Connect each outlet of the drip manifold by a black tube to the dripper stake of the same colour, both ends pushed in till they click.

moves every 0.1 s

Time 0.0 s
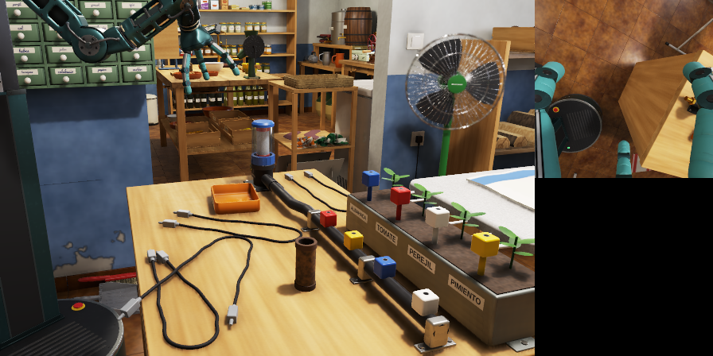C518 R459537605532595508524500403148t500416653i573542653m427542653e386512578

hold
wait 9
B495500500
B482500500
B467500500
B459500500
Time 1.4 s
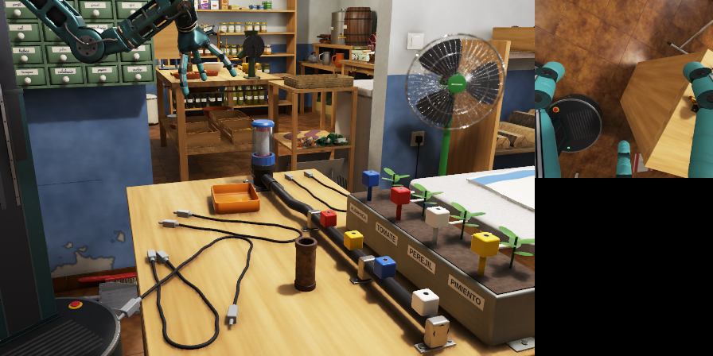C518 R455538608531595508524501403148t500416653i573542653m427542653e381511582

B463500500
B478500500
hold
B500500500
B500500500
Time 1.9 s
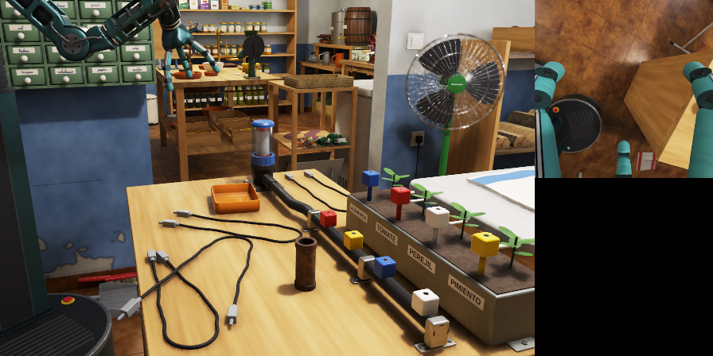C518 R445537616532594508524500403148t500416653i573542653m427542653e373512588

B498500500
B496500500
B494500500
B493500500
B493500500
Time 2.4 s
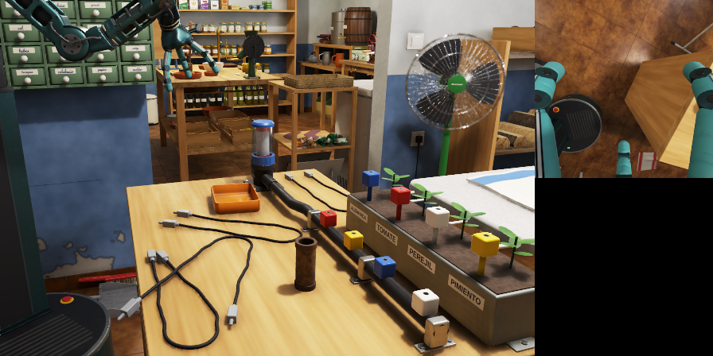C518 R443536617532594508524500403148t500416653i573542653m427542653e371511589

B493500500
B493500500
B492500500
B490500500
B489500500
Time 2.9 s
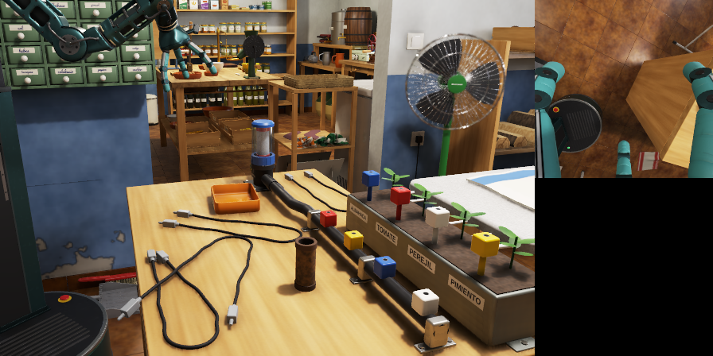C518 R441537619532595508524500403148t500416653i573542653m427542653e368512592

B489500500
B490500500
B489500500
B489500500
B489500500
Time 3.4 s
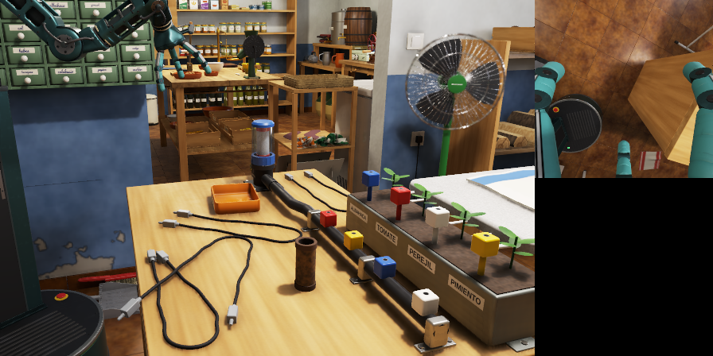C518 R437537622531595508524500403148t500416653i573542653m427542653e364512595

B489500500
B488500500
B488500500
B489500500
B490500500
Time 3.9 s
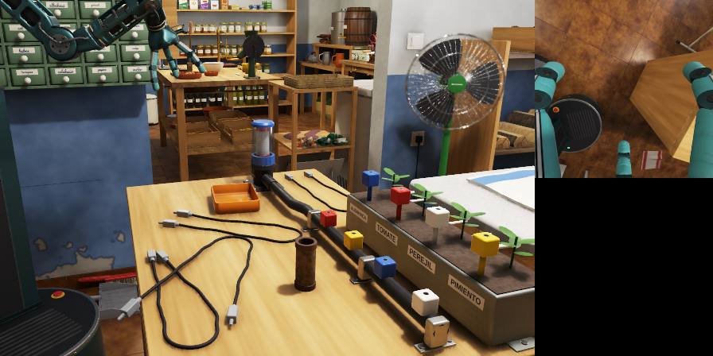C518 R432537626532595508524500403148t500416653i573542653m427542653e359512599

B490500500
B490500500
B491500500
B491500500
B492500500
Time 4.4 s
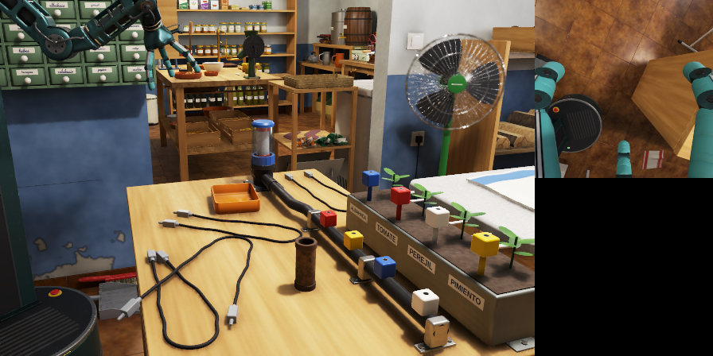C518 R428537629532595508524500403148t500416653i573542653m427542653e355512602

B493500500
B494500500
B494500501
B495500501
B497500500
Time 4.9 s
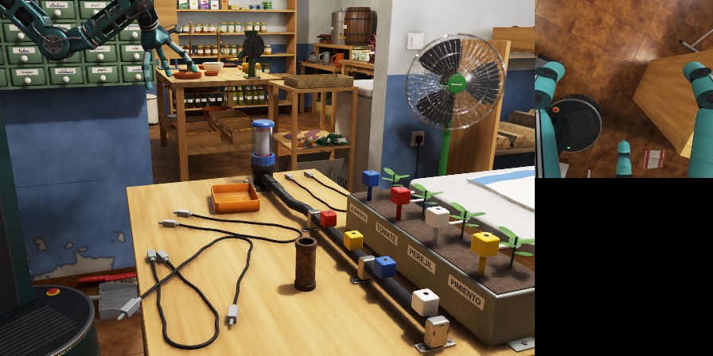C518 R425537631532595508525500403148t500416653i573542653m427542653e352512604

B498500500
hold
hold
hold
hold
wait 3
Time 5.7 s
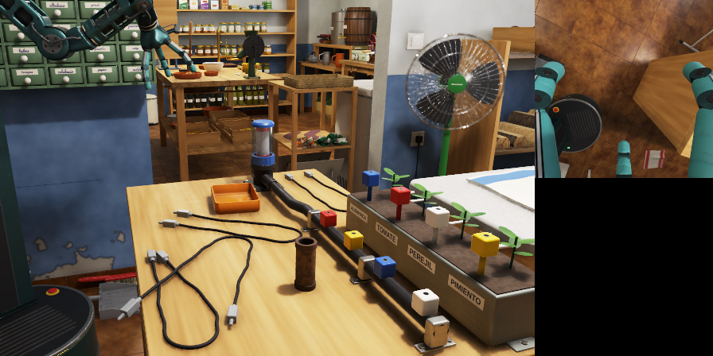C518 R425537631532595508525500403148t500416653i573542653m427542653e352512604

hold
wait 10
B502500497
B507500488
B515500473
B524499458
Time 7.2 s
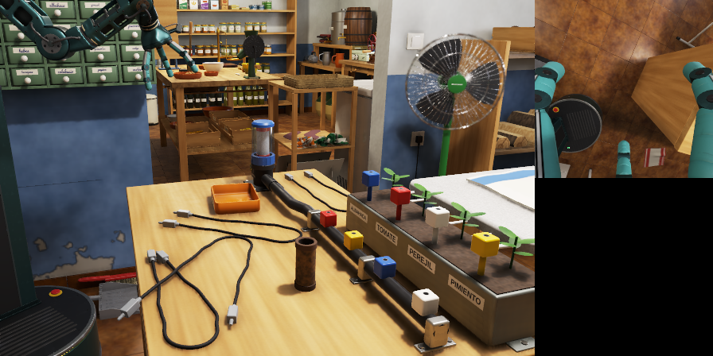C518 R428536623532594506520499402148t500416653i573542653m427542653e354512600

R503501496 B532498445
R503501494 B538498436
B542497430
B544497425
B545497422
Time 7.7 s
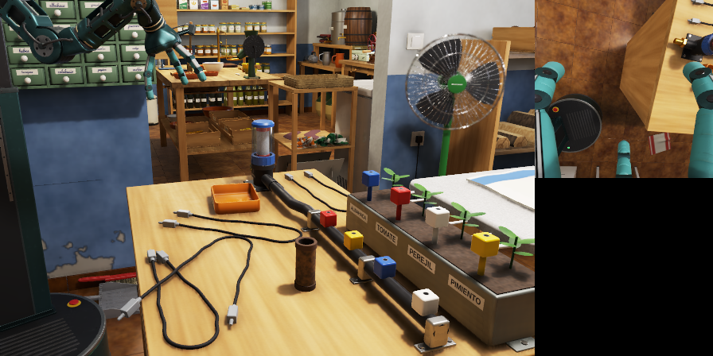C518 R442537571532595498496500400148t500416653i573542653m427542653e364511570

B546497422
B544497425
B540497431
R499500500 B535498441
B529498452
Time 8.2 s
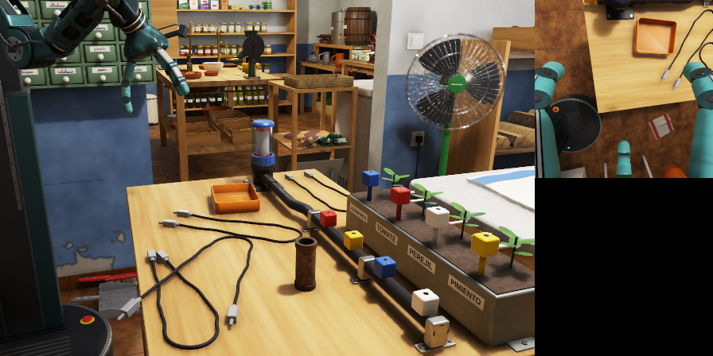C518 R443537521531595491473500404148t500416653i573542653m427542653e366511534

B521499466
R499499504 B512499478
R500499504 B505499492
R501499504 B505499499
B510499501
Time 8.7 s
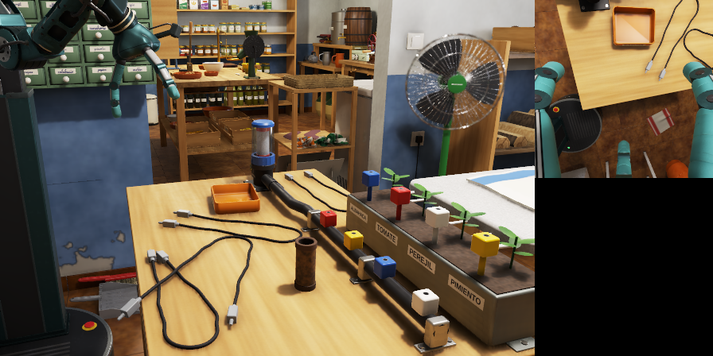C518 R441537506531595489466500406148t500416653i573542653m427542653e365511524

B518499501
B525499502
B532500503
B538500504
B544500504
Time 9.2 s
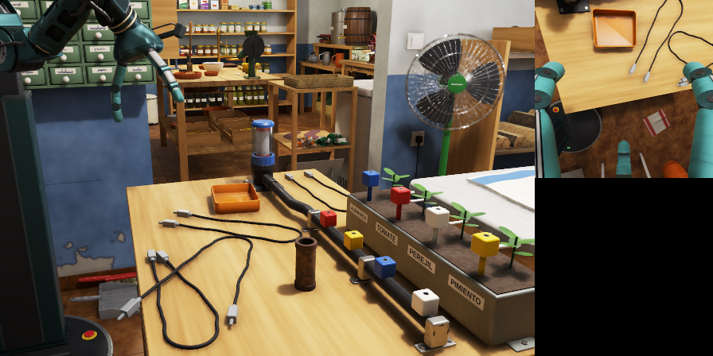C518 R446537491531595489466500406148t500416653i573542653m427542653e370511511

R500500501 B550500503
B556500504
B560500504
B564500503
B568500503
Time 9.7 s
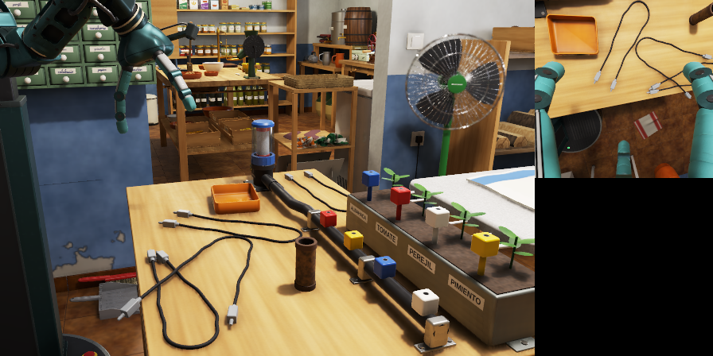C518 R456537464531595489467500406148t500416653i573542653m427542653e379512485

B571500504
B574500504
B575501504
B577501504
B578501503
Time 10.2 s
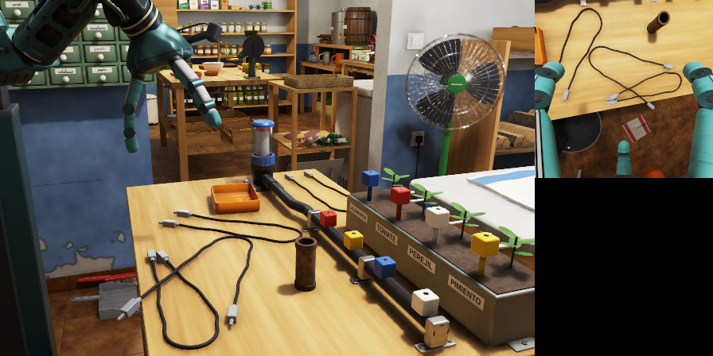C518 R470537429531595489468500405148t500416653i573542653m427542653e392512450

B578500501
B576500501
B575500502
B573501503
B570501502
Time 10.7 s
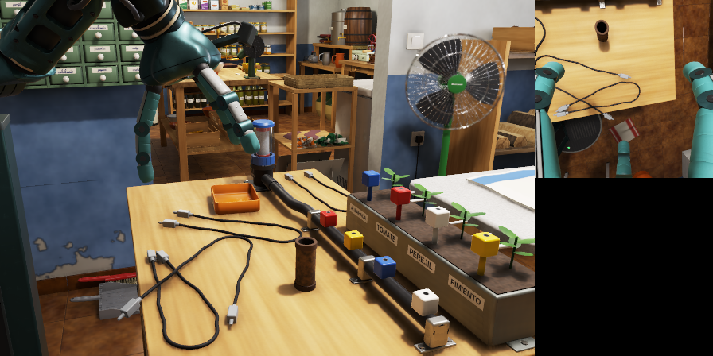C518 R483537394531595490469500405148t500416653i573542653m427542653e406512413

B566500501
B562500499
B558500501
B554500502
B548500501
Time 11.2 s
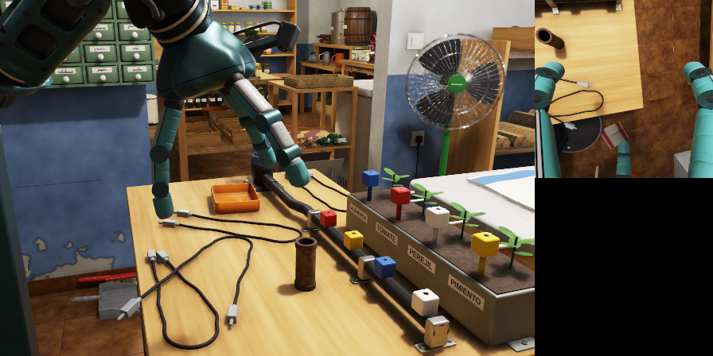C518 R494537365531595490469500405148t500416653i573542653m427542653e417512384

B542500501
B535500501
B529500501
B522500501
B516500500
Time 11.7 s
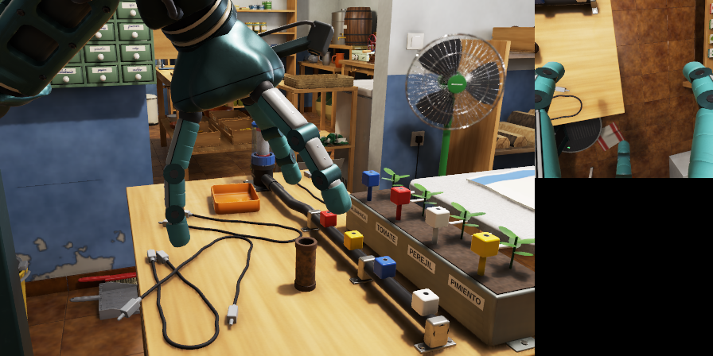C518 R500537351531595490469500405148t500416653i573542653m427542653e424512368

B509500500
B503500502
B500500510
B499500521
B500500534
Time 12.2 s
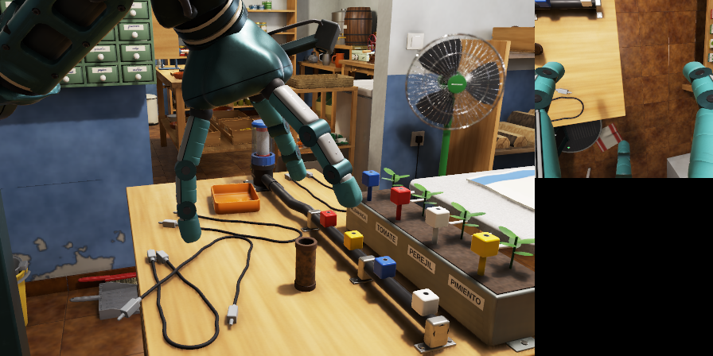C518 R503537356531595491473500404148t500416653i573542653m427542653e426512367

R501500501 B500500546
B500500557
B500500565
R500500501 B500500571
R500500502 B500500577
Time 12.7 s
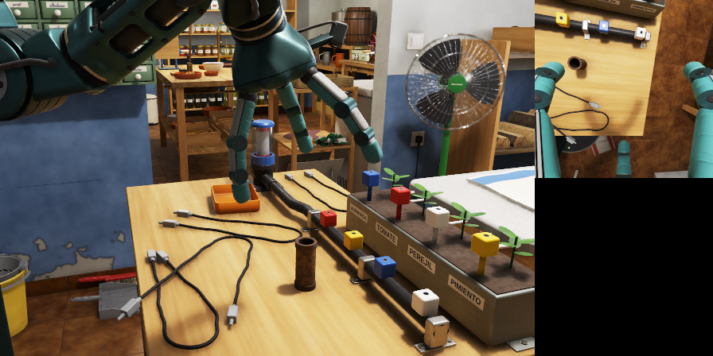C518 R511537387532595498495500400148t500416653i573542653m427542653e433512380

B500500581
B500500582
B500500582
B500500580
B500500576
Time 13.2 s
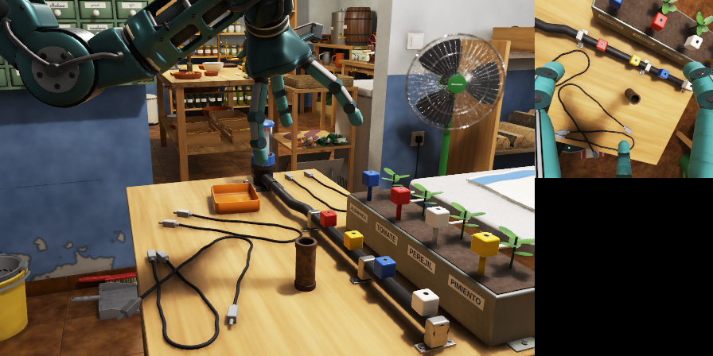C518 R512537430532595508524500403148t500416653i573542653m427542653e439511401

B500500570
B500500562
B501500553
B500500543
R500500498 B500500532
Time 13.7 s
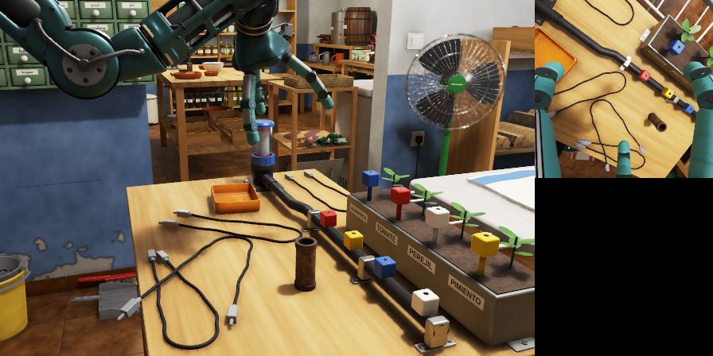C518 R505537458529595514542500409148t500416653i573542653m427542653e439511417

B500500520
hold
R501500498
R501500498
hold
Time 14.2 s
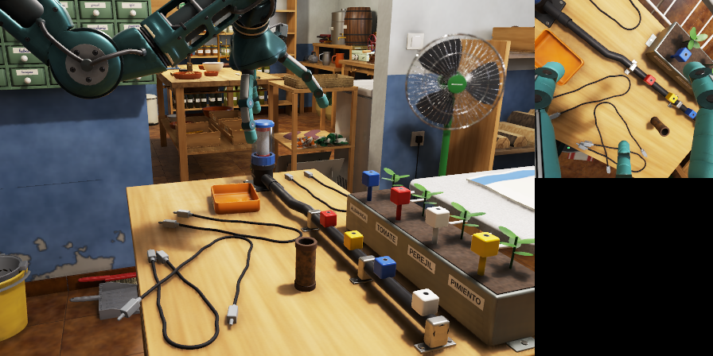C518 R504537461529595514544500410148t500416653i573542653m427542653e439512419

hold
hold
R500503501500497499500t500503500i497498500m503498500
R500506501500494499500t500509500i493496500m507496500
R500511502500490498500t500512500i490494500m510494500
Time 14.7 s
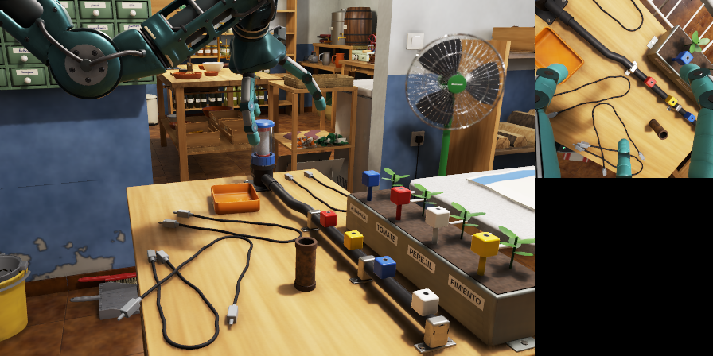C518 R504539461529594516549499413139t500422653i567539653m433539653e439512419

R501514504500486497500t500510500i491495500m509495500
R500517505501483496500t500507500i491495500m509495500
R500518505501482496500t500505500i491495500m509495500
R499519505501481496500t500505500i491495500m509495500
R500518505501481496500t500506500i491495500m509495500
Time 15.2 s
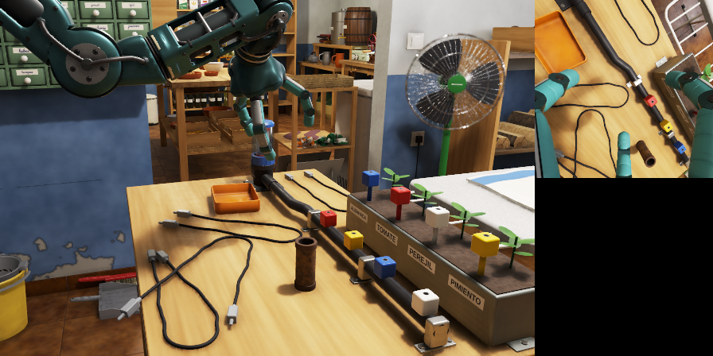C518 R504548464529592526574496432110t500434653i554531653m446531653e439511418

R499518504502482496500t500507500i490494500m509495500
R499517504502483496500t500508500i490494500m510494500
R498517504502483495500t500508500i490494500m510494500
R497516504502482495500t500508499i490494496m510494497
R496516503502482496500t500508500i490494491m510494492
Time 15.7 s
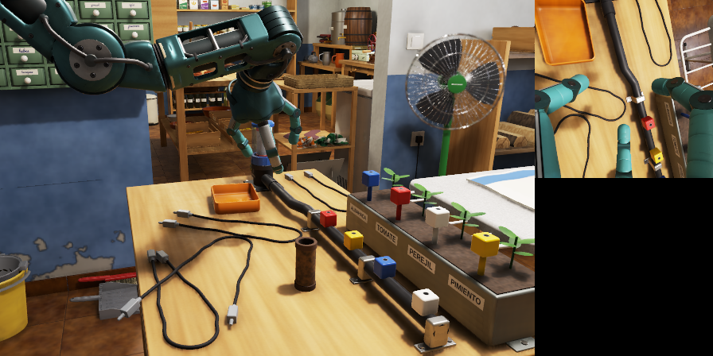C518 R503556467526589539591491458078t500446652i538522651m461522651e441510418

R496515503502483496500t500508500i490494488m510494488
R495515502502483496500t500511498i490494488m511494487
R495514502502482496500t500512493i490494492m510494491
R494513502503482496500t500512489i491495496m509495496
R493513502503483496500t500512486i492495498m508495498
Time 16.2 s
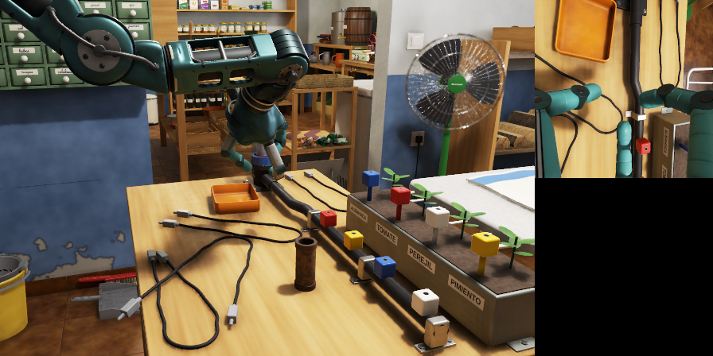C518 R500564468518585550598486488043t500463644i523513637m477513637e444507419

R492512501502483496500t500511490m505497499
R492511500502482496500t500508495i495497500m505497500
R490510500502481496500t500506499i497498500m503498500
R489510499502481496500t500505500
R488509499502480496500t500505500
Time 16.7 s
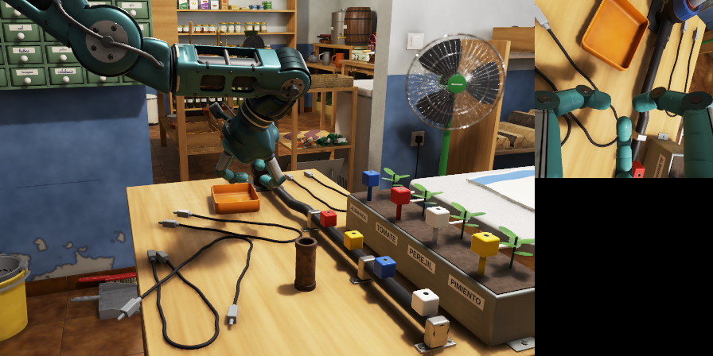C518 R495569468507582557596479519026t500476637i517510637m483510637e446504420

R487508498502480496500t500502500
R486508498502480497500t500505497i494496496m506496496
R485507497502479497500t500502500i499500500m501500500
R485506497502479497500t500503499i496498498m504498498
R485506497501479497500t500501502i503502502m497502502
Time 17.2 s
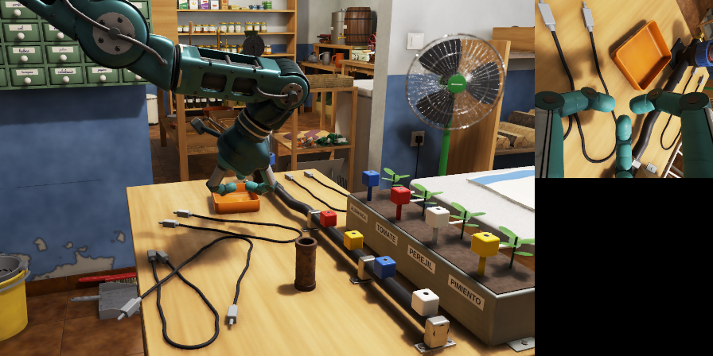C518 R487573467490580560581472551018t500480636i514508635m486508635e448502422

R484505497501479498500t500501501
R483505497501479498500
R483505496500479498500
R483505496500479498500
R483505497500479498500
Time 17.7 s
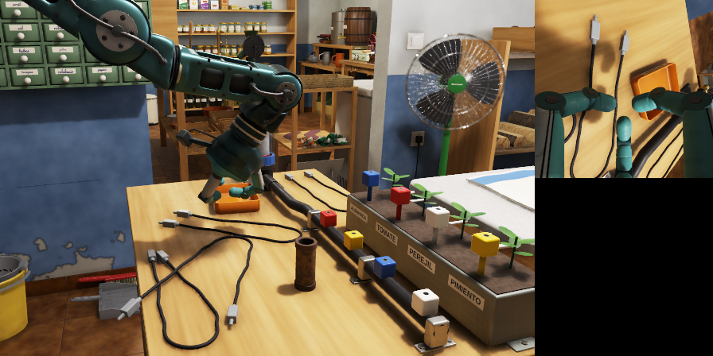C518 R478576465471580553555469577022t500481637i517510636m483510637e447501425

R483506497500480498500
R483506498500479498500
R483507498499479498500
R483507498499479497500
R482508499499479497500
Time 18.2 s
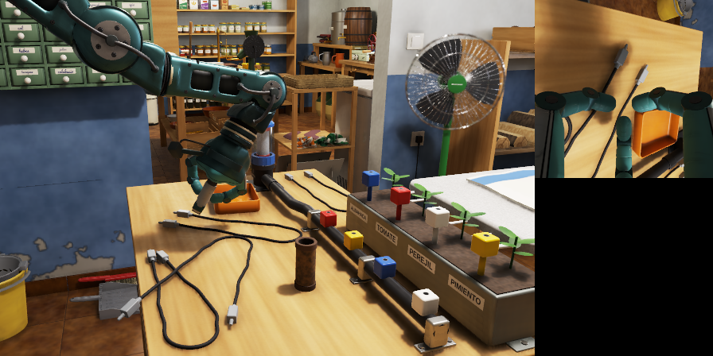C518 R470579464458581540526468591022t500481637i517510636m483510637e442504429

R482509500499479497500
R484510501499480496500
R486509501499482496500
R489508501499485496500
R492505501499490497500
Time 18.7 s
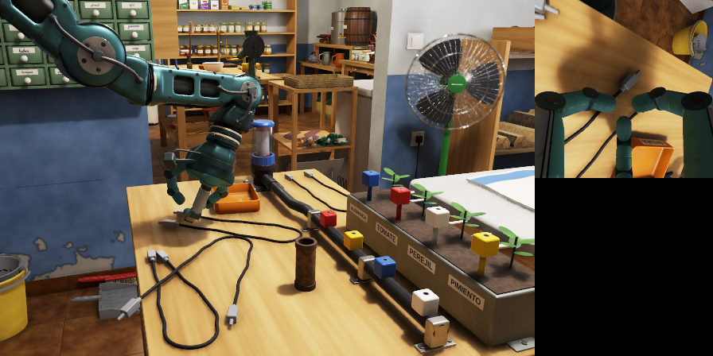C518 R461584463452585523490469595022t500481637i517510636m483510637e435510433

R495504500499494498500
R498502500500497499500
hold
R500500500
hold
R499500500
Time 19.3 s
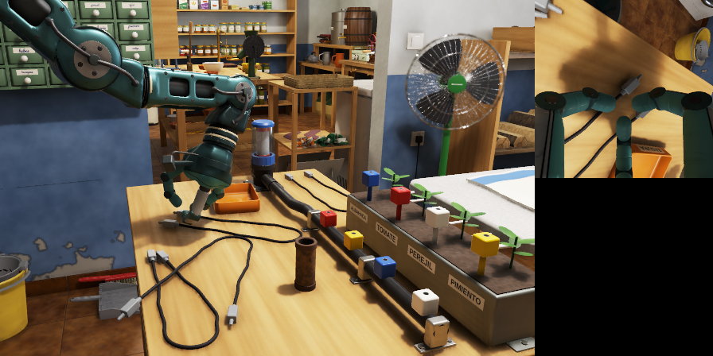C518 R460585463453586521486470594022t500481637i517510636m483510637e433511433

R496504502500497500500
R492509503500495500500
R490512504500495500500
R490512504500496500500
R492511503
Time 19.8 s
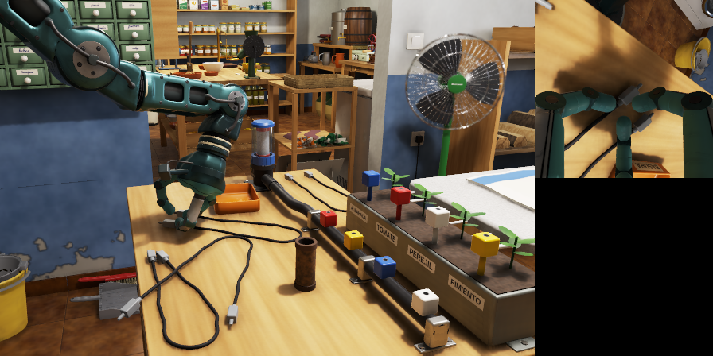C518 R456589465451586517479470593022t500481637i517510636m483510637e431511435

R495509502
R497508501
R498507500
hold
R499504501
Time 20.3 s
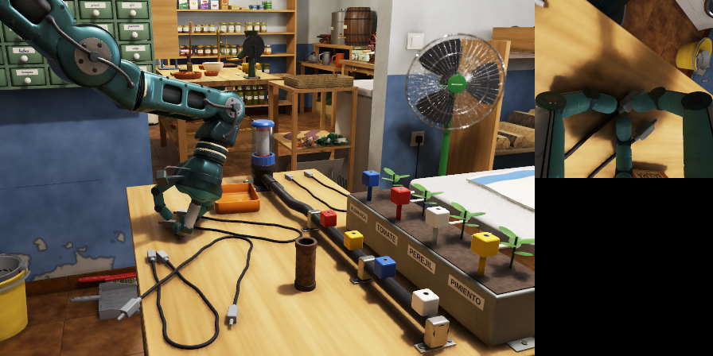C518 R455592465451586517479470593021t500482636i517510636m483510637e431510436

hold
Rt500498501
R499503501t500502501i498499500m503499500
R499502501t500504501i496497500m504497500
R499501501
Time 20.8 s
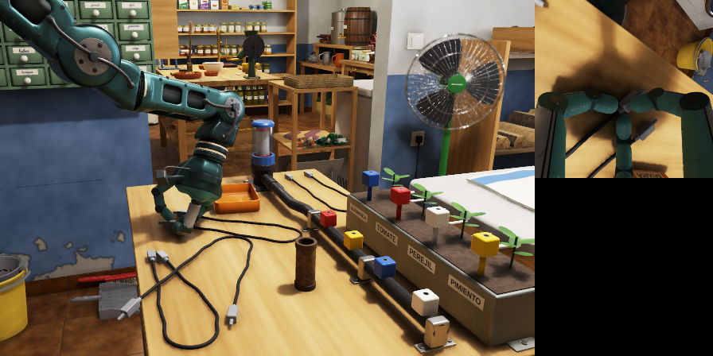C518 R455592465452586516479471593018t500483636i515509637m485509637e431510437

Rt500504501i496497500m505497500
Rt500504500i499500500m505497500
R500502500t500504500
Rt500505500m501500500
Rt500503498i495497497m505497496
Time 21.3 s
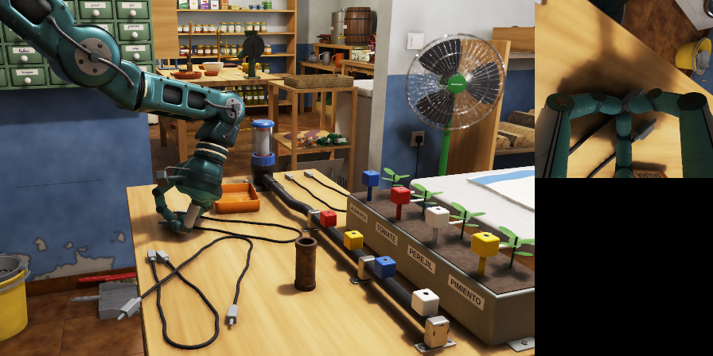C518 R455592465451586517479470593009t500489637i513508636m489506638e431510436

Rt500502497
Rt500503497i494496498m506496496
R500500500i495497499
R501498499
R503495498499499499500
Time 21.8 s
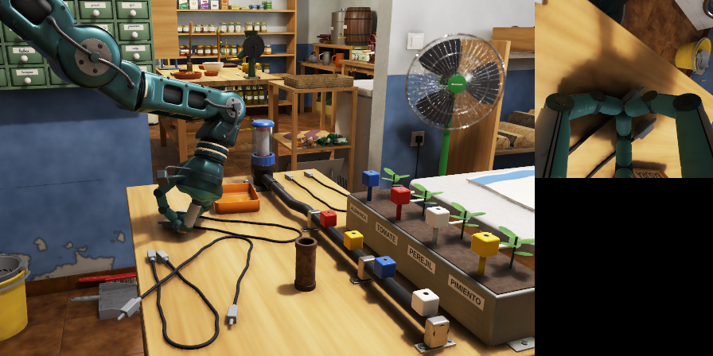C518 R456592465451586517479470593005t500489637i509505634m490506637e431510436

R509490496498498497500
R513486496498498496500t500504497i497498499m507496495
R512488496499498496500t500505497i497498498m507496495
R508491496499498497500i497498498m508495494
R504496497499499498500t500506496i497498498m509495494
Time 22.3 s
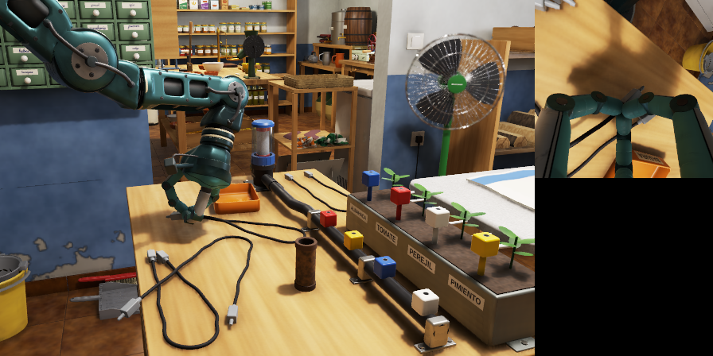C518 R460587463456589513474473593002t500489636i506504633m491505637e430512435

Rt500507496i496498498m510495493
R500500500t500507495i495497497m510494492
hold
R501499500t500509494i494497496m512493491
R507496497500499497500i494496495m512493490
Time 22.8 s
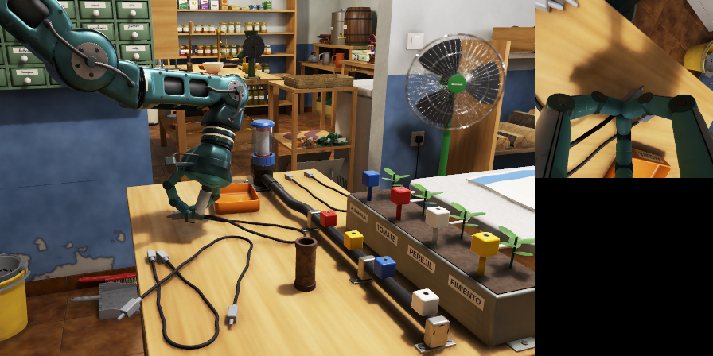C518 R461586463456589513474474593001t500490637i505503633m491505637e430512435

R515493493499499494500t500510493i493496494m513492489
R525488487498498490500
R534483482497498486500t500511492i492495493m515492488
R541480477496497482500
R545480474496497479500t500512492i491495492m516491487
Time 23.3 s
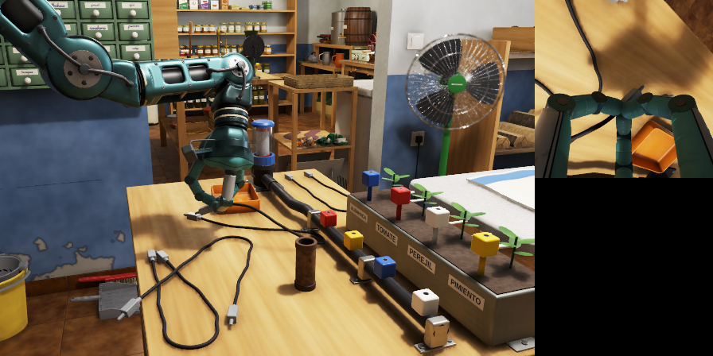C518 R478579454478597507465486593001t500490637i505503633m491505637e430514431

R547480472496496476500t500512491i490494491m516491486
R547481471496496475500t500513491i489494491m517490485
R546482470495496474500t500513490i489493490m518490484
R545483470495495473500t500514490
R544485470496495472500t500514489i487493489m519489483
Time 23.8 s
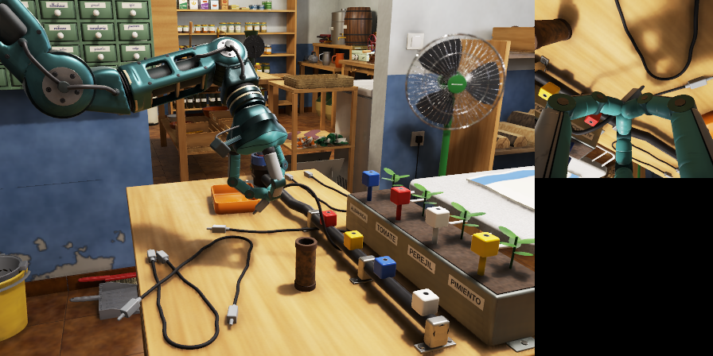C518 R503569439523597500457510590001t500490637i505503634m491505637e426519424

R543487471497494472500t500515489i487492488m520489482
R542489473497493473500
R540492475498492474500t500516487i486492486m521488480
R537496479499492476500
R533501484500491478500t500517487i485491485m522487479
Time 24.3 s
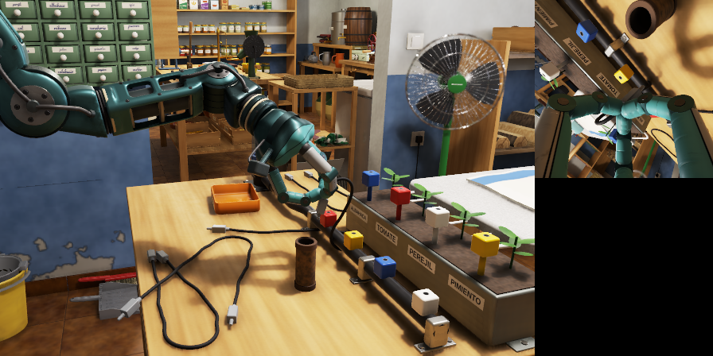C518 R525564426562578502456533583000t500490637i505503634m491505637e420524416

R527504490501490483500
R521506494502491487500t500518485i484490483m523487477
R514506497502493491500t500518486i484491484m523487478
R508505498502496495500t500517486i485491485m522487479
R503503499501498498500t500515488i487492488m520489482
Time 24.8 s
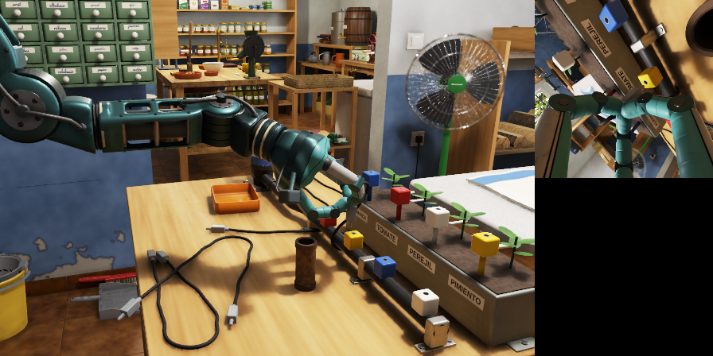C518 R533566424574566512452539579000t500490637i505503634m491505638e420525412

hold
hold
hold
R501502500501499499500
R501505501502498498500
R501506500503498498500
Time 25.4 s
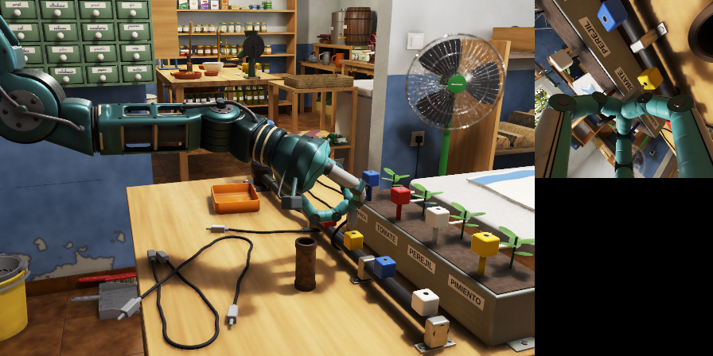C518 R534567424575565515451539578000t500490637i505503634m491505638e419525412

R501506501
R502505502501499499500
R503504503
R503503503
R503503502
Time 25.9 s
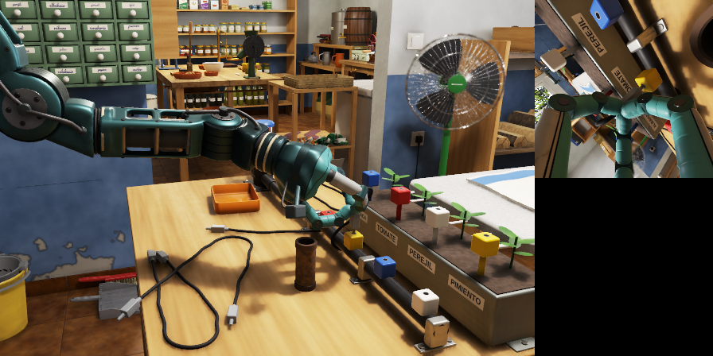C518 R535569425576563517450538578000t500490637i505503634m491505638e421525412

R501504501
R500506500
R499509499t500517486i485491485m522487479
R498513499t500519485i483490483m524486476
R498517498t500520483i481489480m525485473
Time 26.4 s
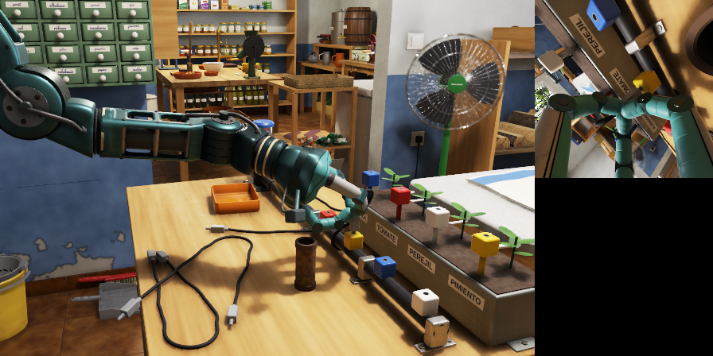C518 R535571425576562517451538578000t500490637i505503634m491505638e422524412

R498519499
R497523498
R497526498
R498522498
R498521498
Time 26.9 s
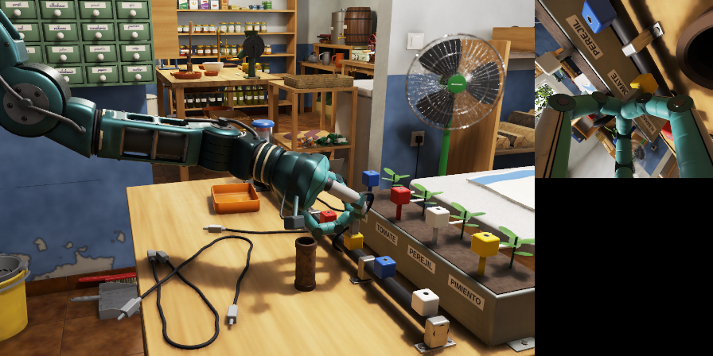C518 R535572425577561518452539578000t500490637i505503634m491505637e423523412

R499515499
R500509499
R500505500
R500502500
R501500500
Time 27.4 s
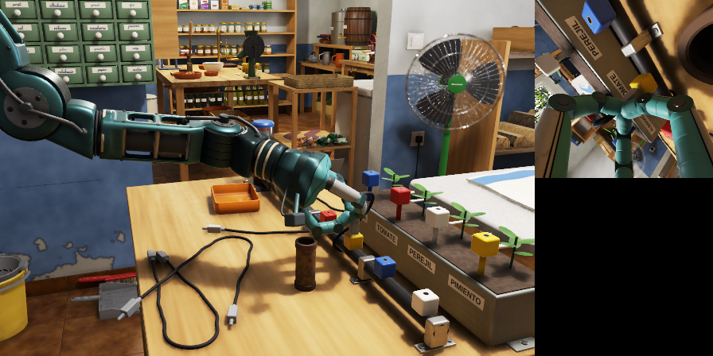C518 R535572425576563517451538578000t500490637i505503634m491505638e421524412

R501498500
hold
Rt500519484i483490482m524486475
Ri482490482
Rt500520483i481489480m526485473
Rm525485473
Rt500513488i488493487m519489481
Rt500501496i501500497m504498493
Rt500491500i511506502m493504498
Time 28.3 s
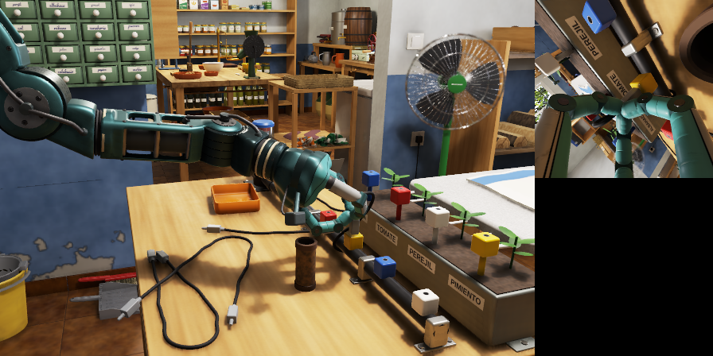C518 R535572425575563517450538578001t500490637i505503634m491505637e421524412

Rt500489501i512507503m491505499
Rt500489501m490506501
Rt500496500m495503501
Rt500500499m499501500
hold
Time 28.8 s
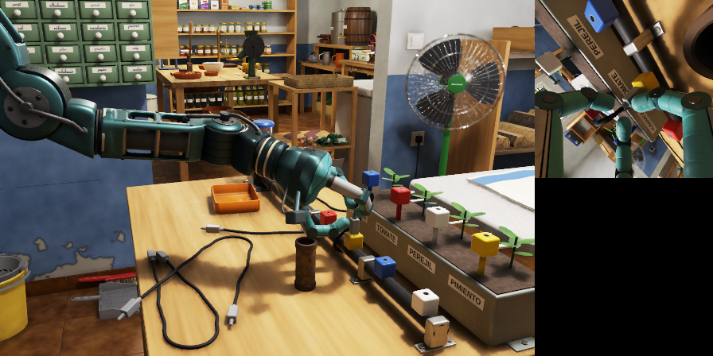C518 R535571425576563517451538578023t500479637i517510637m482510636e421524412

Rt500501500
R499500500
R498499500
R498498500
R497496500499502501500
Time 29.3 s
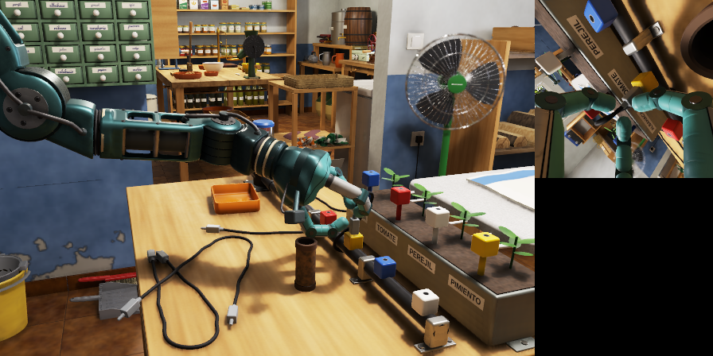C518 R534571425575563517450538578023t500480637i517510637m483510636e421525412

R495494500498505502500
R491491501497508505500
R486489503497509507500
R483487506497510511500
R480487508497511514500
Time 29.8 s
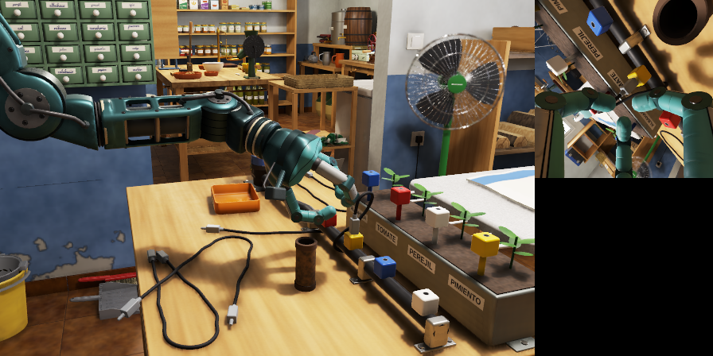C518 R529567426570571504457537583023t500480637i517510637m483510636e419525415

R480487512498511518500
R479490516499510521500
R478492519500508523500
R477494521500507525500
R476494522501506526500
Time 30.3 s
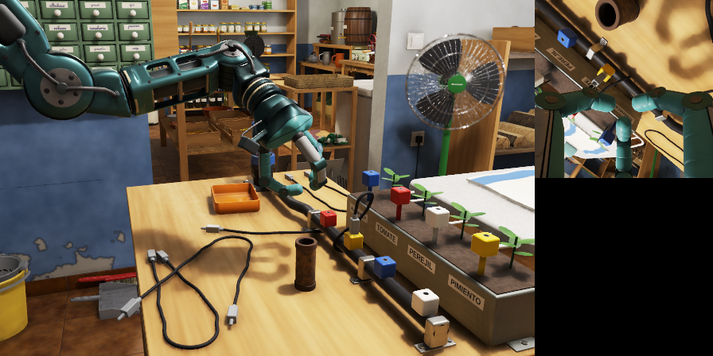C518 R517563434540591494460523589023t500480637i517510637m483510636e428518423

R476494523502505526500
R475496524503504526500
R475496524504504526500
R473496523504503526500
R471495524504503526500
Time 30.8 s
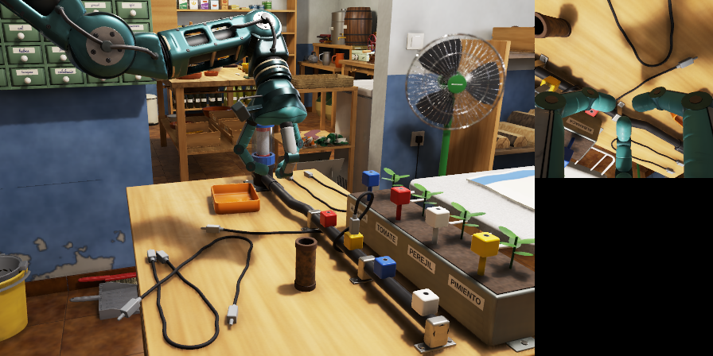C518 R502561446495600497462501592023t500480637i517510637m483510636e440505432

R469494524504502526500
R468493523505503525500
R469494521505502522500
R473494517505502518500
R480495512504502513500
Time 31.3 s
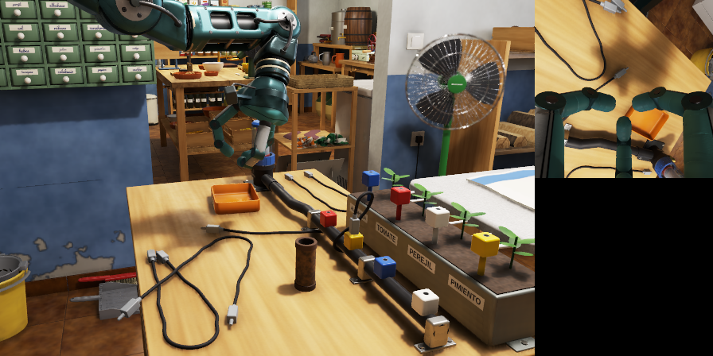C518 R487558457459591505468480593023t500480637i517510637m483510636e449491438

R487497507502501509500
R494499503
R498499501
hold
R500500500
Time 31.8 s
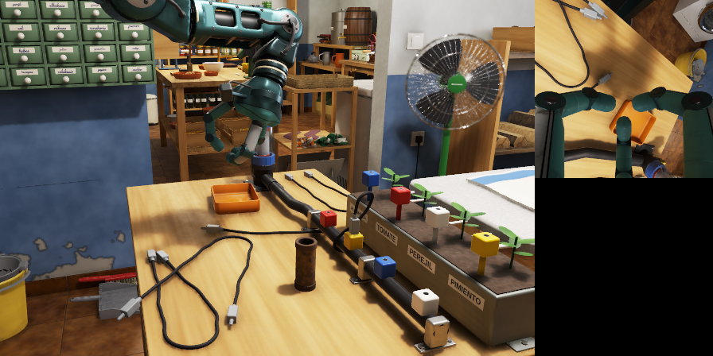C518 R482556460449586508472475593023t500480637i517510637m483510636e450487440

hold
hold
hold
R500504500e500504499
R500511500e500511499
R500519499e501518499
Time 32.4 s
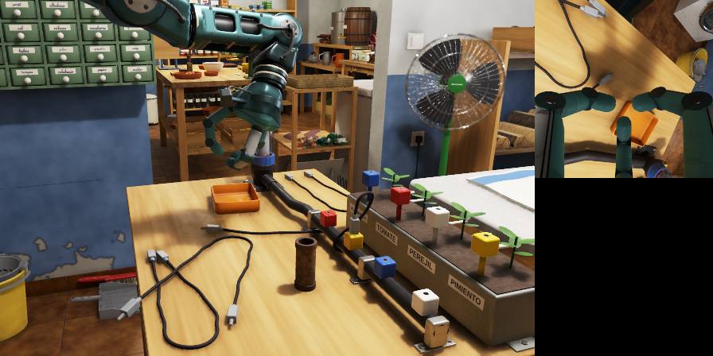C518 R482560460449586508472475593023t500480637i517510637m483510636e450489440

R500525500e502518500
R501526500e503516501
R501525500e503517501
R500524500e501520500
R500522500e500522499
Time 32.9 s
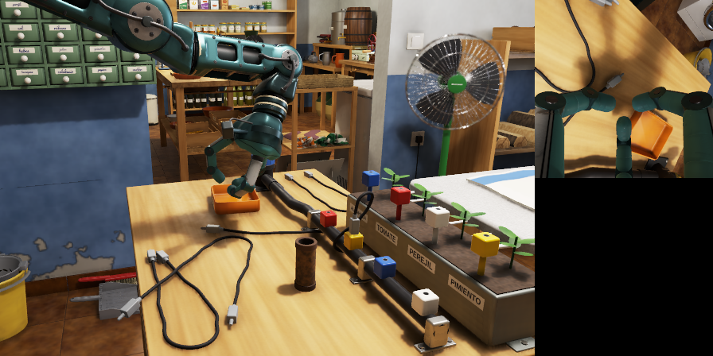C518 R482573460449586508472475593023t500480637i517510637m483510636e451498440

R500521500e500522499
R500520500e500523499
R500521500e500522499
R500520500e500523499
R500516500e498528498
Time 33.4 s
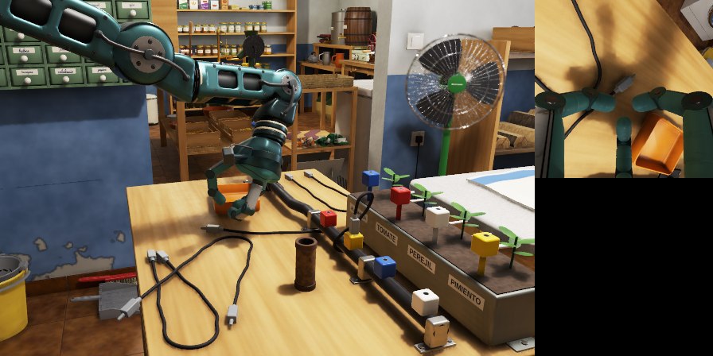C518 R482582460449586508472475593023t500480637i517510637m483510636e451510440

R500508500e497521498
hold
hold
hold
hold
R498503499
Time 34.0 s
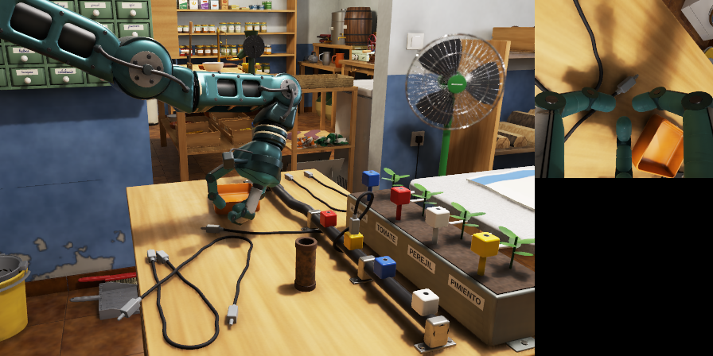C518 R482584460449586508472475593023t500480637i517510637m483510636e450515440

R497505498501500500500
R495508497
R494509497
R493511498
R493511499500499500500
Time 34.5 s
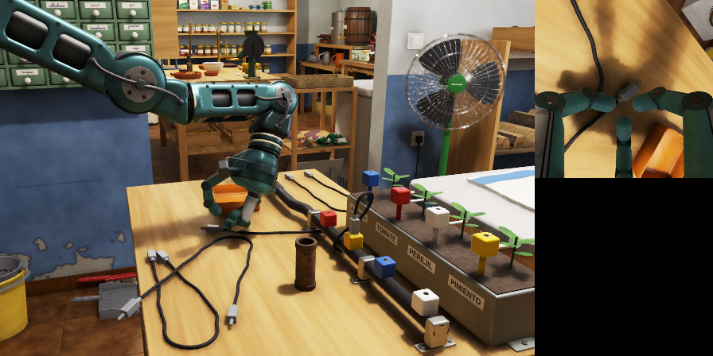C518 R479588459449586509472474592023t500480637i517510637m483510636e448521438

R493511500
R494509501t500503500i497498500m502499501
R496507501t500505500i495497500m504498501
R498505500t500505500m504498500
R499503500t500504500i495497500m505497500
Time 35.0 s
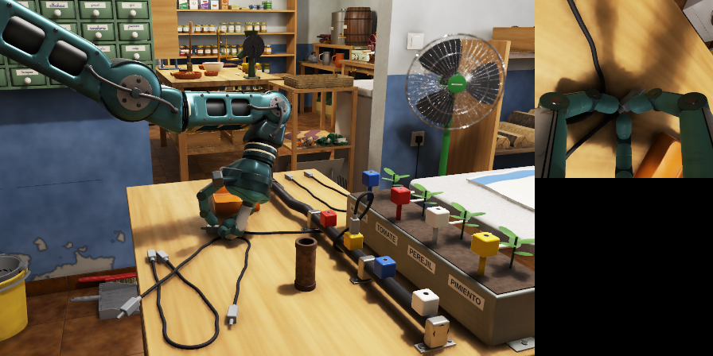C518 R477592459449586508471474592015t500485636i513508637m486508637e446523438

Rt500504500i499500499m505497499
R499503501m505497500
Rt500504501m501500500
Rt500504501i500500501
Rt500503498i496498498m506497496
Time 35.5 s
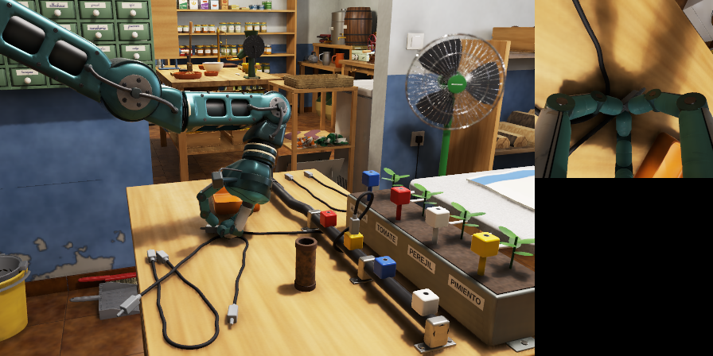C518 R477592459449586508471474592008t500490637i513507636m489506637e446523438

Rt500502497i495497498m507496496
R499502501t500502497
R501500500
R502497499t500504498i496498499m507496496
R506494498500499499500t500504497i496497498m507496495
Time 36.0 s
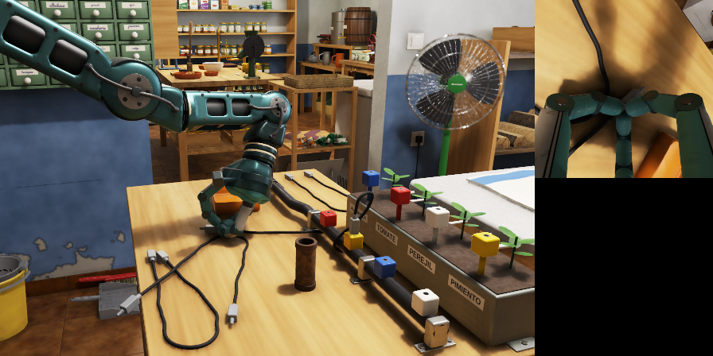C518 R477592459449586508471474592005t500489636i510506634m491505637e446523438

R509491498500498498500t500505497i496497498m508495494
R511489497500497497500t500506496i496498498m508495494
R510489497500497497500i497498498m509495493
R508491497499498497500t500507496i496498498m510494493
R506494498499499498500t500508495m511494492
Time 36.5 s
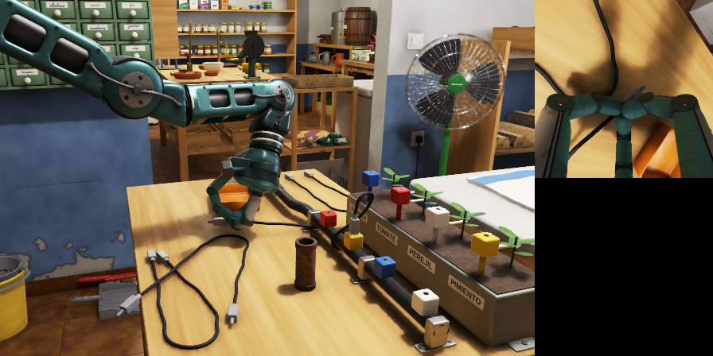C518 R482587457453588506466476591002t500490637i506504633m491505637e447522438

R503497499500499499500i495497497m511493491
Rt500509494i494497496m512493490
Rt500510493i494496495m513492489
hold
Rt500511492i493496494m515492488
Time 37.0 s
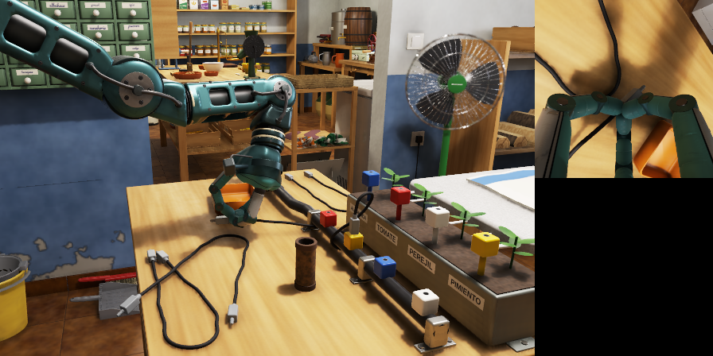C518 R483586457454589505465476591001t500490637i506503633m491505637e447522437

R500498500499497500500i492495494
R500496500497492499500t500512492i491495493m516491487
R499492501496486498500
R498489502494482498500t500513490i490494491m517490485
R497484502492479497500t500514490i489494491m518490484
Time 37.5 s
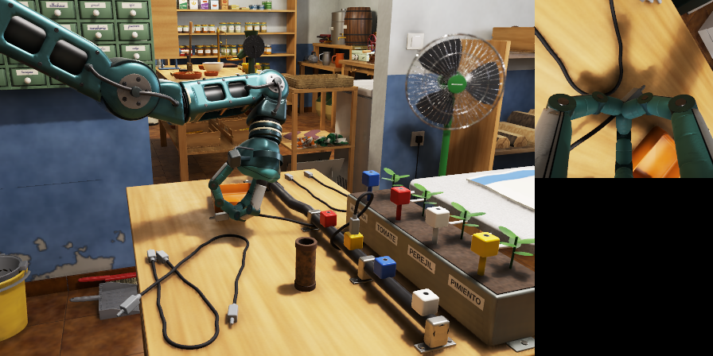C518 R483583457456589493450482585001t500490637i505503633m491505638e444523440

R497481502490477497500
R496478501489476497500t500514489i488493490m519489483
R496475501488476497500t500515488i488493489m520488482
R494471500488477496500t500516488i487492488m521488481
R493466499488478495500t500516487i486492487m521488480
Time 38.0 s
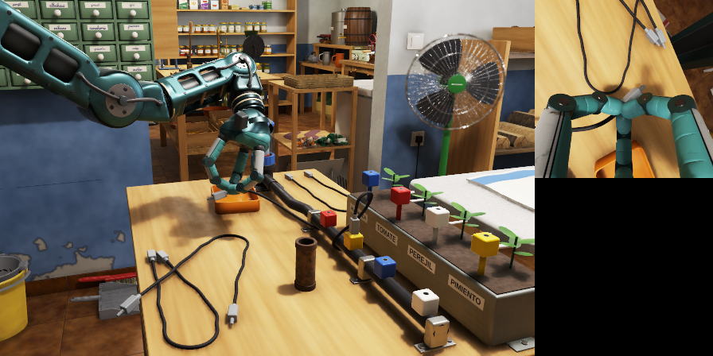C518 R481571457471587460419500559000t500490637i505503634m491505638e435528447

R492461495488480494500t500517486i486492486m522487479
R492456492488482493500i485491485m523487478
R494451488490485491500t500518485m523487477
R499448483492488490500i484491484m524486477
R506449477495492488500
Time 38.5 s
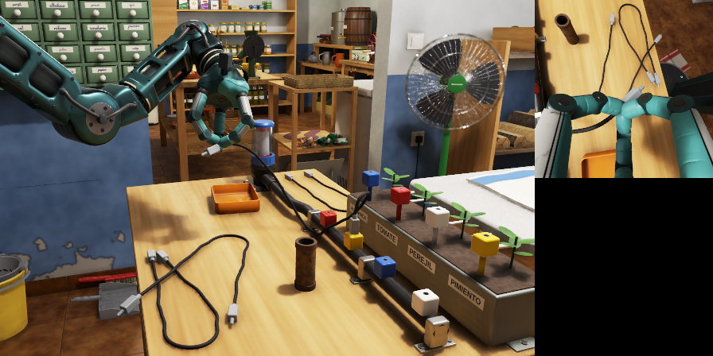C518 R479548451499580440407521530000t500490637i505503634m491505638e425535447

R513453473498496487500t500519484i483490483m525486475
R521459469501498486500
R528465466504500485500t500520483i482490481m526485473
R533473462505502485500
R536479460506502485500
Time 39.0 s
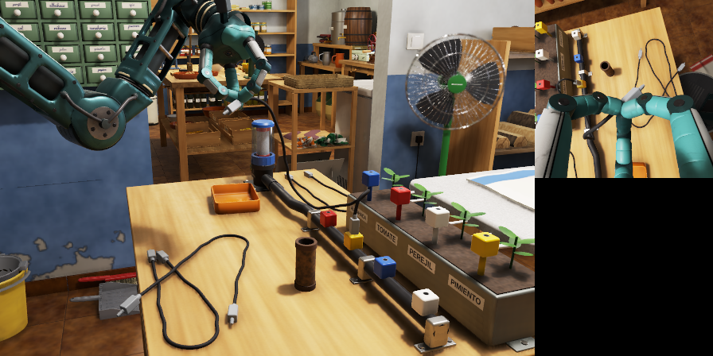C518 R491528435520579443414543529000t500491638i505503634m491505638e430536442

R538485460507503486500
R540490461508503485500t500519484i483490483m524486475
R541494461509504485500t500519485i484491484m524486476
R541497462510504485500t500519484i483490483m524486475
R542500462511503485500t500521482i481489480m526485472
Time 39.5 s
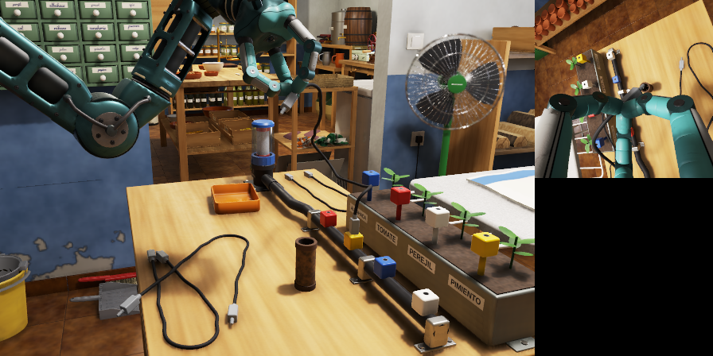C518 R512523415537580453430557542000t500491638i505503634m491505638e439536430

R543503463512503485500
R543508464513503485500
R544511467514503485500
R544517469515502486500
R545521472516501487500
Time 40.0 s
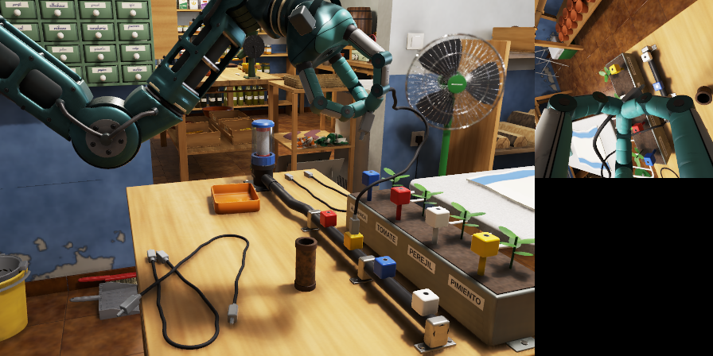C518 R535527398555577469448561559000t500491638i505503634m491505638e444535415

R544526474517501487500
R543529478517500488500
R543532481518499488500
R542532484518499488500
R536530488517498490500
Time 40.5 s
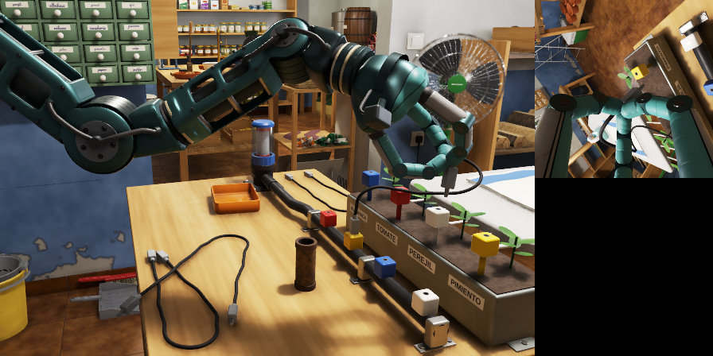C518 R557541387570570491460550577000t500491638i505503634m492505638e448533404

R529525492514498492500
R520517496511498494500
R511511499507498497500
R504505500t500520484i483490482m525486475
R501502500t500516487i487492487m521488480
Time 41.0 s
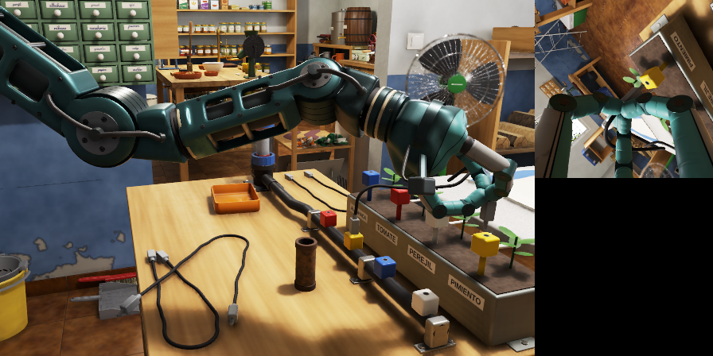C518 R567549385576565505461540583000t500491638i505503634m492505638e451530399

hold
hold
hold
R501502501503498499500
R501504501505495499500
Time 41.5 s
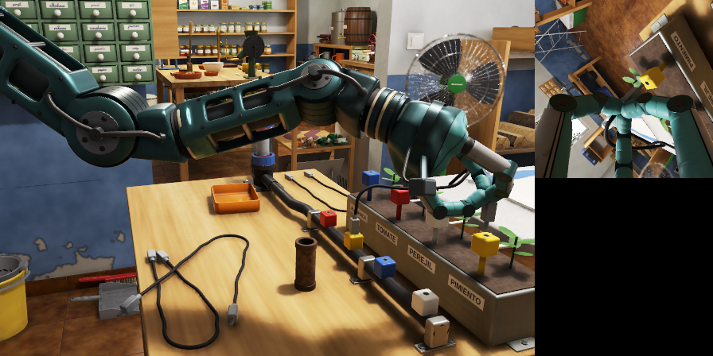C518 R567550385576564507460539583000t500491638i505503634m492505638e451530399

R501506500505495500500
R501505500503497500500
R502504502
R503504503500499500500
R503503503
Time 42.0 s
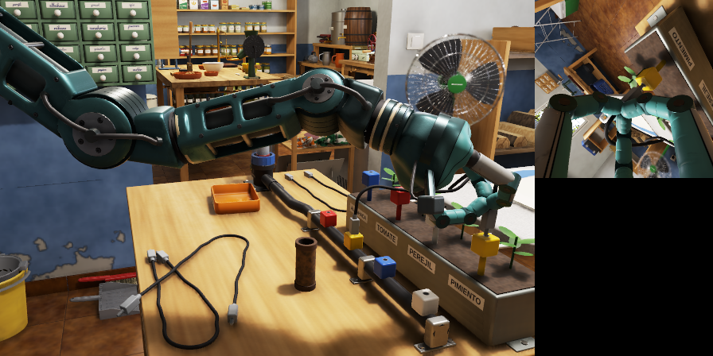C518 R568552386576564513456535583000t500491638i505503634m492505638e451529397

R503503502
R502504501
R500507500
R499511500t500517486i486492486m522487479
R499516499t500519484i484491483m524486476
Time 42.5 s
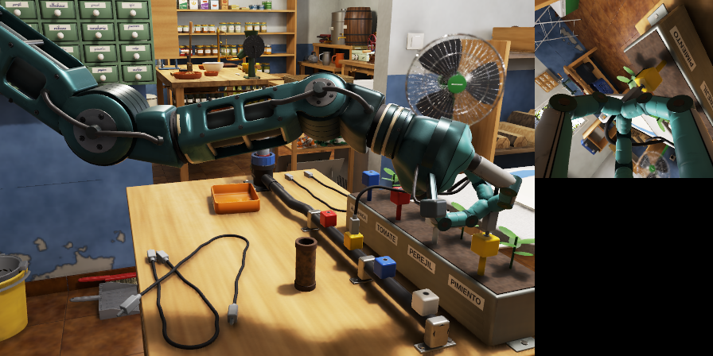C518 R569553386577563514456536582000t500491638i505503634m492505638e451529397

R500520499t500520483i482490481m526485473
R500523498t500521482i481489480m527485472
R500528498
R500532498
R501530499
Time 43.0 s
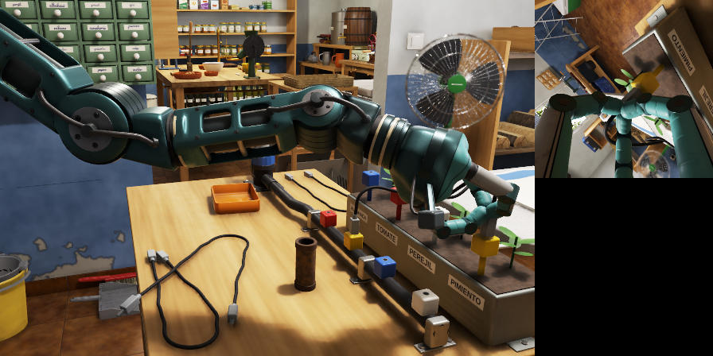C518 R569555386578561514457537582000t500490638i504503634m491505638e452529397

R501528499
R501520499
R501512500
R501506500
R501502500
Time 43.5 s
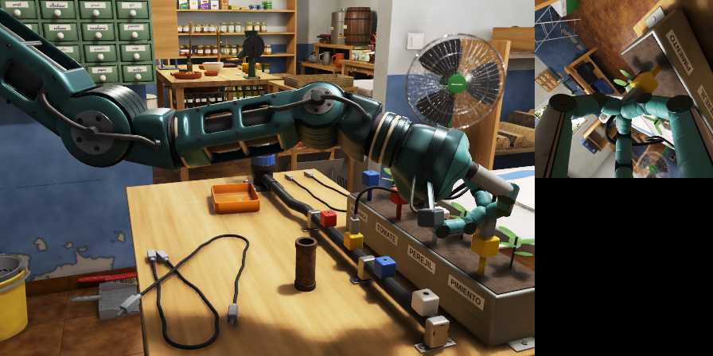C518 R568555386577563514456536582000t500491638i505503634m491505638e451529397

R500499500
R500498500
R501497500t500520483i483490482m525485474
Rt500517486i486492486m522487479
Rt500519484i484491483m524486476
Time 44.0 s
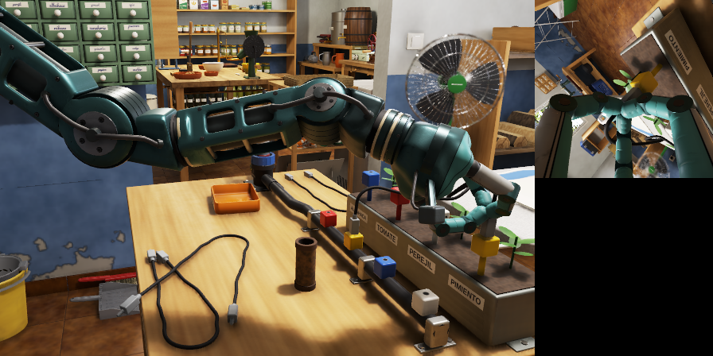C518 R568555386576564514456535582000t500491638i505503635m492505639e451529397

Rt500520483i482490481m526485473
R500500500500500500500t500521481i481489479m527485471
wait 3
Rt500521482
Rt500516486i486492485m522487478
Rt500504494i498499495m508495490
Rt500492498i510506501m495503497
Rt500490499i512507502m491505498
Rt500489501m490506500
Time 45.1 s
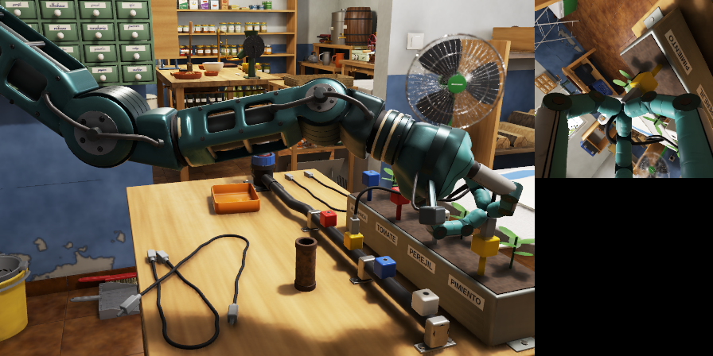C518 R568555386576564514456535582005t500487636i509505634m491505635e451529397

Rt500495501i507504503m493504501
Rt500499500i503501501m498501500
hold
R500500500
R500498500
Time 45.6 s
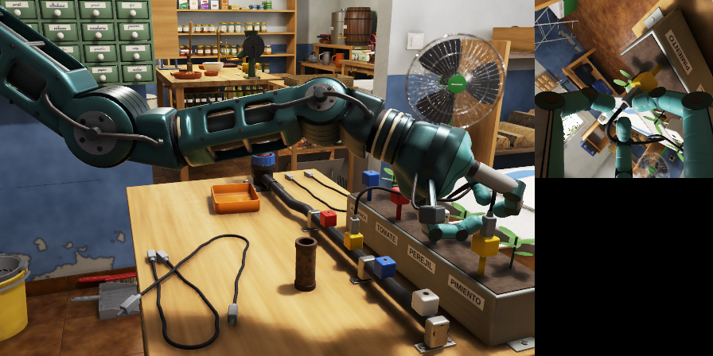C518 R568555386576564514456535582023t500480637i517510637m483510636e451529397

R499497500500500499500
R498497500
R495498499
R493496498
R487495496500500499500
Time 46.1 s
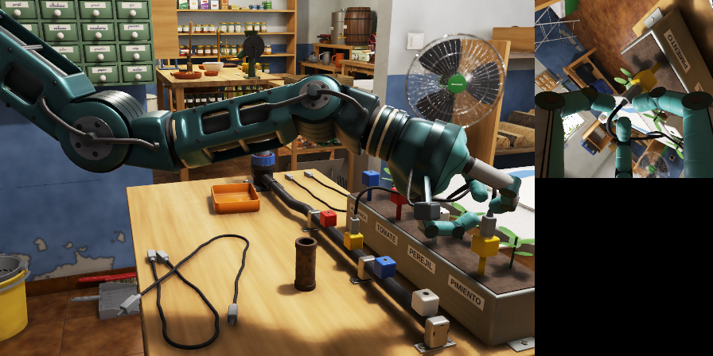C518 R567554386576563513456536582023t500480637i517510637m483510636e450531397

R481494493
R472496487
R466497481
R462499476
R461499473
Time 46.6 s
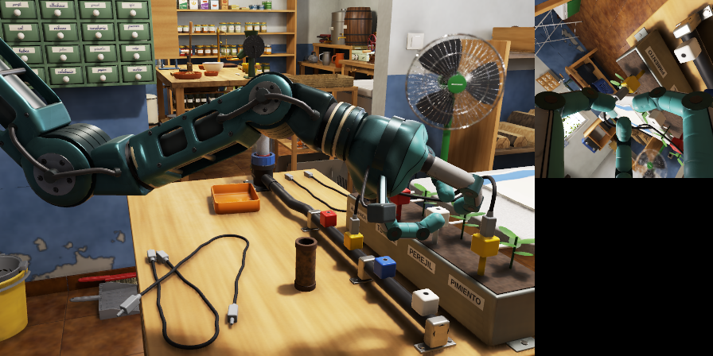C518 R552551378577563513456536582023t500480637i517510637m483510636e438542394

R462491475500500501500
R464481480
R471473488500500501500
R478472494
R486476497
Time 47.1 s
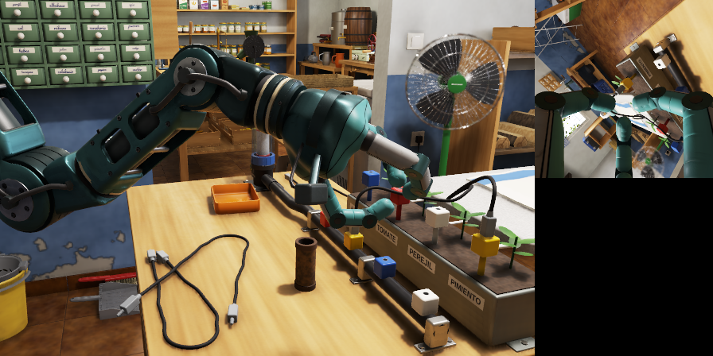C518 R535542370576563513456536583023t500480637i517510637m483510636e430547390

R492484499
R497492500
hold
R500499500
hold
hold
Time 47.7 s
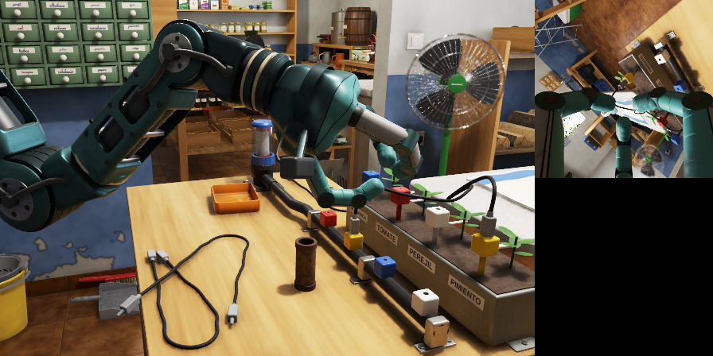C518 R533538369576563513456535583023t500480637i517510637m483510636e430547390

R501497500
R501491500e500491500
R500483500e500482500
R500476500e500477500
R499473500e502476499
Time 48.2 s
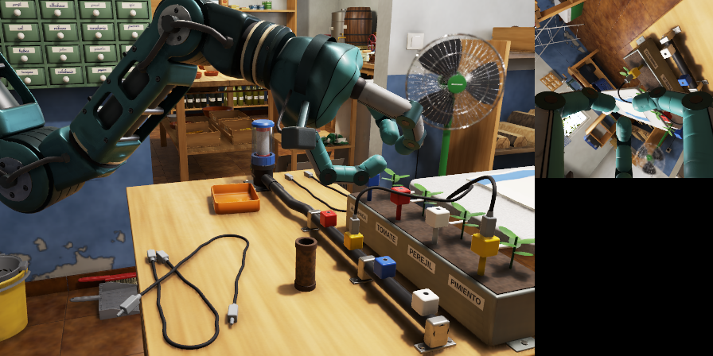C518 R533531369576564513456535583023t500480637i517510637m483510636e431541389

R500473500e502476499
R500477500e500478500
R500479500e500478500
R500478500e500478500
R500478500e500478500
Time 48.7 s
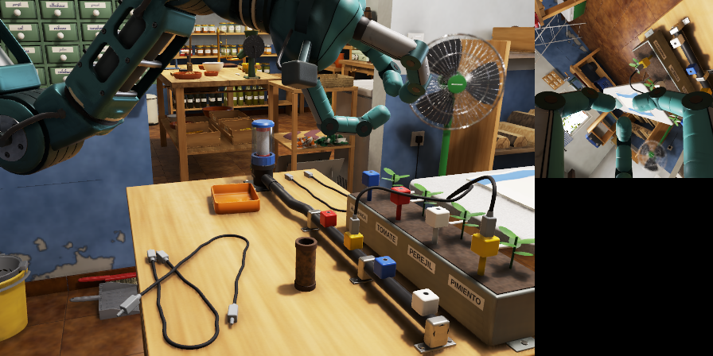C518 R533518369576563513456535583023t500480637i517510637m483510636e431529389

R500479500e499479500
R500480500e499479500
R500483500e497480500
R500490500e496486501
hold
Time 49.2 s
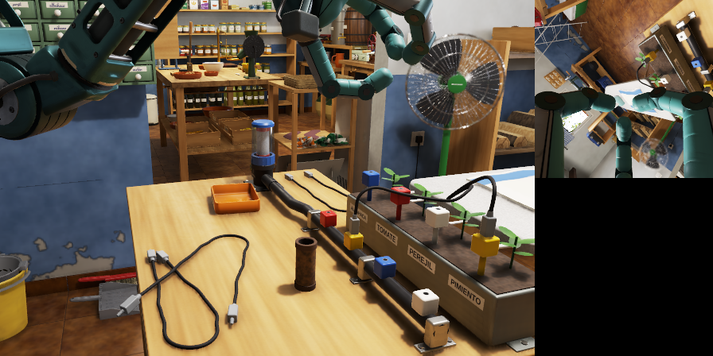C518 R533509369576564513456535583023t500480637i517510637m483510636e431519389

hold
hold
hold
hold
R495504503499499502500
R489510507497498504500
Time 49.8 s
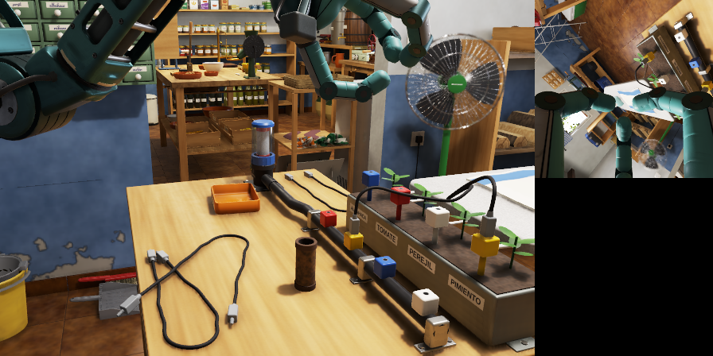C518 R532511370575565513455535582023t500480637i517510637m483510636e430519390

R480519513495496508500
R474526517493495510500
R468531520492494513500
R464534522491494514500
R463535522490493515500
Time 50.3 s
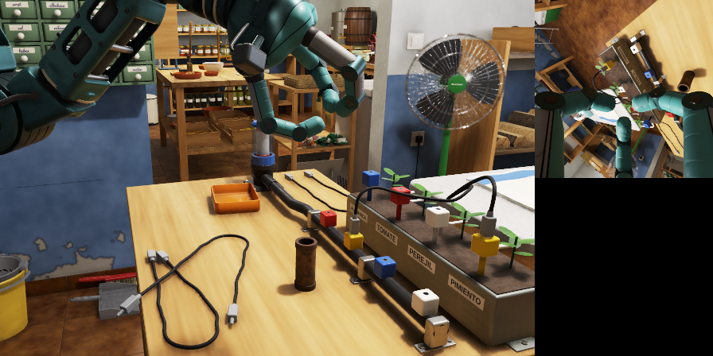C518 R516526379559580510440535572023t500480637i517510637m483510636e421524395

R463536522491492515500
R462535521491491515500
R462534521491491515500
R462534521491491516500
R461535521491491516500
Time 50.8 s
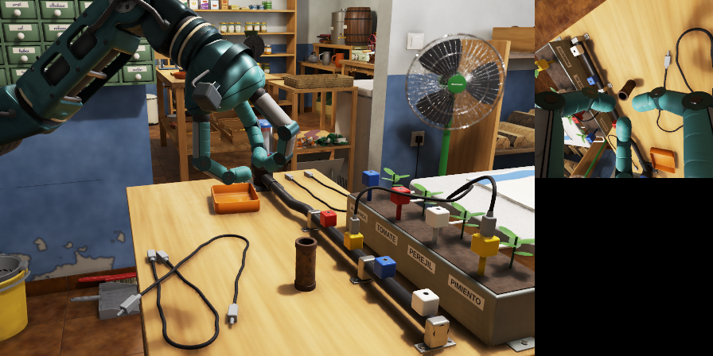C518 R496544390534594502422527556023t500480637i517510637m483510636e408530400

R461536520491490517500
R461535519491489517500
R461535518491489517500
R460536518491489517500
R460537516490488518500
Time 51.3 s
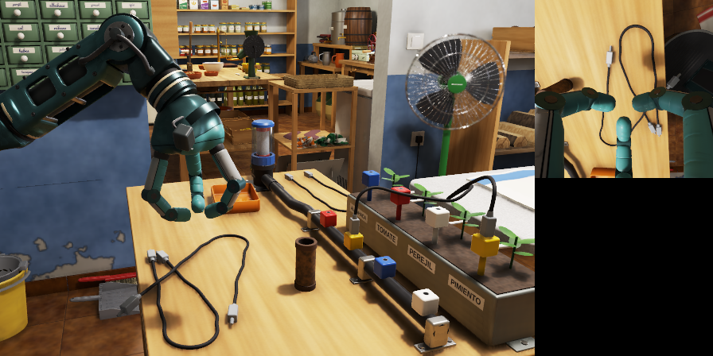C518 R475563399506599490407509536023t500480637i517510637m483510636e396532403

R461537515490487519500
R464536512489486519500
R467536509489486519500
R474531505489487516500
R481525502491489513500
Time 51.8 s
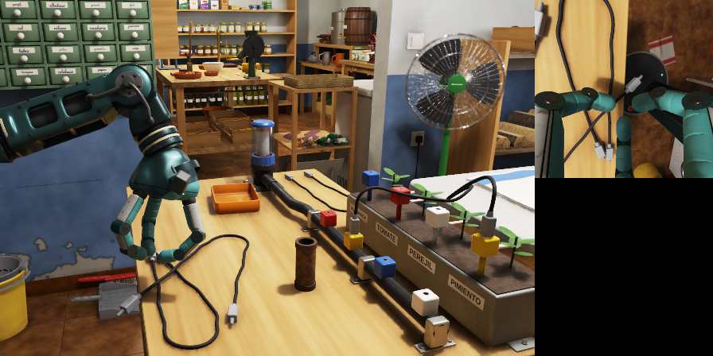C518 R457580404480593468402484514023t500480637i517510637m483510636e390533403

R488517500493493509500
R493511499496496506500
R497505499498498503500
hold
hold
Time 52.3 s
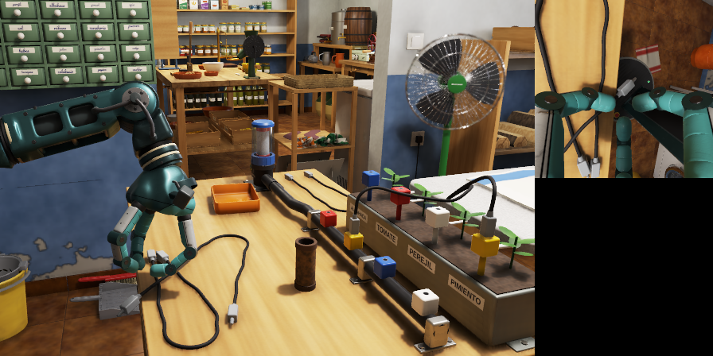C518 R455584403475589462403477510023t500480637i517510637m483510636e390533404

R498503500499502494500
R496507500497503487500
R494510499495503484500
R494511498495503484500
R496513496496503488500
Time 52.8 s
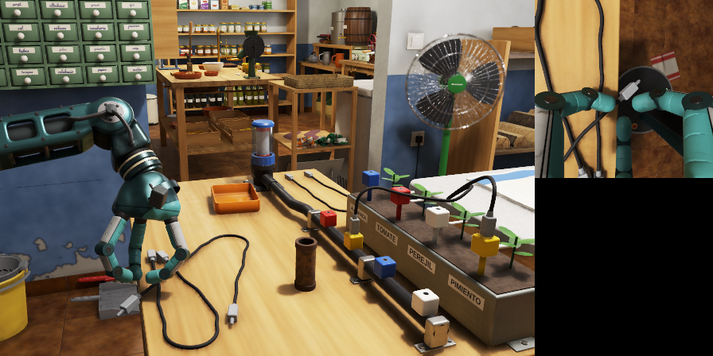C518 R453588402493590457401500515023t500480637i517510637m483510636e382533400

R497514494498502492500
R499512494499501496500
R499510495t500504500i498499500m502499500
R500507497t500506500i496497500m504498500
R501504498
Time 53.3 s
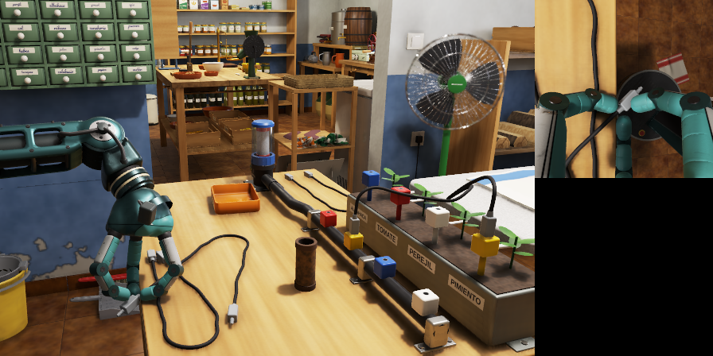C518 R452593400497590456401505516016t500485636i515509637m485509636e379533399

R501502499t500504500i496497500m504498500
Rt500504500i495497500m504498500
Rm504498500
Rt500504501i500500499m504497500
Rt500504501m505497500
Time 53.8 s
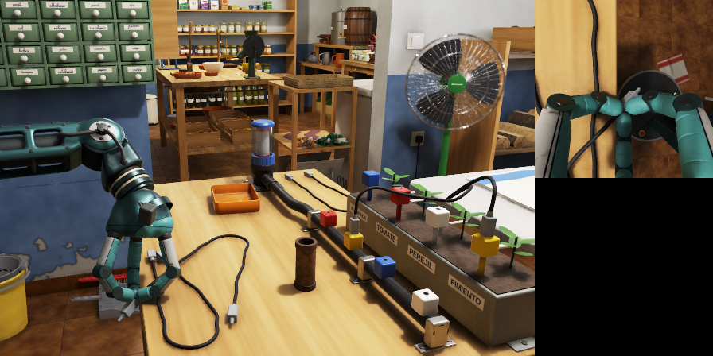C518 R453594400497590456401505516007t500490636i511506636m488507637e379533399

Rt500499500i499500499m501499499
Rt500506496i489494494m510494492
R500501500t500512489i481489485m519489482
R501498500t500518485i477487478m524486476
R502495501i481489481
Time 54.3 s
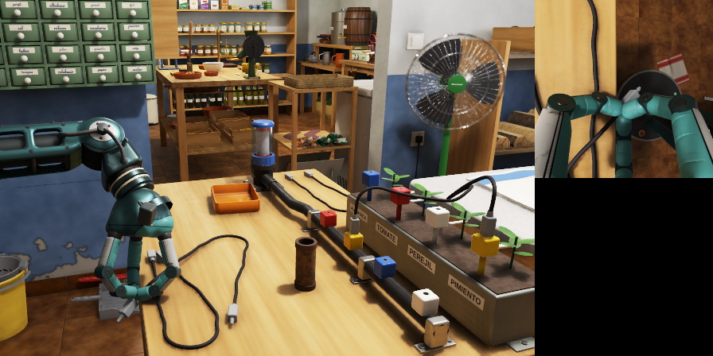C518 R453593400497590456401505516001t500491636i505503633m490506637e379533399

R503490502
R503487504t500518485i481489481
R503486504
R502488503t500516488i484491485m520488481
R502493501t500514490i486492488m518490484
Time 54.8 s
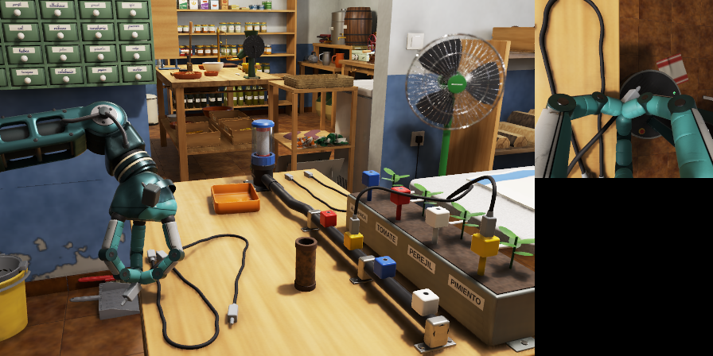C518 R454587401497590456401505516001t500491636i505503634m490506637e380533399

hold
hold
R499500500
R499499501
R499497507501500499500
R498494516503500498500
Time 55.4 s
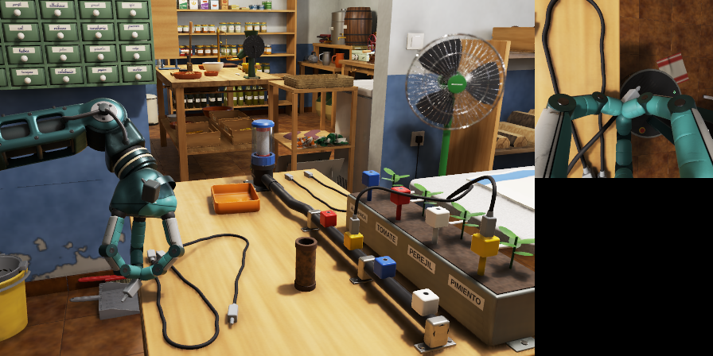C518 R454586402497590456402505516001t500491637i505503634m490506637e380533399

R497490528506500497500
R495487538508500497500
R494484546510500496500
R495482551512500496500t500516487i484491484m520488480
R497481553513500495500t500518485i482489482m522487477
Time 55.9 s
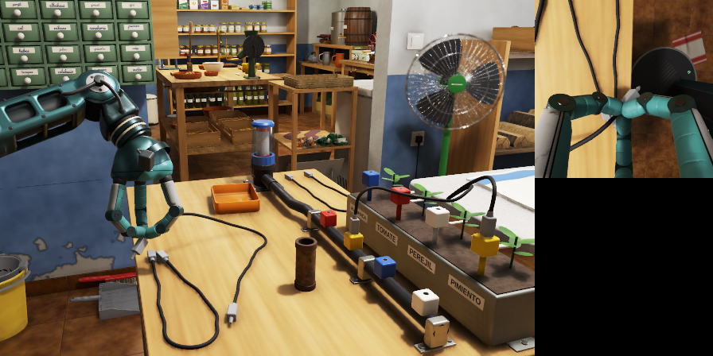C518 R452579425505596472402510517001t500491637i505503634m490506637e383533400

R499481553513500495500t500519484i480488480m524486475
R502480553513500495500
R507480552513501495500t500518486i481489482m523487477
R514480550513501494500t500515488i485491486m519489482
R522481546513502493500t500515489i485491487
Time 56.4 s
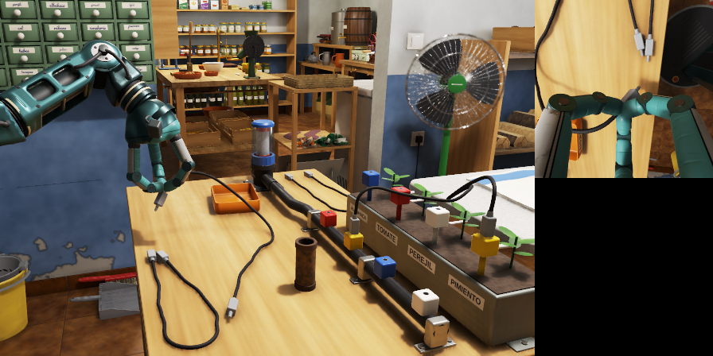C518 R455570450514599491403515521001t500491637i505503635m490505638e390532409

R532482537513503492500m519489482
R542483528512504491500
R550486515511505491500i485491486
R554488506510506490500t500516488i484491485m520488481
R555490498509506490500t500518486i482490483m522487478
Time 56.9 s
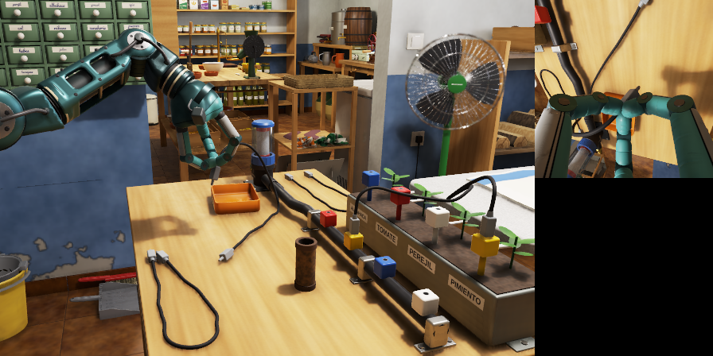C518 R480561463530595510409525533001t500491637i505503635m491505638e400530418

R555490493509506490500t500519484i480488480m524486475
R555488490509505490500t500520483i479488478m525486473
R554487489509505490500
R553486487508505490500
R553485486508505490500
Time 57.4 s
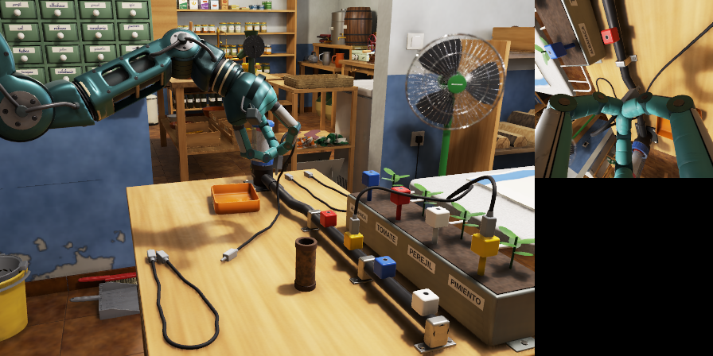C518 R508554458547586521418534546001t500491637i505503635m491505638e411527420

R553485486509504491500
R553486486509504491500
R554489488509503492500
R553493491509502493500
R547497494509500495500
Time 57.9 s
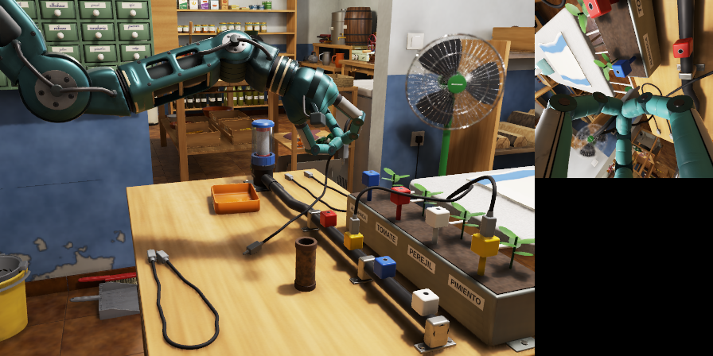C518 R536549453559575531425536555001t500491637i505503635m491505638e427520420

R537501497507499496500
R524503499505499498500
R513502500503500499500
R505500500t500519484i480489480m524486475
R501500500t500516487i484491485m520489481
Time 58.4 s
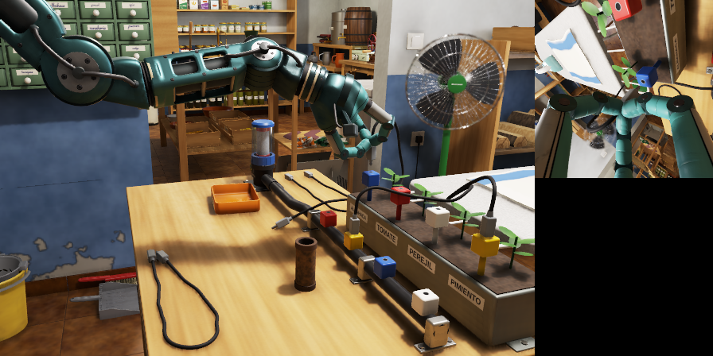C518 R545549452560571537425534557001t500491637i505503635m491505638e435514419

Rt500515488i485491486
hold
hold
R501502501498501502500
R501504501495502504500
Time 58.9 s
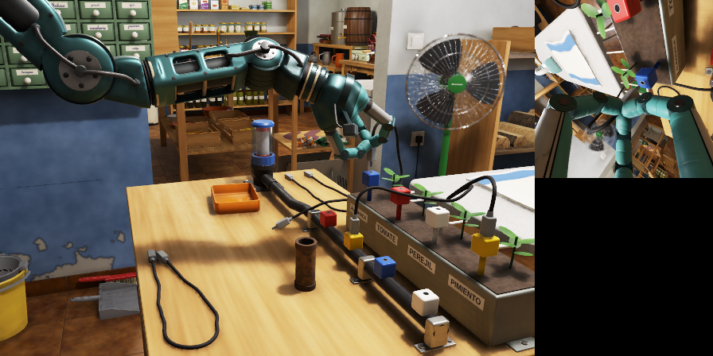C518 R546550452559573535425534557001t500491637i505503635m491505638e436514420

R501505501495501504500
R500506501497501503500
R501505502
R502504503
R502504503
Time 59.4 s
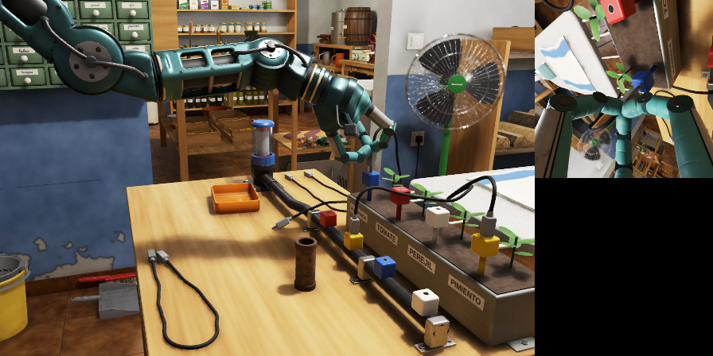C518 R546552453557576531425533557001t500491637i505503635m491505638e438511422

R501503503
R500504502
R500506500
R499510499t500516487i484490484m520488480
R499514498t500518485i482489482m522487477
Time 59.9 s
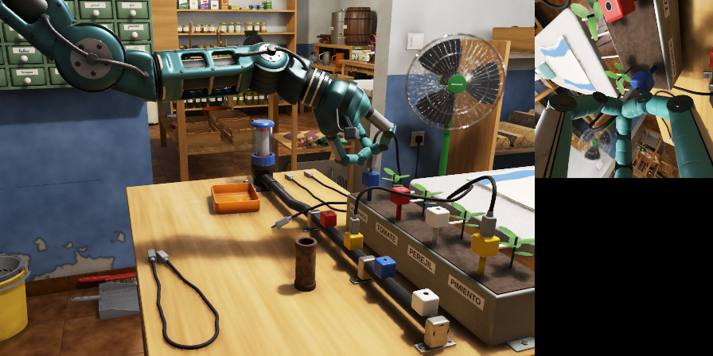C518 R547554454558575531425534557001t500491637i505503635m491505638e439510422

R499518498t500520483i480488479m524486474
R499521497i479488478m525486473
R498526497
R498527497
R498526498
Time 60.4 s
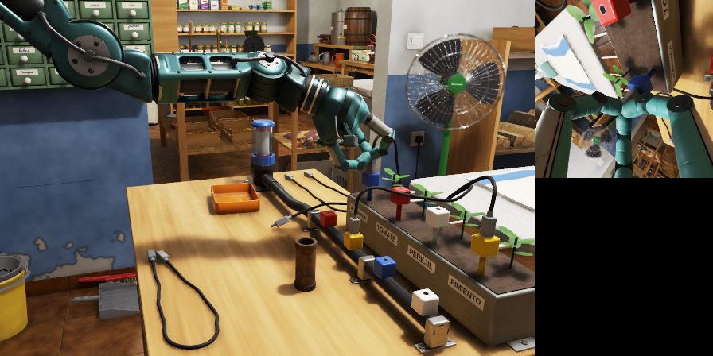C518 R546556454560573533426535557001t500491637i505503634m490506638e440509422

R498525498
R499518499
R499510499
R500505500
R500502500
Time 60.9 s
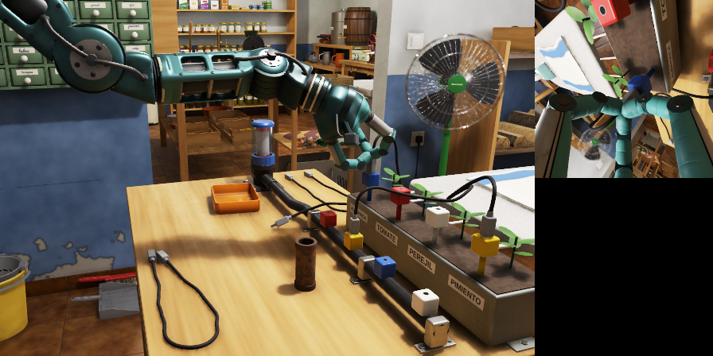C518 R546556454558575531425534557001t500491637i505503635m491505638e439510422

R499499500
R500497500
Rt500519484i480489480m524486475
Rt500516487i484491485m520489481
Rt500517486i483490483m521488479
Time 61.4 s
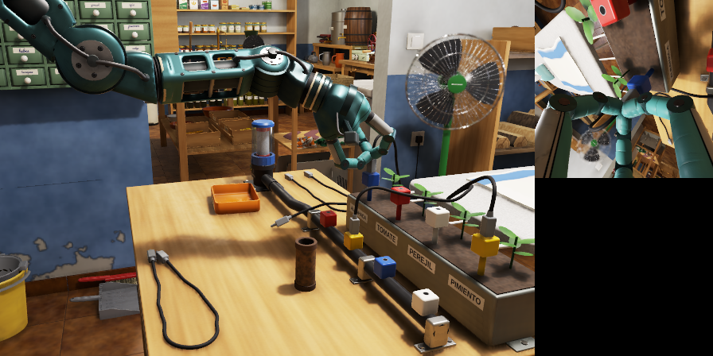C518 R546555454557576531425533557001t500491637i505503635m491505638e439510422

Rt500519484i481489480m523487475
R499499500t500520483i479488478m525486473
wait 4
Rt500516486i484491483m520488478
Rt500503494i497498494m508496490
Rt500492499i509505500m495503497
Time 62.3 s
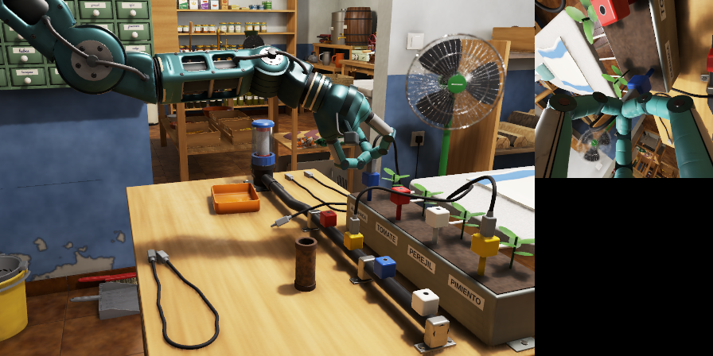C518 R546555454557576531425533557001t500490637i505503635m491505638e439510422

Rt500490500i512507501m492505498
R500499499t500489501i511507503m491505500
Rt500495500m494503501
Rt500499500i502501501m498501501
Rt500501500
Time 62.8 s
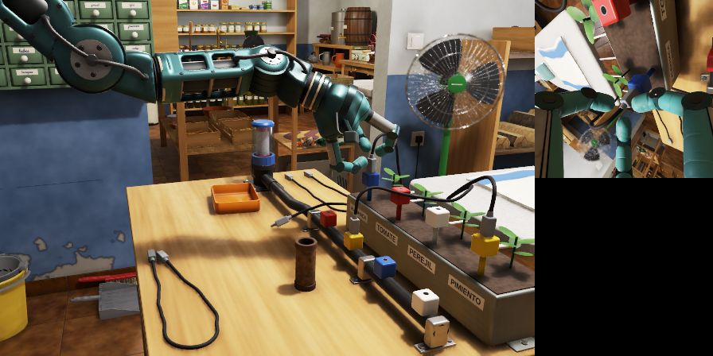C518 R546555454557576531425534557023t500480636i517510636m483510636e439510422

R500500500
R499498500
R499497500
R498497499
R498496499499501502500
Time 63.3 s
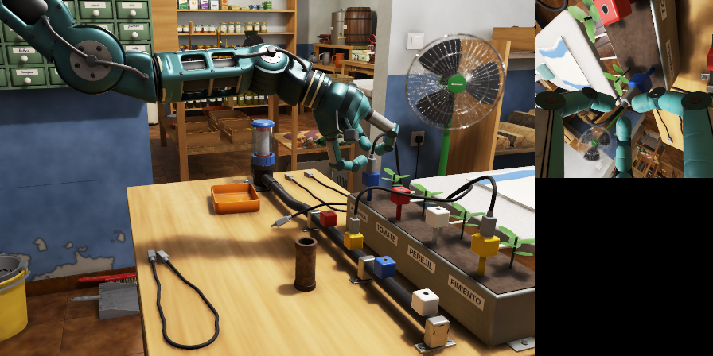C518 R546554454557576531425533557022t500480637i517510636m483510637e438511422

R497494498498503503500
R494489499497505505500
R491485499496507508500
R488480500495509511500
R485477501494509514500
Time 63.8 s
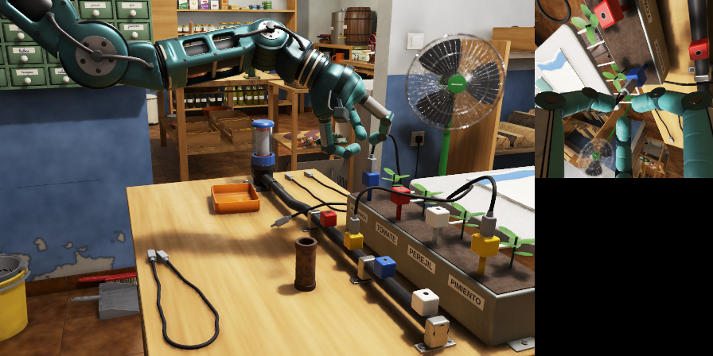C518 R542548452551583521427528562022t500480637i517510636m483510637e440509425

R481475503494509517500
R479474505495509519500
R476473508495509521500
R472472511495509523500
R469470512495510524500
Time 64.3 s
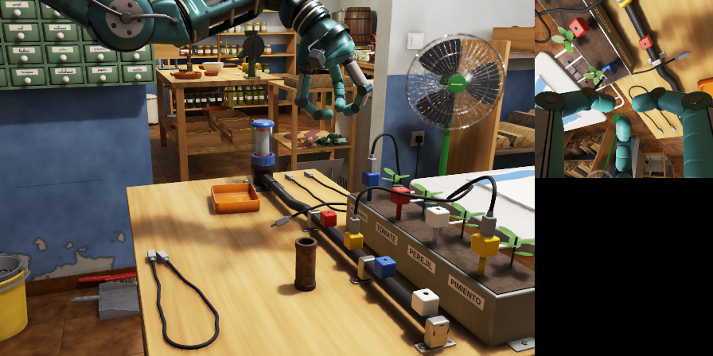C518 R530536455522597507432511572022t500480637i517510636m483510637e448495434

R466470513495509525500
R467471512496508523500
R470474511497507520500
R477481507498506515500
R484487504499504510500
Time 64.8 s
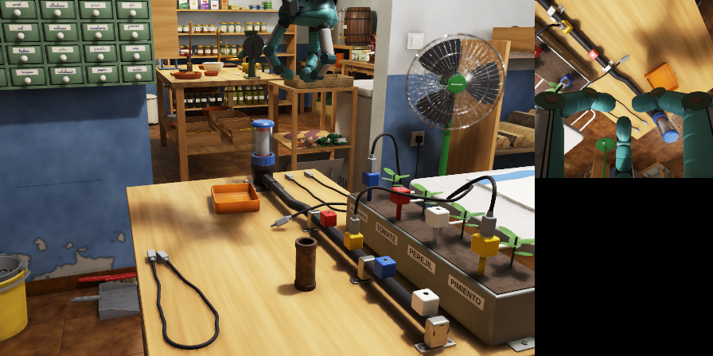C518 R514522461487599500442492581022t500480637i517510636m483510637e455475442

R492494502499502506500
hold
hold
R500500499
hold
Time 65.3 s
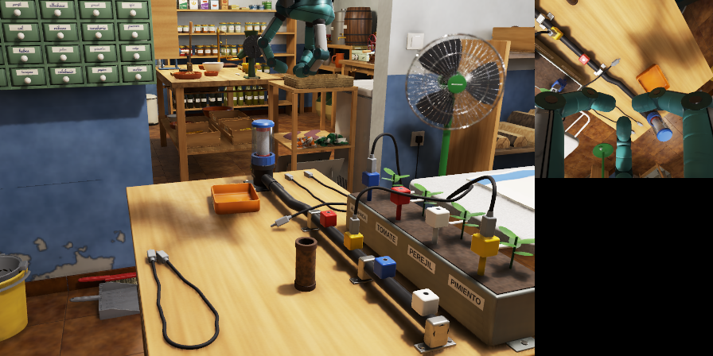C518 R511521462482598500444490582022t500480637i517510636m483510637e456471443

hold
R500500500
R500502500
R500506500e499508500
R500511500e500514500
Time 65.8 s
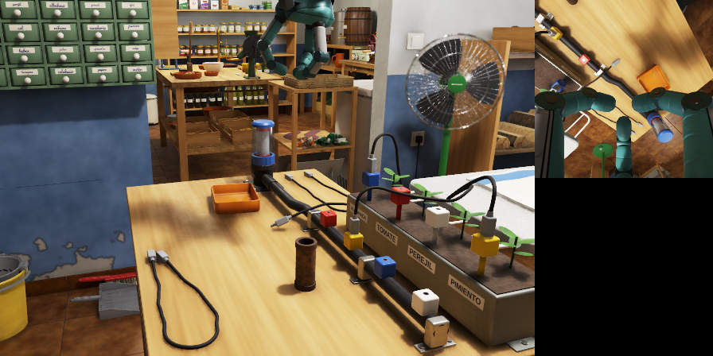C518 R511522461482598500444490582022t500480637i517510636m483510637e455473443

R500516500e500518500
R500520500e500520500
R500525500e499524500
R500529500e499526500
R500529500e499526500
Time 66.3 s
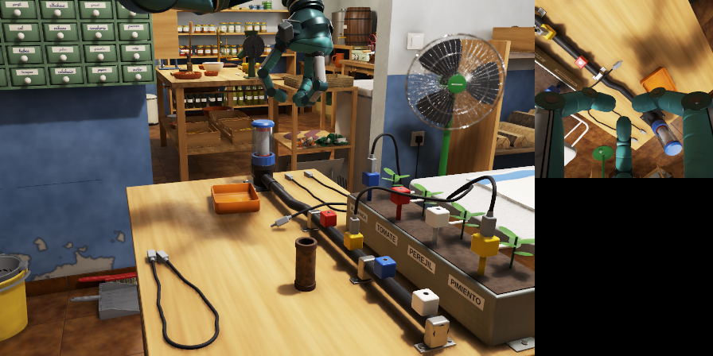C518 R511535461482598500444490582022t500480637i517510636m483510637e455484443

R500527500e499526500
R500524500e500525500
R500523500e500524500
R500524500e500525500
R500524500e500524500
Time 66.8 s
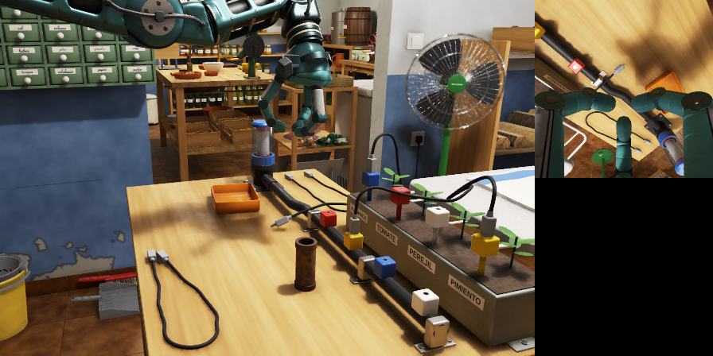C518 R511548461482598500444490582022t500480637i517510636m483510637e455497443

R500524500e500524500
R500523500e500524500
R500523500e500524500
R500524500e500525500
R500523500e500524500
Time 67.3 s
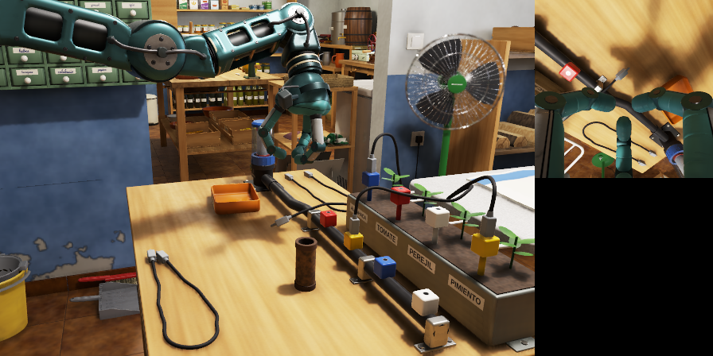C518 R511560462482598500444490582022t500480637i517510636m483510637e455509443

R500523500e500525500
R500523500e500524500
R500524499e500525500
R500524500e500525500
R500524500e500524500
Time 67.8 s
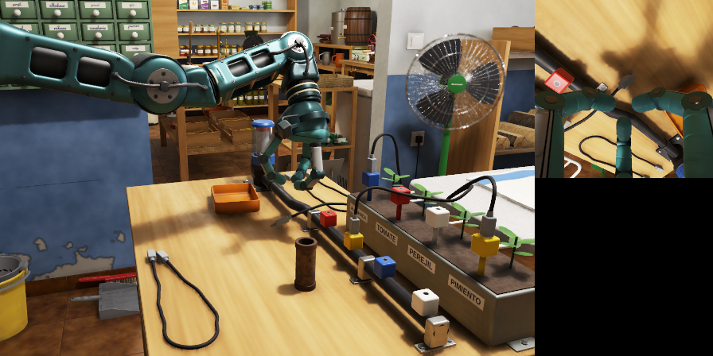C518 R511572461482598500444490582022t500480637i517510636m483510637e455521443

R500522500e500524500
R500517500e500522500
R500512500e500515500
R500506500e500507499
hold
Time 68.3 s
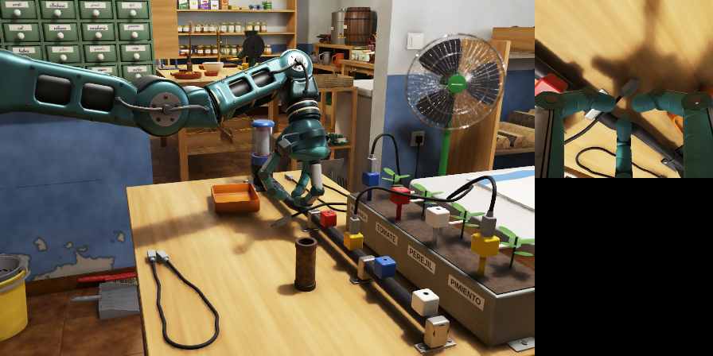C518 R512579462482598500444490582022t500480637i517510636m483510637e455530443

hold
hold
hold
R499504499505500500500
R499507498510500501500
R498510497513500501500
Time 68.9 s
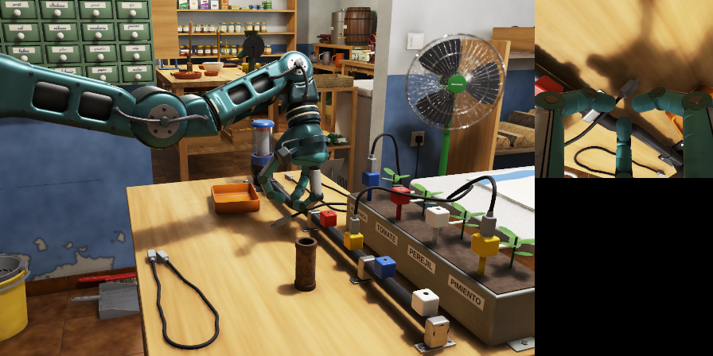C518 R511581461482598509444482581022t500480637i517510636m483510637e455535441

R498511497513500501500
R497513499511500501500
R497513501507500501500
R498512502503500501500
R498510502t500503500i498499500m503499500
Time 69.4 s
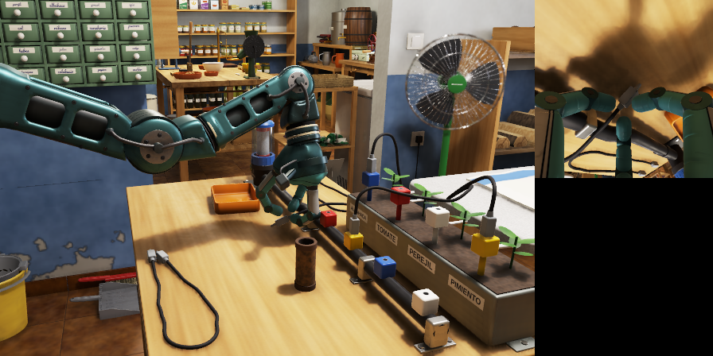C518 R510587462480596522444471578022t500480637i517510636m483510637e454543435

R499507502t500505500i496498500m504497500
R499505501t500505500i496498500
Rt500504500i496498500m505497500
Rt500504500i496498500m505497500
Rt500504500i496498500
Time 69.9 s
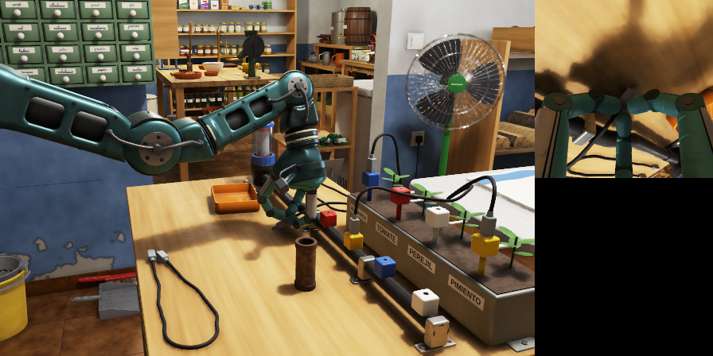C518 R510588462480596522444471578009t500487637i511507636m489506637e454544435

Rt500504500i496498500m505497500
Rt500503498i496498497m505497496
Rt500503497
Rt500503496m506497494
Ri498499498
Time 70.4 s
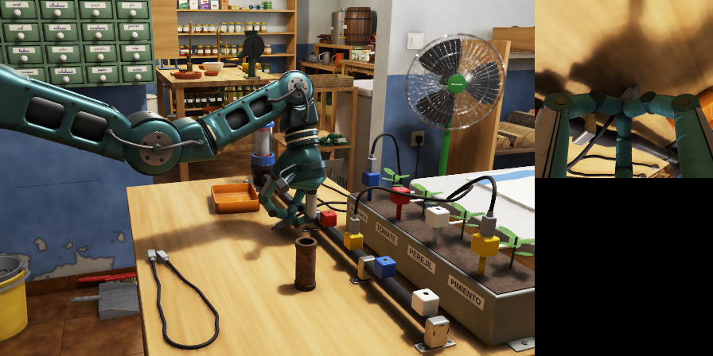C518 R510588462480596521444471578005t500488637i508504634m489506637e454544435

R499498500t500504497m507496495
R499495500
R499490500t500506496i496498498m508495494
R499487500t500504498i495497498m506496496
R499486500t500500502i501501503m500500502
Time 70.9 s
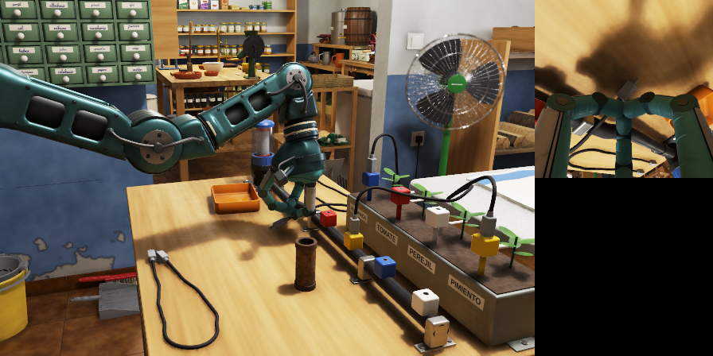C518 R509584462480596521444471578000t500491634i507504634m494504634e454543436

R499489500t500503502i499499503m502499502
Ri498499502
Rt500505500i496498501m503498500
Rt500507494i491495493m510494492
Rt500509492i489494490m512493489
R501500499501501501500t500503495i495497494m506497493
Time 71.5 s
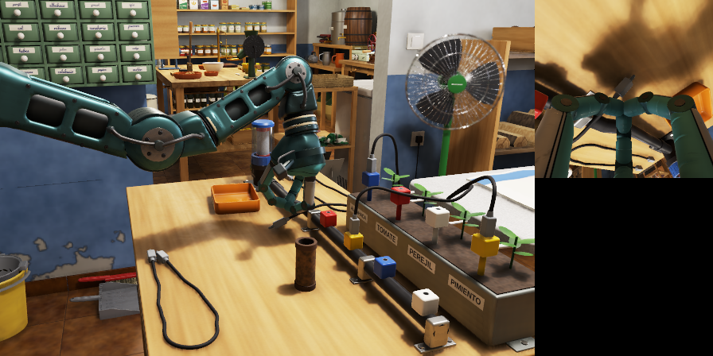C518 R509582462480596522444471578000t500493637i506504636m494503636e454542436

R502501498502502502500t500495498i504502498m496502498
R504501497502502503500t500490500i509505500m491505500
R504502497503502504500t500491501i509505502m491505501
R503502498503502504500
R502504498502502503500i502501501m498501501
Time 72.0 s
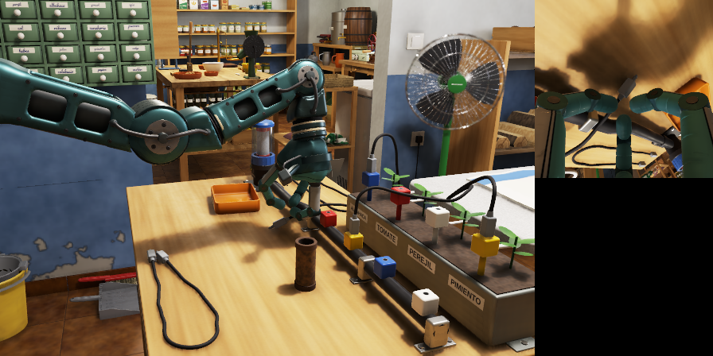C518 R510583461475593527449464578017t500483636i515509637m485509636e457539434

R501506499501502502500
R500507501501501501500
R499507502
R498507502
R498506502
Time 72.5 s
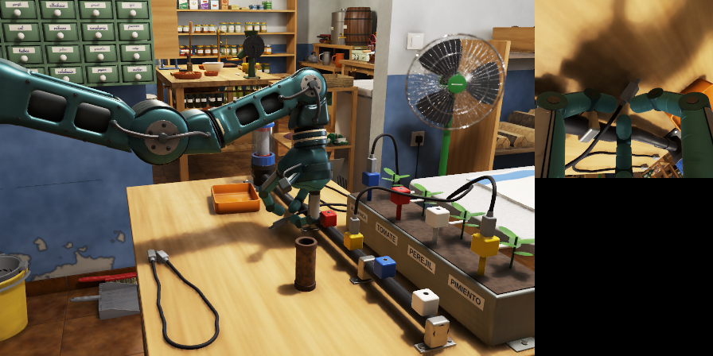C518 R510587462474592528450463578017t500482637i515508636m485508637e457539433

R499505502
R499503501
R499502500
hold
hold
Rt500505500i497498500m504498500
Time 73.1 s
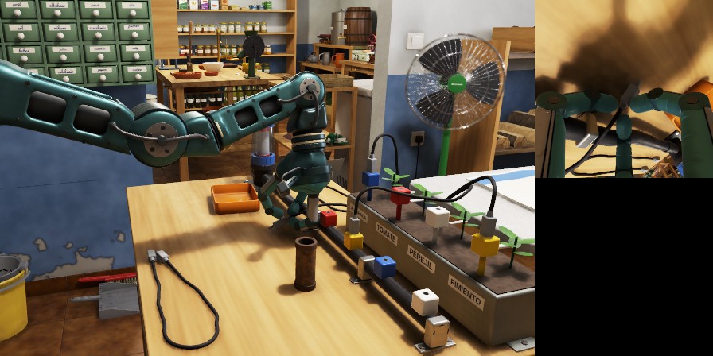C518 R510588462474593528450463578017t500482637i515508636m485508637e456540434

Rt500506500i496497500m505497500
hold
Rt500505500i495497500m505497500
Rt500504500i496497500m505497500
Rt500505500i495497500m505497500
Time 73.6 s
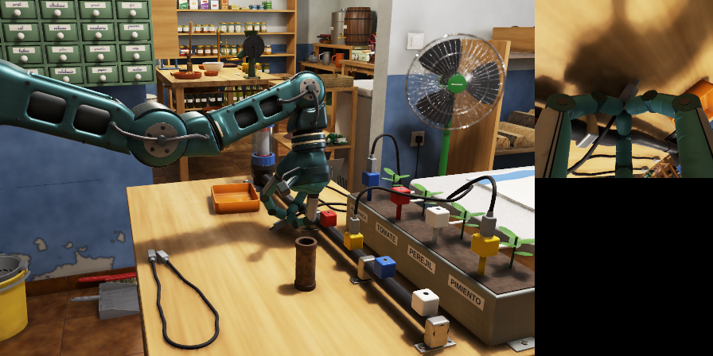C518 R510588462474593528450463578003t500490637i509505637m492505637e456540434

Rt500499500i495497500m505497500
Ri495497500m505497499
Ri494497498m506496498
Ri493496498
Rt500506496i491495492m509495492
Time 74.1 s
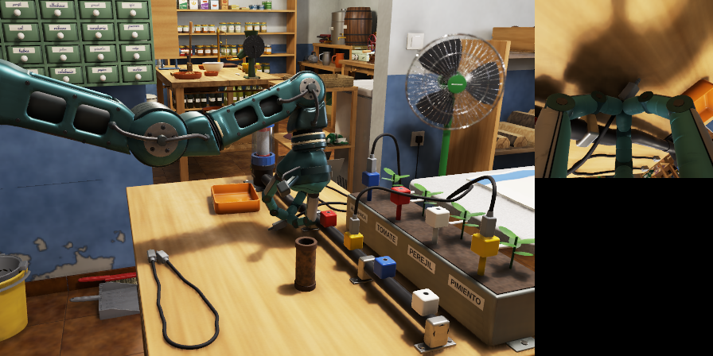C518 R510588462474593528450463578000t500489637i506504639m494503639e456540434

Rt500513491i483490483m518490482
Rt500518485i476486472m524486471
Rt500517485i476486472m525486471
Ri476486473m525486472
Rm525486473
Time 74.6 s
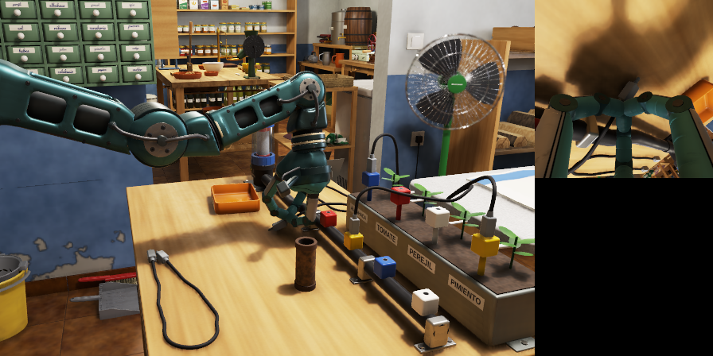C518 R510588462474593528450463578000t500493636i505503637m495503637e456540434

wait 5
R500498500
R500496500
R499493500
R498491500
R498490500
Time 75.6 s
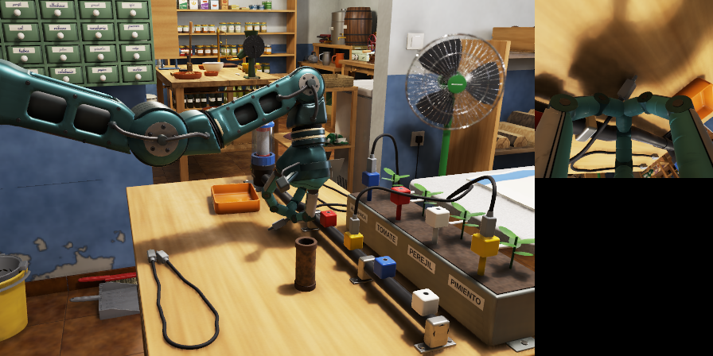C518 R509585462474593528450463578000t500493636i505503637m495503637e456540434

R498491500
R499494500t500514487i478488477m522487477
Rt500511491i483490483m517490483
Rt500507494i487493488m513493488
Rt500503497i493496493m507496493
Rt500501498i495497495m505497495
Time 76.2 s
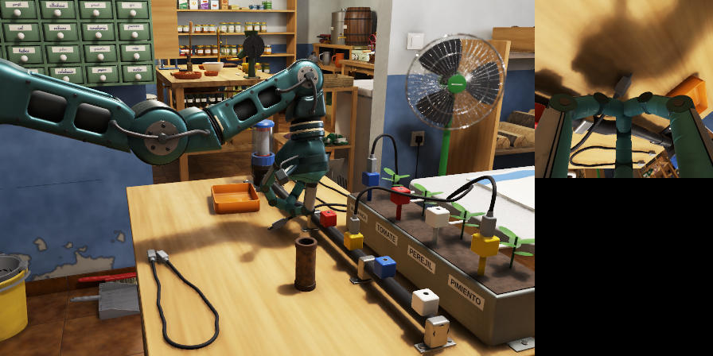C518 R509583462474593528450463578000t500492635i506503637m494503637e457539434

R501500499499499501500t500497499i500500497m499500497
R501501498498498501500t500492501i508505499m492505499
R502501497497497501500t500490502i512507500m488507500
R502501498497497501500
R502501498497497501500i506503501m494503501
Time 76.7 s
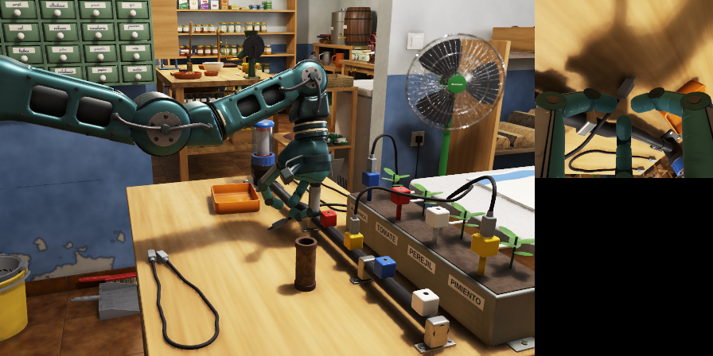C518 R510583461472593524448464578019t500482637i516509636m484509636e458536435

R500503499497498501500t500499500
R499505500498498501500m501500500
R498507501i499500500
R498508501
R498509501t500501500i499499500
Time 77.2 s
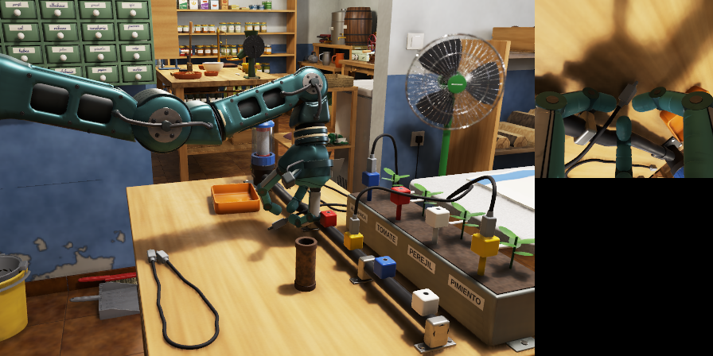C518 R509587461470593520447466577022t500481637i517510636m483510637e458535436

R498507501
R498505501499500500500m501500500
R499503501
R499502501500500500500i499499500m501499500
hold
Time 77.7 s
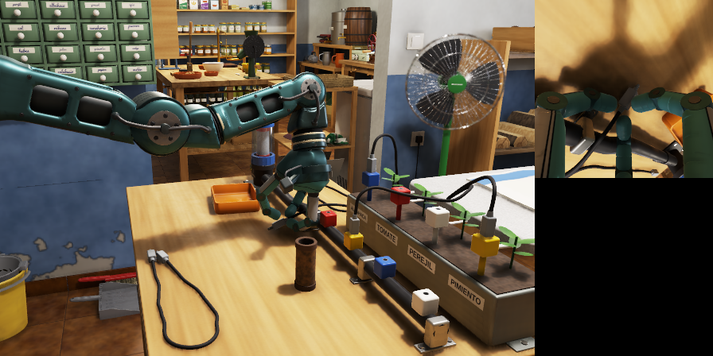C518 R508589462470593520447466578020t500482637i516509636m484509637e457536436

hold
Rt500501500m501499500
Rt500505500i496498500m505497500
hold
Rt500505500i496498500m505497500
Rt500500499i499500499m501499499
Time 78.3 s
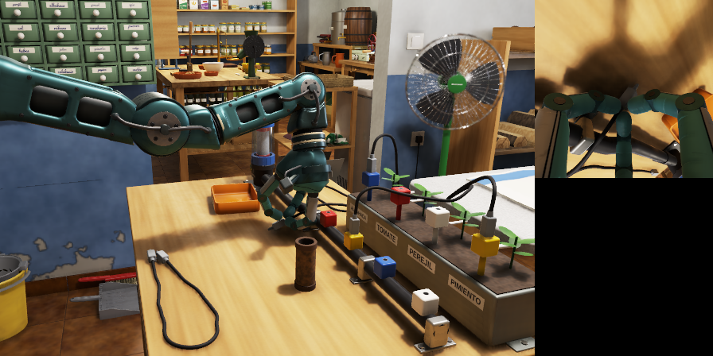C518 R508589462470593520447466578009t500487637i512507636m489506637e457536436

Rt500502498i497498498m503498497
Rm503498498
hold
hold
hold
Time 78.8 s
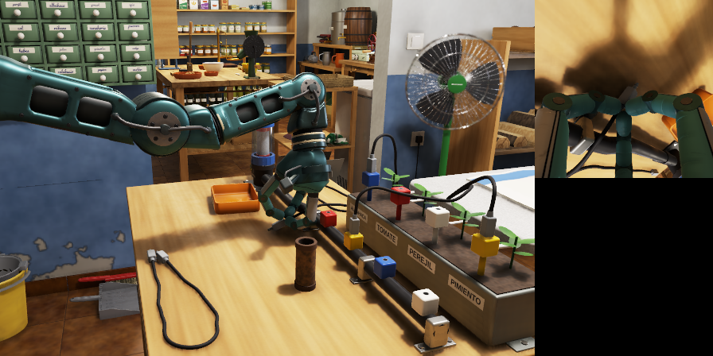C518 R508589462470593520447466578007t500487636i510506635m490506636e457536436

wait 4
Rt500503498i497498498m504498497
R500499500t500508495i491495494m510494492
R500498500
R499497500t500509495i492496495m511494492
R499495500t500509494i493496495m511493491
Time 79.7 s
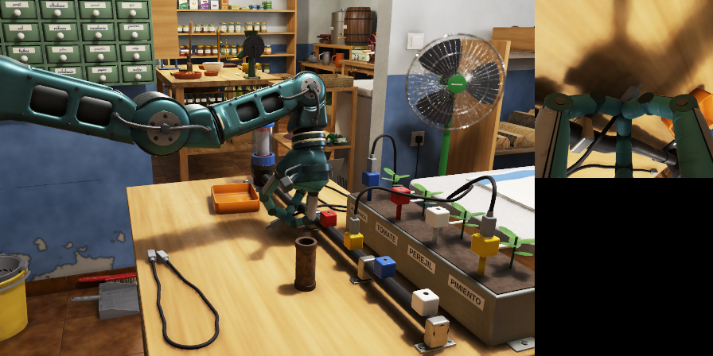C518 R508588462470593520447466578001t500489635i506503633m491505635e457536436

R499494499t500510494i492495494m512493491
R499493499t500510493i491495493m513492490
R499493499t500511493m514492489
R499493500t500511492i490494492m515491488
R499494500t500512491i489494491
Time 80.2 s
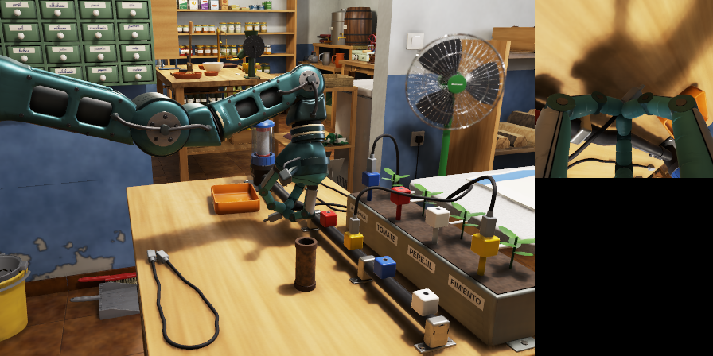C518 R508585461470593520447466578001t500490636i506503633m492505636e457536436

R499496500i488493490m516491486
Rt500513490m517490486
Ri487492489m518490485
hold
R500499500
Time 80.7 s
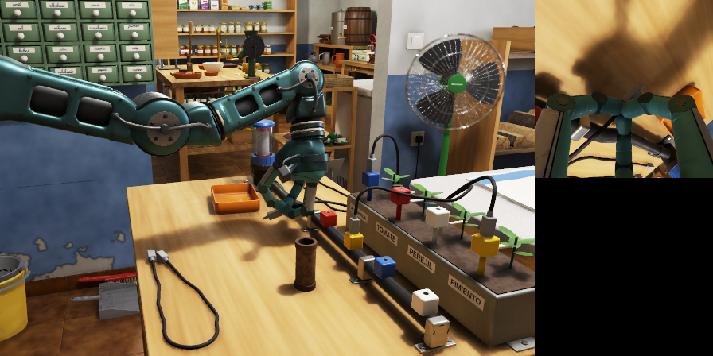C518 R507584461470593520447466578001t500490637i505503634m492505636e457536436

R500495501498497498500t500514489i486492488
R499489501495494496500
R497481502492490493500t500515488i485492487m519489483
R496474501489487491500
R496466502487484488500t500516487i484491485m520488481
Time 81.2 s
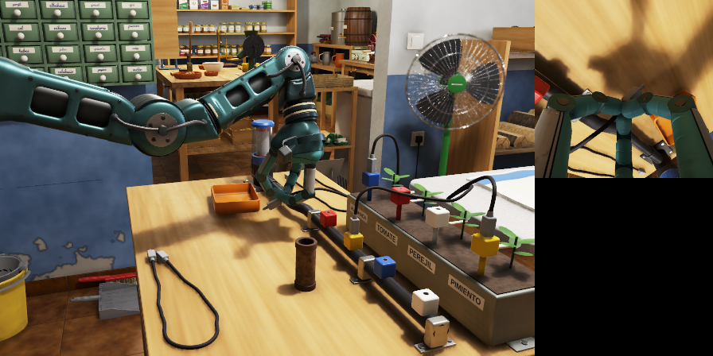C518 R507577462477597506434479573000t500490637i505503634m492505637e454538440

R496460500486483486500t500518485i482490483m522487479
R494452497487485484500t500519484i481489481m523487477
R493447493488488484500i481489480m524486476
R495445487491492483500t500520483i480488479m525486475
R498445480494495483500
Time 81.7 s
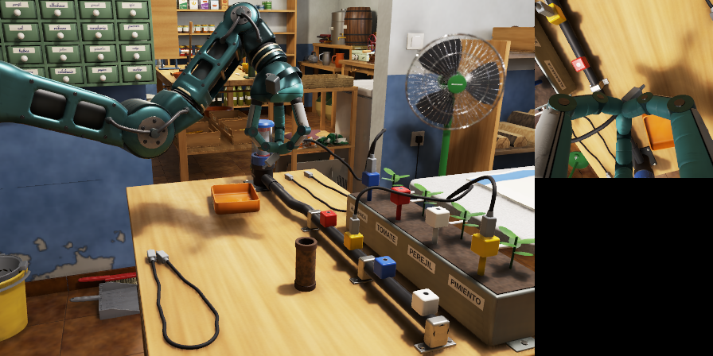C518 R505552458506598483418515556000t500491638i505503635m492505637e447541448

R502449472498498483500
R507455465500501484500
R511464457502504484500
R515473451503505484500
R518483447504506484500
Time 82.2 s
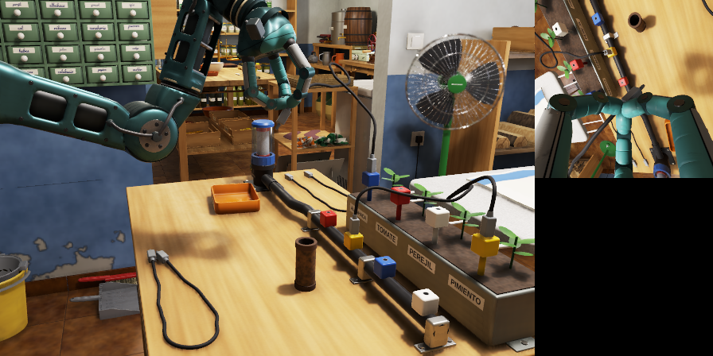C518 R510531440534593483428537558000t500491638i505503635m492505637e451542443

R520491446504507485500
R521499445505507486500
R522505446505507486500
R523515449506507486500
R524524455508506486500
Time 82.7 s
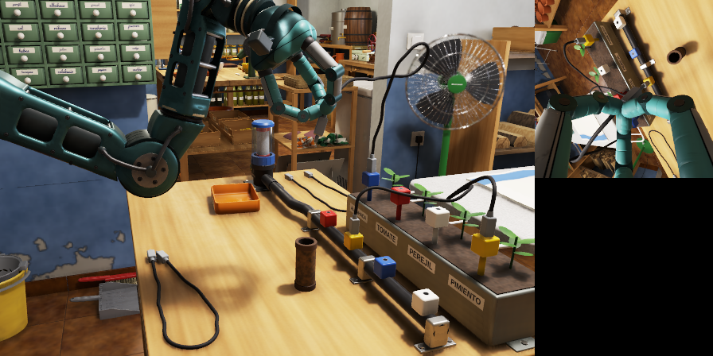C518 R521531412554583485446548570000t500491638i505503635m492505637e454551424

R523536465509505487500
R523546475510503488500
R522552487511502489500
R522553495512501490500
R521548499511500491500
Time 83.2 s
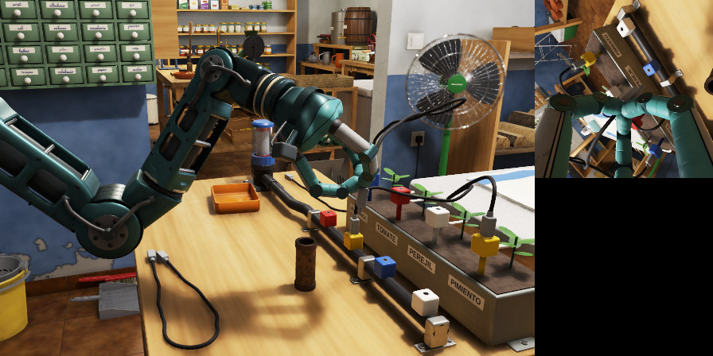C518 R534553401570572496460543581000t500491638i505503635m492505637e443568411

R520539500510499491500
R515527501507499493500
R509517501505499496500
R504507501
R501503500
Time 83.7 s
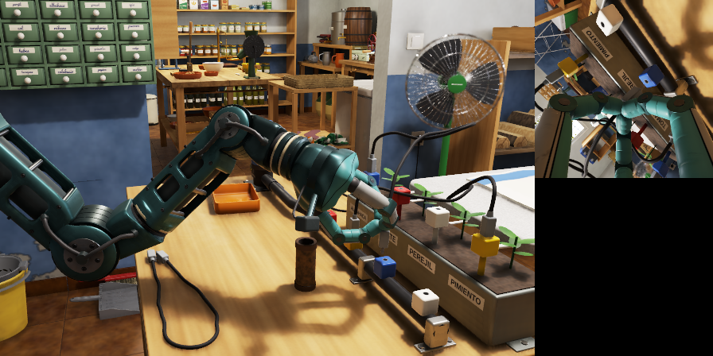C518 R541566402576565506462537585000t500491638i505503635m492505637e437574407

R500500500
hold
hold
hold
R500502500500500497500
R501504501501500496500
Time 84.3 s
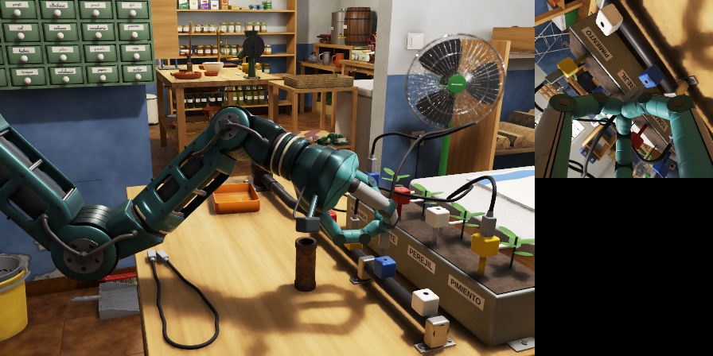C518 R541566402577564505463538585000t500491638i505503635m492505637e436574407

R501506501501500496500
R501505501
R502505502500500499500
R503504502
R504503502
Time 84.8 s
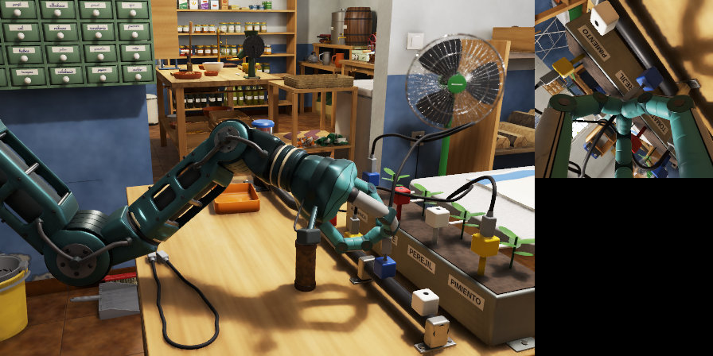C518 R542569402579561506464538585000t500491638i505503635m492505637e434576407

R503503502
R502504501
R501507500t500520482
R500511500500500500500
R500515500
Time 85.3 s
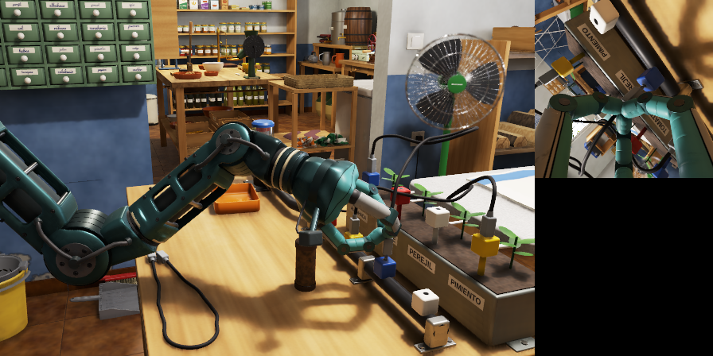C518 R542569403580559506465539585000t500491638i505503635m492505637e434576407

R501520500
R503521500
R503525500
R503528500
R504524500
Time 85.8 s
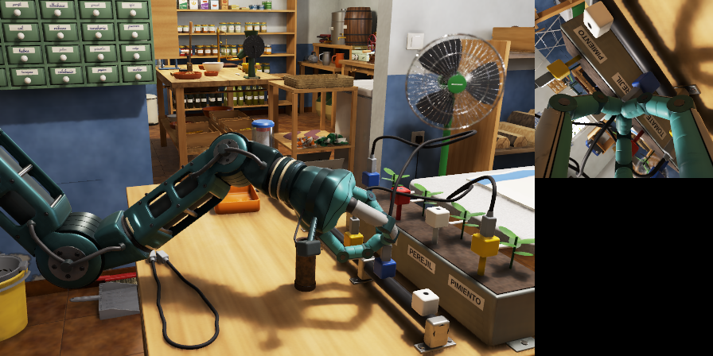C518 R542572403582558506466540585000t500491638i505503635m491505637e432577407

R504523500
R503517500
R502511500
R502506500
R501503500
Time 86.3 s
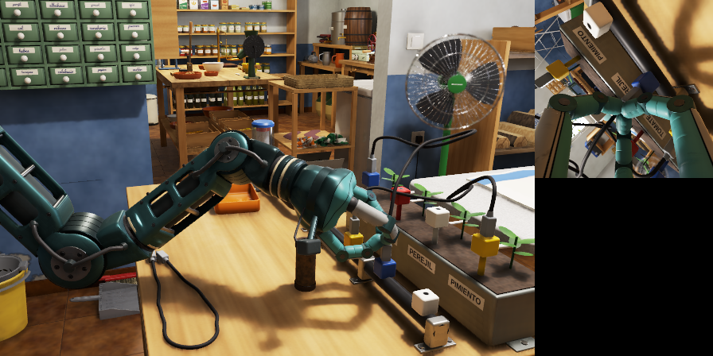C518 R542572403581559506465539585000t500491638i505503635m492505637e433577407

R501501500
R501499500
hold
hold
R500498500
R500497500
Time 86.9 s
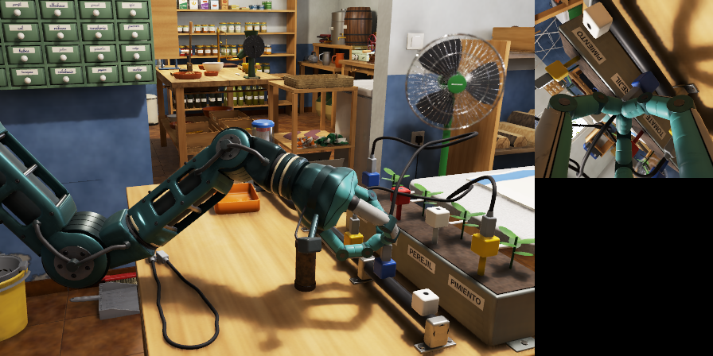C518 R542572403579561506464539585000t500491638i505503635m492505637e433576407

hold
hold
R499500500500500500500
hold
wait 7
Rt500512488i487493487m517490484
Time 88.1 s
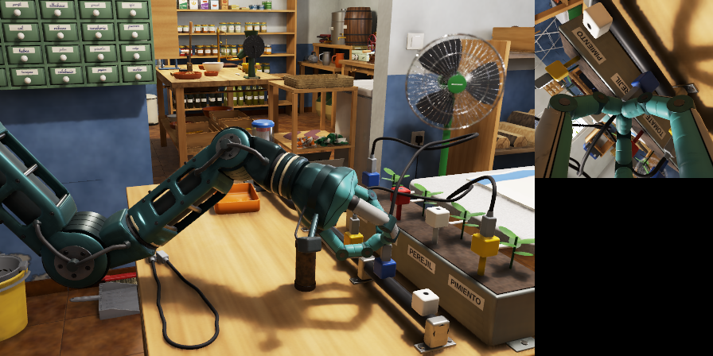C518 R542571403579561506464538585000t500491638i505503635m492505637e433576407

R500500500t500499495i501501497m502499494
Rt500491498i511506501m492504499
Rt500489499i511507502m491505500
Rm490506502
Rt500497501m495503501
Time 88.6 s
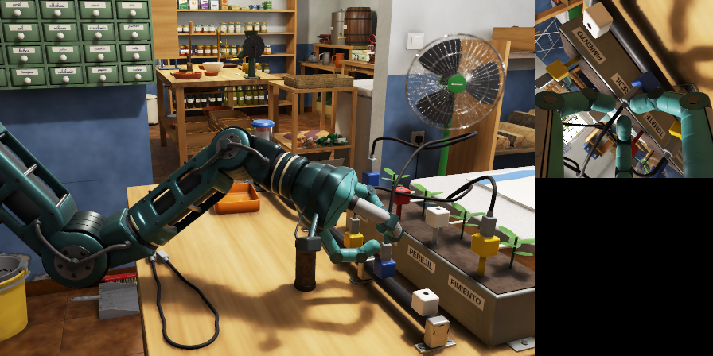C518 R542571403579561506464538585021t500480636i516509636m483510636e433576407

R500500500m499501500
hold
R500498500
hold
R499497500
R497497500
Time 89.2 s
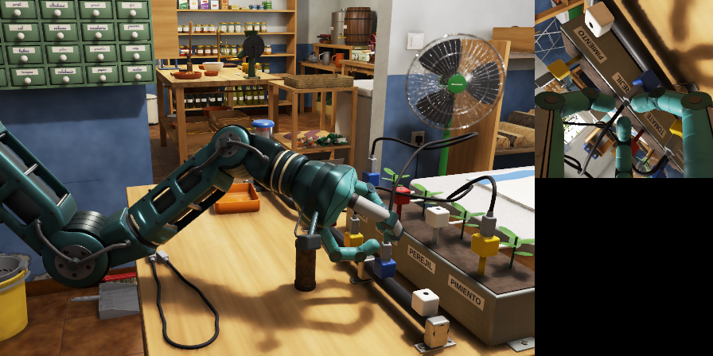C518 R542571403579561506464538585022t500481637i516509636m483510636e433576407

R493494500499499501500
R487490500498497502500
R478482502496495504500
R469476506494493506500
R462472514493490508500
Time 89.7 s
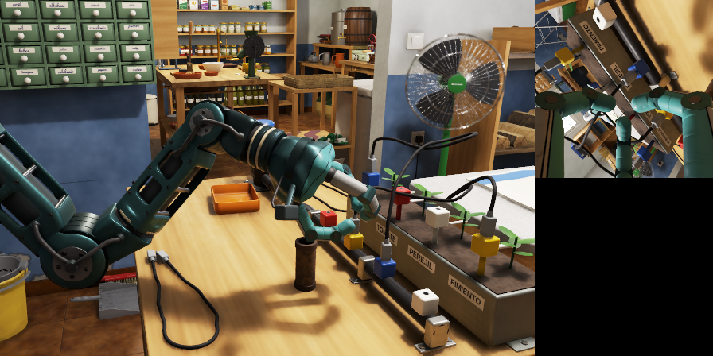C518 R531562404575566508455541579022t500481637i516509636m483510636e432577407

R458471522492488509500
R459472531491485509500
R463475539491484509500
R470479546492482509500
R478483552492481509500
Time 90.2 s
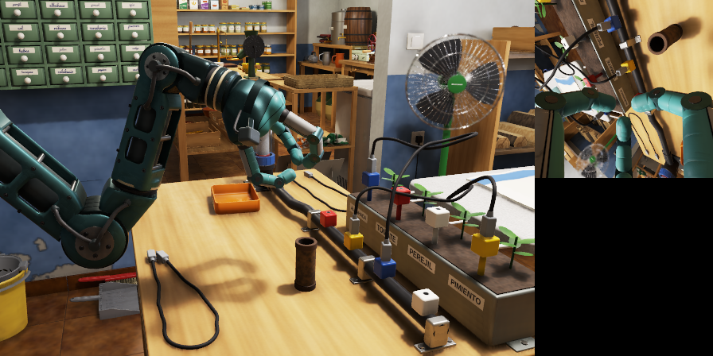C518 R512550423560578516430543557022t500481637i516509636m483510636e436573415

R488488557492481509500
R496493560492481509500
R503497560492481509500
R508499560492481508500t500497500i503502500m498501500
R513503559492482508500t500491500i508505500m493504500
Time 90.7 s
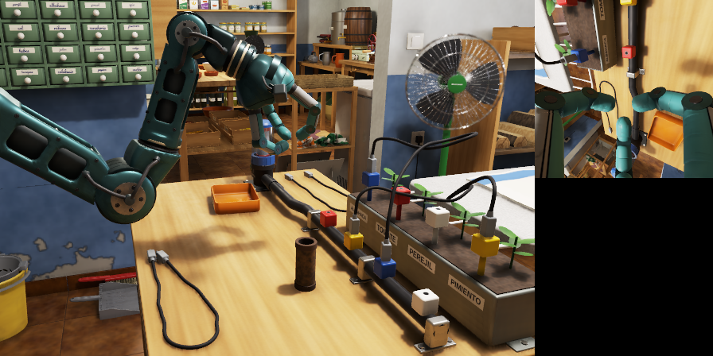C518 R512548454541589520410537523025t500479637i518510636m482510636e443562430

R516507558492483508500t500490500i509505500m491505500
R517512554491484508500i507504500
R518517550492484508500
R518523544492485507500
R518529536493487506500
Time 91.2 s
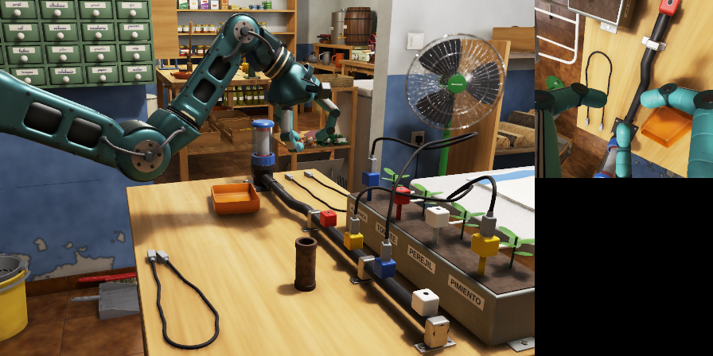C518 R519555477524596515403525495043t500470637i526515636m474515636e447549442

R517534529493488506500
R517537522494488505500
R516539517495489505500
R515540511495490504500
R513535506496492503500
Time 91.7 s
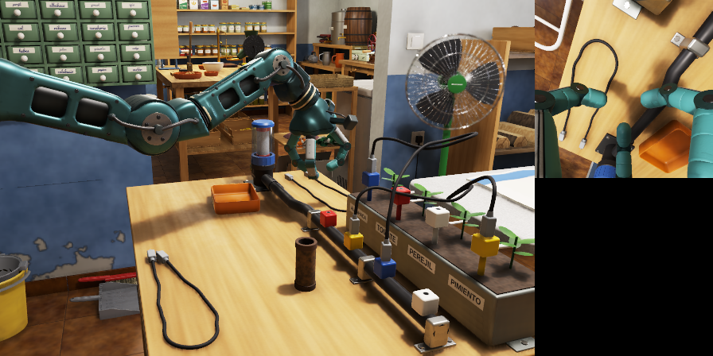C518 R527576489510599505405511471043t500470637i526515636m474515636e451539445

R510530503497493501500
R507520500499496500500
R504513499500498500500
R502506499500499500500
hold
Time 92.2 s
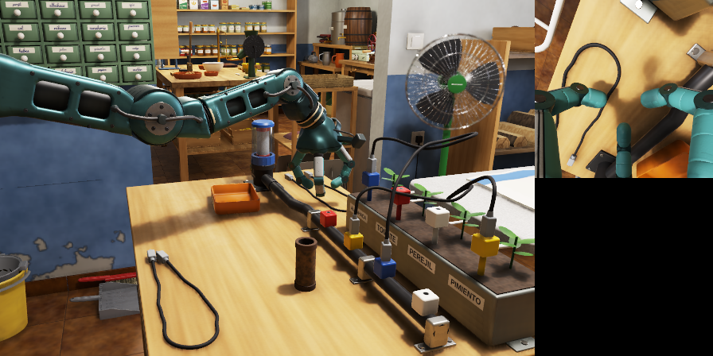C518 R529583489509600504407510465043t500470637i526515636m474515636e453534445

R500500500
hold
R500501500
R500506502500499500500
R500512503
R501516504500499500500
R501516503500499499500
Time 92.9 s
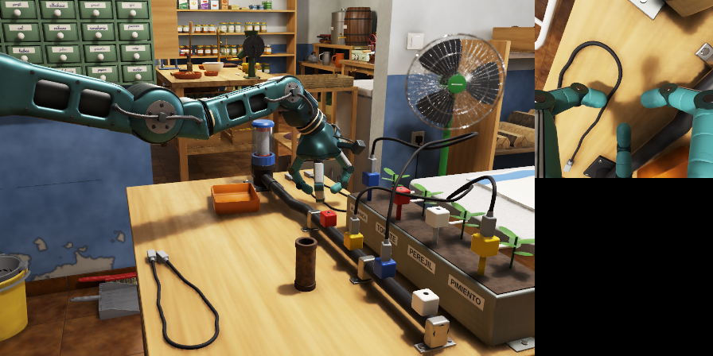C518 R529588490509600504407509464043t500470637i526515636m474515636e453533446

R500514502
R500512500
R500509500
R500507500
R500505500
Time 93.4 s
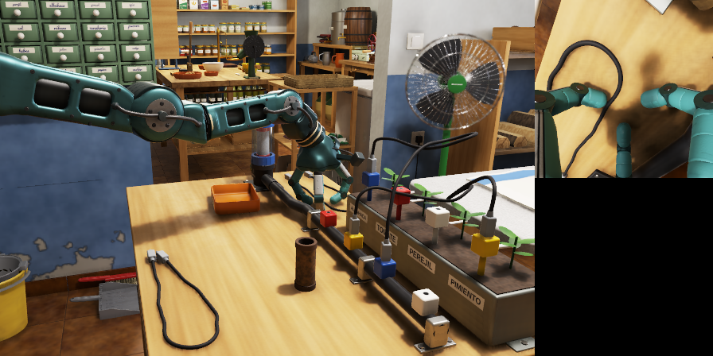C518 R530594491510599504408510463043t500470637i526515636m474515636e453533446

R500504500
hold
Rm500500501
Rt500498500
Rt500502500i496498501m504498501
Rt500506500
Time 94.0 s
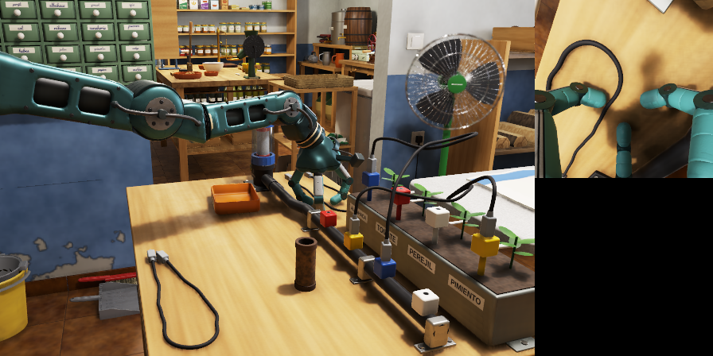C518 R530594491510599504408511463043t500469637i525515636m475515636e453533446

Rm504498501
Ri496498501m504498501
Rt500503500i496498501m504498501
Rt500503500i496498500m504498500
Rt500503500i496498500m504498500
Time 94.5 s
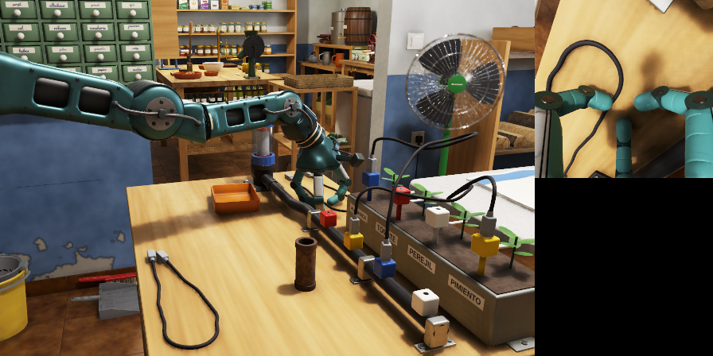C518 R530594491510599504408511463027t500477637i519511636m481511636e453533446

Rt500503500i496498500m504498500
Rt500504500i496498500m504498500
Ri496498500m504498500
R499503499t500504500i496498500m504498500
Rt500504500i496498500m504498500
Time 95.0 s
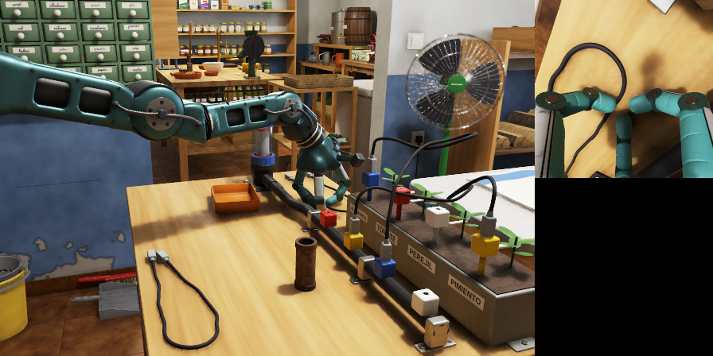C518 R530594491510599504408511463017t500481636i514508636m486508636e453533446

Ri496498500m504498500
Rt500504500i496498500m504498500
Rt500504501i496498501m504498501
Ri496498501m504498501
Rt500504501i496498500m504498500
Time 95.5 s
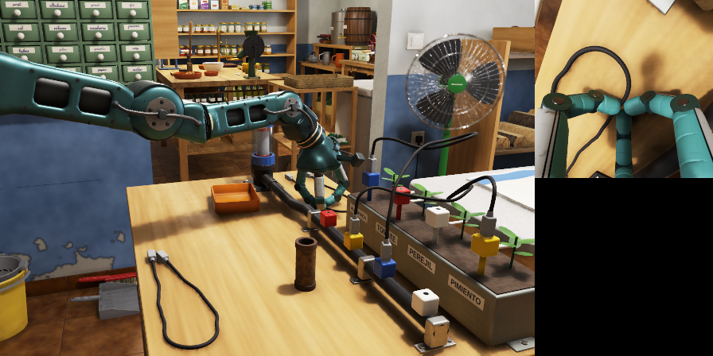C518 R530594491510599504408511463004t500487636i508505637m492504637e453533446

Rt500501501i495497500m505497500
Rt500499500i495497499m505497499
Rm505497499
Rt500498500i494496498m506496498
Ri493496498
Rt500501500i497498497m503498497
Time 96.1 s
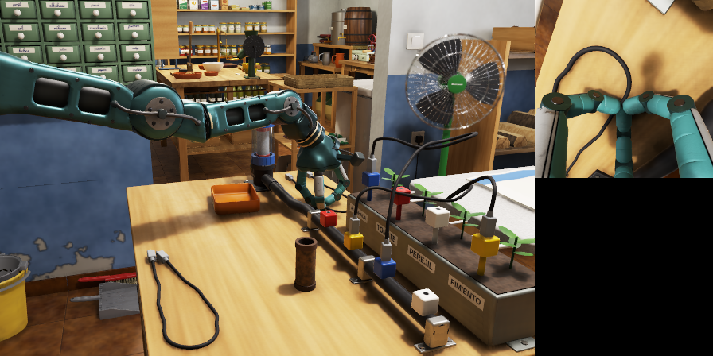C518 R530593491510599504408511463003t500486636i507504639m493504639e453533446

Rt500504498i494496494m506496494
Rt500505498i492495493m508495493
hold
hold
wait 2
R499503499
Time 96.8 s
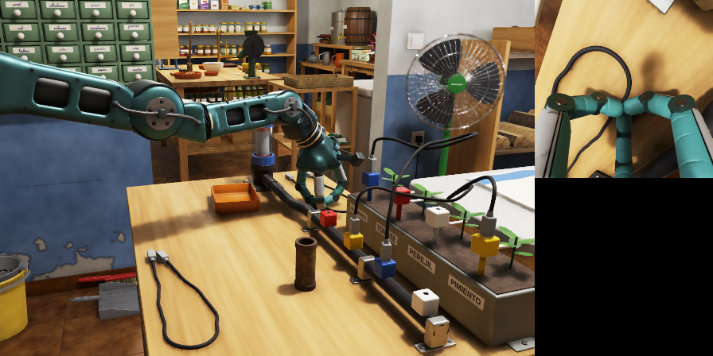C518 R530593491510599504408511463000t500491635i507504638m493504638e453533446

R499500499t500498500i496498496m503498496
R499497499t500493502i504502498m495503498
R500493499t500491502i509505498m490506498
R504490498501502497500
R508489495501505494500t500496500
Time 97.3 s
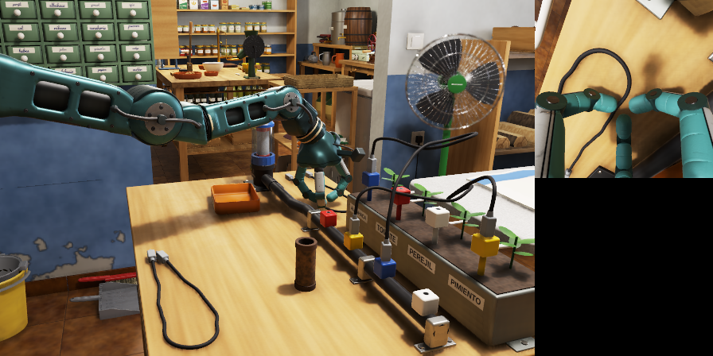C518 R531591490512599504407513465018t500482637i515508636m485509636e452535446

R511490493502508491500
R513490492503509489500
R514494492503509487500
R515497492503510486500
R514501492503510487500
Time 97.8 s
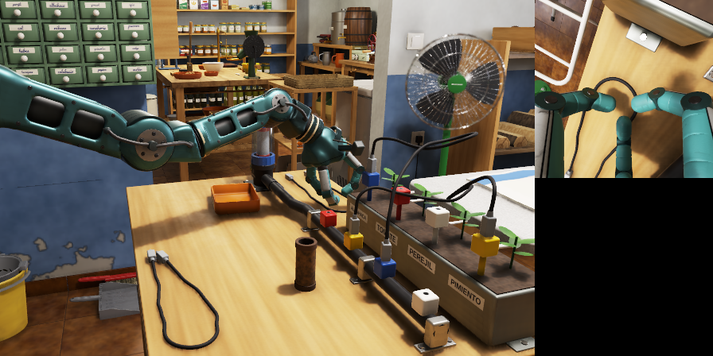C518 R538587486534594506408534482021t500481636i516509636m483510636e448545444

R514504492503509488500
R513506493502508489500
R510508495501507491500
R505509498501504495500
R502511499
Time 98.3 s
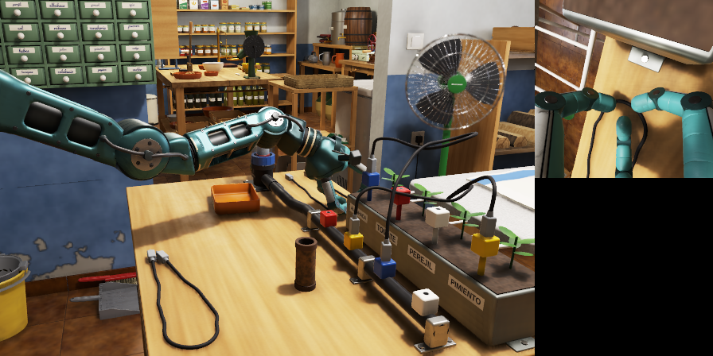C518 R544591484547588504412547493021t500481636i516509636m483510636e446548443

R500511499
R500508499
R500506500
R500507500t500503500i498499500m502499500
R500508500500500500500t500505501i497498501m504498501
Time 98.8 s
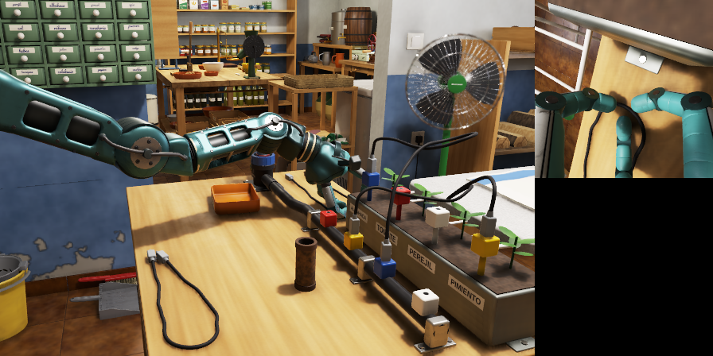C518 R544592484548588504412548493019t500482636i516509636m484509636e447548443

hold
Rt500505500i496498500m504498500
R500509500t500505499i496498500m504498500
Ri496498500m504498500
Rt500500499i499499501m501499501
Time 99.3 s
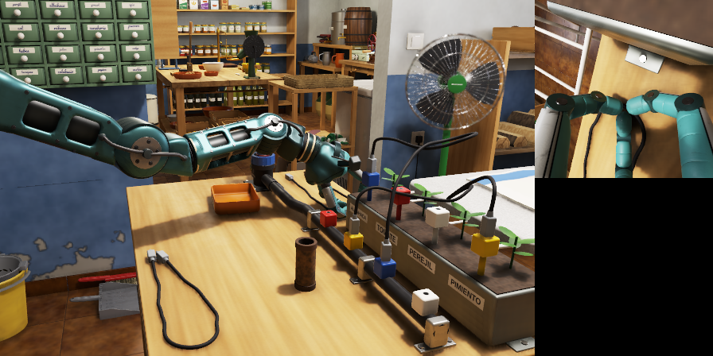C518 R544593484548588504413548493007t500489636i511506636m489506636e447548443

R500508499t500501499i498499499m502499498
Rt500502499i497498498m503498498
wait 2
Rt500501500
hold
Rt500501500
R500506499
R500504499m501499500
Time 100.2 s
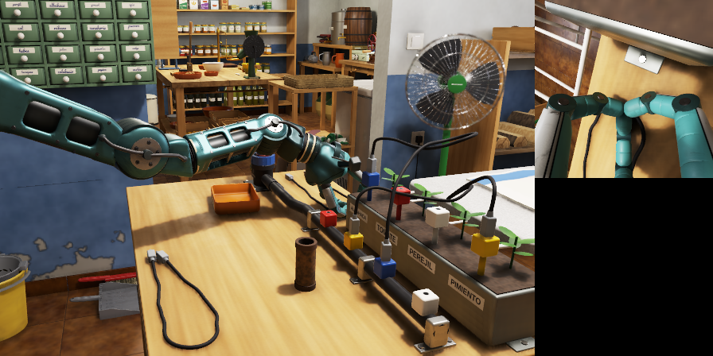C518 R544593484548588504413548493001t500491635i508505634m492504634e446548443

R500502499t500498501i500500502m499501502
R500500500i501500503m499501503
R500497500t500499501i501501503
R499494500i501501503m499501502
R499493500i500500501
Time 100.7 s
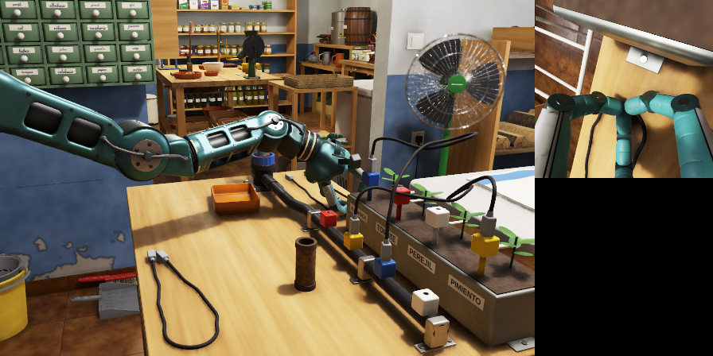C518 R544591484547588504412548493004t500490636i509505638m491505637e446549443

R499494500i500500499m500500499
R500496500
hold
hold
hold
R504502500499498504500
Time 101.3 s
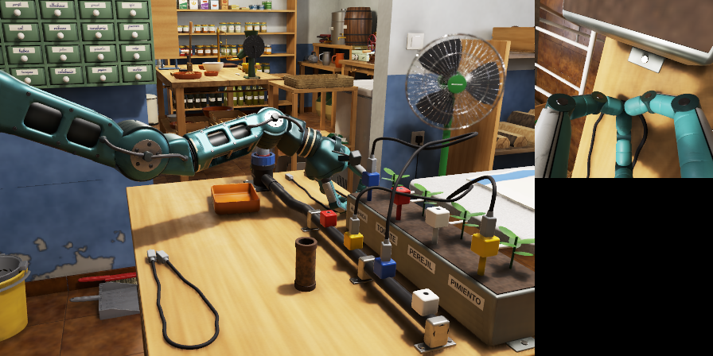C518 R544590484547588504412548493003t500490636i509505636m491505636e446549443

R507504501499497508500
R506504500499497507500
R502506499
R500506500
R500503501
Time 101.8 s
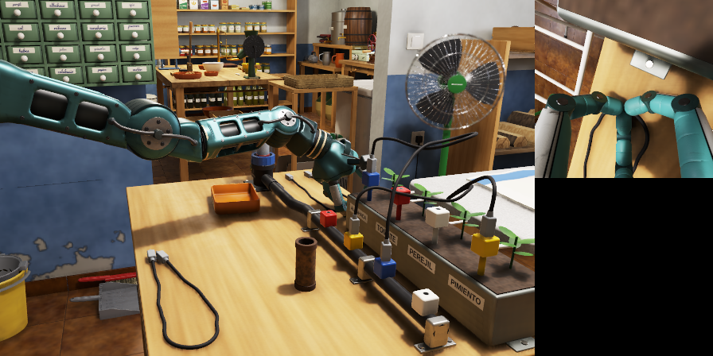C518 R545593484540592504409540489003t500490636i509505636m492505636e451540444

hold
R499502500
R496502499500499502500
R492501499499497506500m499501502
R487501499499495509500
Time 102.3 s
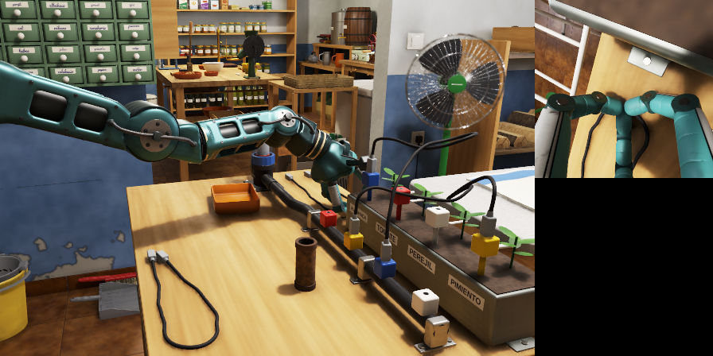C518 R544593484537593505408537487002t500490636i509505636m493504635e451541444

R484500499498493512500
R482500499497492513500
R481499500497491513500
R481499500497492513500
R482500499497492513500m500500499
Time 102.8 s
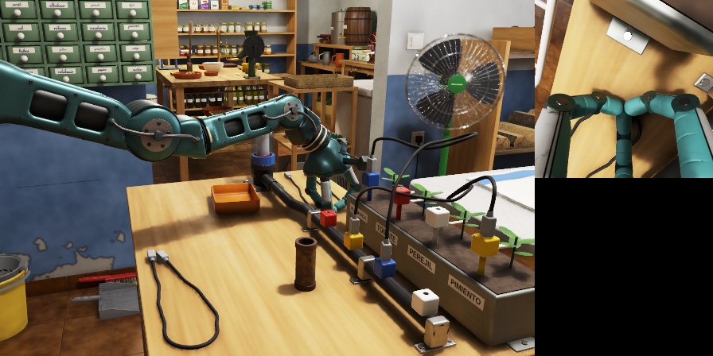C518 R534593484515599504405516473004t500490636i509505636m491505637e452540442

R485500499497494511500
R489500499498496508500
R494500500499498504500m501499499
R498499500499499502500
R499494500
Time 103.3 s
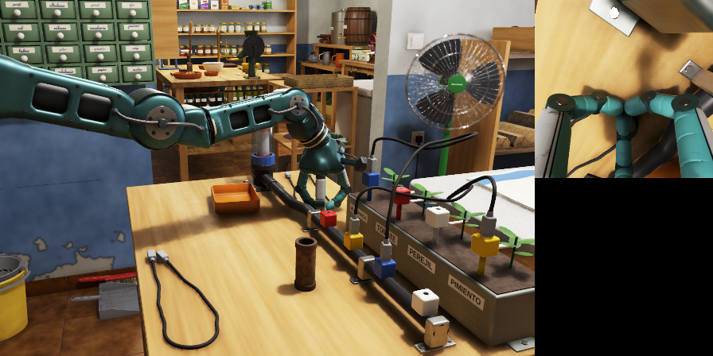C518 R529593483503600501406503466004t500490636i509505636m491505637e454535443

R500489501500500499500
R501487507501500496500
R502486514503501493500
R503486521504501489500
R504488525504501487500
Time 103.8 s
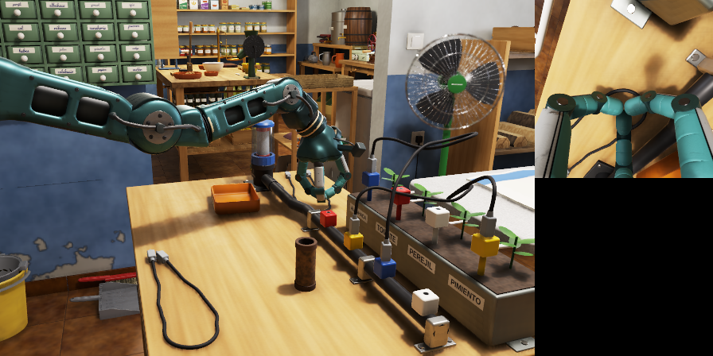C518 R530587488512599504406513467003t500490636i509505636m491505636e451538445

R504490528505501486500
R504493528505501486500
R504498527505501486500
R504501526505501486500
R503505523504501488500
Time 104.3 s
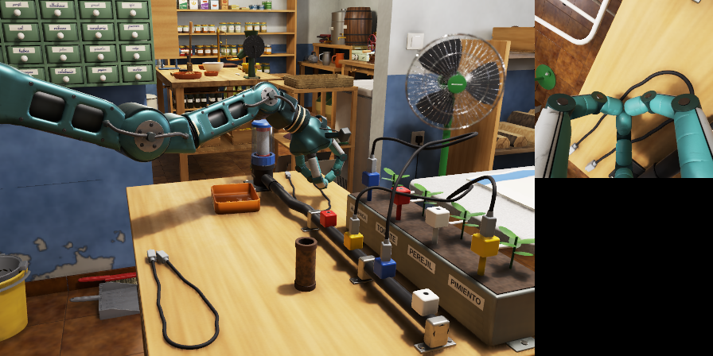C518 R533584501534593511411536471003t500490636i509505636m491505636e445543450

R503505519503501490500
R502503511502501494500
R501501504
hold
hold
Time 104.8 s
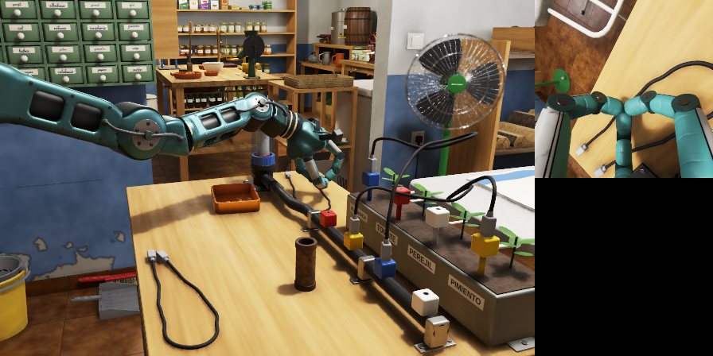C518 R534585508545588514416547473003t500490636i509505636m491505636e443543452

hold
hold
R501504504501495498500
R502507508502490496500
R503511510502487495500
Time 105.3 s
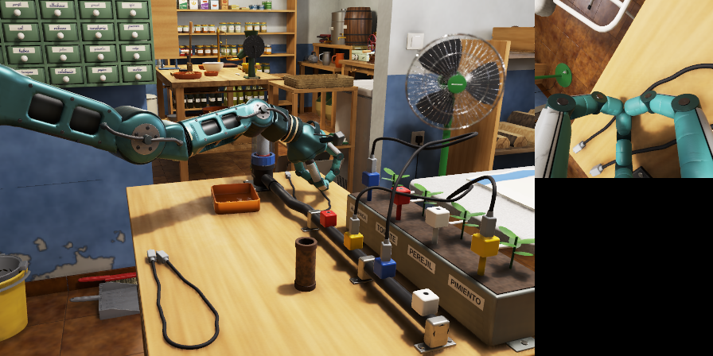C518 R535587510546587519420550467003t500490636i509505636m491505636e443544451

R503512509502488496500
R501513506501493498500
R500510503501497499500
R500507501
R500505500
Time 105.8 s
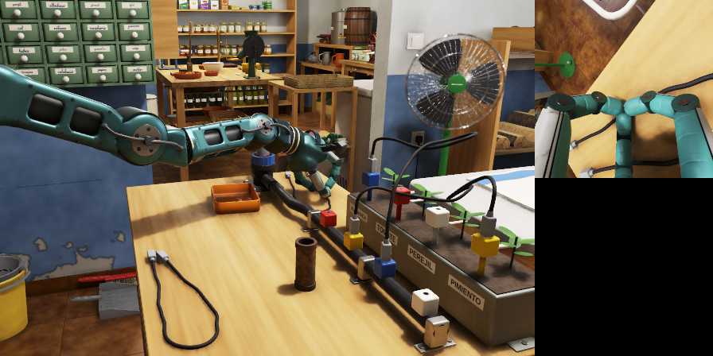C518 R535592513547585525425553460003t500490636i509505636m491505636e444544450

Ri500500501
R500504499
R499503496499501503500
R496503492497501506500
R493503486495502509500i502501502
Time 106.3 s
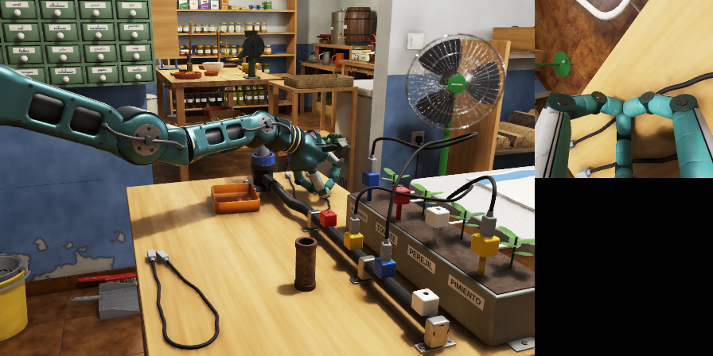C518 R534592511543587522423549459002t500490636i507504635m491505636e444544450

R491503481494502512500
R490503479494503514500
R490503479494503514500i503502502
R489502480493502514500
R489502480493502514500
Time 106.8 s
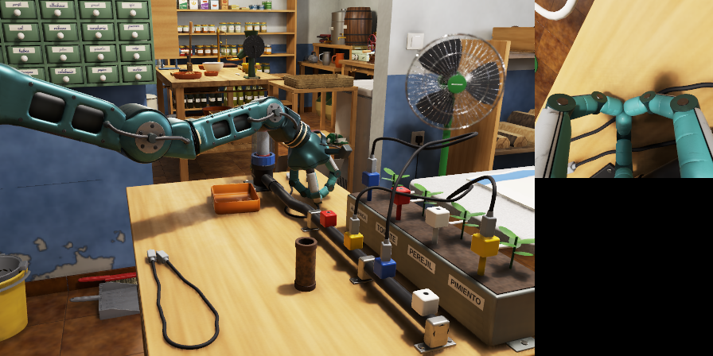C518 R528593501523597511412525459002t500490637i508505637m492504635e447543448

R490501480494503514500m499501502
R490501480494503513500
R492501483495502511500m498501502
R494501488496501508500i500500499
R497501493i499499499m498501502
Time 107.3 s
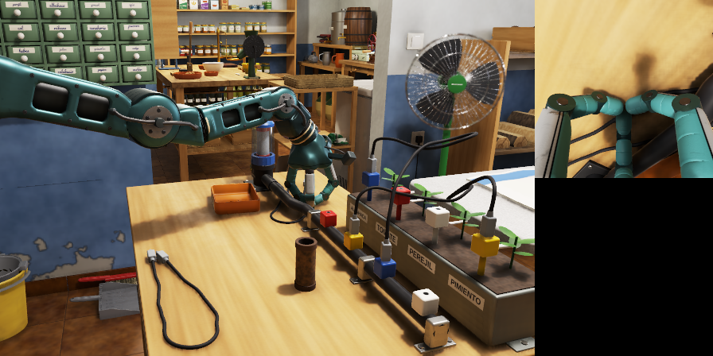C518 R524593492504600502408505461004t500490637i510506637m492505636e451536447

R499500498
R500495500m498501502
R501489500
R502482501
R502480501m500500499
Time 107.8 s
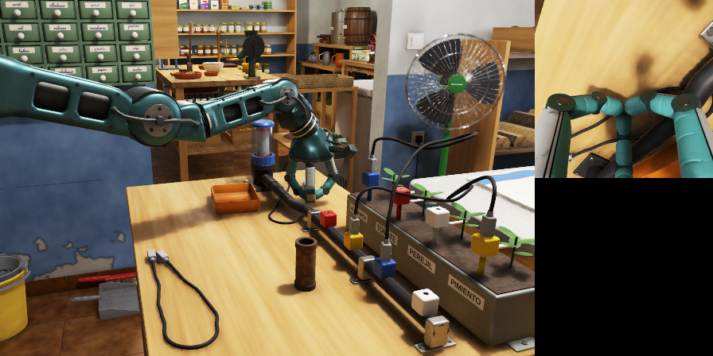C518 R524588492504600502408505461004t500490637i509505637m490506638e451535447

R501485501m501499499
hold
hold
hold
R500499500
R500494500e500493500
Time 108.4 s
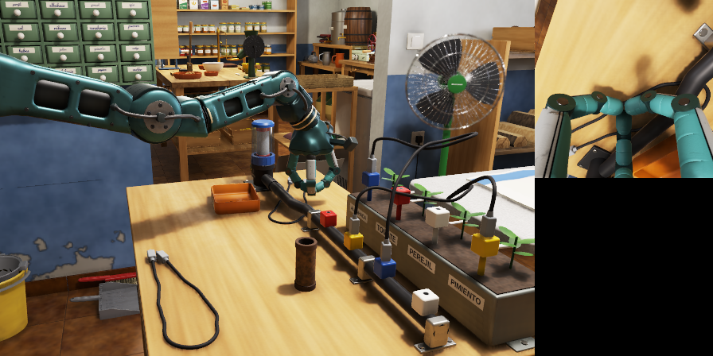C518 R524586492504600502408505461003t500490637i509505637m491505637e451534447

R500488500e500487500
R500481500e500480500
R499477499e500478500
R500471499e501475500
R500471500e501475500
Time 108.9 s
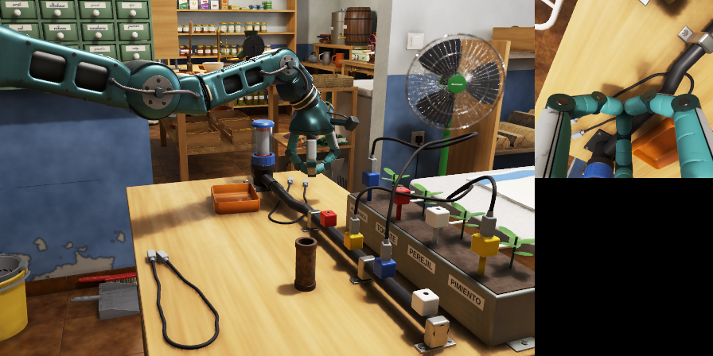C518 R524574492504600502408505461003t500490637i509505637m491505637e451524447

R500474500e501476500
R500477500e500477500
R500478500e500477500
R500478500e500477500
R500477500e500477500
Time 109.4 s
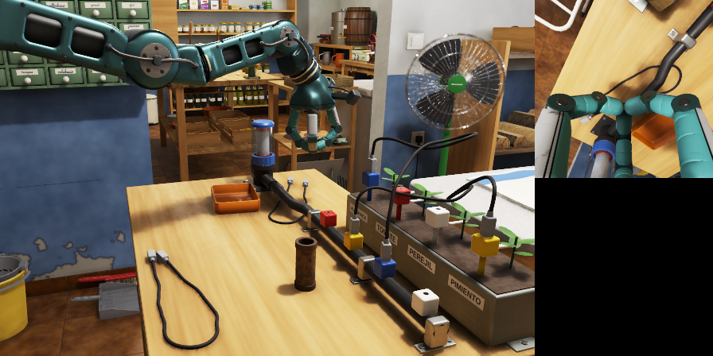C518 R525563492504600502408505461003t500490637i509505637m491505637e451512447

R500477500e500477500
R500477500e500477500
R499478500e500477500
R499477500e500477500
R500477500e500476500
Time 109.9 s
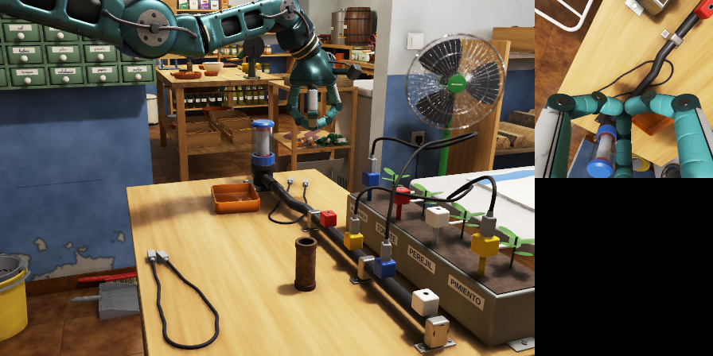C518 R524550492504600502408505461003t500490637i509505637m491505637e451501447

R500479500e500477500
R500485499e500480499
R500492499
hold
hold
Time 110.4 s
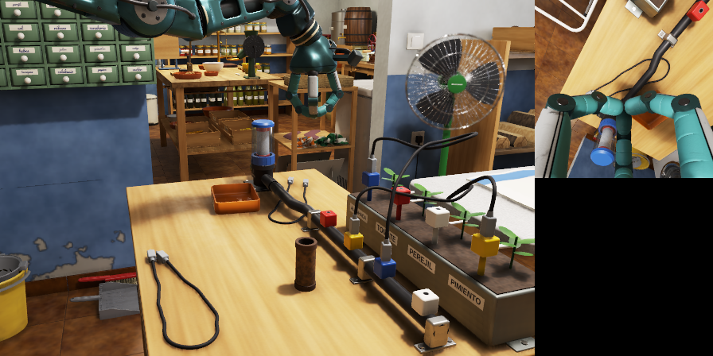C518 R524545492504600502408505461003t500490637i509505637m491505637e451493447

hold
hold
hold
R496501498500503501500
R492504494499506501500
R486509490499510501500
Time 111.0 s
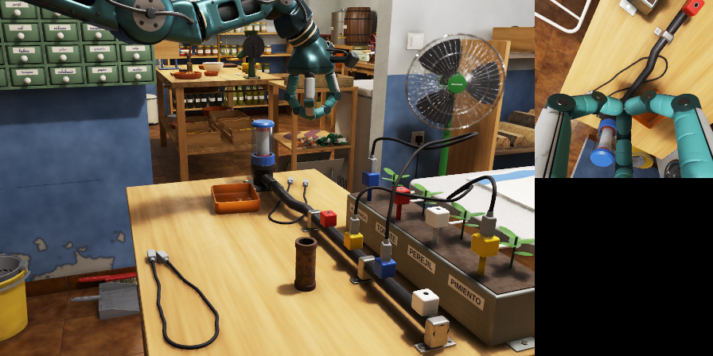C518 R522546491504600501406504466003t500490637i509505637m491505637e450495447

R481511485499513501500
R475514479499517501500
R471515474500521501500
R468516469501523500500
R467517466502525500500
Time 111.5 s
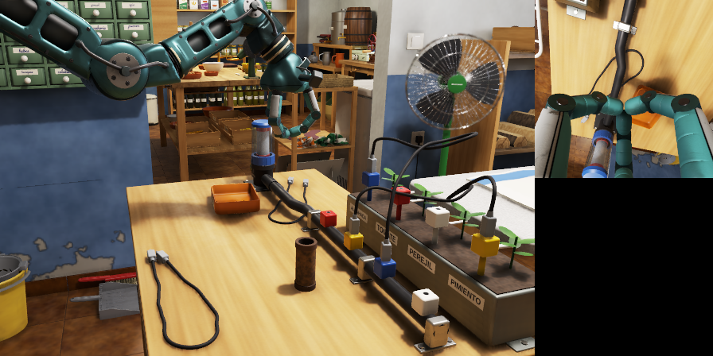C518 R509553478503600501400503500003t500490637i509505637m491505637e440516442

R467518462503526500500
R467518459504526500500
R468517456505526500500
R469517454505526500500
R471517453506526499500
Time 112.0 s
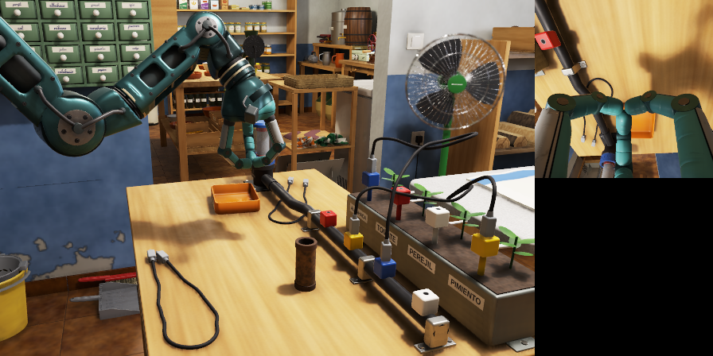C518 R492562457507599508411503545003t500490637i509505637m491505637e425535429

R471517454506526499500
R472517455506526499500
R473517456506526499500
R475517458506526499500
R476517460507526499500
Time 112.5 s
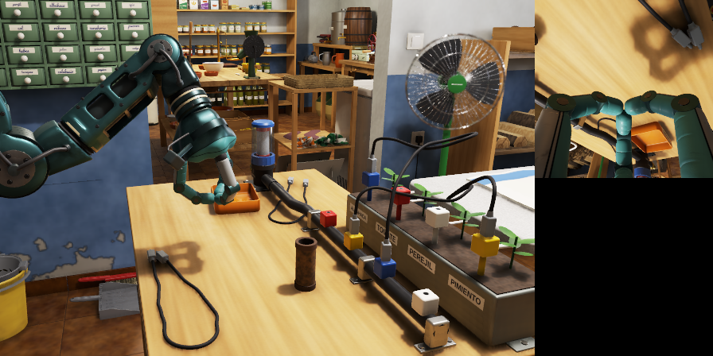C518 R478570435515598515440497580003t500490637i509505637m491505637e409545415

R477517463507525498500
R479518466507525498500
R482520470507525498500
R484520475507525498500
R488519481506522498500
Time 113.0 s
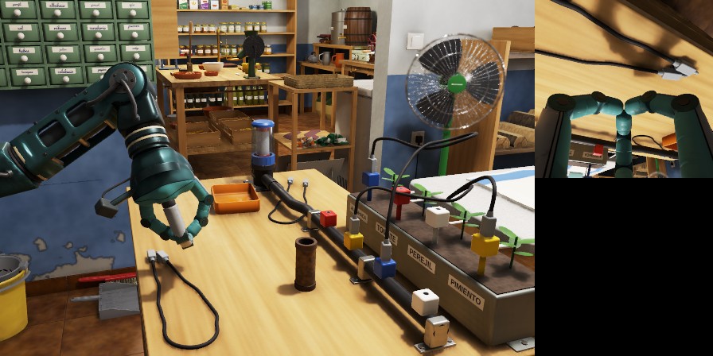C518 R469579420526595519476487596003t500490637i509505637m491505637e394550405

R492517487506519498500
R495514493504513498500
R497509496503508499500
R499504498501504500500
hold
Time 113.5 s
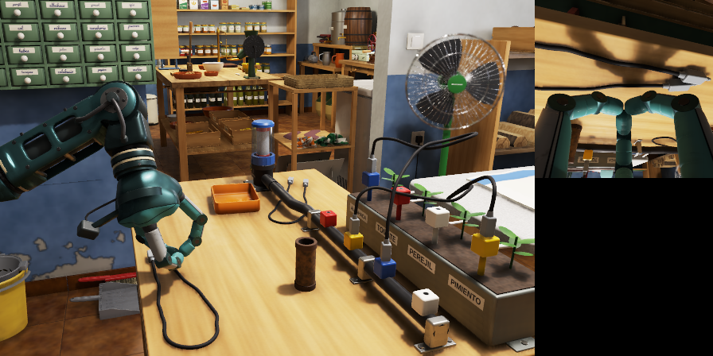C518 R467585416533593519497481598003t500490637i509505637m491505637e388550403

hold
hold
R502503498499502502500
R504507496498504504500
R506511495497506505500
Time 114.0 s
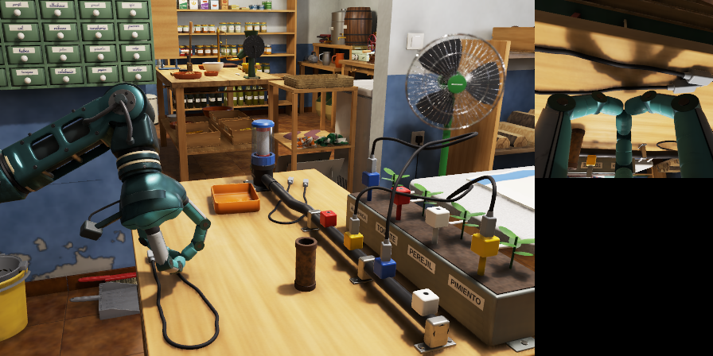C518 R468587415530594516502483598003t500490637i509505637m491505637e391550404

R506514495497506506500
R504514496
R502512497
R500508499
R500504500500501500500
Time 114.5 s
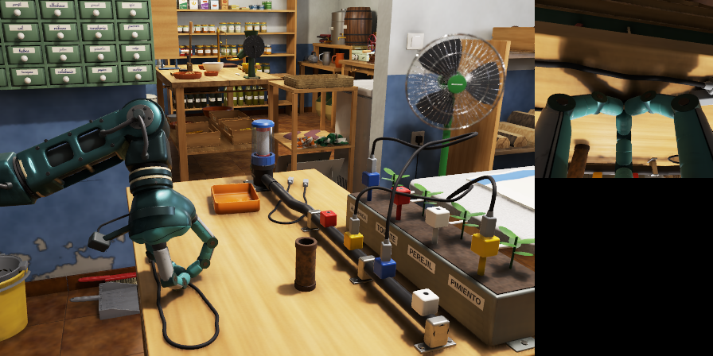C518 R469593414527596513507485599003t500490636i509505636m491505637e394550404

R504502502500502500500
R510502504500504499500
R518501507500507498500
R522501509501509498500
R525502510501510498500
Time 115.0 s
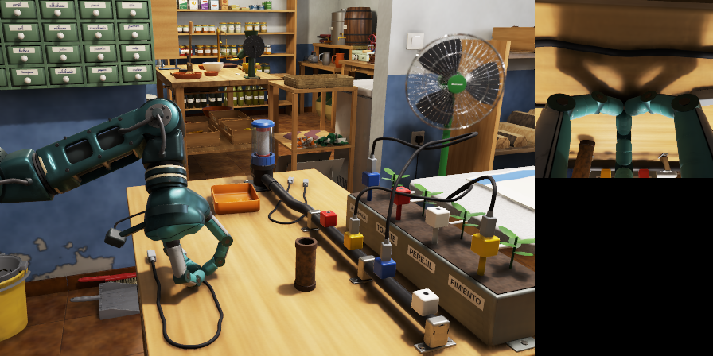C518 R476593416530595510517484597003t500490636i509505636m491505637e400549407

R523501509501510498500i500500501
R519501507501508498500
R514501505500505498500
R507498503
R503494501501501499500t500497500i503502501m497501499
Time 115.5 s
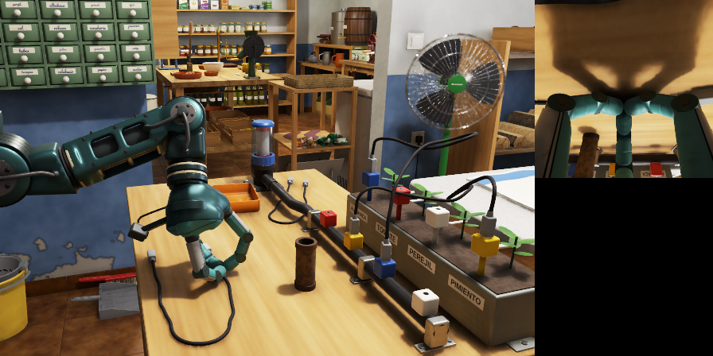C518 R483592419533594507526483595003t500490636i509505636m491505637e407547410

R501492500504503498500t500491500i509505501m493504500
R500492500507507496500t500491500m492504500
R501491500511512493500i505503500
R503488501515516491500
R504486501519520490500
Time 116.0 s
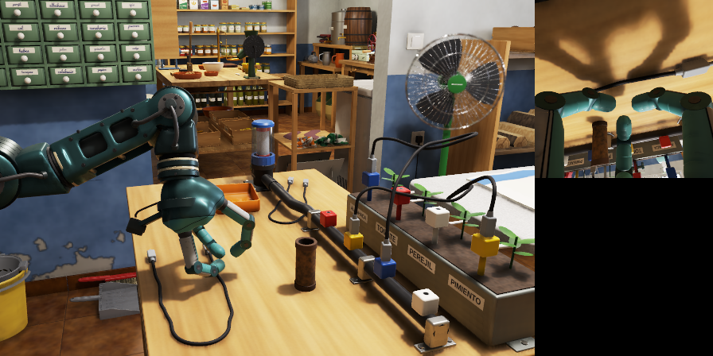C518 R485587419546587517540463584021t500481636i516510637m484509637e405548408

R505485502521523490500
R505486504522524491500
R505487505523525493500
R506489506523525496500
R506491506523525499500
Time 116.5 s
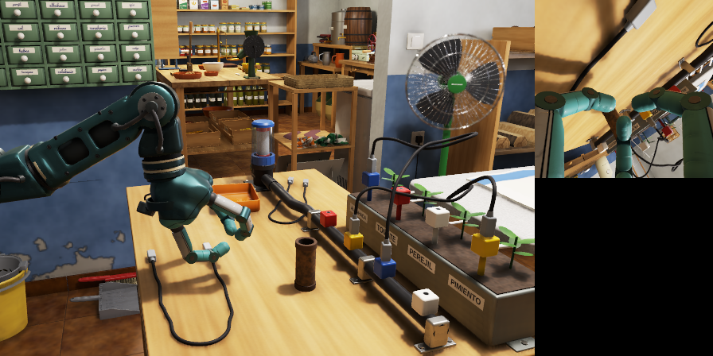C518 R488580422565572524562432539022t500480636i516510637m483510637e400549404

R505493507522525502500
R504495507522526504500
R503496507522526507500
R502498507522525509500
R501500508521524512500
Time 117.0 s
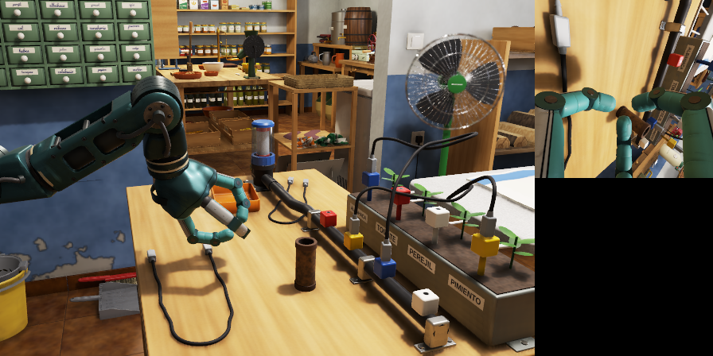C518 R490578426568571520574435480022t500480636i516510637m483510637e402548404

R501502508520524514500
R500502507519523517500
R498503507519522519500
R496504507518520521500
R494505507517519522500
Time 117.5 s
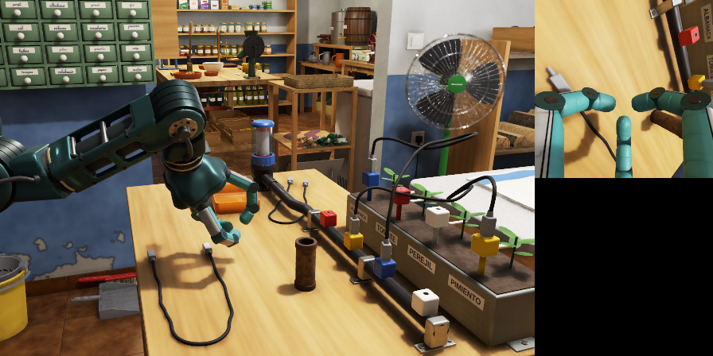C518 R488580430550584522571474435022t500480636i516510637m483510637e408547403

R493505506516518524500
R492505504515517525500
R491505503515515527500
R489505502515514528500
R487505501514513528500
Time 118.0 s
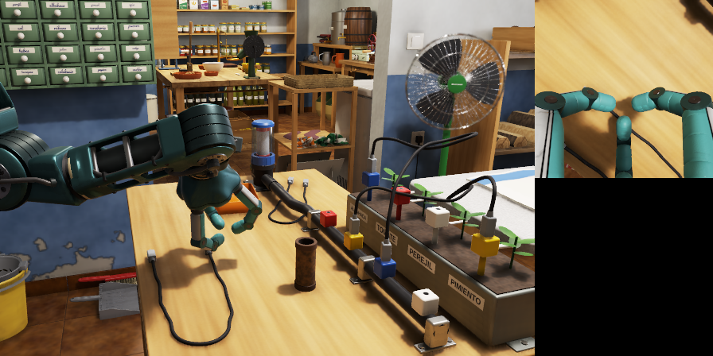C518 R482582432516592536550524417022t500480636i516510637m483510637e416544400

R486505500513512528500
R487505500512510526500
R489504499510508522500
R491503499507505516500
R494502499505503510500
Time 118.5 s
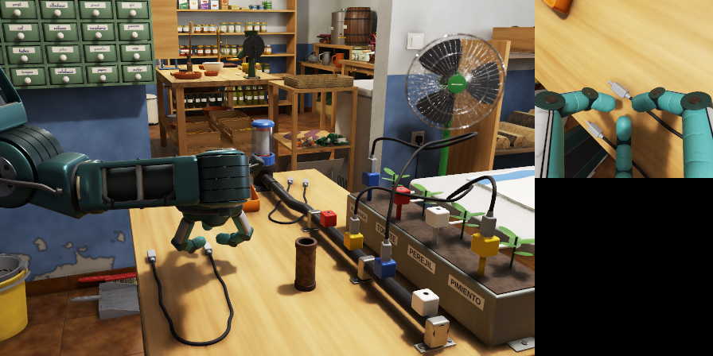C518 R476584432488585552523553418022t500480636i516510637m483510637e421542397

hold
hold
hold
R500505502499498500500
R500510505499496500500
R500513506500496500500
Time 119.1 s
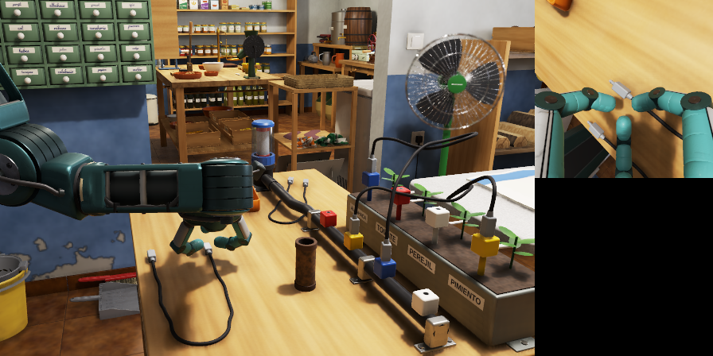C518 R475586433486584552522554419022t500480636i516510637m483510637e423541397

R500513506500497500500
R499511506500498500500
R499508505t500504500i497498500m503498500
R499506503t500506500i495497500m505497500
R499504502
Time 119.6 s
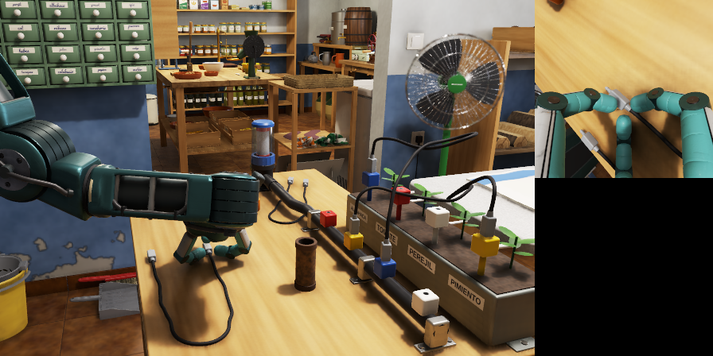C518 R475591436483584552525554420019t500482637i515509637m485509637e424540398

R499502501t500504500i495497500m505497500
R500501500t500504500i495497500m505497500
Rt500499500i498499500m505497500
Rt500500499i498499498m501499498
Rt500503498i494497495m505497495
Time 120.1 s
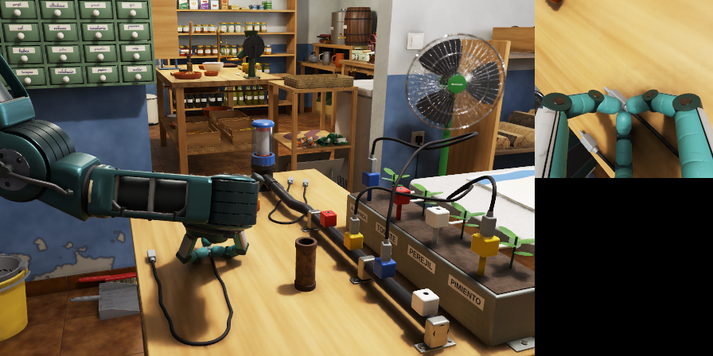C518 R475592436484584552525554420008t500486636i511506638m490506638e424540398

hold
hold
hold
R500499500499500499500i494496496m505497496
R501496499499499498500m506497496
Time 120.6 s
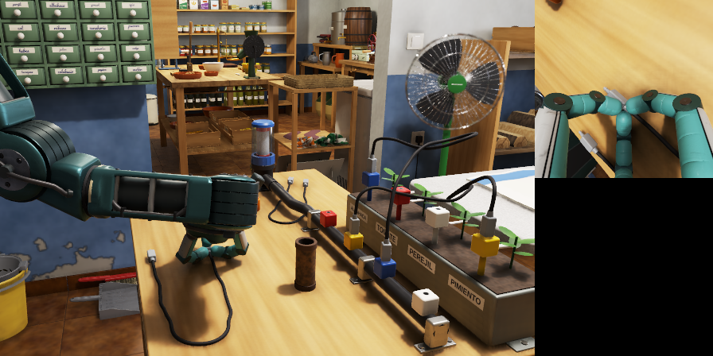C518 R475592436484584551526554420006t500488635i510506637m490506637e424541398

R504493498499499496500i493496495m506496495
R506491497498499494500t500503498i492496494m507496495
R507490496497499493500t500504498m508496494
R507490496497499493500i491495494m508495494
R506492496498499494500t500503498i491495493m509495493
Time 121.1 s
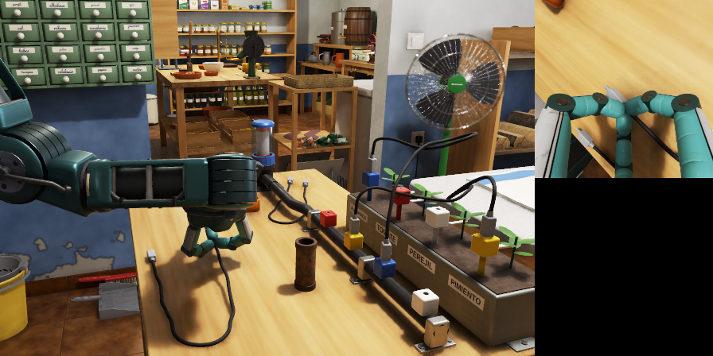C518 R478588434491587548532548418002t500492633i509505636m491505636e423541398

R505494498499500496500t500502499i490494493m510494493
R503497499499500498500t500503499i489494492m511494492
Rt500503499
Rt500504499i488493491m512493491
Rt500504498i487493490m513492490
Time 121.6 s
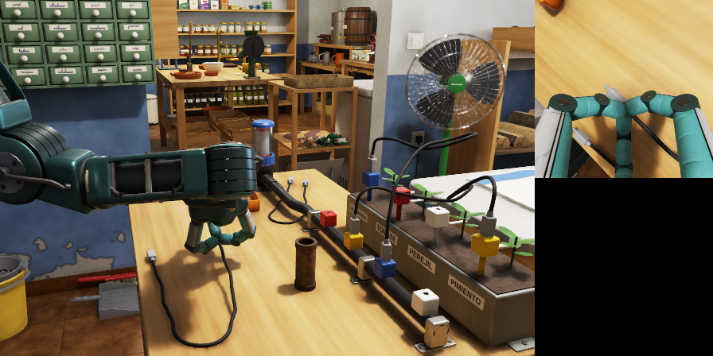C518 R479586434495588546534545418001t500494633i509505637m491505637e423541398

R500499499t500505497i486492489m514492489
R501497496500501497500i485491488m515491488
R502493492499502494500t500506496i485491487m516491487
R503486485498504490500i484491486
R504480479496506487500t500507495i483490485m517490485
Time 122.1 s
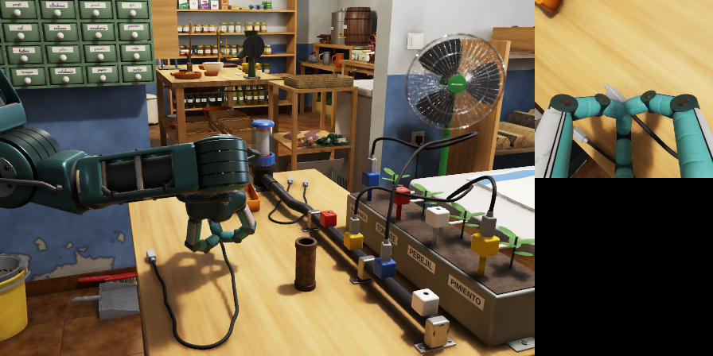C518 R480583430503589545535541416001t500494634i509505637m491505637e419543397

R506474472494508482500
R507470467493509479500t500508494i482490484m518489484
R508467463492508478500i481489483m519489483
R510467461490508478500
R512467460488507478500t500509493i480488482m520488482
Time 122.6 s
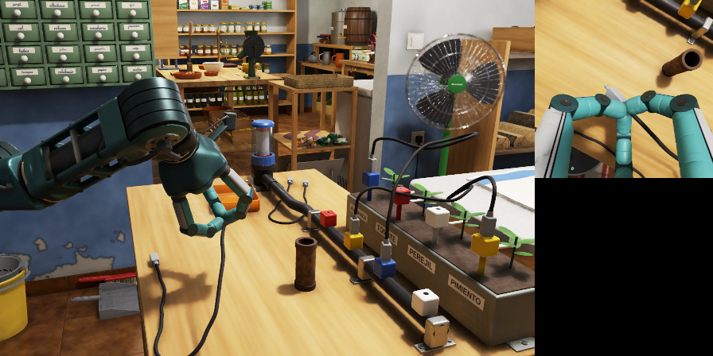C518 R485568413540586530533517407001t500494634i509505637m491505637e409546395

R513468459487506478500
R514470457486505479500t500510492i479488480m521488480
R516472456485504481500t500511492i478487479m522487479
R519474455483502483500
R521478454482501485500t500512490i477487477m523487477
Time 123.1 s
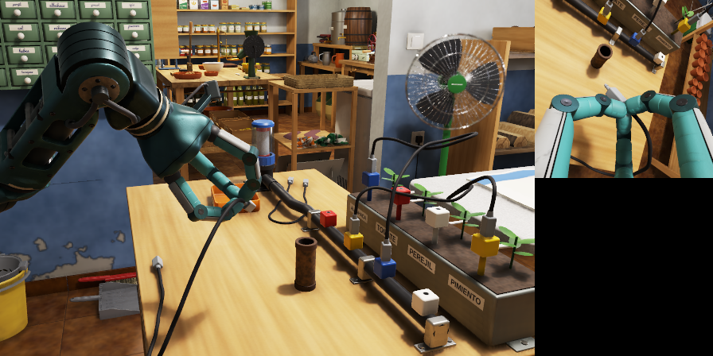C518 R494552390571571506526482405000t500495634i509505638m491505638e408546391

R523483453482500488500
R525489452482499491500t500513489i476486475m524486475
R529496453481496495500
R533502456480494498500i475485474m525485474
R539508463480492501500t500514488i474485473m526485473
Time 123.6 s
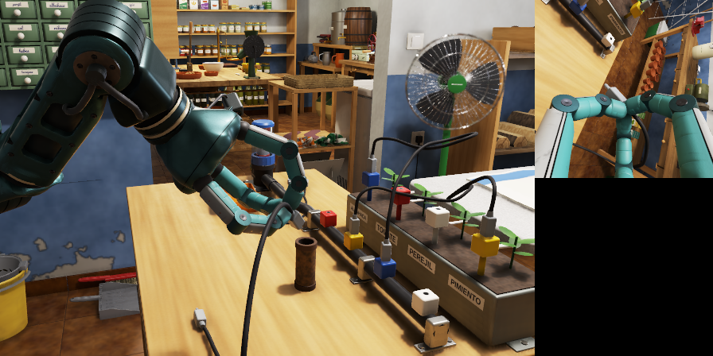C518 R506547367580559490525452416000t500495634i509505638m491505638e419541383

R543513472480490503500
R545516491480487505500
R544517510480485506500
R541517528481483507500
R537517538481482507500
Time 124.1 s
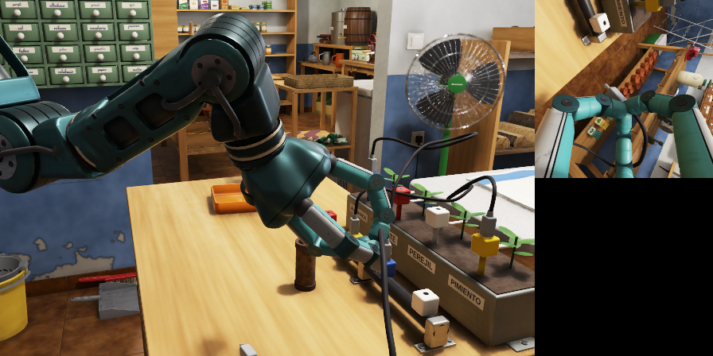C518 R530555362578561487548429449000t500495634i508505638m491505638e436531382

R535518541481482507500
R533519538482483506500
R529518529485486505500
R522515521488489503500
R514510513491492502500
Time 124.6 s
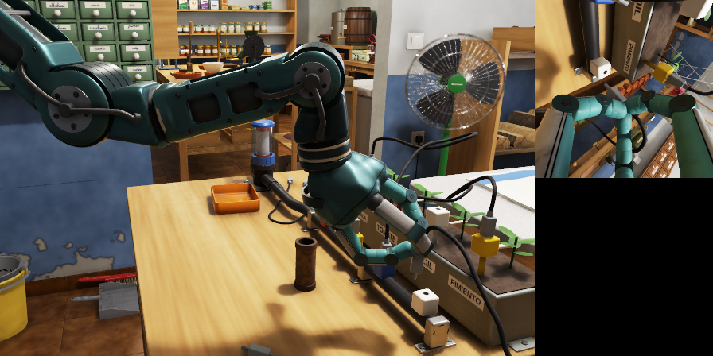C518 R545564378575565490563425483000t500495634i508505638m491505638e449521392

R508506507494495501500
R504502503
R500501501500499500500
hold
hold
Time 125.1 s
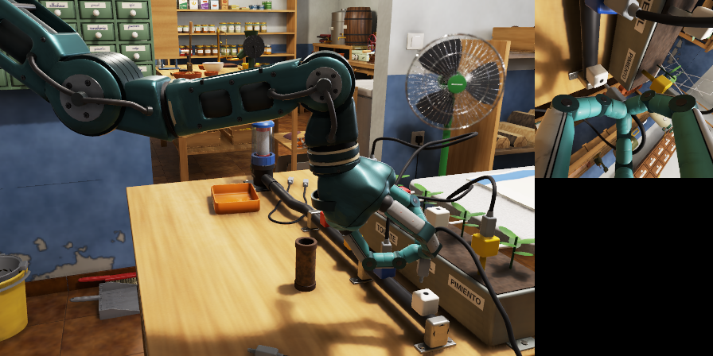C518 R548566381575566490565424493000t500495634i508505638m491505638e451519393

R500500500
R500501500499501500500
R500503500497503498500
R500506501496505496500
R499507501497504496500
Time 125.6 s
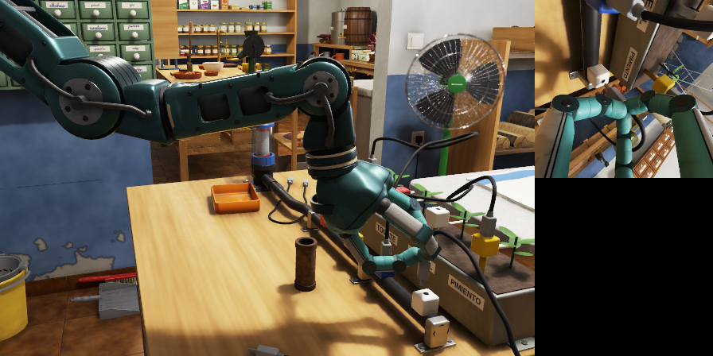C518 R548567380576563486563423493000t500495634i508505638m491505638e449520395

R500506500498503497500
R501505498
R503504497
R504502497
R503503498
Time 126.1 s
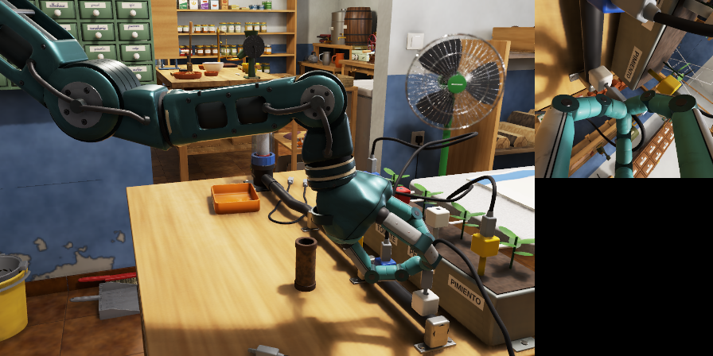C518 R549569380577561482561421493000t500495634i509505638m491505638e449520395

R501504499
R499507500
R498510500
R497514501
R497518501
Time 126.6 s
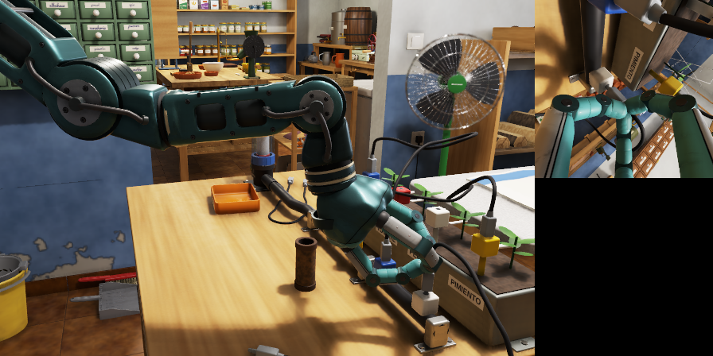C518 R549571380578560482560420493000t500495634i509505638m491505638e449520395

R497521501
R496524500
R496527500
R497524500
R496522500
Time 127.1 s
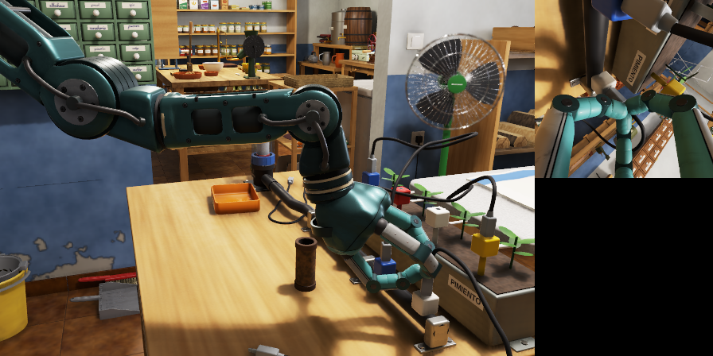C518 R549572380579558482558419493000t500495633i509505638m491505638e449520395

R497516500
R497509500
R498505499
R498502499
R499500499
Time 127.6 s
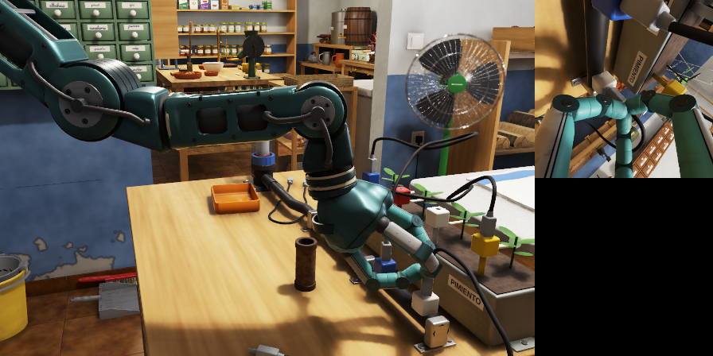C518 R549572380578561483560421493000t500495634i509505638m491505638e449521395

R499498499
hold
hold
hold
Rt500507493i482490482m518490482
Rt500494500i497498493m503498493
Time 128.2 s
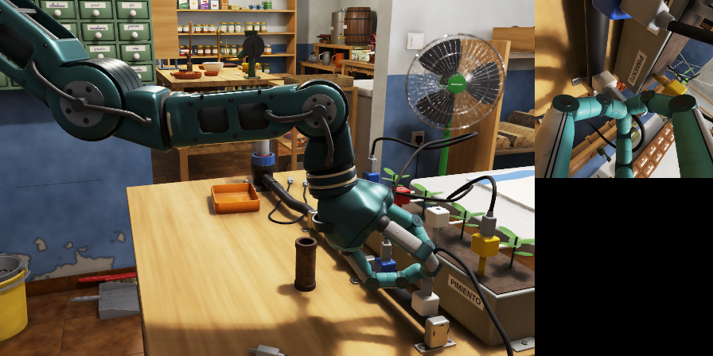C518 R549572380577561483561421493000t500495634i509505638m491505638e449520395

Rt500486503i507504498m493504498
Ri509505498m491505498
Rt500490503i510506500m490506500
Ri505503501m495503501
Rt500499500i501501501m499501501
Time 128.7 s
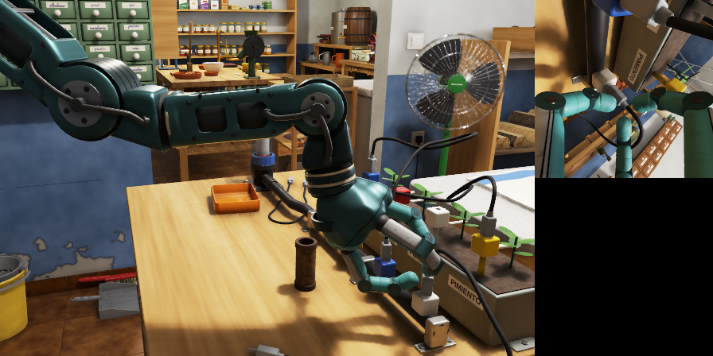C518 R549571379577561482561421493022t500481637i517510636m483510636e449520395

hold
hold
R499499501
R498499501
R497498500500499501500
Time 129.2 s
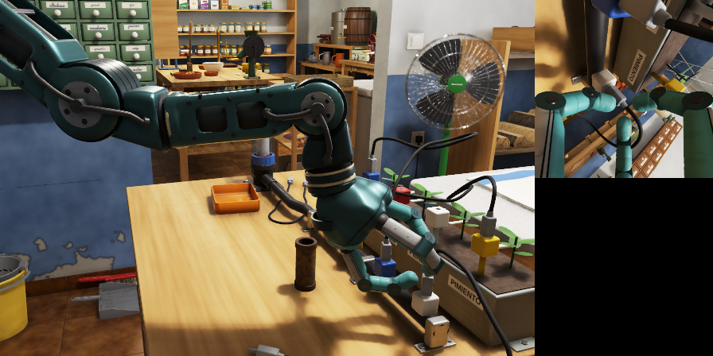C518 R548571380577561483561421493023t500481637i517510637m483510637e449521395

R496498498500497502500
R494496496500493504500
R490495493500488507500
R486493490500484509500
R483491489500481511500
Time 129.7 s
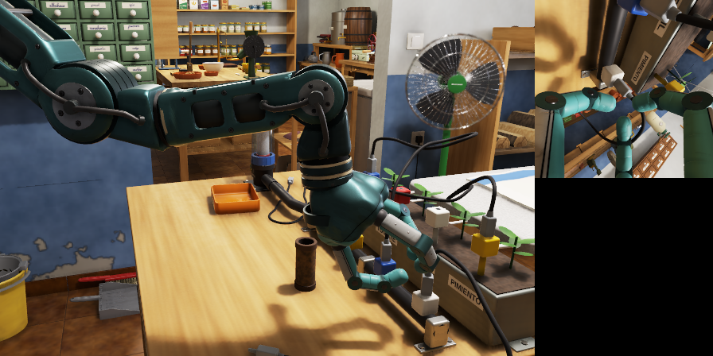C518 R544569378573568494568427503023t500481637i517510637m483510637e449520392

R481490488499479511500
R481488488499478511500
R482489489499478511500
R482489490499477511500
R483488491498476510500
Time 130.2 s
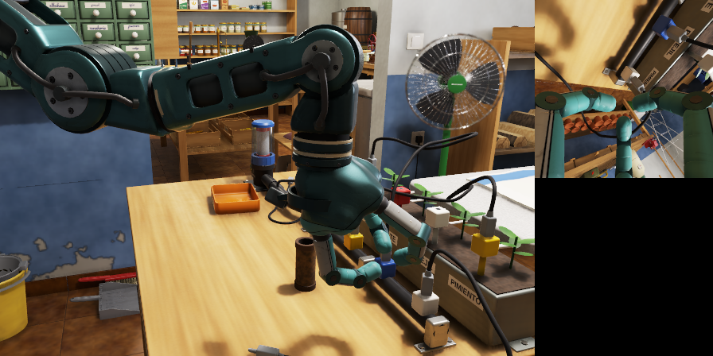C518 R534564373556581519574441532023t500481637i517510637m483510637e451515384

R483488493498476510500
R484488494498476510500
R484488495498476510500
R485488495498475510500
R485488495498475510500
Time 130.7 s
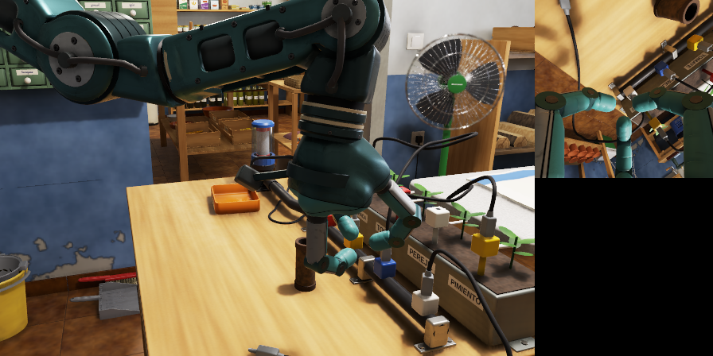C518 R525558370529589535562455564023t500481637i517510637m483510637e456506380

R486487496498476510500
R486487497497476510500
R486487498497476510500
R486487498498476510500
R487487498498476511500
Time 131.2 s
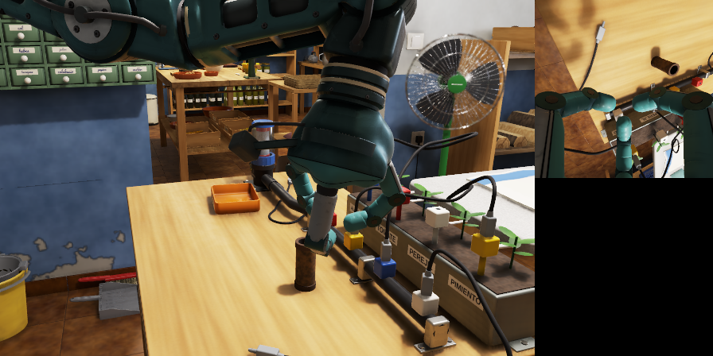C518 R516552368497593537536467587023t500481637i517510637m483510637e461496380

R487487497498476511500
R488487498498476511500
R488487498498476511500
R489487499498477511500
R490489499498480510500
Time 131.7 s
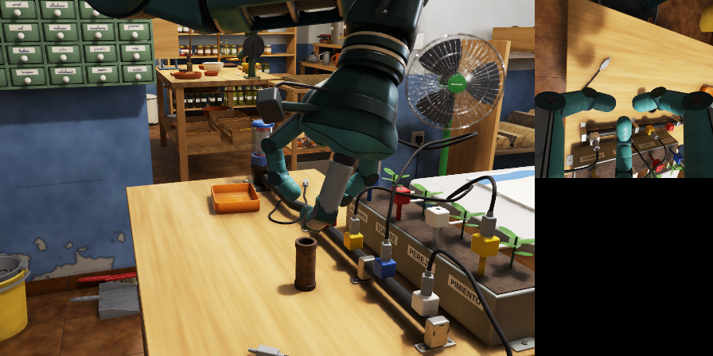C518 R509545367465590526503474596023t500481637i517510637m483510637e466485383

R492491499499483508500
R495494499499488506500
R497497499499493504500
R498498500
R499500500500499500500
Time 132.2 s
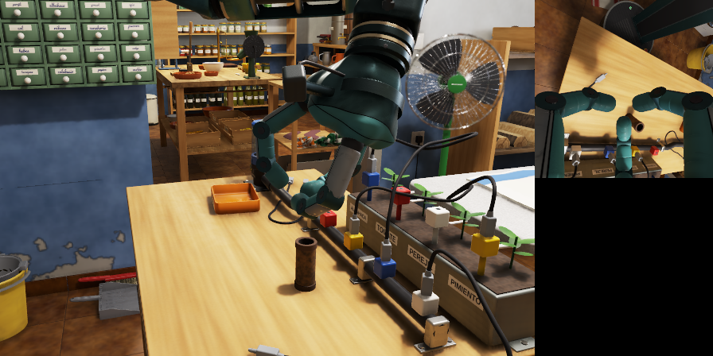C518 R506542366452586516487475596023t500481637i517510637m483510637e467482386

hold
hold
hold
R500503500e501499500
R500509500e501505500
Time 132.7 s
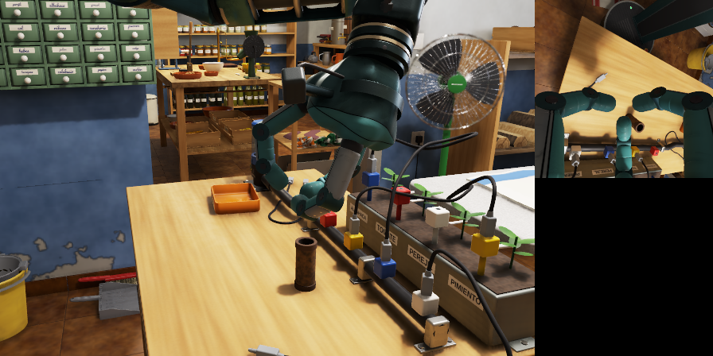C518 R506543366452586516486475596023t500481637i517510637m483510637e467484386

R500516500e501512500
R500522500e501515500
R501522500e501512500
R500520500e502515499
R500518500e501518500
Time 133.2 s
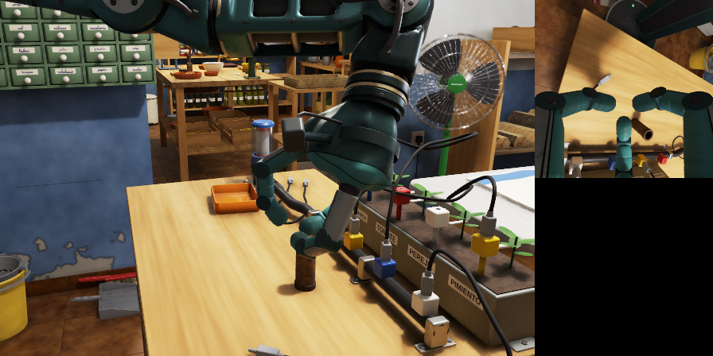C518 R506553366452586516486474596023t500481637i517510637m483510637e467490386

R500519500e500519500
R500517500e500519500
R500517500e500517500
R500516500e501516500
R500517500e501516500
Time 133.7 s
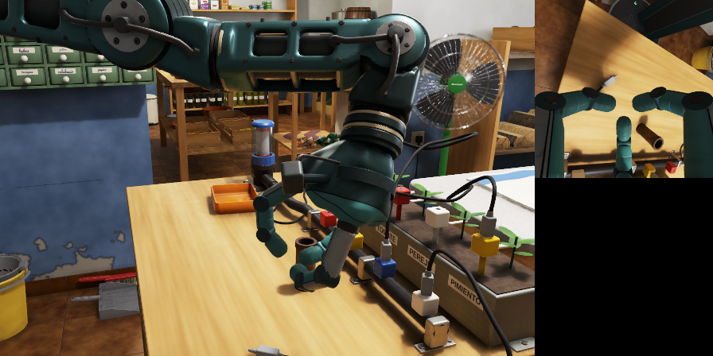C518 R506562366452586516486475596023t500481637i517510637m483510637e467499386

R500517500e500519500
R500516500e500518500
R500516500e500516500
R500516500e501516500
R500518500e500518500
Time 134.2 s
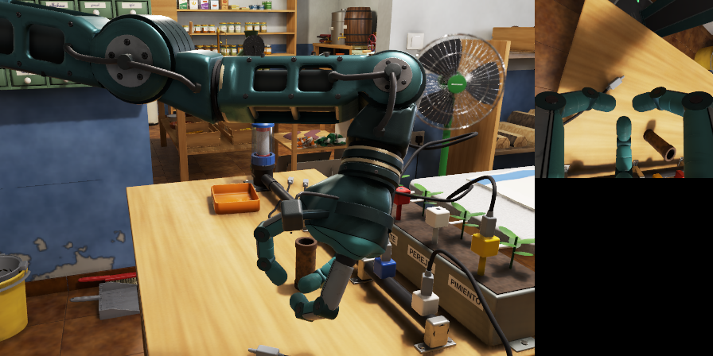C518 R506570366452586516486475596023t500481637i517510637m483510637e467508386

R500519500e500518500
R500518500e500518500
R500517500e500518500
R500517500e500518500
R500517500e500518500
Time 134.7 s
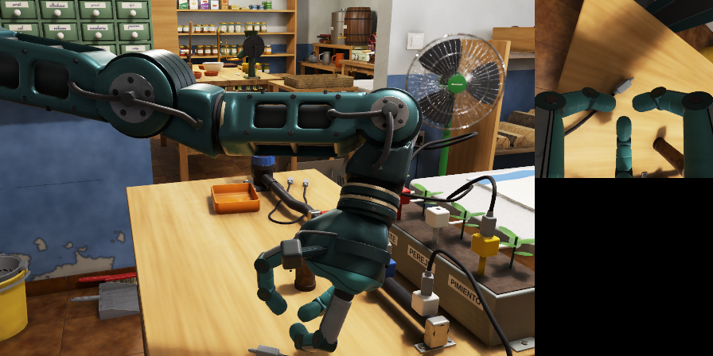C518 R506580366452586516486475596023t500481637i517510637m483510637e467518386

R500516500e500520500
R500512500e500522500
Re500516500
hold
hold
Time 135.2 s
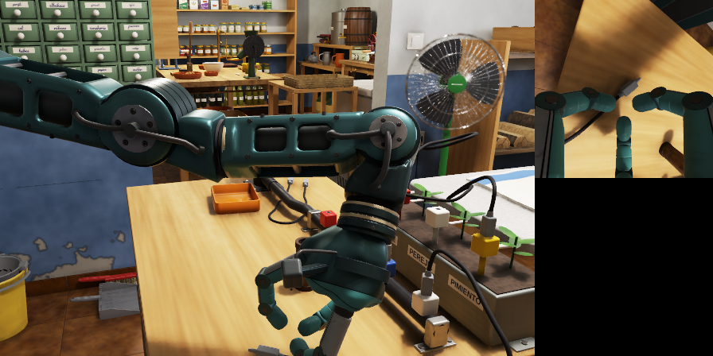C518 R506584366452586516486475596023t500481637i517510637m483510637e467526386

hold
hold
R497507501500500501500
R494512501
R493514502500501501500
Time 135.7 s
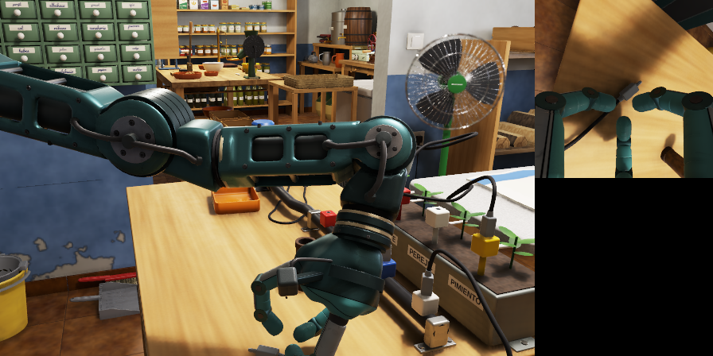C518 R505587366452586516487474596023t500481637i517510637m483510637e466529386

R493513502500501501500
R493511502
R494510502t500503500i498499500m503499500
R497507501t500506500i496497500m504497500
R498505501
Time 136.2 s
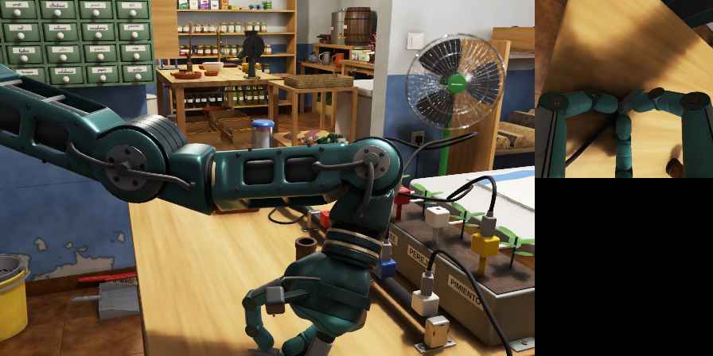C518 R502592367451586517488474596016t500485637i515509637m486508637e464537387

Rt500505500i496497500m505497500
R499502500t500504500i498499500m504497500
Rt500504500i500500499m504497500
Rt500505500i501500500m501500500
Rt500503497i495497497m505497496
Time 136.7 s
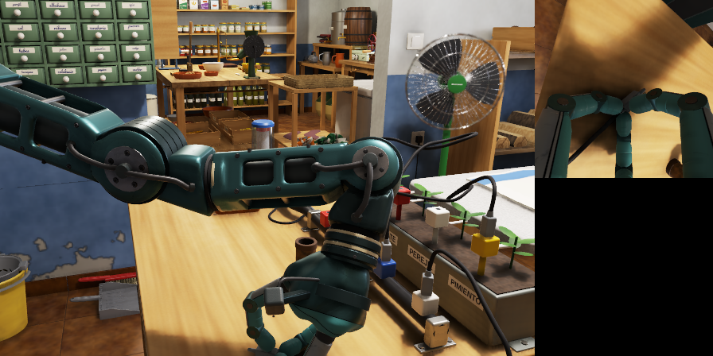C518 R502592367451586517488474596009t500490638i514508636m489507638e463537387

R500502500t500504496i494496497m506497495
Rt500503497m506496496
hold
R501500500
R502497500501499499500
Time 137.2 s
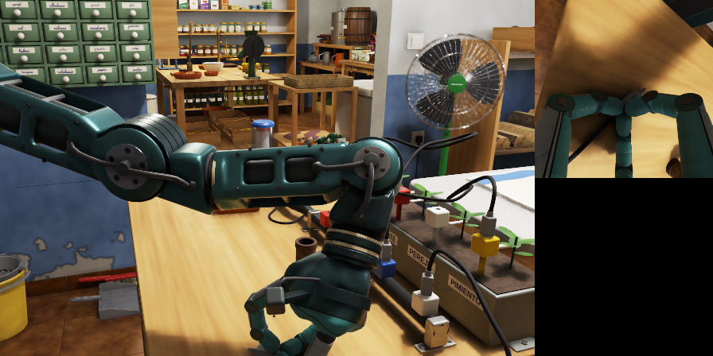C518 R502592367451586517488474596005t500490637i509505634m490506637e464536387

R504494500502497497500
R506491499503496496500
R507489500503496495500t500505496i497498499m507496495
R508489500503496495500
R506492501502497496500t500506496i496498498m508495494
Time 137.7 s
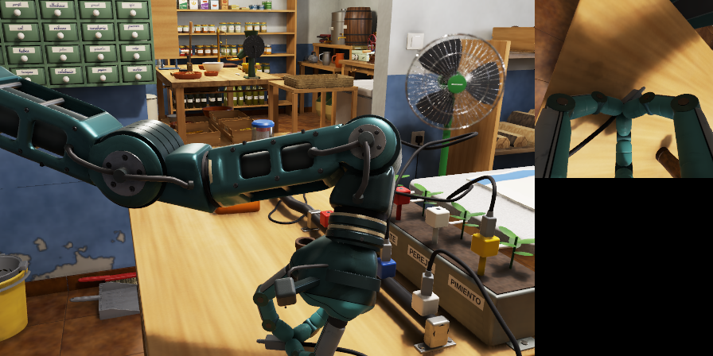C518 R506587367457588518479471593002t500490636i507504633m490506637e463538386

R505495500501498497500i497498499m508495494
R502498500501499498500t500507495i497498498m509495493
Rt500508495i496498498m510494493
Ri495497497m511494492
Rt500509494m511493491
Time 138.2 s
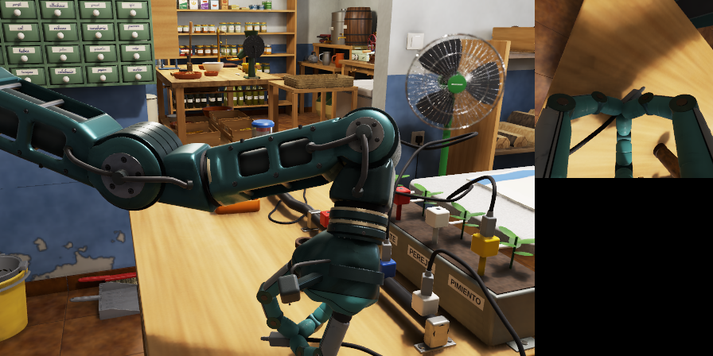C518 R507587367458589518477471593001t500490637i506503633m491505637e463539386

Rt500510493i494497495m512493490
R501498500i493496495m513492490
R504492500501498498500t500511493m514492489
R507484500502496495500t500511492i492496494m514492488
R512474500503494491500t500512491i492495493m515491487
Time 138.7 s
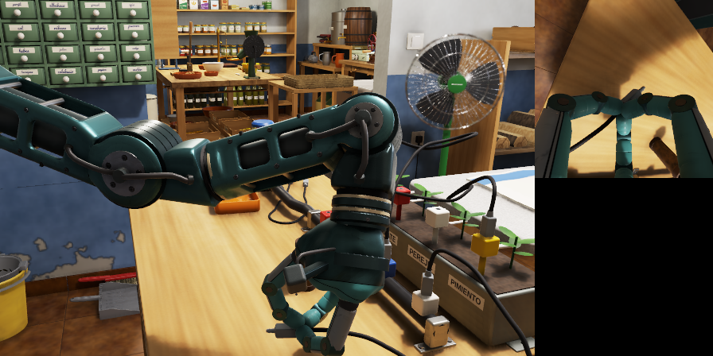C518 R509582367462591518472470591001t500490637i505503633m491505637e463538386

R516465501503493487500
R520457502504491483500t500513490i490494492m517490486
R523454502504489481500
R526454503503488479500t500514489i489494490m518490484
R529456506503488478500t500515488m518489483
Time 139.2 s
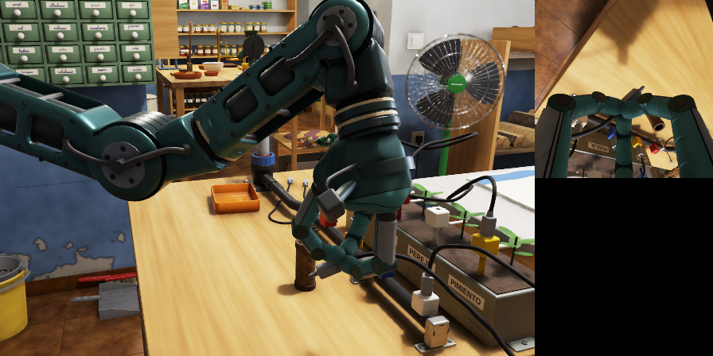C518 R521560369489598519448478582001t500490637i505503633m491505637e464535384

R532460509502488477500t500516488i488493489m519489482
R535464512502488476500i488493488
R537471516502488475500t500517487i487493488m520488481
R538478520502488475500
R536485525502488476500t500518486i486492486m521488479
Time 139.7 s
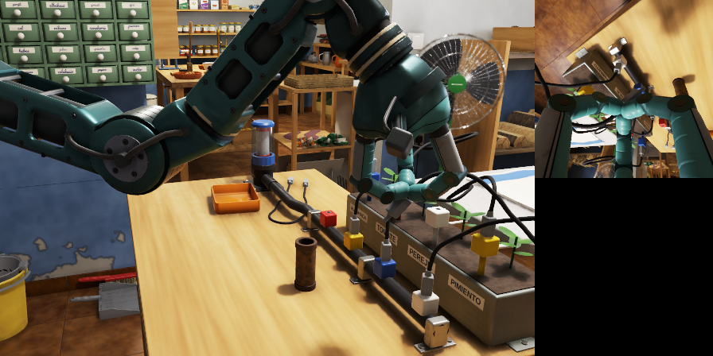C518 R541545377526594524427503568000t500491637i505503634m491505637e464534385

R532490528502489478500m522487479
R526494530503490480500t500518485i485491485m522487478
R520498531503490482500t500519485i484491484m523487477
R515502531503491485500t500519484
R511504530502492487500
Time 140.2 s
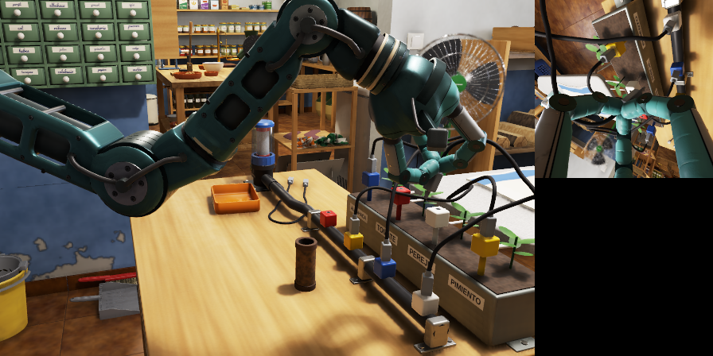C518 R553543392549581534420525555000t500491637i505503634m491505638e462542389

R509506527502492488500t500516488i488493488m519489482
R509509524502493489500
R509510520502495491500
R508510517502496492500
R507510514502496492500
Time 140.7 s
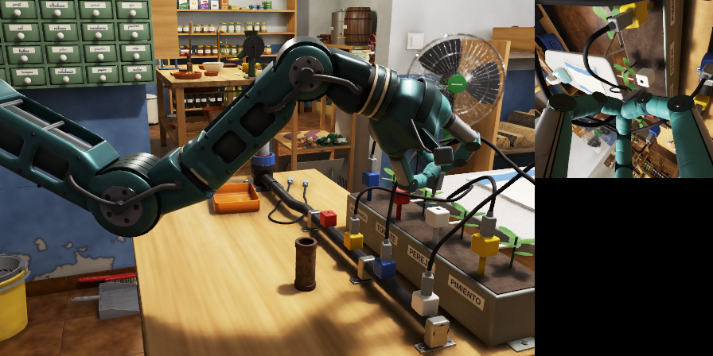C518 R558547404558570542420537548000t500491637i505503634m491505638e458550394

R506509511501497493500
R505507508501498495500
R504505505501499497500
hold
R501501501
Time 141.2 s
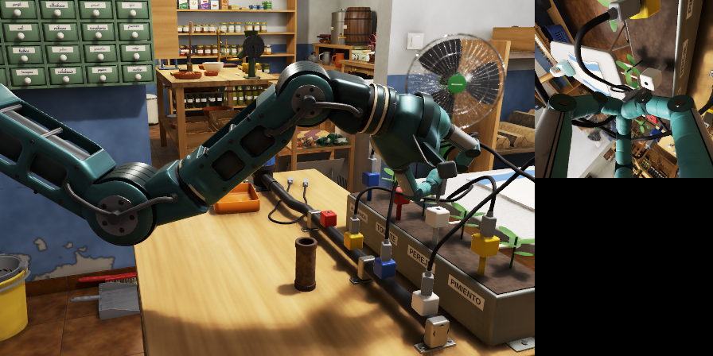C518 R560549407561566544422542546000t500491637i505503634m491505638e456554395

hold
hold
R500502500500501498500
R500504501500501496500
R500506501500501496500
R501505501501501497500
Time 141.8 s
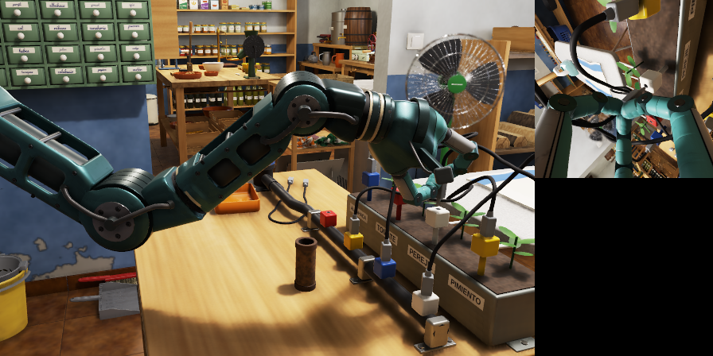C518 R560551407564563543424545547000t500491637i505503634m491505638e454557395

R501505502
R501504504
R501503504
R502503503
R501505501
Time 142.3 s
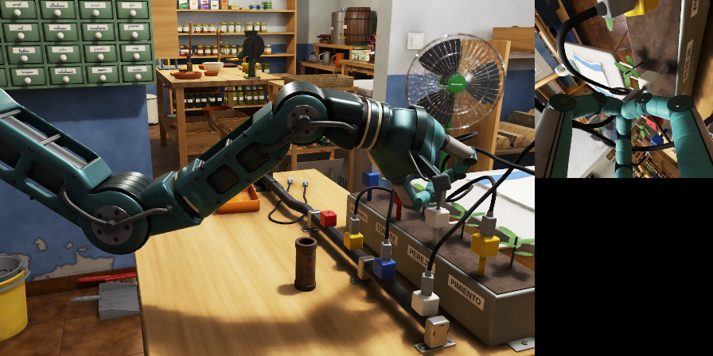C518 R561553409565562544425545548000t500491637i505503634m491505638e453558396

R501506500
R500509499
R501514499t500517486i486492486m521488479
R502518499499500501500t500519485i484491484m523487477
R502522499t500521483i482490481m525486474
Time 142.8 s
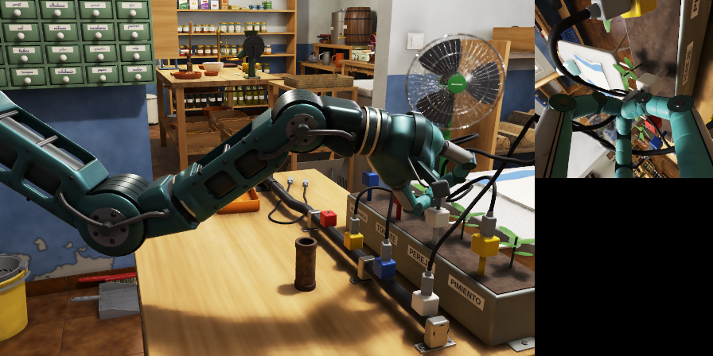C518 R561554409566561544426547548000t500491637i505503634m491505637e453559396

R503526499
R504530499
R504530500
R504525500
R503518500
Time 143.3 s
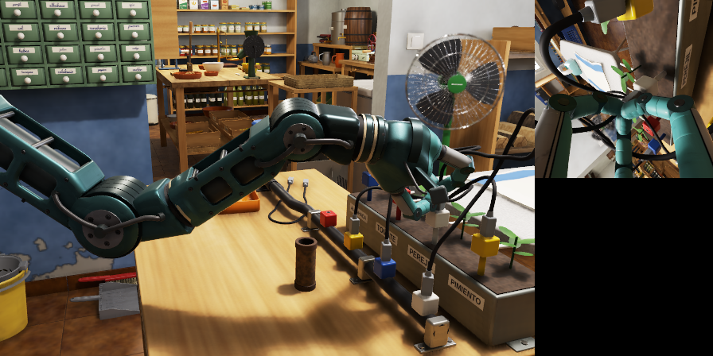C518 R561556409567560544426548548000t500491637i505503633m491505637e452560396

R501510499
R501505499
R500501499
R500498499
R500497499
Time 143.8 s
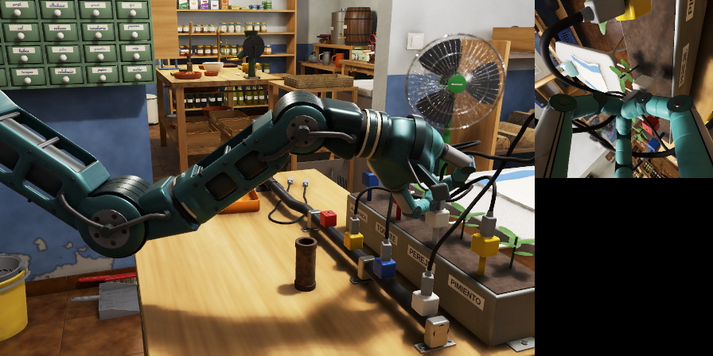C518 R561555408565563543425545548000t500491637i505503634m491505638e453559396

R500496499
Rt500521482
hold
hold
R499499500500500500500
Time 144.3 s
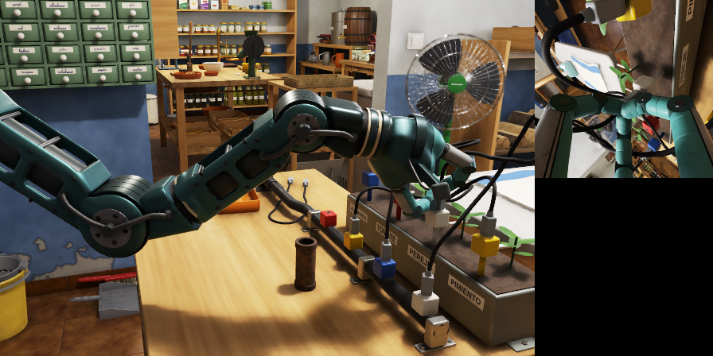C518 R561555408565563543425545548000t500491638i505503634m491505638e453559396

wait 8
Rt500513488i489494488m517490482
Rt500499496i502501498m503498494
Rt500491499i511506502m493504498
Rt500489500i512507503m491505499
Rt500490501m490506501
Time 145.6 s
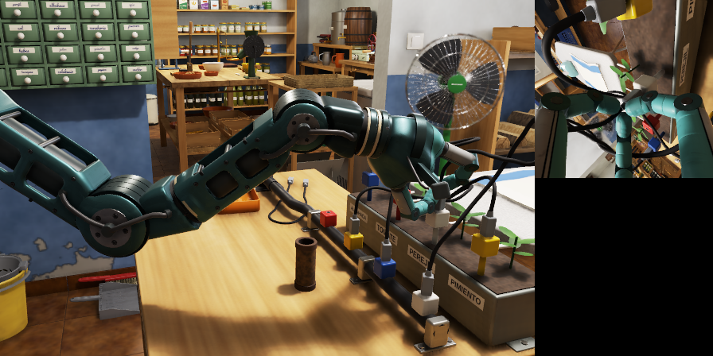C518 R561555409565563543425545548013t500484636i512507635m487507635e453559396

Rt500493500m495503501
Rm499501501
hold
R500499500t500500501
R500498499t500501500
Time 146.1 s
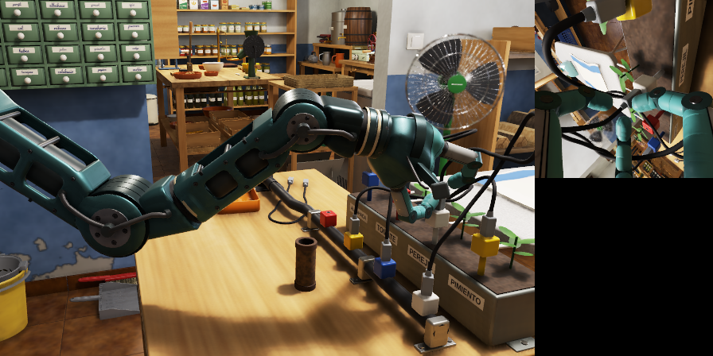C518 R561555408565563543425545548025t500477636i517510637m483510637e453559396

R499497499t500502500
R497497498t500502500
R493495496t500502500
R489493492
R484490488t500501500
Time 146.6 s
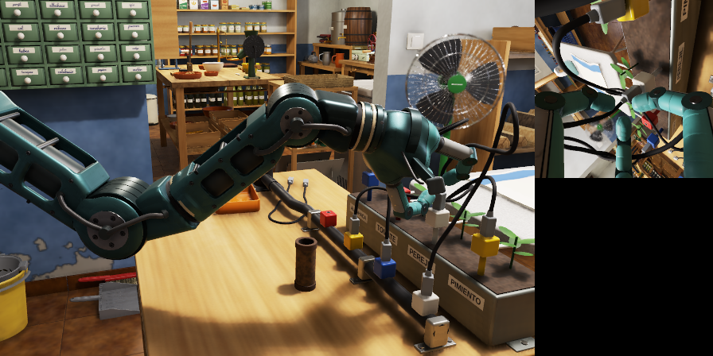C518 R558553407565563543425545548023t500480636i517510637m483510637e452560395

R479490486
R473491482
R469493479
R466493477
R465495477
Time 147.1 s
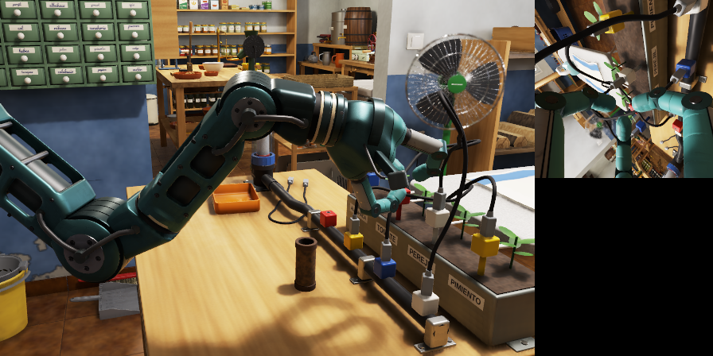C518 R546549398565563543425545548022t500481636i517510637m483510637e446565390

R466496477
R469497479
R476499484
R484499489
R492500495
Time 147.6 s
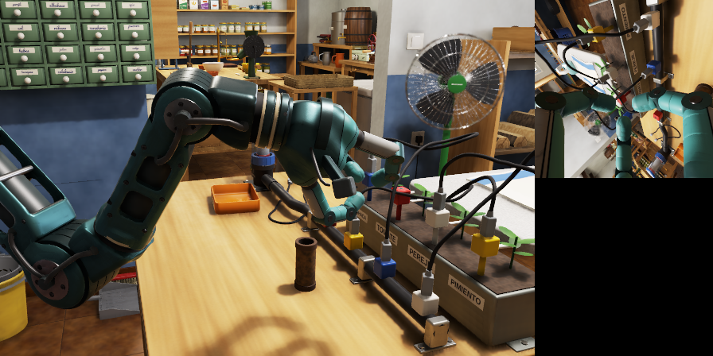C518 R531547388565563543425545548022t500481636i517510637m483510637e440570384

hold
R500500500
hold
hold
hold
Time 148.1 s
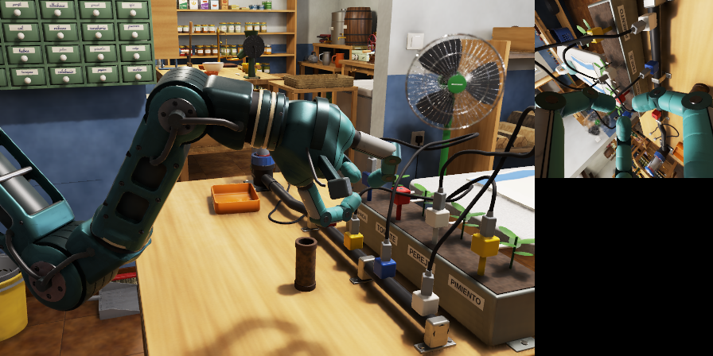C518 R530547387565563543425545548022t500481636i517510637m483510637e440570384

hold
R500498501
R500493500e499494500
R500486500e499486500
R500479500e499480500
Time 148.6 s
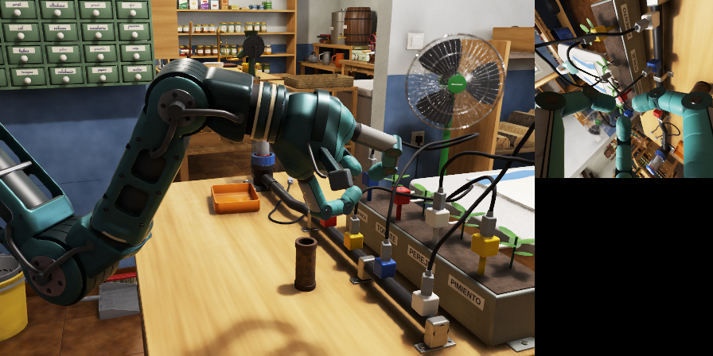C518 R530544387565563543425545548022t500481636i517510637m483510637e440567384

R500476500e501477500
R500472500e502475499
R500473500e502476499
R500476500e500478500
R500478500e499479500
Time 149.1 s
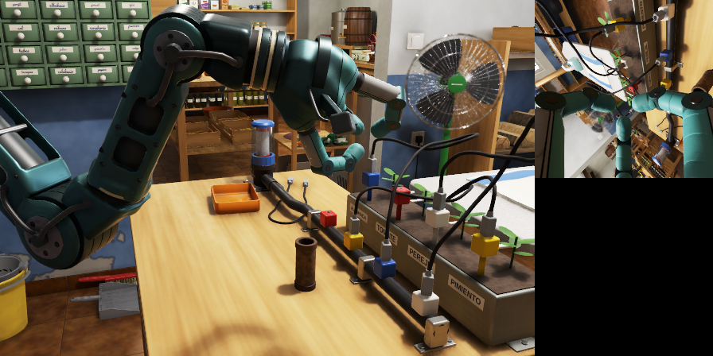C518 R530532387565563543425545548022t500481636i517510637m483510637e441555383

R500479500e499479500
R500480500e499480500
R500479500e499480500
R500479500e499479500
R500478500e499479500
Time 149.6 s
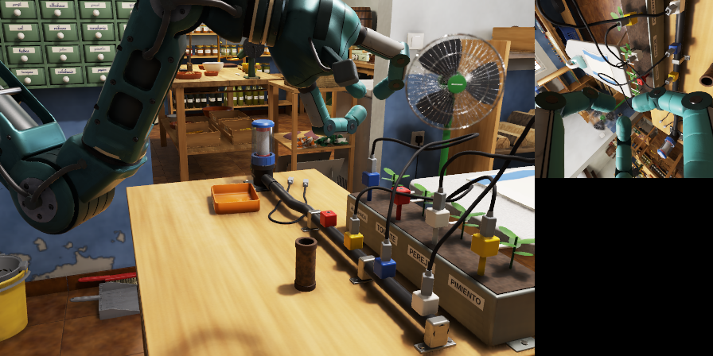C518 R530520387565563543425545548022t500481636i517510637m483510637e441544383

R500479500e499480501
R500479500e499480500
R500479500e499480500
R500479500e499479500
R500479500e499479501
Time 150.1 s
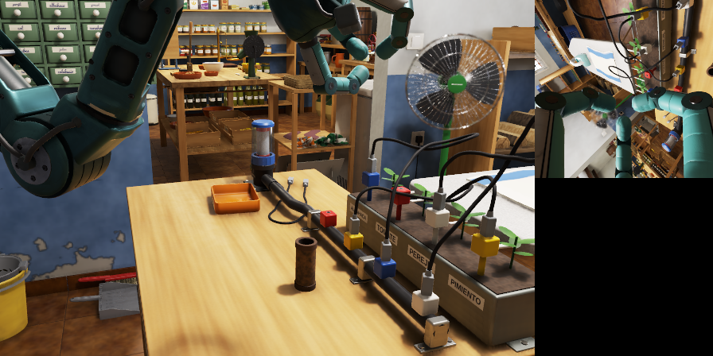C518 R530509387565563543425545548022t500481636i517510637m483510637e441533383

R500482500e497481501
R500488500e496486501
R500494500
hold
R500500500
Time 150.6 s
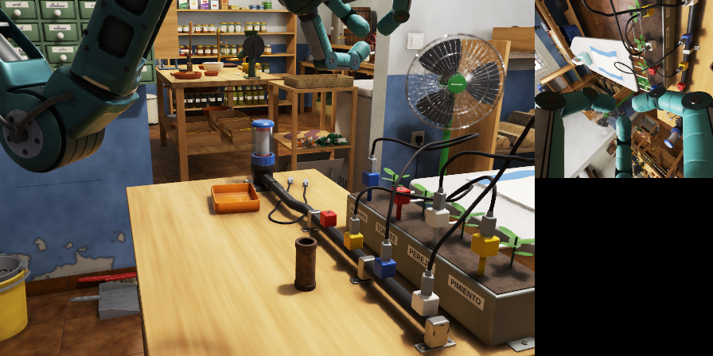C518 R530504387565563543424545548022t500481636i517510637m483510637e440527384

hold
hold
R498504506500500501500t500505500i496497500m505497500
R497509514499500502500
R495517524498500504500i496497500
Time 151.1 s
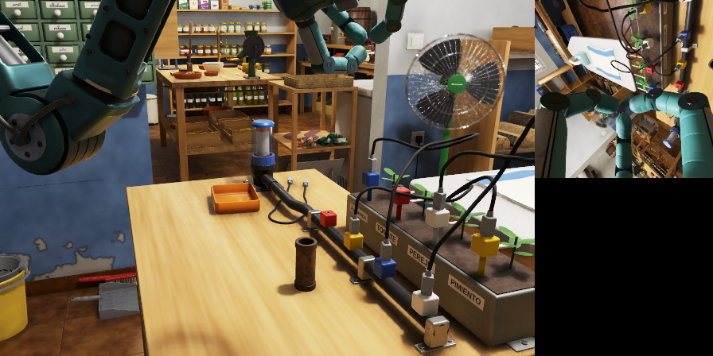C518 R529506391564564543424544547014t500485636i514508637m487508637e439528385

R492523531498501506500t500504500i495497500m505497500
R490529538497501508500t500504500
R488532541497501509500t500502500i499499500m501499500
R488533543496500509500t500504497i493496495m507496495
R487533543496500509500t500501500i499499500m501499500
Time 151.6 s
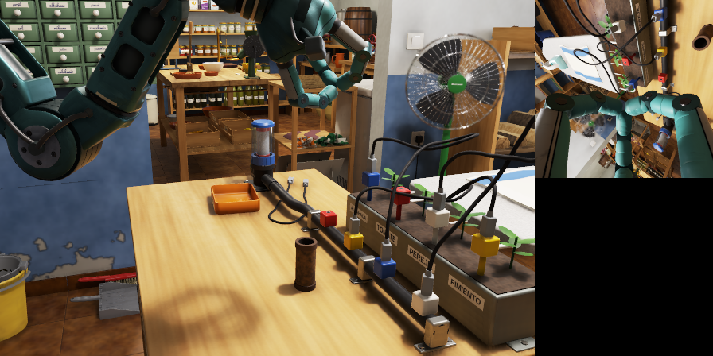C518 R523522411554575538418535546002t500490635i508505635m492504635e434533398

R487533542496501509500t500504498i495497496m506497496
R486533542497501508500t500507495i490494492m510494492
R486533542496501508500t500500501i501500501m499501501
R486533542496500508500
R485533542496500508500t500498502
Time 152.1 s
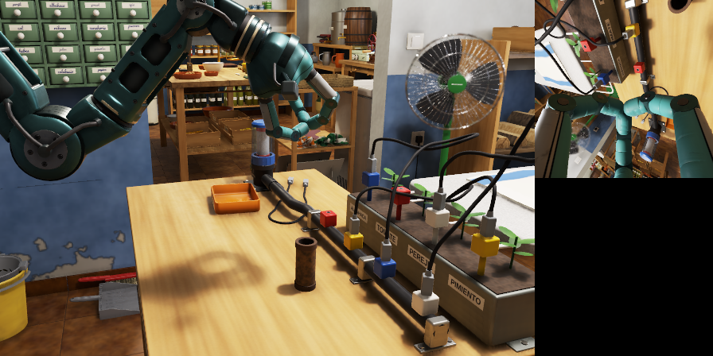C518 R516540432543584532415526545002t500491636i508505636m492505636e427537410

R485534541495501508500
R485534541495501508500
R485535541495501508500
R485536540495501507500
R486537539494501507500
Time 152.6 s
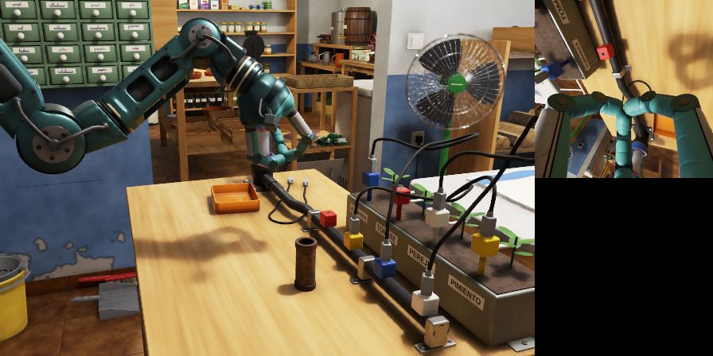C518 R508558453532592523413519545003t500490636i508505636m492505636e422538420

R487538538493501507500
R489539537493502506500
R492539533494502505500
R495539528494502505500
R499532520494502504500
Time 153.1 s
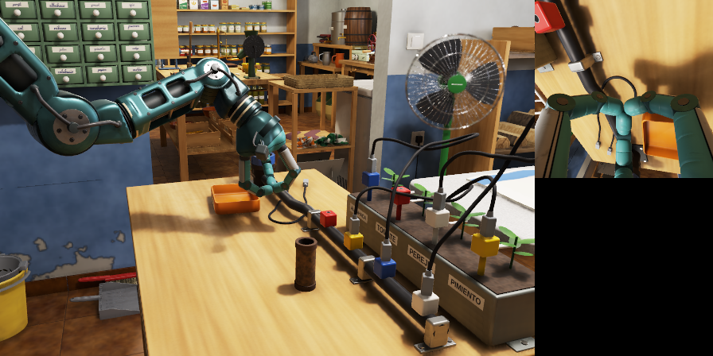C518 R503578470522597511412515546003t500490636i508505636m492505636e423535430

R501526513495502502500
R502517507497501501500
R501511504499501501500
R501504502
hold
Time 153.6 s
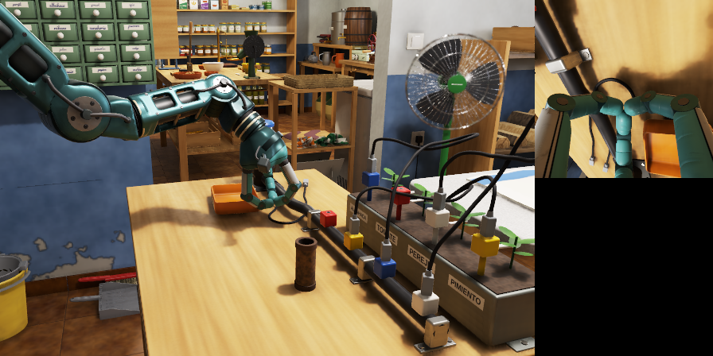C518 R504585473521598506413515547003t500490636i508505636m492505636e426531435

hold
R501505499499500502500
R503510498499500504500
R504513498499500504500
R503514499
R501513499
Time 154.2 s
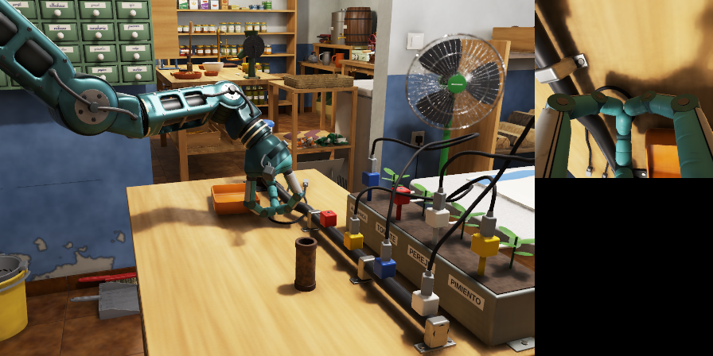C518 R505590472516599505412512546003t500490636i508505636m492505636e429528437

R500509499
R500506500
R500503500
R499502496
R497501492
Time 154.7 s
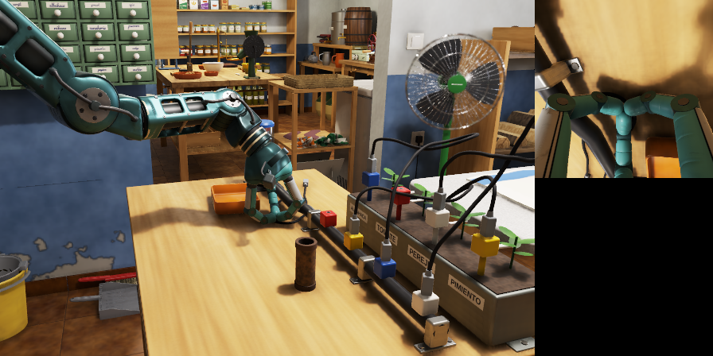C518 R505593472516599505412512546003t500490636i508505636m492505636e429528436

R494501485500502502500
R492501480499503504500
R490501474498503506500i502501502
R489501470498503507500
R488501467498504508500
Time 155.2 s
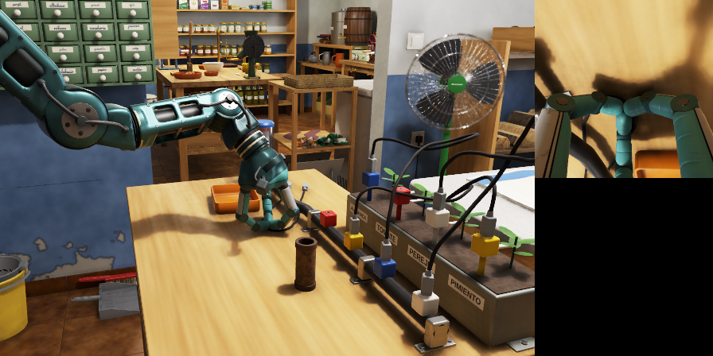C518 R501593461509600503414507550002t500490636i508505636m492505636e426533430

R487502466498505508500
R486502465498504506500i502501502
R485501464499504503500
R484501464499504501500
R485502464500505500500i502501502
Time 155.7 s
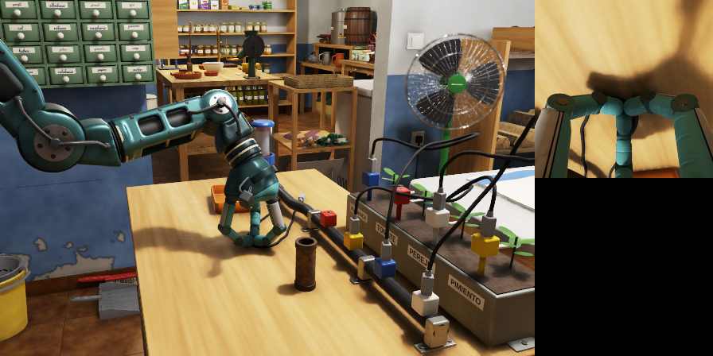C518 R493593443502600501417501556003t500490636i508505636m492505636e420539421

R485502465500505500500
R485501464500505501500i503502502
R483502463499504501500t500500501
R483502462499504500500
R483501461500505500500
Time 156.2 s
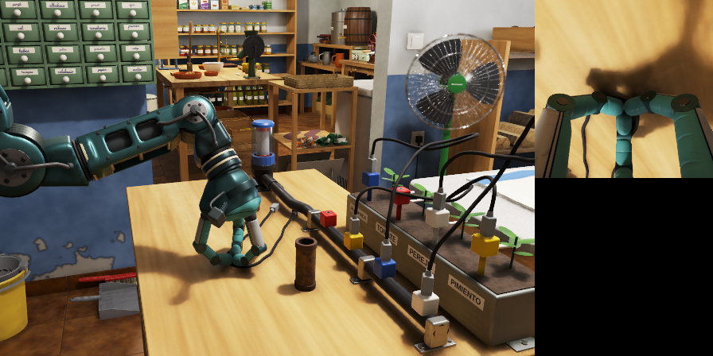C518 R485593425502600501422501563003t500490636i509505636m492505636e410545412

R483502460500505501500t500499501
R484502460500505500500
R484502460499505500500i502501502
R485502460499505500500
R486502460500505501500
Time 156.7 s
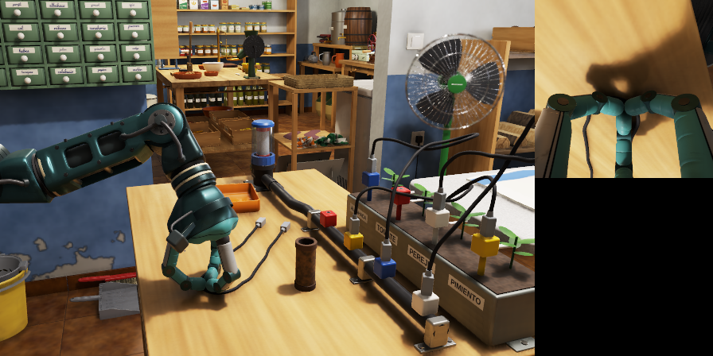C518 R477593406502600501428501569003t500490636i509505636m492505636e400548405

R487502464500504501500
R489502469499504500500
R493502477499503500500
R495502484t500498501
R498502491i502501503
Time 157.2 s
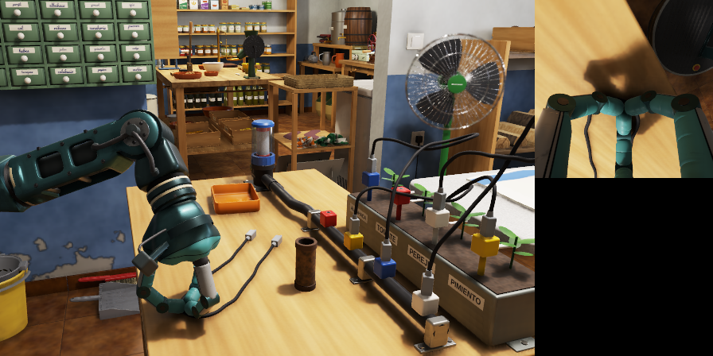C518 R472593392502600501432500573003t500490636i509505636m492505636e395549402

hold
Rt500498502
hold
R501502499500501500500
R501500499
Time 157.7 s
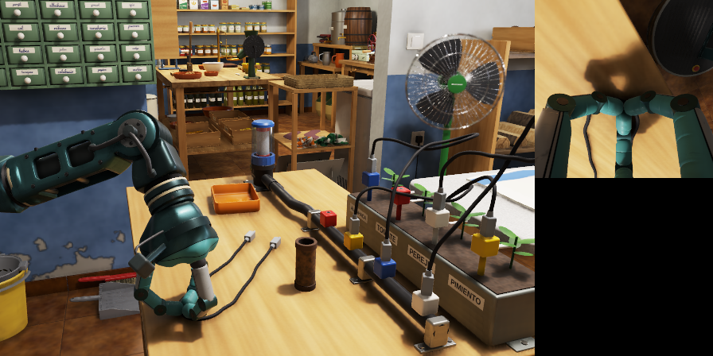C518 R472593391501600501432500574003t500490636i508505636m492505636e395549402

R501497499i503502503
R503497504
R507498511t500501500
R508501515t500501499i499499499
R505504513i498499498
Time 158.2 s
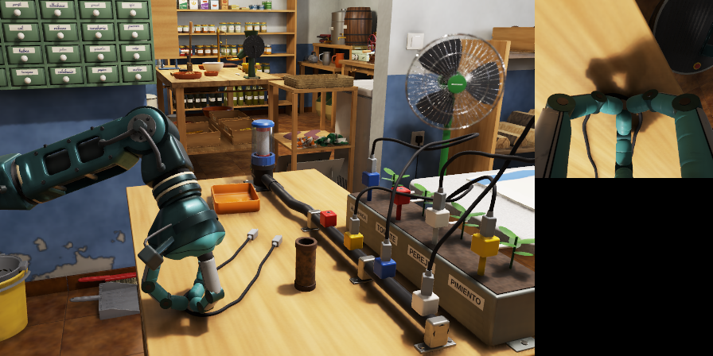C518 R474592395501600500432501574005t500489637i510506638m492505636e397548402

R500505512500501500500i498499497
R494503513500503500500i499499499
R487502517500505500500
R483502523501506500500t500501500
R480502529501507499500
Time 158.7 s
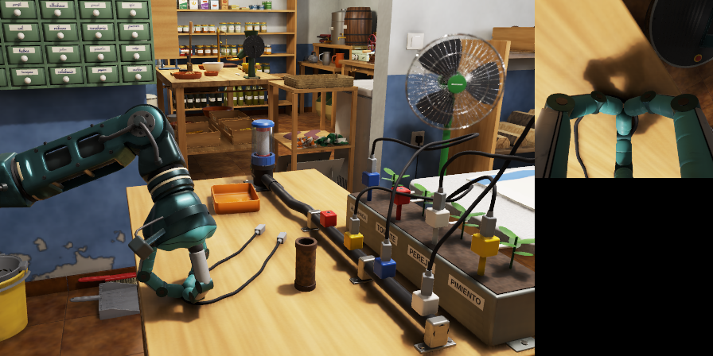C518 R469593404502600501438501578003t500489637i508505636m492505636e395549404

R478501534501508500500
R479501537501507500500
R481501538501506500500
R483501538500504500500
R484501539500502500500i501501502
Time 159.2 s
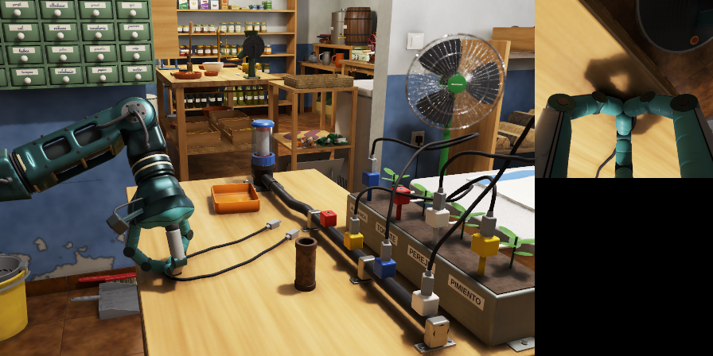C518 R460593423503600500446502584002t500490637i508504635m492505636e392549405

R485501539501500500500i502501502
R485501539501498500500
R486501539501496500500
R486501540500494500500i503501503
R487501540500492500500
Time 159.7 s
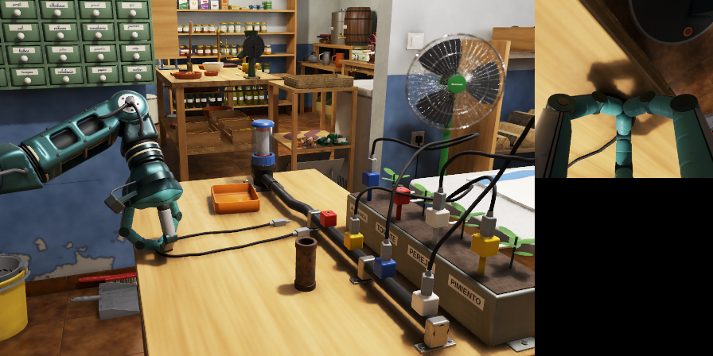C518 R453593440504600501442502582002t500490637i508504635m492505636e393548410

R487501540500491500500i503502503
R489501538501490500500
R490501533501490500500
R493501526501492500500i504502504
R495501518500495500500
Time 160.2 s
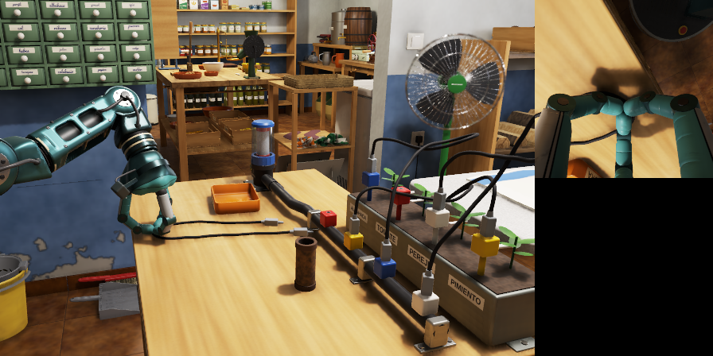C518 R447593459505600501430502571002t500490637i508505636m492505636e395547417

R498498511500497500500
R499494505
R502491502500498499500t500494500i509505503m495503500
R504489500499496497500t500490500i509505500m492505500
R511486500497493494500i505503498
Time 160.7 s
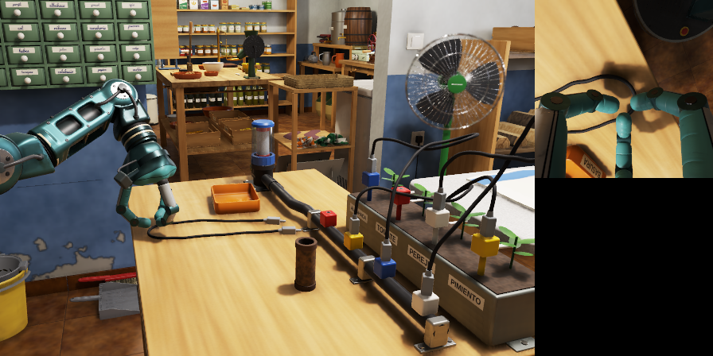C518 R448590461507600501427504568014t500485637i515509639m488507636e396547418

R518482500494489491500i502501497
R530481501493487488500t500499500
R539482501492486486500i500500499
R546487500492486485500
R548490499492486485500
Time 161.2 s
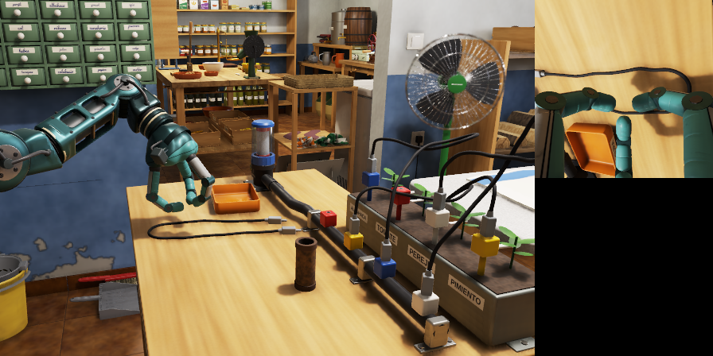C518 R467581461530595492417530546022t500481637i517510636m484510637e398546421

R547495499492486486500
R545500498492486486500
R538505498492486488500
R530509497493488491500
R520509498495491494500
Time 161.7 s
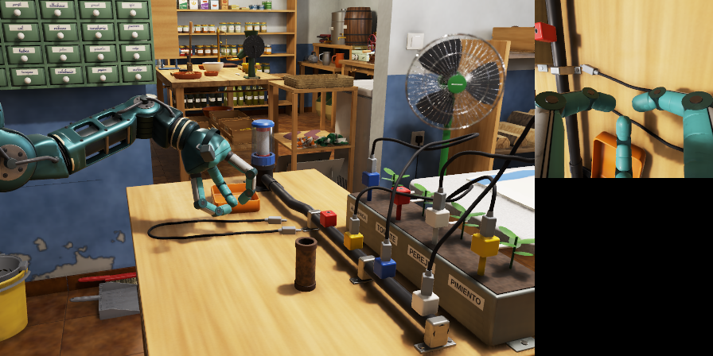C518 R487582460550586488417551521022t500481637i517510636m483510637e400546420

R511508498497493496500
R505505499499496497500
hold
hold
R500500500500499501500t500501500m501500500
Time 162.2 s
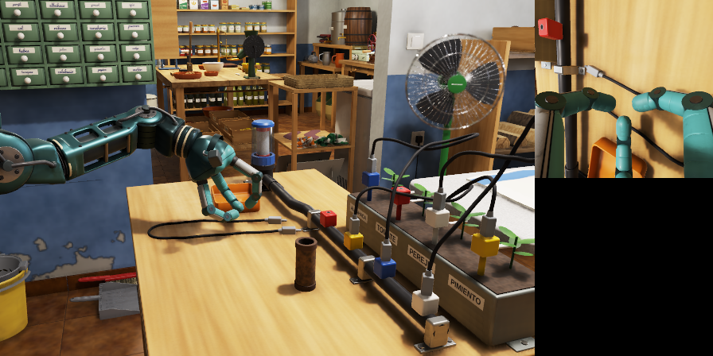C518 R489583459553584489418554516022t500481637i517510636m483510637e400546419

R504502499500496504500t500505500i496498500m504497500
R509504497501493508500t500505500
R513508496501490512500t500505500i496498500m504497500
R515511496501487514500t500504500i496497500m505497500
R515513496501487513500t500504500i496498500
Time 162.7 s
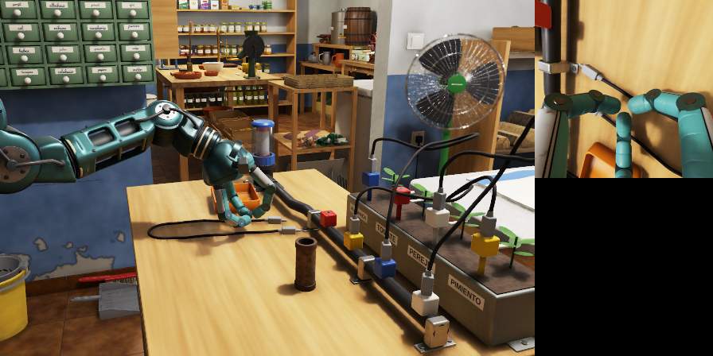C518 R493587458540591496409540505011t500487637i513507636m488507637e404545418

R513513497501489511500t500500499i499500500m501500500
R508513498501493508500t500505496i494496495m506496495
R504510499501496504500t500501500i498499500m501500500
R501507499t500504498i494497496m506497496
R499505499t500507495i490494492m511494491
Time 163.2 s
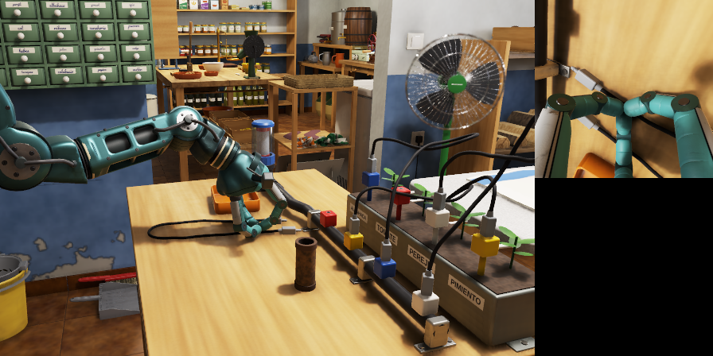C518 R497593457529596502405529494000t500491635i507504634m493504635e409544418

R498502495500504500500t500499501i501500501m499501501
R496500489500508500500i502501503
R493500481500513500500m497502503
R489501474500518500500
R484502469500523500500
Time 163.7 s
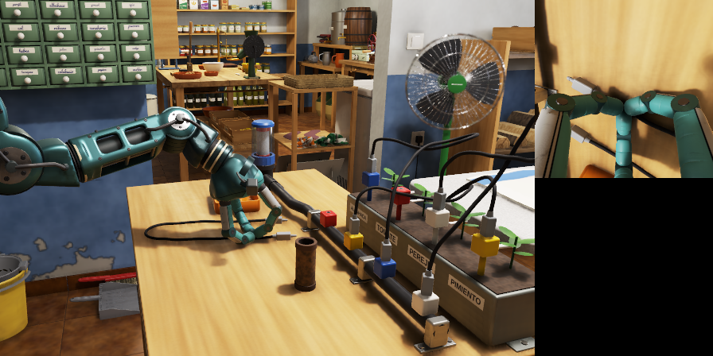C518 R494593449529596496406530514003t500490636i509505636m492505636e406545417

R480502467499525500500m498501502
R478502467499526501500
R476502468499527501500
R473502470499527501500
R471502472499526501500
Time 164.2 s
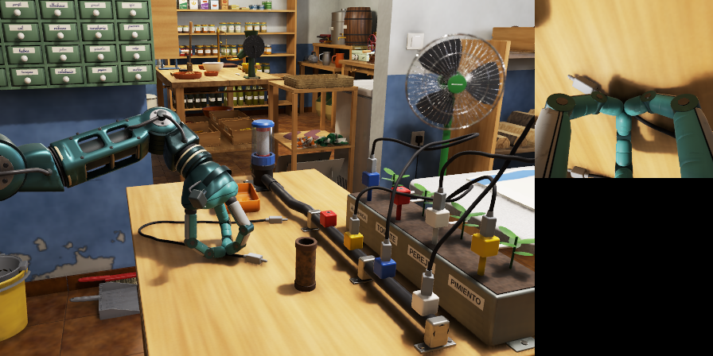C518 R482593433524596484421529555003t500490636i509505636m491505636e401547414

R472502476500524501500m498501502
R475502480499521500500
R480502485499516501500
R486502490499510501500m499501502
R492498494499505501500
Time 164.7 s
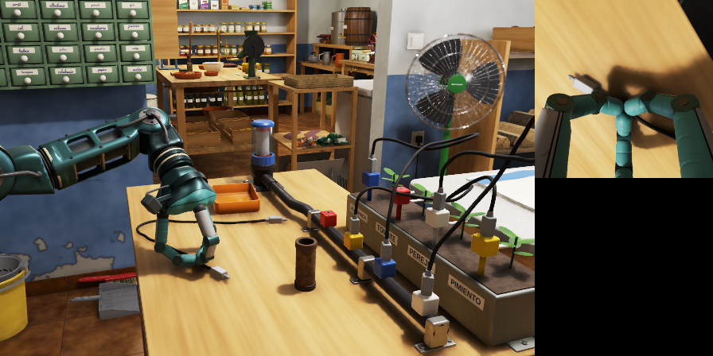C518 R472593426519596478440529574004t500490636i509505636m491505636e398548412

R497494497
R500491501500497501500m500500502
R503490505500493501500m501499499
R506488511500488502500
R510485518501484503500
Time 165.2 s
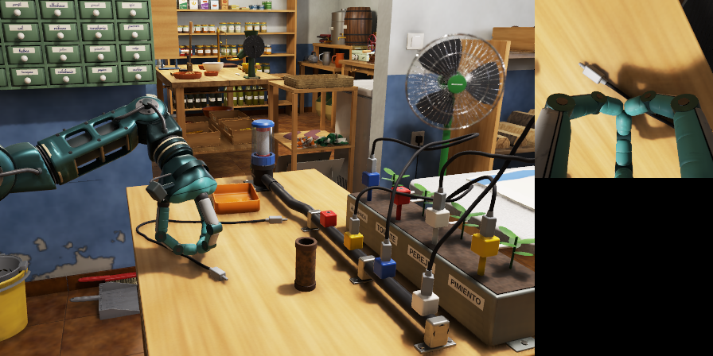C518 R473587428519596480431528567004t500490636i509505636m491505637e398548412

R514485528502479503500
R518488535502477502500
R520491541502476502500
R521494543502476502500
R520496544503476502500
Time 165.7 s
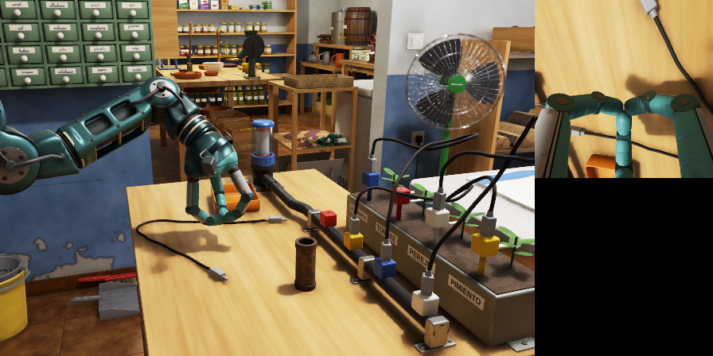C518 R482583446521597489410523538004t500490636i509505636m491505637e404545418

R520499543503477502500
R518502541502477502500
R517505538502477502500
R512508530501479502500
R509509521501482501500
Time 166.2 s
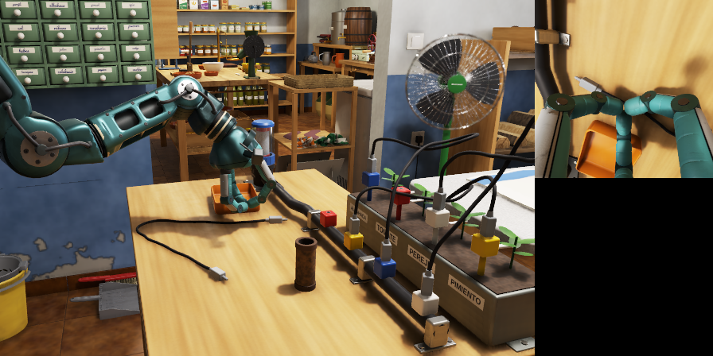C518 R491585467518598500402518497004t500490636i509505636m491505637e412541424

R504508512500487501500
R502506506500492500500
hold
R500501500501499500500
hold
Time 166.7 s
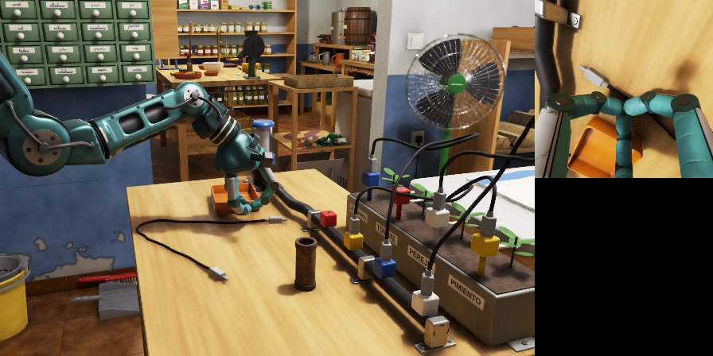C518 R492587470517598503403518486004t500490636i509505636m491505637e413541425

hold
R501505500499499503500
R502509500499497505500
R503512500499497505500
R503513500499497504500
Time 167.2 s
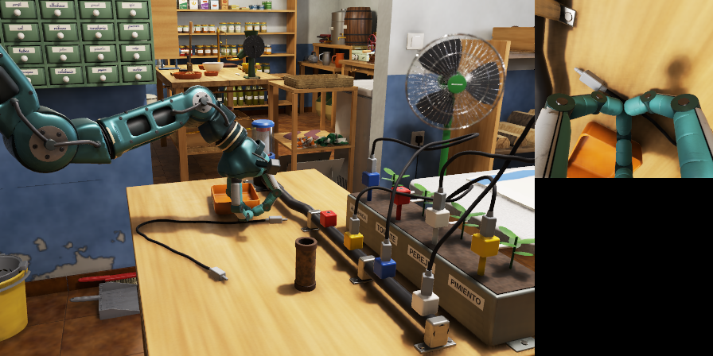C518 R492591470512599502402512483004t500490636i509505636m491505637e416540425

R501511500
R500507499
R500503495501503499500
R500502489501507497500
R499502479500514494500
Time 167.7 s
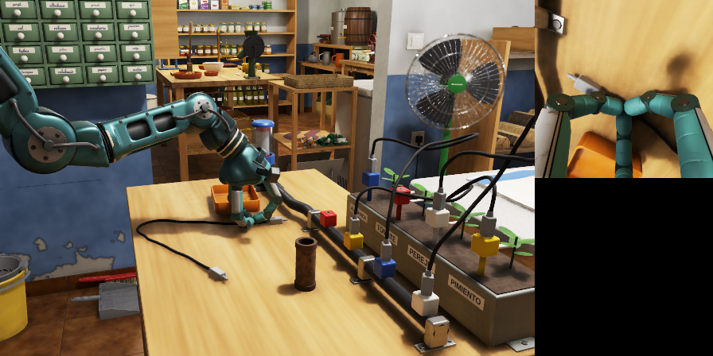C518 R493593467513599502402513488004t500490636i509505636m491505636e416540425

R498502471500518492500
R496502467500521491500
R494502467499521491500m500500501
R494502474498517492500
R496501482498511495500
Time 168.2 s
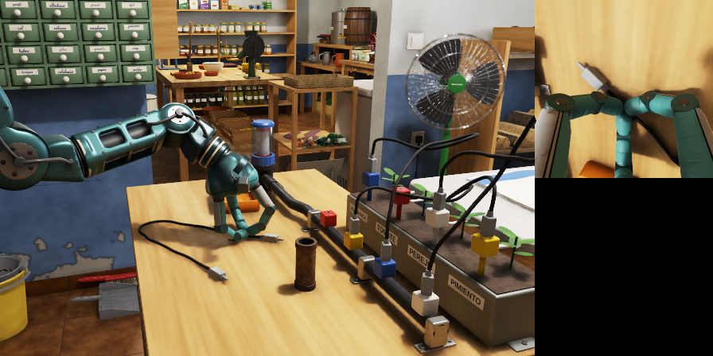C518 R491593453527596495406528519003t500490636i509505636m492505635e407544419

R498497491499506498500
R499493496499503499500t500497500i503502500m496502502
R502489499499502495500t500491500i508504500m491505501
R504487500497503491500
R505487500496505487500m495503499
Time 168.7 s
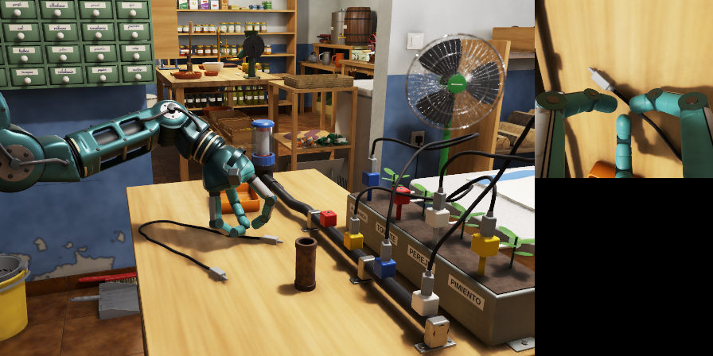C518 R492588451535593490410537524019t500482636i515509636m484509637e405545419

R506488500496506486500
R506491500496506486500
R506494500496505488500
R504497500
hold
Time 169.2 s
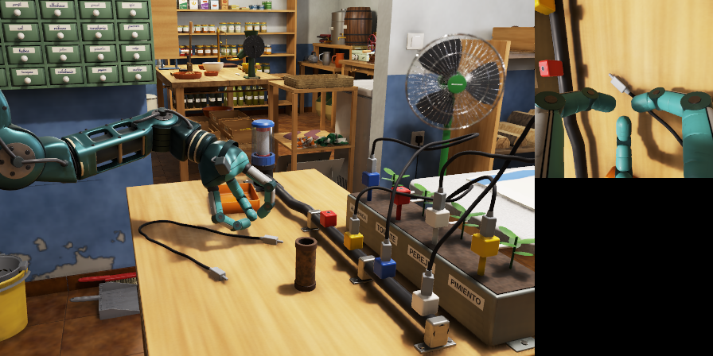C518 R495584451551584482421554528021t500481636i516509636m484510636e404545421

R500499499
R500500499500500500500
R500501499
R503505497500502499500
R506509495500504499500
R508512494500504500500
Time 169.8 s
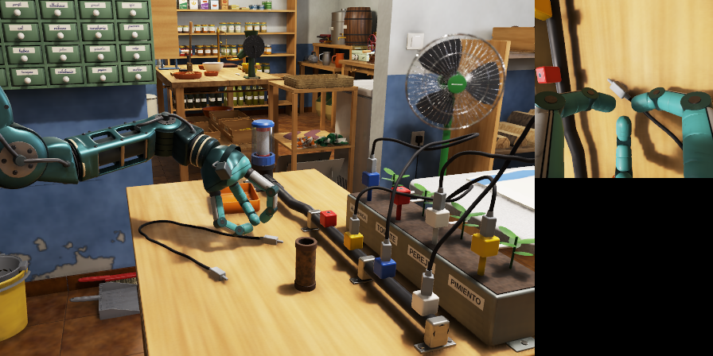C518 R497587449551584480422555531021t500481636i516509637m484510636e405544421

R508512495500503500500
R507511496
R505509497t500503500i498499500m502499500
R503506498t500505500i496497500m504498500
R502504499t500505500
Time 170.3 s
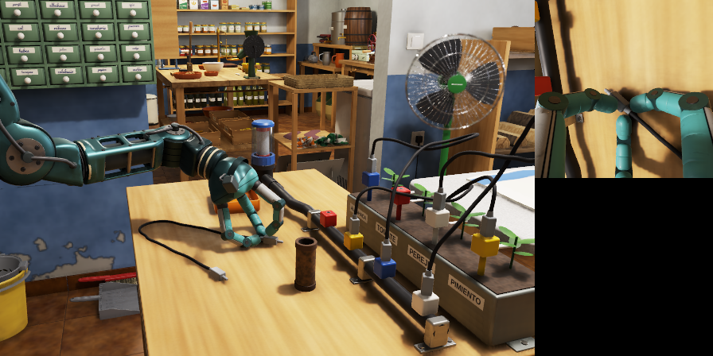C518 R499592447550584479423555532015t500484636i514508637m486508636e408543422

R501502500t500504500i496497500m504498500
R500502500t500504500i496497500m504498500
Rt500499500i496497500m504498500
Ri498499500m499500500
Rt500503498i495497496m505497496
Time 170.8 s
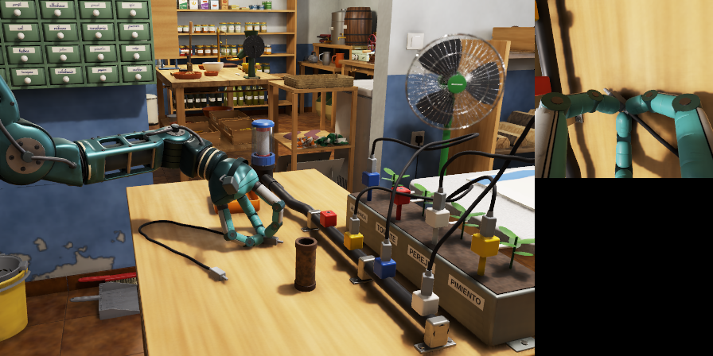C518 R499592447551584479423555532009t500485636i510506637m488507637e408543422

hold
hold
hold
R500500500501501500500
R500498500502502500500t500501500
R500497500503503500500
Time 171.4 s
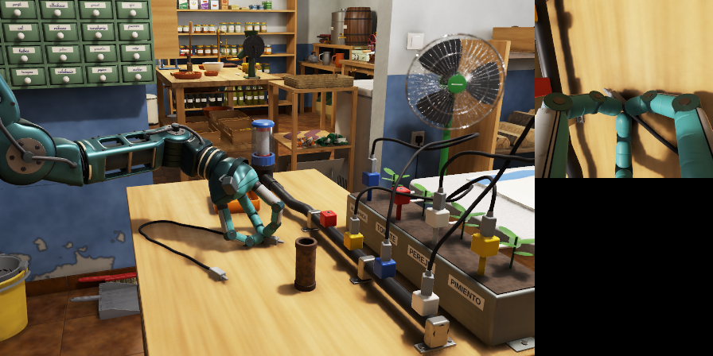C518 R499592447550584480423554535007t500488635i509505636m489506636e408543422

R500496500505505500500t500501500i495498496m505497496
R500495500507507500500i495497496m506497496
R499494501508509499500t500502499i494497496m506497496
R499495501508509499500t500504498i494496495m506496496
R499494501509509500500i493496495m507496496
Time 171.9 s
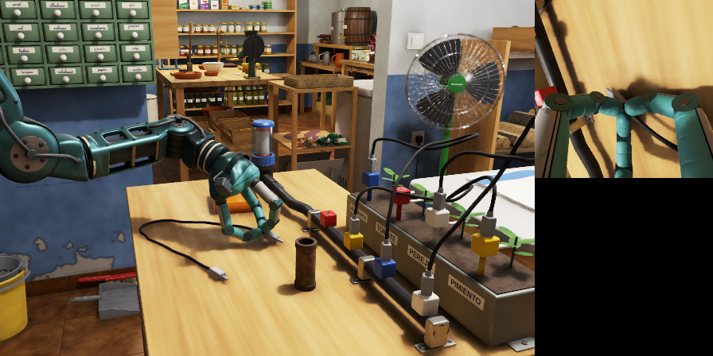C518 R499589448549586484430550551004t500490634i509505636m490506635e409543423

R500494500509509500500t500504498i492495494m508496495
R500494500508509500500t500503499i491495494m508495495
R500495500508508500500t500503499i490494493m509495494
R501495501507507500500t500503499i490494492m510494493
R500497500505506500500t500504498i489493491m511494492
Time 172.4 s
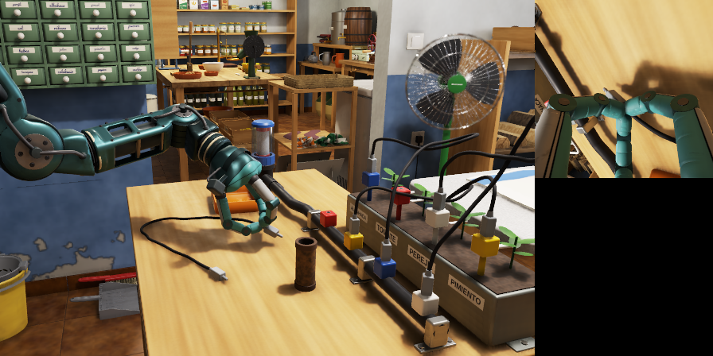C518 R499587448547588489438542566001t500493633i508505636m491505636e411542424

R500498500503504500500i488493490m512493491
R500499500t500505497i487492489
Ri486492489m513492490
R500500500500500500500t500506497i486492488m514492489
Rt500506496i485491487m515492488
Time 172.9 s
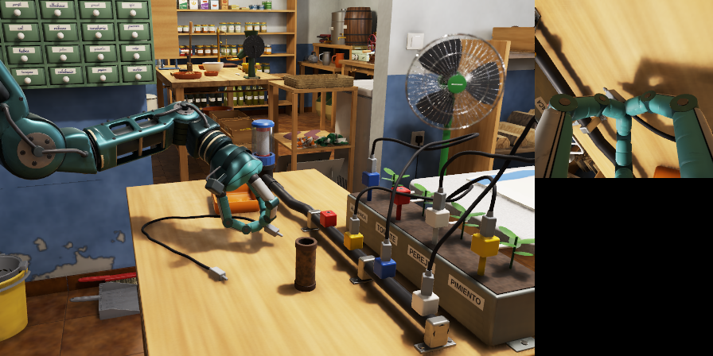C518 R499586448547588490440540570001t500494633i508505637m491505637e411542424

R499499500t500507495i484491486m515491487
R496496502503502499500t500508495i483490485m516491486
R492491504507504498500
R487484507513507497500t500508494i482490484m517490485
R483477510517509496500t500509494i481489483m518490484
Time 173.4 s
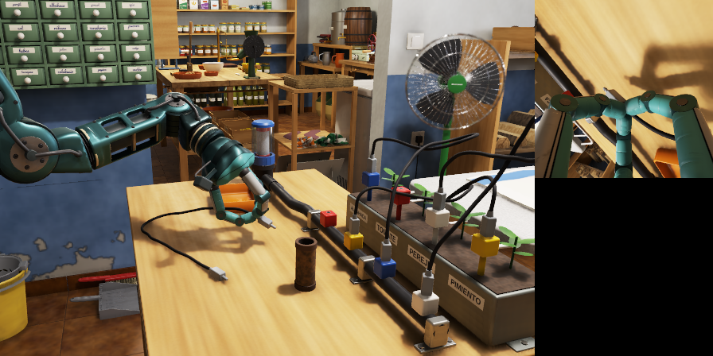C518 R495581451549587498447532578001t500494633i508505637m491505637e409543423

R479472512520510495500t500510493i481489482m519489483
R476469514523511495500
R476467514524512495500t500511492i479488480m520488481
R478465515525511496500
R480464515525511497500t500512491i478487479m521488480
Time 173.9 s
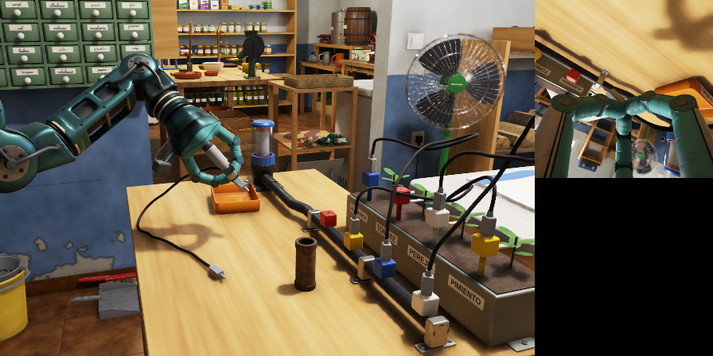C518 R485566458558579519464504593001t500494634i508505638m491505637e402545419

R482463515525511497500i477487478m522487479
R487463514525511497500t500513490i477487477m523487478
R494464513524511497500t500513489i476486475m523487476
R506467508524513498500
R516473502523514499500t500514488i475486474m524486475
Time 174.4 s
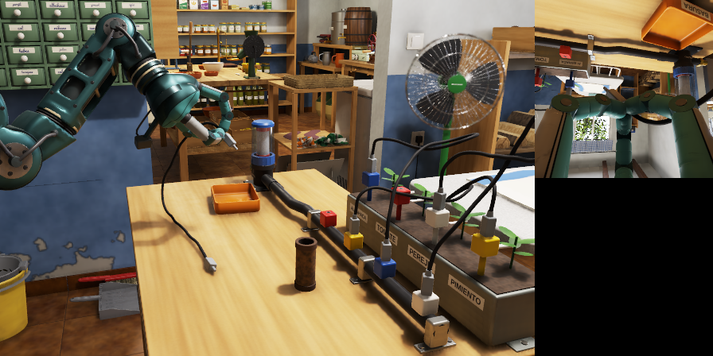C518 R481546465569561539485460590000t500494634i508505638m491505638e403545421

R528485494521516501500t500515488i475485473m525486474
R535498488520518504500
R538510483519519506500
R537516481518519508500
R535519481517519509500
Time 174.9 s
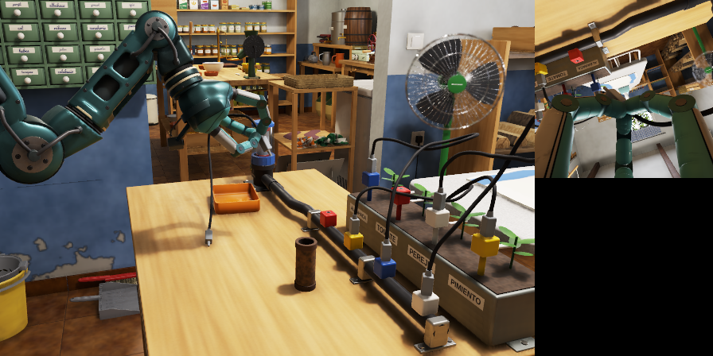C518 R499548458576555534517432571000t500494634i508505638m491505638e412542421

R534520482517519510500
R533522483517519510500
R533522485517519511500
R533521487516519511500
R532521489516518511500
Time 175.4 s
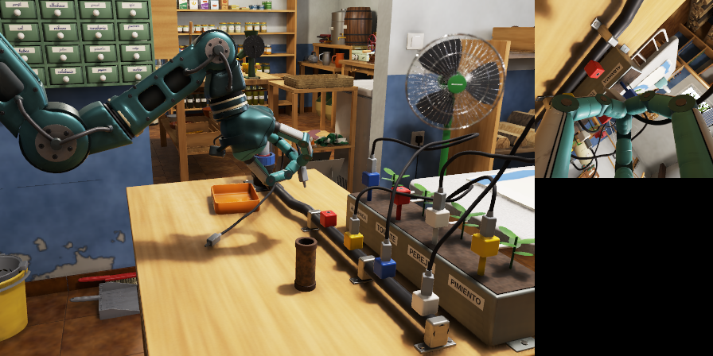C518 R517559450576560525549422538000t500494634i508505638m491505638e424538419

R528520493515516510500
R523517496513513508500
R516511498509509506500
R509507499506506504500
R504503499
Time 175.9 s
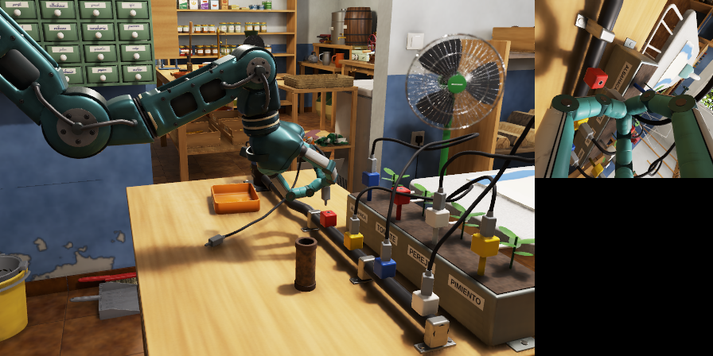C518 R526566448573564522563424513000t500494634i508505638m491505638e434532418

hold
hold
hold
R500502500
R500504500501499500500
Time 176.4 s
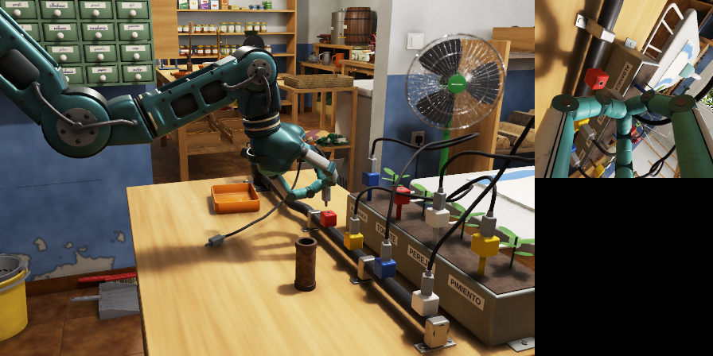C518 R526566448573564523563423513000t500494634i508505638m491505638e434532418

R500505500
R500505500501499500500
R502505500
R503504499
R504503499
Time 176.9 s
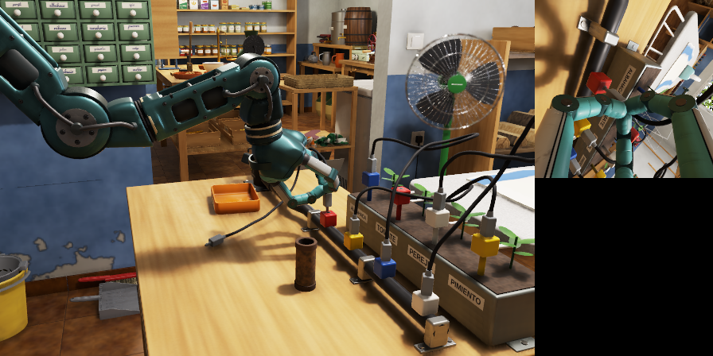C518 R527569448573564524563423513000t500494634i508505638m491505638e434532417

R504503499
R502503499
R500505499
R498508500
R498511500
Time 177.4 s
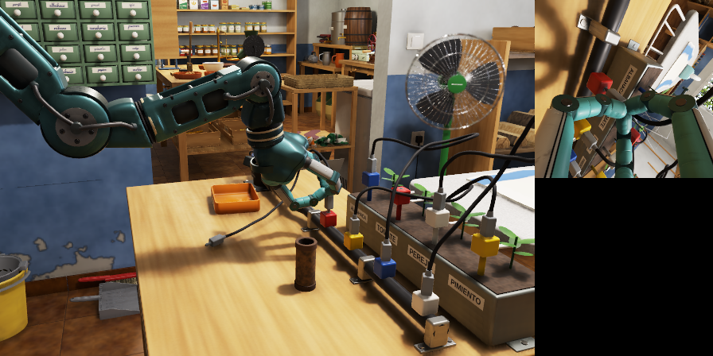C518 R527570448573563524562423513000t500495634i508505638m491505638e434532417

R498515500
R498517499
R497520499
R497523499
R498520499
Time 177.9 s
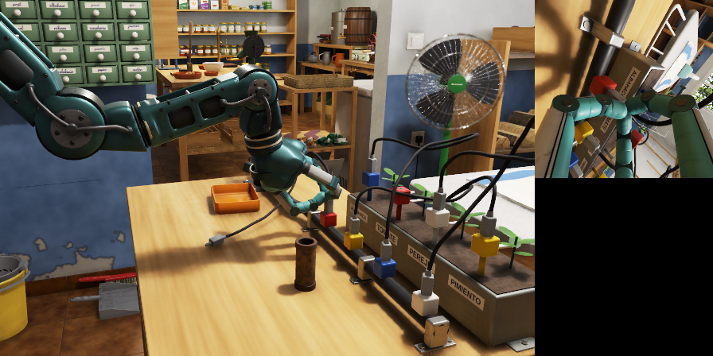C518 R527572448575561525560421512000t500495634i509505638m491505638e433532417

R497519499
R497513499
R498508500
R498504500
R498501500
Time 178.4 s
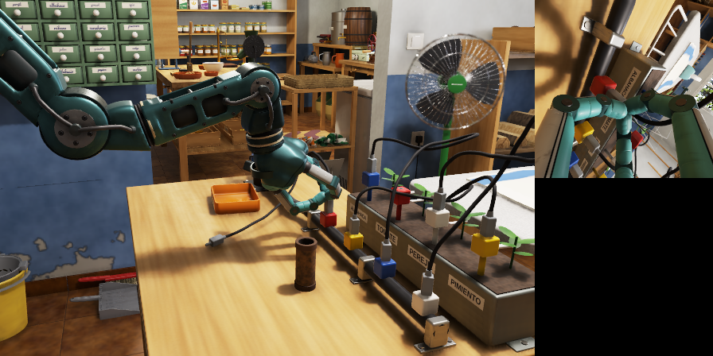C518 R527572448573563524562423513000t500495634i508505638m491505638e434532417

R499499500
R499497500
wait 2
Rt500515487i474485472m525485473
hold
R499499500500500500500
hold
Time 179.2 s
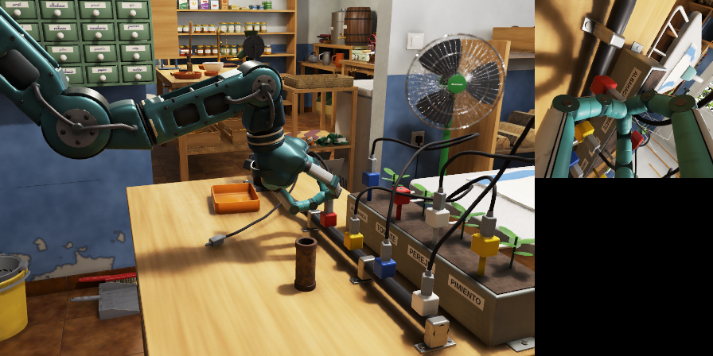C518 R527572448573564524563424513000t500495634i508505639m491505638e434532417

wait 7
Rt500512489i477487475m522487476
Rt500501496i489494488m511494488
Rt500489501i504502496m497502496
Rt500486502i508505498m492505498
R499499500i510506499m491505499
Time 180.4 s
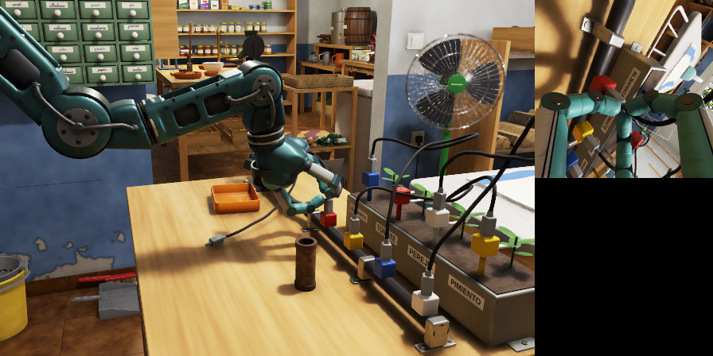C518 R527572448573564524563424513009t500487635i511506635m489506635e434532417

Rt500493502m493504501
Rt500498501i503502501m497501501
Ri500500501
R500500500
R500499500
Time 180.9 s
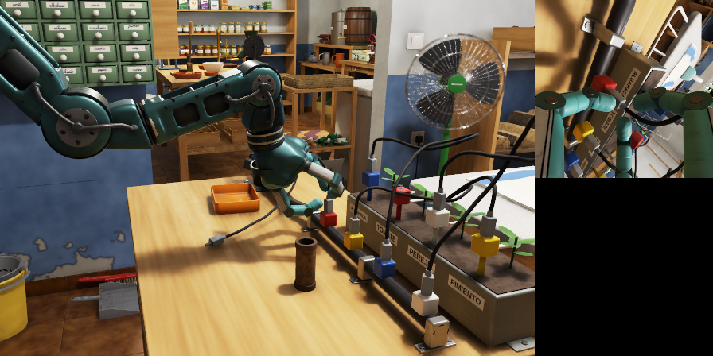C518 R527572448573564524563424513023t500480637i517510637m483510636e434532417

R499498500
R498497499
R497497499499498500500
R497497498497494500500
R495495497495489500500
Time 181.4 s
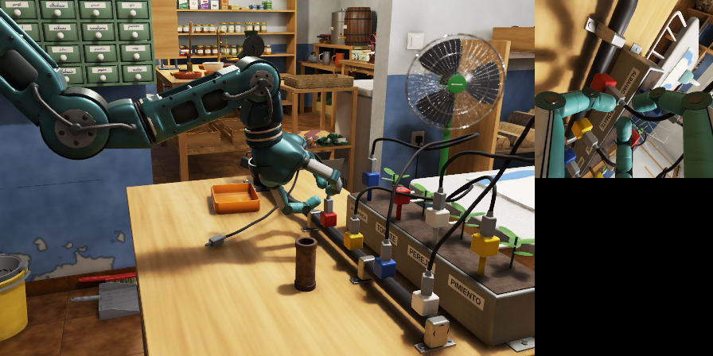C518 R526570447571565527562424519023t500480637i517510637m483510636e434532417

R492493496494484500500
R489492496493479501500
R487491496491476501500
R487491497490475501500
R486493498491475501500
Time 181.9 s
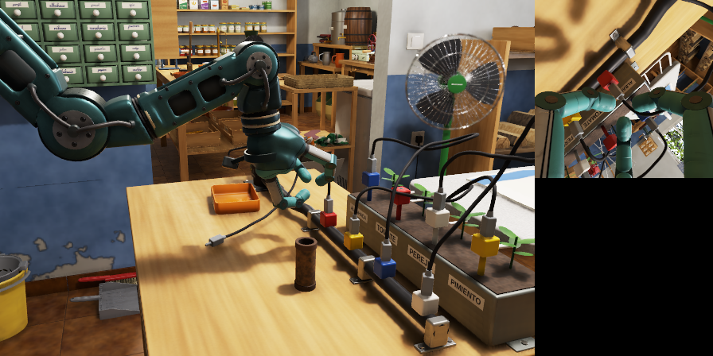C518 R519566446557571542550430551023t500480637i517510637m483510636e434532415

R486496500491475502500
R486498501491474502500
R486499503491474503500
R486501503491474503500
R485503504490474503500
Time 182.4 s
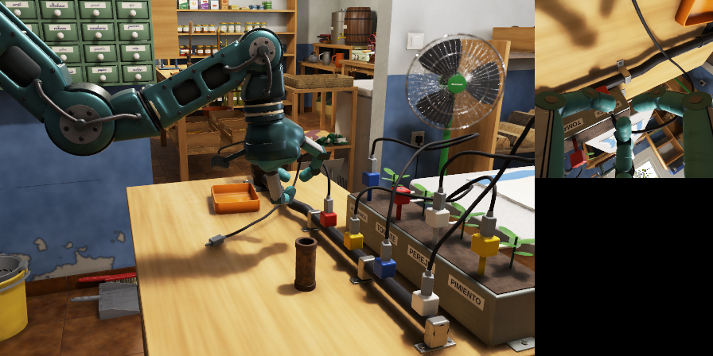C518 R511566447532580551522442578023t500480637i517510637m483510636e436530415

R485504505491475504500
R485504506491475504500
R485505506491475505500
R485506506490475505500
R486506506490475505500
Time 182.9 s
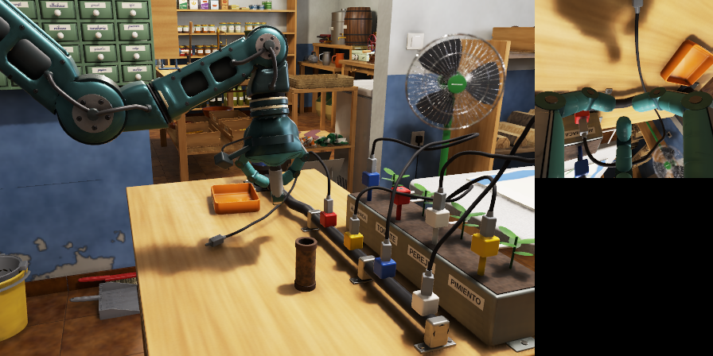C518 R503569450503590544488457589023t500480637i517510637m483510636e439527419

R485507506490475505500
R485508506491475506500
R485508507491475506500
R485509506490475506500
R485509505490475505500
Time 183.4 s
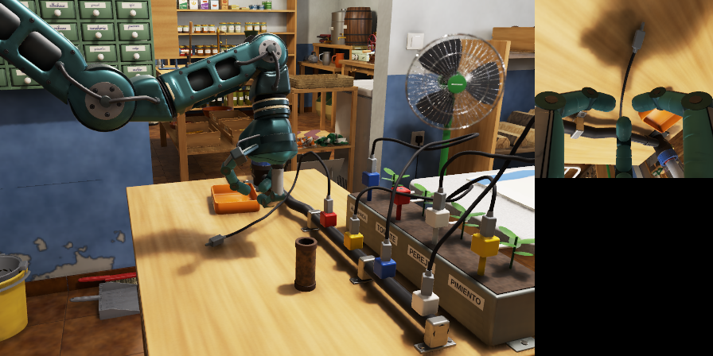C518 R495573452480594526456468584023t500480637i517510637m483510636e440524426

R486509505490475505500
R487510505490476506500
R487510505490476506500
R488510503491476506500
R488511502491476506500
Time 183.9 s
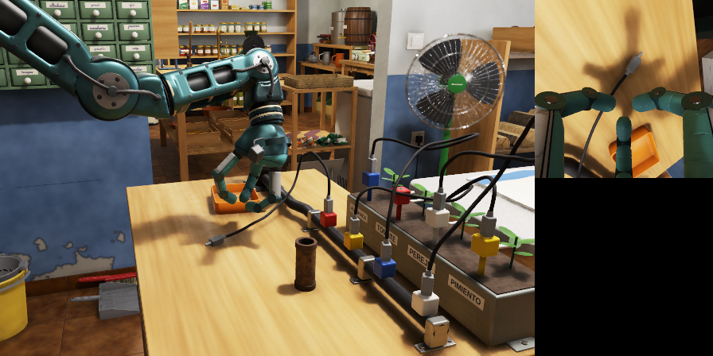C518 R487578453463593494424474560023t500480637i517510637m483510636e439522433

R489511501490476506500
R489511501490475505500
R491510500491477505500
R492510499492480505500
R495507499494486504500
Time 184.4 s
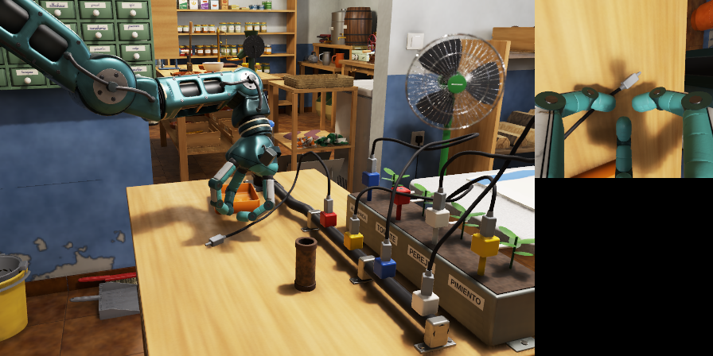C518 R483583453463586466409473532023t500480637i517510637m483510636e436521439

R497505500496490502500
R499502500498495501500
R499501500499498500500
R500500500
hold
hold
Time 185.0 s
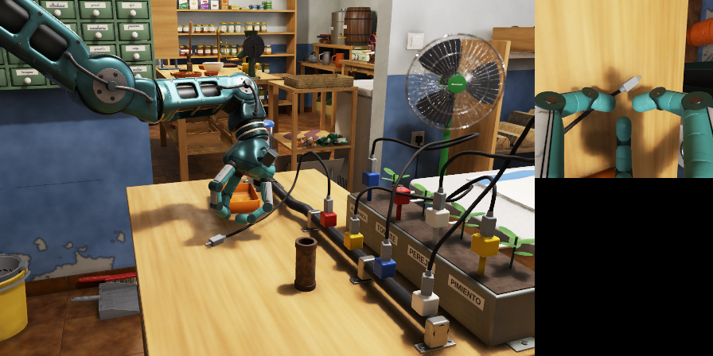C518 R482584453465584459407473524023t500480637i517510637m483510636e435521441

R500501498500502500500
R500503495500505500500
R499505493500507500500
R498507492500507500500
R497509492500506500500
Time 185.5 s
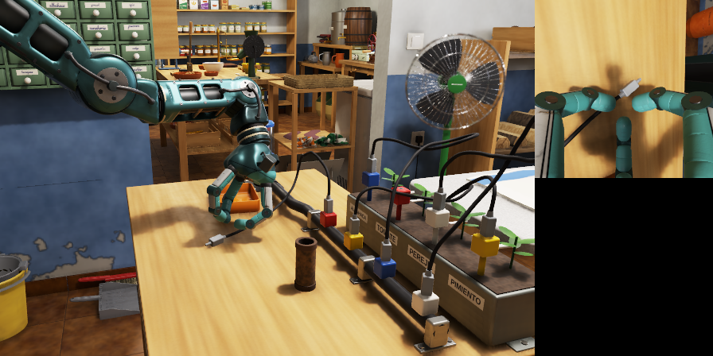C518 R482586450462584462409473532023t500480637i517510637m483510636e436521439

R496511493500504500500
R495511494500502500500
R495510495t500501500i499500500
R497507497t500505500i495497500m504498500
R498505499t500505500
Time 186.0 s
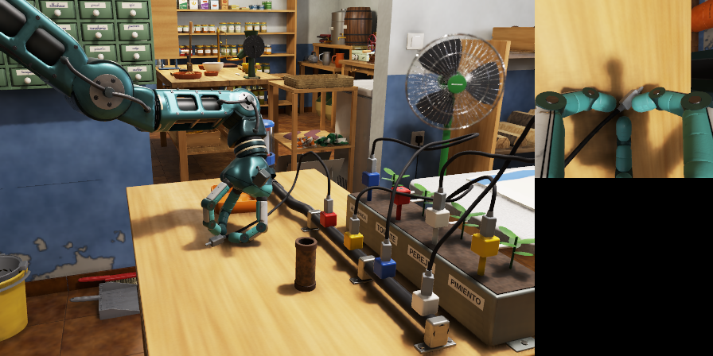C518 R480591448460584463410473535020t500482637i516509637m483510636e435523438

R499503499t500505500i495497500m504498500
R499502499t500504500i500500499m504498500
Rt500504500i501500500m504498500
R500501500t500505500m504498500
Rt500505500m504498500
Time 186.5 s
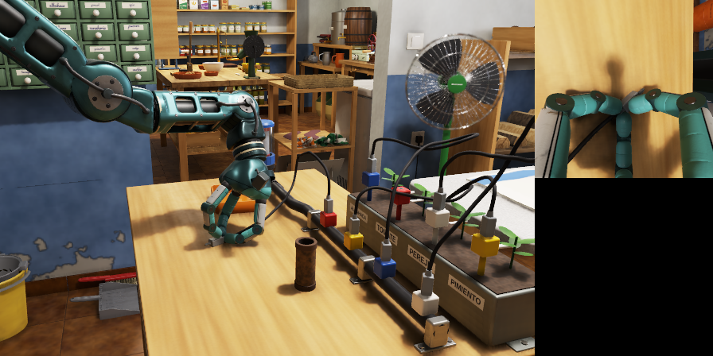C518 R479592447460584463410473535009t500489637i513508636m489506637e434523437

R500501500t500503497i495497497m505497497
Rt500504497i494496497m506497496
hold
R500499500500501500500
R501497500500501499500
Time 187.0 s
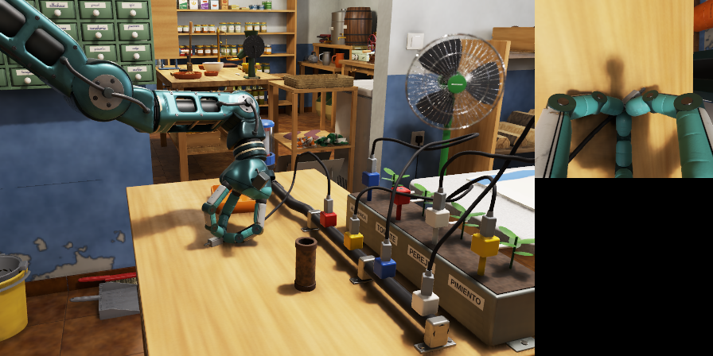C518 R479592447460584463411473536005t500490637i510506634m490506637e435523438

R504494501501501498500t500504497
R505492501501502496500t500505497i497498499m507496496
R507490502502503495500t500505496i496498498m507496495
R507489501502503495500t500506496i497498498m508495494
R507490501502502495500i497498498m509495494
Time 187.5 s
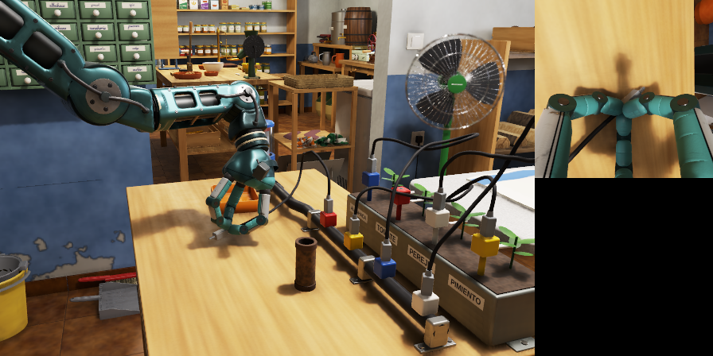C518 R482588448464587467410478538002t500491637i507504633m490506637e434525436

R505493501501502496500t500507495i496498498m510494493
R503496501i496497497
Rt500509494i495497497m511494492
Ri494497496m512493491
Rt500510493i494496495m512493490
Ri493496495m513492490
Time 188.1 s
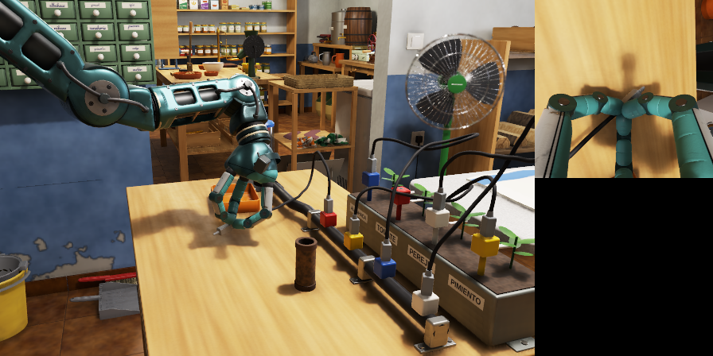C518 R484586449467589468410481540001t500491637i506503633m490506637e433525436

R503496497501501499500t500511492i493496494m514492489
R508490494502503496500i492495493m515492488
R515481489503505493500t500512491m515491487
R521473484504508489500t500513491i491495492m516491487
R525465478506510486500
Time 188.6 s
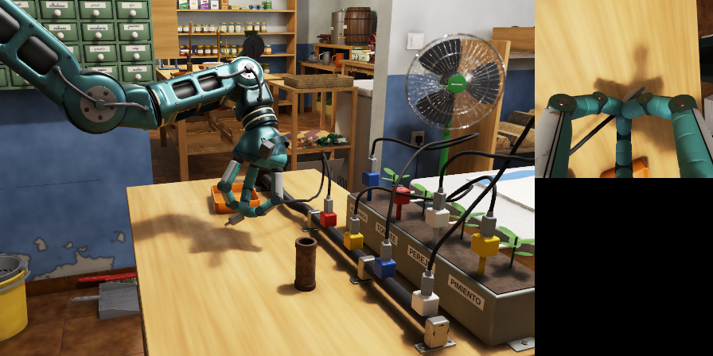C518 R491577444476594476412489547001t500491637i505503634m490505637e434527432

R528459475508511483500t500514490i490494491m517490485
R530456474509511482500t500514489i489494490m518490484
R531456474509511480500t500515489i488493490
R531457475509511479500t500515488i488493489m519489483
R532458477509512478500
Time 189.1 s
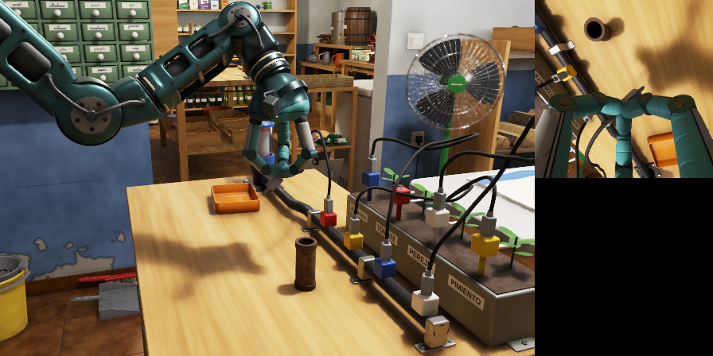C518 R507555431507600494423509563001t500491637i505503634m491505638e435529424

R534461481508512477500t500516487i487492487m520488481
R537465485508511476500t500516488i488493488m519489482
R541473492507510476500t500517487i487492487m520488481
R546481499506510475500t500516488i488493488m519489482
R546491506505509477500t500517487i487492487m520488481
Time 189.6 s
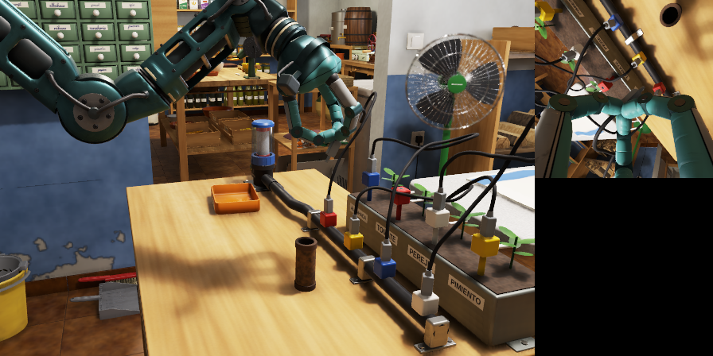C518 R529540426547588501445528579001t500491638i505503634m491505638e438527421

R544501509504507478500t500518485i485491485m522487478
R540509509502505480500t500519484i484491483m523487477
R535516508501504482500i483490483m524486476
R528518505501502485500t500520483i483490482m524486475
R522519502500501488500i482490481m525486474
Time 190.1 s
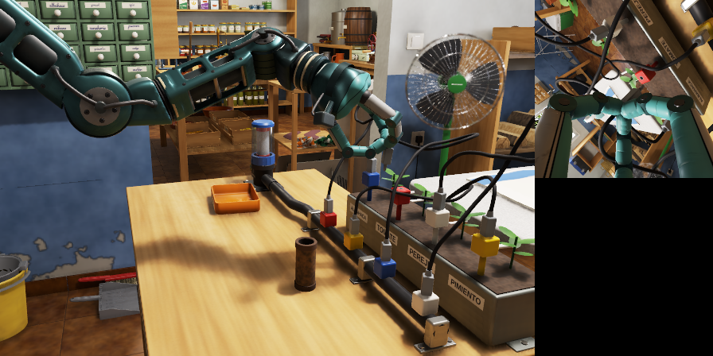C518 R548545430572570500461540583000t500491637i505503634m491505638e440526422

R515515500500500492500t500521482
R509510500500500495500t500519484i484491483m523487476
R505506500500500497500t500516488i488493488m519489482
hold
hold
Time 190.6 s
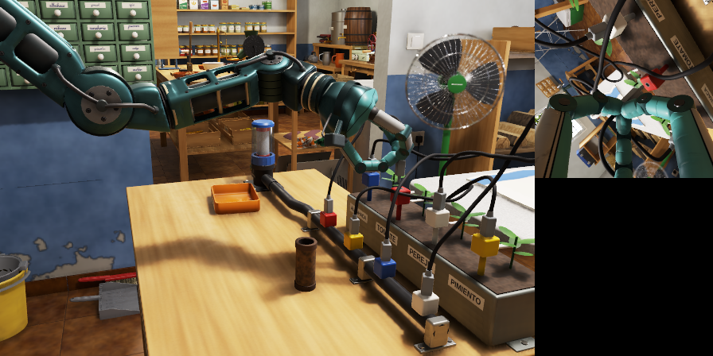C518 R552549430576565499464543583000t500491638i505503634m491505638e440525422

hold
R500502500503497500500
R500504500506494499500
R500505499505494499500
R500505500504496499500
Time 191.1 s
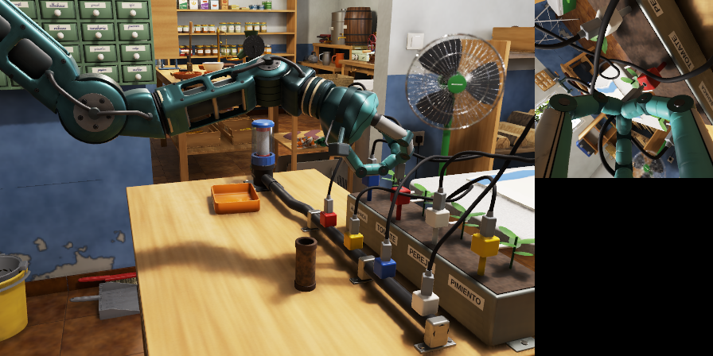C518 R553551430577564508459538583000t500491638i505503634m491505638e439527420

R502505501
R503505503
R504504503
R503503502
R501504501
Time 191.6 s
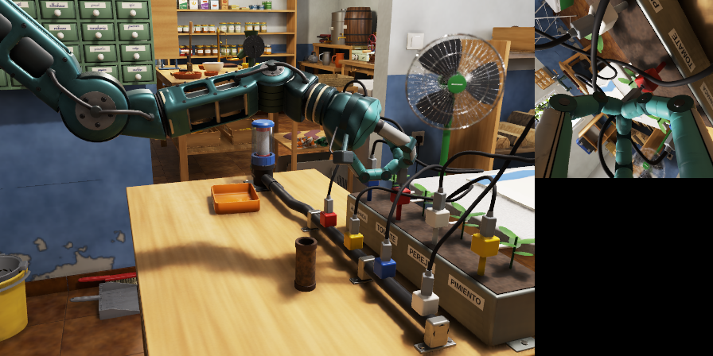C518 R554553431577563510459537583000t500491638i505503634m491505638e440527420

R500505500
R499509499
R499513499t500518486i486492486m521488480
R499517498t500519484i484491483m523487476
R500520498t500521482i482490480m525486473
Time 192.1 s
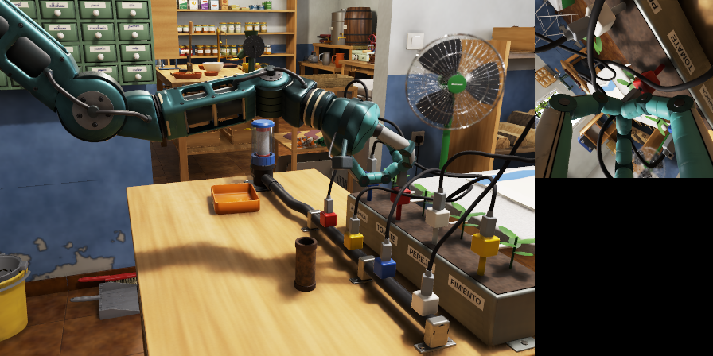C518 R554554431578562510459538583000t500491637i505503634m491505638e439527419

R500525498
R500528498499500503500i482490481m525486474
hold
Rt500521483
R500516498
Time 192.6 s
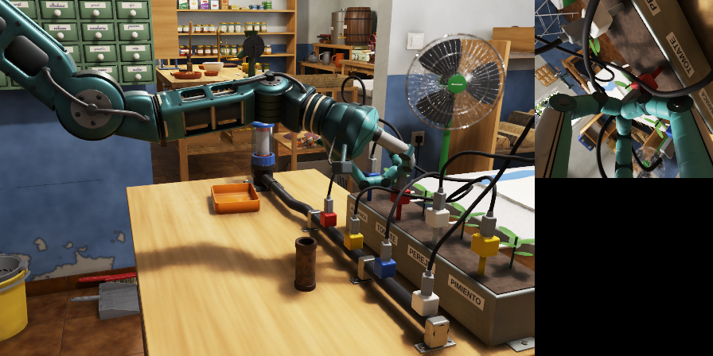C518 R554556431579561510459538583000t500491637i504503634m491505638e440526419

R499509499
R499504499
R499501499
R499498500
R499496500
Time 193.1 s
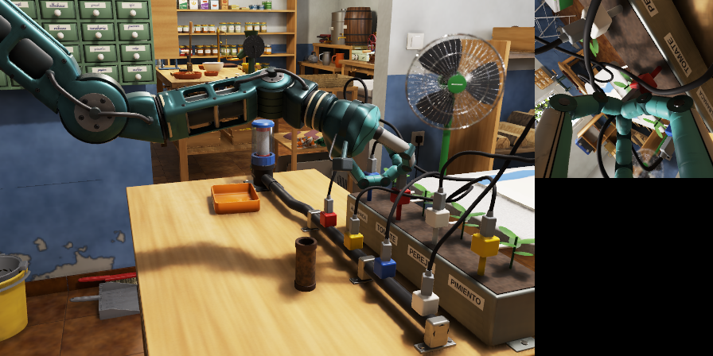C518 R554555431576564510458538583000t500491638i505503634m491505638e439527419

Rt500521482
hold
Rm525485473
hold
R499499500500500500500
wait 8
Rt500518485i485491484m522487477
Rt500506492i495497493m511494488
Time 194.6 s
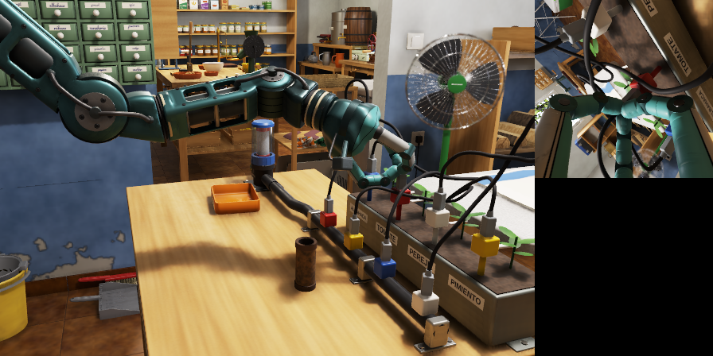C518 R554555431576564510458537583000t500491638i505503634m491505638e439527420

Rt500494498i508505501m497502497
Rt500490499i512507502m492504498
Rt500489501m491505500
Rt500493501m493504501
Rt500498500m497502501
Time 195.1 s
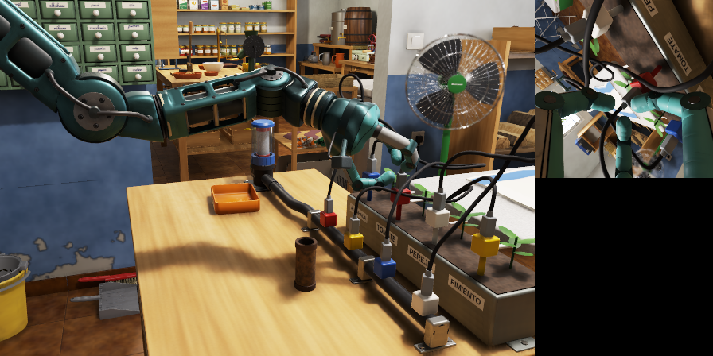C518 R553555431576564510458537583022t500480637i516509636m483510636e439527420

hold
Rt500501500m501500500
R500498500
R499497499
R498497499
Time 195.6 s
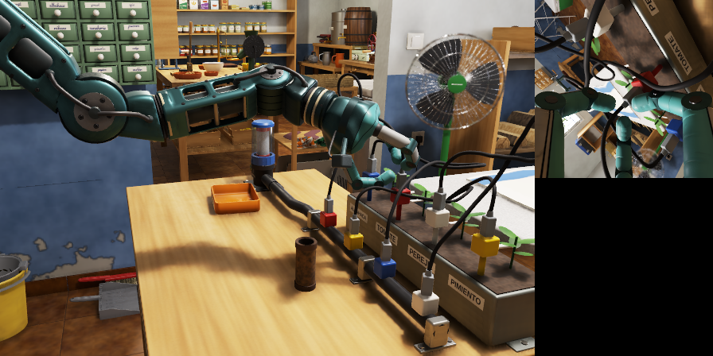C518 R553554431576564510458537583022t500480637i517510636m484510636e439527419

R496497499
R493495499
R489493498
R484492496
R479491494
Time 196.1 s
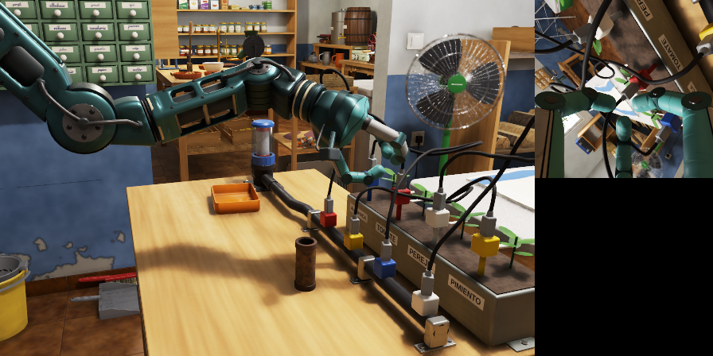C518 R548551430576564510458537583022t500480637i517510636m484509636e435530418

R474491491
R469491488
R464492485m499500501
R460492483
R457492481
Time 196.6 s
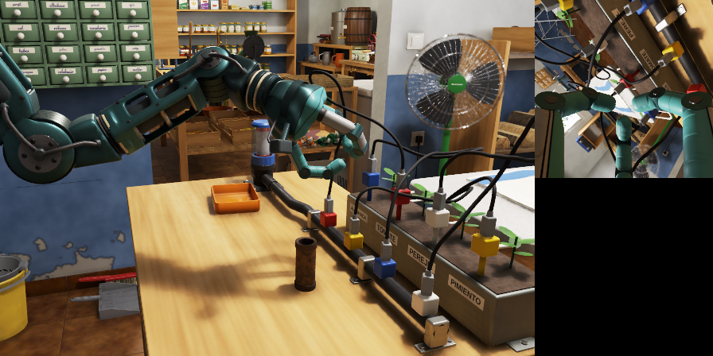C518 R530547423576564510458537583022t500480637i517510636m483510637e422540414

R456490482
R457489484
R461488488
R466489490
R473490494
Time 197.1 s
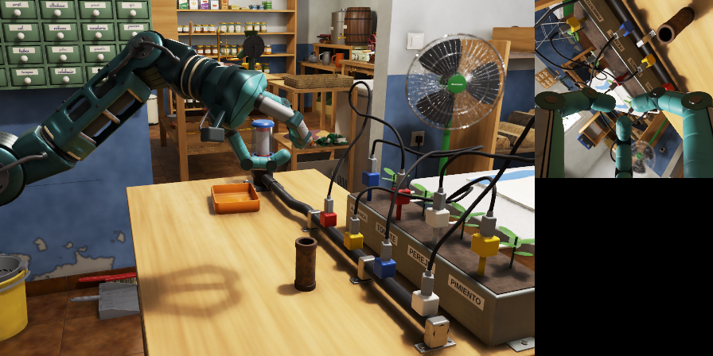C518 R510541416576564510458537583022t500480637i517510636m483510637e406546408

R481492496
R489495497500500500500
hold
hold
R500501500
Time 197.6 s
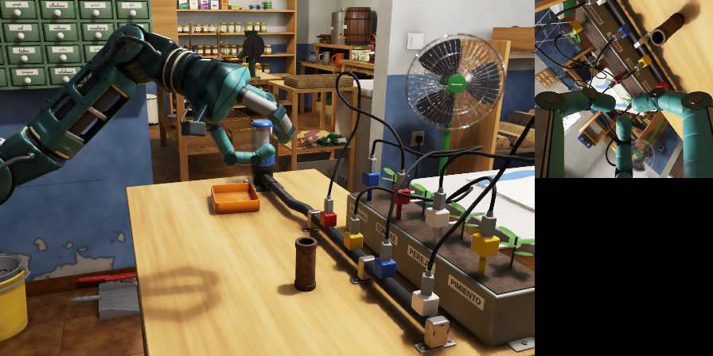C518 R505539415576564510458537583022t500480637i517510636m483510637e403547407

hold
hold
hold
hold
hold
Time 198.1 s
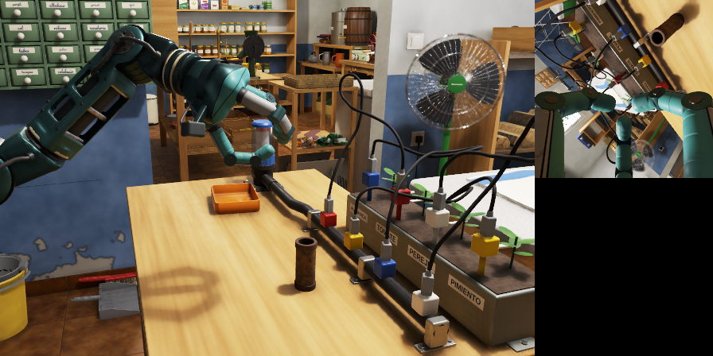C518 R505540415576564510458537583022t500480637i517510636m483510637e402547407

hold
hold
hold
hold
hold
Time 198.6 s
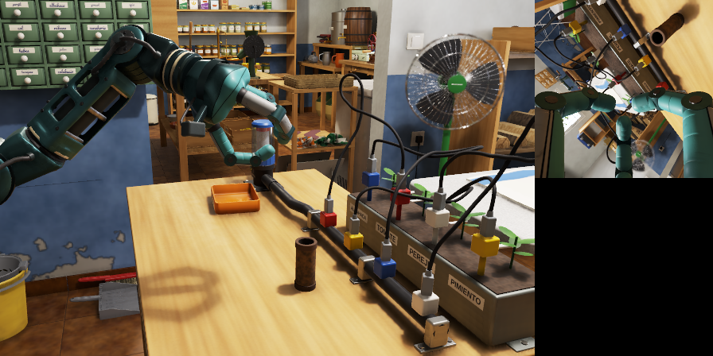C518 R505540415576564510458537583022t500480637i517510636m483510637e402547407

hold
hold
hold
hold
hold
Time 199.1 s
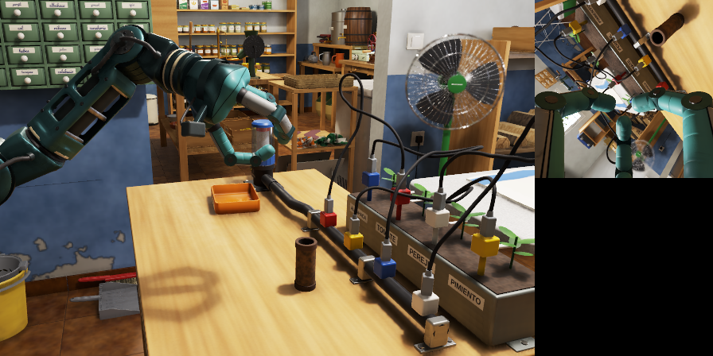C518 R505540415576564510458537583022t500480637i517510636m483510637e402547407

done
